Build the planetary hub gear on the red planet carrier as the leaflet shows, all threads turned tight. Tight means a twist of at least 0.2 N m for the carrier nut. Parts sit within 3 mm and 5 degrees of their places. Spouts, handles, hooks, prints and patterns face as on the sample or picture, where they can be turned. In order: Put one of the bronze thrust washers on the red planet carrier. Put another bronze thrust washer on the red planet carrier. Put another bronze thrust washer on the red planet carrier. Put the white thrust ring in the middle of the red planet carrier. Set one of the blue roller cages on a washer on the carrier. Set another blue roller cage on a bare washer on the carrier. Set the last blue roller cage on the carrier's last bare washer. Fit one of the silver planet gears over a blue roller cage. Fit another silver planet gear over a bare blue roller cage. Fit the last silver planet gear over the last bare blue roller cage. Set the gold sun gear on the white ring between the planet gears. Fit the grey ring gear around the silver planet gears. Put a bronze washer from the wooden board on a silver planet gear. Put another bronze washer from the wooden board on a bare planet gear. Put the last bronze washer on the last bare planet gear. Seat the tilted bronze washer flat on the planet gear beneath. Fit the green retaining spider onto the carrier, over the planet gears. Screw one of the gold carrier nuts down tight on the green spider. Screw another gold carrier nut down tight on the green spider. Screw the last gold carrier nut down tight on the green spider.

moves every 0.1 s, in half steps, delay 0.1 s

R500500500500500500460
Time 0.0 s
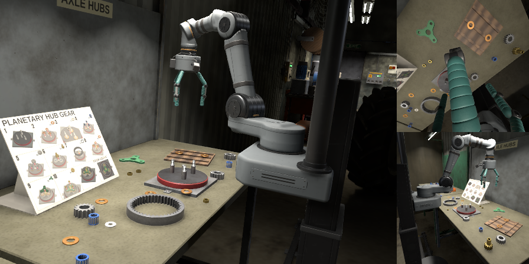C512 R489550615500600500541500591128e527472571

R497504493500500500460
R495512485500500500460
R490524465500500500460
R484536445500500500460
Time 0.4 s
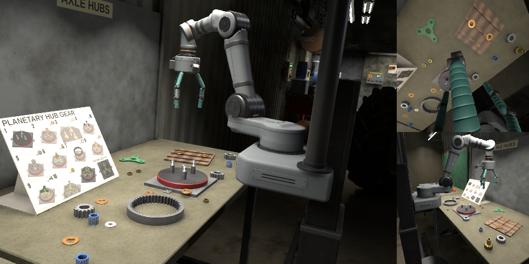C512 R488551613500600500541500591111e527472570

R480546427500500500460
R478552419500500500460
R479554417500500500465
R479556417
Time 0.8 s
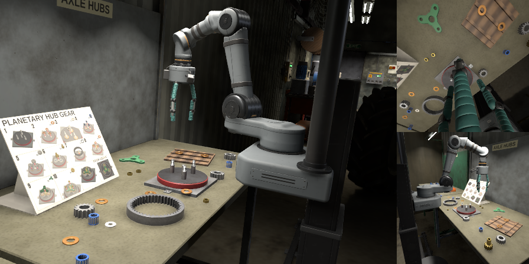C512 R484562597500600500541500591075e526470561

R477556416
R477556416
R477554416
R477556416
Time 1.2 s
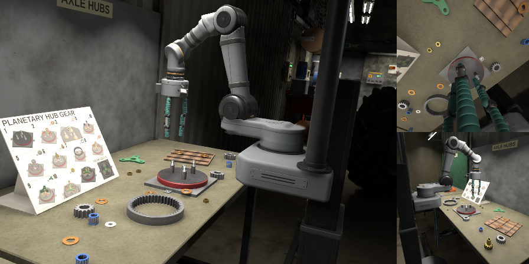C512 R479574579501600500541500591054e523470553

R479554417
R479554417
R477556416
R477556416
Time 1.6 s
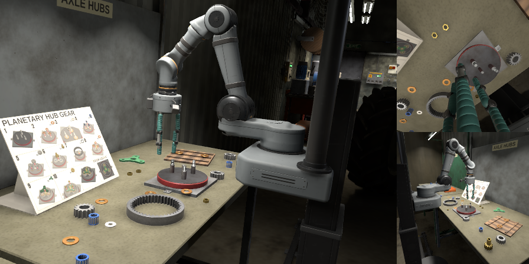C512 R475585563501600500541500591054e515471546

R478556419
R478558419500500502500
R481560426
R482560438
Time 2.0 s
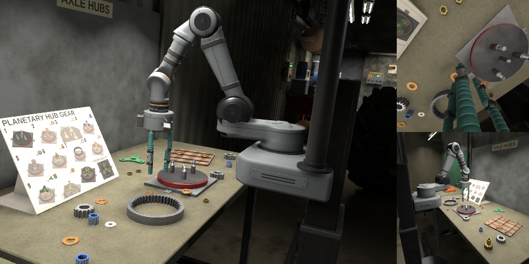C512 R469599543501600500541499591054e502475538

R487552458
R494538480
R499522496
R500510500
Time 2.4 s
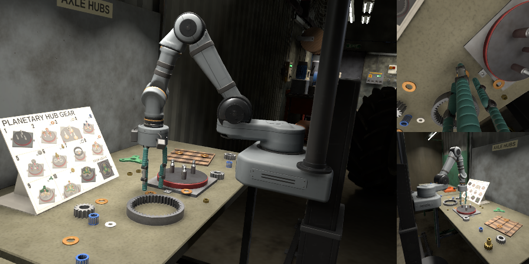C512 R467609536501600500541499591054e491481533

R500504500
hold
hold
R500502500
R503510497
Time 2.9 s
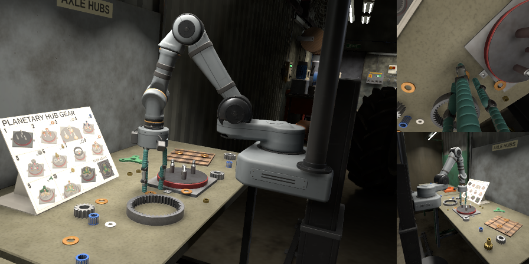C512 R467610536500600500541500591054e490482533

R506520493
R503522495
R500520498
R500512500
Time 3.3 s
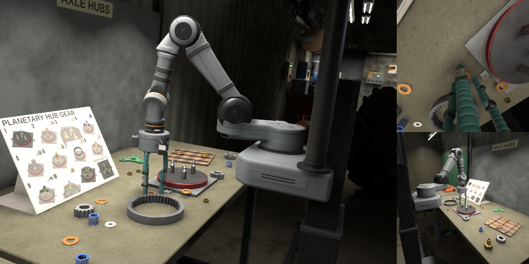C512 R468614535500600500541500591054e487484533

hold
hold
R500504500500500500490
R500502500500500500490
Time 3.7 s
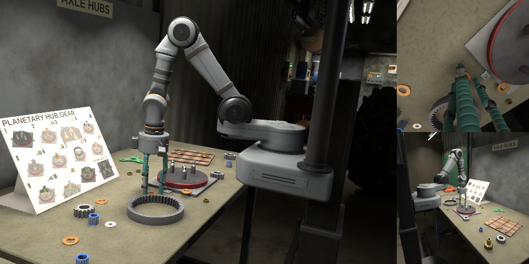C512 R468614535500600500541500591054e486484533

R500502500500500500490
R500502500500500502482
hold
hold
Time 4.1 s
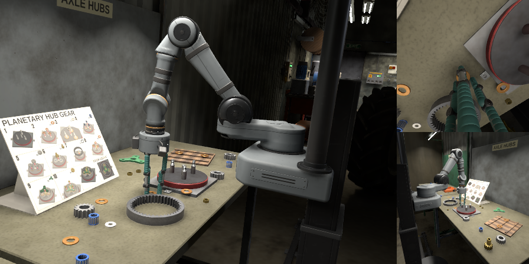C512 R469614535500600500541500591039e486484533

hold
R496504499500500500494
hold
hold
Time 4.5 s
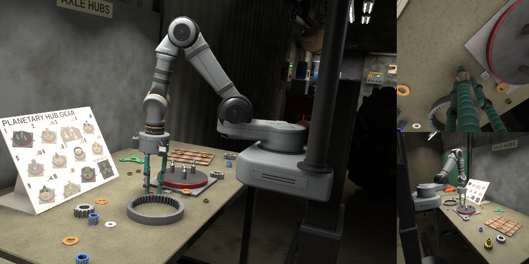C512 R468614535500600500541500591038e486484533

hold
R498492500
R500476502
R505454512500498500500
R512438528
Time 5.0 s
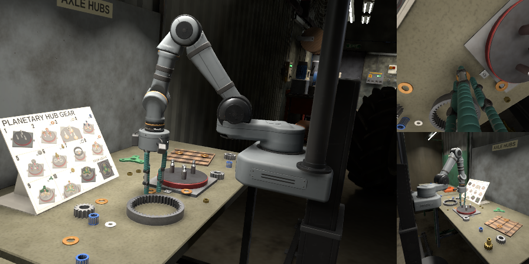C512 R468611535500600500541500591038e489483533

R519436550500498500500
R527442570
R531448579500498498500
R532450582500496498500
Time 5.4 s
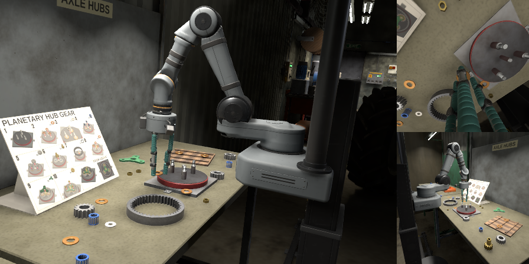C512 R473598547499600500540501592038e503475538

R532454582
R532462584502498499500
R530480581502496499500
R528496572
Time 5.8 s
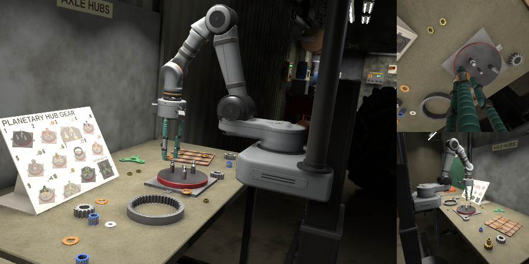C512 R480588564500600500537500593038e515471547

R518512545
R508520520
R501516502
R500508500
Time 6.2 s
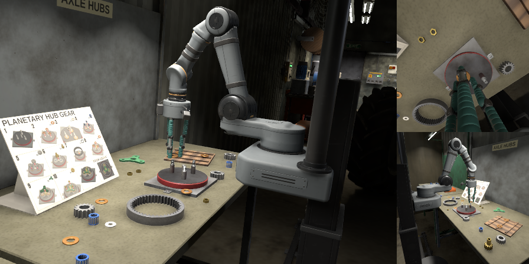C512 R483591573500600500536500593038e516472553

R500502500
hold
hold
R500510498
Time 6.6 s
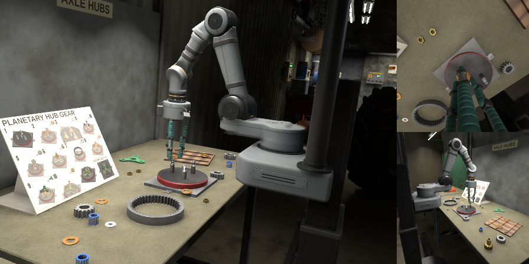C512 R483592573500600500536500593038e515472554

R501520496
R500528498
R498530500
R500532500
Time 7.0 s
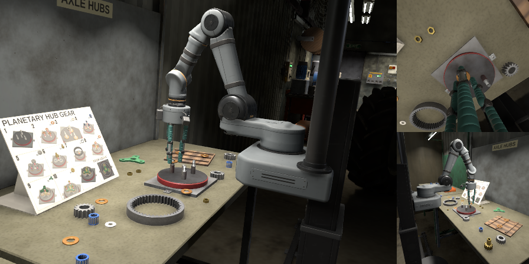C512 R483596572500600500536500593038e512473555

R500532500
R500530500
R500530500
R500526500
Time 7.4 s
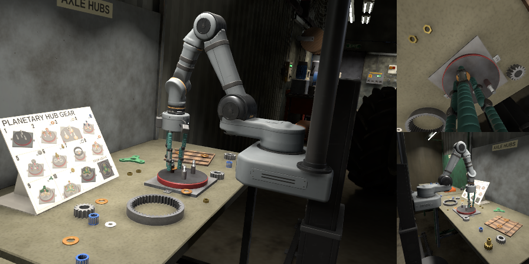C512 R483603572500600500536500593038e507476558

R500518500
R500508500
hold
R500504500
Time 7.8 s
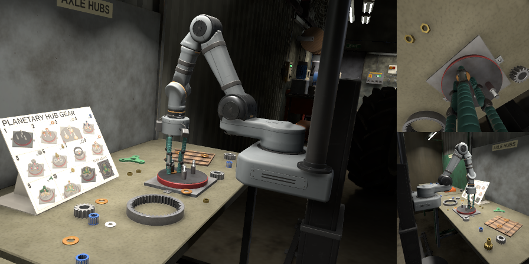C512 R483606572500600500536500593038e504478560

hold
R500504500500500500510
R500502500500500500509
R500500500
hold
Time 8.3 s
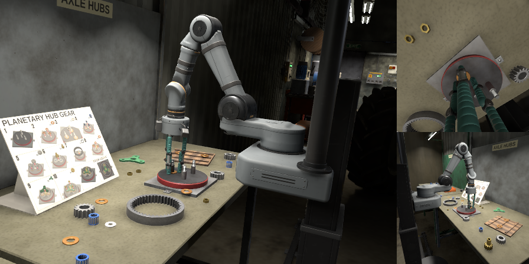C512 R483606572500600500536500593045e504478560

hold
hold
hold
hold
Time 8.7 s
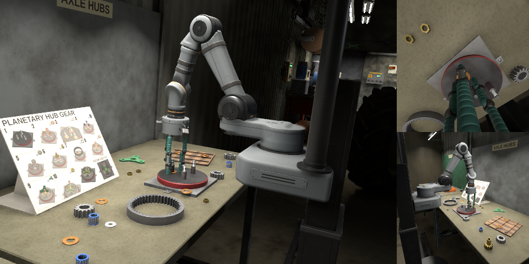C512 R483606572500600500536500593047e504478560

R500488500
R500470500
R500444498
R504426493500498500503
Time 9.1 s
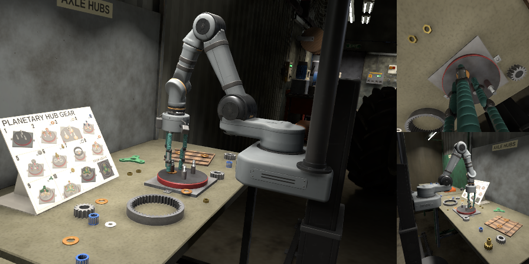C512 R483603572500600500536500593047e506476559

R512434474500488500503
R520452458500480500503
R520476458500482498500
R514492468499488498500
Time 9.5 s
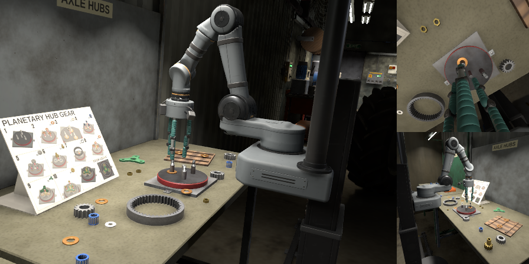C512 R485590567499600500529500596050e520470549

R510502476498490500500
R509502478498490500500e505498479
R512500476500488500500e502498467
R510500474500490498500e494498455
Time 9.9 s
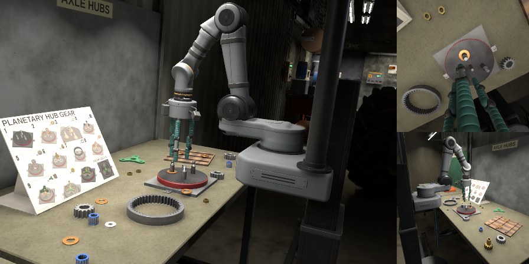C512 R488589561499600500519500598050e523469545

R513500472500490498500e491500442
R517500463500484500500e498500430
R525500448500478500500e506500423
R531502439502474499500e510500422
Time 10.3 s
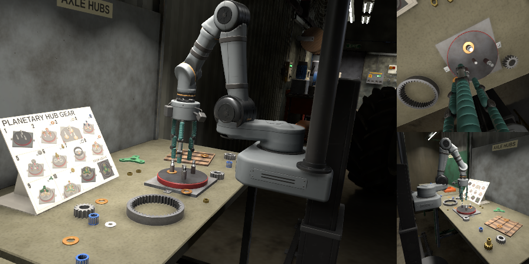C512 R491589553499600499509501600050e522469533

R534512434502470499500e511502427
R534526434500468498500e506508440
R523550454500478498500e482518479
R511568478e459528519
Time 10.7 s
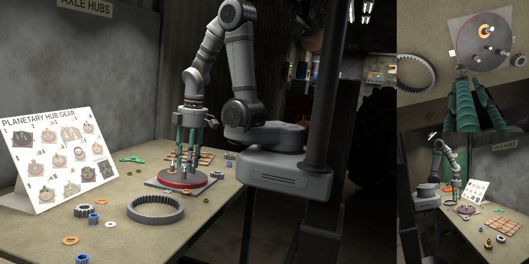C512 R498593539499600500486500599050e524470518

R503560497500498498500e461530526
R500540500e475526517
R500520498e491516504
R500508500e501510496
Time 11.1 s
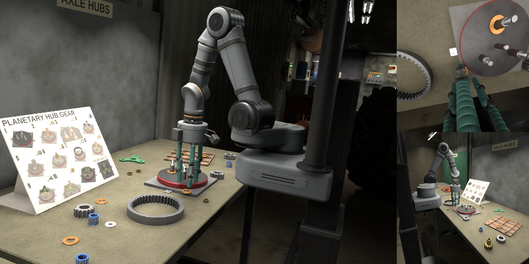C512 R499604538500600500484500599050e517476522

hold
hold
hold
R500508500
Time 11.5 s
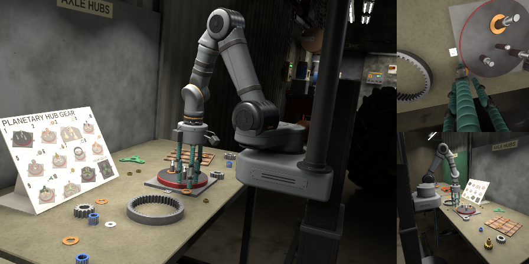C512 R499605538500600500485500599050e517477522

R500516500e493512504
R500524500e492520506
R500528500
R500524500
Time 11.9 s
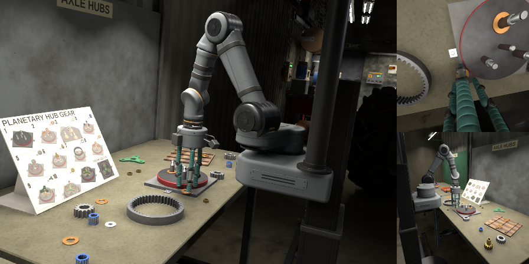C512 R499609538500600500485500599050e516479523

R500516502
hold
R500502500
hold
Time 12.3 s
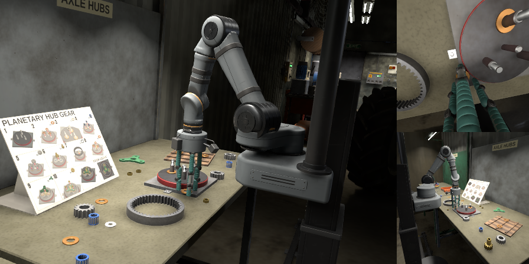C512 R499611538500600500485500599050e514482525

hold
R500502500500500500483
hold
hold
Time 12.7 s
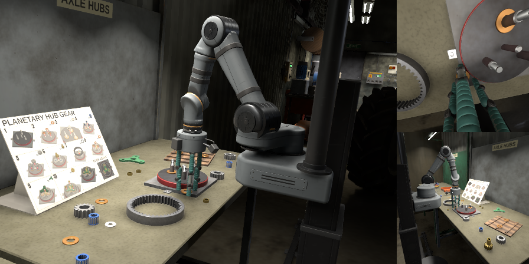C512 R499611538500600501485500599050e514482525

hold
hold
hold
hold
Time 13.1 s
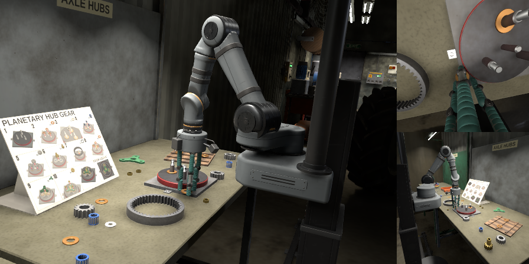C512 R499611539500600501485499599040e514482525

R500502498498500500493
hold
hold
hold
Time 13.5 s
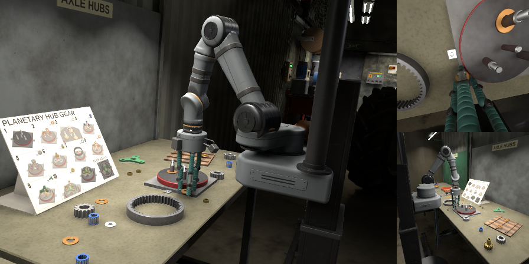C512 R499611538500600500485500599040e514482525

hold
R500488498
R500470498
R500440500
R499418504
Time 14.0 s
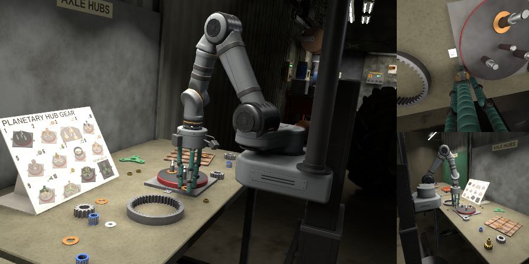C512 R499607538500600500485500599040e516480523

R494414525500500500500
R489424553e536488480
R484450576e507504514
R483480582e480510540
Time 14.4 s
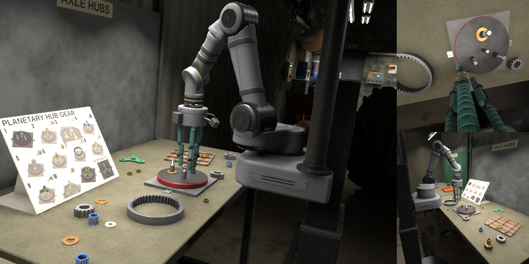C512 R497590546499600500485500599040e526473515

R486508558e476510542
R493522529e481510526
R498518508e491506510
R500508500e499502504
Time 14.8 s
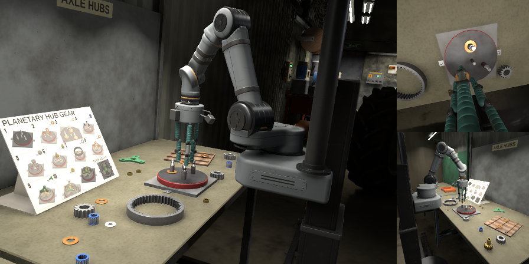C512 R495591556500600500485501599040e522475524

Re499500498
hold
hold
hold
R501510502
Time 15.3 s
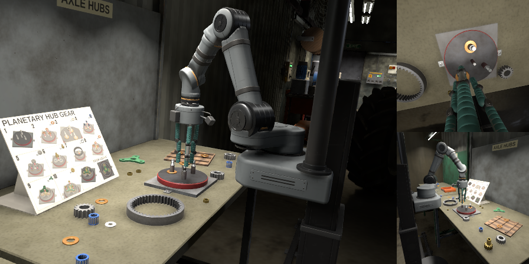C512 R495592556500600500485500599040e521476524

R501520502
R501526502
R500530500
R500530500
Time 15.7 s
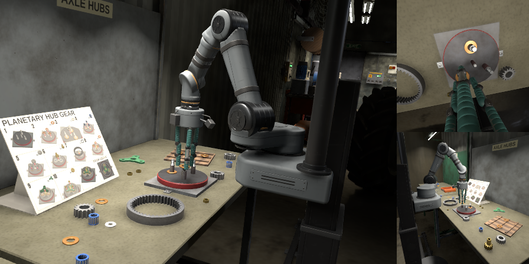C512 R495596556500600500485500599040e520477526

R500530500
R500530500
R500530500
R500524500
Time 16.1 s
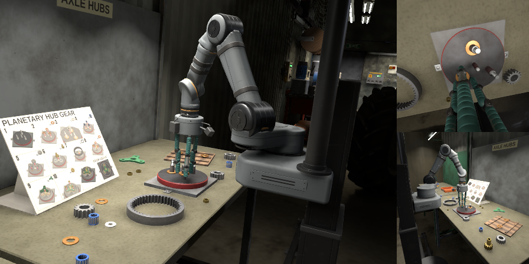C512 R495601556500600500485500599039e517480530

R500518500
hold
R500502500
hold
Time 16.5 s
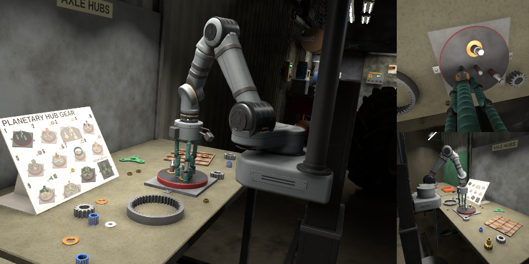C512 R495606556500600500485500599039e515482532

hold
R500502500500500500510
R500500500500500500507
hold
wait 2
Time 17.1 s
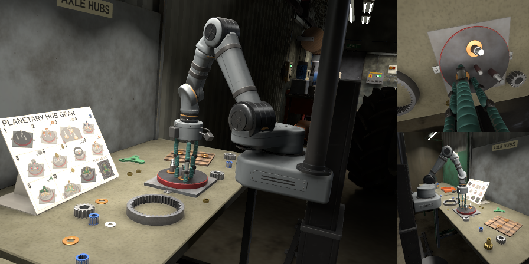C512 R495606556500600500485500599050e515482532

hold
hold
hold
hold
R500486500
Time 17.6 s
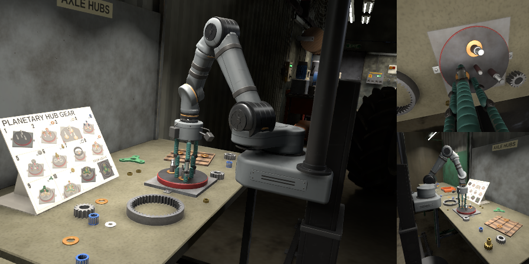C512 R495606556500600500485500599047e515482532

R500468500
R498440500
R491422494500500500507
R467432476
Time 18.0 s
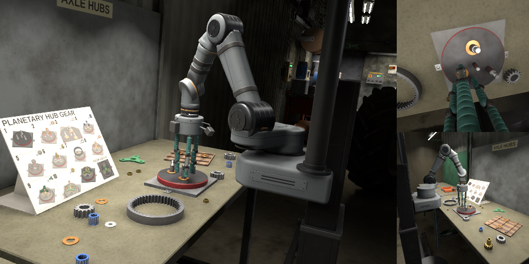C512 R495599556500600500485500599047e518478528

R439458455
R419488442
R412508436
R415522435
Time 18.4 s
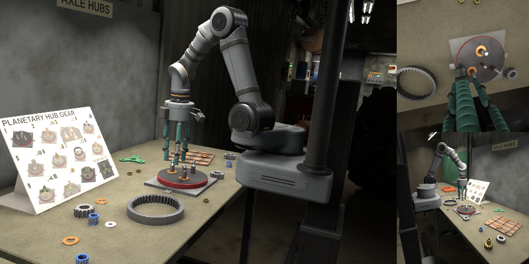C512 R484589548500600500485500599054e518476520

R414526436e450532476
R414528436
R415528435
R414528438
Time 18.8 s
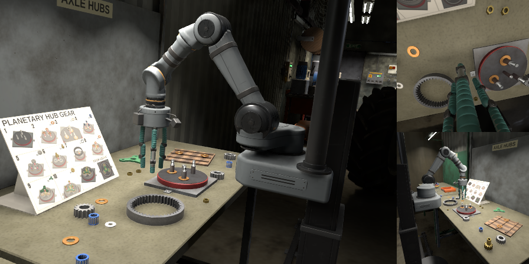C512 R468593536501600500485500599054e506482515

R412528438
R412528436
R414528436
R419532442
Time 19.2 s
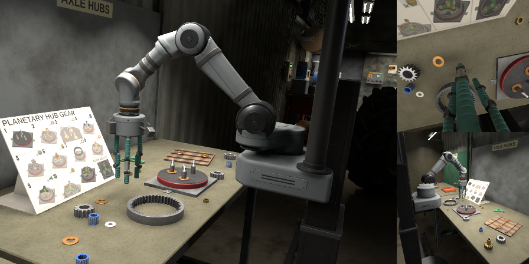C512 R447600521501600500485500599054e493491510

R431536453
R457536471
R482532488
R496520499
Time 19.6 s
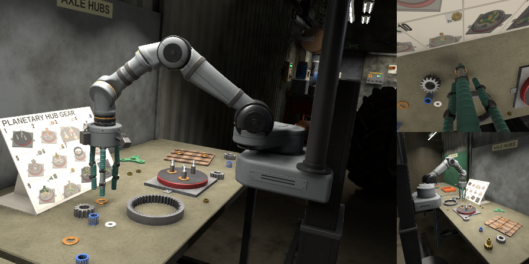C512 R433607511502600501485500599054e482501506

hold
hold
hold
R500512498
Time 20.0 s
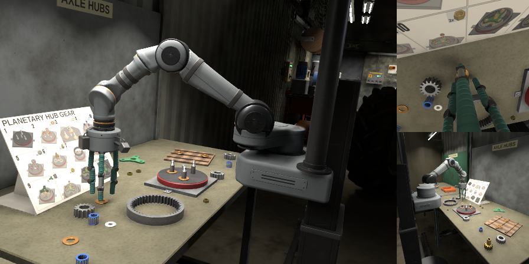C512 R433609511500600500485500599054e481502506

R500522498
R500526498
R500522500
R500512502
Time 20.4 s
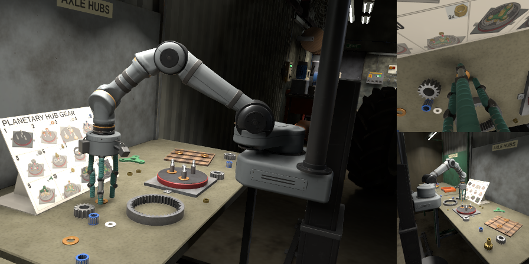C512 R433613510500600500485500599054e480504506

hold
hold
R500502500
hold
hold
R500504500
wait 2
R500504500500500500490
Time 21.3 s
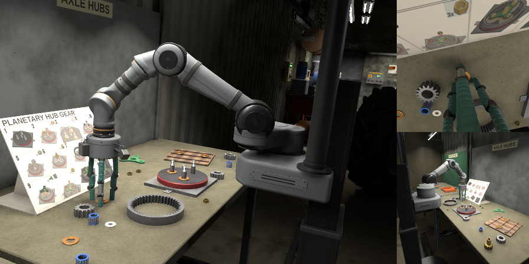C512 R433615510500600500485500599054e480505506

R500504500500500500490
R500504500500500500490
R500504500500500500484
hold
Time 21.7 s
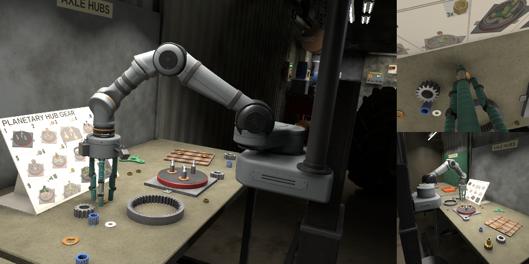C512 R433615510500600500485500599044e480505506

hold
hold
hold
R498504500500500502495
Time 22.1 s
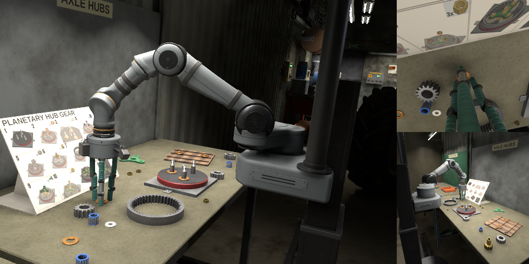C512 R433615510500600500485500599037e480505506

hold
hold
R500490500
R505476505
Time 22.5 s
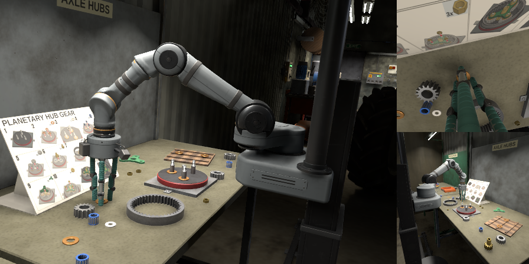C512 R433614510500600500485500599037e480505506

R524462522
R542456539
R559458555500500498500e548458522
R570466562
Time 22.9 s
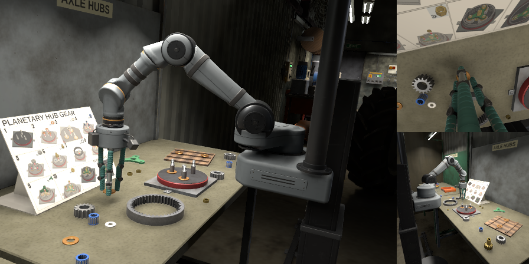C512 R439606516499600500485500599037e485498508

R575470567
R576470569
R574470569
R576472569
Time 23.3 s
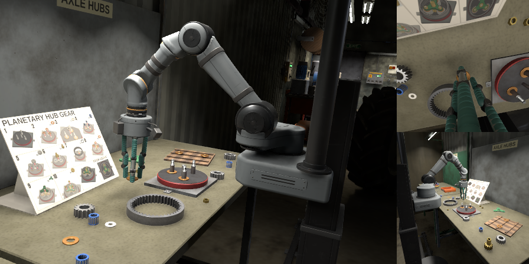C512 R455600531499600500485500599037e497489514

R574472569
R574470569
R574470569
R574472569
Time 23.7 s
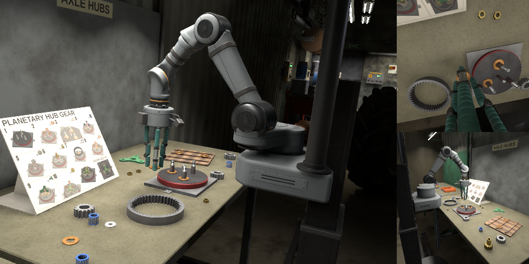C512 R471593545499600500485500599037e508481520

R574478569
R576482569
R577490572
R576496569
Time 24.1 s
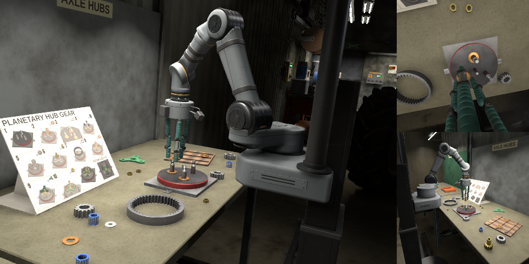C512 R487589560499600499485500599037e517477526

R573500567e523500532
R562504558e519504531
R540514538e508506527
R517522516e500508516
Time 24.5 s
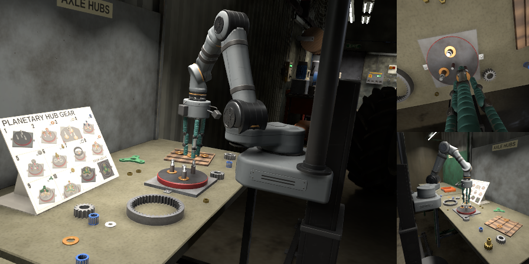C512 R500589572499600499485501599037e522476533

R503518503
R500508500
hold
hold
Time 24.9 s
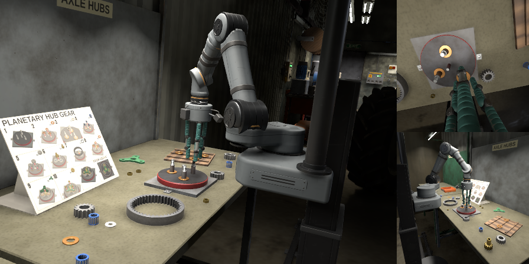C512 R503592574500600500485500599037e522478536

hold
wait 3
R500498500
hold
hold
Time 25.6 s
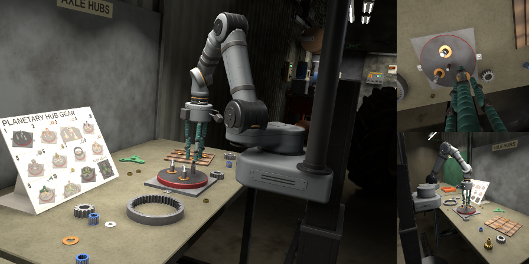C512 R503592574500600500485500599037e522478536

hold
R498510500
R498520500
R498526500
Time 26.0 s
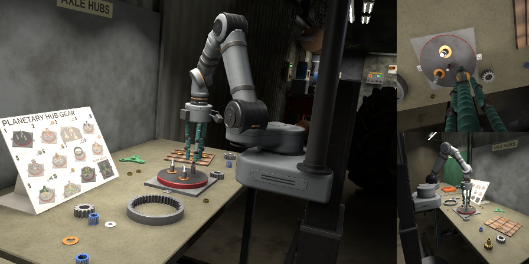C512 R503593574500600500485500599037e522478536

R500530500
R500530500
R500530500
R500528500
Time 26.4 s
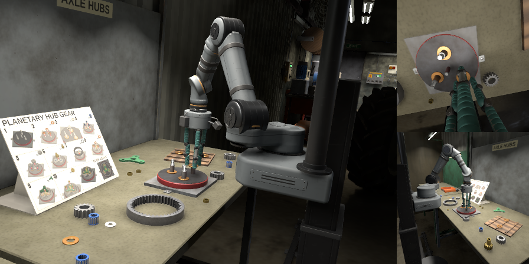C512 R502600574500600500485500599037e520480540

R500528500
R500524500
R500518500
R500508500
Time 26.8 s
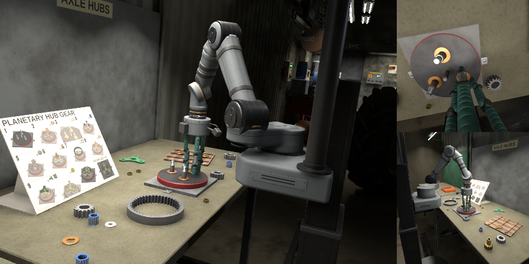C512 R502606574500600500485500599037e518483543

hold
hold
R500500500500500500510
hold
hold
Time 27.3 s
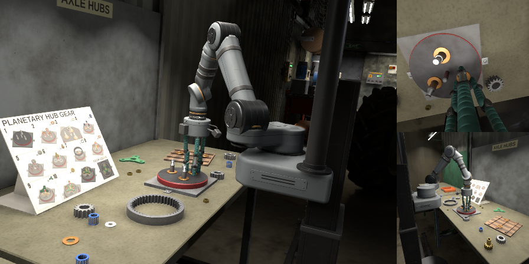C512 R502606574500600500485500599037e518484544

hold
hold
hold
hold
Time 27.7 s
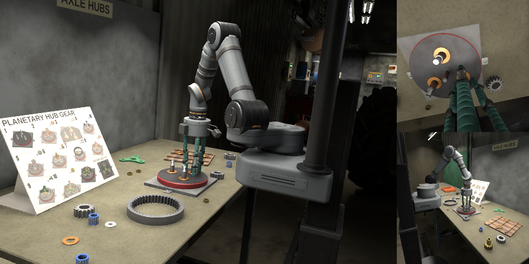C512 R502606574500600500485500599045e518484544

hold
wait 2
R500486500
R500466500
R500440498
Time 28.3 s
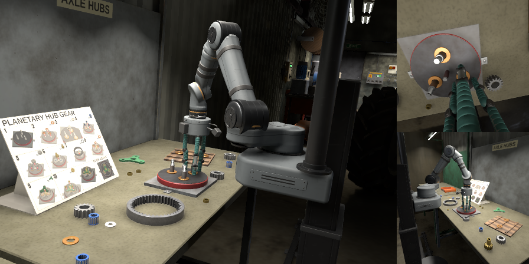C512 R502604574500600500485500599047e518483543

R496422491500500500496
R478432462500504500500
R461454431500508500500
R452480408500508500500
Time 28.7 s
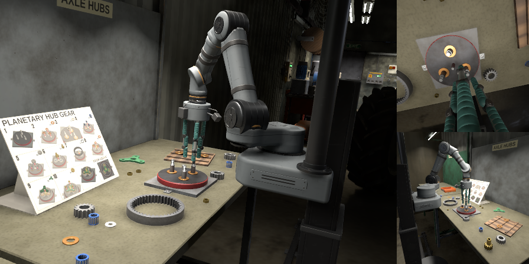C512 R500590569499600500487500599043e522476533

R449494402498510500500
R449502404498510500500
R448506406498510500500
R447510403500510502500
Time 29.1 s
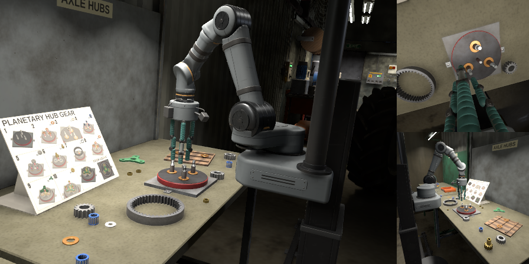C512 R490588551500600500493500600043e521475520

R447512403500510502500
R449516404498510501500
R448518406498510501500
R448518406498510501500e478522456
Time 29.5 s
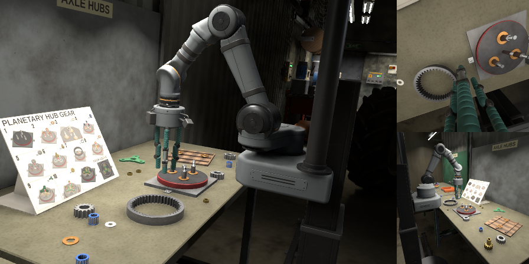C512 R478592528501600501501499600043e517476510

R448516406500510502500
R449516402500510502500
R447518403498510501500
R448518407498510501500
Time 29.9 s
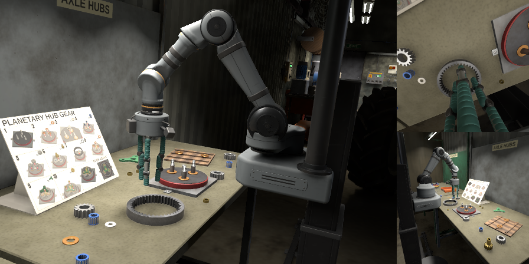C512 R467595507501600501509499600043e511481500

R448518407498510501500
R448516406499510504500
R448518406500508502500
R453522413498508501500
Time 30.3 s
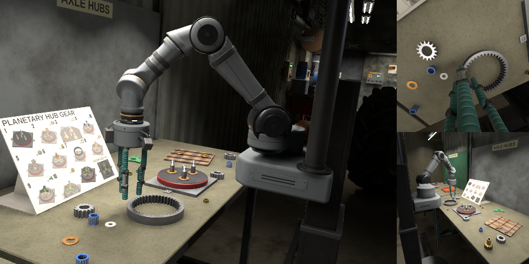C512 R456599487501600501516499599043e503487490

R456528424498508501500
R472530454
R488530483
R496518501497502503500
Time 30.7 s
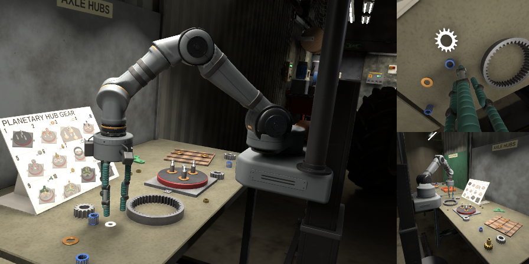C512 R449605473501600501520499598043e495495482

hold
hold
hold
R498508500
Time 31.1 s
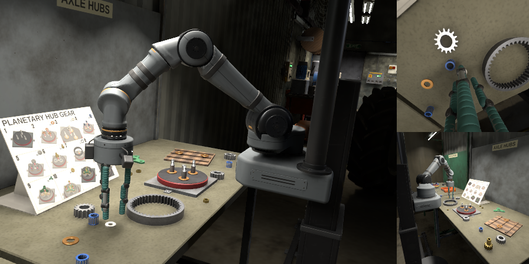C512 R449607473500600500521500598043e495496482

R498518501
R500530502
R500536502
R500530500
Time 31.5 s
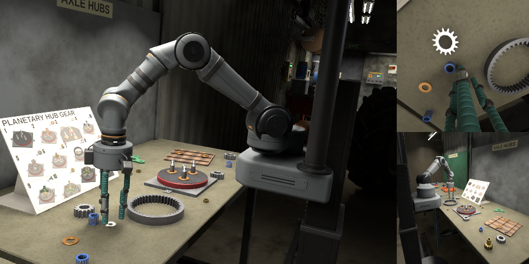C512 R449611473500600500521500598043e493498482

R500518500
R500508500
hold
hold
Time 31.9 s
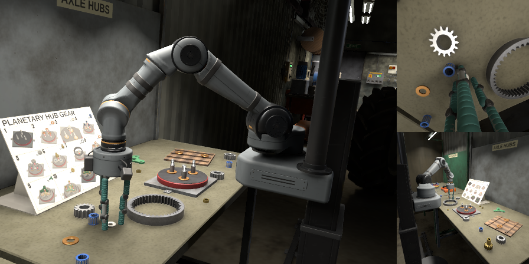C512 R448614473500600500521500598043e492501482

R500502500500500500480
Re507508497
hold
hold
hold
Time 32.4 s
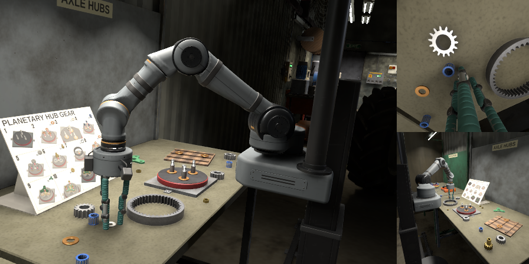C512 R449615473500600500521500598031e492502481

hold
hold
hold
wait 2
R500488500
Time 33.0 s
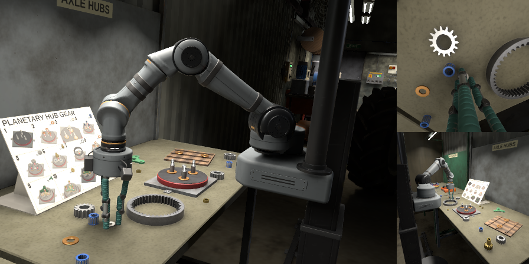C512 R449615473500600500521500598028e492502481

R501472502
R508450516500502500500
R517438533500504500500
R529448560500510498500
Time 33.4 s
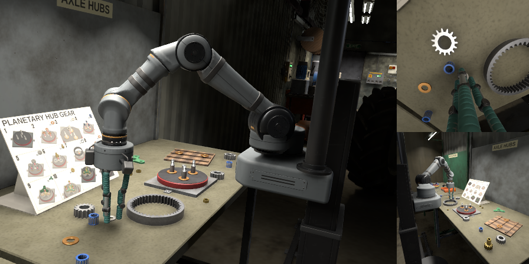C512 R449609475499600500522500598028e495498482

R540468583500514498500
R544480593500514498500
R545482595500514498500
R544484593502516499500
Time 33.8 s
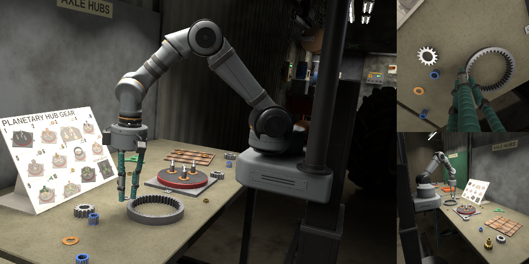C512 R455601488499600499529501596028e503488491

R544484593502516499500
R544482593502514499500
R545482595500514498500
R545482595500516498500
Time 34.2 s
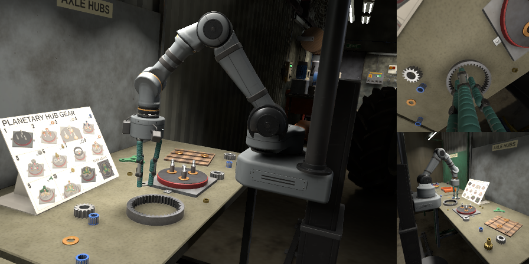C512 R466596511499600500541501591028e509482501

R543482595500516498500
R544482593502516499500
R544482593502514499500e522492538
R544482593500514498500e519494540
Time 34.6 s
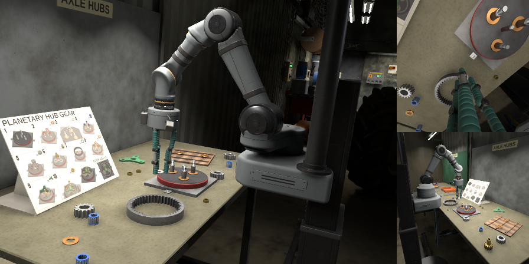C512 R476592531499600500551501586028e515478511

R543482595500516498500e517496539
R545486595500516498500
R544492593502514499500
R541496588502514499500
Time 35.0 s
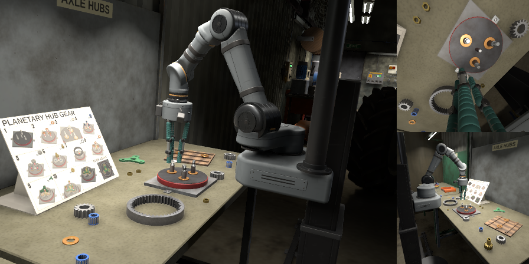C512 R485589551499600499560501580028e519477520

R537502577500512498500
R523514551500508498500
R511522523
R503518505
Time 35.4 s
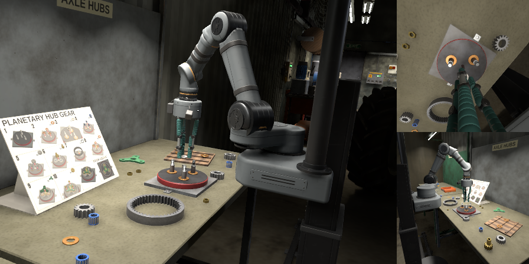C512 R493589567500600499567501574028e519478530

R500508498
hold
hold
hold
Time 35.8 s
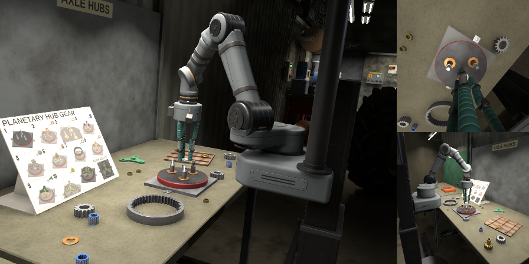C512 R493592567500600500567500574028e519479531

R498510500
R500522500
R500528500
R500530500
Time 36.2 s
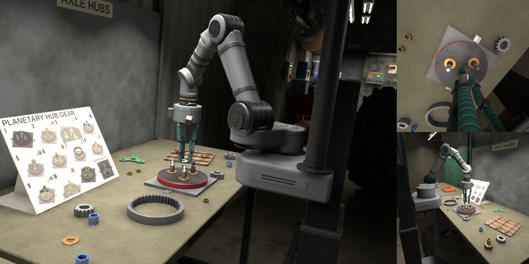C512 R493594567500600500567500574028e518480532

R500532500
R500532500
R500530500
R500528500
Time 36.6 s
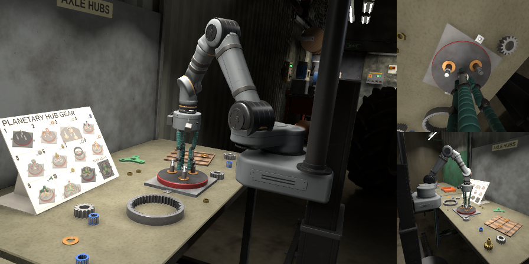C512 R493601567501600500567500574028e516483536

R500524500
R500518500
R500510500
hold
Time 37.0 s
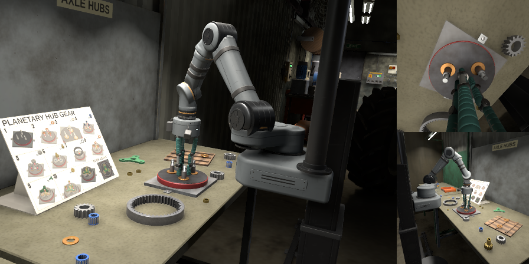C512 R493606567500600500567500574028e514485538

hold
R500502500500500500510
R500500500500500500509
hold
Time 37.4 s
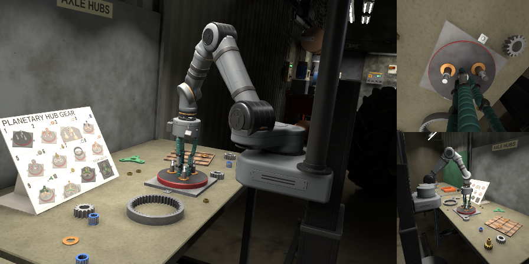C512 R493606567500600500567500574028e514485538

hold
hold
hold
hold
R500488500
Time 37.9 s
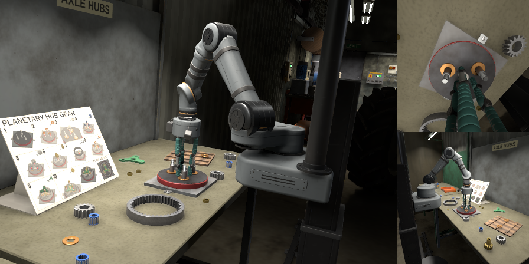C512 R493606568500600500567500574037e514485538

R500472500
R500446500
R505428505500500500505
R520432527
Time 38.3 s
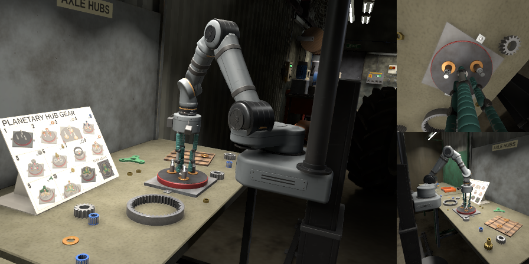C512 R493600567500600500567500574037e516482535

R539448552
R553472572
R559492580
R563506581
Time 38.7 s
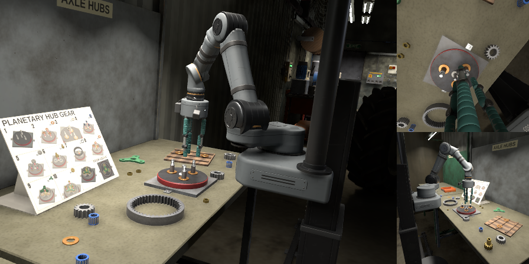C512 R499589575500600500567500574042e522477536

R563512579e517518559
R561516580e519524560
R561518580
R563518581
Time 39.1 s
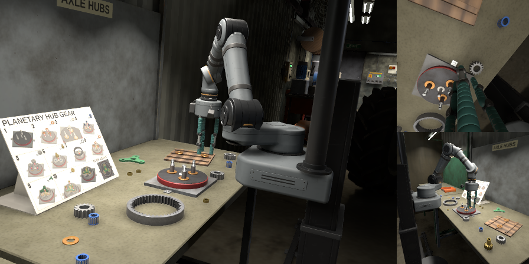C512 R514591594500600499567501574042e525481549

R561518580
R561518580
R561518580
R561518580
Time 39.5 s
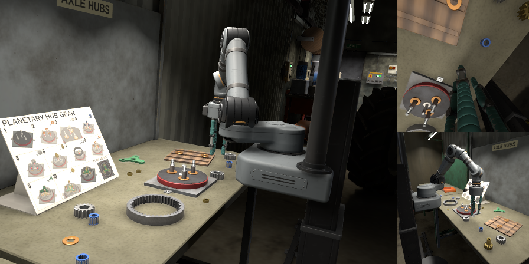C512 R527595612500600499567501574042e530486564

R558518577
R555524571
R548530559
R527530535
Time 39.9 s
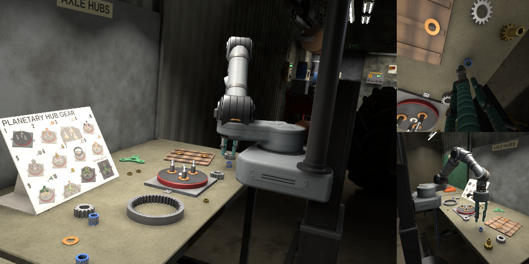C512 R540599628500600499567501574042e536493580

R509526514
R500516502
hold
R500500500
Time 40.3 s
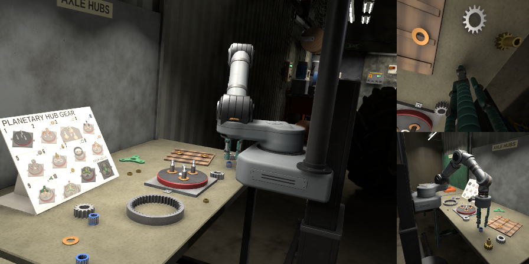C512 R543605633500600500567501574042e538497585

hold
hold
R498508501
R496518501
R496528501
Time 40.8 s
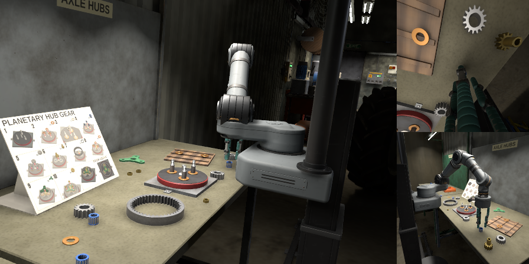C512 R543605633500600500567500574042e538497585

R498532501
R500526500
R500516500
R500508500
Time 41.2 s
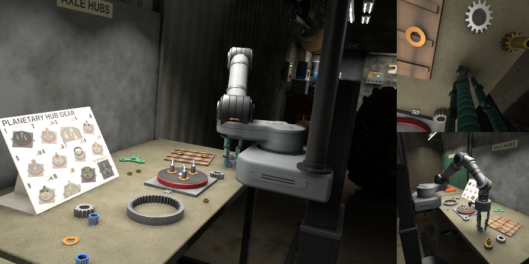C512 R543611633500600500567500574042e538500587

hold
hold
R500500500500500500482
hold
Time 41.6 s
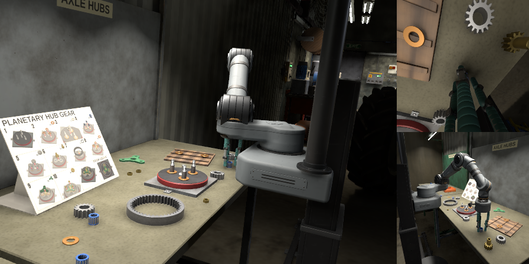C512 R543612633500600500567500574042e538501588

hold
hold
hold
hold
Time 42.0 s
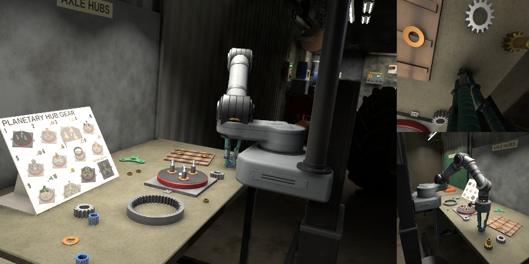C512 R543612633500600500567500574027e538501588

hold
R500500500500500500497
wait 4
R498486500
R495472495
R477462476
R457458455
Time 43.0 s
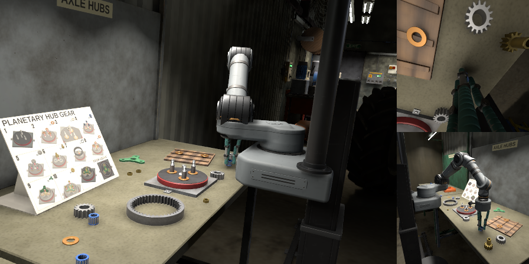C512 R542609633500600500567500574027e538499586

R441462439
R430468430
R427474427e464472428
R427474427e466476426
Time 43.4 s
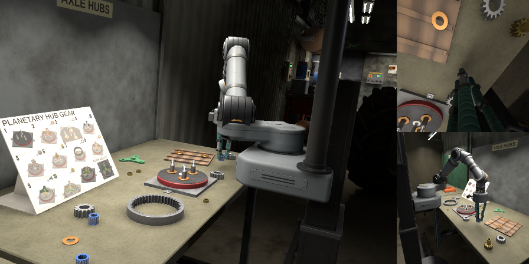C512 R531601621500600501567500574027e531491574

R429474426
R427474425
R429474428
R429474428
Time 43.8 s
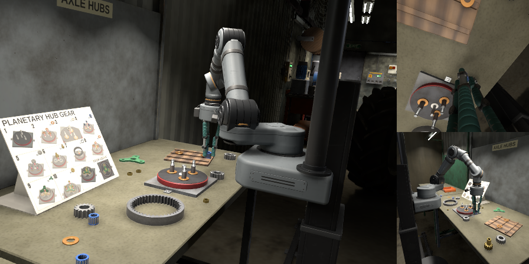C512 R515596605500600501567500574027e524486558

R429474428
R429474428
R427474427
R427476427
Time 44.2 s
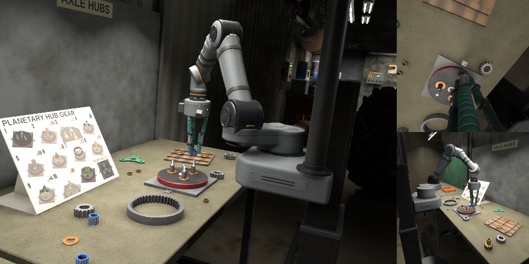C512 R500590589500600500567499574027e519482545

R432484430
R437494438
R458510459
R483520484
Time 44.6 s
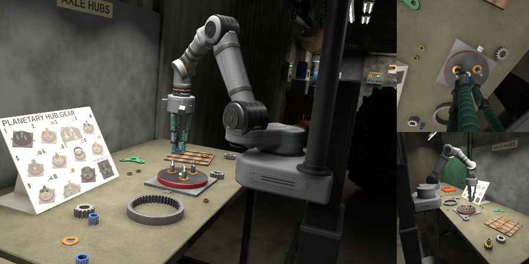C512 R485586574501600500567499574027e515480535

R497518497
R500508502
R500504500
hold
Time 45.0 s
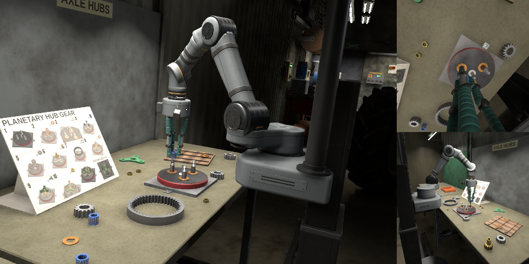C512 R482589572500600500567500574027e513481535

hold
hold
R500508500
R502518499
R502526499
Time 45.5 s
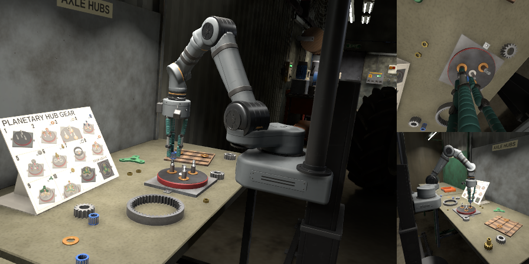C512 R482590572500600500567500574027e513481535

R500528500
R500528502
R500528500
R500528500
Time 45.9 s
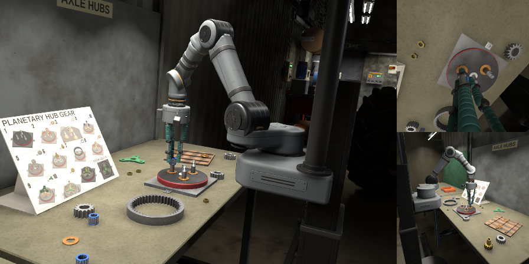C512 R483596572500600500567500574027e511484537

R500530500
R500524500
R500516500e498512500
hold
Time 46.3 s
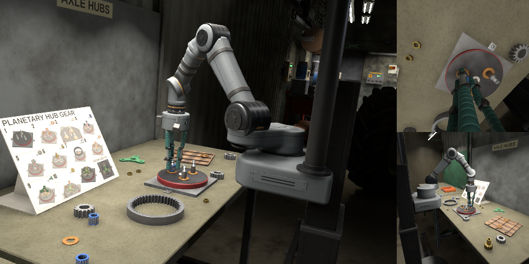C512 R483602572500600500567500574027e509486540

hold
R500502500
hold
R500502500500500500508
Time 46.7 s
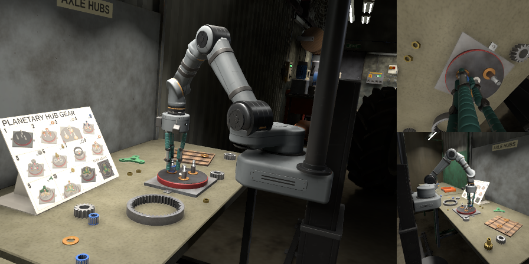C512 R483603572500600500567500574027e509487539

hold
R500500500
hold
hold
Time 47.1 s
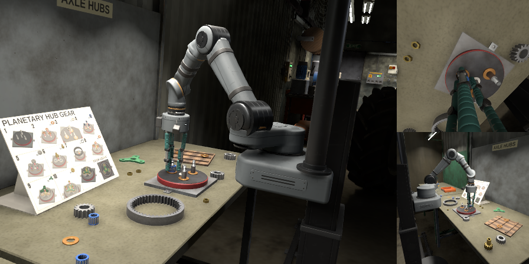C512 R483603572500600500567500574035e509488540

hold
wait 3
R500486500
R499468498500500500507
R496442491
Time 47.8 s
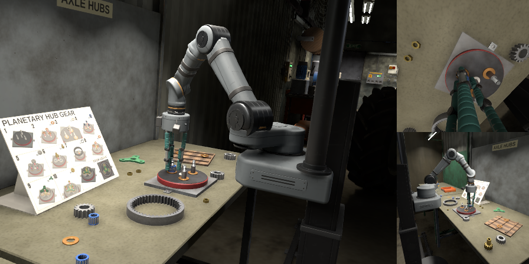C512 R483602572500600500567500574035e510487539

R491426479500502500500
R475446449500504500500
R460478417500506500500
R454502401500508500500
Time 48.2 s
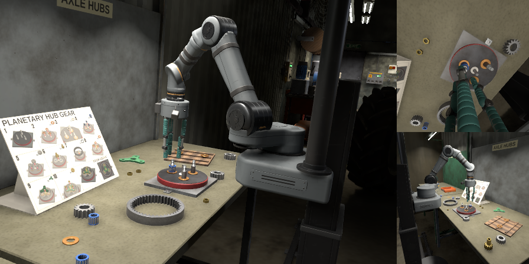C512 R480589567500600500568500573042e513481531

R452510398500508500500
R452512398498508500500
R454512401498508500500
R454514401500508502500
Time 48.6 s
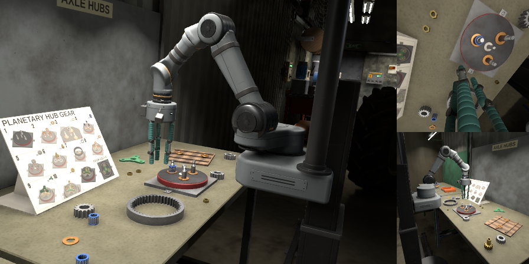C512 R470590545500600500572499569042e510481519

R452514400500508502500
R454512401498508501500e479520452
R452512400498506501500e481522448
R454512401500506502500
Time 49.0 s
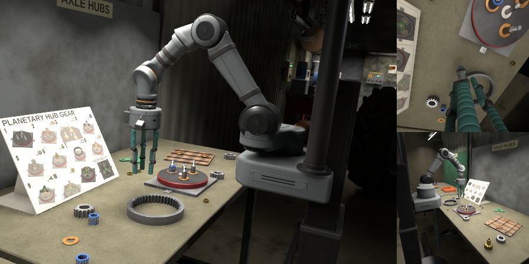C512 R460593524500600500576499565042e505484508

R454512401500508502500
R452512400500508502500
R453512403498508501500
R454512401498506501500
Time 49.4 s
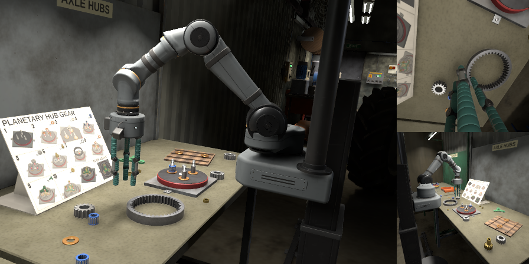C512 R451596505500600501579499561042e499489497

R453514403498506501500
R456518409500508502500
R461522421500508502500
R475528449
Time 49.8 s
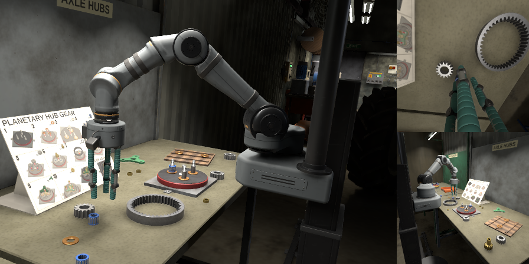C512 R440599481501600501583499556042e492497487

R488528481
R494518499498500501500
hold
hold
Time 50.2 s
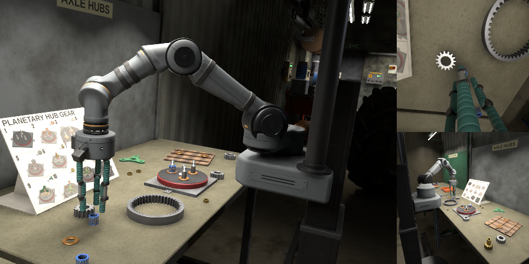C512 R437604474500600501584499554042e488502483

hold
R502508500
R501518502
R500528502
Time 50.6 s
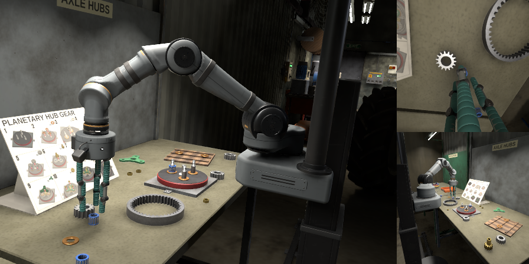C512 R437605474500600500584500554042e488502483

R500532500e493522496
R500526500e499520496
R500518498
R500508500
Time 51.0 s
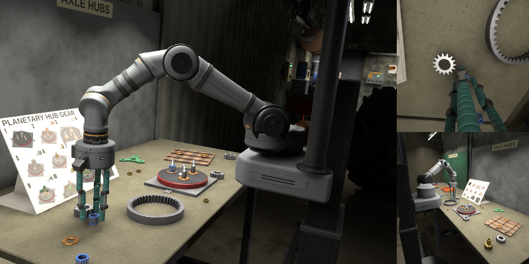C512 R437611474500600500584500554042e487506483

hold
hold
R500500500500500500482
hold
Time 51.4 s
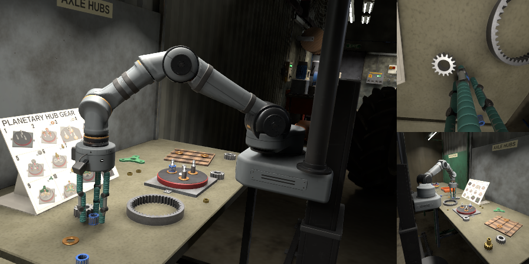C512 R437612474500600500584500554042e487507483

R500500500
hold
hold
hold
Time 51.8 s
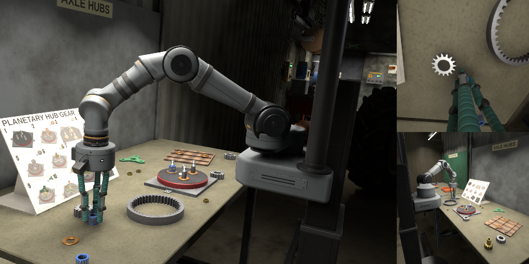C512 R437612474500600500584500554027e487507483

hold
hold
R500486500
R501468502
R514448518
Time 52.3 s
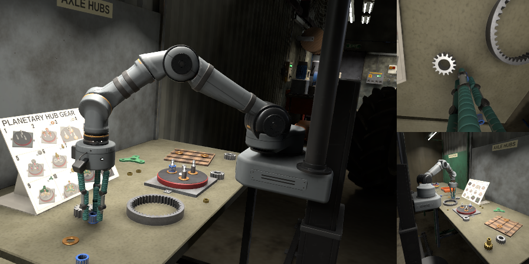C512 R437610474500600500584500554027e487506483

R530438540
R544450564
R557470579
R564482587
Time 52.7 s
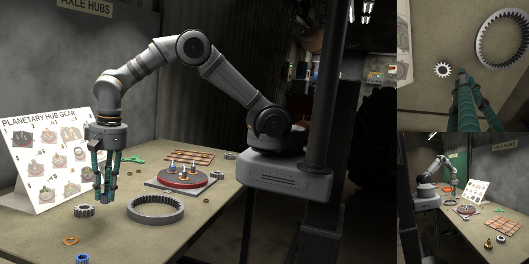C512 R444599484499600500584501554027e494496487

R565482589
R565482589
R563482591
R563484591
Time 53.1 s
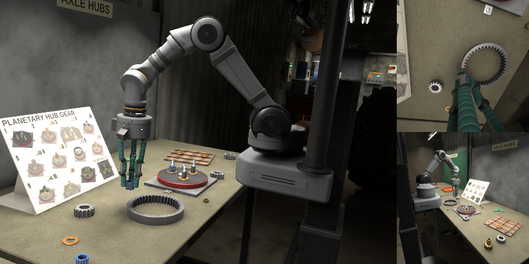C512 R458595503499600499584501554027e504487497

R563482591e542476539
R563482591e543478537
R565482589e539480536
R565482591
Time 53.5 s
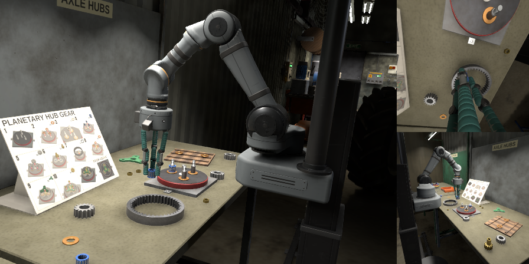C512 R471591522499600499584501554027e514481505

R563482591
R563482591
R563484591
R562488587
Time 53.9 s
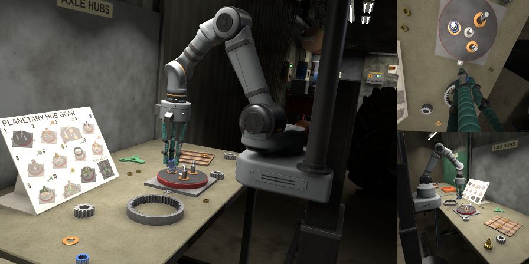C512 R485587542499600499584501554027e521477513

R554496577
R535510551
R516522526
R504518507
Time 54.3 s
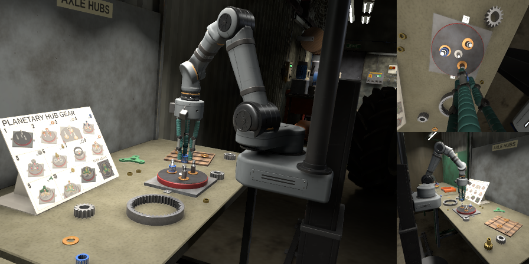C512 R494587555499600499584501554027e524476521

R500508500
R500502500
hold
hold
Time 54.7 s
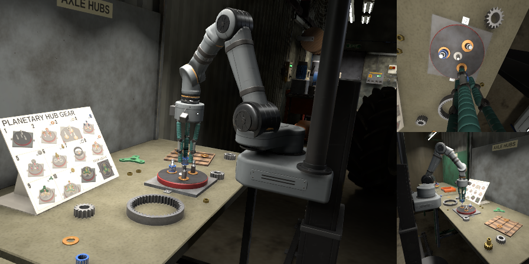C512 R495590556500600500584500554027e523476522

hold
R500510500
R500518500
R500526500
R500528500
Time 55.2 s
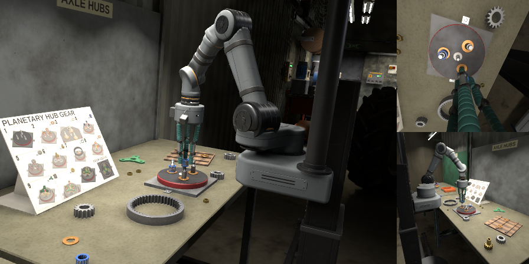C512 R495592556500600500584500554027e522477523

R500528500
R500528500
R500528500
R500528500e496518507
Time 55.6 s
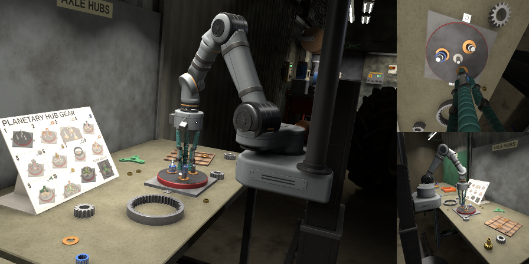C512 R495598556500600500584500554026e520480526

R500522500e499516504
R500516500e494506507
R500508500e497504503
Re500500500
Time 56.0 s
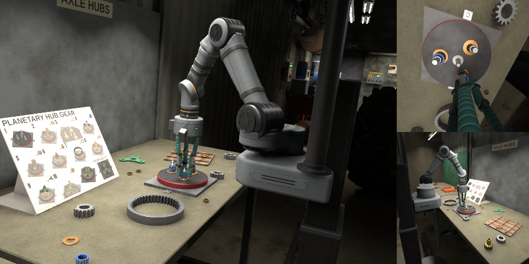C512 R495603556500600500584500554027e518483528

hold
hold
R500502500500500498509
R500500500
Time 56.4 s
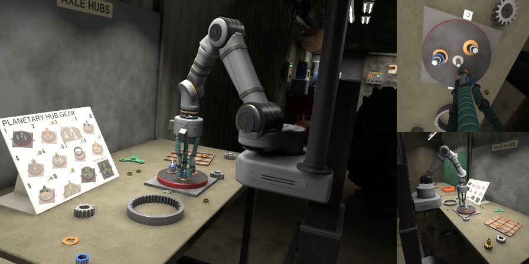C512 R495603556500600500584500554026e518482528

hold
hold
hold
hold
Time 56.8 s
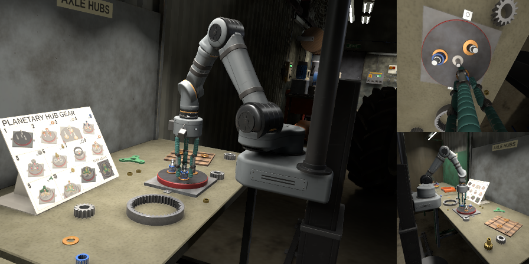C512 R495603556500600500584500554036e518483528

hold
R500486500
R498468500500500502506
R497442493
R493428478500500500500
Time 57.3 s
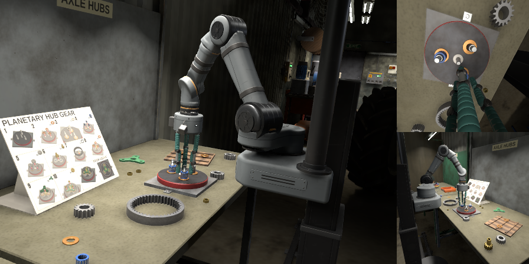C512 R494598556500600500584500554039e520481526

R480448446
R469480414
R462500399
R461506396
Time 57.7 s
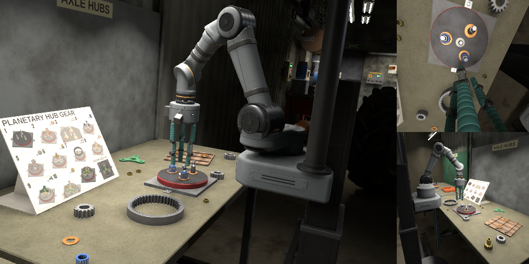C512 R490589542500600500584500554042e524476515

R463508397
R462508399
R462510399
R461510396
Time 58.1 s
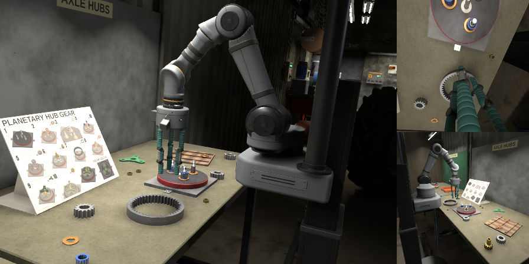C512 R482591521501600501584499554042e522476505

R461508396e487520452
R462508399
R462510399
R460510398
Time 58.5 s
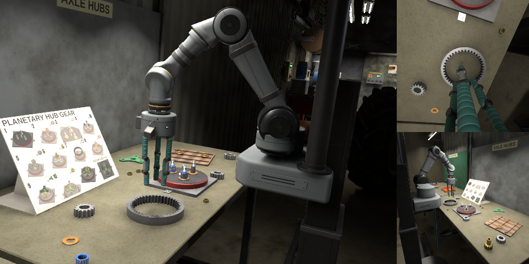C512 R473593498501600501584499554042e518480494

R460510398
R460508398
R460508398
R460510398
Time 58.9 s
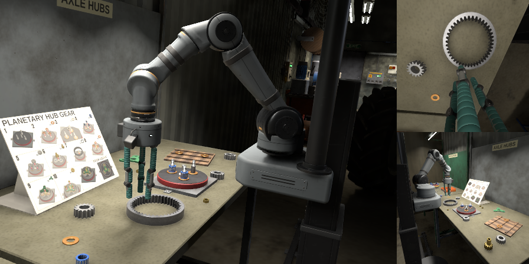C512 R465595476501600501584499554042e512485484

R462510401
R462508401
R460508400
R460510398
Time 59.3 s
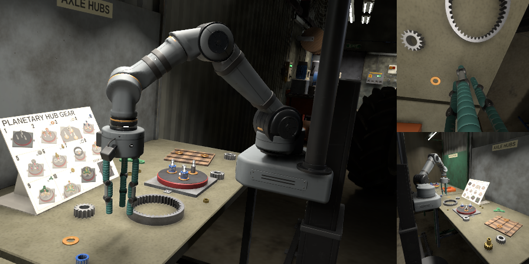C512 R457597454501600501584499554042e506492472

R459510398
R460510400
R461514406
R466520420
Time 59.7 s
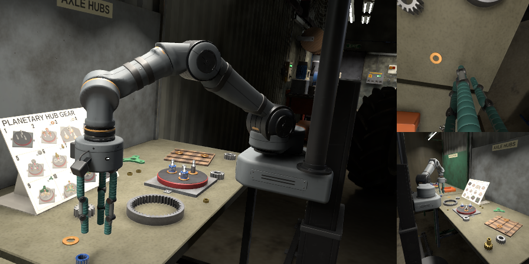C512 R449599432501600502584498554042e498504461

R477526449
R488528481
R494518499
hold
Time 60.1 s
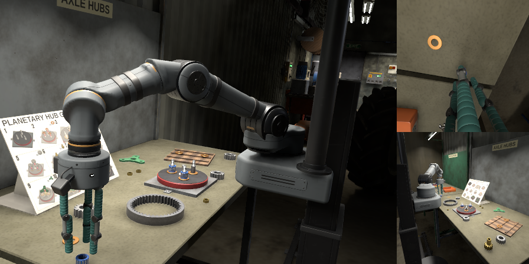C512 R446604423501600501584499554042e492515455

hold
R498500500
hold
hold
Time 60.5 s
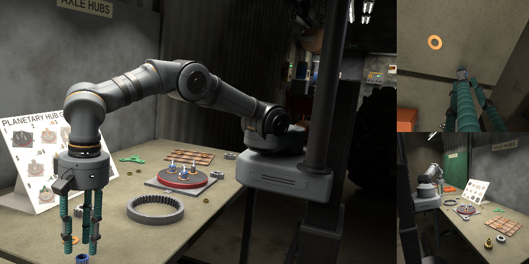C512 R446605423500600500584500554042e492515455

R500508502e504508499
R500518502
R500528500
R498530500
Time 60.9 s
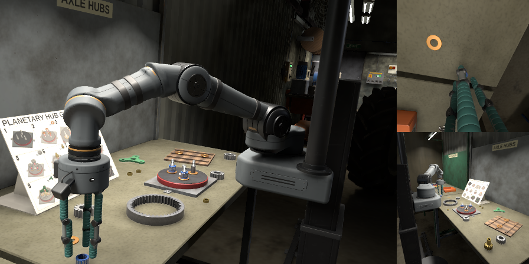C512 R446607423500600500584500554042e493517455

R500526500
R500516500
R500508500
R500504500
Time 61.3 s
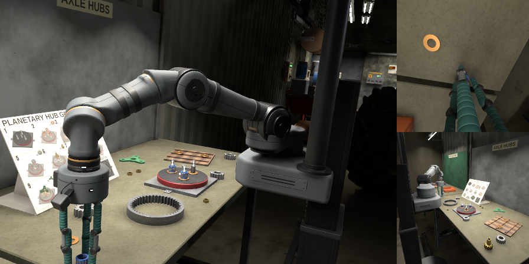C512 R445612423500600501584500554042e492520454

hold
R502500500500500500482
hold
hold
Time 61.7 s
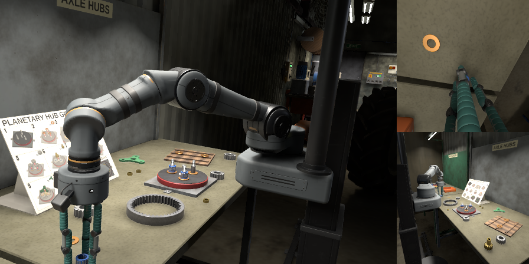C512 R446612423500600500584500554039e492520454

hold
hold
hold
hold
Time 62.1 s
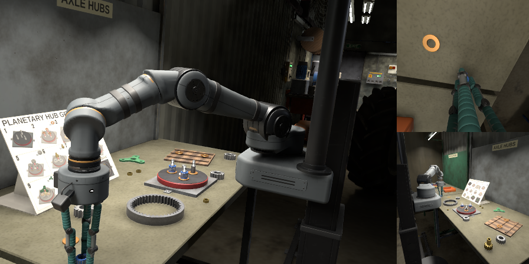C512 R446612423500600500584500554027e492520454

hold
R500486500
R503472507
R514464536
R526464566
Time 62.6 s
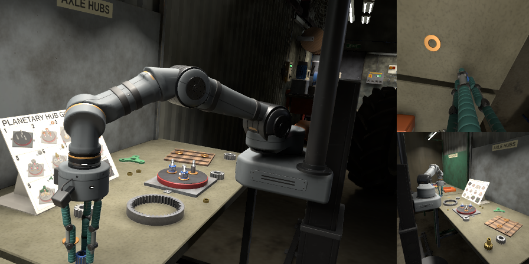C512 R446609424500600500584500554027e493518455

R533470588
R538478598
R540484602
R540484602e536452550
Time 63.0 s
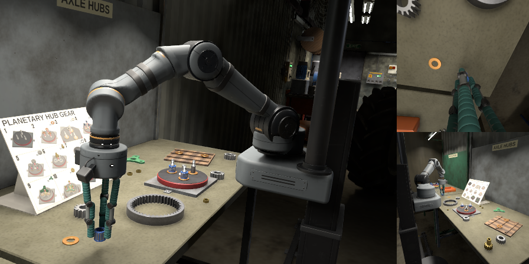C512 R452603441499600499584501554027e500502464

R540484602e534460549
R540484602
R537486603
R538486601
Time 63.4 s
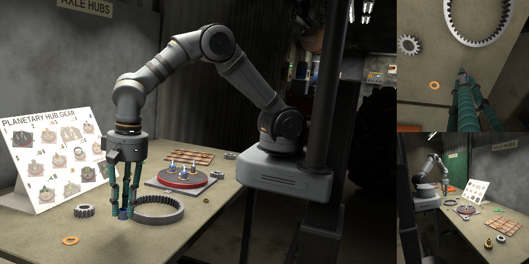C512 R460600460499600499584501554027e508491476

R538484601
R540484602
R538484601
R537484603
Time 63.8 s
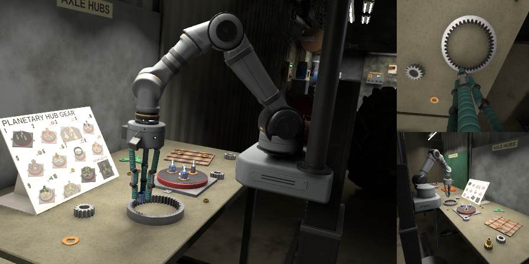C512 R469596484499600499584501554027e514484487

R537484603
R537484603
R539484604e522488544
R537484603e521492542
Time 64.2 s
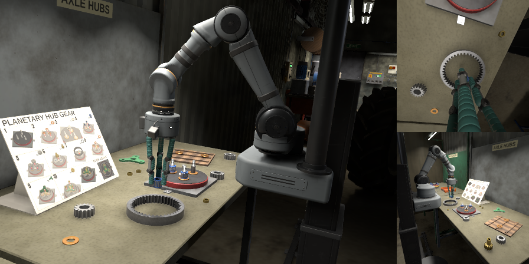C512 R477593506499600499584501554027e520478498

R538484601
R538484601
R537486603
R537486603
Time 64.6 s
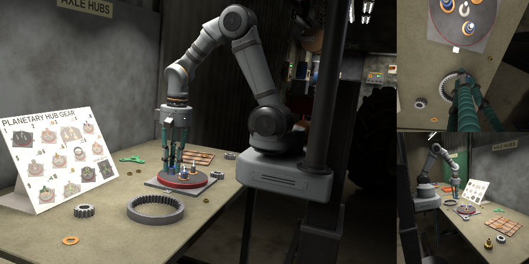C512 R485589528499600499584501554027e525476507

R539486604
R539488604
R539494604
R537498603
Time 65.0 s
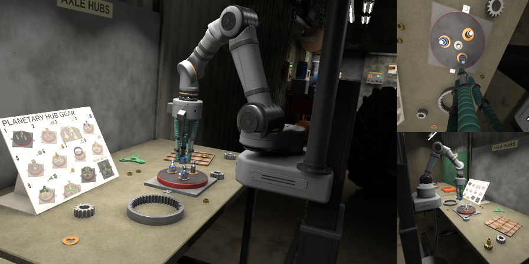C512 R494586550499600499584501554027e525475517

R537500597
R533502586502500499500
R522514555
R509522525
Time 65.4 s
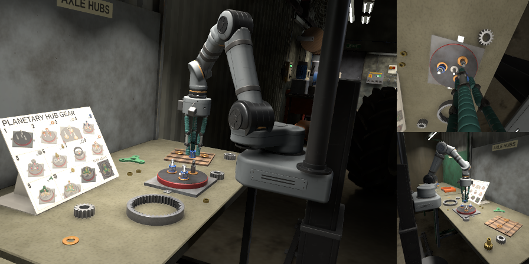C512 R501586571500600499584501554027e524477530

R503518507
R500508500e502508499
hold
hold
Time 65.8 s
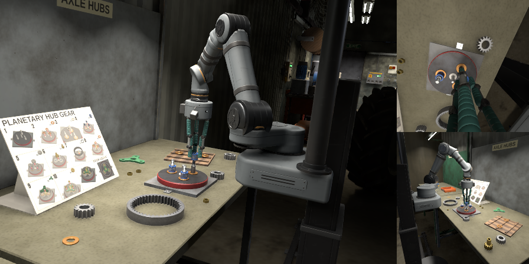C512 R503590574500600500584500554027e524479533

hold
hold
R500510500
R500518500
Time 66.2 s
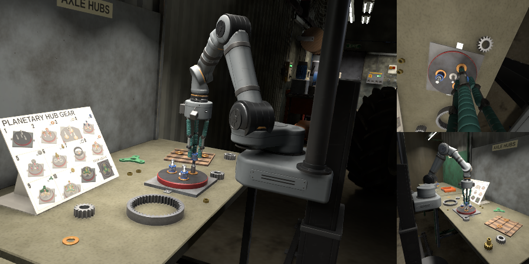C512 R503590574500600500584500554027e524479533

R498526500
R498528500
R500528500
R500528500
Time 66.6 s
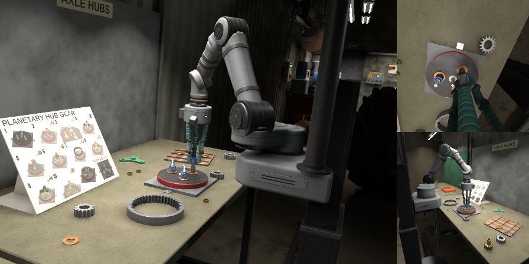C512 R502595574500600500584500554027e522481536

R500528500
R500526500
R500522500
R500516500
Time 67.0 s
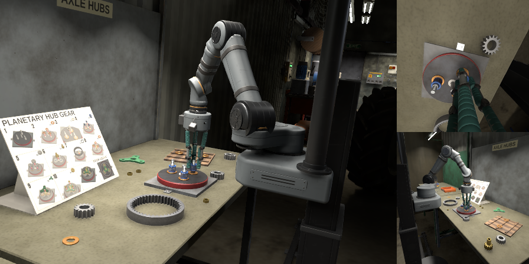C512 R502600574500600500584500554027e521484539

R500508500
hold
hold
R500502500500500500510
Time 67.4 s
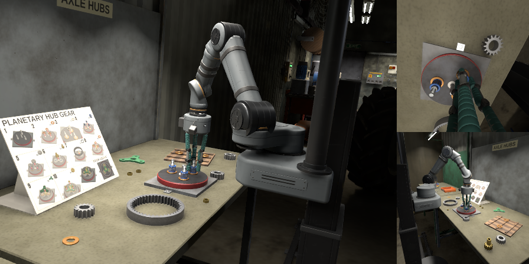C512 R503603574500600500584500554027e521484540

R500500500500500500508
hold
hold
hold
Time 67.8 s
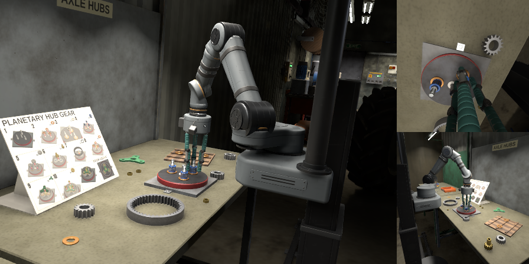C512 R503603574500600500584500554035e521484540

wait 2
R500488500
R500472500
R505448503
R512434509500502500535
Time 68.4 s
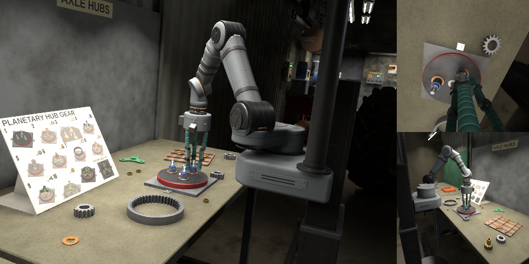C512 R502600574500600500584500554035e521483538

R528446519500514500500
R544470531498526500500
R559496539498534500500
R564514544500536500500
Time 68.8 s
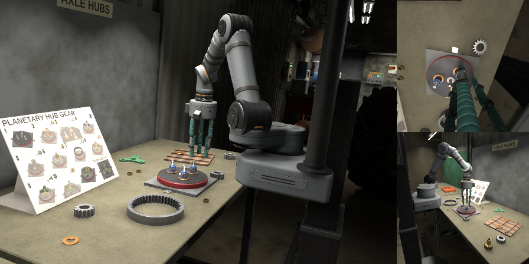C512 R507589577500600501587500548045e526478535

R562530541500536500500
R557540538500536498500
R549548534500532498500
R543552529500528500500e516528547
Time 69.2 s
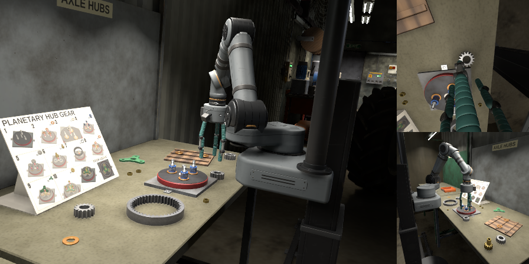C512 R521595587500600500598500520070e529481544

R525544516500516500500e512528529
R511530507
R502516500502500499500
hold
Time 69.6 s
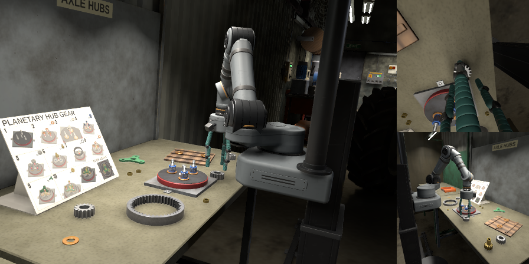C512 R527604591500600499600500507070e532486552

hold
hold
R500508500500496500500
R498518500500494500500
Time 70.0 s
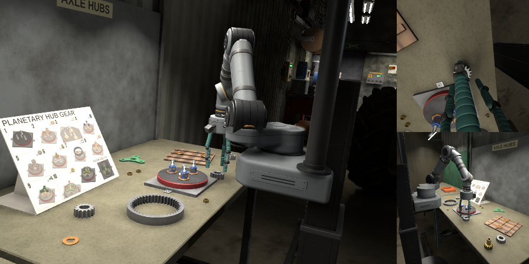C512 R527605591500600500600500507070e532486552

R498528500
R500532500
R500528500
R500520500
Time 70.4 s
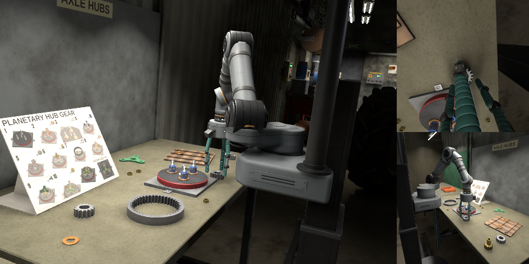C512 R527610591500600500599500510070e531489555

hold
hold
hold
R500500500500500500475
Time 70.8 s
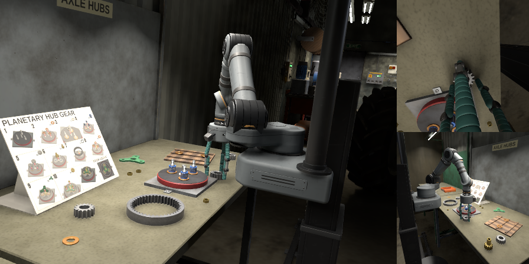C512 R527613591500600500600500510070e531491556

hold
hold
hold
hold
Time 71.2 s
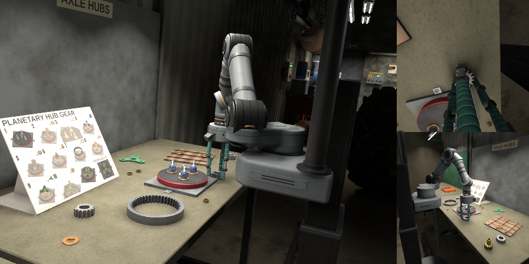C512 R527613591500600500600500510053e531491556

hold
hold
R500500500500498500492
hold
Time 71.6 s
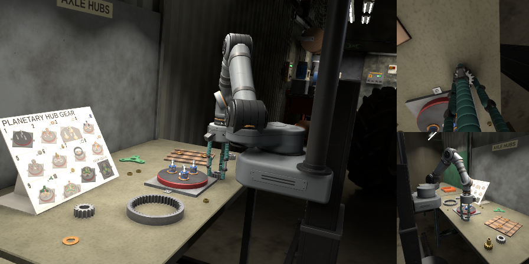C512 R527613591500600500600500510052e531491556

R500500500500500500500
hold
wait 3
R500488500
R498474500
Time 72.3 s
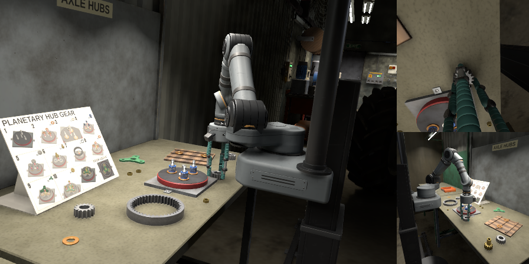C512 R527612591500600500599500510052e531491556

R495450497
R487428495500502500500
R466420486500508500500
R446426477500514500500
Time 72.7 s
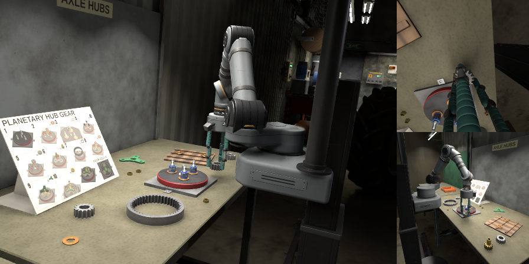C512 R525600590500600500600500509051e531485551

R431438471500516500500
R423448469500516500500
R420466466498516501500
R412480463500516502500
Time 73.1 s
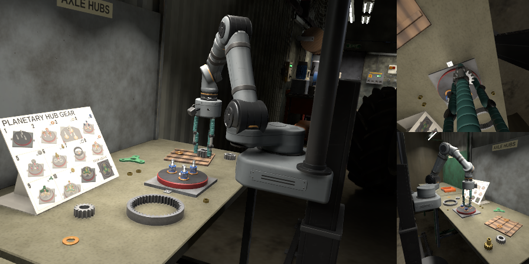C512 R510588584501600501600499497051e526479540

R408492462500516502500
R408496462500516502500
R416502464500516502500
R429506469500514502500
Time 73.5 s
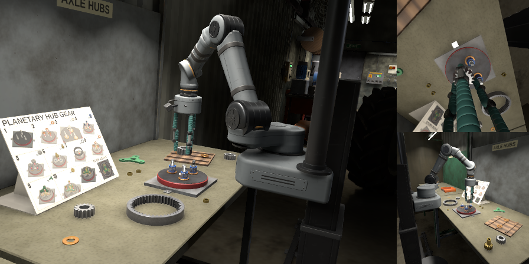C512 R493586577501600500599499486051e519479535

R455514481500508502500
R481518493
R496514499
R502506500
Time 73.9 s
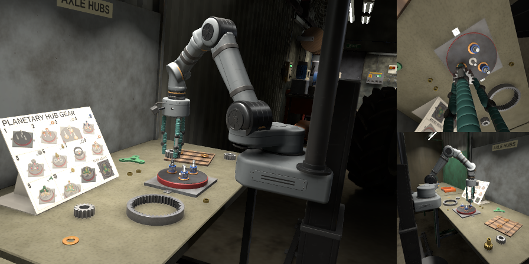C512 R482589572500600500598500480051e513482534

R502502500
hold
hold
hold
R502508500
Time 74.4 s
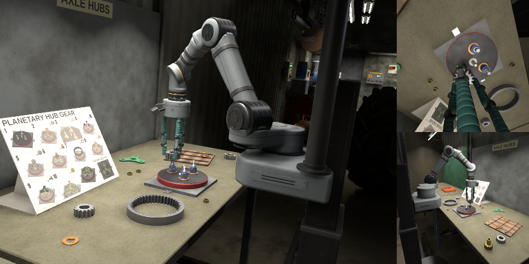C512 R482590572500600500598500480051e513482535

R502518500
R500524500
R500526500
R500528498
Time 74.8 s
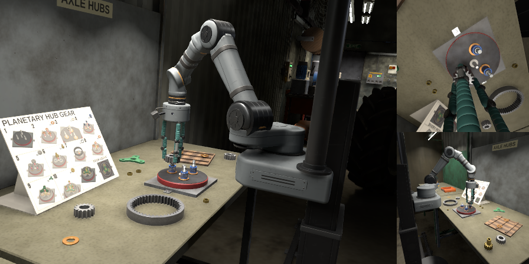C512 R483594572500600500598500480051e512484536

R500526500
R500526500
R502526500
R502522500
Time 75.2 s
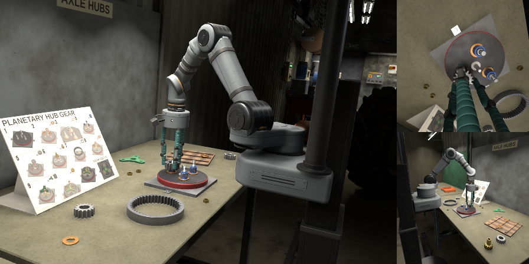C512 R483601572500600500598500480051e510486538

R500514500
R500506500
hold
hold
R500500500500502500512
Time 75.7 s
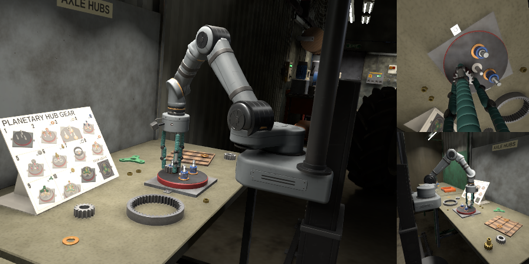C512 R483603572500600500598500480051e509488539

hold
hold
hold
hold
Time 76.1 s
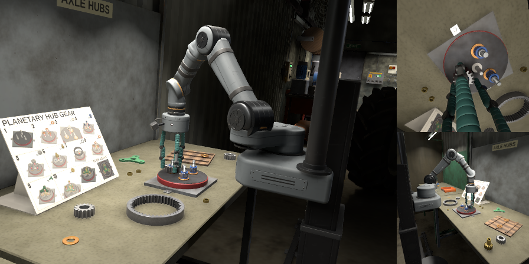C512 R483603572500600500598500479064e509488539

hold
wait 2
R500486500
R500470498500500500506
R496444493e518480469
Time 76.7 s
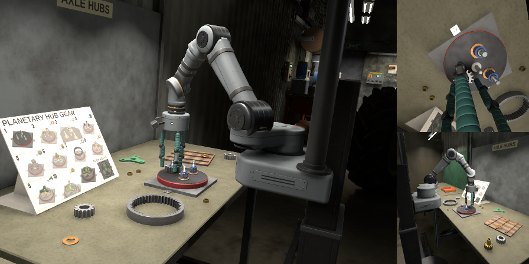C512 R483601572500600500598500479064e510487539

R490428483
R471442456
R453472429
R441496412
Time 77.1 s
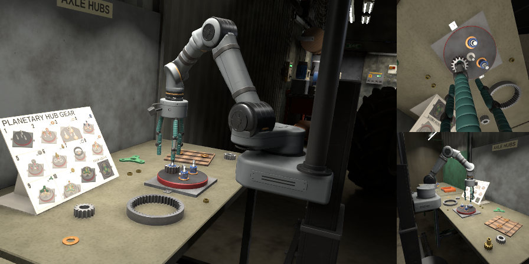C512 R479589566500600500598500479070e513482531

R440506408
R441512410
R443514412
R443514412
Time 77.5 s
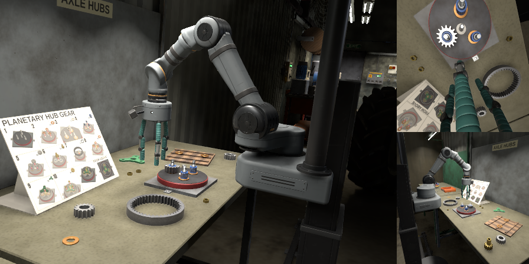C512 R468590549501600500598499479070e508483521

R441514410
R441512412
R441512412
R443512410e470528454
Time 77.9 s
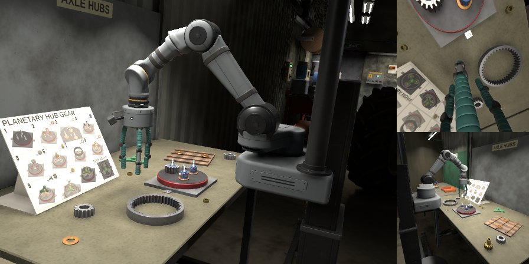C512 R453593527501600501598499479070e501487512

R443512412
R443514412
R440514414
R440514414
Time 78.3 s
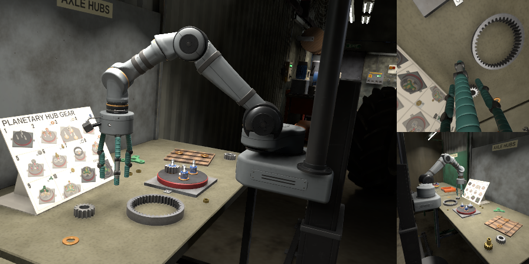C512 R441596508501600501598499479070e493493503

R442514414
R447518420
R455524432
R471528458
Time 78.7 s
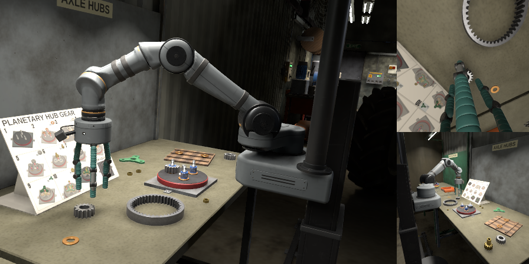C512 R431599492501600501598499479070e484502494

R488528483
R496516499
hold
R500500502
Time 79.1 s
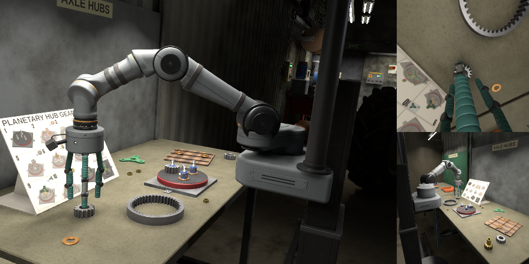C512 R427605486501600501598499479070e480507491

hold
R500502500
R502510500
R502520500
R502528500500498500500
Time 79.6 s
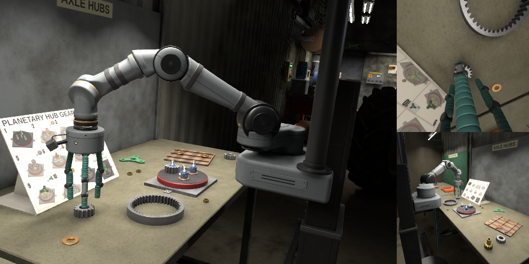C512 R427605486500600500598500479070e480507491

R500532500
R500528500
R500518500
R500508500
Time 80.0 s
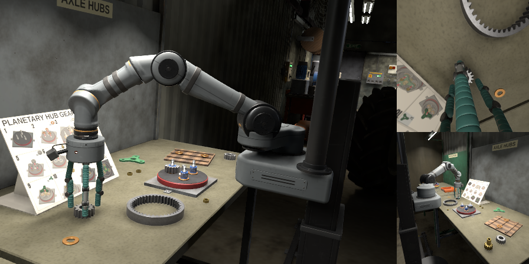C512 R427612486501600500598499480070e479511491

hold
hold
R500500502500500502475
hold
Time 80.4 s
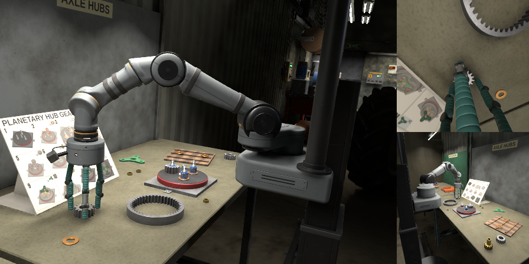C512 R427613486500600500598500480070e479511491

hold
hold
hold
R500500500
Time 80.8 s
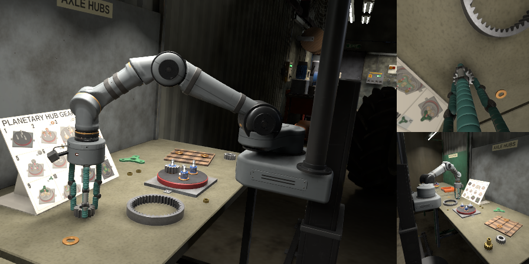C512 R427613486500600500598500480052e479511491

hold
hold
hold
hold
R502486500
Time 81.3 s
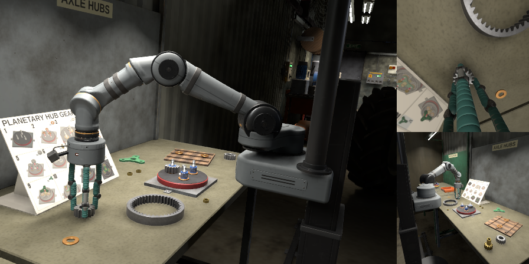C512 R427613486500600500598500480052e479511491

R505472505
R523460524e524468510
R543456545e539456519
R559460561
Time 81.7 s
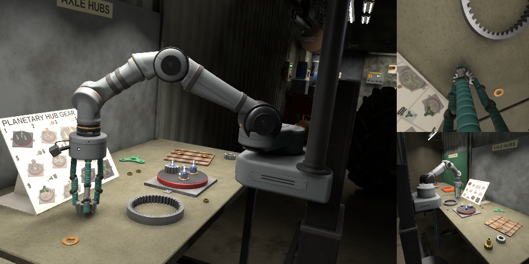C512 R429608488500600500598500480052e482507492

R570470570
R573476575
R575476575
R575474575
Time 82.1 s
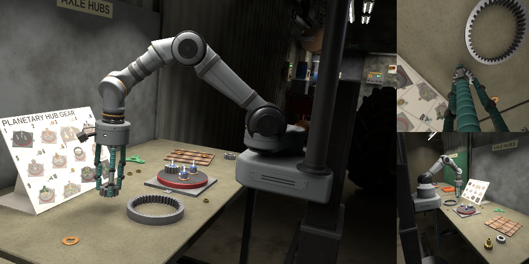C512 R443601503499600500598501480052e494495499

R573474575
R573476575501500496500
R573476575
R573476575
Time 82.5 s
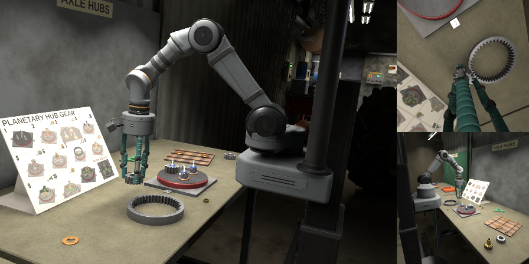C512 R458596519499600500598501480052e505486506

R573476575
R573474575
R572474577e542484524
R572478577
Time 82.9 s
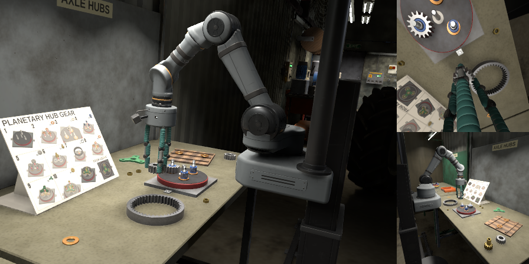C512 R474591534499600500598501480052e515480512

R573480575
R569486572
R559496563
R539510542
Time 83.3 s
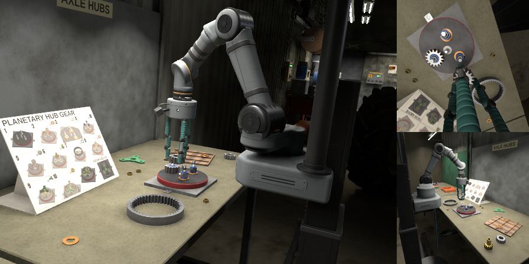C512 R489587550499600499598501480052e523477518

R518520519
R503518505
R500508502
hold
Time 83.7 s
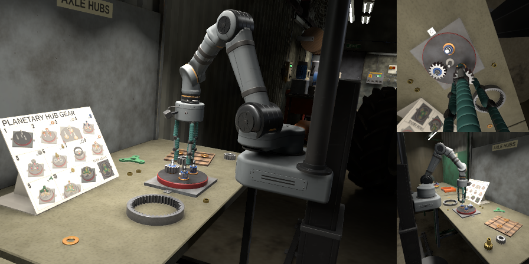C512 R495590556500600500598500480052e523477522

hold
hold
R500508498
R500518498
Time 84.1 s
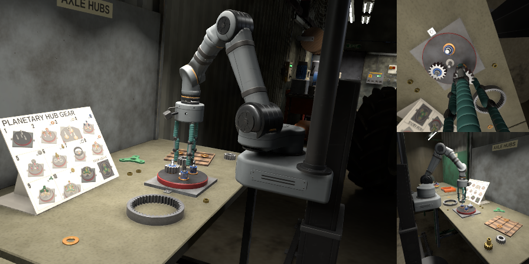C512 R495590556500600500598500480052e523478522

R500524500
R500526500
R500528500
R500526500
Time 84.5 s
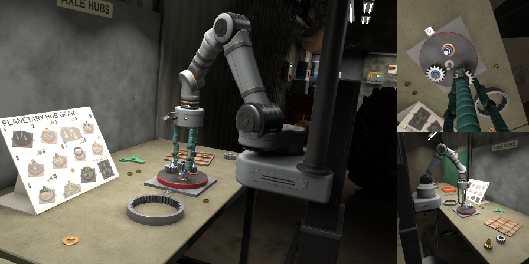C512 R495594556500600500598500480052e522479524

R500526500
R500526500
R500520500
R500514500
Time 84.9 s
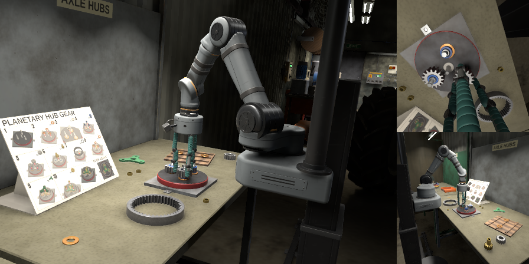C512 R495601556500600500598500480052e519482527

hold
hold
hold
hold
R500502500500500500512
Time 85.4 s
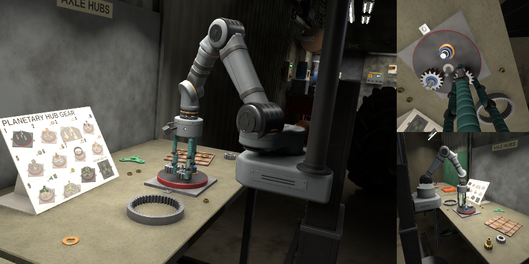C512 R495603556500600500598500480052e519483528

R500500500
hold
hold
hold
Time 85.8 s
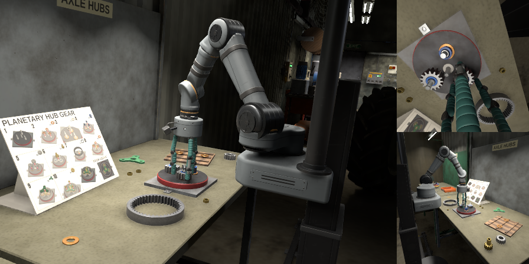C512 R495603556500600500598500480064e519483528

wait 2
R500486500
R500470500
R503446505
R508430516500502500506
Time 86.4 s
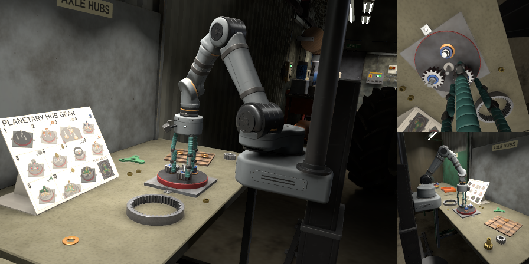C512 R495600556500600500598500480064e520481526

R524444547
R537470577500504498500
R543490595e506512551
R543498597498504500500
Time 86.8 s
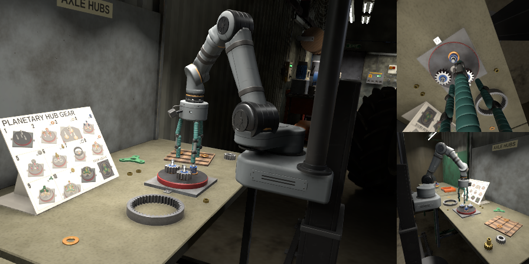C512 R499589565500600500598500478070e524477527

R545500595500504500500
R545502597
R543508595500502498500
R545510595500504498500
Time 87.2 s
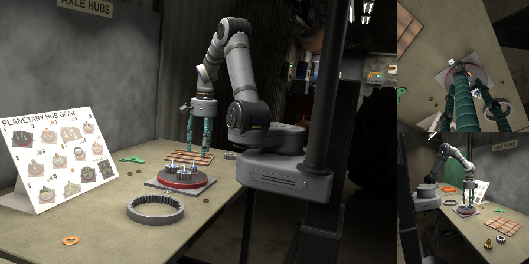C512 R509589586500600500597500476070e525481541

R545512595502504500500
R543512595502504500500
R544512593502504500500
R543512595502504500500
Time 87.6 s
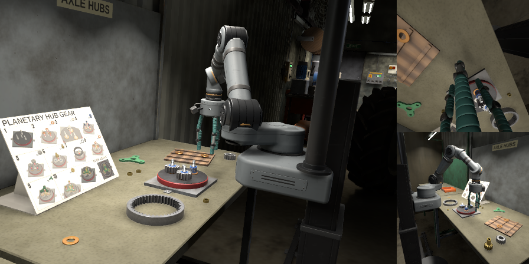C512 R517591604500600499597500474070e526486558

R543512595502504500500e517540574
R543512595e518538570
R544514593502504499500
R543514595
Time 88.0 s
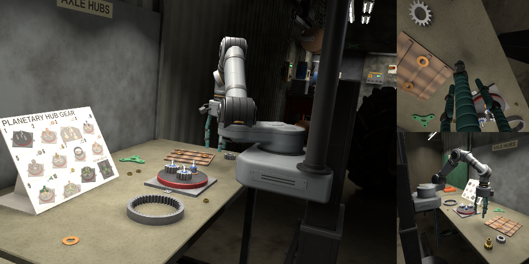C512 R528594627500600499596500471070e530494575

R543514595502504500500
R543512595
R543512595502504500500
R543514595502504500500
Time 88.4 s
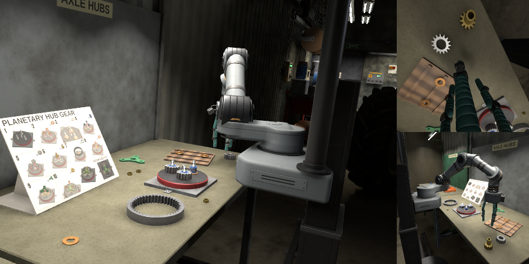C512 R537597647500600499595499469070e535502593

R539520587
R534524574504502501500
R520526546504502501500
R506526518
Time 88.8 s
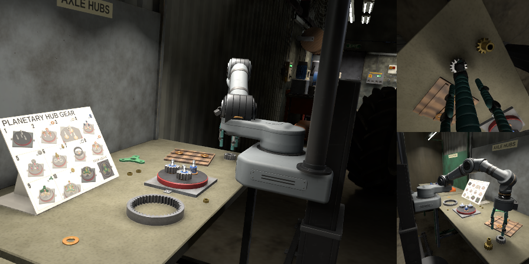C512 R546601666500600499594499467070e542511610

R497516503
R500506500
hold
hold
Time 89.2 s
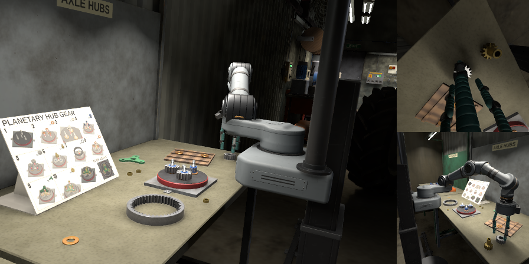C512 R547605668500600500594500466070e543514612

R498508500
R498520500500498500500
R500530500
R500532500
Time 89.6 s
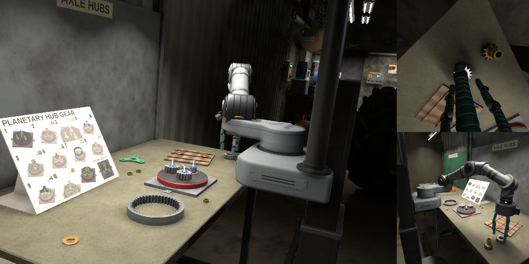C512 R547607668500600500594500467070e542515612

R500526500
R500518500e499516498
hold
hold
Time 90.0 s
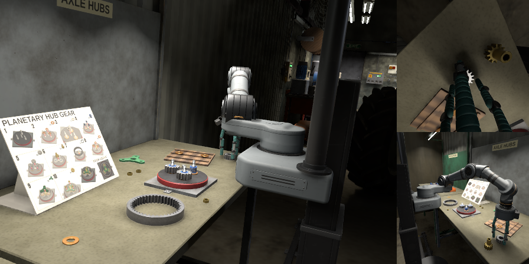C512 R547612668500600500594500467070e542518613

hold
R500500500500500500475
hold
hold
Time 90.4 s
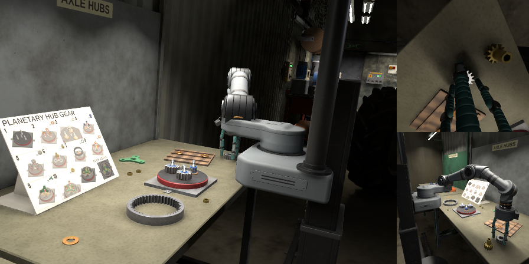C512 R547613668500600500594500467069e542519612

hold
hold
hold
hold
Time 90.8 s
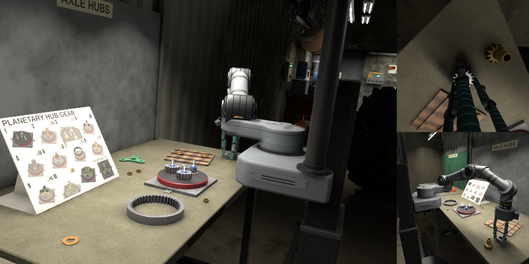C512 R547613668500600500594500467052e542519612

hold
hold
hold
R500488500
R497476495
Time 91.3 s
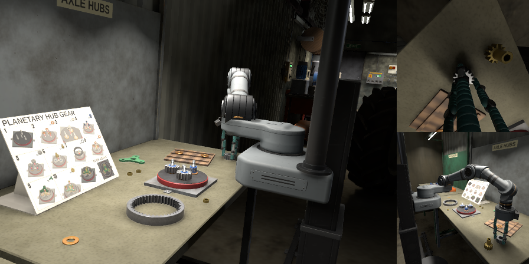C512 R547612668500600500594500467052e542519612

R488462472
R476458447500498500500
R464460426500496500500
R459470412498496500500
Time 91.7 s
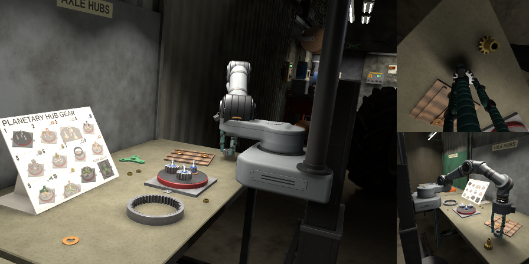C512 R543605661500600501595501468051e540512606

R458478410
R458478410498496500500
R458478408498496500500
R456478407498496500500
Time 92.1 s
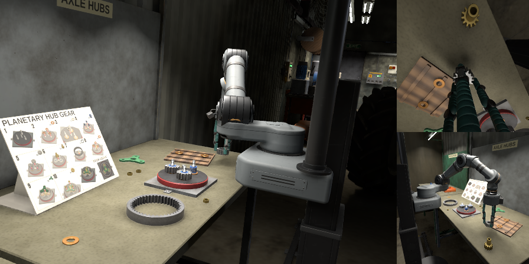C512 R534600642499600501596501471051e534502589

R456478407496496499500e478466421
R458478410496496499500
R458478410498496500500
R458476410498496500500
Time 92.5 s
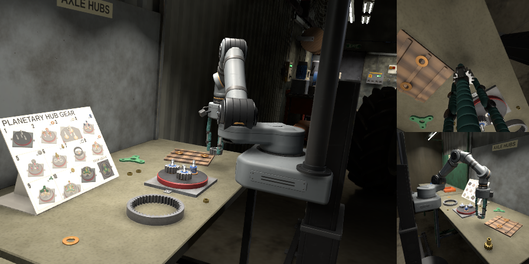C512 R526596624500600501596500473051e529494572

R458476408498496500500
R458478410498496500500
R458478410
R458478410498496500500
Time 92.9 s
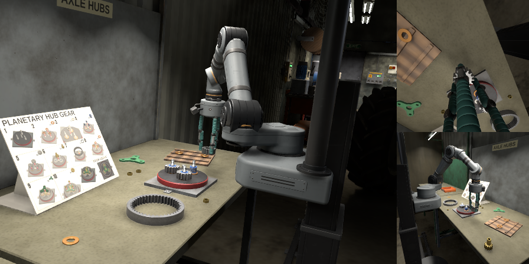C512 R516591602500600501597500476051e526486555

R458480410
R458482410498496500500
R460490417498496500500
R466498426
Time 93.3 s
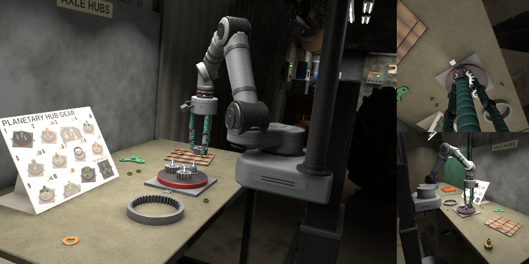C512 R507587583500600501598500479051e525480539

R477512451498498501500
R489520479
R497516497
hold
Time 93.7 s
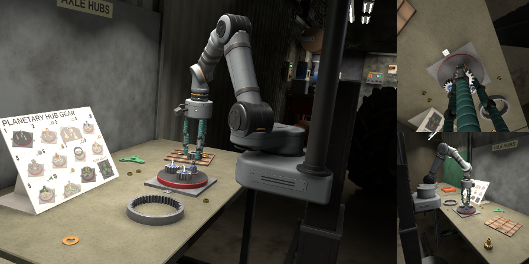C512 R503590574500600500598500480051e524479532

R500500500
R500500500
hold
hold
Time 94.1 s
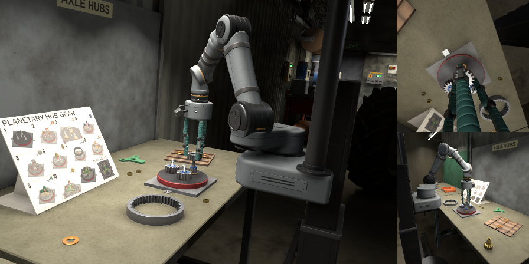C512 R503590574500600500598500480051e524479533

hold
R500506500
R500516500
R500524500
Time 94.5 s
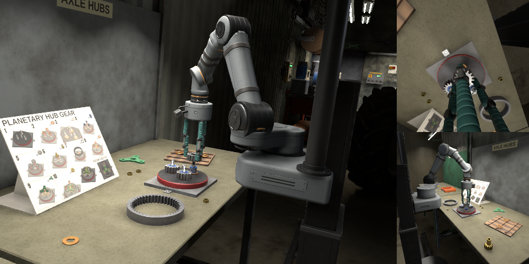C512 R503591574500600500598500480051e524480533

R500526500
R500526500e497516512
R500526500e497518512
R502526500e498514510
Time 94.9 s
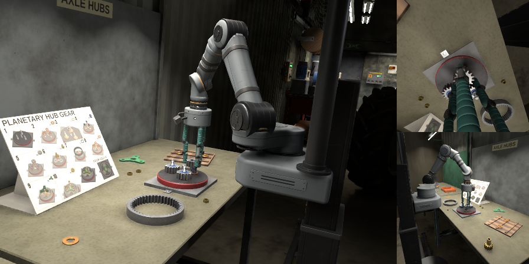C512 R502597574500600499598500480051e523482536

R500526500
R500520500
R500514500
R500506500
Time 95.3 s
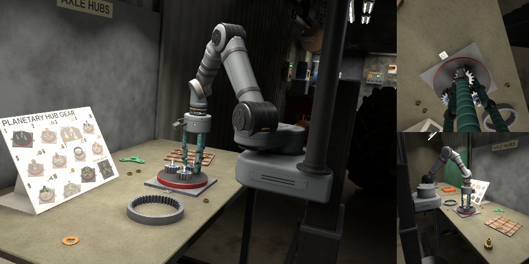C512 R503602574500600500598500480051e522485539

hold
hold
R500502500500500500512
R500500500
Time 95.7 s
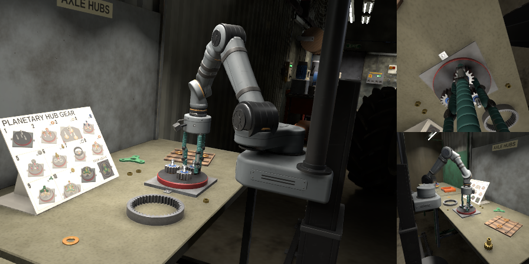C512 R503603574500600500598500480051e521486539

hold
hold
hold
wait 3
R500486500
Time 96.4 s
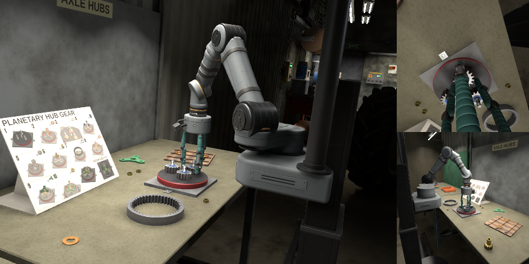C512 R503603574500600500598500480064e521486539

R501468502500500500474
R506442508
R516428518
R536444546
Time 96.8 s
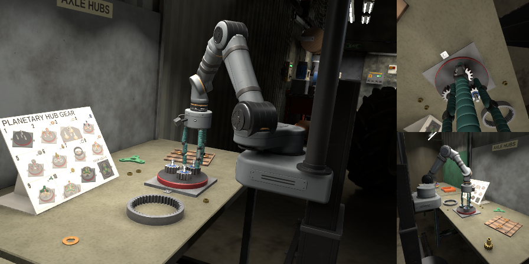C512 R503598575500600500598500480060e523482536

R557474573
R569494588
R571502589
R570504585
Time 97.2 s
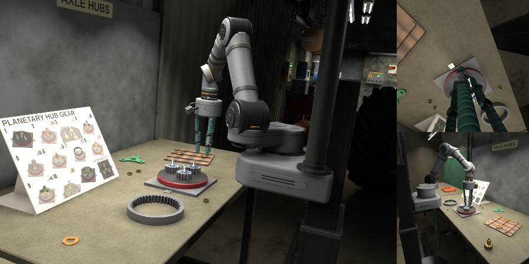C512 R512588586500600500598500480038e527480542

R568504584
R568504584e524526561
R568502586
R570502587
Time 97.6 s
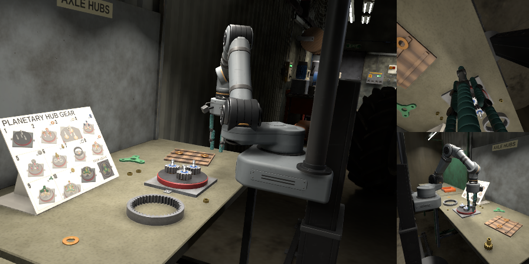C512 R529589607499600499598500480038e532485557

R568504586
R568504586
R568502584
R568502584
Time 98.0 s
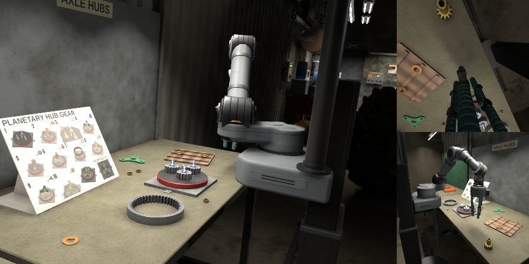C512 R544590626500600499598500480038e538491573

R570504587502500499500
R568504586
R566504584
R563508579
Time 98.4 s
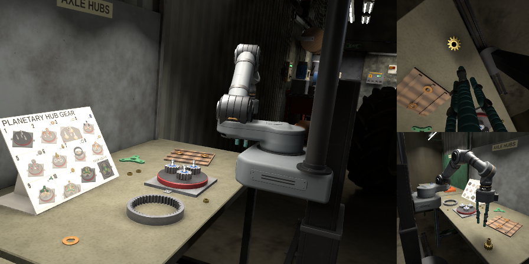C512 R558591644500600499598500480038e546498590

R555516571
R536524546
R516528520e511526515
R501518504e500516500
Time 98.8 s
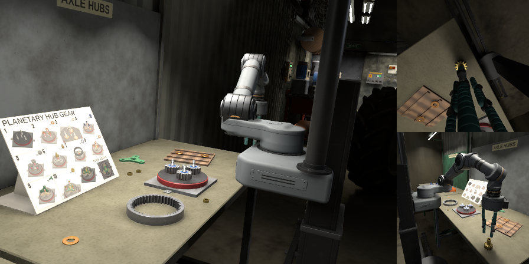C512 R570593658500600499598500480038e554505604

Re499504498
hold
hold
R500510500
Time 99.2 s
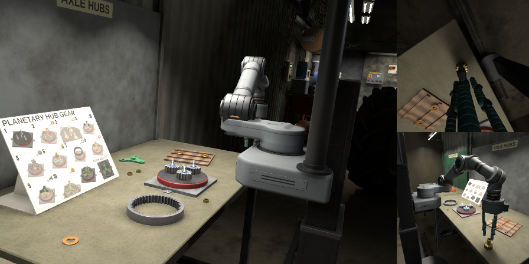C512 R570596659500600500598500480038e554507604

R498524500
R498536500
R500540500
R500534500
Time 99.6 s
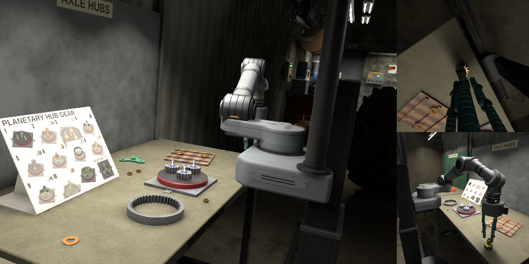C512 R570601659500600500598500480038e554509605

R500524500
hold
R500504500
R500500502
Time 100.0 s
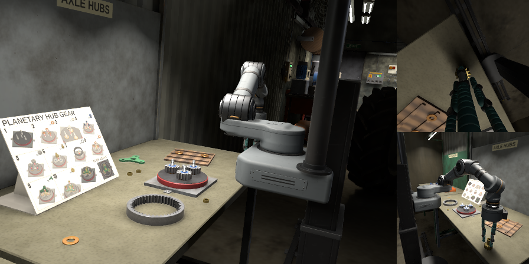C512 R570606659500600500598500480038e555512606

R500500500500500500479
hold
hold
hold
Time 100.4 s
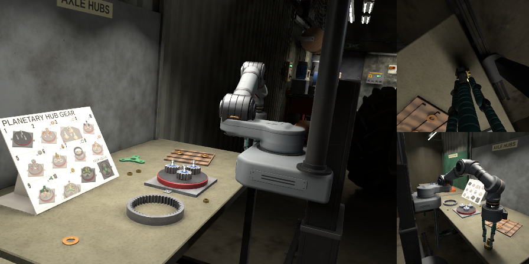C512 R570606659500600500598500480027e554512606

hold
hold
R500500500500500500493
R500500500500500500504
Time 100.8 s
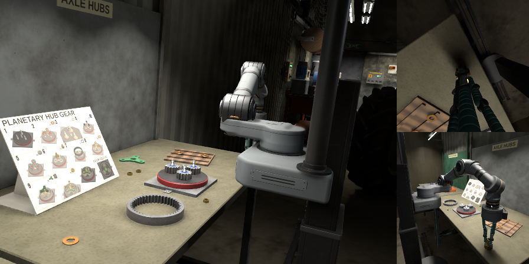C512 R570606659500600500598500480022e555512606

hold
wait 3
R498486500
R495472495
R477462474
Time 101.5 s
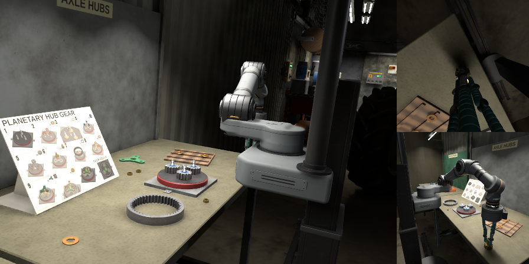C512 R570605659500600500598500480022e554511605

R459458449
R442462431
R436472423498502500500e458462426
R433478420e458468426
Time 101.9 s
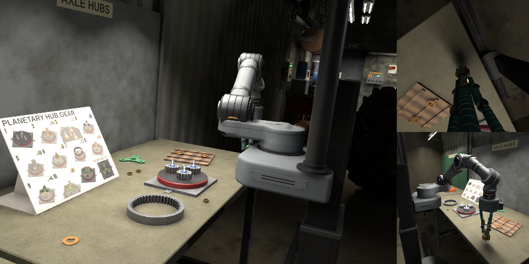C512 R562598650500600501598500480022e549503595

R433478420
R431478418
R433478418
R433478418
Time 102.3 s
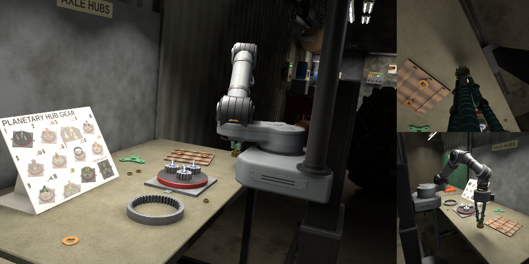C512 R548593633500600501598500479022e540495579

R433478420498502500500
R433478420
R431478420
R433478420
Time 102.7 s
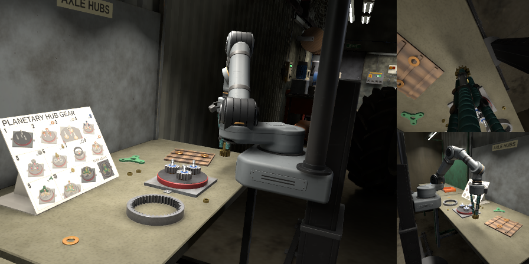C512 R533589615501600501598500478022e533487562

R433478420500502502500
R433478420
R435478421
R433480420
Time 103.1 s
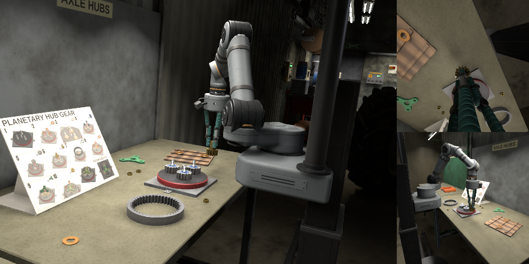C512 R519584598500600501597500477022e528481546

R431482420
R433488420
R433494420498502501500e489496450
R438506426e489504460
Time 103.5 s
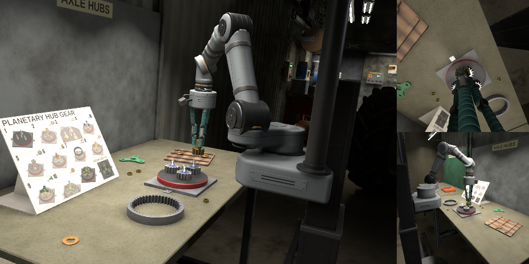C512 R504581581500600501597500477022e525477533

R447518436e486510474
R470526464
R489526487
R500518500
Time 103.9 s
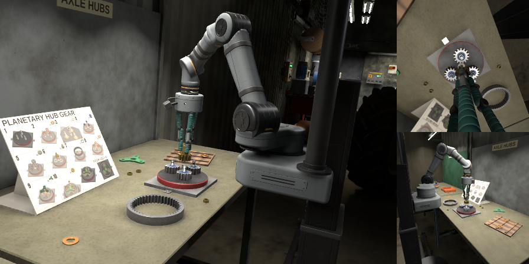C512 R493584567500600500597500476022e522479527

R501508502
hold
hold
hold
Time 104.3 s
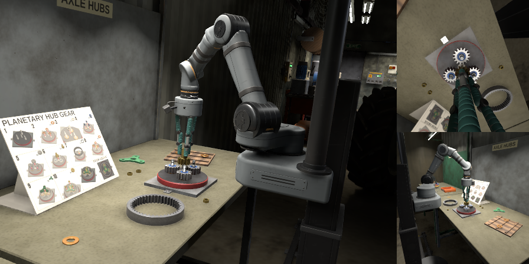C512 R493587567500600500597500476022e522480528

R502508500500498500500
R500516500
R500524500
R500526500
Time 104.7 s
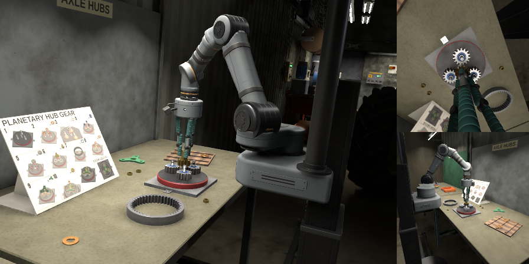C512 R493589567500600500597500477022e521480528

R500528500
R500526500
R500522500
R500514500
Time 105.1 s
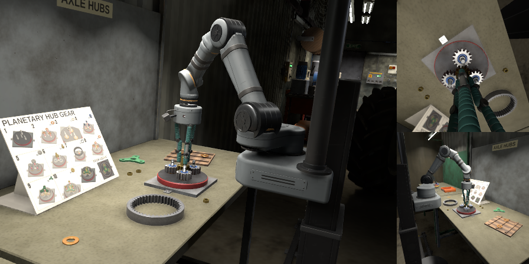C512 R493595568500600500597500477022e520483531

R500506500
hold
hold
R500502500500498500510
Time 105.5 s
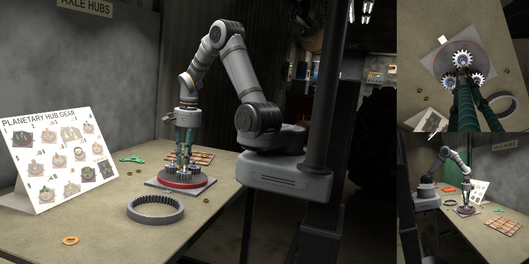C512 R493597567500600500597500477022e519483532

R500500500500498500508
R500500500500500500500
hold
hold
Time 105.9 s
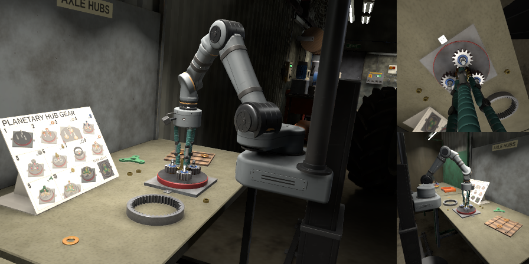C512 R493597567500600500597500477030e519483532

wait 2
R500486500
R501468496500500500516
R502452476
R502446449
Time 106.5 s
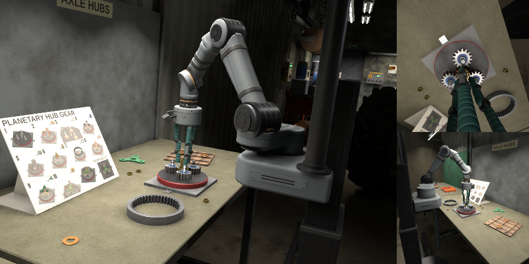C512 R493594567500600500597500477030e520482530

R503466418500502500500
R504494398
R505514392499504498500
R503520394
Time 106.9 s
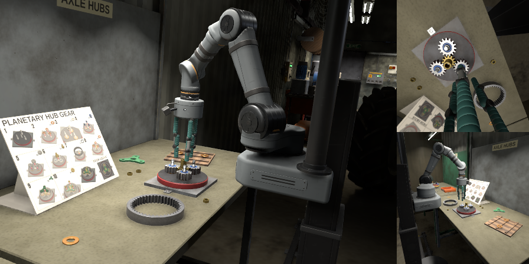C512 R494587551499600501597501477046e526476517

R503522394498502500500
R503522392
R505522392500502502500
R503522394500504500500
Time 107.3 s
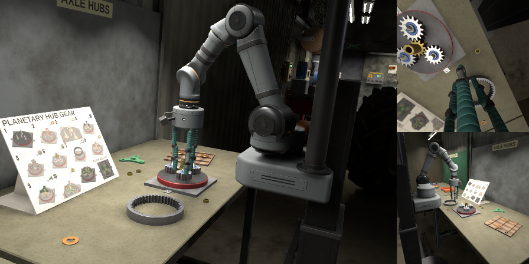C512 R495591528500600500597500475046e529475506

R503522394498504500500
R503524394
R503528402498502501500
R504532415
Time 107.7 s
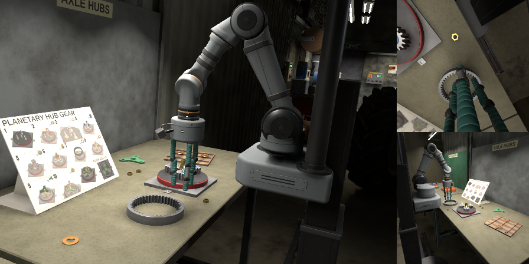C512 R495596505501600501596500473046e531476495

R503532445e474510479
R499530477e464508496
R497520497
hold
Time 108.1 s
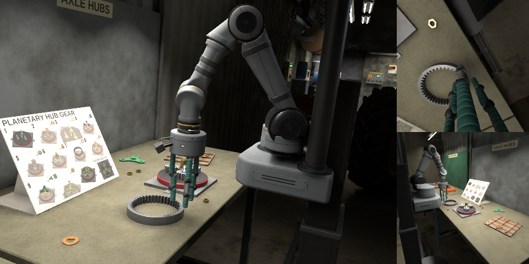C512 R496603493500600501596500472046e526478490

hold
hold
hold
hold
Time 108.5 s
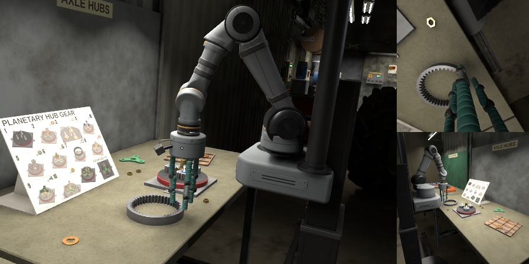C512 R496604493500600500596500472046e525479490

hold
R500500502
hold
hold
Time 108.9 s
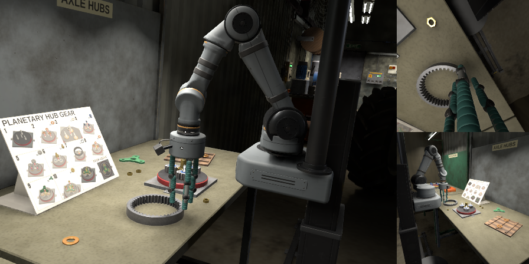C512 R496604493500600500596500472046e525479491

hold
hold
R500512498500502500500
R501526496
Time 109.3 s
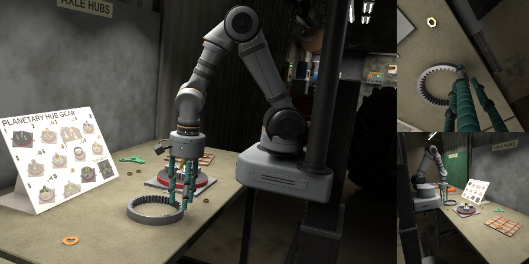C512 R496604493500600500596500472046e525479491

R501536496
R500538498
R500534500
R500524500
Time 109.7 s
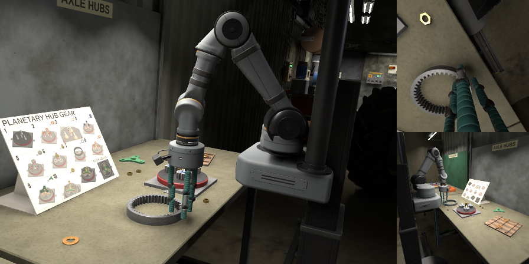C512 R496612492500600500596500471046e519483491

R500512500
hold
hold
R500500500500500500464
hold
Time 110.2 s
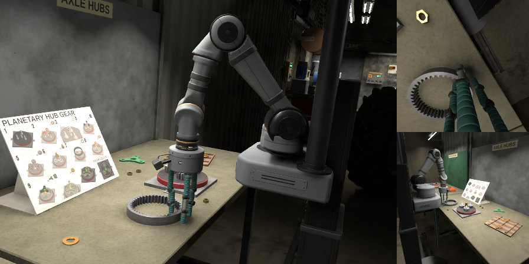C512 R496614493500600500596500471046e516485491

hold
hold
hold
hold
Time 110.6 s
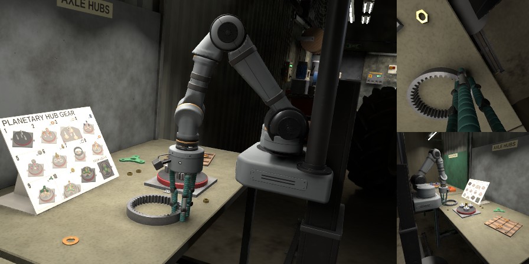C512 R496614492500600500596500471025e516485491

hold
hold
hold
hold
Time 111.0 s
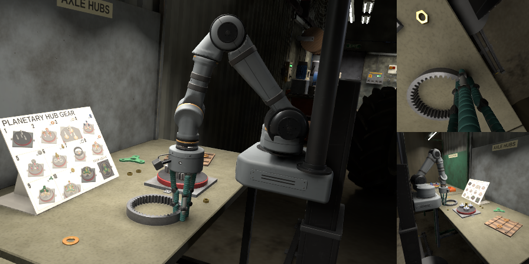C512 R496614493500600500596500471022e516485491

hold
hold
R500486500
R499468504
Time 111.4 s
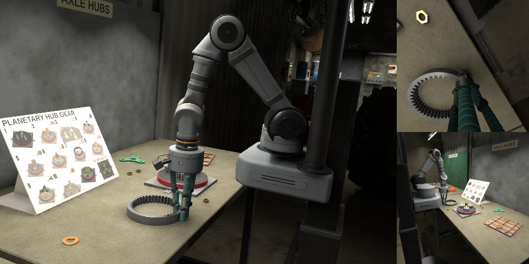C512 R496614493500600500596500471021e516485491

R503442521501502502500
R506420545503504507500
R515408565502506509500
R520414581503506507500
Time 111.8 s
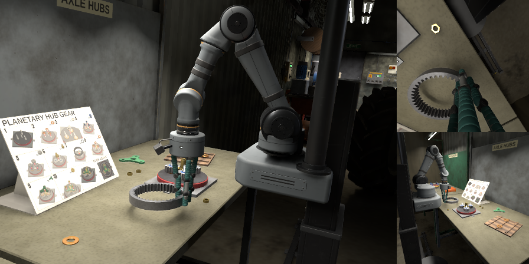C512 R497604497503600499595497470021e523478493

R520426589503506505500
R521436593503506503500e550484514
R521452602e535494517
R526470609505506505500e515498524
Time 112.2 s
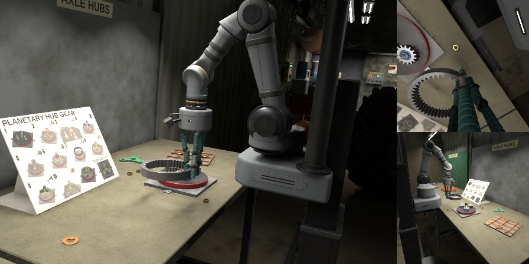C512 R502588517502600498594497466021e536471499

R527484611505506505500e500500533
R525490613505506505500e495502540
R525494611505506505500e491506547
R526496607507506506500e486504552
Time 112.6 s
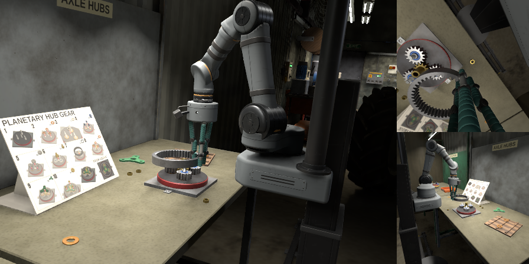C512 R507586540503600497593497463021e535472508

R522512596507504506500e484508558
R516528578507504506500e484514560
R510534544505502505500e489516545
R503528515e497510522
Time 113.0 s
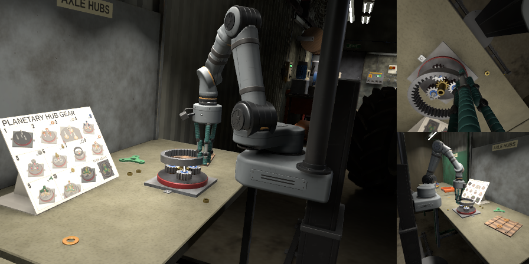C512 R512591559503600498591496460021e529474522

R498514500e503504503
Re510502494
R498494501
hold
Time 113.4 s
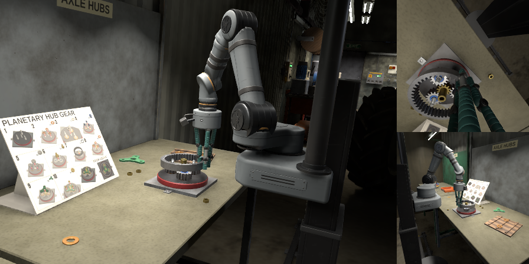C512 R512595559503600499592497460021e528476526

R500494500504500509500
hold
R499492498
hold
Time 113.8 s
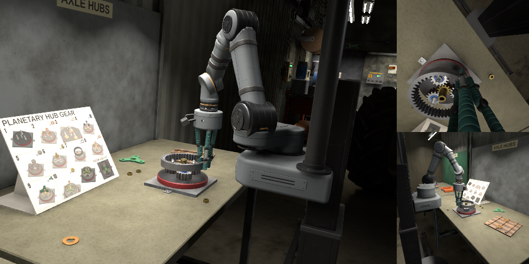C512 R512596559501600500592499460021e528476526

R498492500504500509500
R498496500505500512500
R500500498507500514500
R500508498
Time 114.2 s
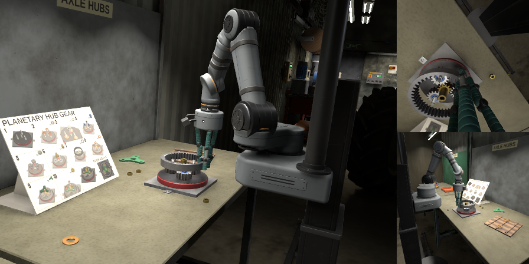C512 R512596559498600501592502460021e529476525

R500514498
R499518498
R498518500
R500518500503500507500
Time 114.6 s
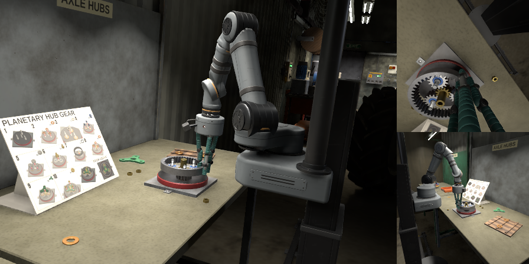C512 R512601559497600502592504460021e529477528

R500518500
R498512500
R498504500
R499498498
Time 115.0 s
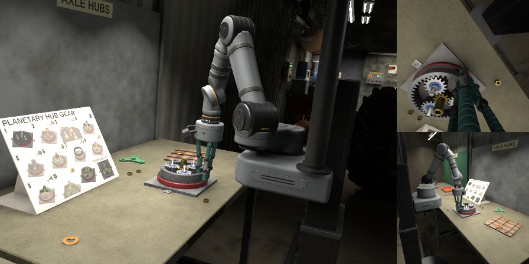C512 R512606559497600502592503460021e527480532

hold
hold
R498502500500500500510
R498500500500500500503
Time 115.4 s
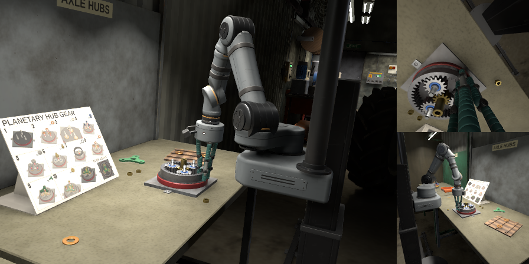C512 R512606559497600502592504460021e527480532

R496500499
hold
hold
hold
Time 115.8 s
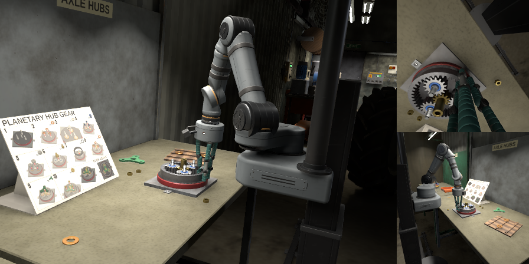C512 R512606559497600502592504460024e526480533

hold
R498500500500500500509
hold
hold
hold
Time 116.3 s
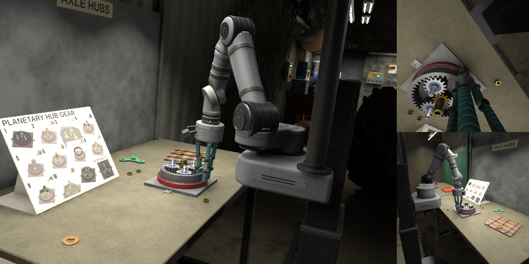C512 R512606559496600502591504460031e527480533

hold
hold
hold
hold
R500488498
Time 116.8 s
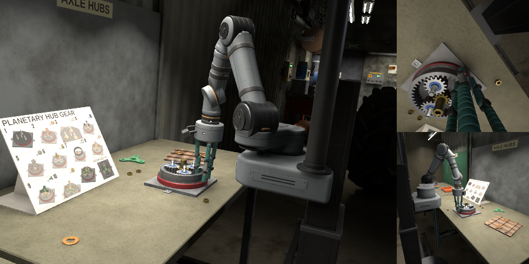C512 R512606559497600502592504460033e527480533

R500470498
R500444500
R500426508500500500520
R501432537500504500500
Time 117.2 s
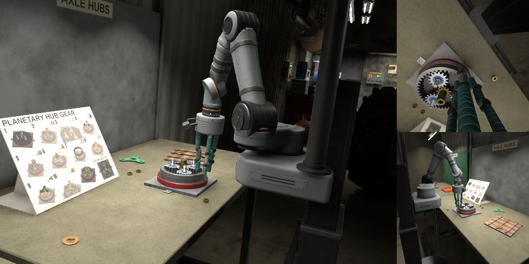C512 R512597559496600502591504460033e529477527

R504450571498508500500e504502517
R504474596499510498500
R504492606499510498500
R503506608499510498500
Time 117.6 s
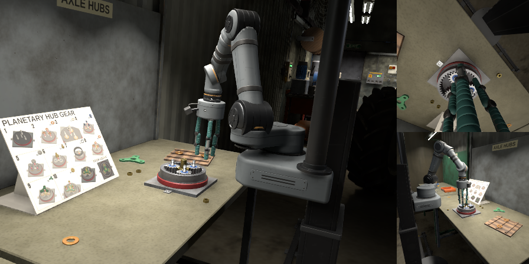C512 R513588575497600502589503455053e530475529

R504510606500510500500
R504512604502508500500
R504514604502508500500
R503516601500510500500
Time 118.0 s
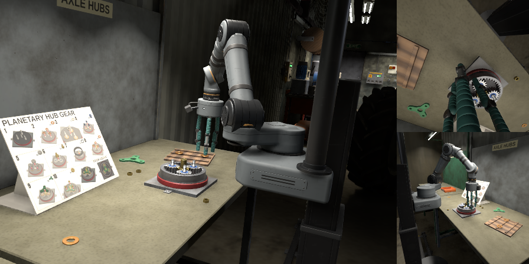C512 R513590597498600501586502449053e526481548

R504518606500510500500
R504518606502510500500
R505516602502510500500
R504514604502510499500
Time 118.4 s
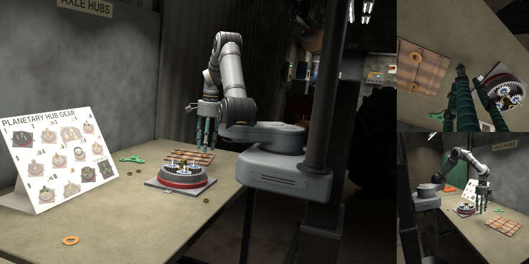C512 R514594620499600500582501442053e524489567

R502516603502508499500
R502518603502510500500
R503518601502510500500
R503522593502508500500
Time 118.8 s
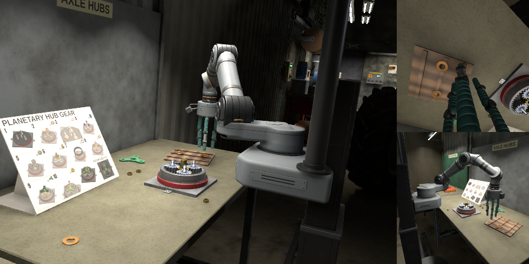C512 R515598642500600499577499437053e523499586

R501526581502506500500
R501530549502504500500e502540542
R499528520e500528510
R497516503
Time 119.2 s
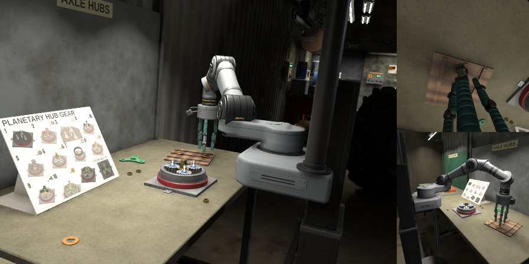C512 R516603656501600499575498434053e524509601

R498506500
R500504500
hold
hold
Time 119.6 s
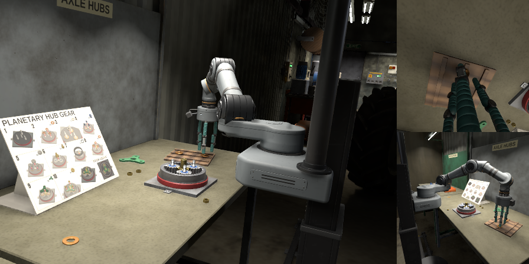C512 R515605656500600500575499434053e524511602

hold
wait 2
R502500499
hold
hold
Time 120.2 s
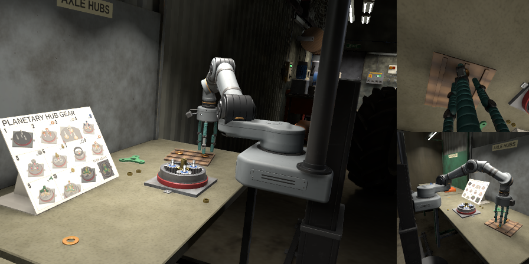C512 R515605656500600500575500434053e524511601

hold
R500512500
R500522498
R500526498
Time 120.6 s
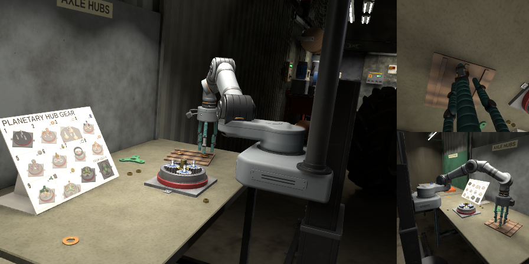C512 R516606656500600500575500434053e524511602

R500522500
R500512500
R500504500
hold
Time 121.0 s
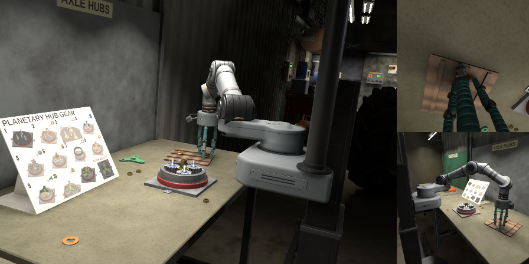C512 R516611656500600500575499434053e524513602

hold
R500500500500500500480
hold
hold
hold
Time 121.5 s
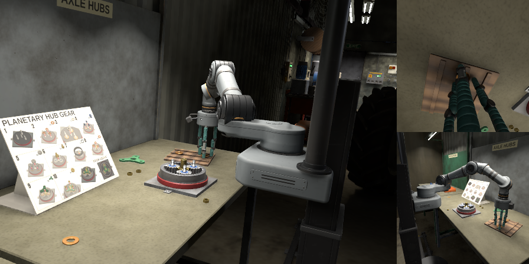C512 R516611656500600500575500434046e524513602

hold
hold
hold
hold
R500488500
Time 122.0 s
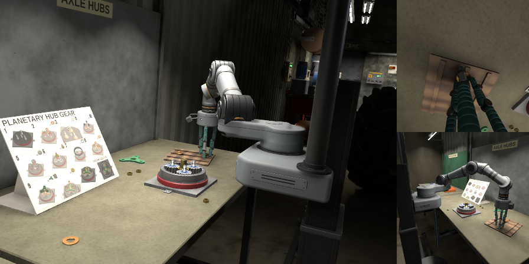C512 R516611656500600500575500434037e524513602

R497474493
R488464472
R480460448
R471464425
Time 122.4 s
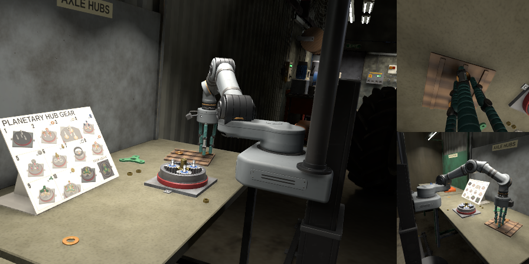C512 R515606654500600500575500434037e523510599

R467472412
R464478407
R464478407
R464478407
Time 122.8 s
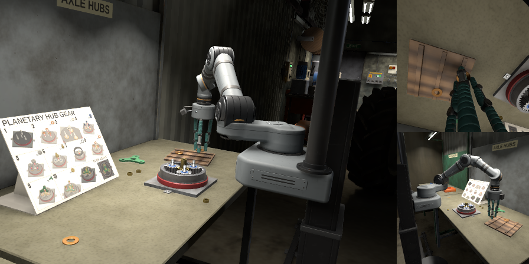C512 R509600639500600501575501434037e519500583

R464478407
R463478407
R464478409
R464480407e492476422
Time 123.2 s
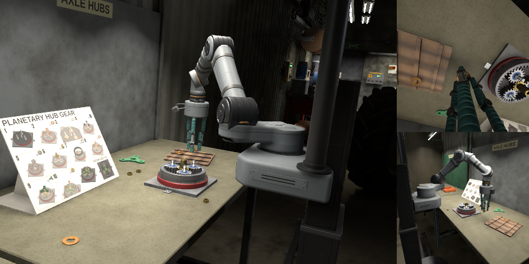C512 R500595616500600501575500434037e516492567

R464480407
R464478407
R464478411
R462480409
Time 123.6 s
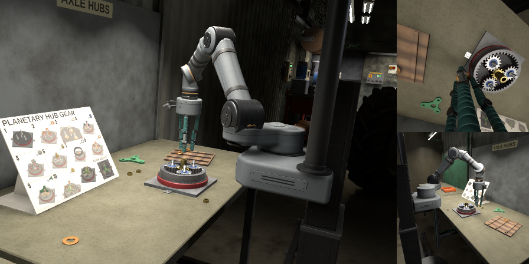C512 R493590596500600501575500434037e515486550

R464482409498500501500
R467494416
R473510430
R483522459
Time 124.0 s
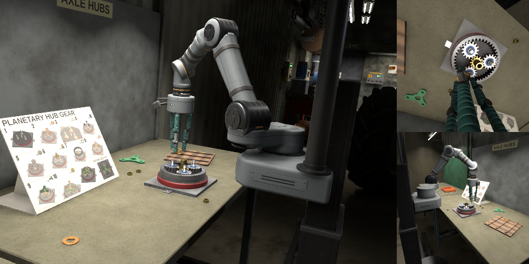C512 R485587577500600500575500433037e515482536

R493526486
R500518500
R501510502
hold
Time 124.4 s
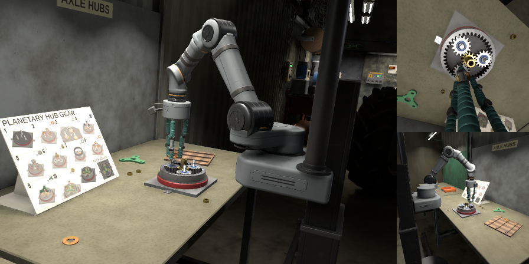C512 R483591571500600500575500434037e513483534

hold
hold
hold
R498508501
R498520501
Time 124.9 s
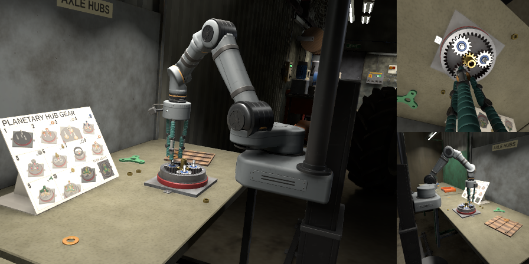C512 R483592572500600500575500433037e513483535

R498528501
R500528500
R500522500
R500516500
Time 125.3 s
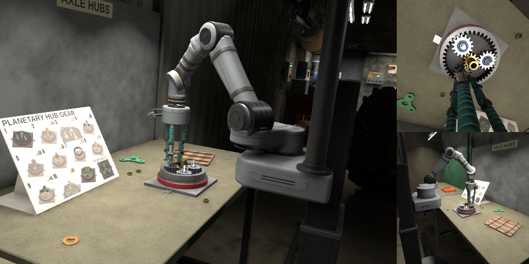C512 R483597572500600500575500433037e511485537

R500510500
hold
hold
hold
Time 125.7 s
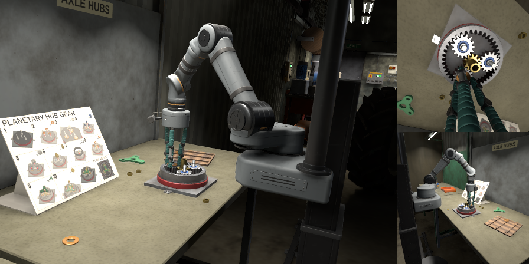C512 R483599572500600500575500433037e511487538

hold
R500500500500500500510
hold
hold
hold
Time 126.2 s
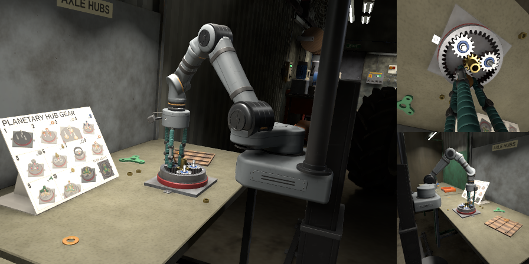C512 R483599572500600500575500433046e511486538

hold
hold
hold
hold
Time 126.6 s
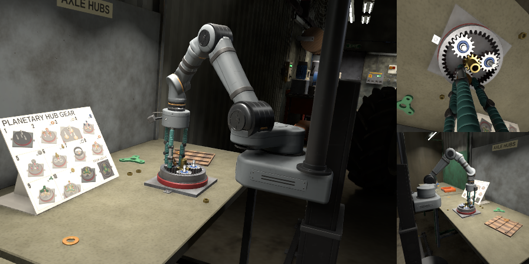C512 R483599572500600500575500433047e511486538

hold
R500486500
R500470500500500500506
R499446504
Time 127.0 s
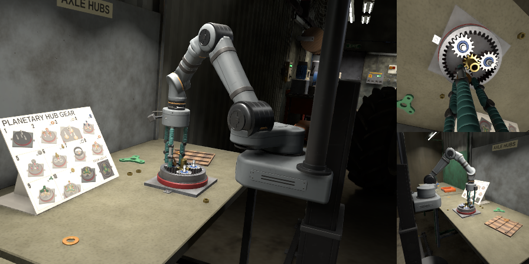C512 R483597572500600500575500433047e511486537

R501432515
R503450550
R503486583
R504508604e485532572
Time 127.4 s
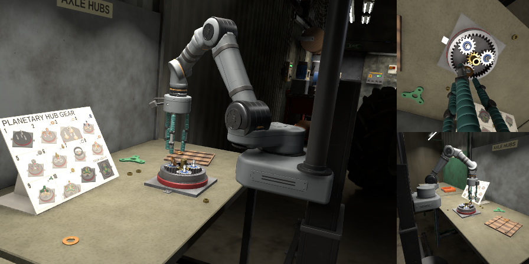C512 R483587576500600500575500434053e513482536

R504516606
R505518602
R504518604502500500500
R504520606
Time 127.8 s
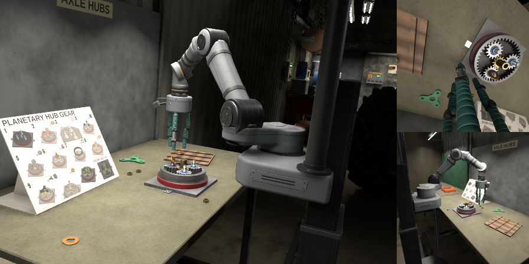C512 R484590601500600499575499434053e510489553

R504518604
R503516601
R503516601
R502518603
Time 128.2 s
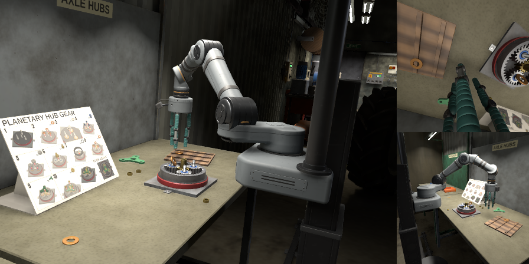C512 R484593623501600499575499434053e508497572

R504518606
R504518604
R503520601
R502524595
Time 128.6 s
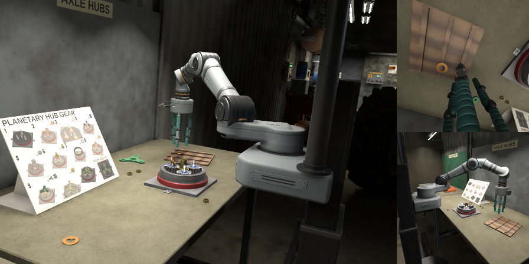C512 R485597645501600499575499433053e507507591

R501528581
R501530549
R497528520
R495518503
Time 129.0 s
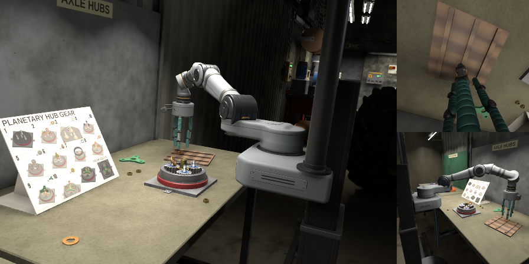C512 R486603660501600499575499433053e509518607

hold
R500502500
hold
hold
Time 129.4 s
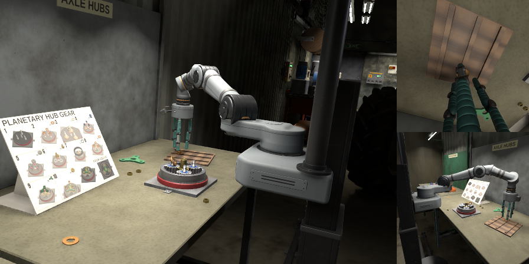C512 R486605660500600500575500434053e509519607

hold
R500512500
R500522500
R498526500
R498520500
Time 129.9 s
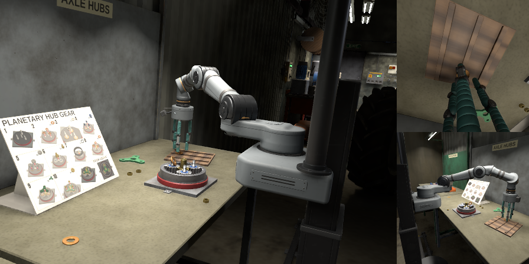C512 R486607660500600500575500434053e509521607

R500510500
hold
hold
hold
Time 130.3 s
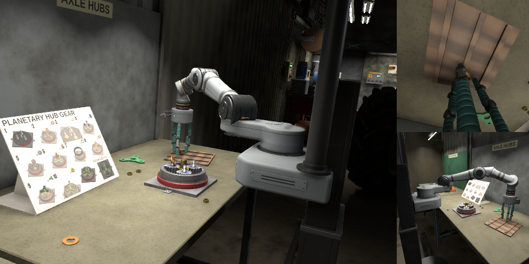C512 R485610660500600500575500433053e508522607

R500500500500500500480
hold
hold
hold
hold
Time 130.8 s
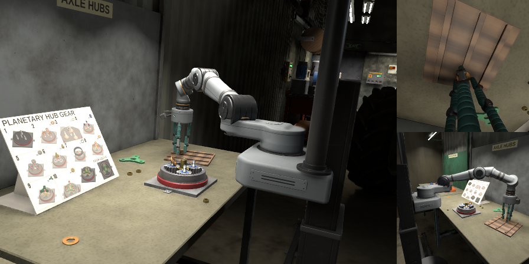C512 R485610660500600500575500433038e508522607

hold
hold
hold
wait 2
R499488498
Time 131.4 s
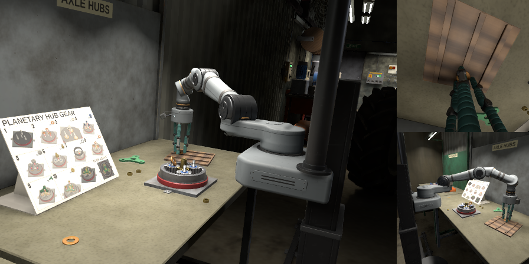C512 R485610660500600500575500433037e508522607

R500474492
R504464468
R506460442e497452442
R507462417
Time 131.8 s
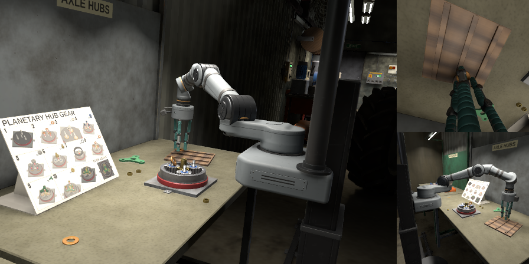C512 R486605655499600500575501433037e509518604

R509470403
R509478399
R510478398
R510478398
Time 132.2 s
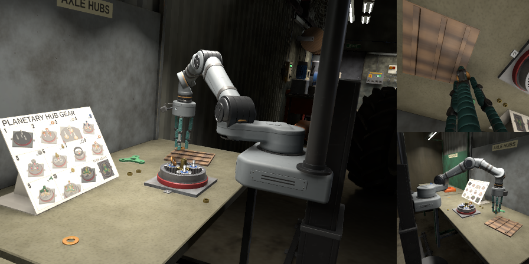C512 R487598635499600501575501434037e509505586

R510478398
R509478399
R508476397
R509476399
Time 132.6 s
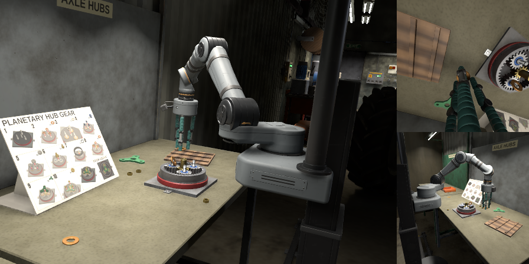C512 R489593614499600501575501433037e511494567

R509478399
R509478399
R508478399
R508482397
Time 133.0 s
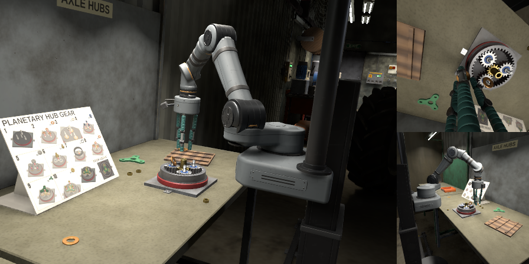C512 R491588592499600501575501433037e515485548

R508486397
R508492397
R509498399
R508508407e525492438
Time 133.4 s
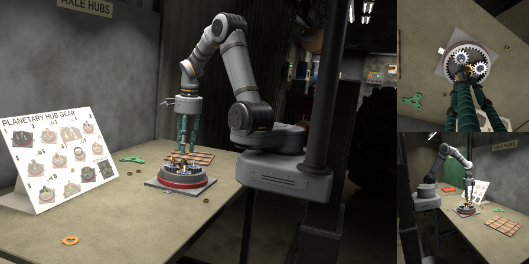C512 R493586570500600501575501433037e520479531

R506518421
R505524452
R500526482
R499518498
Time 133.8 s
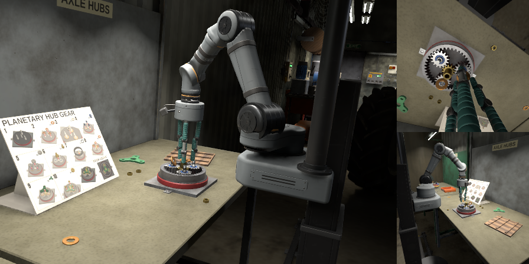C512 R495590556500600501575500433037e524478521

R500508500
hold
R500502500
hold
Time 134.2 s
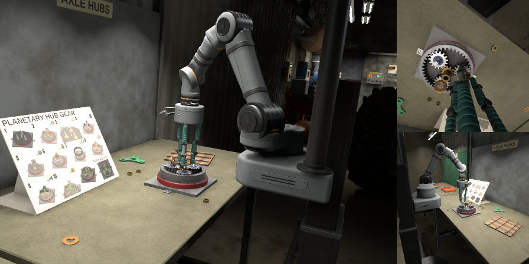C512 R495592556500600500575500433037e523478522

hold
hold
hold
R500508500
R500520500
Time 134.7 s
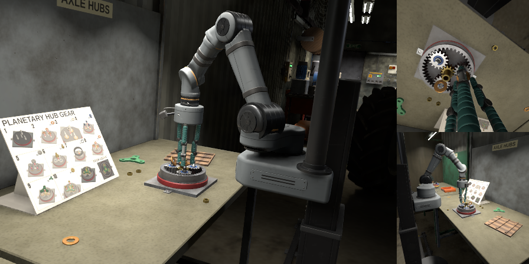C512 R494592556500600500575500433037e523478522

R500526500
R500528500
R502524500
R500516502
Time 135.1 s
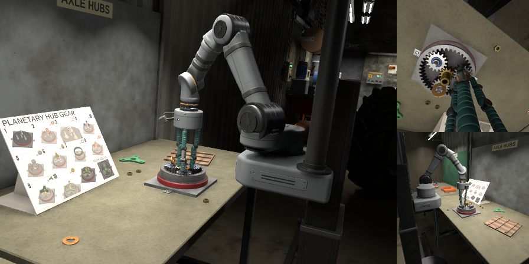C512 R494597556500600500575500433037e521481525

R500508500
hold
hold
R500500500500500500510
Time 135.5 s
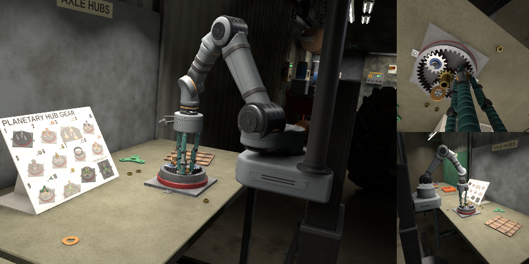C512 R494599556500600500575500433037e520481526

R500500500500500500509
hold
hold
hold
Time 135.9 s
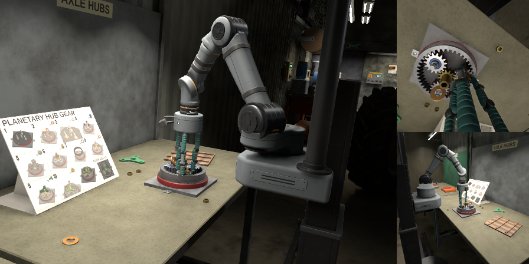C512 R494599556500600500575500433047e520481525

hold
R500486500
R500470500500500500507
R497444497
R493430486
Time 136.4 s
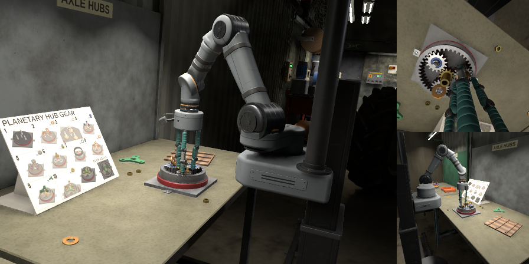C512 R494596556500600500575500433047e522480524

R473452457
R456490426
R446512409
R444516407
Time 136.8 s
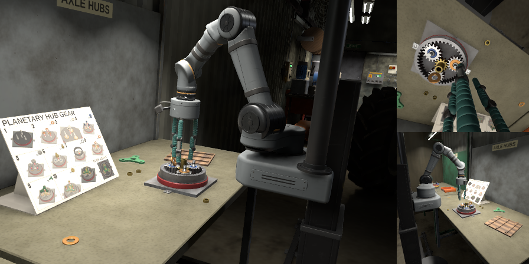C512 R489587547500600500575500433054e524476516

R446516409
R448516409
R446516409
R446516409e472522461
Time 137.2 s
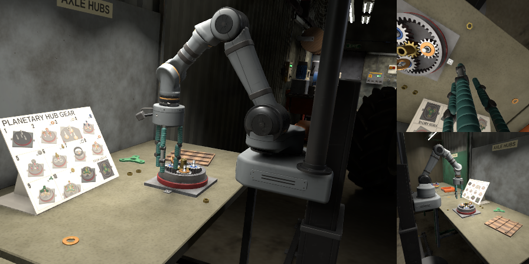C512 R478590527501600501575500433054e518478507

R444516408e471528458
R446516409
R446516409
R446516409
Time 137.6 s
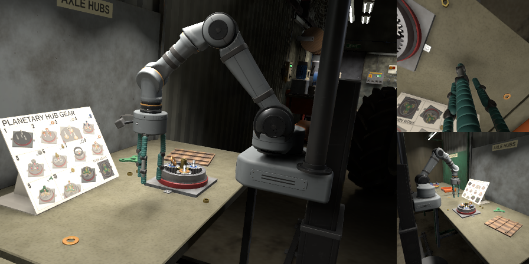C512 R466594508501600501575500433054e511484498

R446516409
R444516408
R445516411
R445516411
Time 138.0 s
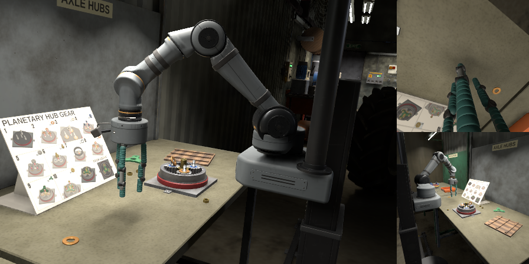C512 R454597488501600501575500433054e503490489

R445516411
R445516411
R443516410
R443518410
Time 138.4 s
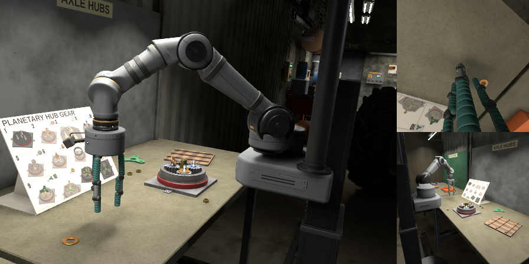C512 R443601468501600501575500433054e493500479

R447522420
R455526430
R471528458
R485528484
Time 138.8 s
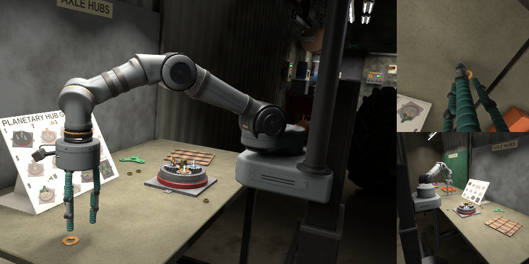C512 R433606451501600502575500433054e484513471

R494518499
hold
R500500502498500501500
hold
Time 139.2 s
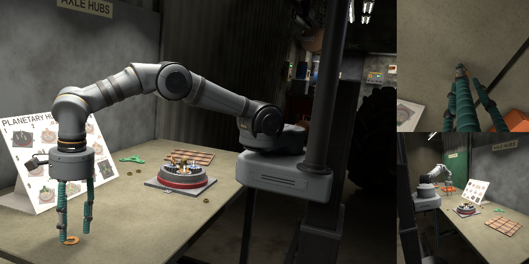C512 R431610448500600501575500433054e482517470

hold
R498502500500490500500
R498504500500482500500
R500506502500474500500
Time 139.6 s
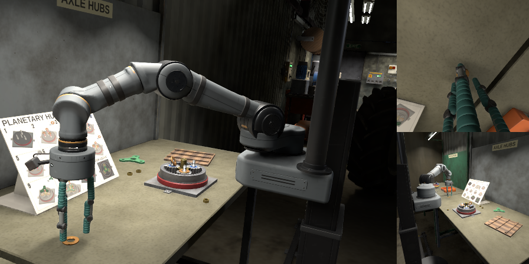C512 R431610448500600500576500435054e482517470

R500506500500470500500
R500506500500468500500
R500506500500468500500
R500510500500470500500
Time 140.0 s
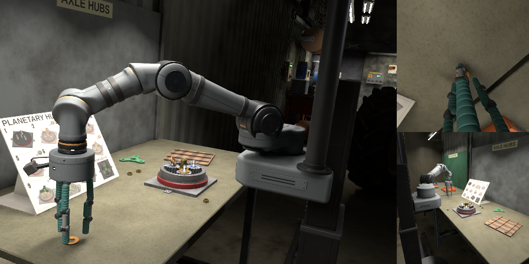C512 R431611448500600500588500453054e482517470

R500512500500476500500
R500516500500486500500
R500516500
hold
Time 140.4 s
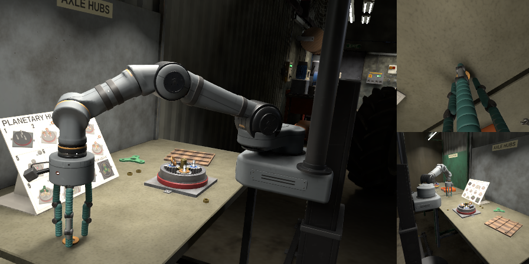C512 R431613448500600500595500469054e481518470

hold
R500502500
hold
R500502500500500500480
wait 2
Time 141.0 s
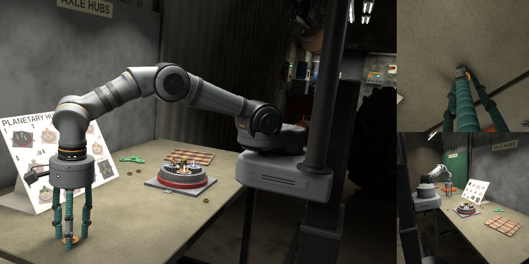C512 R431615448500600500595500470054e481518470

hold
hold
hold
hold
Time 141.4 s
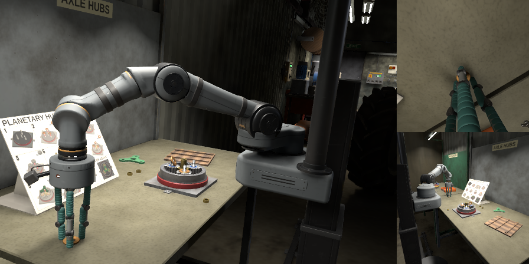C512 R431615448500600500595500470037e481518470

hold
R500488502
R502474509e512484503
R517462531
R534460555
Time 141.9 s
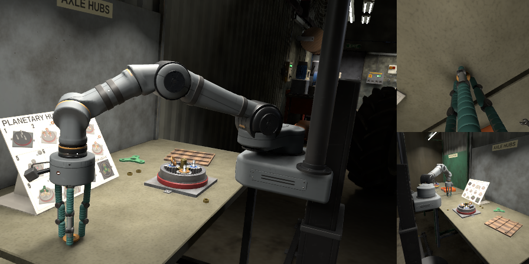C512 R431612449500600500595500469037e482516470

R546466577
R551476588500498498500
R554482593
R554482593
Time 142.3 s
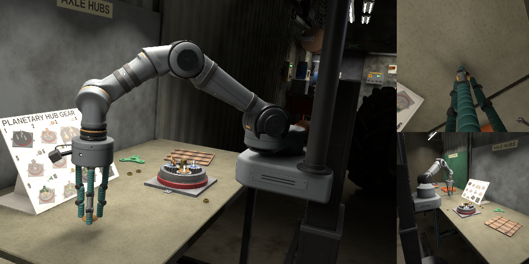C512 R440605464499600499595501470037e490502478

R554480593502498499500
R554480593
R553480595
R552482593
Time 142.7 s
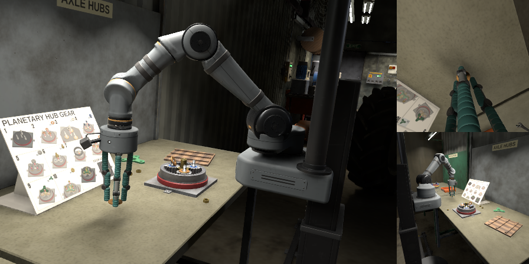C512 R451601484499600499596501471037e499491488

R552482593
R552480593503498497500
R552480593
R552480594e535478541
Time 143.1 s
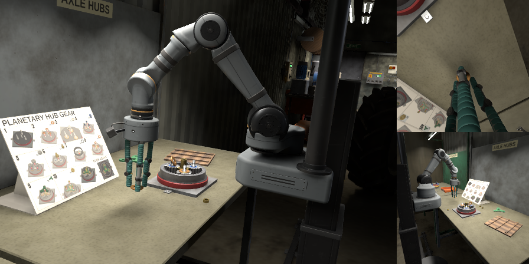C512 R461597501499600499596501471037e507483498

R552482594e533482541
R552482593500498498500e532482540
R552480593
R552480594
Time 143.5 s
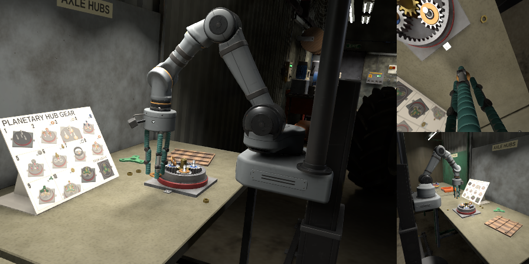C512 R474593523499600500596501473037e515479507

R552480594
R552482593502498499500
R552482593
R552484591
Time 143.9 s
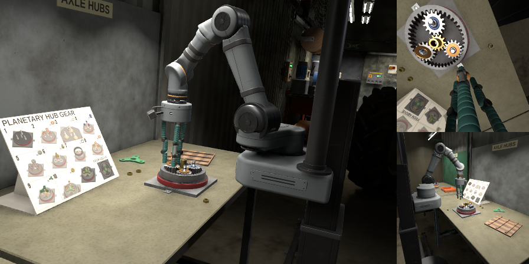C512 R484589541499600499596500473037e520475516

R554490593
R554498593500498498500
R549506588
R542514576
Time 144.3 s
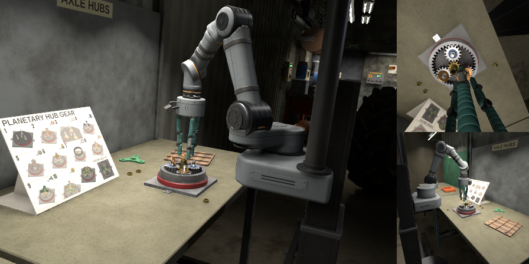C512 R497586563500600500597500474037e523475526

R524524547
R510528519
R501518502
R500508498
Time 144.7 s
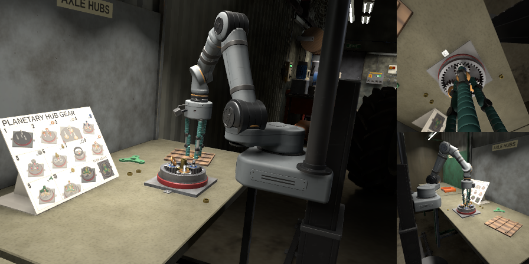C512 R503591574500600500597500475037e522477535

hold
hold
hold
R498510500e500510502
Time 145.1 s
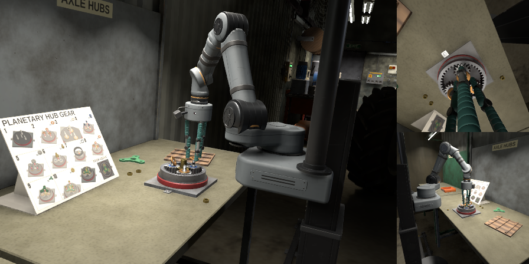C512 R503592574500600500597500475037e522477536

R500520500
R500528498
R500530500
R500524500
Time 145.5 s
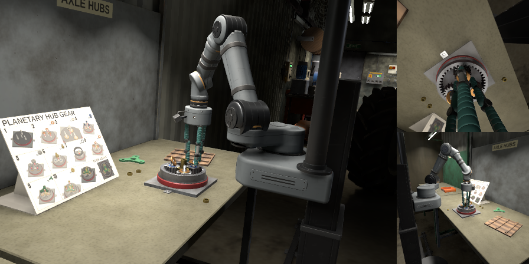C512 R503596574500600500597500475037e521479537

R500516500
R500508498
R500504500
hold
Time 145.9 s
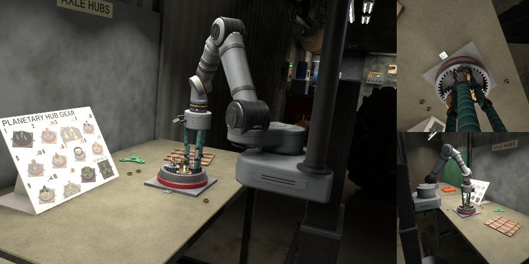C512 R503599574500600500597500475037e520481539

hold
R500502500500500500510
R500500500
hold
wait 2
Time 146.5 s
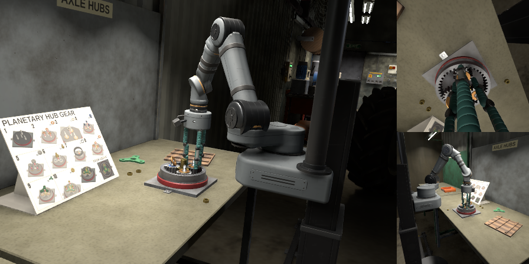C512 R503599574500600500597500475047e520481539

hold
hold
R500488500
R500474500
R500460500501500504500
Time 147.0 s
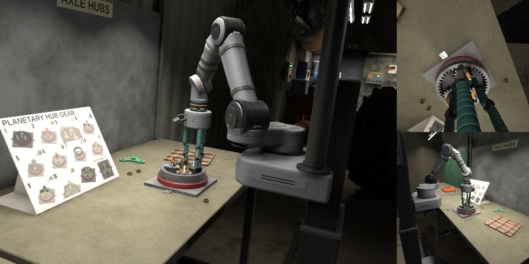C512 R503598574500600500597500475047e521480539

R498454500502498509500
R496460499504496519500
R494470499505496530514
R492478498506496534500
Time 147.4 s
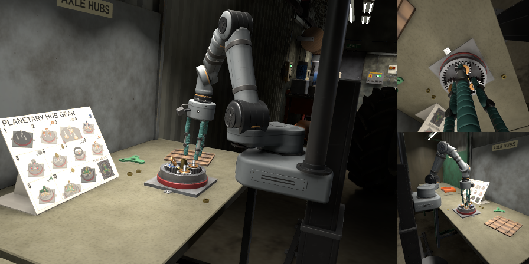C512 R502589574489599502597511476047e525476533

R488482497506494534500
R482486496506494534500
R479490495506494534500
R475496492506494534500
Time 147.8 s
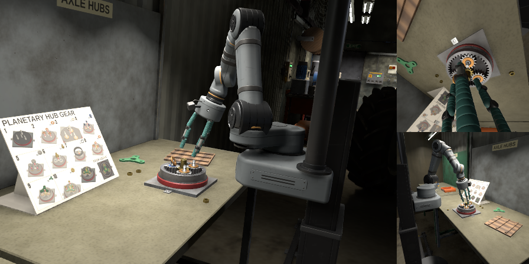C512 R499585573464593506591537481061e533474528

R473500492506494534500e523510514
R471502491508496535500e521512524
R468504495509496533500e520518529
R470508495506496526500e512522536
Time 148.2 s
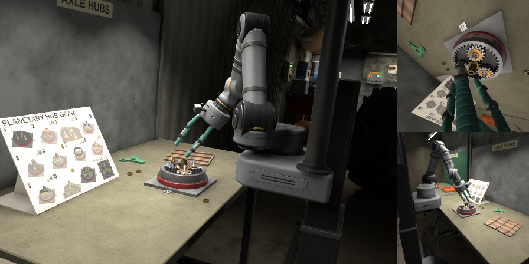C512 R493585571441581509579559486061e539477530

R472514497506496520500e503522538
R473520502504498511500
R477522501
R485514501
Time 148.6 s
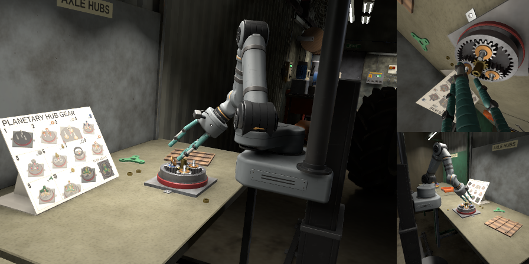C512 R487589571432572510572569489061e540481538

R494506501
hold
hold
hold
R496504501
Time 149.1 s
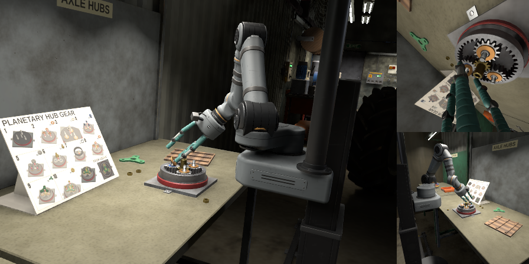C512 R486590571432572510572569490061e539483540

R491508504
R486514505
R485516503
R487512503
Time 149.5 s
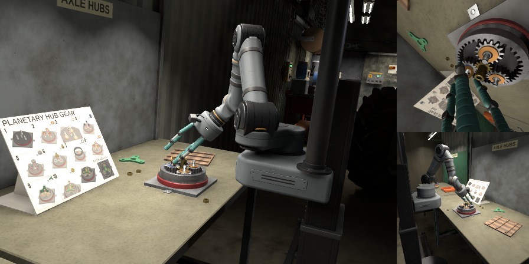C512 R484592572432573510572569490061e538484541

R491508502
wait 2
R500500500
R500500500500500500481
hold
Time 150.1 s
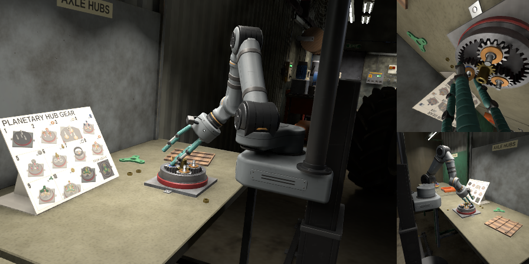C512 R482594572432573510572569490061e536486543

R500500500
hold
hold
hold
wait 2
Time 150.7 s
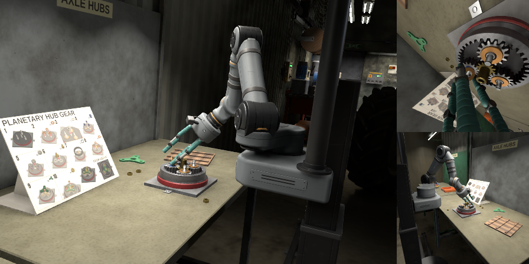C512 R482594572432573510572569490050e536486543

hold
hold
hold
R500500500500500500507
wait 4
R500492500
R498484500499500498500
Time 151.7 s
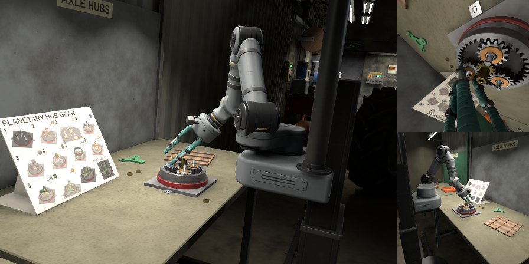C512 R482594572432573510572569490045e536486543

R496484499497500487500
R496492499496500474500
R494494501496500466500
R494496501496500464500
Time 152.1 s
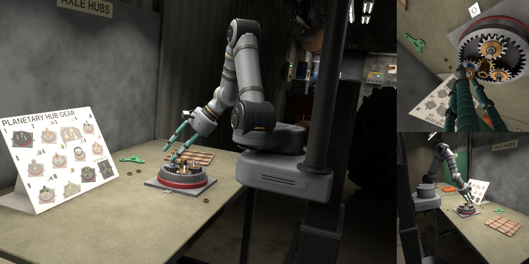C512 R481591572439579508578561488045e533481538

R494496501494500466500
R494496501494502466500
R493498503494502466500
R494500501494500466500
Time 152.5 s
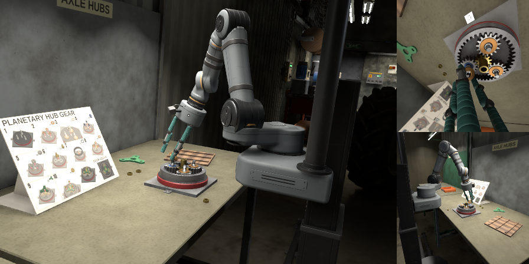C512 R480590572465594505593535486045e523475535

R494500499494500464500
R496502499494500464500
R498502501495500468500
R498502501498500475500
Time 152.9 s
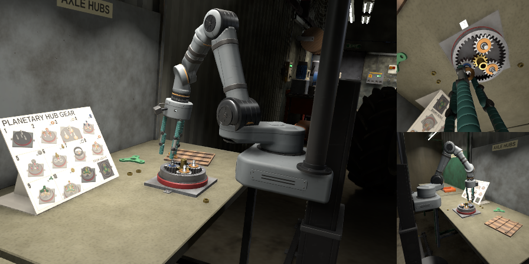C512 R479590572491600501599509486045e514475539

R500502502499502485500
R500504500
hold
hold
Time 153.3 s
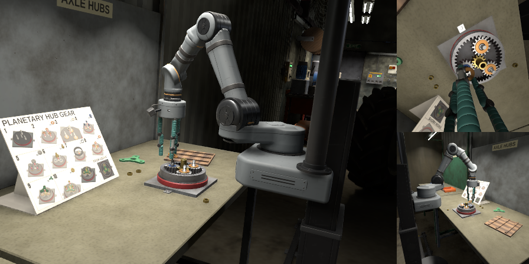C512 R479591573501600500599499485045e509478541

hold
R500506498499498496500
R500514498498500491500
R500520500
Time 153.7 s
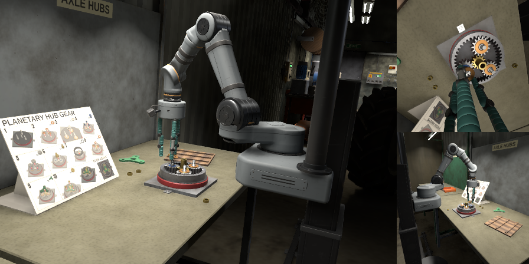C512 R479592572503600500599497486045e508478541

R500524500
R500526498
R500524500
R500518502
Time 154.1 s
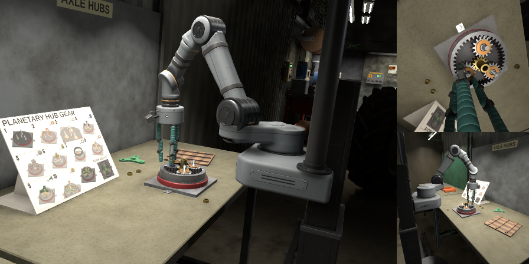C512 R479597572504600499599496485045e505480544

R500512500
R500506500
hold
hold
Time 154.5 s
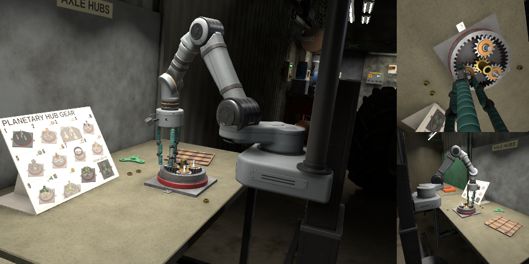C512 R479599572504600499599496485045e504482545

R500502500500500500510
R500500500
R500500500500498500506
hold
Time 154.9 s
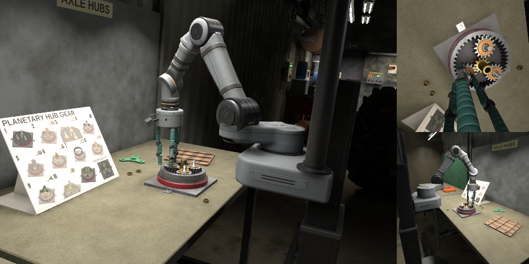C512 R479599572504600499599495485052e504482545

R500500500500500500500
R500500500500500500505
hold
hold
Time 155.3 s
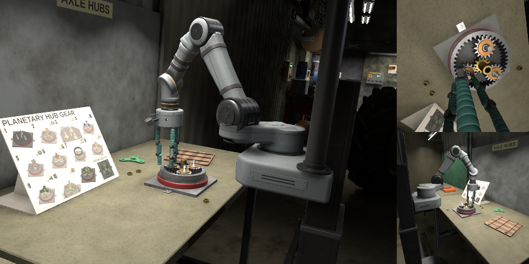C512 R479599572505600499599495486055e504482545

hold
hold
R500488500
R500474500
R500456500
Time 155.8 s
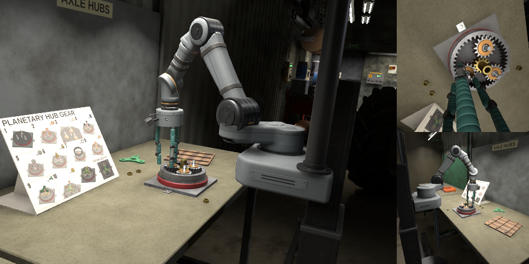C512 R479598572505600499599495486056e504481544

R500444500500500500510
R500450500
R502468500
R500486500
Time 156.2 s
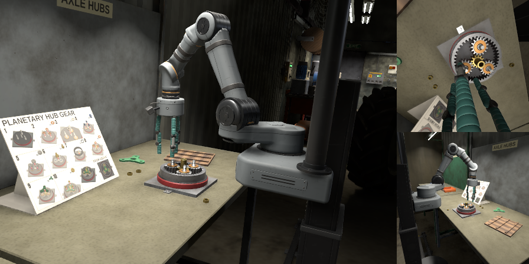C512 R479588572504600500599496486062e509477540

hold
hold
R500500500
hold
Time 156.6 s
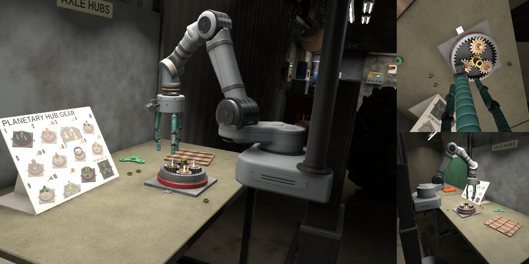C512 R479586572505600499599495486066e509477540

hold
B500497500
B500488500
B500475500
B500461500
B500450499
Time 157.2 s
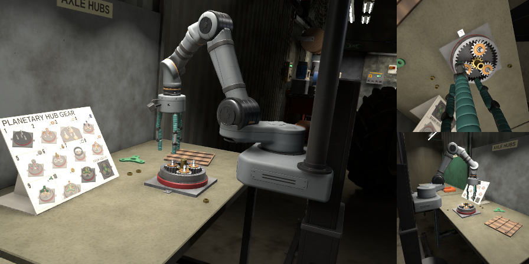C512 R481586576505600500599495486066e511477544

B501443499
B501439500
B500437500
B500438500
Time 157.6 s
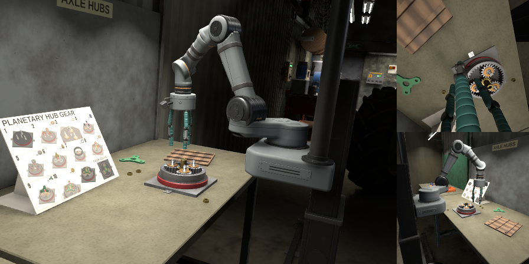C512 R490586599505600499599495486066e521477566

B501442499
B501449499
B500459500
B500471500
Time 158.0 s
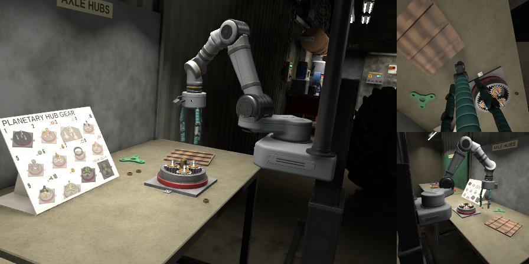C512 R501586623504600499599496485066e531477589

B500484500
hold
hold
hold
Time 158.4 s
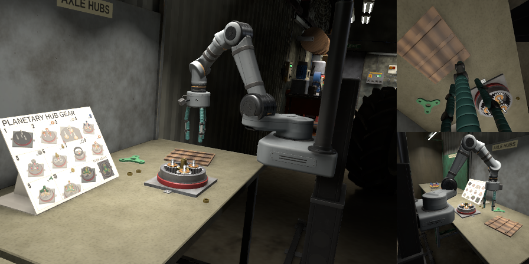C512 R504586630504600499599496485066e535477597

hold
hold
hold
hold
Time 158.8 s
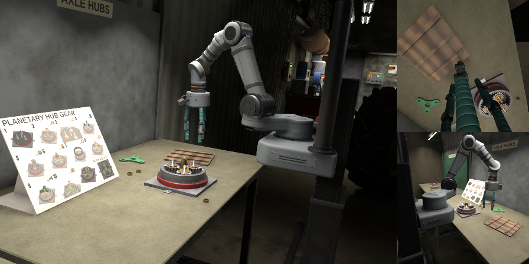C512 R504586629505600499599495486066e534477597

R488504499500502500500
R471508501500506500500
R443514499500512500500
R420520499501516502500
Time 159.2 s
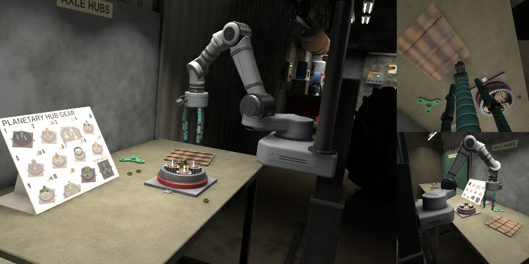C512 R502587629504600499599495484066e532478598

R406524498501518502500
R397526500501520504500
R395528502501522504500
R395528500501522504500
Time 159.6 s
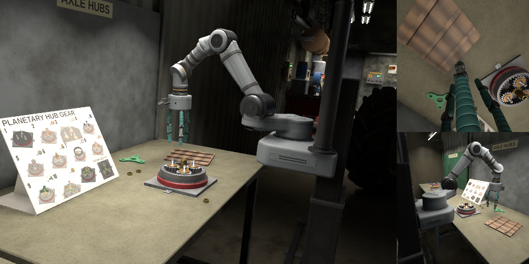C512 R482592629504600499595496470066e520486601

R395526500501520504500
R395526500501520504500
R395526502501520504500
R395528502501522506500
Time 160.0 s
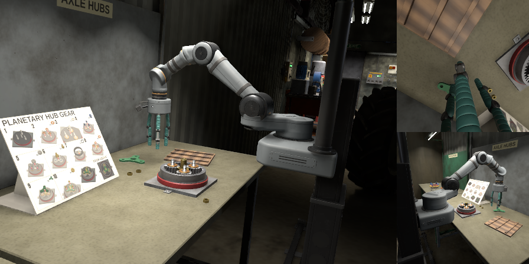C512 R460598629503600499590497456066e505499605

R401532501501520506500
R416534500501516504500
R448534502501510504500
R477530503
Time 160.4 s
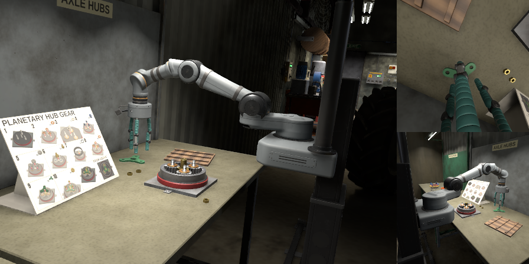C512 R440604629502600500582498443066e493518609

R493516503
hold
hold
hold
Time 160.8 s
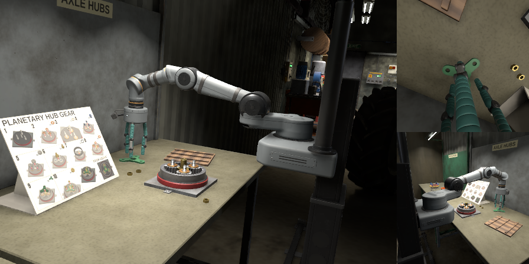C512 R437609629500600500581500442066e491522610

R500512500500498500500
R500524498
R499530498500498500500
R498524500
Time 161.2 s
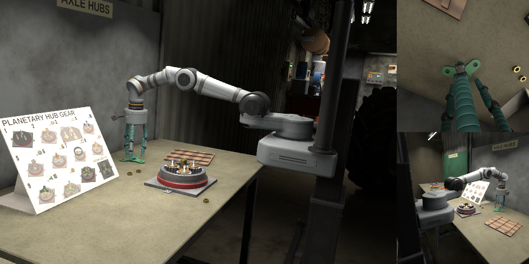C512 R437611629500600500582500443066e491523609

R500514500
hold
hold
R500500500500500500479
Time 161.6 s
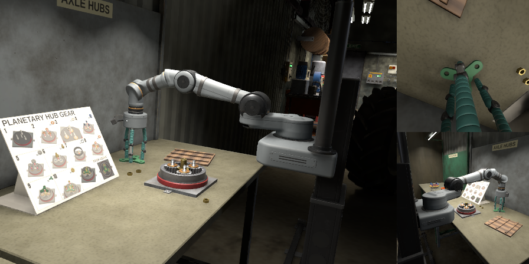C512 R437614629500600500582500443066e491525609

hold
hold
hold
hold
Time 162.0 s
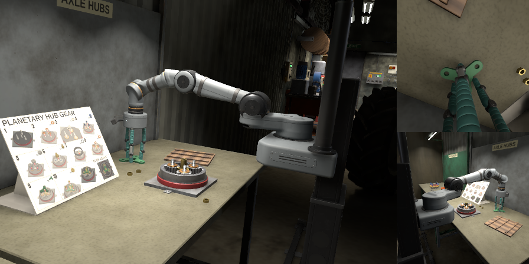C512 R437614629500600500582500443052e491525609

hold
hold
R500500500500500500504
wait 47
R500486498
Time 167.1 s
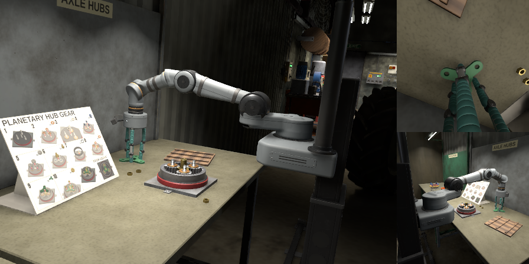C512 R437614629500600500582500443051e491525609

R505472495500498500500
R519458480500488500500
R536452461500476500500
R550454446502468500500
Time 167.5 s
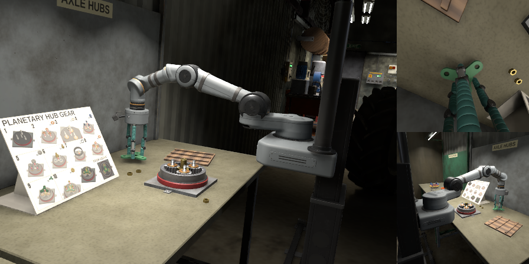C512 R439610627500600500584500446051e492519608

R558464438500466498500
R561468434500464498500
R560468436501462496500
R563468435499462496500
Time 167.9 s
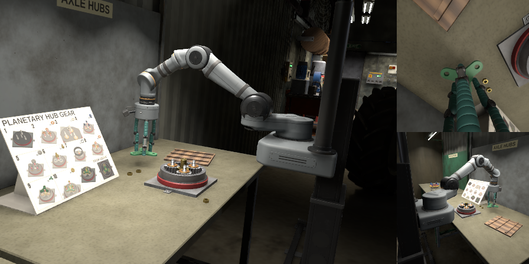C512 R451601613498600500596502472051e501501596

R561468434499462498500
R560470436500462498500
R561468434500462498500
R561468434499462498500e551462448
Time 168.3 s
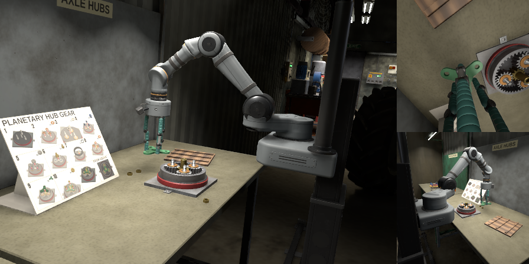C512 R464594599499600501600501501051e511489586

R561468434499464498500e553466451
R561470434501464496500
R558474436501462496500
R559482434499462498500
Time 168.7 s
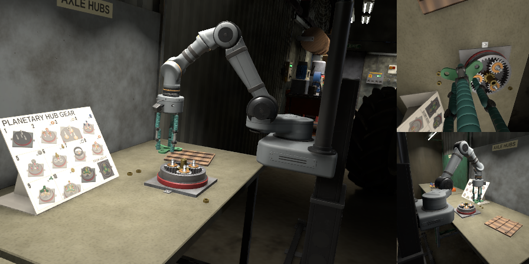C512 R477588585499600501596501528051e523480575

R561490432499464498500
R561496434500464498500
R553502443500466498500
R534512461500478498500
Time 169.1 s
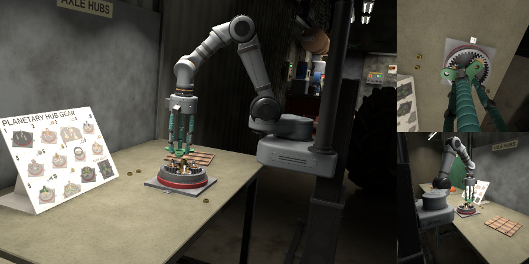C512 R490586571499600500585500553051e535475566

R516520483
R505516497
R500508500498500500500
hold
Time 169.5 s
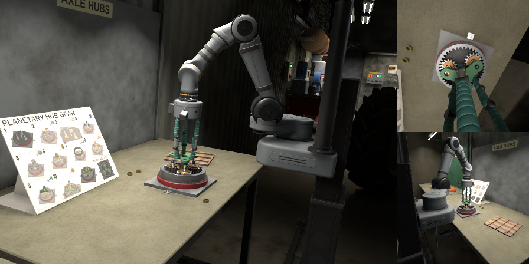C512 R493589567500600500581500559051e536474563

hold
hold
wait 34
R502506500
R502514500
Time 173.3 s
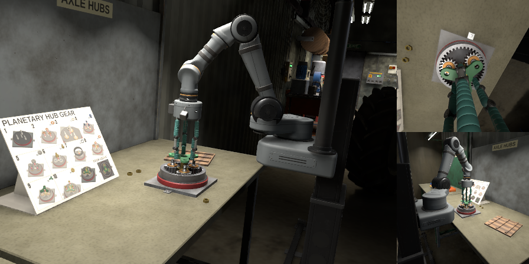C512 R493590567500600500581500559051e536475563

R502520500
R502522500
R502522500
R500522500
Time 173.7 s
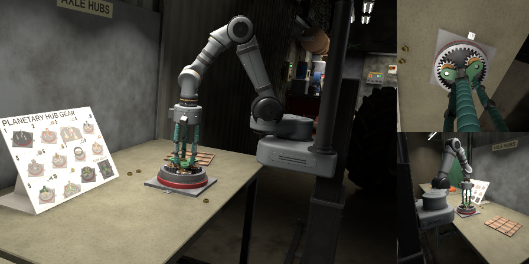C512 R494595567500600500581500559051e533476564

R500518500
R500510500
R500504500
hold
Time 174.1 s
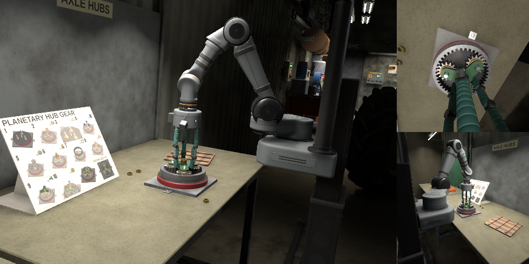C512 R494598567500600500581500559051e530477564

hold
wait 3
R500500500500500500510
R500500500500500500508
hold
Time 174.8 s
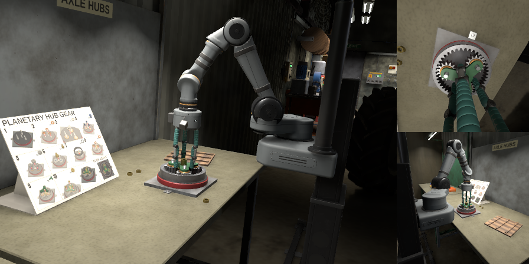C512 R494598567500600500581500559052e530477564

hold
hold
hold
hold
R500484500
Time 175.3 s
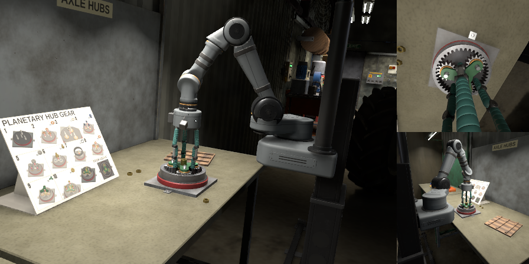C512 R494598567500600500581500559059e530477564

R502468499500498500474
R510448484
R519440461500496500500
R534460434500492500500
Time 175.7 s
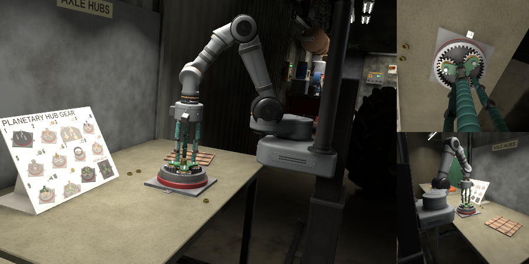C512 R495590565500600500580500560047e535475563

R546492412500490500500
R549520405500490500500
R547534406500490500500
R546548412500490498500
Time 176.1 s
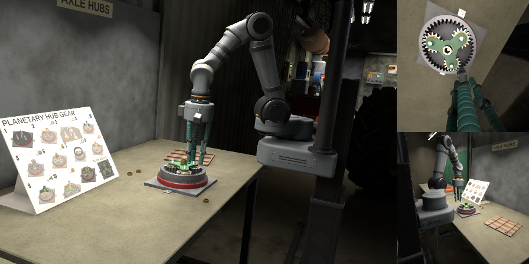C512 R504589547500600500576500565033e545472554

R542556418500488500500
R538562427498490500500
R533560438498492500500
R519550461498494500500
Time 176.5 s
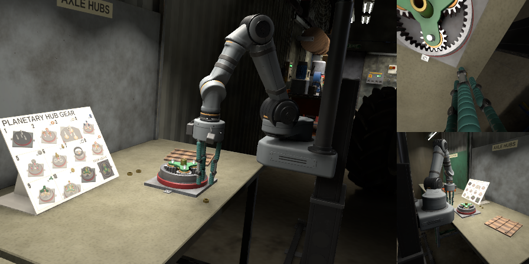C512 R513601530500600501571499571033e543476542

R508536483
R500520498
hold
hold
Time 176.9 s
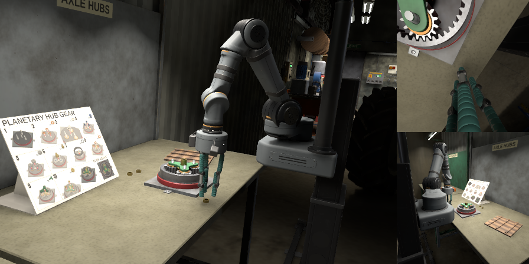C512 R515608527500600500569500572033e538480536

hold
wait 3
R498500500
hold
hold
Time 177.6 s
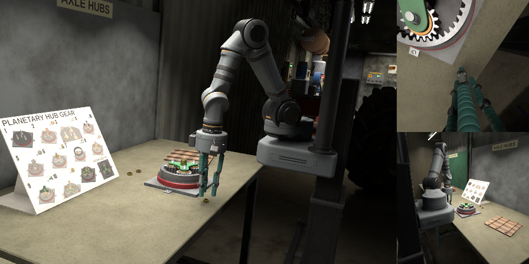C512 R515608527500600500569500572033e538480536

hold
R500500500500490500500
R500502500500478500500
R500502500500468500500
R502502500500462500500
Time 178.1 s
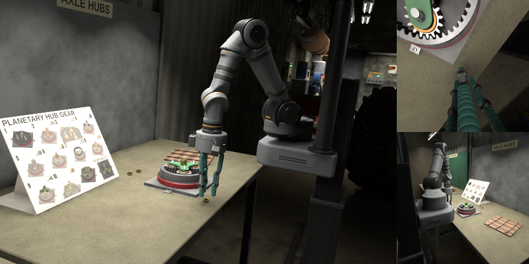C512 R515608527500600500563500577033e537480536

R502504500500462500500
R500504500500462500500
R500504500500462500500
R500502500500462500500
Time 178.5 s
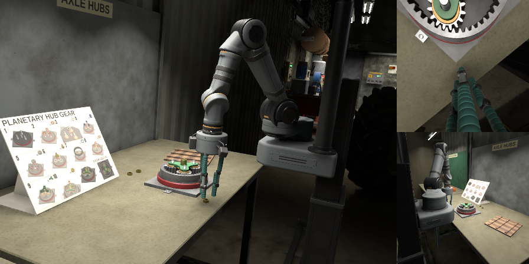C512 R515609527500600500539500592033e536480536

R500502500500462500500
R500504500500462500500
R502504500500462500500
R500504500500462500500
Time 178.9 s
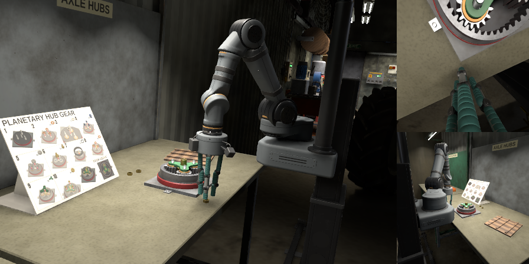C512 R515610527500600500511500599033e535481536

R500502500500462500500
R500504500500462500500
R500508500500466500500
R502512500500470500500
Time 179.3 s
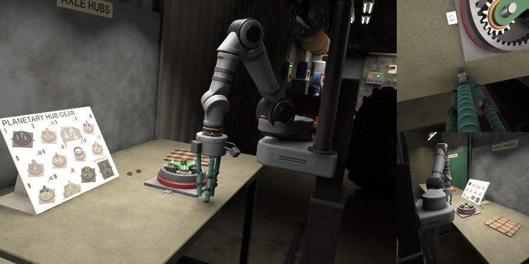C512 R515610527500600500482500598033e534481536

R502518500500482500500
R500520500
R500512500
R500504500
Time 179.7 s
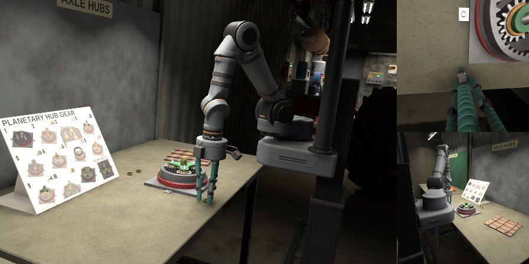C512 R515614527500600500468500595033e530483535

hold
R500500500500500500479
hold
hold
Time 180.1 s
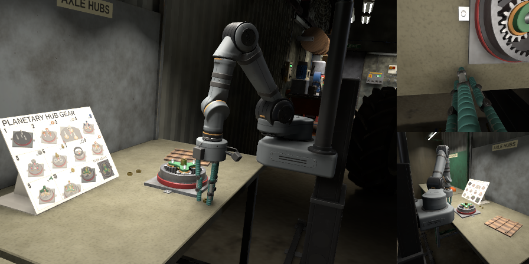C512 R515614527500600500468500595033e530483535

hold
hold
hold
hold
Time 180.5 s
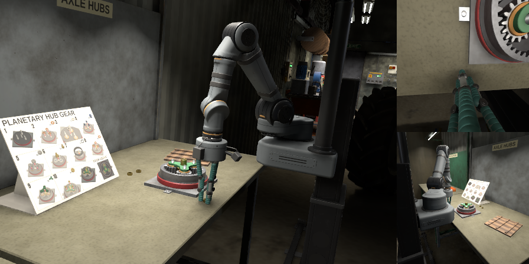C512 R515614527500600500468500595018e530484535

R500500500500500500494
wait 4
R500488500
R499474504
R493462511500492500500
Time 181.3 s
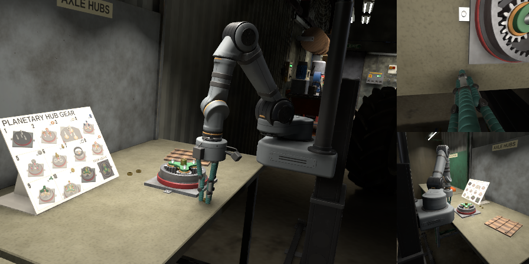C512 R515613527500600500468500595018e531483535

R487456520500482500500
R481456526500472500500
R478462532500466498500
R475466535500464498500e510486535
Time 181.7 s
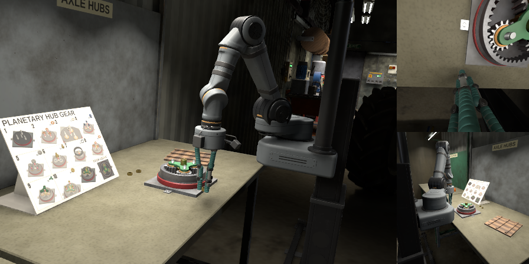C512 R513605531499600500457500590018e536477542

R473468537500464500500
R473468535502464500500
R475466537502462500500
R475468537500464500500
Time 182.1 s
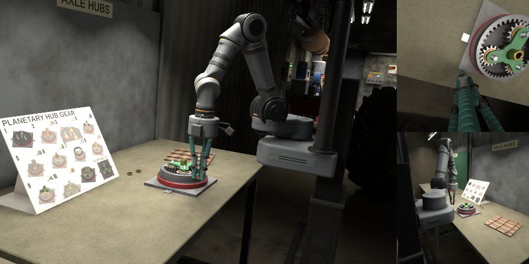C512 R507597538500600500435500576018e538474550

R475470537500464500500
R473470537502464500500
R472474539502464500500
R470480540500464500500
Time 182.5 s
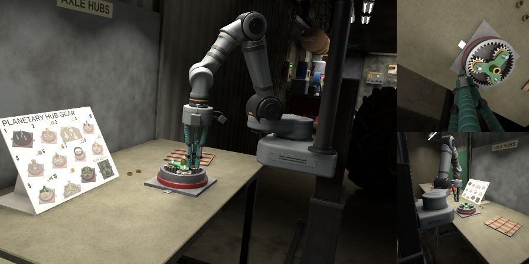C512 R502590546500600500417500555018e540472558

R469484542500464500500
R469488544500464500500
R469492544500464500500
R469496544500464500500
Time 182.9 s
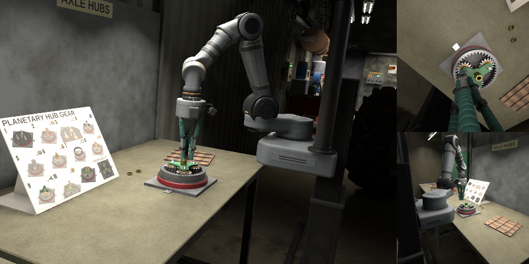C512 R496587554500600500406500534018e538472565

R467498546502464500500
R467500546502464500500
R469502544500466500500
R472508539500468502500
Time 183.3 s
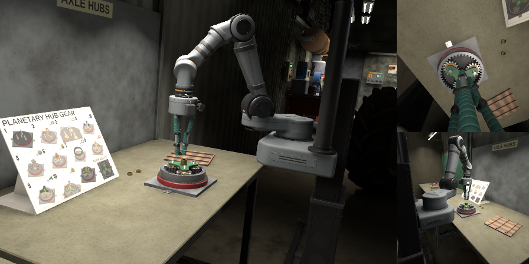C512 R488586565500600500400500504018e533473571

R476516533500472502500
R485524521502482500500
R494526509
R498518501
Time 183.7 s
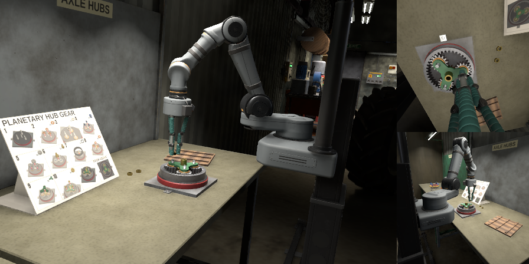C512 R483589572500600500401500484018e527475576

R500508500
hold
hold
hold
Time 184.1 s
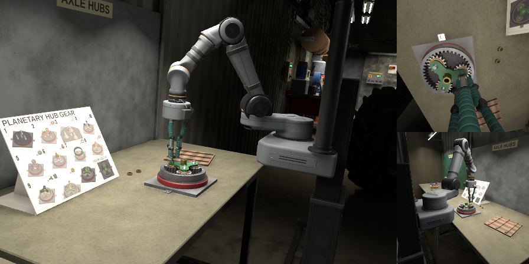C512 R483592572500600501401500484018e525476576

R502508500
R502514500
R500516500
R500512500
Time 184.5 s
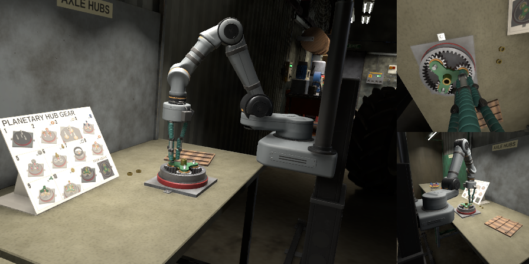C512 R483594572500600501401500484018e524477576

hold
hold
R500504500500502500490
R500504500500512500500
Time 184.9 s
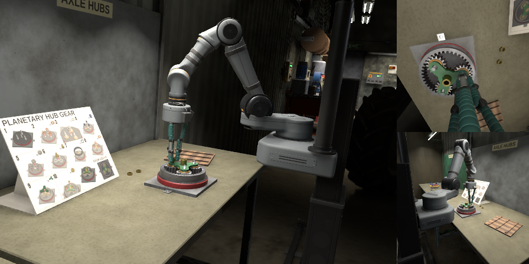C512 R483594572500600500401500484017e523477576

R500504500500546500500
R500504500498584500500
R500504500498604500500
R500504500500606500500
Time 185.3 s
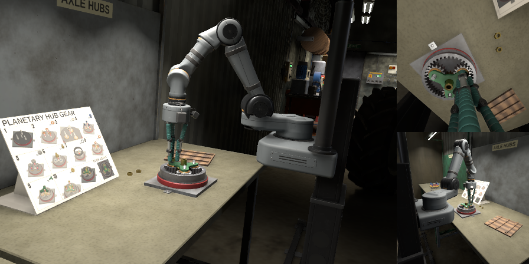C512 R483594572500600500404500526017e523477575

R500504500500608502500
R500504502500606502500
R500504502500608502500e502504484
R500504502500608502500
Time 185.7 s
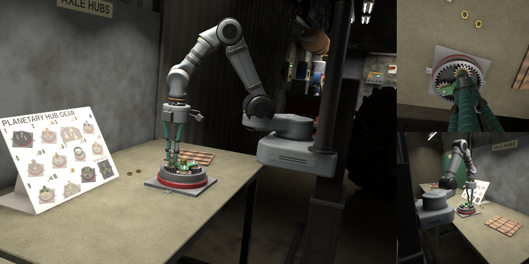C512 R483595572500600500450500587017e524477573

R502504500500608502500
R501504502500608502500
R501504502500608502500
R501504502500608502500
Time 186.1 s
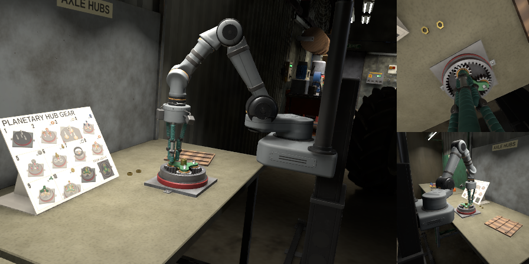C512 R483595572500600500526500596017e524478570

R501504502500608502500
R501504502500608500500
R501504502500606500500
R501504502500608502500
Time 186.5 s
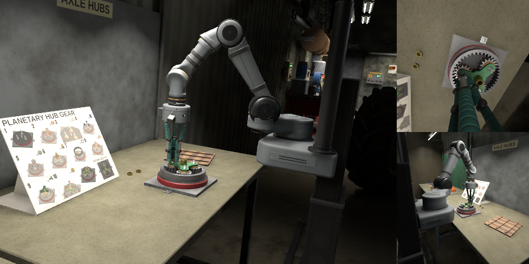C512 R483595572500600500587500549017e525479568

R501504502500608502500
R501504502500608502500
R501504502500608500500
R501504502500606500500
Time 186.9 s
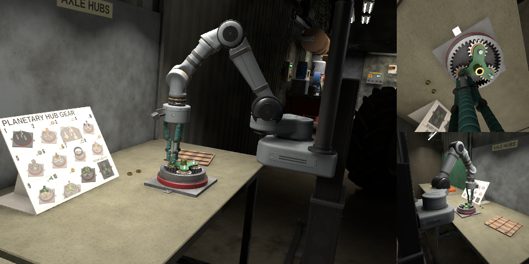C512 R483595572500600500596500473017e525480566

R501504502500608502500
R501504502500606502500
R501504502500606500500
R501504502500600500500
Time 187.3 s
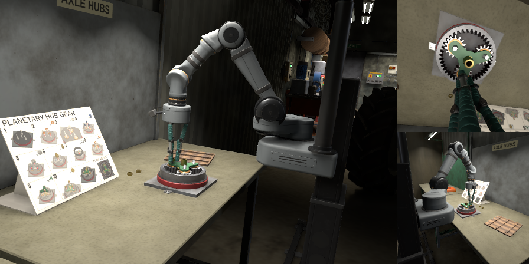C512 R483595572500600500548500413017e526481565

R501504502500564500500
hold
hold
hold
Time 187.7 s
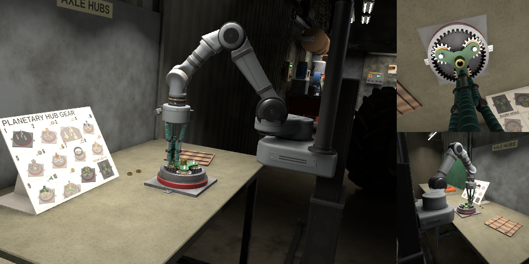C512 R483595572500600500513500401017e526481564

R500502502500498500510
R500500500500490500500
R500498500500454500500
R500498500500414500500
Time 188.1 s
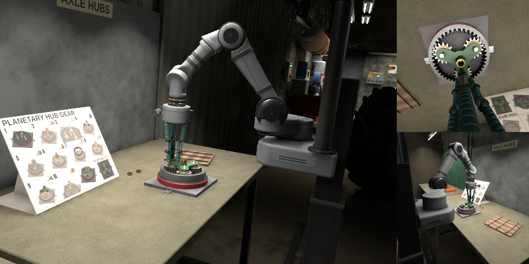C512 R483595572500600500520500402028e526481564

R500500500500394500500
R498500500500392500500e500498502
R500500500500392500500
R502500500500392500500
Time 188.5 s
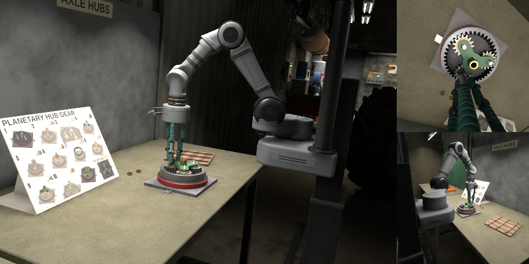C512 R483595572500600500582500443027e526481565

R500500500500392500500
R498500500500392500500
R500500500500394500500
R500500500500394500500
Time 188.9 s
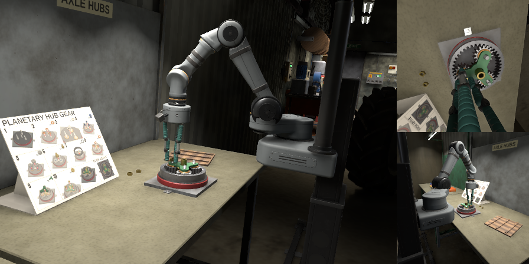C512 R483595572500600500598500520027e525480566

R500500500500392498500
R500500500500392498500
R500500500500392500500
R500500500500394500500
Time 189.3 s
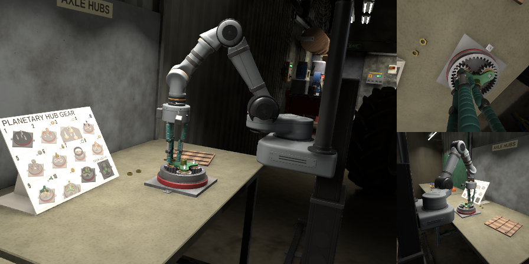C512 R483595572500600500554500584027e525479568

R500500500500394500500
R500502500500392500500
R500502500500394500500
R500500500500394500500
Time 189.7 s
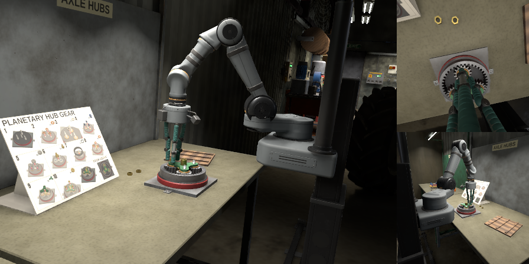C512 R483595572500600500486500599027e524478571

R500498500500394498500
R500500500500392498500e496500507
R500500500500392500500
R500500500500392500500
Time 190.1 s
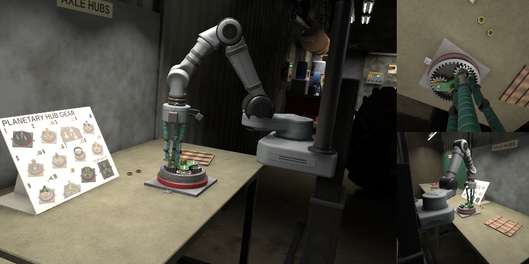C512 R483595572500600500414500551027e524477573

R500500502500392500500
R500500502500392498500
R500500500500392498500
R499500498500400500500
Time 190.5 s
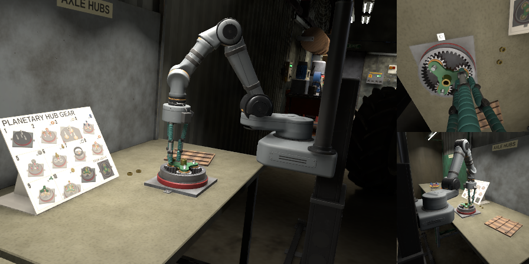C512 R483595572500600500404500473027e523477576

R500500500500438500500
R500500500500478500500
hold
hold
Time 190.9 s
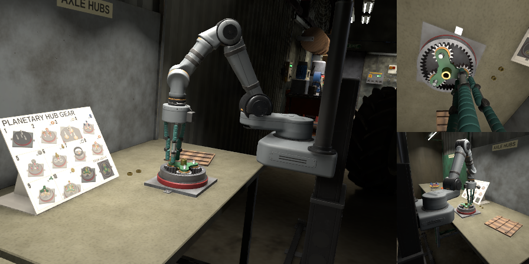C512 R483595572500600500420500439027e523477577

R500500500500504500482
R500500500500512500500
R500500500500546500500
R500500500500584500500
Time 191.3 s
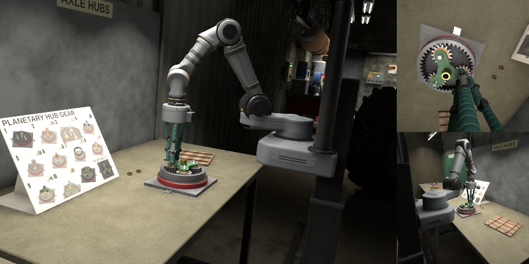C512 R483595572500600500416500446020e523477577

R500500500500604502500e502500484
R500500500500606502500
R500500500498606500500
R500500500498606500500
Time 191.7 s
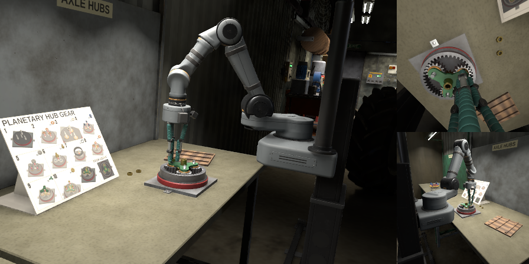C512 R483595572500600500402500518018e523477575

R500500500500604500500
R500500500500606500500
R500500500500608502500
R500500500500606502500
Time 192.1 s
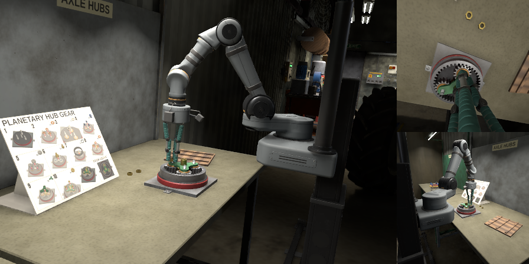C512 R483595572500600500444500583017e523478572

R500500500500606500500
R500500500500606500500
R500500500500606502500
R500500500500606502500
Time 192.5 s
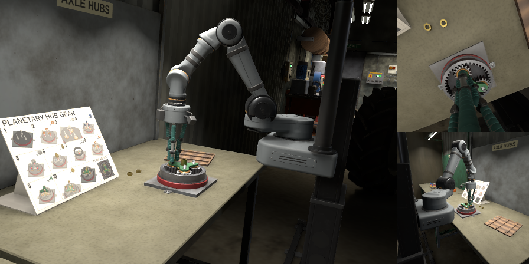C512 R483595572500600500519500598017e524478570

R500500500500606502500
R500500500500606502500
R500500500500604502500
R500500500500606502500
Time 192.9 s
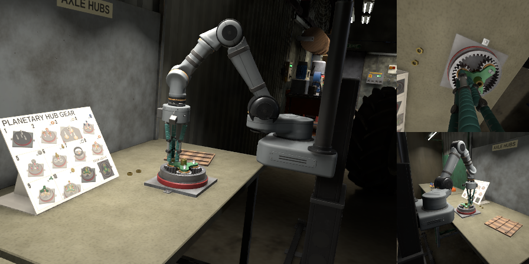C512 R483595572500600500583499555017e524479568

R500500500500606502500e507508487
R500500500500606502500
R500500500500604502500
R500500500500606502500
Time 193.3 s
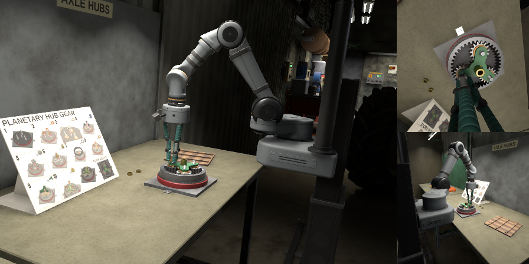C512 R483595572501600500598500480017e525480566

R500500500500606502500
R500500500500606502500
R500500500500606500500
R500500500500606500500
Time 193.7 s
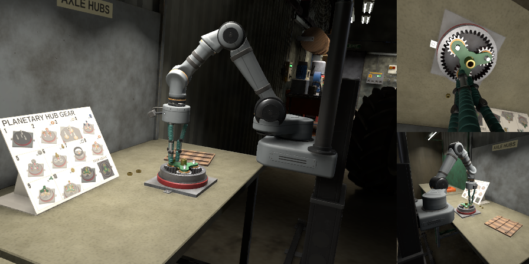C512 R483595572500600500555500416017e526481565

R500500500500604502500
R500500500500598500500
R500500500500562500500
hold
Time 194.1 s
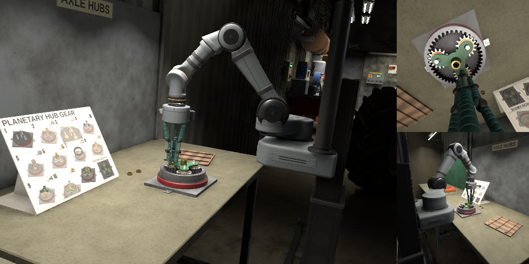C512 R483595572500600500492500400017e527482564

R500500500500504500500
hold
hold
R500500500500498500510
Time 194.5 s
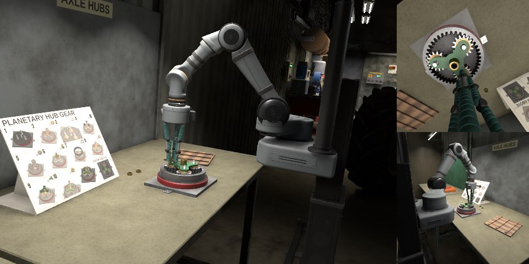C512 R483595572500600500481500402017e527482563

R500500500500488500500
R500500500500452500500
R498500500500414500500
R500500500500394500500
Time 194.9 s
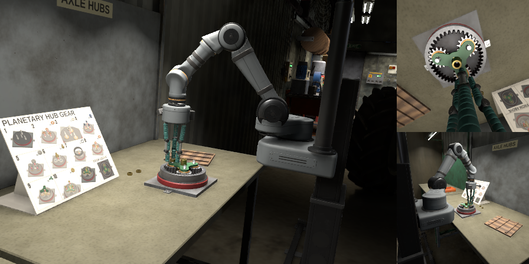C512 R483595572500600500505500400027e527482564

R500500500500392500500
R500500500500392500500
R500500500500392500500
R500500500500394500500
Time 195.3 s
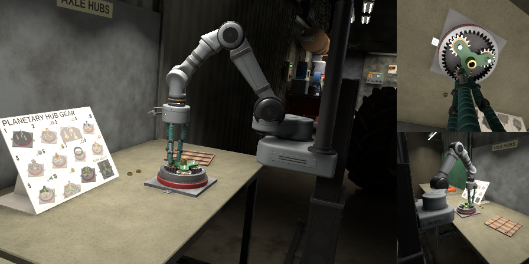C512 R483595572500600500568500427028e526481565

R500500500500394500500
R500500502500392500500
R500500502500392500500e499498504
R500500500500392500500
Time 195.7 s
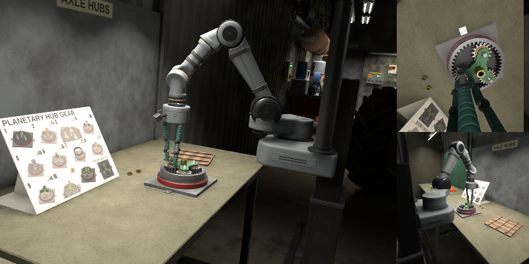C512 R483595572500600500600500509027e525480567

R500500498500394500500
R500500500500392500500
R500500502500392500500
R500500500500392500500
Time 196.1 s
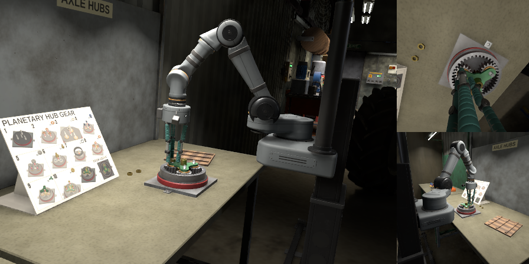C512 R483595572500600500563500578027e525479568

R500500498500394498500
R500500500500394498500
R500500500500392500500
R500500500500392500500
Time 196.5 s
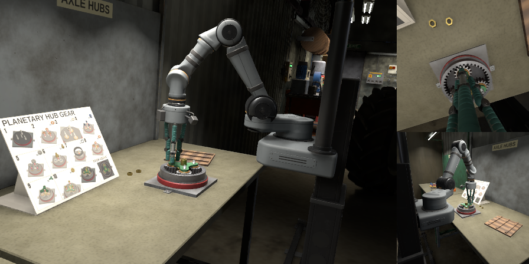C512 R483595572500600500488500599028e524478570

R500500500500392500500
R500500500500394500500
R500500500500394500500
R500500500500392498500
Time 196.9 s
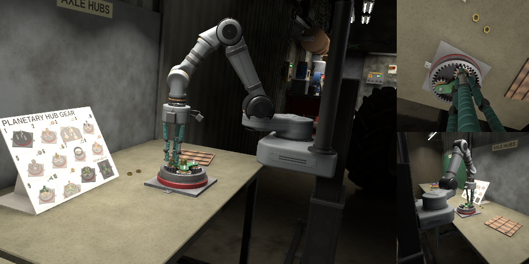C512 R483595572500600500421500561027e524478573

R500500500500390498500
R500500500500392500500e499500506
R500500500500400500500
R500500500500438500500
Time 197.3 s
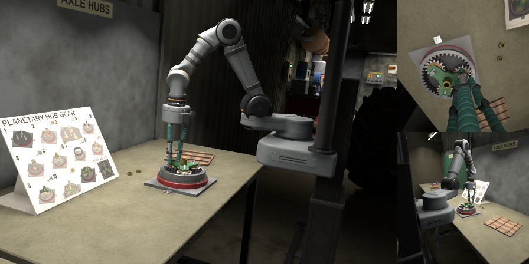C512 R483595572500600500401500485027e523477575

R500500502500476500500
hold
hold
R500500498500504500482
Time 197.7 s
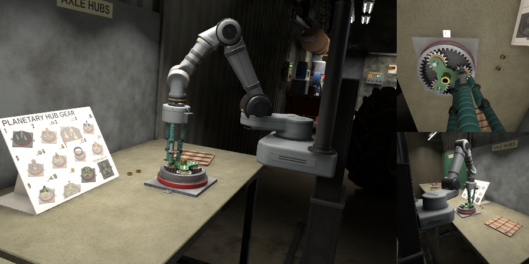C512 R483595572500600500406500467028e523477576

R500500500500512500500
R500500500500548500500
R500500500500586500500
R498500500500606500500
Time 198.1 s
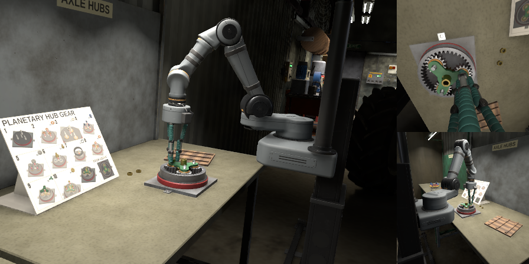C512 R483595572500600500400500491019e523477575

R498500500500608500500
R498500500500608500500
R498500500500608502500
R498500500500610502500
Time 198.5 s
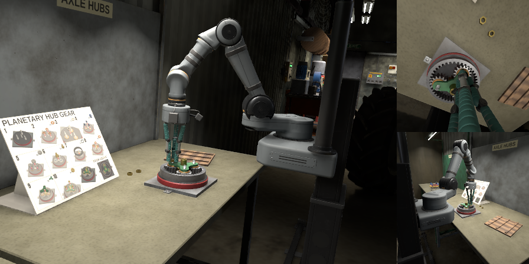C512 R483595572500600500424500565017e523478573

R498500500498608501500
R498500500498608501500
R498500500500606502500
R498500500500606502500
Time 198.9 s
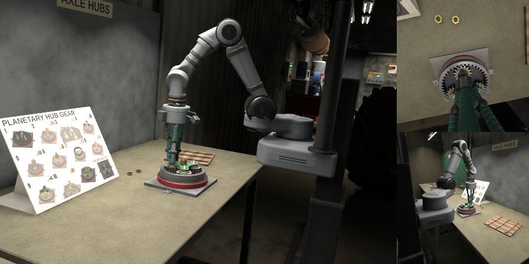C512 R483595572500600500495500600017e523478571

R498500500500608502500
R498500500500610502500
R498500500500608502500
R498500500500608502500
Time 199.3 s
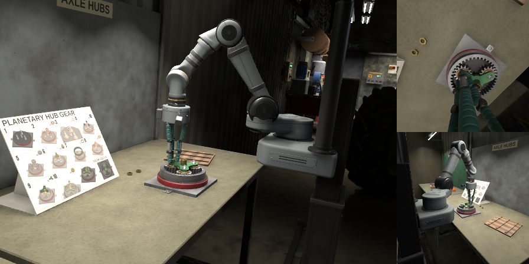C512 R483595572501600500568499573017e524479569

R498500500500608502500
R498500500500606502500
R498500500500608502500
R498500500500610502500
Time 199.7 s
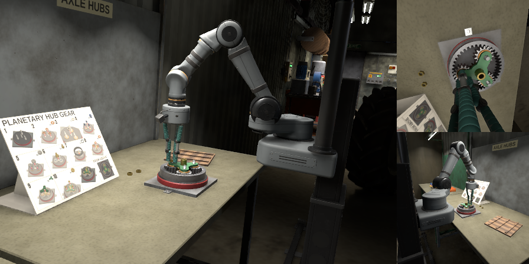C512 R483595572501600500600499502017e524480567

R498500500500610502500e510508486
R498500500500608502500
R500500500501608502500
R498500500500606500500
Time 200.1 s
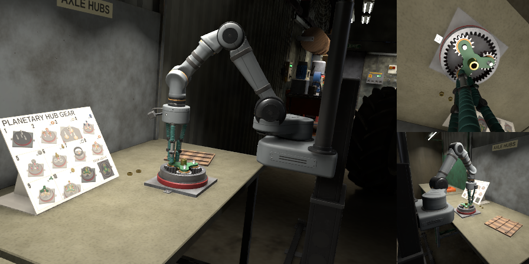C512 R483595572500600500571499429017e525481565

R500500500500608500500
R500500500502608500500
R500500500500600500500
R500500500500562500500
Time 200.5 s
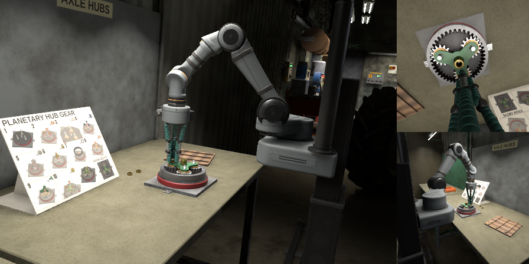C512 R483595572500600500498500400017e526482564

R500500500500524500500
hold
hold
R500500500502496500510
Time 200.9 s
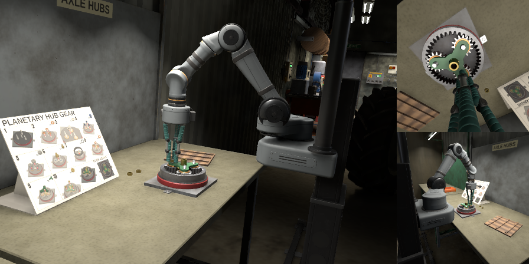C512 R483595572500600500479500402017e527483563

R500500500502488500500
R500500500500452500500
R500500500500414500500
R500500502500396500500
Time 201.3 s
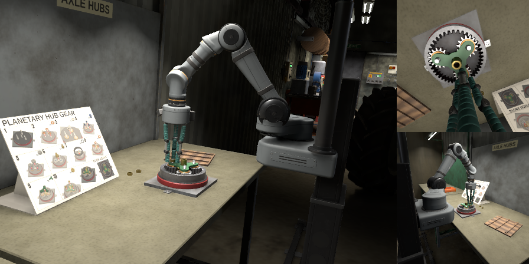C512 R483595572500600500504500400028e527482563

R500500500500394500500
R500500500500392500500
R500500500500392498500
R500500500500392500500
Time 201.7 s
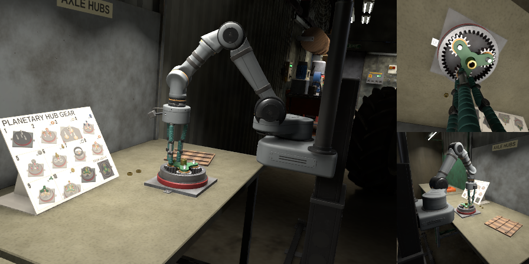C512 R483595572500600500574500433028e526481565

R500500500500392500500
R500500500500392500500
R500500500500392498500
R500500500500392500500
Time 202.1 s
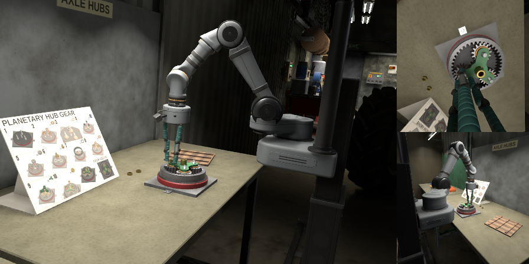C512 R483595572500600500600500507028e525480566

R500500500500394500500
R500500500500392500500
R500500500500392498500
R500500500500394498500e497500505
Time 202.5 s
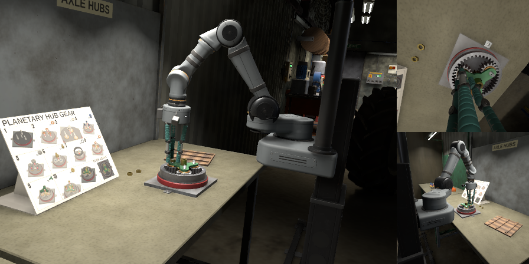C512 R483595572500600500564500577028e524479568

R500500500500392500500
R500500500500392500500
R500500500500392500500
R500502500500392498500
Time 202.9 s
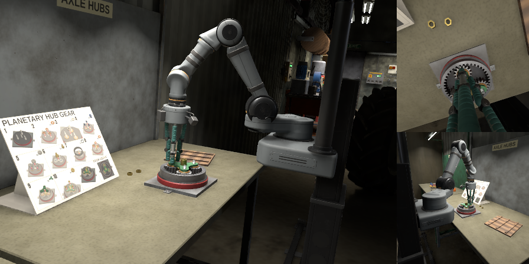C512 R483595572500600501490499600028e524478570

R500500500500392498500
R500500500500392500500
R500500500498392500500
R500500500500394498500
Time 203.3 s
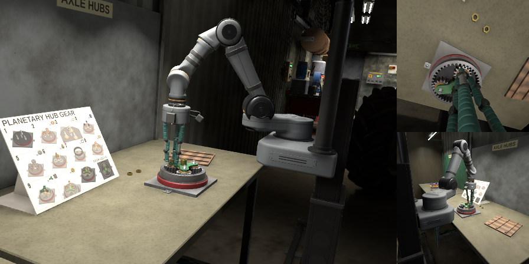C512 R483595572500600500421499561028e523478573

R498500500500394500500
R500500500500394500500
R500500500500400500500e499500506
R500500500500438500500
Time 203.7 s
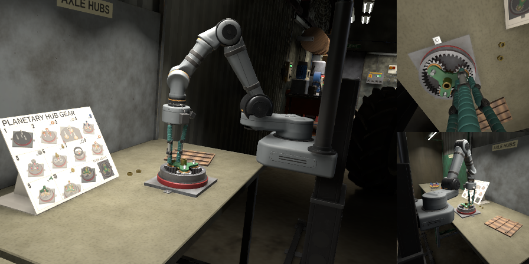C512 R483595572500600500401500487028e523478575

R500500498500476500500
R500500500
R500500502500500500500
hold
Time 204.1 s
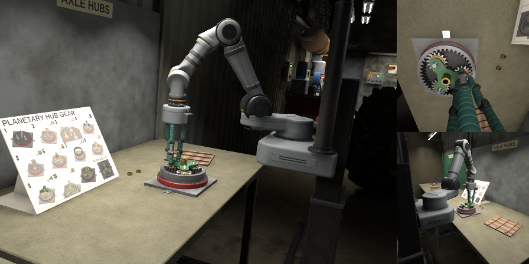C512 R483595572500600500405500469028e523478576

R500500500500500500482
R500500500500502500500
R500500500500512500500
R500500500500548500500
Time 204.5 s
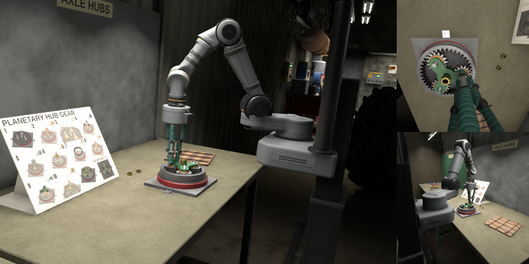C512 R483596572500600500405500470019e523478576

R498500500500586500500
R498500500500606500500
R498500500500608500500
R498500500500608500500
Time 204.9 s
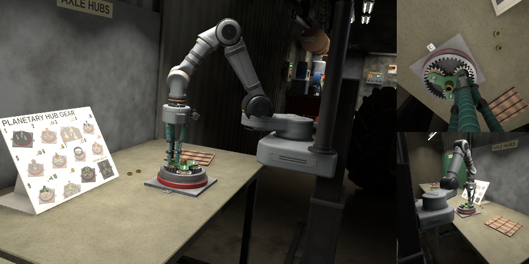C512 R483596572500600500405500532018e523478574

R498500500500606502500
R498498500500608502500
R498498500498610501500
R498498500500608502500
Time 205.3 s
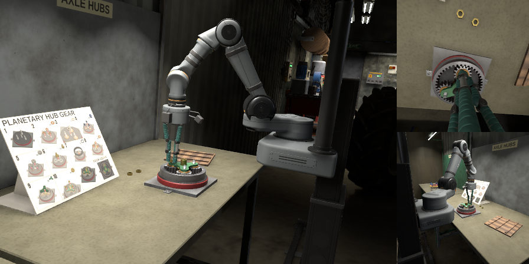C512 R483596572500600500457500590017e523478572

R498498500500608502500
R498498500500606502500
R498498500500606502500
R498498500500608502500
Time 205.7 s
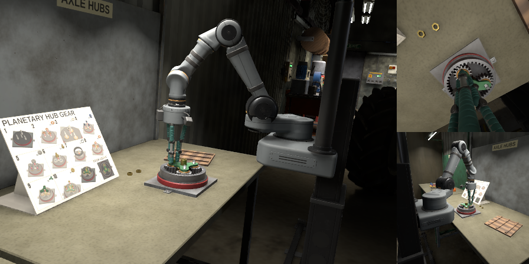C512 R483596572500600500535500594017e524479570

R498498500500610502500
R498498500500608502500
R498498500500606502500
R498498500500608502500
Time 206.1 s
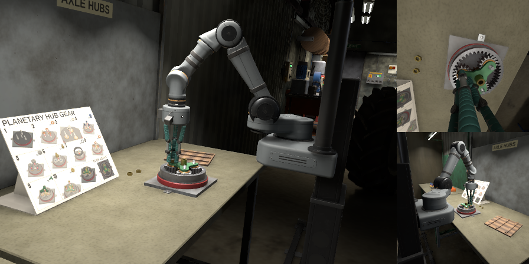C512 R483596572501600500592499540017e524479568

R498498500500610502500
R500498500500608502500e510508486
R500498500500608502500
R500498500500606502500
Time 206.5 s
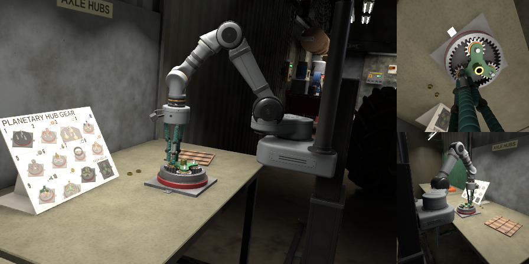C512 R483596572501600500592499461017e525481566

R500498500500606502500
R500498500500608500500
R500498500500608500500
R500498500500608500500
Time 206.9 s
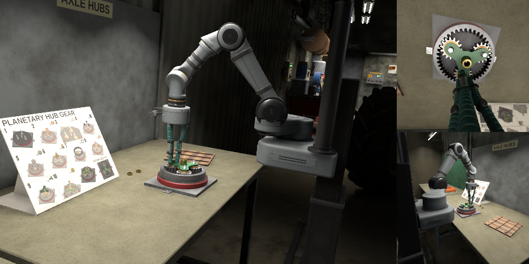C512 R483596572500600500537500407017e526482564

R500498500500602500500
R500498500500564500500
hold
hold
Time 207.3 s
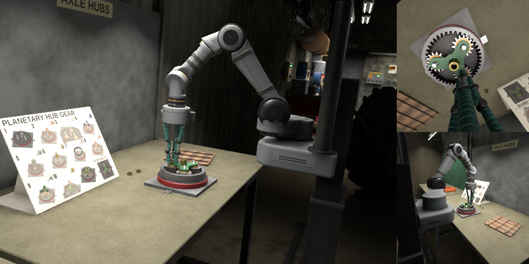C512 R483596572500600500479500402017e527483563

R500498500500500500500
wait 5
R500496500
hold
hold
R500496500500498500510
R500496500500488500500
R500498500500452500500
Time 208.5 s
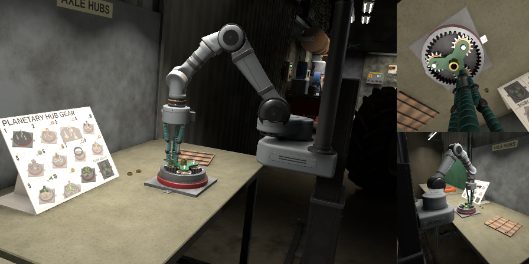C512 R483596572500600500480500402020e527483563

R500502500500414500500
R500500500500396500500
R502500500500394500500
R502500500500392500500
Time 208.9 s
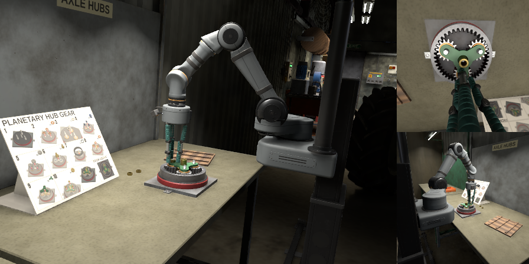C512 R483595572500600500542500409028e526482564

R500500500500392500500
R498500500500392500500
R500500500500392500500
R500500500500392500500
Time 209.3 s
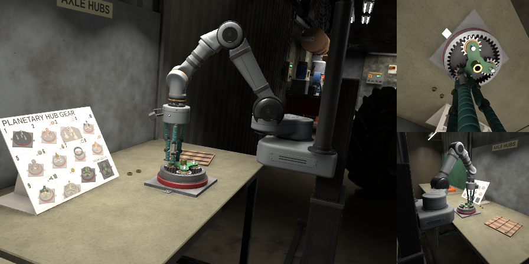C512 R483596572500600500594500467028e525481566

R500500500500392500500
R500500500500392500500
R500500500500392500500
R500500500500392500500
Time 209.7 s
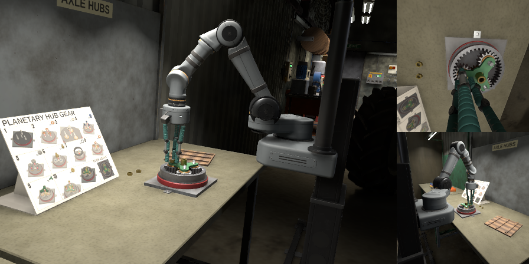C512 R483595572500600500590500544028e525479567

R500500500500392500500
R500500500500394500500e497498503
R500500500500392500500
R500500498500394500500
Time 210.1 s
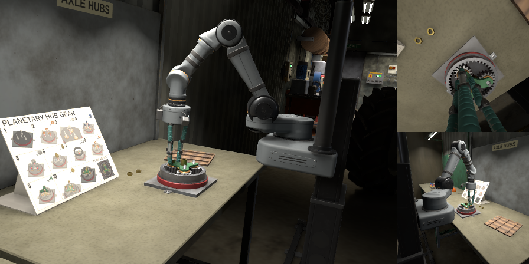C512 R483596572500600500539500592028e524479569

R500500500500392500500
R500500502500392498500
R500500500502394499500
R500500500500394500500
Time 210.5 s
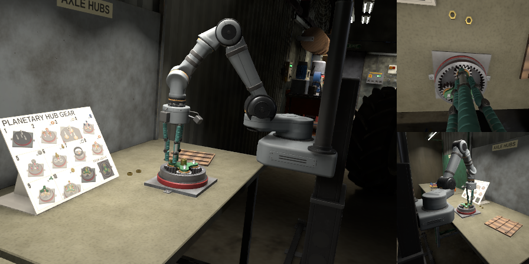C512 R483595572500600500461500592028e523478571

R500500500500392500500
R500500500500392500500
R500500500500394500500
R500500500500392500500
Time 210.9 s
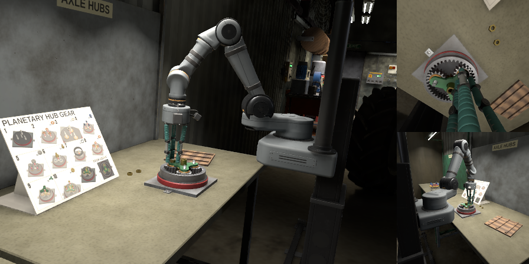C512 R483595572500600500404500527028e523478573

R500500500500400500500
R500500500500438500500
R500500500500478500500
hold
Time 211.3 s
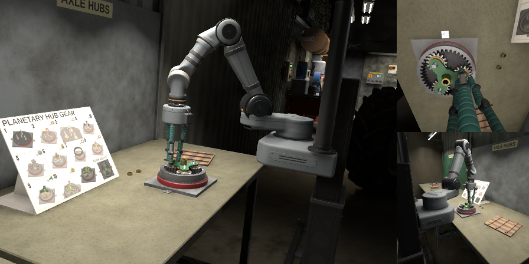C512 R483596572500600500405500470028e523477576

hold
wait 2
R500502500
hold
hold
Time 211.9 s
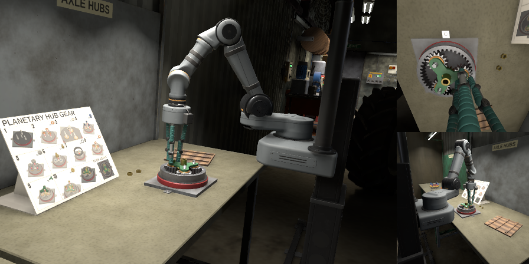C512 R483596572500600500405500469028e522477576

hold
R500500500500500500482
hold
hold
hold
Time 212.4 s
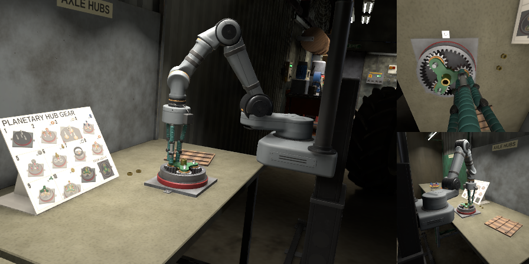C512 R483596572500600500405500469019e522477576

hold
hold
hold
hold
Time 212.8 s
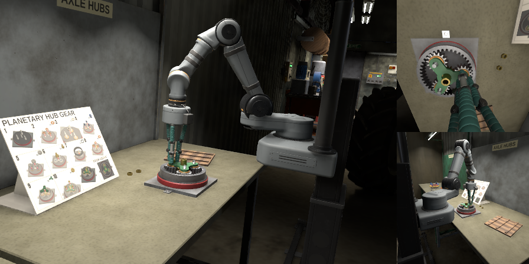C512 R483596572500600500405500469018e522477576

R498500500500524500500
R498500500500566500500
R498500500500596500500
R498500500498606500500e504502484
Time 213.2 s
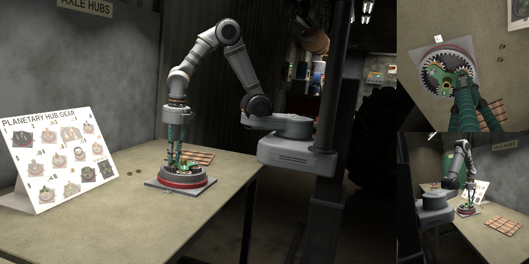C512 R483596572500600500400500491017e522478575

R498500500498606500500
R498500500500608500500
R498500500500608500500
R498500500500608500500
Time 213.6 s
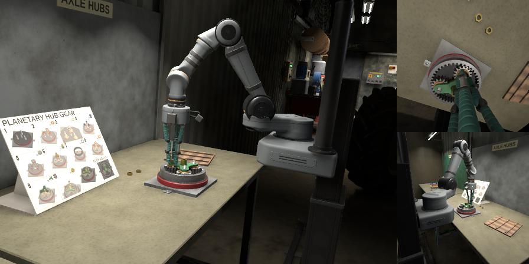C512 R483596572500600500431500572017e523478572

R500500500500608502500
R500500500500608502500
R500500500500608500500
R498500500500608500500
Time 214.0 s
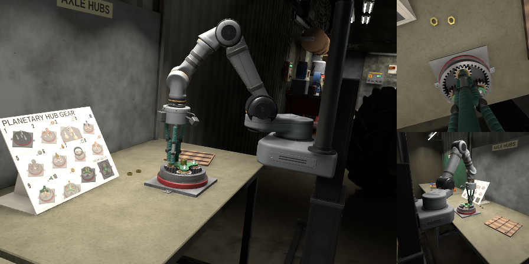C512 R483596572500600500493500600017e523479570

R498500500500608500500
R498500500500608502500
R500500500500606502500
R498500500500608502500
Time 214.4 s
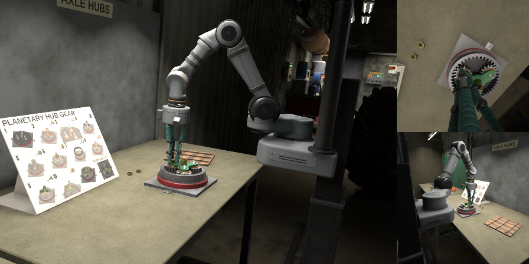C512 R483596572500600500574500567017e524479568

R498500500500608502500
R498500500500606502500
R498500500500608502500
R498500500500608502500
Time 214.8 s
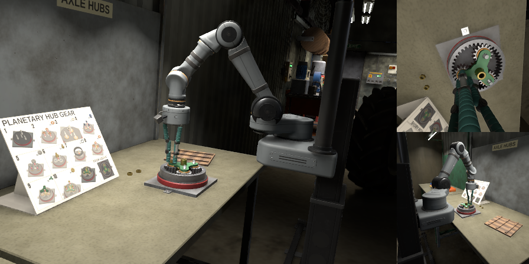C512 R483596572501600500600499493017e524480566

R498500500500608502500
R498500500500608502500
R498500500500584502500
R498500500500540502500
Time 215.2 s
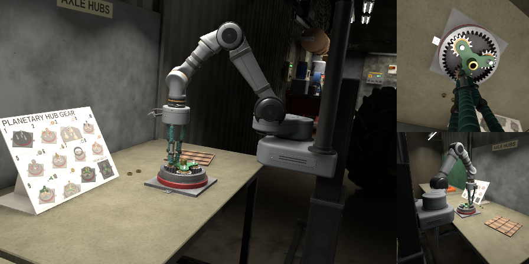C512 R483596572500600500566500425017e525481565

hold
hold
R498500500500536500500
R498500500500566500500
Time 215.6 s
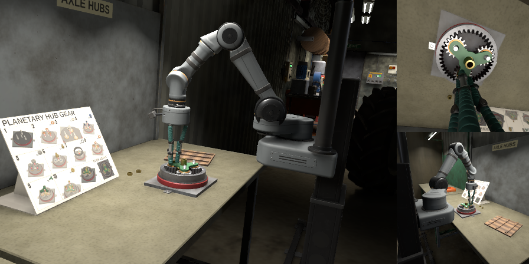C512 R483596572500600500556500417017e525482565

R500500500500552500500
hold
hold
hold
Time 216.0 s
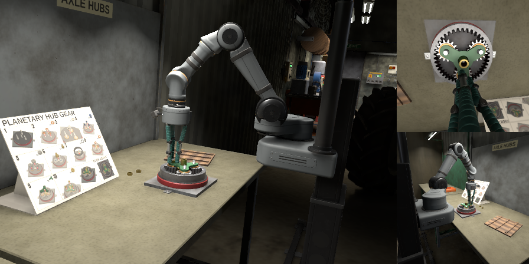C512 R483596572500600500531500405018e526482564

R500498500500504500510
R500498500500504500509
hold
hold
hold
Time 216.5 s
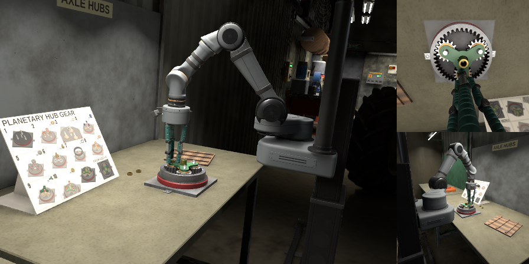C512 R483596572500600500530500405027e526482564

hold
R500488500
R498474500500500500506
R493462503500496500500
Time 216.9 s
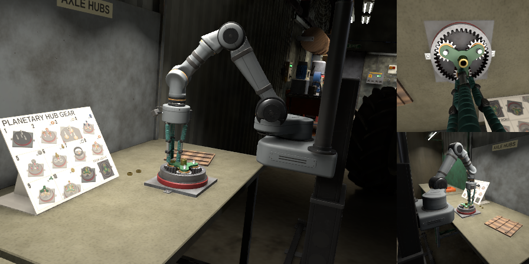C512 R483594572500600500530500404027e526482564

R488460507500490500500
R486472509500480500500
R484490508500470500500
R484500508500464500500
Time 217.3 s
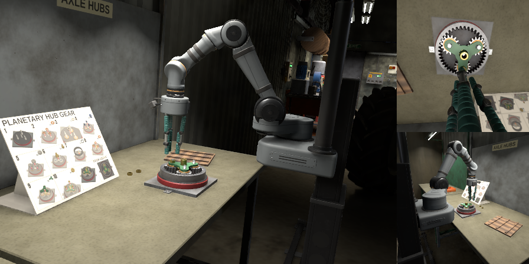C512 R481587573500600500540500408033e528479565

R481502510500462500500
R479504511500464500500
R477506511500464500500
R477508511500464500500
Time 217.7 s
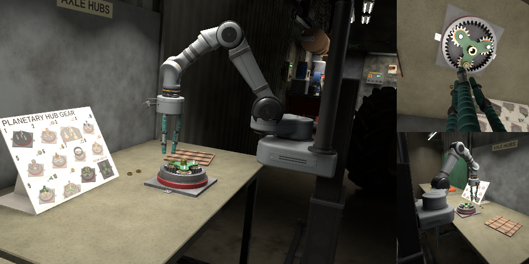C512 R476588576500600500563500422033e525480567

R479508511500464500500
R479508511500462502500
R481510512500462500500
R479510511500464500500
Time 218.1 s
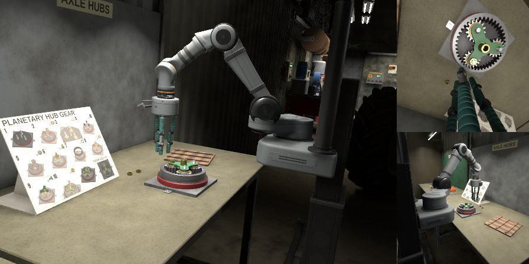C512 R472590578500600500582500443033e520482570

R479510511500464500500
R479512511500464502500
R479512509500464502500
R481512510500464500500
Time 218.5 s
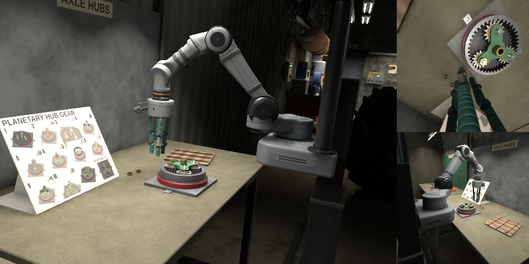C512 R467592580500600500595500468033e516485572

R479512509500464500500e482516506
R479512511500464500500
R479510509500464502500
R479512511500464502500
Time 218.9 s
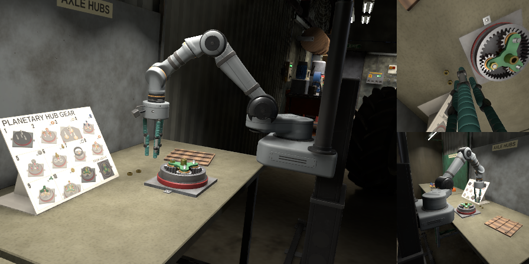C512 R463595582501600500600499491033e512488574

R481512512500464500500
R481512512500464500500
R479512509500464500500
R479512509500464500500
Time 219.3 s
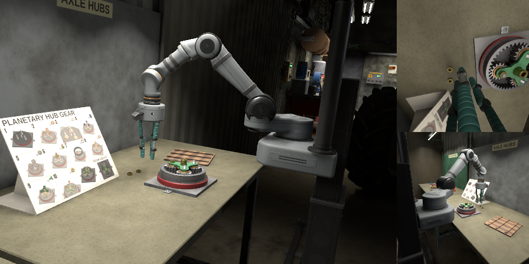C512 R459598585500600500598500522033e508491577

R479512509500464502500
R481512512500464502500
R481510512500464500500
R481512510500464500500
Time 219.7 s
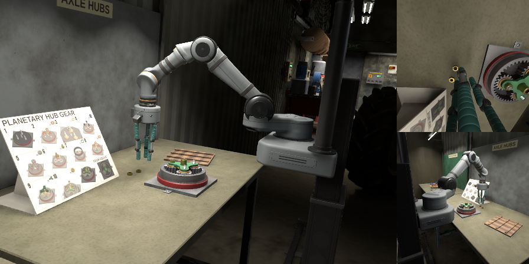C512 R454600587500600500588500548033e504494580

R479514509500464500500
R482518508500466500500
R486522507500472502500
R491528504500484502500
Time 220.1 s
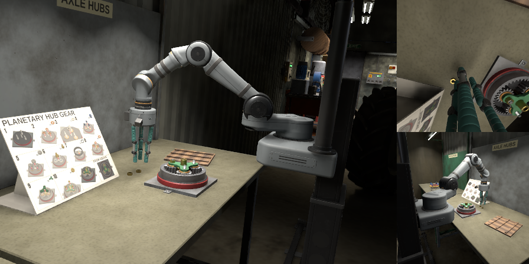C512 R450604589501600500573499569033e500498582

R495526503
R498516501
hold
hold
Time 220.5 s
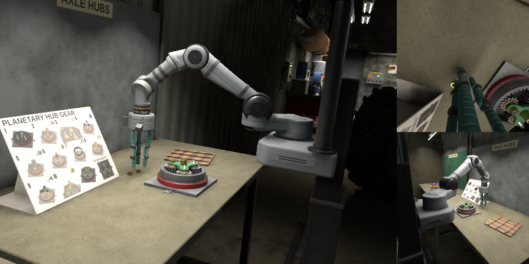C512 R449608590500600500569500572033e498501583

hold
R500508500500504500500
R500514500500508500500
R499522498500508500500
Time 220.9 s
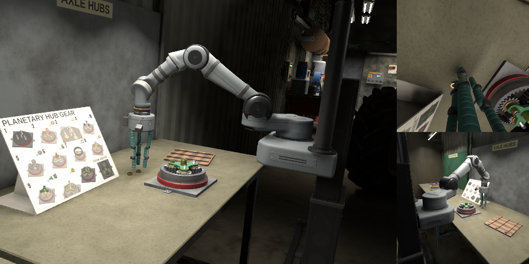C512 R449608590500600500570500571033e498501583

R499526498500506500500
R500522500500504500500
R500516500
R500508500
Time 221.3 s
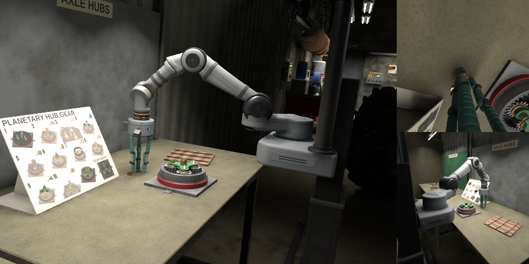C512 R449614590500600500574500568033e496504583

hold
hold
R500500500500500500479
hold
hold
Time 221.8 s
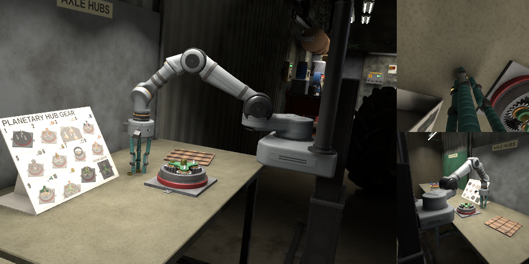C512 R449614589500600500574500567032e496505583

hold
hold
hold
hold
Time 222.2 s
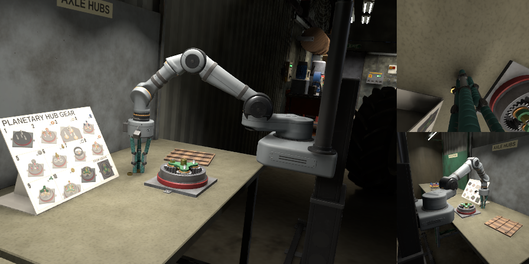C512 R449614589500600500574500567018e496505583

hold
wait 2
R500486500
R502472499500498500500
R512464493500490500500
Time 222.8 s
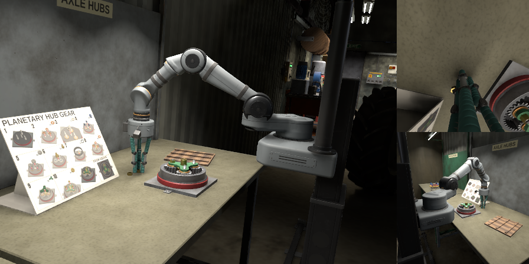C512 R449613589500600500574500568018e496504583

R517462488500480500500
R523464481500472500500
R530470478500466498500
R532474477500464498500
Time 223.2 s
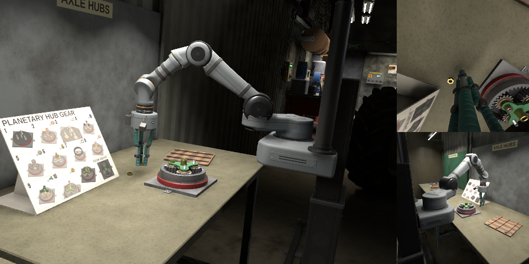C512 R453606587499600500564500577018e501497581

R532474477500464498500
R532474477500462498500
R532474477500462498500
R532476477500464498500
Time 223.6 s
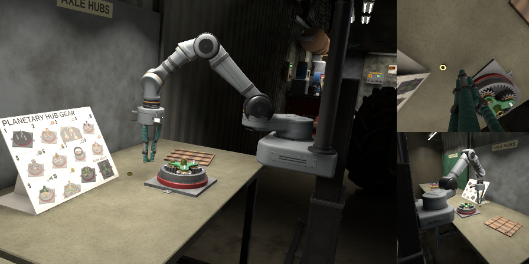C512 R459600582499600500541500591018e507490578

R530476478499464498500
R530476478498464500500
R532474479500464500500
R534476477500464498500
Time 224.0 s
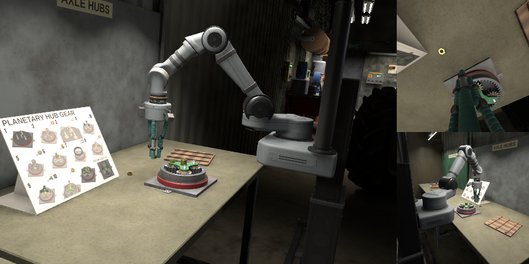C512 R466594577499600500514500599018e513484575

R535478475500464498500
R533480475500464498500
R533482475500462498500
R535488473500464498500e529486482
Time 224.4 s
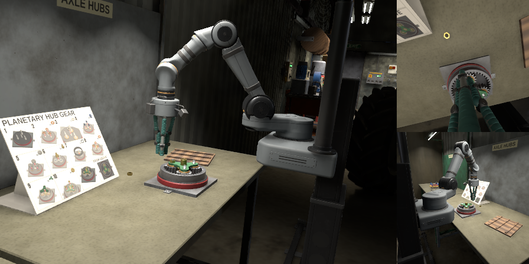C512 R473589572499600500487500599018e521479573

R537490474500464500500e531486483
R538492472500464500500e530486485
R538494472500464498500
R537496474500464498500
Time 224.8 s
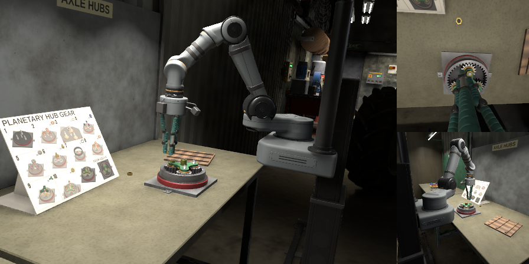C512 R481587566499600500460499592018e528476569

R537498474500462498500
R538498472498462500500
R538500472498464500500
R535508475500468498500
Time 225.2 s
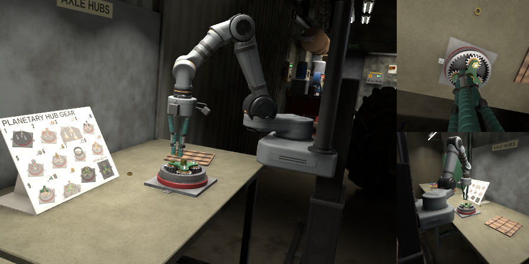C512 R489586560499600500436499577018e534473567

R527516480500470498500
R517524488
R508526494500494500500
R502520499
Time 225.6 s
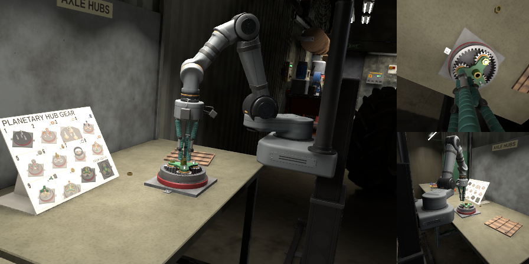C512 R495589556500600500422500563018e535473565

hold
R500502500
hold
hold
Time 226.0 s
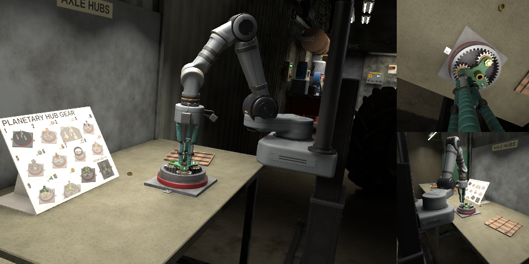C512 R495592556500600500422500562018e534474564

hold
R500506500
R500514500
R500514500
R500510500
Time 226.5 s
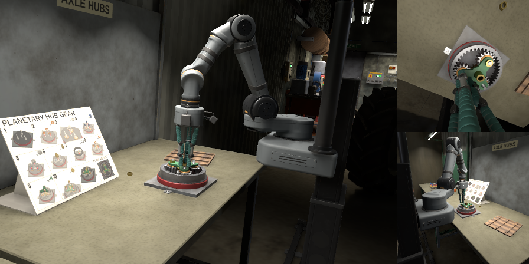C512 R495594556500600500422500562018e532474564

hold
hold
R500502500500502500490
R500502500500512500500
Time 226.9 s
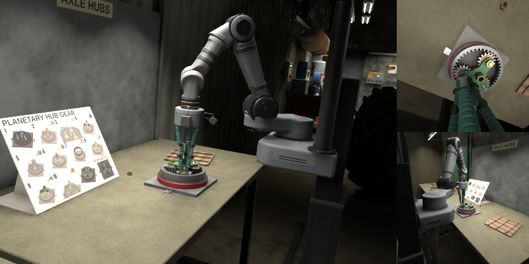C512 R495594556500600500422500562018e532474564

R500502500498546500500
R500502500498580500500
R500502500500598500500
R502502500500600500500
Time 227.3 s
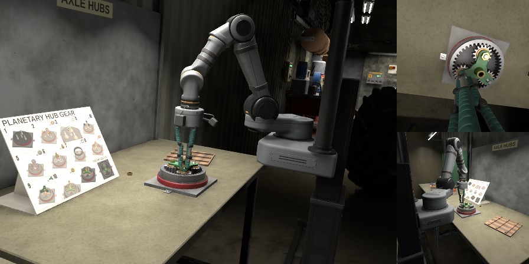C512 R495594556500600500453500588017e532475563

R502502500500602500500
R502502500500604500500
R502502500500602500500
R502502500498602500500
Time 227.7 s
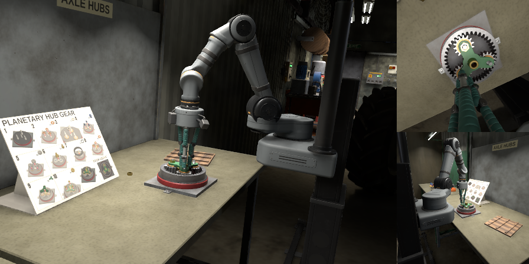C512 R495594556500600500526500597017e533475561

R502502500500602502500
R502502500500602500500
R502502500500602500500
R502502500500604500500
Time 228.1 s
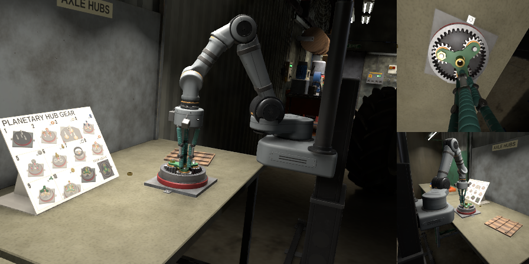C512 R495594556500600500584500554017e533475559

R502502500500602500500
R502502500500602500500
R502502500500602500500
R502502500500604500500
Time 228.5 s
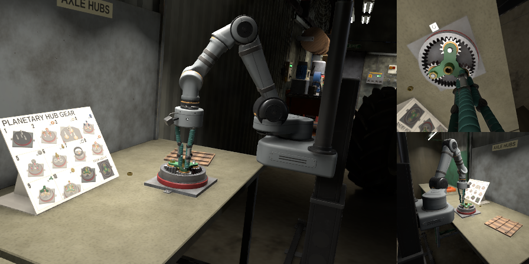C512 R495595556500600500598500481017e534476557

R502502500500600502500
R502502500500602502500
R502502500498602500500
R502502500498596500500
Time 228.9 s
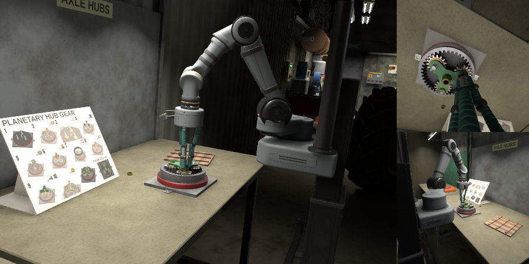C512 R495595556500600500559500420017e535477555

R502502500500562500500
hold
hold
hold
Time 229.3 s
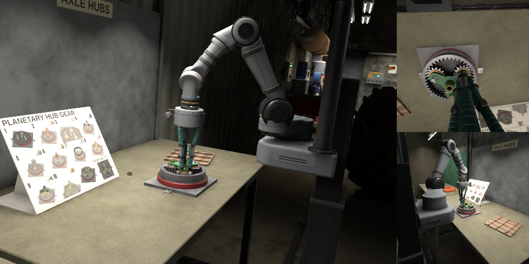C512 R495595556500600500527500404017e535477554

R502500500500498500510
R500500500500490500500
R500500500500452500500
R500498500500414500500
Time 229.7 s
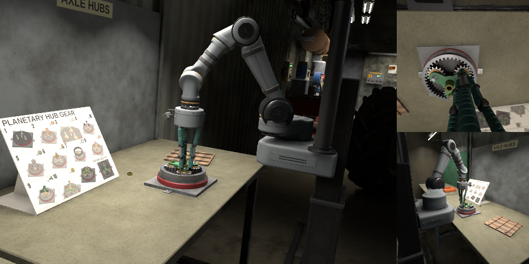C512 R495595556500600500534500406027e535477555

R500498500500396500500
R498500500500392500500e498500501
R500500500500394500500
R500500498500392500500
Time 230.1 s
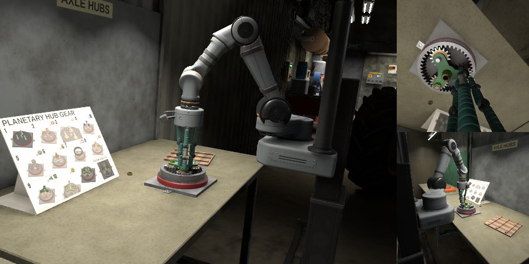C512 R495595556500600500590500456027e535477555

R500500502500392500500
R498500501500392500500
R500500500500394500500
R500500500500392500500
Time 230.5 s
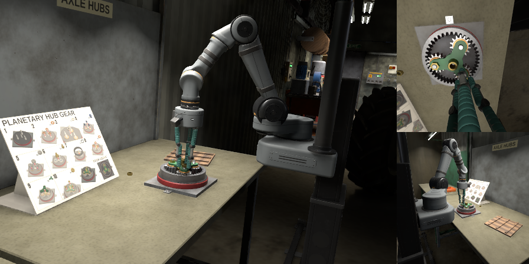C512 R495594556500600500594500533027e534476557

R500500500500392500500
R500500500500392500500
R500500500500392500500
R500502500500394498500
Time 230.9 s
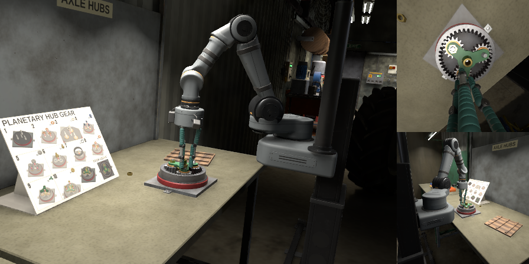C512 R495594556499600500541500591027e533475559

R500502500500392498500
R500500500500392500500
R500500500500392500500
R500500500500394500500
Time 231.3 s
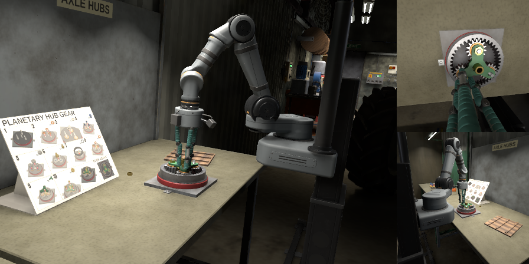C512 R495595556500600500463500593027e532475562

R500500500500392500500
R500500500500392500500
R500500500500392500500
R500500500500394500500
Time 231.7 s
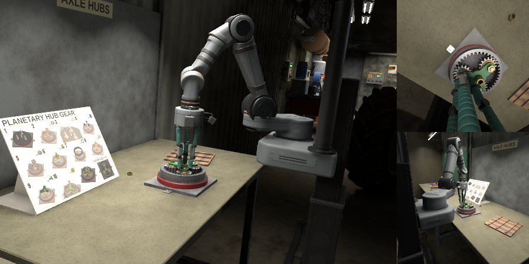C512 R495595556500600500407500538027e531474565

R500500500500394498500
R500500500500394498500e497502505
R498500500500392500500
R500500498500400500500
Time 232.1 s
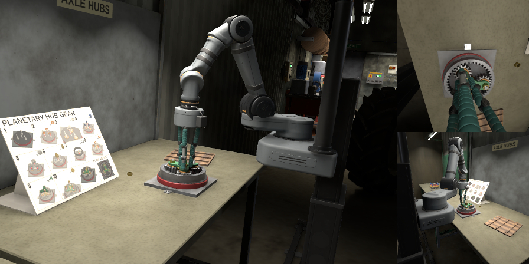C512 R495595556500600500408500461027e530475567

R500500500500436500500
R500500502500478500500
hold
hold
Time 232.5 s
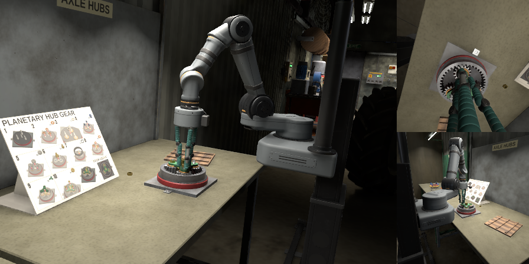C512 R495595556500600500430500428027e530475568

R500500500500504500482
R500500500500512500500
R500500500500546500500
R500500500500584500500
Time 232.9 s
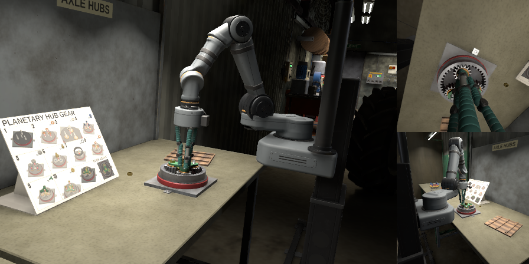C512 R495595556500600500425500434019e530475568

R500500498500602500500
R500500498500604500500
R500500498498606500500
R500500498498606501500
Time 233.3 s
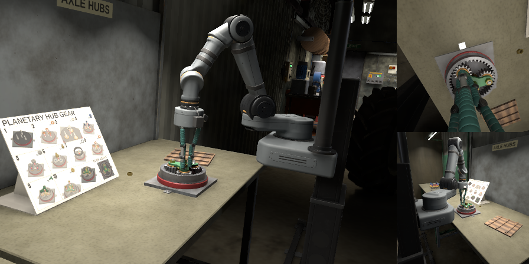C512 R495595556500600500400500503018e531475566

R500500498500606502500
R500500498500604500500
R500500500500604500500
R500500500500606500500
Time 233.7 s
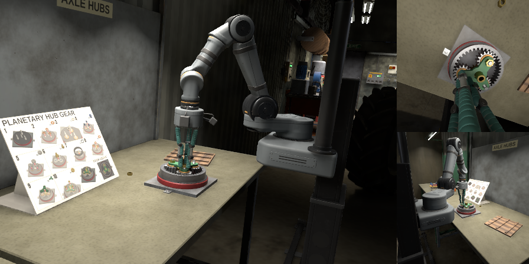C512 R495595556500600500431500573017e531475564

R500500500498606500500
R500500500500606502500
R500500500500604500500
R500500500500606500500
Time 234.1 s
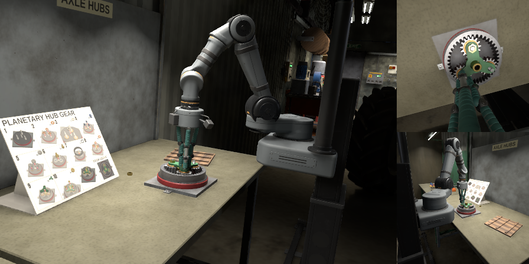C512 R495595556500600500503500600017e532475562

R500500500500604502500
R500500500500606502500e508504483
R500500500500604500500
R500500500500606502500
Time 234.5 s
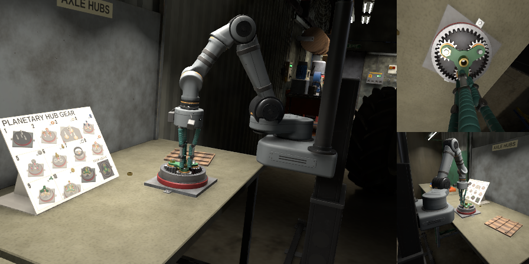C512 R495595556500600500573500569017e533475559

R500500500500606502500
R500500500500606500500
R500500500500604500500
R500500500500604502500
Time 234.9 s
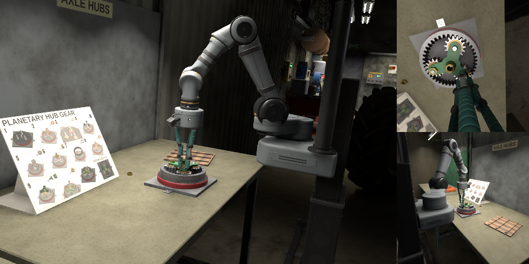C512 R495595556501600500600499497017e534476557

R500500500500604502500
R500500500500606500500
R500500500500606500500
R500500500500606502500
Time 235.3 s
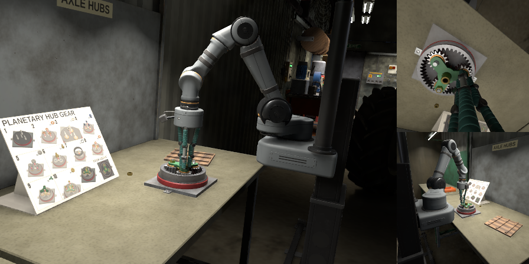C512 R495595556501600500569500428017e535477555

R500500500500606502500
R500500500500598500500
R500500500500560500500
R500498500500524500500
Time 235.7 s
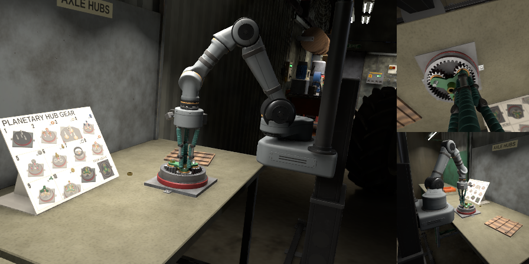C512 R495595556500600500504500400017e536478554

hold
hold
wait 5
R500498500500498500510
R500498500500488500500
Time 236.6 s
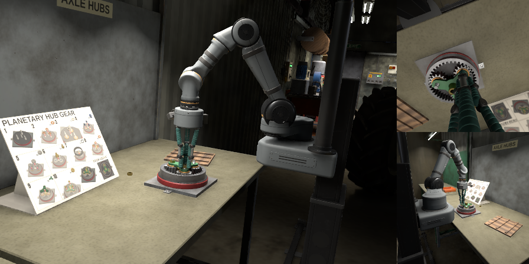C512 R495595556500600500499500400017e536478554

R500498500500452500500
R500500500500414500500
R500500500500396500500
R500500500500394500500
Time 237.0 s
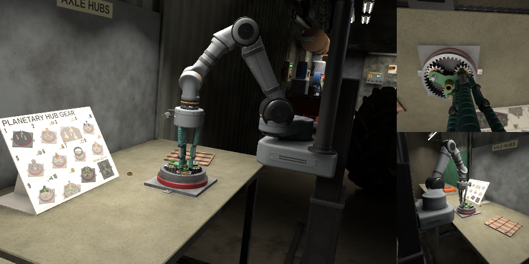C512 R495595556500600500542500409028e535478554

R500500500500392500500
R500500500500392500500
R500500500500392500500
R500500500500392500500
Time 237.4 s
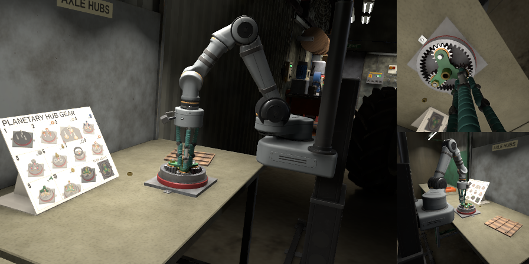C512 R495595556500600500594500467028e534477556

R500500500500392500500
R500500500500392500500
R500500500500394500500
R500500500500394500500e497500503
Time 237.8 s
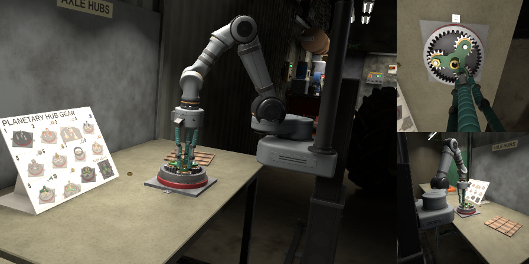C512 R495595556500600500589500545028e534476558

R500500500500392498500
R500500498500392498500
R500500500500392500500
R500500502500392500500
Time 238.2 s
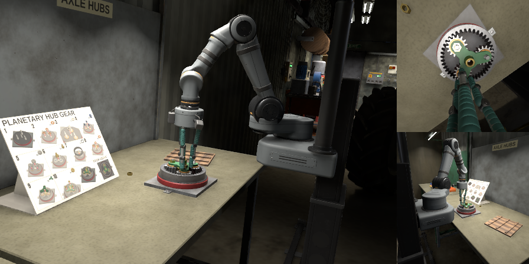C512 R495595556500600500529500596028e533475559

R500500500500394500500
R500500500500394500500
R500500500500392500500
R500500500500394498500
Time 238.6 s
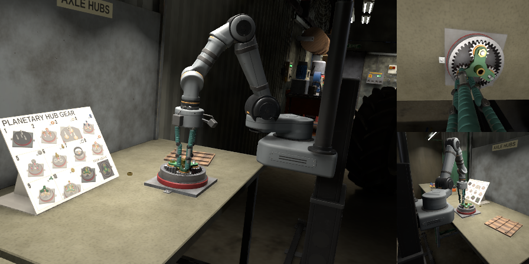C512 R495595556500600500451499587028e532475562

R500500500500394498500
R498500500500392500500
R500500500500392500500
R500500500500394500500
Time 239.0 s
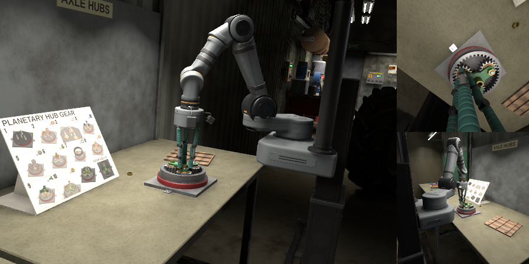C512 R495595556500600500403500526028e531474565

R500500500500392500500
R500500500500400500500
R500500500500436500500
hold
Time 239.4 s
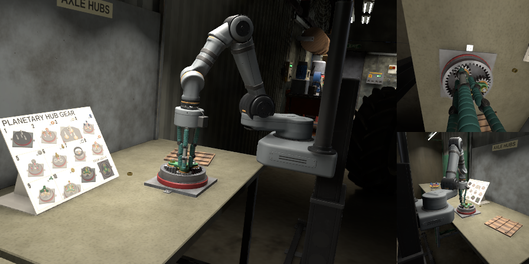C512 R495595556500600500411500454028e531474568

hold
hold
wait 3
R500502500
hold
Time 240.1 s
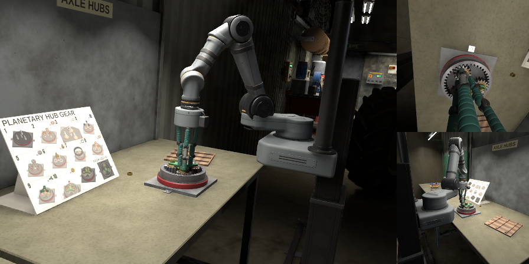C512 R495595556500600500413500451028e530475568

hold
hold
R500500500500502500482
R500500500500510500500
R500500500500546500500
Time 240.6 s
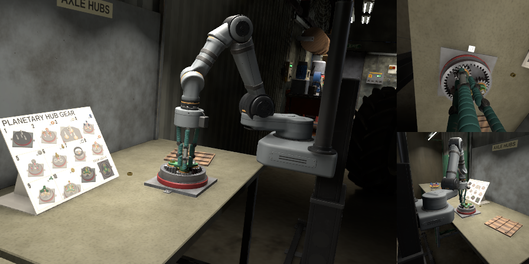C512 R495595556500600500413500451027e530475568

R500500500500586500500e504500484
R498500500498606500500
R498500500498610500500
R498500500500608500500
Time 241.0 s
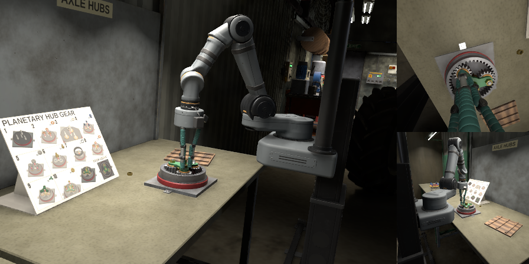C512 R495595556500600500400500502018e531475566

R499500498500608500500
R500500498498606500500
R500500500498608500500
R500500498500608500500
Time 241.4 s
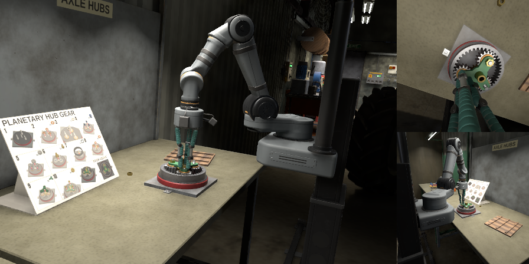C512 R495595556500600500433500574018e531475563

R500500498500608502500
R500500498500608502500
R500500498500608500500
R500500500498606500500
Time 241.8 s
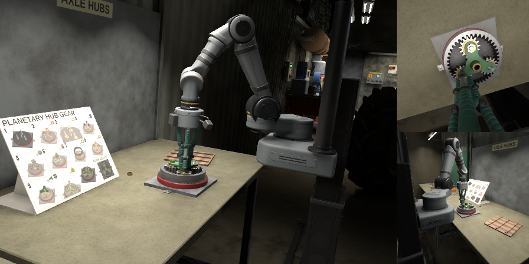C512 R495595556500600500507500600017e532475561

R500500498498606501500
R500500498500608502500
R500500498500608500500
R500500498500608500500
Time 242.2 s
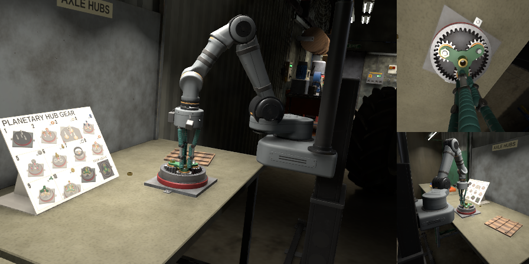C512 R495595556500600500576500565017e533476559

R500500500500608502500
R500498500500608502500
R500498500500608500500
R500498500500608500500
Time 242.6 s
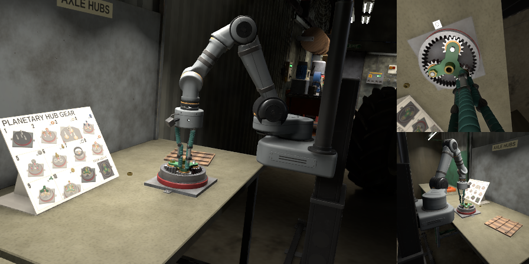C512 R495595556500600500599500490017e534476557

R500498500500608502500
R500498500500608502500
R500498500500608500500
R500498500500608500500
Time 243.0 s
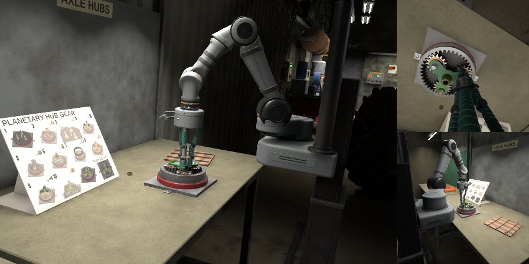C512 R495595556500600500561500421017e535477555

R500498500500600502500
R500498500500564502500
hold
R500498500500504500500
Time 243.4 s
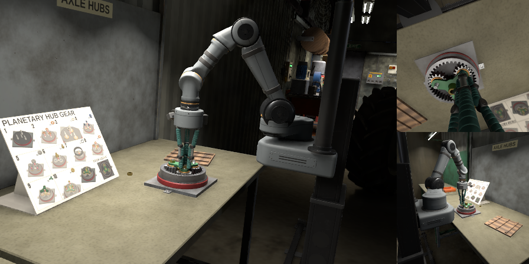C512 R495595556500600500499500400017e535478554

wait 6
R500496500
hold
hold
R500496500500498500510
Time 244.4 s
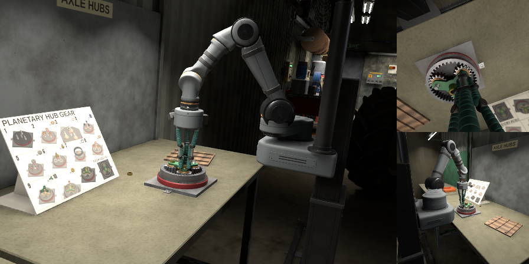C512 R495595556500600500497500400017e535478554

R500496500500488500500
R500498500500452500500
R500500498500414500500e502500499
R500500500500396500500
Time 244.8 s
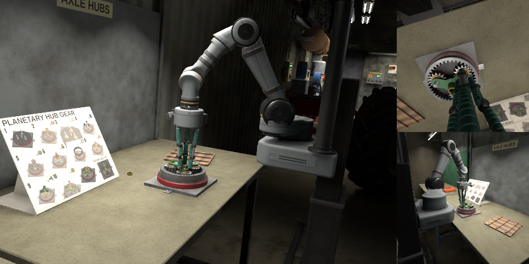C512 R495595556500600500513500401028e535478554

R502500500500392500500
R500500500500392500500
R500500500500392500500
R500500500500394500500
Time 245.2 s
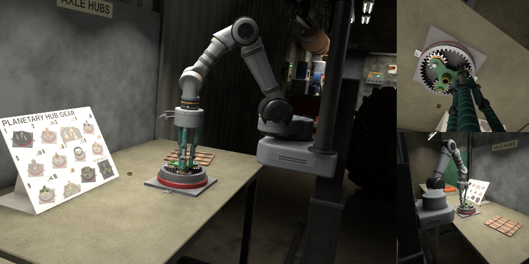C512 R495595556500600500579500439028e535477555

R500502500500392500500
R500500500500392500500
R500500500500392500500
R500500500500392500500
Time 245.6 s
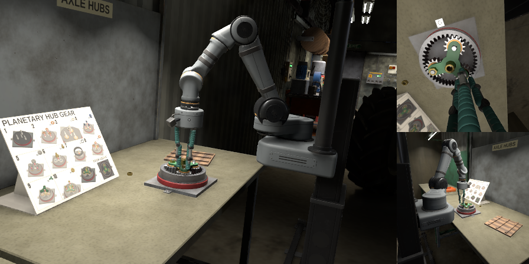C512 R495595556500600500599500515028e534476557

R500500500500392500500
R500500500500392500500
R500500500500392500500
R500500500500392498500
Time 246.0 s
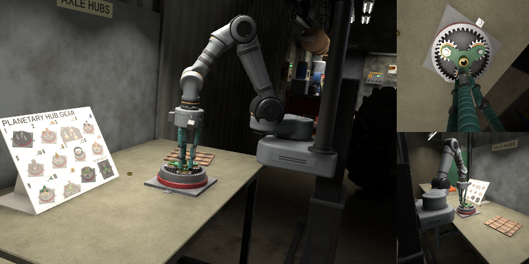C512 R495595556499600500558500581028e533475559

R500500500500394498500
R500500500500394500500
R500500500500392500500
R500500500500392500500
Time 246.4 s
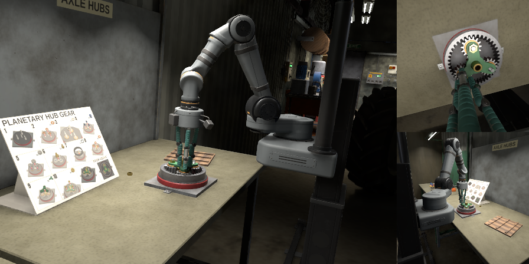C512 R495595556500600500482500598028e532475561

R500500500500394500500
R500500500500394500500e496500507
R500500500500392498500
R500500498500392498500
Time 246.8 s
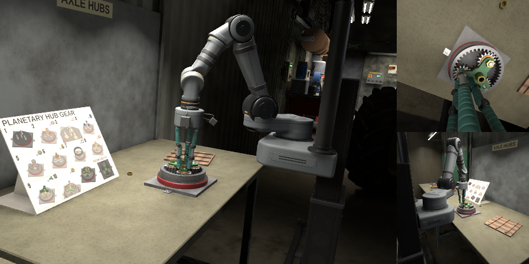C512 R495595556499600500423499564028e531475564

R498500500500392500500
R498500500500392500500
R500500500500400500500
R500500500500438500500
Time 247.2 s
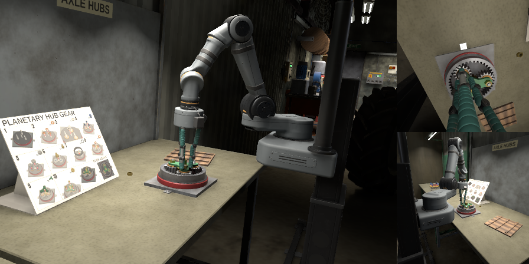C512 R495595556500600500402500478028e530475566

R500500500500476500500
hold
hold
hold
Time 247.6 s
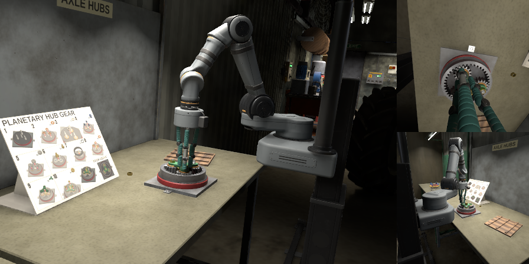C512 R495595556500600500412500452028e530475567

hold
hold
R500502500
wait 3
R500500500500502500482
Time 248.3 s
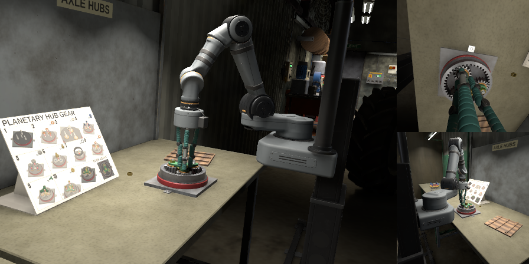C512 R495595556500600500412500452028e530475567

R500500500500512500500
R500500500500548500500
R500500500500586500500
R498500500500602500500
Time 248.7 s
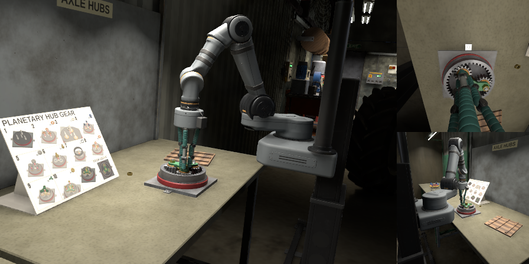C512 R495595556500600500406500467019e530475567

R498500500498608501500
R498500500498608501500
R498500500500608500500
R498500500500608500500e507502481
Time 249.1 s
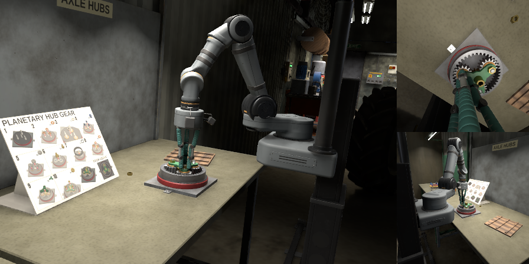C512 R495595556500600500414500552018e530475565

R498500500500606500500
R500500500500606500500
R500500500498608500500
R500500500500608500500
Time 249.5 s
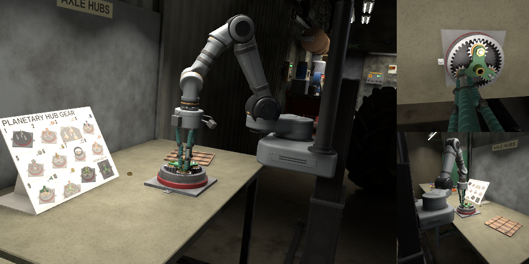C512 R495595556500600500478500597018e531475561

R500500500500606502500
R500500500500608502500
R500500500500608500500
R500500500500606500500
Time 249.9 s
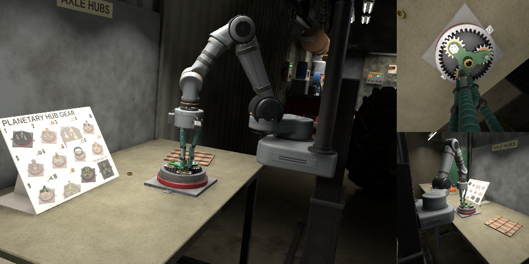C512 R495596556500600500554500584018e532476559

R500500500500606502500
R500500500500608502500
R500500500500608500500
R500500500500606500500
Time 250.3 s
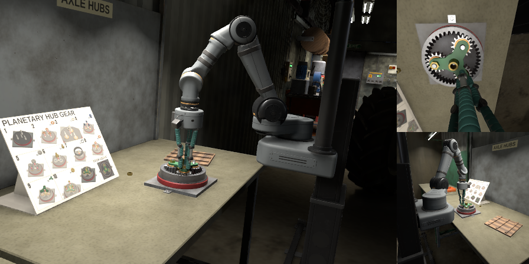C512 R495596556500600500598500519018e533476557

R500500500500606502500
R500500500500608502500
R500498500500606500500
R500498500500608500500
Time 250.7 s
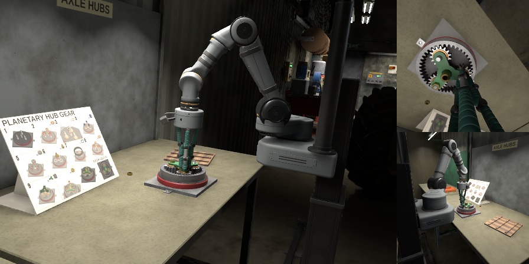C512 R495596556500600500588500452018e534477556

R500498500500608502500
R500498500500606502500
R500498500500600500500
R500498500500562500500
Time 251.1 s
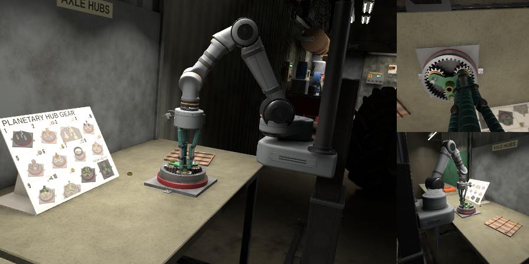C512 R495596556500600500517500402018e535478554

R500498500500524500500
hold
hold
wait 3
R500496500
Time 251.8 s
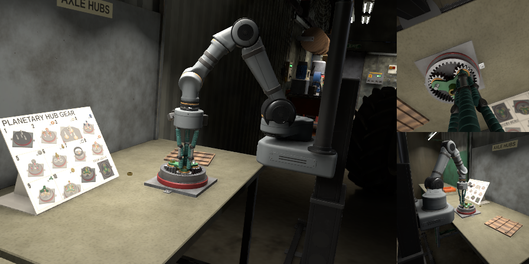C512 R495596556500600500498500400018e535479554

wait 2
R500496500500498502510
R500496500500488502500
R500498500500452500500
R500502500500414498500
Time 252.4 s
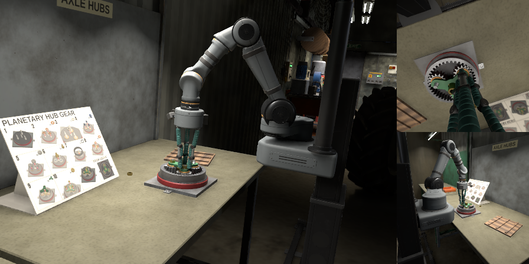C512 R495595556499600500502500400023e536478554

R500502500500396498500
R500500500500394500500
R502498500500392500500
R500500500500390500500
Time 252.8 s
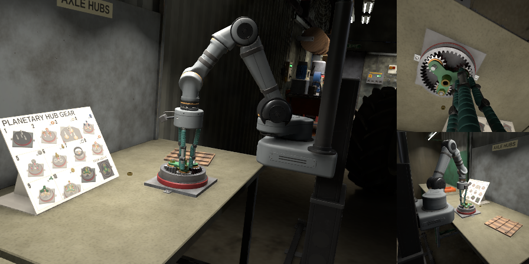C512 R495595556500600500573500432028e535477555

R500502500500392500500
R500500500500394500500
R500498500500394500500e497498503
R500500500500392500500
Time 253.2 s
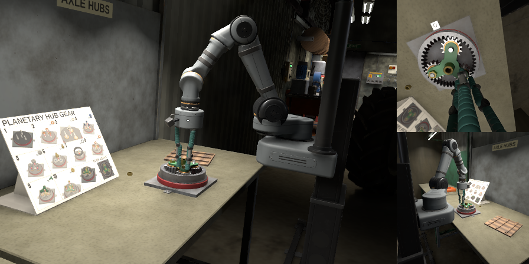C512 R495595556500600500600500506028e534476557

R500500500500392500500
R500500500500392500500
R500500500500392498500
R500500500500392498500
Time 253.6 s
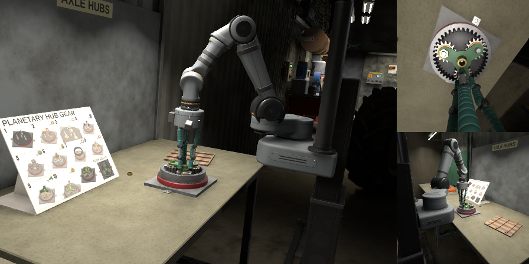C512 R495595556500600500565500576028e533476558

R500500500500394500500
R500500500500392500500
R500500500500392500500
R500500500500392500500
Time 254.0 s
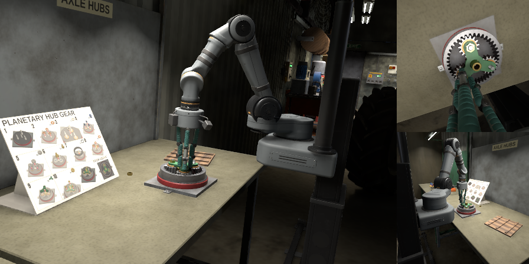C512 R495595556500600500490500600028e532475560

R500500500500394500500
R500500500500394498500
R500500500500394498500
R498500500500394500500
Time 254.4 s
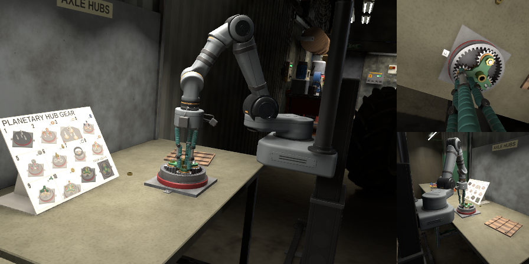C512 R495595556500600500422500562028e531475563

R500500500500392500500
R500500500500392500500e498500508
R500500500500392500500
R500500498500400500500
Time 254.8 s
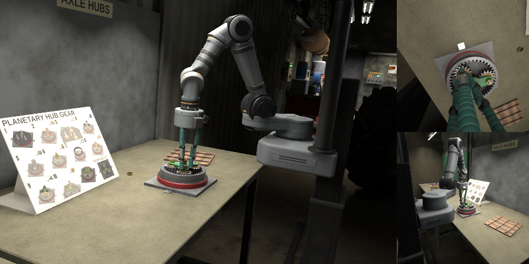C512 R495595556500600500401500488028e530475566

R500500500500436500500
R500500502500476500500
hold
hold
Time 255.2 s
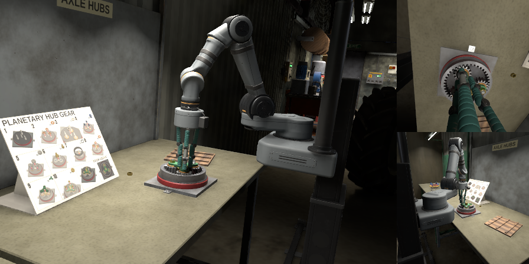C512 R495595556500600500413500451028e530475567

hold
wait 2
R500502500
hold
hold
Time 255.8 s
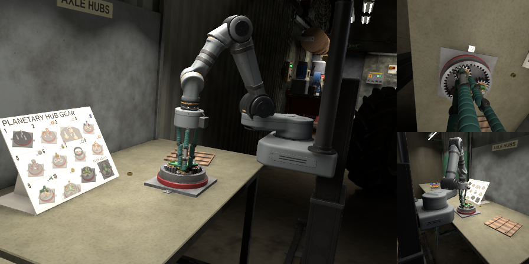C512 R495595556500600500413500451028e530475567

hold
R500500500500502500482
R500500500500512500500
R500500500500548500500
R500500500500586500500
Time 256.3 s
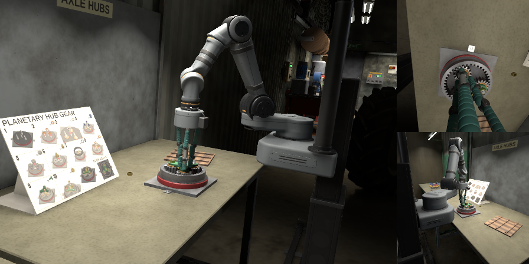C512 R495596556500600500411500454028e530475567

R500500500500604500500
R500500500498606500500
R500500500498608500500
R500500500500608500500
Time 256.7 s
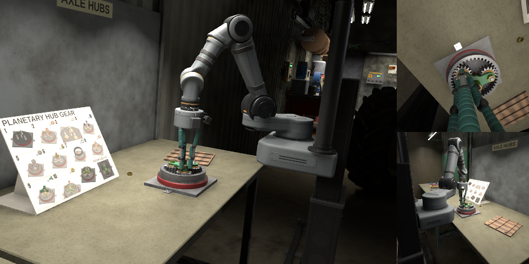C512 R495596556500600500403500523020e530475565

R498500500500606500500
R498500500500608500500
R498500500500608500500
R498500500500608500500
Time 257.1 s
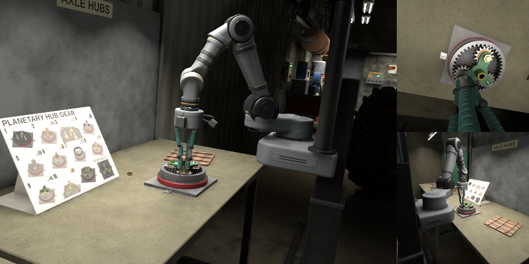C512 R495596556500600500449500586018e531475563

R498500500500608500500e508504483
R500500500500608502500
R500500500500608502500
R500500500500608502500
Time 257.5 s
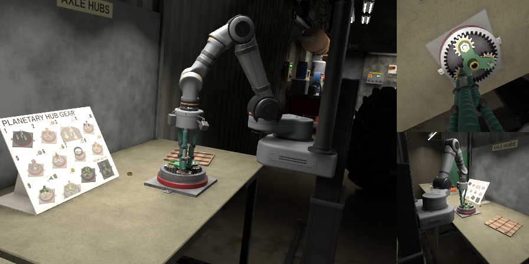C512 R495596556500600500526500596018e532476560

R500500500500606500500
R500500500500606500500
R500500500500608502500
R500500500500608502500
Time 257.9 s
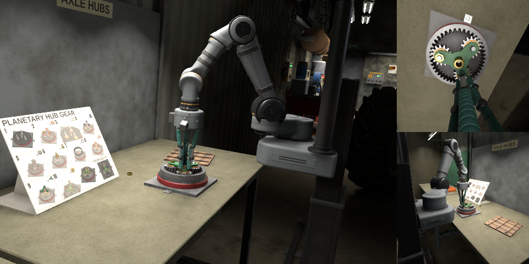C512 R495596556500600500588499548018e533476558

R500500500500608502500
R500500500500608500500
R500500500500606500500
R500500500500608502500
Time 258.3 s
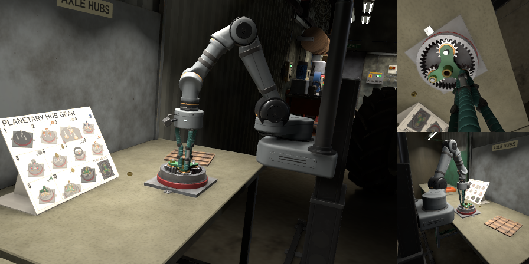C512 R495596556500600500595500470018e534477556

R500500500500608502500
R500500500500608500500
R500500500500608500500
R500500500500600502500
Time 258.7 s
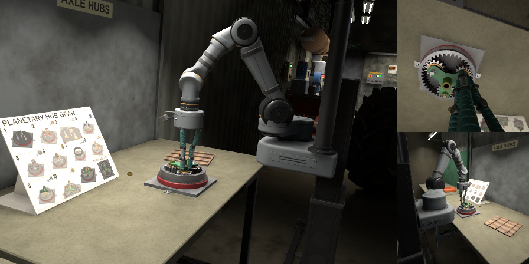C512 R495596556500600500554500416018e535478554

R500500500500562500500
hold
R500500500500504500500
hold
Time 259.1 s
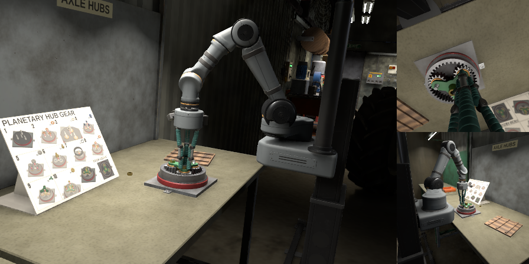C512 R495596556500600500499500400018e535479554

hold
R500500500500496500510
R500500500500488500500
R500500500500458500500
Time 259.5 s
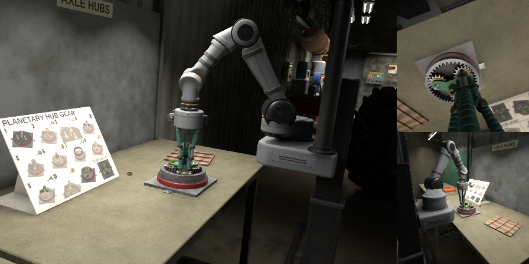C512 R495596556500600500500500400019e535479554

R500500500500426500500
R500500500500412500500
R500500500500408500500
R500500500500408500500
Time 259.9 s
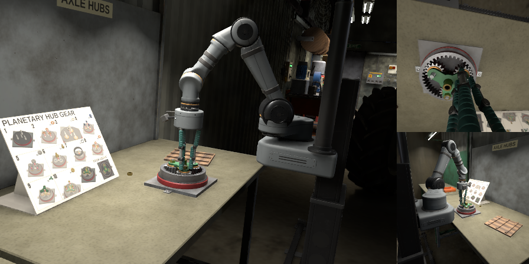C512 R495596556500600500551500414028e535478554

R498500500500408500500
R500500500500408500500
R500500500500406500500
R500500500500406500500
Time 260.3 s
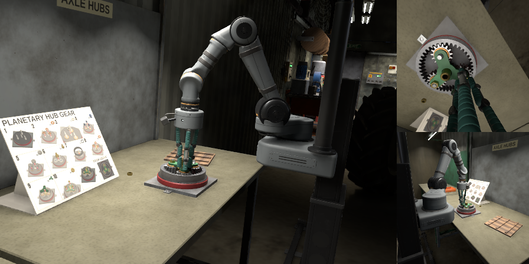C512 R495596556500600500594500466028e534477556

R500500500500408498500
R500500500500408498500
R500500500500414500500
R500500500500446500500
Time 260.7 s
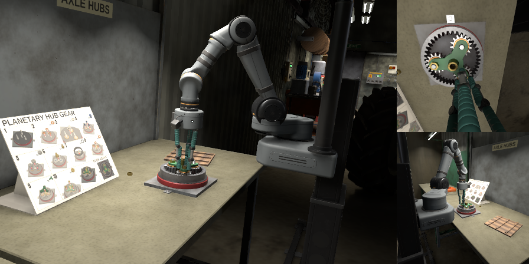C512 R495596556500600500594500534028e533477557

Re501502496
R500500500
hold
hold
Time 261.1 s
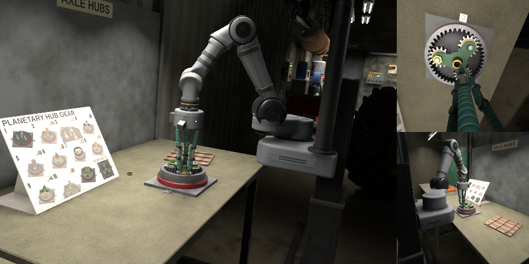C512 R495596556500600500587500549028e533477557

R500500502500500500482
hold
hold
hold
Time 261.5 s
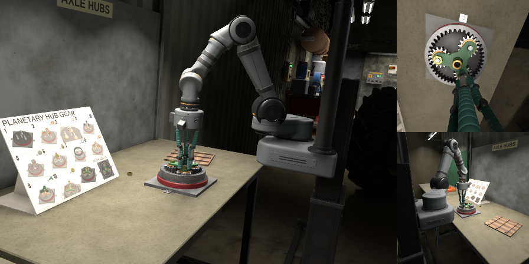C512 R495596556500600500587500549019e533477557

hold
hold
hold
hold
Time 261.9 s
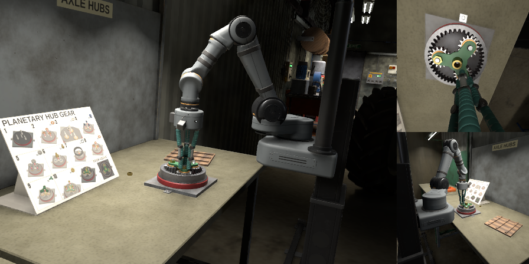C512 R495596556500600500587500549018e533477557

R500500500500506500500
R500500500500538500500
R500500500500572502500
R500500500500590502500
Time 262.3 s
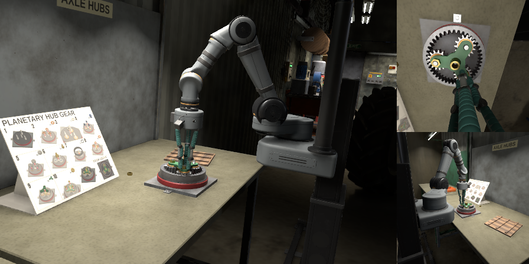C512 R495596556500600500595500531018e533477557

R500500500498592500500
R500500500498590500500
R500500500500586500500
R500500500500554500500
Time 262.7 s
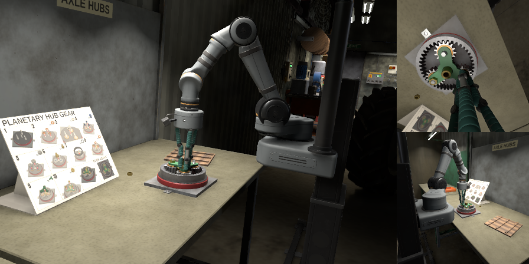C512 R495596556500600500594500465018e534477556

hold
hold
R500500500500500500500
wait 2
R500500500500528500500
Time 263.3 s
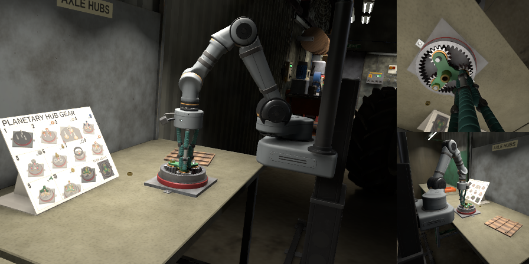C512 R495596556500600500587500450018e534478555

R500500500500554500500
R500500500500566500500
R500500500500562500500
R500500500500540500500
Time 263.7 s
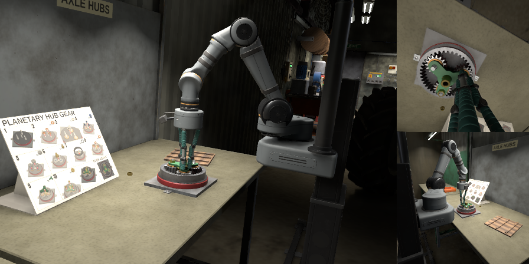C512 R495596556500600500563500422018e534478555

hold
hold
hold
R500500500500534500500
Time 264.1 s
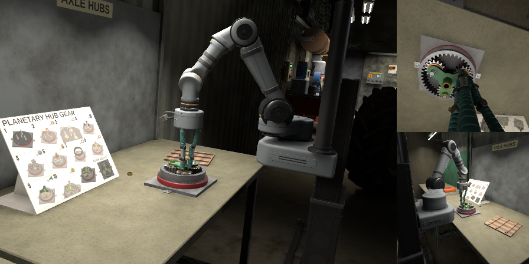C512 R495596556500600500554500416017e534478555

R500500500500562500500
R500500500500548500500
R500500500500520500500
hold
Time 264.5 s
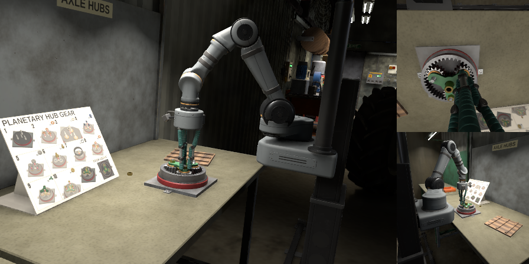C512 R495596556500600500529500404018e535478554

hold
R500500500500506500510
R500498500500506500508
hold
hold
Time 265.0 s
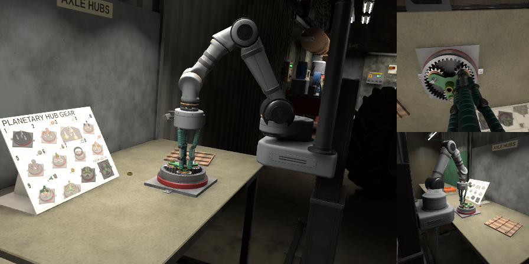C512 R495596556500600500527500404024e535478554

hold
hold
R500488500
R498474501500498500507
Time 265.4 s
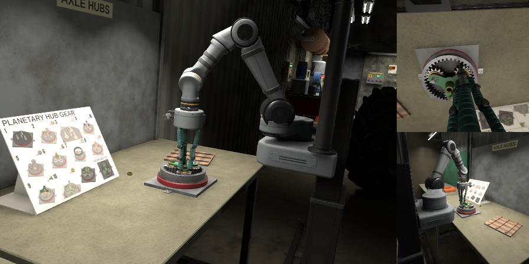C512 R495596556501600500526500403026e535478554

R491460504500494500500
R484458506500490500500
R477468511500480500500
R477484511500468500500
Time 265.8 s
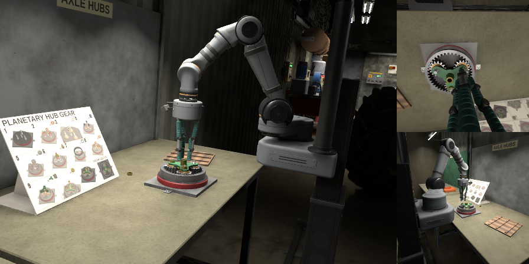C512 R493587557500600500532500405026e538476555

R472494514500464500500
R468498513500464500500
R466500514500464500500
R466502514500462500500
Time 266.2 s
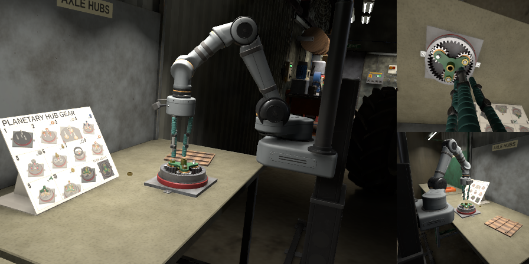C512 R486586560500600500556500417033e535477557

R468504515500462500500
R468506515500464500500
R468508515500464502500
R466510514500464502500
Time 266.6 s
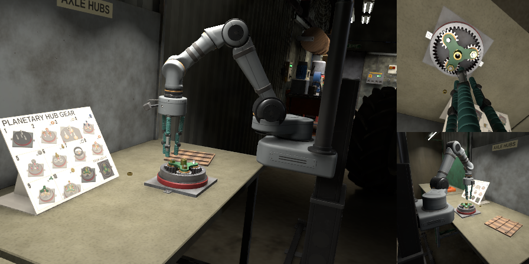C512 R480587563501600500574500433033e528479560

R466510514500464502500
R468512515500464500500
R470514515500462500500
R468514513500462502500
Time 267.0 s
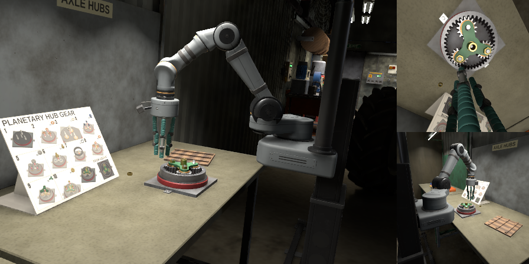C512 R472590566501600500591500459033e521482563

R468512515500464502500
R470514515500464500500
R468514515500464500500
R468514513500464502500
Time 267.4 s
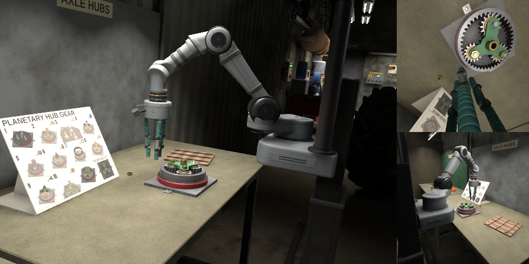C512 R465593569501600500599499486033e515486567

R468514513500464502500
R468514513500462500500
R468514515500462500500
R470514515500464502500
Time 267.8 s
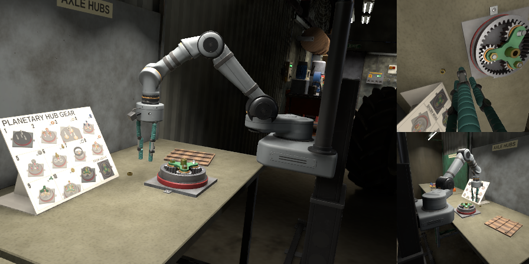C512 R459596572501600500599499514033e509490570

R470514515500464502500
R468514513500464502500
R468514513500464500500
R468514513500462500500
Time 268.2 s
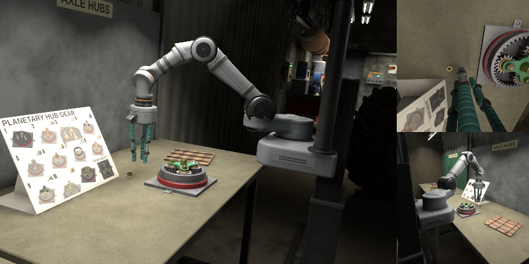C512 R452599575500600500591500540033e503494573

R468514515500462500500
R468516515500464502500
R472520512500466502500
R477524509500470502500
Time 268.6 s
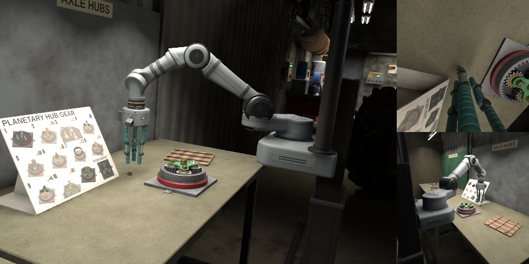C512 R445602578500600500577500564033e498500576

R486528507500482500500
R491528504
R496516501
R500506500
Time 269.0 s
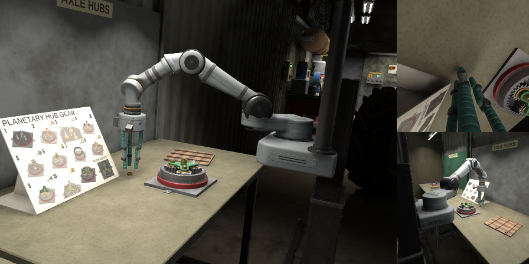C512 R442608580501600500569499572033e494506578

hold
hold
R500506500
R500514500
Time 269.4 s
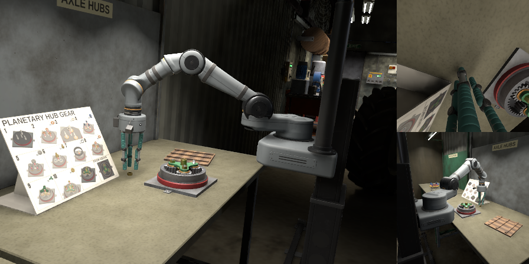C512 R442608580500600500569500572033e494506578

R500522500
R500526500500498502500
R502524500
R502516500500500500500
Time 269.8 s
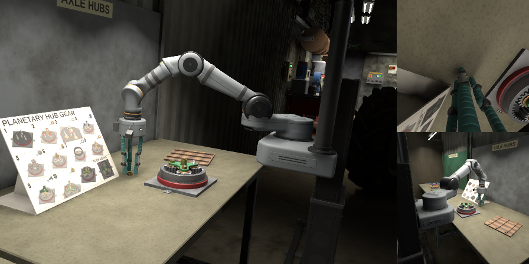C512 R443613579500600500569500573033e493508578

hold
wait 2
R500500500500500500479
hold
hold
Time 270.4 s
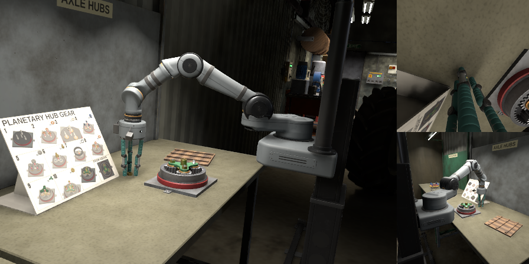C512 R443614580500600500569500572033e493509578

hold
hold
hold
hold
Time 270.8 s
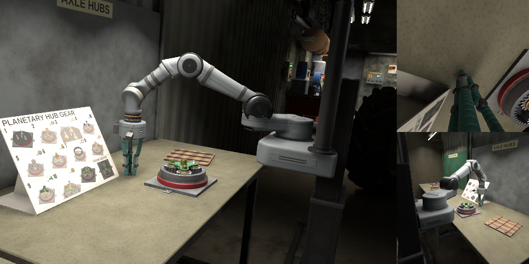C512 R443614580500600500569500572018e493509578

R500500500500500500494
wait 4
R502486500
R504474499500498500500
R513462499500490500500
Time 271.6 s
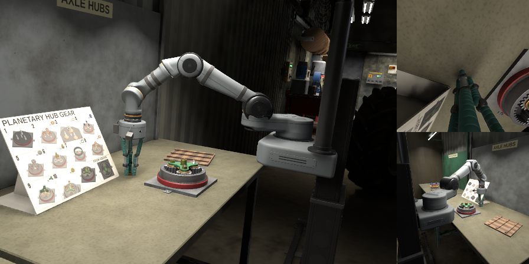C512 R443614580500600500569500572018e493508578

R523460499500480500500
R533464498500470500500
R538470497500466498500
R540474495500464498500
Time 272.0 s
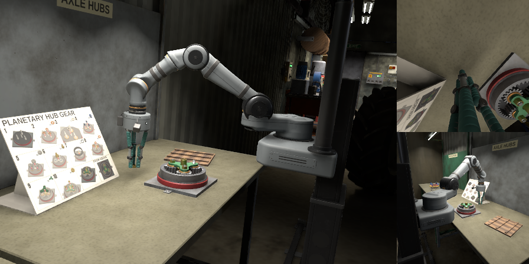C512 R447605579499600500558501581018e498500578

R542474496500464498500e531466491
R544474496500464498500
R542474496500464498500
R542476496500462498500
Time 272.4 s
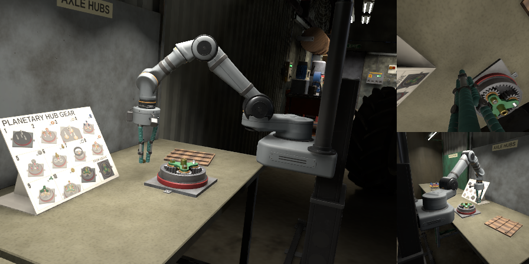C512 R456600578499600500534500594018e505492576

R542476498500464498500
R542474498500464498500
R542474496500464498500
R542476496500464498500
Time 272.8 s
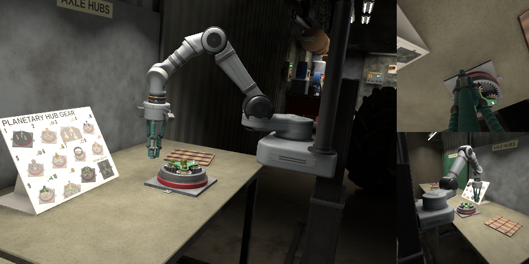C512 R464595578499600500511500599018e513484576

R544478496500464498500
R544480496500464498500
R544482496500464498500
R546486497500462498500
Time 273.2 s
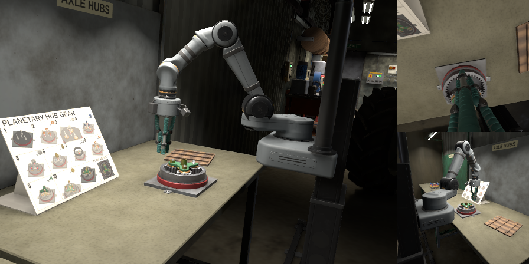C512 R474589577499600500480500598018e522479576

R548490497500462498500
R548492497500464498500
R548494495499464498500
R548498495499464498500
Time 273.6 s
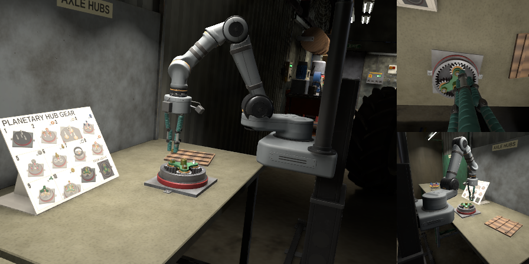C512 R485586576499600500453499588018e530474576

R548500495500464498500
R550500497500464500500
R548500495500464500500
R544508496500466498500
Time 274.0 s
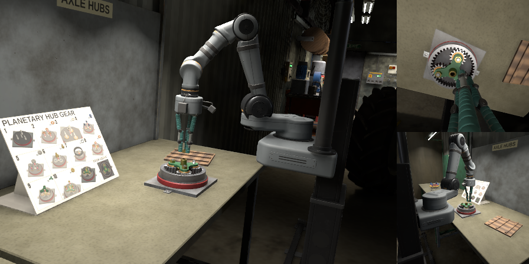C512 R495586575499600500431500572018e539472577

R536516496500472498500
R521524499500484498500
R510526500
R504520499
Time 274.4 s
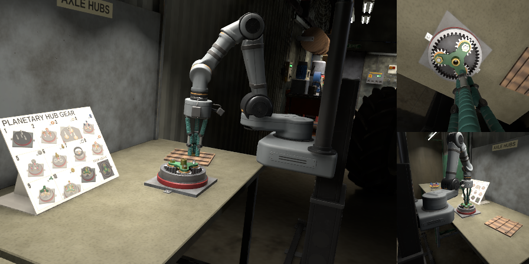C512 R503589575500600500418500557018e542471577

hold
R500502500
hold
hold
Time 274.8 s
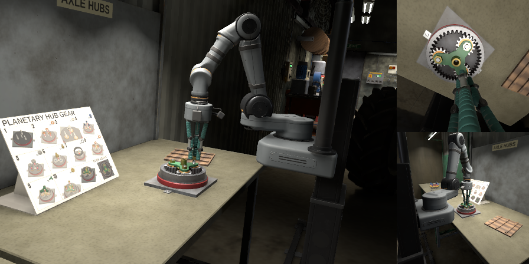C512 R503592574500600500418500557018e540471577

hold
hold
R500506500
R498512500
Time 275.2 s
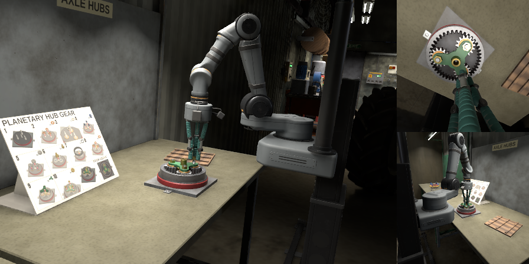C512 R503592575500600500418500557018e540471577

R498512500
R500510500
hold
hold
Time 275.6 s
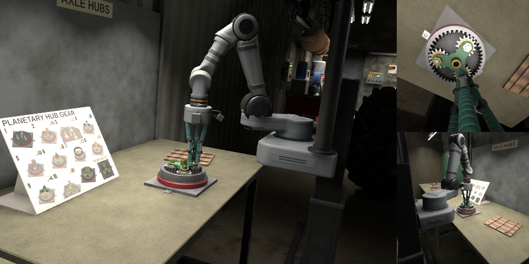C512 R503594574500600500418500557018e537472576

R500502502500502500490
R500502502500510502500
R500502502500546502500
R500502502500584500500
R500502502500604500500
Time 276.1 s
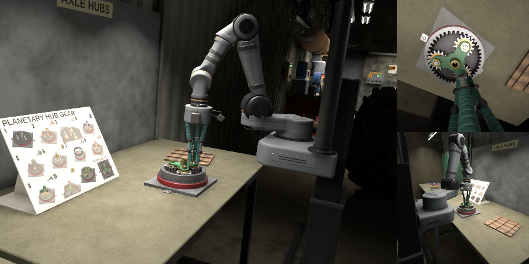C512 R503594574500600500427500568017e537472576

R500502502500608500500
R500502502500606500500
R500502502500608500500
R500502502500608500500
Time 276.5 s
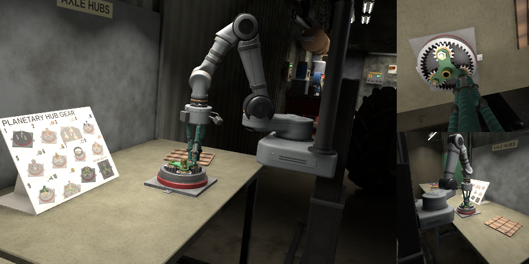C512 R503594574500600500495500600017e537472573

R500502502500608502500
R500502502500608502500
R500502502500608500500
R500502502500608502500
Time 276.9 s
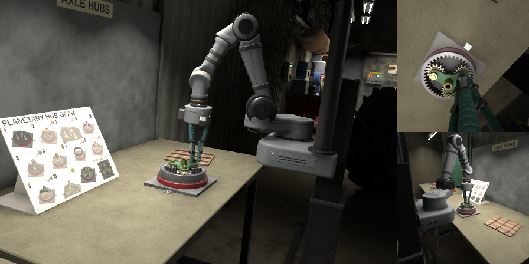C512 R503594574500600500560500580017e538473570

R500502502500608502500
R500502502500608502500
R500502502500606502500
R500502502500606502500
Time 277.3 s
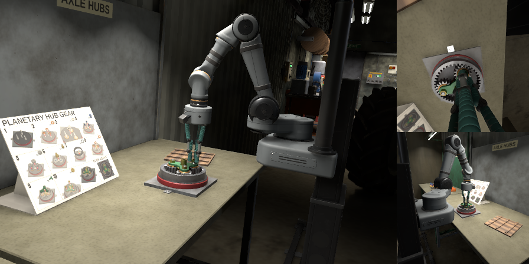C512 R503594574500600500600500503017e538473568

R500502502500608502500
R500502502500608500500
R500502502500606500500
R500502502500606502500
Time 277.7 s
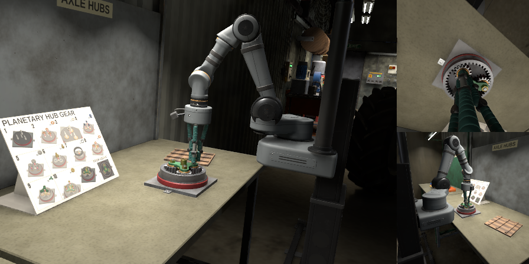C512 R503594574500600500579500438017e538474566

R500502502500600500500
R500502502500564500500
hold
hold
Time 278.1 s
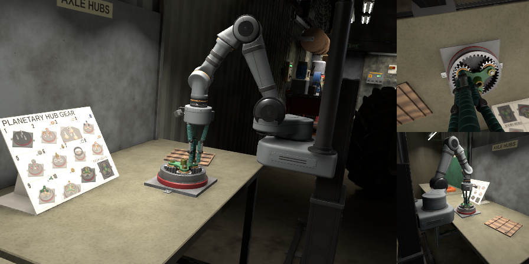C512 R503594574500600500516500401017e539475565

hold
R500500502500500500510
R500500502500490500500
R500500500500452500500
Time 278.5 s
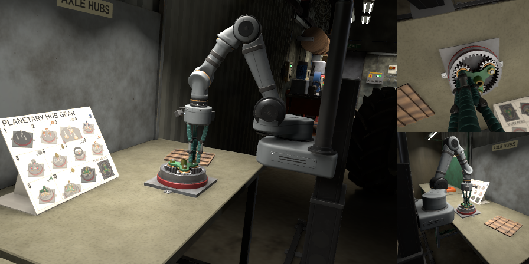C512 R503594574500600500514500401018e539475565

R500500498500414500500
R500500500500396500500
R500500500500392500500
R500500500500392500500
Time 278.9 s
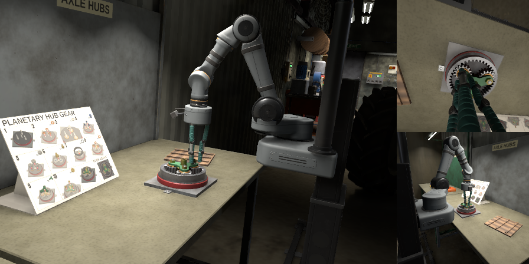C512 R503594574500600500554500416027e538474566

R500500500500394500500
R500500500500392500500
R500500500500392500500
R500500500500392500500e497498503
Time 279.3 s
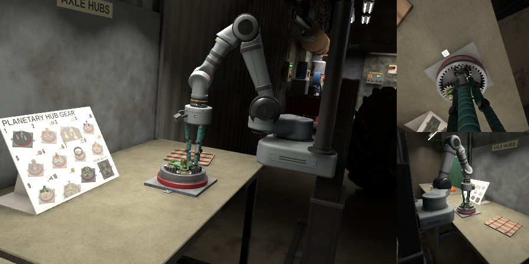C512 R503594574500600500600500491027e538473568

R500500500500392500500
R500500498500394500500
R500500500500392500500
R500500502500392498500
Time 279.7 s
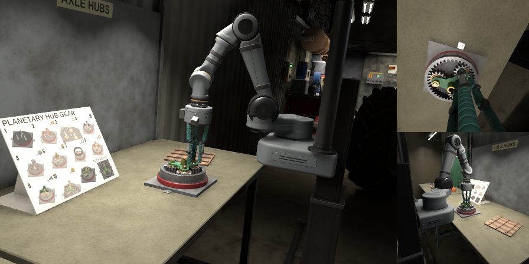C512 R503594574500600500576500565027e538473569

R500500500500392498500
R500500500500394500500
R498500500500394500500
R500500500500392500500
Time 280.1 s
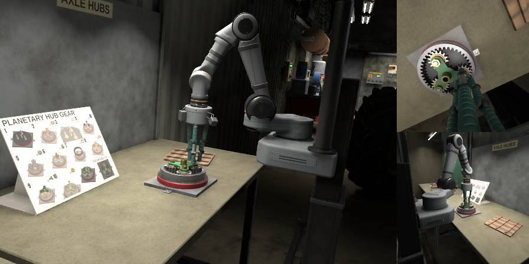C512 R503594574500600501506499600027e537472572

R500502500500392498500
R500502500500392498500
R500500500498392500500
R500500500498394500500
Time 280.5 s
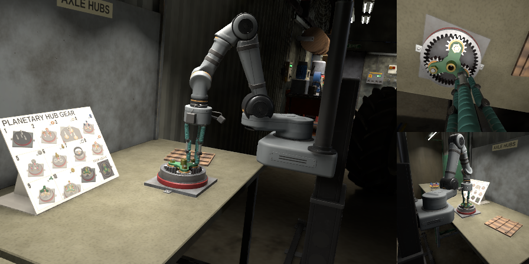C512 R503595574500600501432499573027e537472575

R500500500500392500500
R498500500500392500500
R500500500500392500500
R500500500500394500500
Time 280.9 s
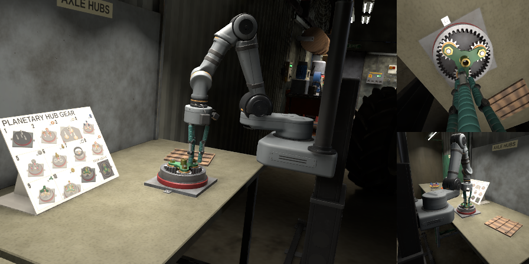C512 R503595574500600500400500502027e536472579

R500500500500402500500e501502506
R500500500500436500500
hold
hold
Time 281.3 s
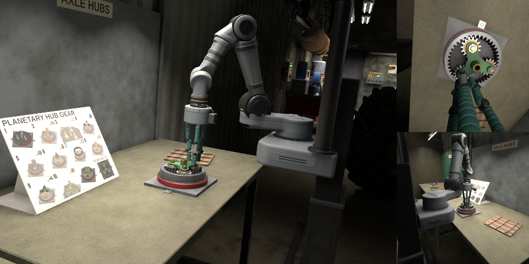C512 R503595575500600500418500442027e536472581

hold
R500500500500502500482
R500500500500512500500
R500500500500548500500
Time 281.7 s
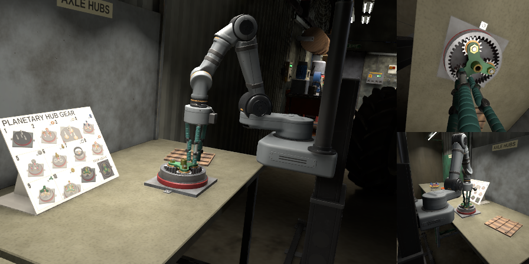C512 R503595574500600500421500439027e536472581

R500500500500584500500
R500500500500602500500
R500500500500606500500
R500500500500608500500
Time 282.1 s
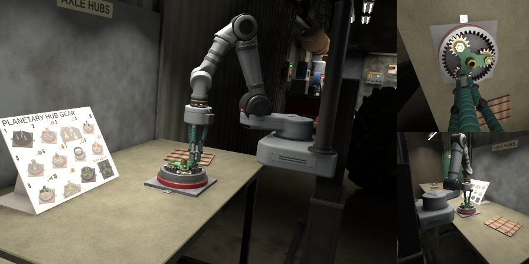C512 R503595574500600500401500487018e537472579

R500500500498608500500
R500500500498608500500
R500500500500608500500
R500500500500608500500
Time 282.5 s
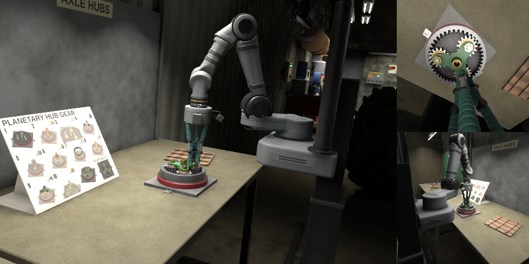C512 R503595574500600500422500562017e537472576

R500500500500606500500
R500500500500606500500
R500500500500606502500
R500500500500606502500
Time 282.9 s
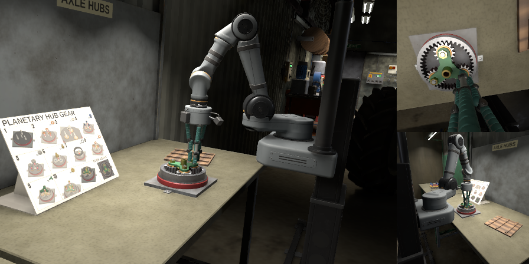C512 R503595574500600500490500599017e537472573

R500500500500608500500
R500500500500606500500
R500500500500608502500
R500500500500606502500
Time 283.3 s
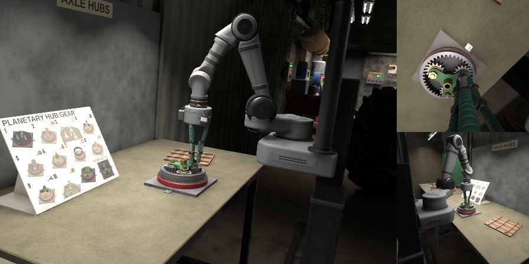C512 R503595574500600500564500577017e537473570

R500500500500606500500
R500500500500608502500
R500498502500608502500
R500498502500606500500
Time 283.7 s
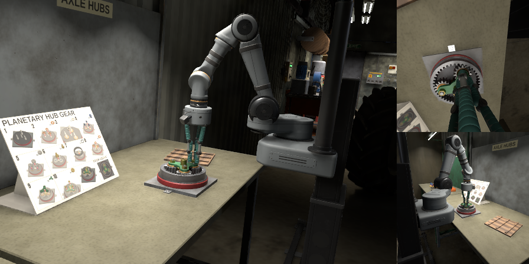C512 R503595574500600500600500508017e538473568

R500498502500606500500
R500498502500608502500
R500498500500608502500
R500498500500606500500
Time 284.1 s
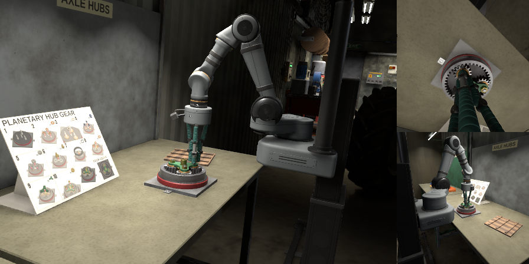C512 R503595574500600500575500434017e538474566

R500498502500604500500
R500498502500606500500
R500498502500600500500
R500498502500562500500
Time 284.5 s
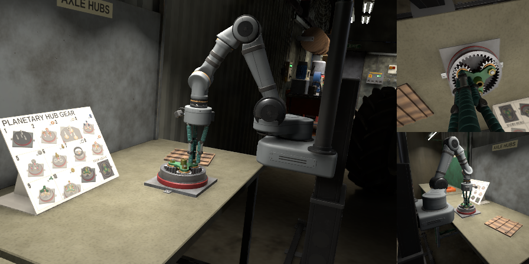C512 R503595574500600500506500400017e539475565

R500498500500522500500
hold
R500498502500500500500
R500498502500500500510
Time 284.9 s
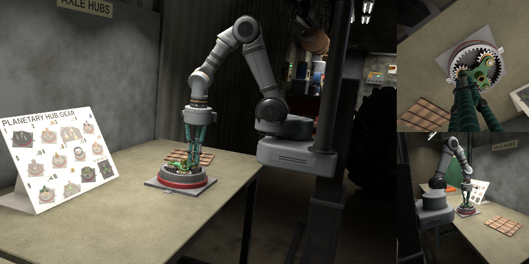C512 R503595574500600500478500402017e539475564

R500498500500498500500
R500498500500488500500
R500500500500452500500
R500502500500414500500
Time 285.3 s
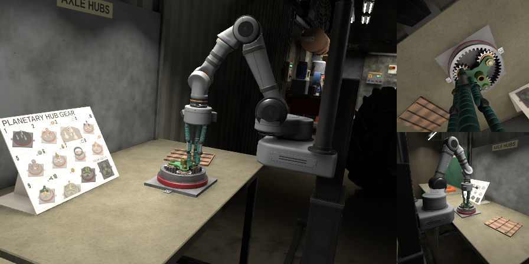C512 R503595574500600500481500402028e539475564

R500502500500396500500
R500500500500394500500
R500500498500392500500
R500500498500392500500
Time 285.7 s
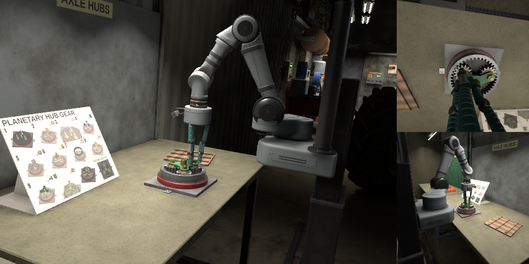C512 R503595574500600500550500413027e538474565

R500500500500394500500
R500500500500394500500
R500500500500392500500
R500500500500392500500e499498504
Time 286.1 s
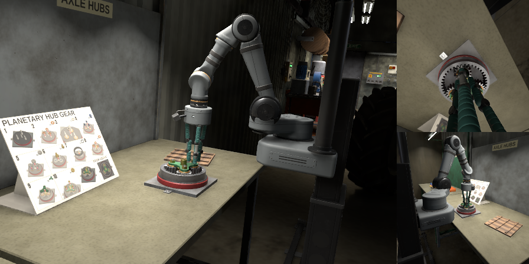C512 R503595574500600500597500475028e538473567

R500500500500392500500
R500500500500392500500
R500500502500392498500
R500500502500392498500
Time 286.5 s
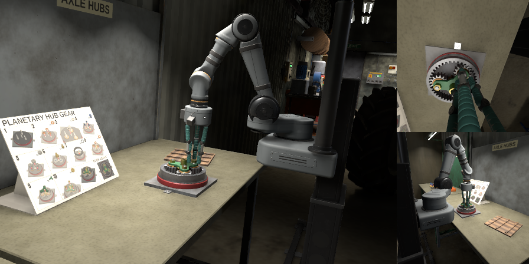C512 R503595574500600500585500553027e537473569

R500500498500394500500
R500500498500392500500
R500500500500392500500
R500500502500392500500
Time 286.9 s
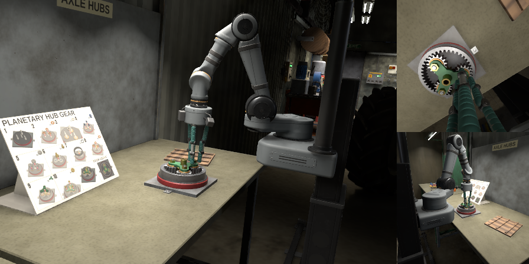C512 R503595574500600501521499598027e537472571

R500500500500394500500
R500500500500392498500
R500500500500392498500
R500500500500392500500
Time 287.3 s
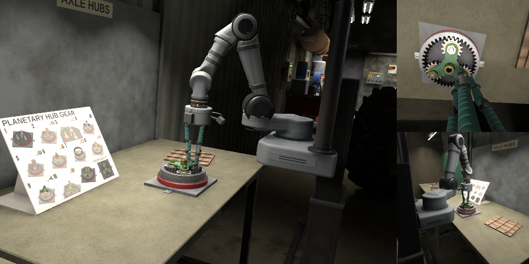C512 R503595574500600501445499583027e537472574

R500500500498392500500
R500500500500392500500
R498500500500392500500
R500500500500400500500
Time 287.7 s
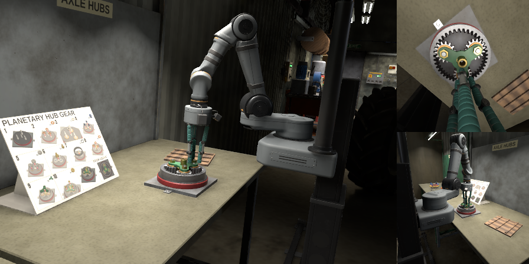C512 R503595574500600500402500518027e536472578

R500500500500438500500
hold
hold
R500500500500500500500
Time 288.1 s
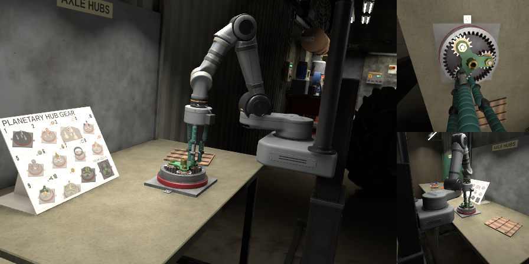C512 R503595574500600500405500470027e536472580

hold
hold
R500500500500504500482
R500500500500512500500e498500491
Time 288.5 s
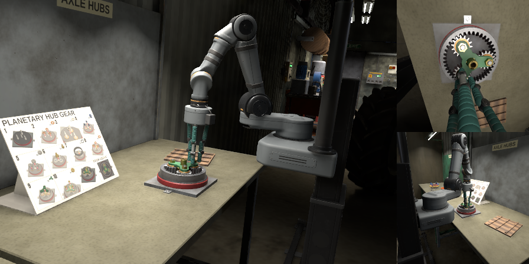C512 R503595574500600500405500470027e536472580

R500500500500548500500
R500500498500586500500
R499500498500604500500
R498500500498606500500
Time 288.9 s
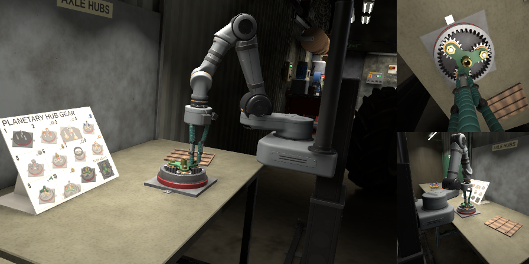C512 R503595574500600500401500514018e536472578

R498500500498606500500
R498500500500608500500
R498500500500608500500
R498500500500608500500
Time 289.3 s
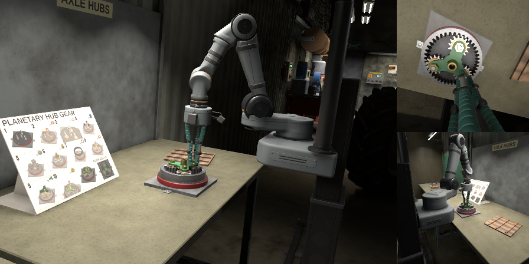C512 R503595574500600500441500581017e536472575

R498500500500608502500
R498500500500608502500
R498500500500606500500
R498500500500606502500
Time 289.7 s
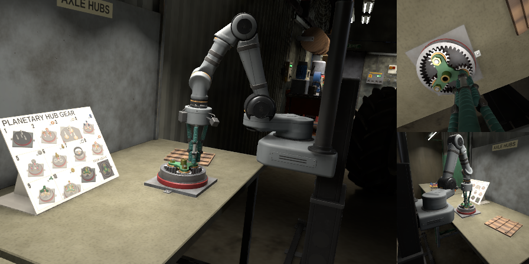C512 R503595574500600500518500598017e536472572

R498500500500606502500
R498500500500606502500
R498500500500608502500
R498500500500608502500
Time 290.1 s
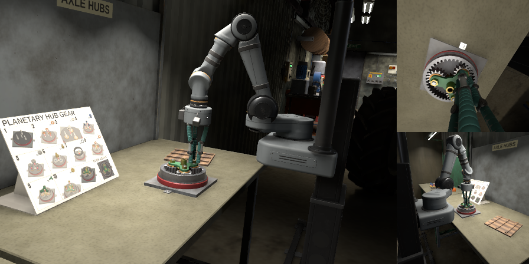C512 R503595574500600500583500556017e537473570

R498500500500608502500
R500500500500608502500
R500500500500608502500
R500500500500608502500
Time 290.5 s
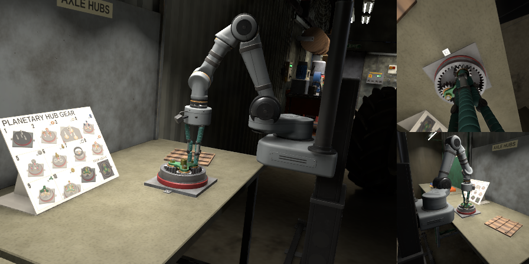C512 R503595574500600500599500489017e537473567

R500500500500608502500
R500500500500608502500
R500500500500606500500
R500500500500608500500
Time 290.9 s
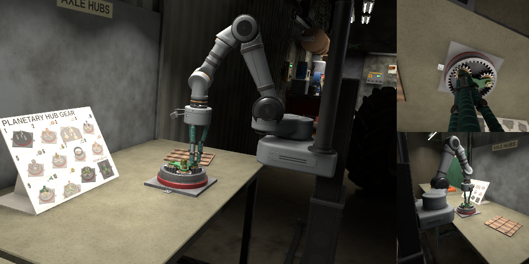C512 R503595574500600500561500421017e538474566

R500500500500610500500
R500500500500602500500
R500500500500564500500
R500498500500522500500
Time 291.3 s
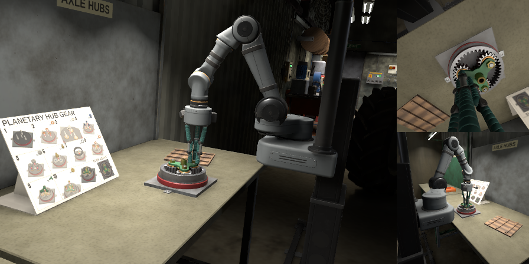C512 R503595574500600500481500402017e538475564

hold
hold
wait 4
R500498500500498500510
R500498500500488500500
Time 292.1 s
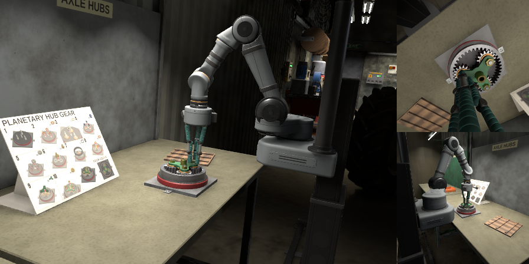C512 R503595574500600500477500403017e538475564

R500498500500452500500
R500500500500414500500
R500500500500398500500
R500500500500392500500
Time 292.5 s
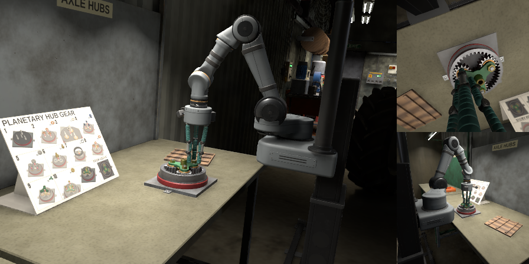C512 R503595574500600500511500401027e538475565

R500500500500392500500
R500500500500394500500e501500502
R500500500500394500500
R500500498500392500500
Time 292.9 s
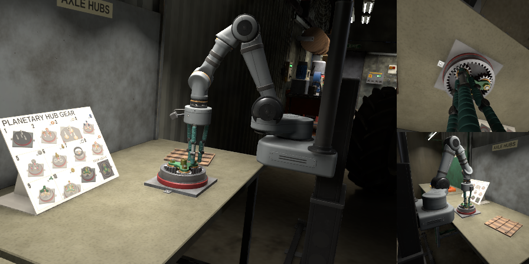C512 R503595574500600500579500438028e538474566

R500500500500392500500
R500500502500392500500
R500500500500392500500
R500500498500394500500
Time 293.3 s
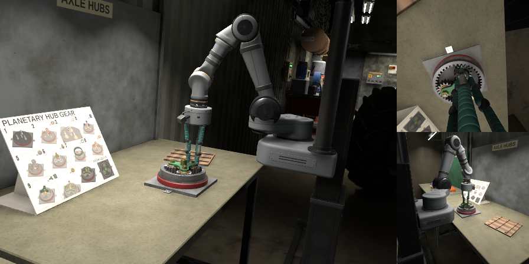C512 R503595574500600500600500505027e538473567

R500500500500394500500
R500500500500392500500
R500500500500392498500
R500500500500394498500
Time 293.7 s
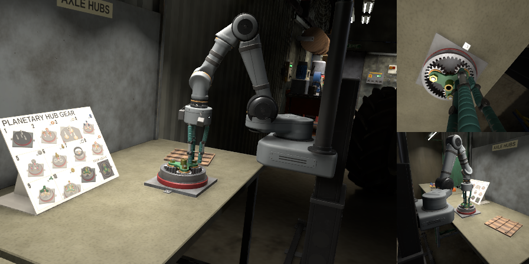C512 R503595574499600500558500581028e537473570

R500502500500392500500
R500500500500394500500
R500500500500392500500
R500500500500392498500
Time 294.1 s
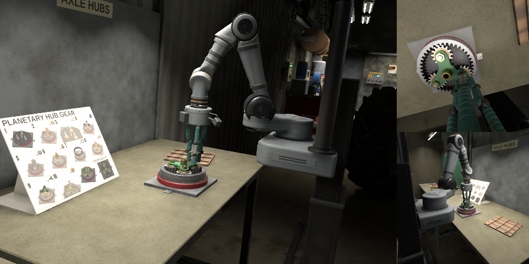C512 R503595574500600500493500600027e537472573

R500500500500392498500
R500500500498394500500
R500500500498394500500
R500500502500394500500e498500510
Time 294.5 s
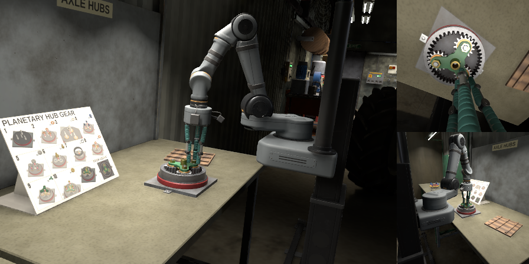C512 R503595574500600500417500555027e536472576

R500500500500394500500
R500500498500398500500
R500500500500436500500
R500500502500478500500
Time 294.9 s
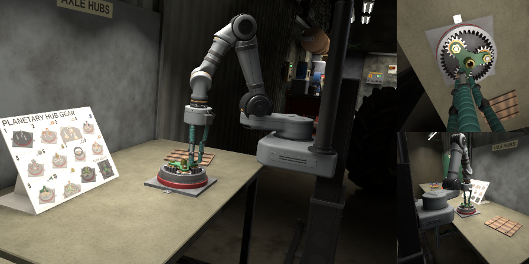C512 R503595574500600500402500481027e536472579

hold
R499500498500500500500
R500500500500500500482
R500500500500502500500
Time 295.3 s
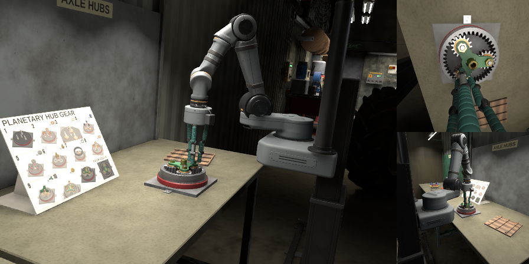C512 R503595574500600500404500471028e536472579

R500500500500512500500
R500500500500548500500
R498500500500586500500
R498500500500606500500
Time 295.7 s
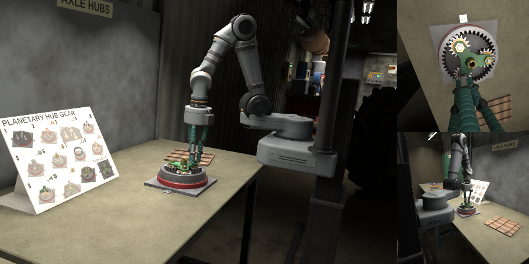C512 R503595574500600500401500486018e536472579

R498500500500608500500
R498500500500608502500
R498500500500608502500
R498500500498608500500
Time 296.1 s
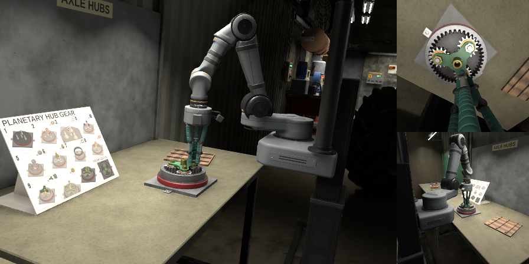C512 R503595574500600500420500561017e536472576

R498500500498606500500
R500500500500608502500
R500500498500608502500
R500500498500608500500
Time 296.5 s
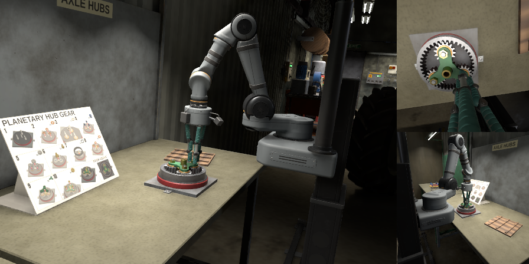C512 R503595574500600500488500599017e536472573

R499500498500608500500
R500500500500608502500
R500500500500606502500
R500500500500606500500
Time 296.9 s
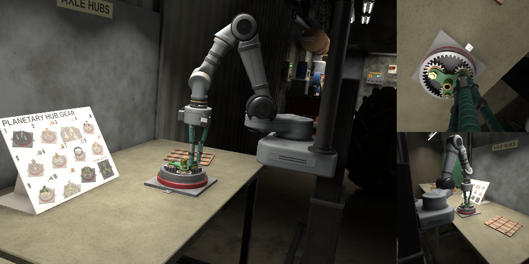C512 R503595574500600500564500577017e537473570

R499500498500608502500
R499500498500608502500
R498500500500608502500
R500500500500608502500
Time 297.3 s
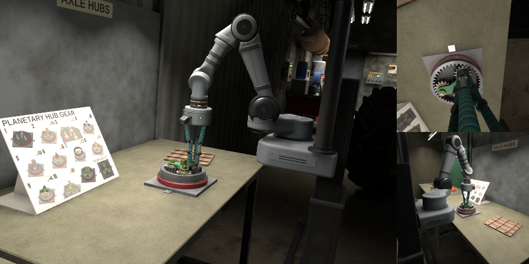C512 R503595574500600500598500518017e537473568

R500500500500608502500
R498500500500606502500
R498500500500608500500
R498500500500608500500
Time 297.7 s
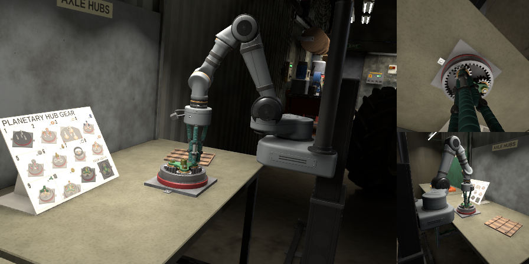C512 R503595574500600500575500434017e538474566

R500500500500608502500
R500500500500608502500
R500500500500600500500
R500500500500562500500
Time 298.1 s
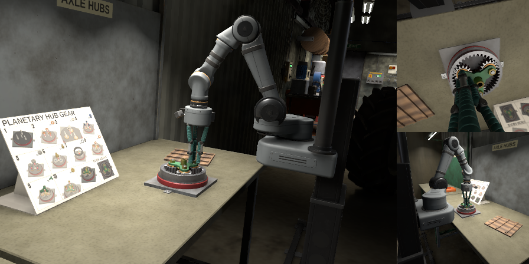C512 R503595574500600500504500400017e538475564

hold
hold
R500500500500500500500
hold
R500500500500500500510
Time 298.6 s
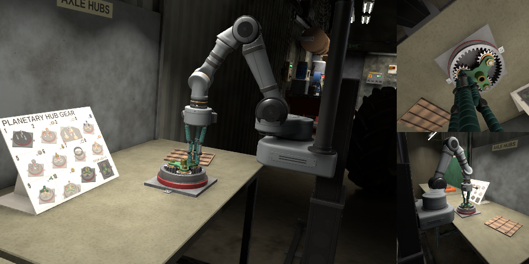C512 R503595574500600500477500403017e538475564

R500500500500498500500
R500500500500488500500
R500500500500452500500
R500500500500414500500
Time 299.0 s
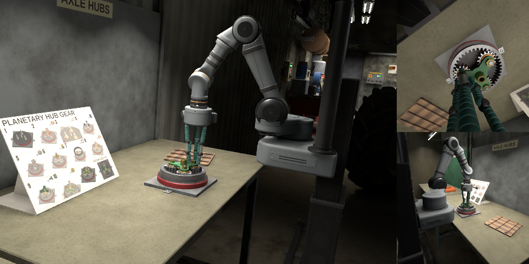C512 R503595574500600500480500402028e538475564

R500500500500396500500
R500500500500394500500
R500500500500394500500
R500500500500392500500
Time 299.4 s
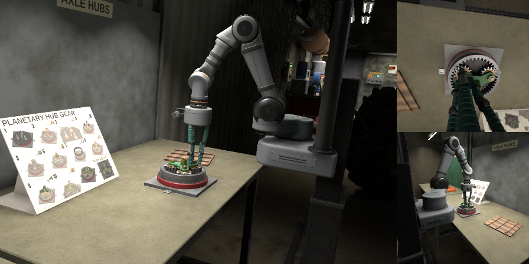C512 R503595574500600500548500413028e538474565

R500500500500392500500e500500502
R500500500500392500500
R500500498500392500500
R500500500500392498500
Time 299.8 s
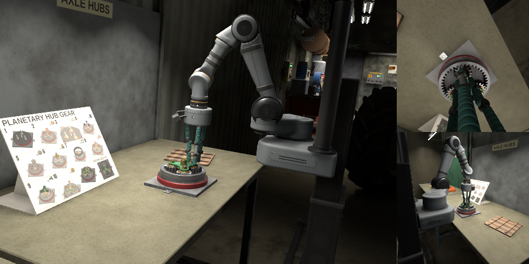C512 R503595574500600500597500474028e538474566

R500500502500394500500
R500500500500392500500
R500500500500392500500
R500500500500392500500
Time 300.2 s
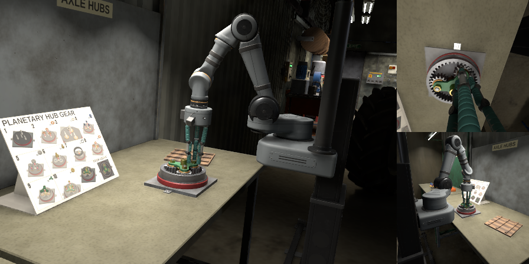C512 R503595574500600500586500552028e537473568

R500500500500394500500
R500500500500392500500
R500500500500394498500
R498500500500394498500
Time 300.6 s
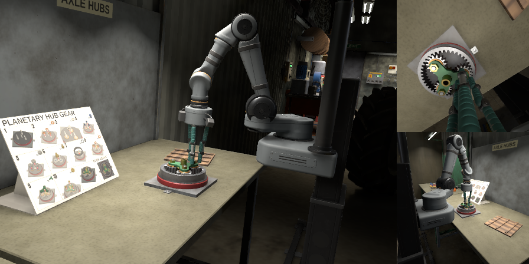C512 R503595574500600500522500598028e537473571

R498500500500392500500
R500500500500390500500
R502500500500392500500
R500500500500394500500
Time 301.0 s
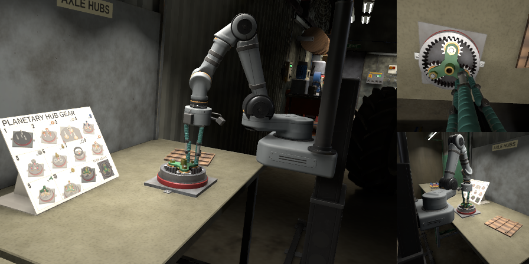C512 R503595574500600500454499589028e536472574

R500500500500394498500
R500500500500392498500
R500500500498394500500
R500500500498400500500
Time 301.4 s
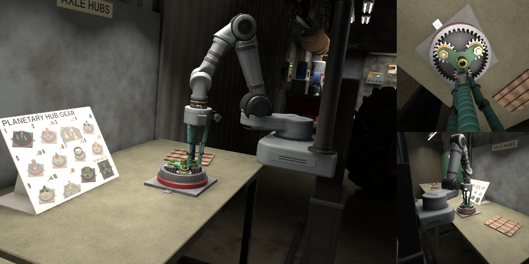C512 R503595574500600501402500519028e536472577

R500500500500436500500
hold
hold
hold
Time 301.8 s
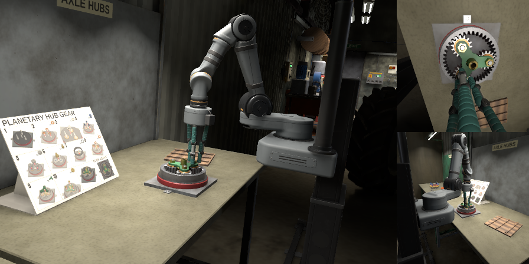C512 R503595574500600500404500471028e536472580

hold
hold
hold
R500502500
hold
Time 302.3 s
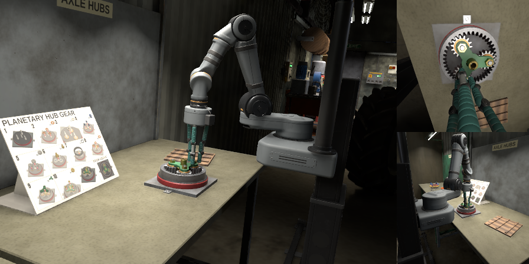C512 R503595574500600500404500472028e536472580

hold
hold
R500500500500500500482
hold
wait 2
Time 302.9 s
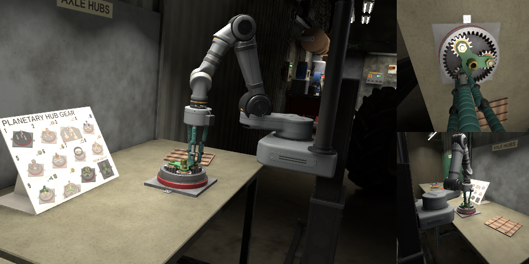C512 R503596574500600500404500472022e535472580

hold
hold
hold
hold
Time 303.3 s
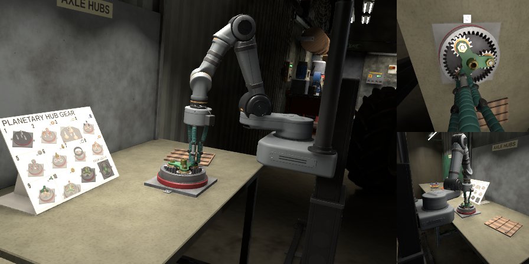C512 R503596574500600500404500472018e535472580

R498500500500524500500e500500490
R498500500500566500500
R498500500500596500500
R498500500500606500500
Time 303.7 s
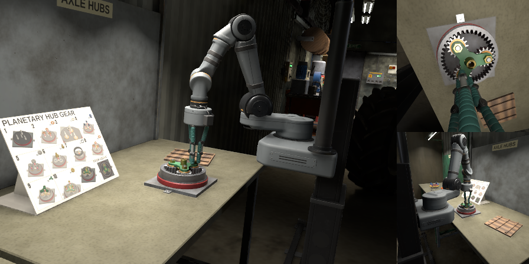C512 R503596574500600500400500493017e535472578

R498500500500608502500
R498500500500608502500
R500500500500608500500
R500500500500606500500
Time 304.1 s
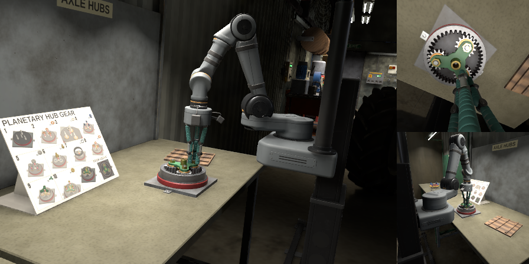C512 R503596574500600500425500567017e535472575

R500500500500608500500
R500500500500608502500
R500500498500608502500
R500500498500606500500
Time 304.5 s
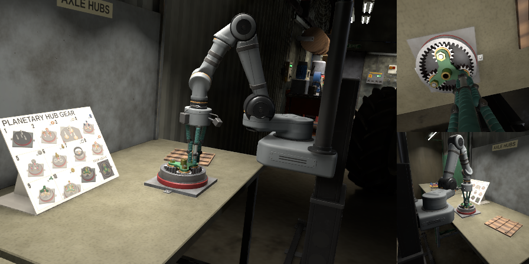C512 R503596574500600500486500599017e536473572

R500500498498606500500
R500500500498606501500
R500500500500606502500
R500500500500606500500
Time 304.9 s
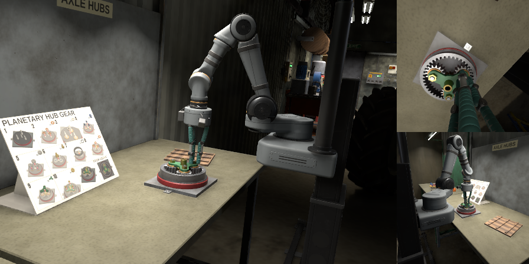C512 R503596574500600500569500573017e536473570

R499500498500608500500
R498500500500608502500
R498500500500606502500
R500500500500606500500
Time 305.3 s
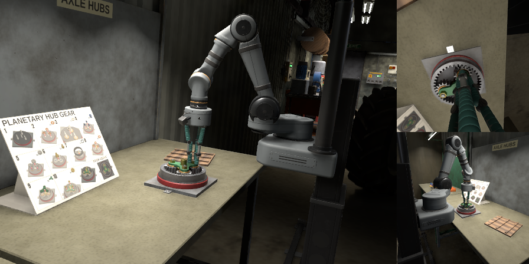C512 R503596574500600500600500501017e537474568

R498500500500608500500
R498500500500608502500
R500498500500608502500
R500498500500606500500
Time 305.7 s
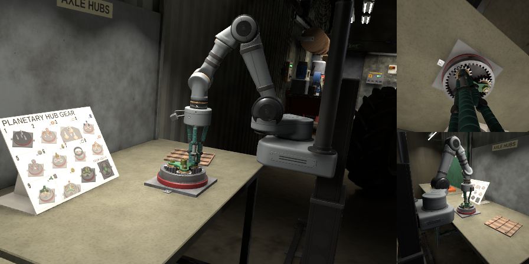C512 R503596574500600500571500429017e537475566

R500498500500608500500
R500498500500606500500
R500498500500584500500
R500498500500540500500
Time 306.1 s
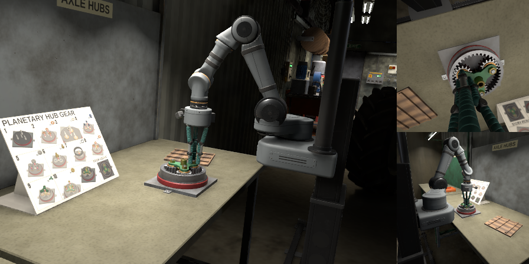C512 R503596574500600500499500400017e538475564

hold
R500498500500502500500
hold
hold
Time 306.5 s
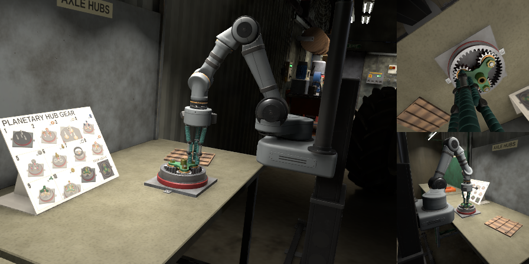C512 R503596574500600500481500402017e538476564

R500498500500498500510
R500498500500490500500
R500500500500458500500
R500502500500426500500
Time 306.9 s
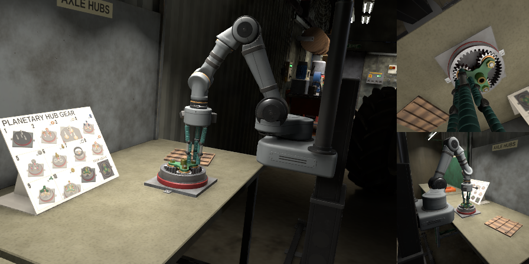C512 R503596574500600500484500401025e538476564

R500500500500410500500
R500500500500408500500
R500500500500408500500
R500500500500408500500
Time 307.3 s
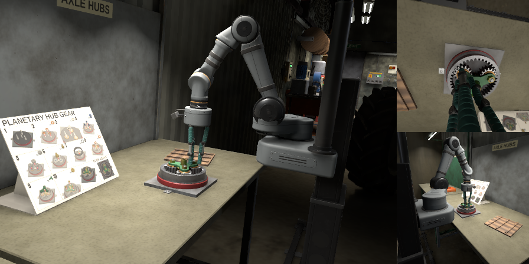C512 R503596574500600500551500414028e538475565

R500500500500408500500
R500500498500408500500
R500500498500406500500
R500500500500406500500e498500501
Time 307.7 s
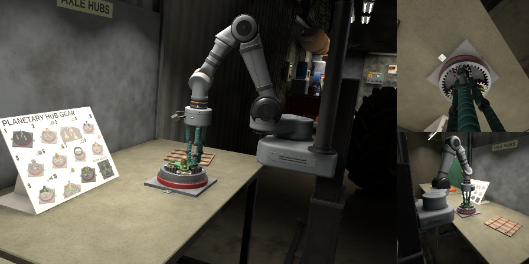C512 R503596574500600500594500466028e537474567

R500500502500408500500
R500500500500414500500
R500500500500446500500
hold
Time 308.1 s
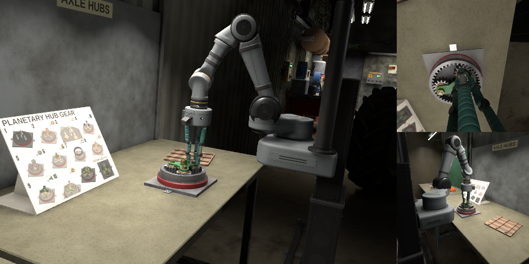C512 R503596574500600500596500530028e537474568

hold
hold
R500500500500500500482
hold
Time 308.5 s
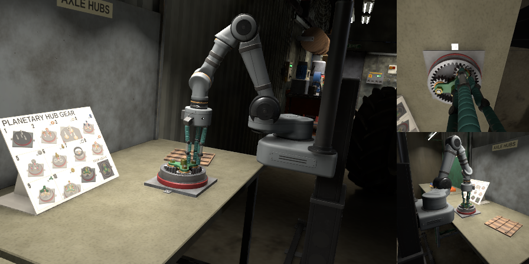C512 R503596574500600500595500533028e537474568

hold
hold
R500500500
hold
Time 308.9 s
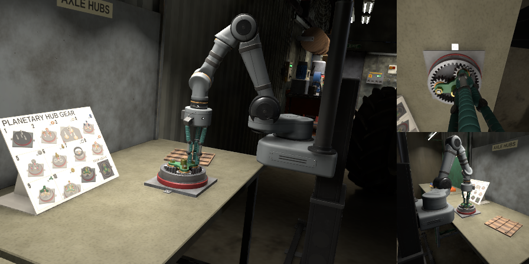C512 R503596574500600500594500533018e537474568

hold
hold
R500500500500520500500
R500500500500556500500
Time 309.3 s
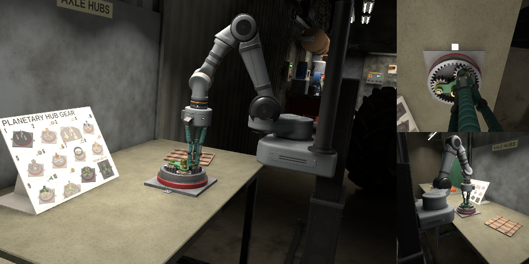C512 R503596574500600500595500531017e537474568

R500500500500562500500
R500500500500534500500
R500500500500512500500
hold
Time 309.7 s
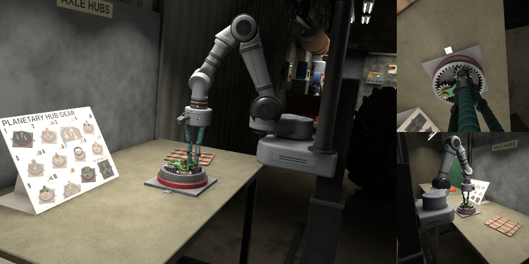C512 R503596574500600500600500502018e537474567

hold
R500500500500532500500
R500500500500554500500
R500500500500542500500
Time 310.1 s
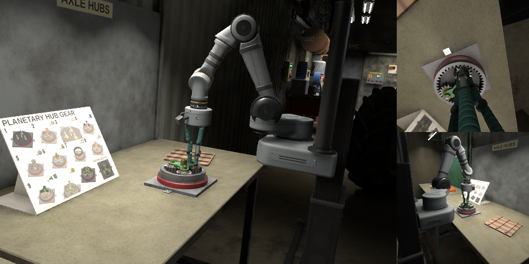C512 R503596574500600500600500494018e537474567

R500500500500520500500
hold
hold
R500500500500506500510
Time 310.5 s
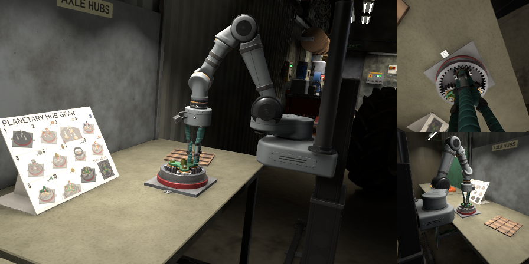C512 R503596574500600500597500478018e537474566

R500500500500506500508
hold
hold
hold
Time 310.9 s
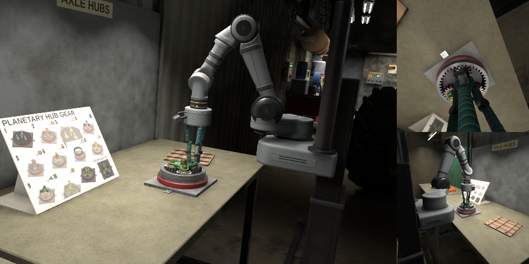C512 R503596574500600500597500475026e537474566

hold
R500486500
R499470498500500500540
R491446494500500500540
R480428487500500500540
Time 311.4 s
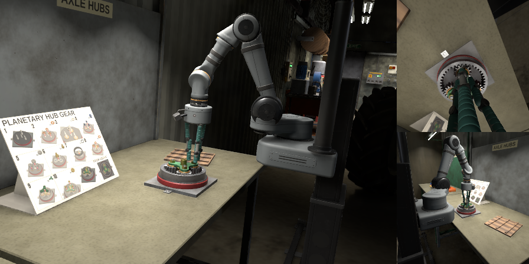C512 R503593574500600500597500475026e540473566

R461420474500500500540
R447422465500500500540
R443430462498500500540
R447436465498500500534
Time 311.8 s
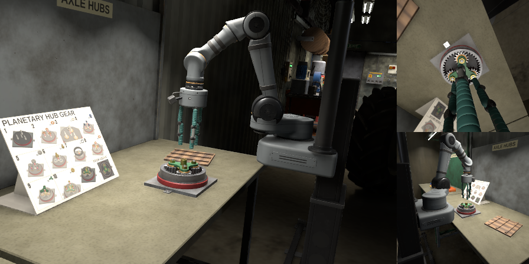C512 R496577569500600501597501475057e546471563

R461454474
R476472482
R488488491500500500500
hold
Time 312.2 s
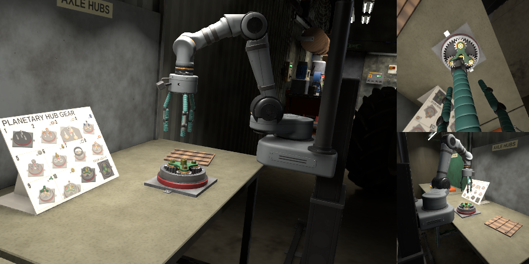C512 R487566563500600500597500475091e543472562

hold
hold
hold
hold
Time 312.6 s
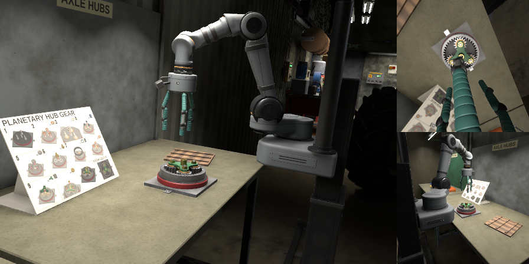C512 R487566563500600500597500475090e542472561

hold
hold
hold
hold
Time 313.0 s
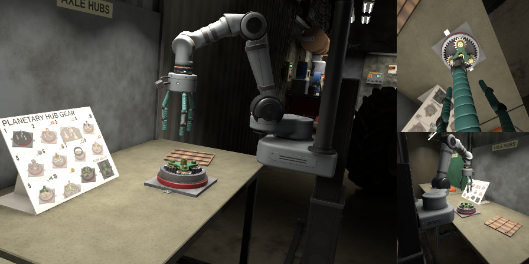C512 R487566563500600500597500475090e542472561

done
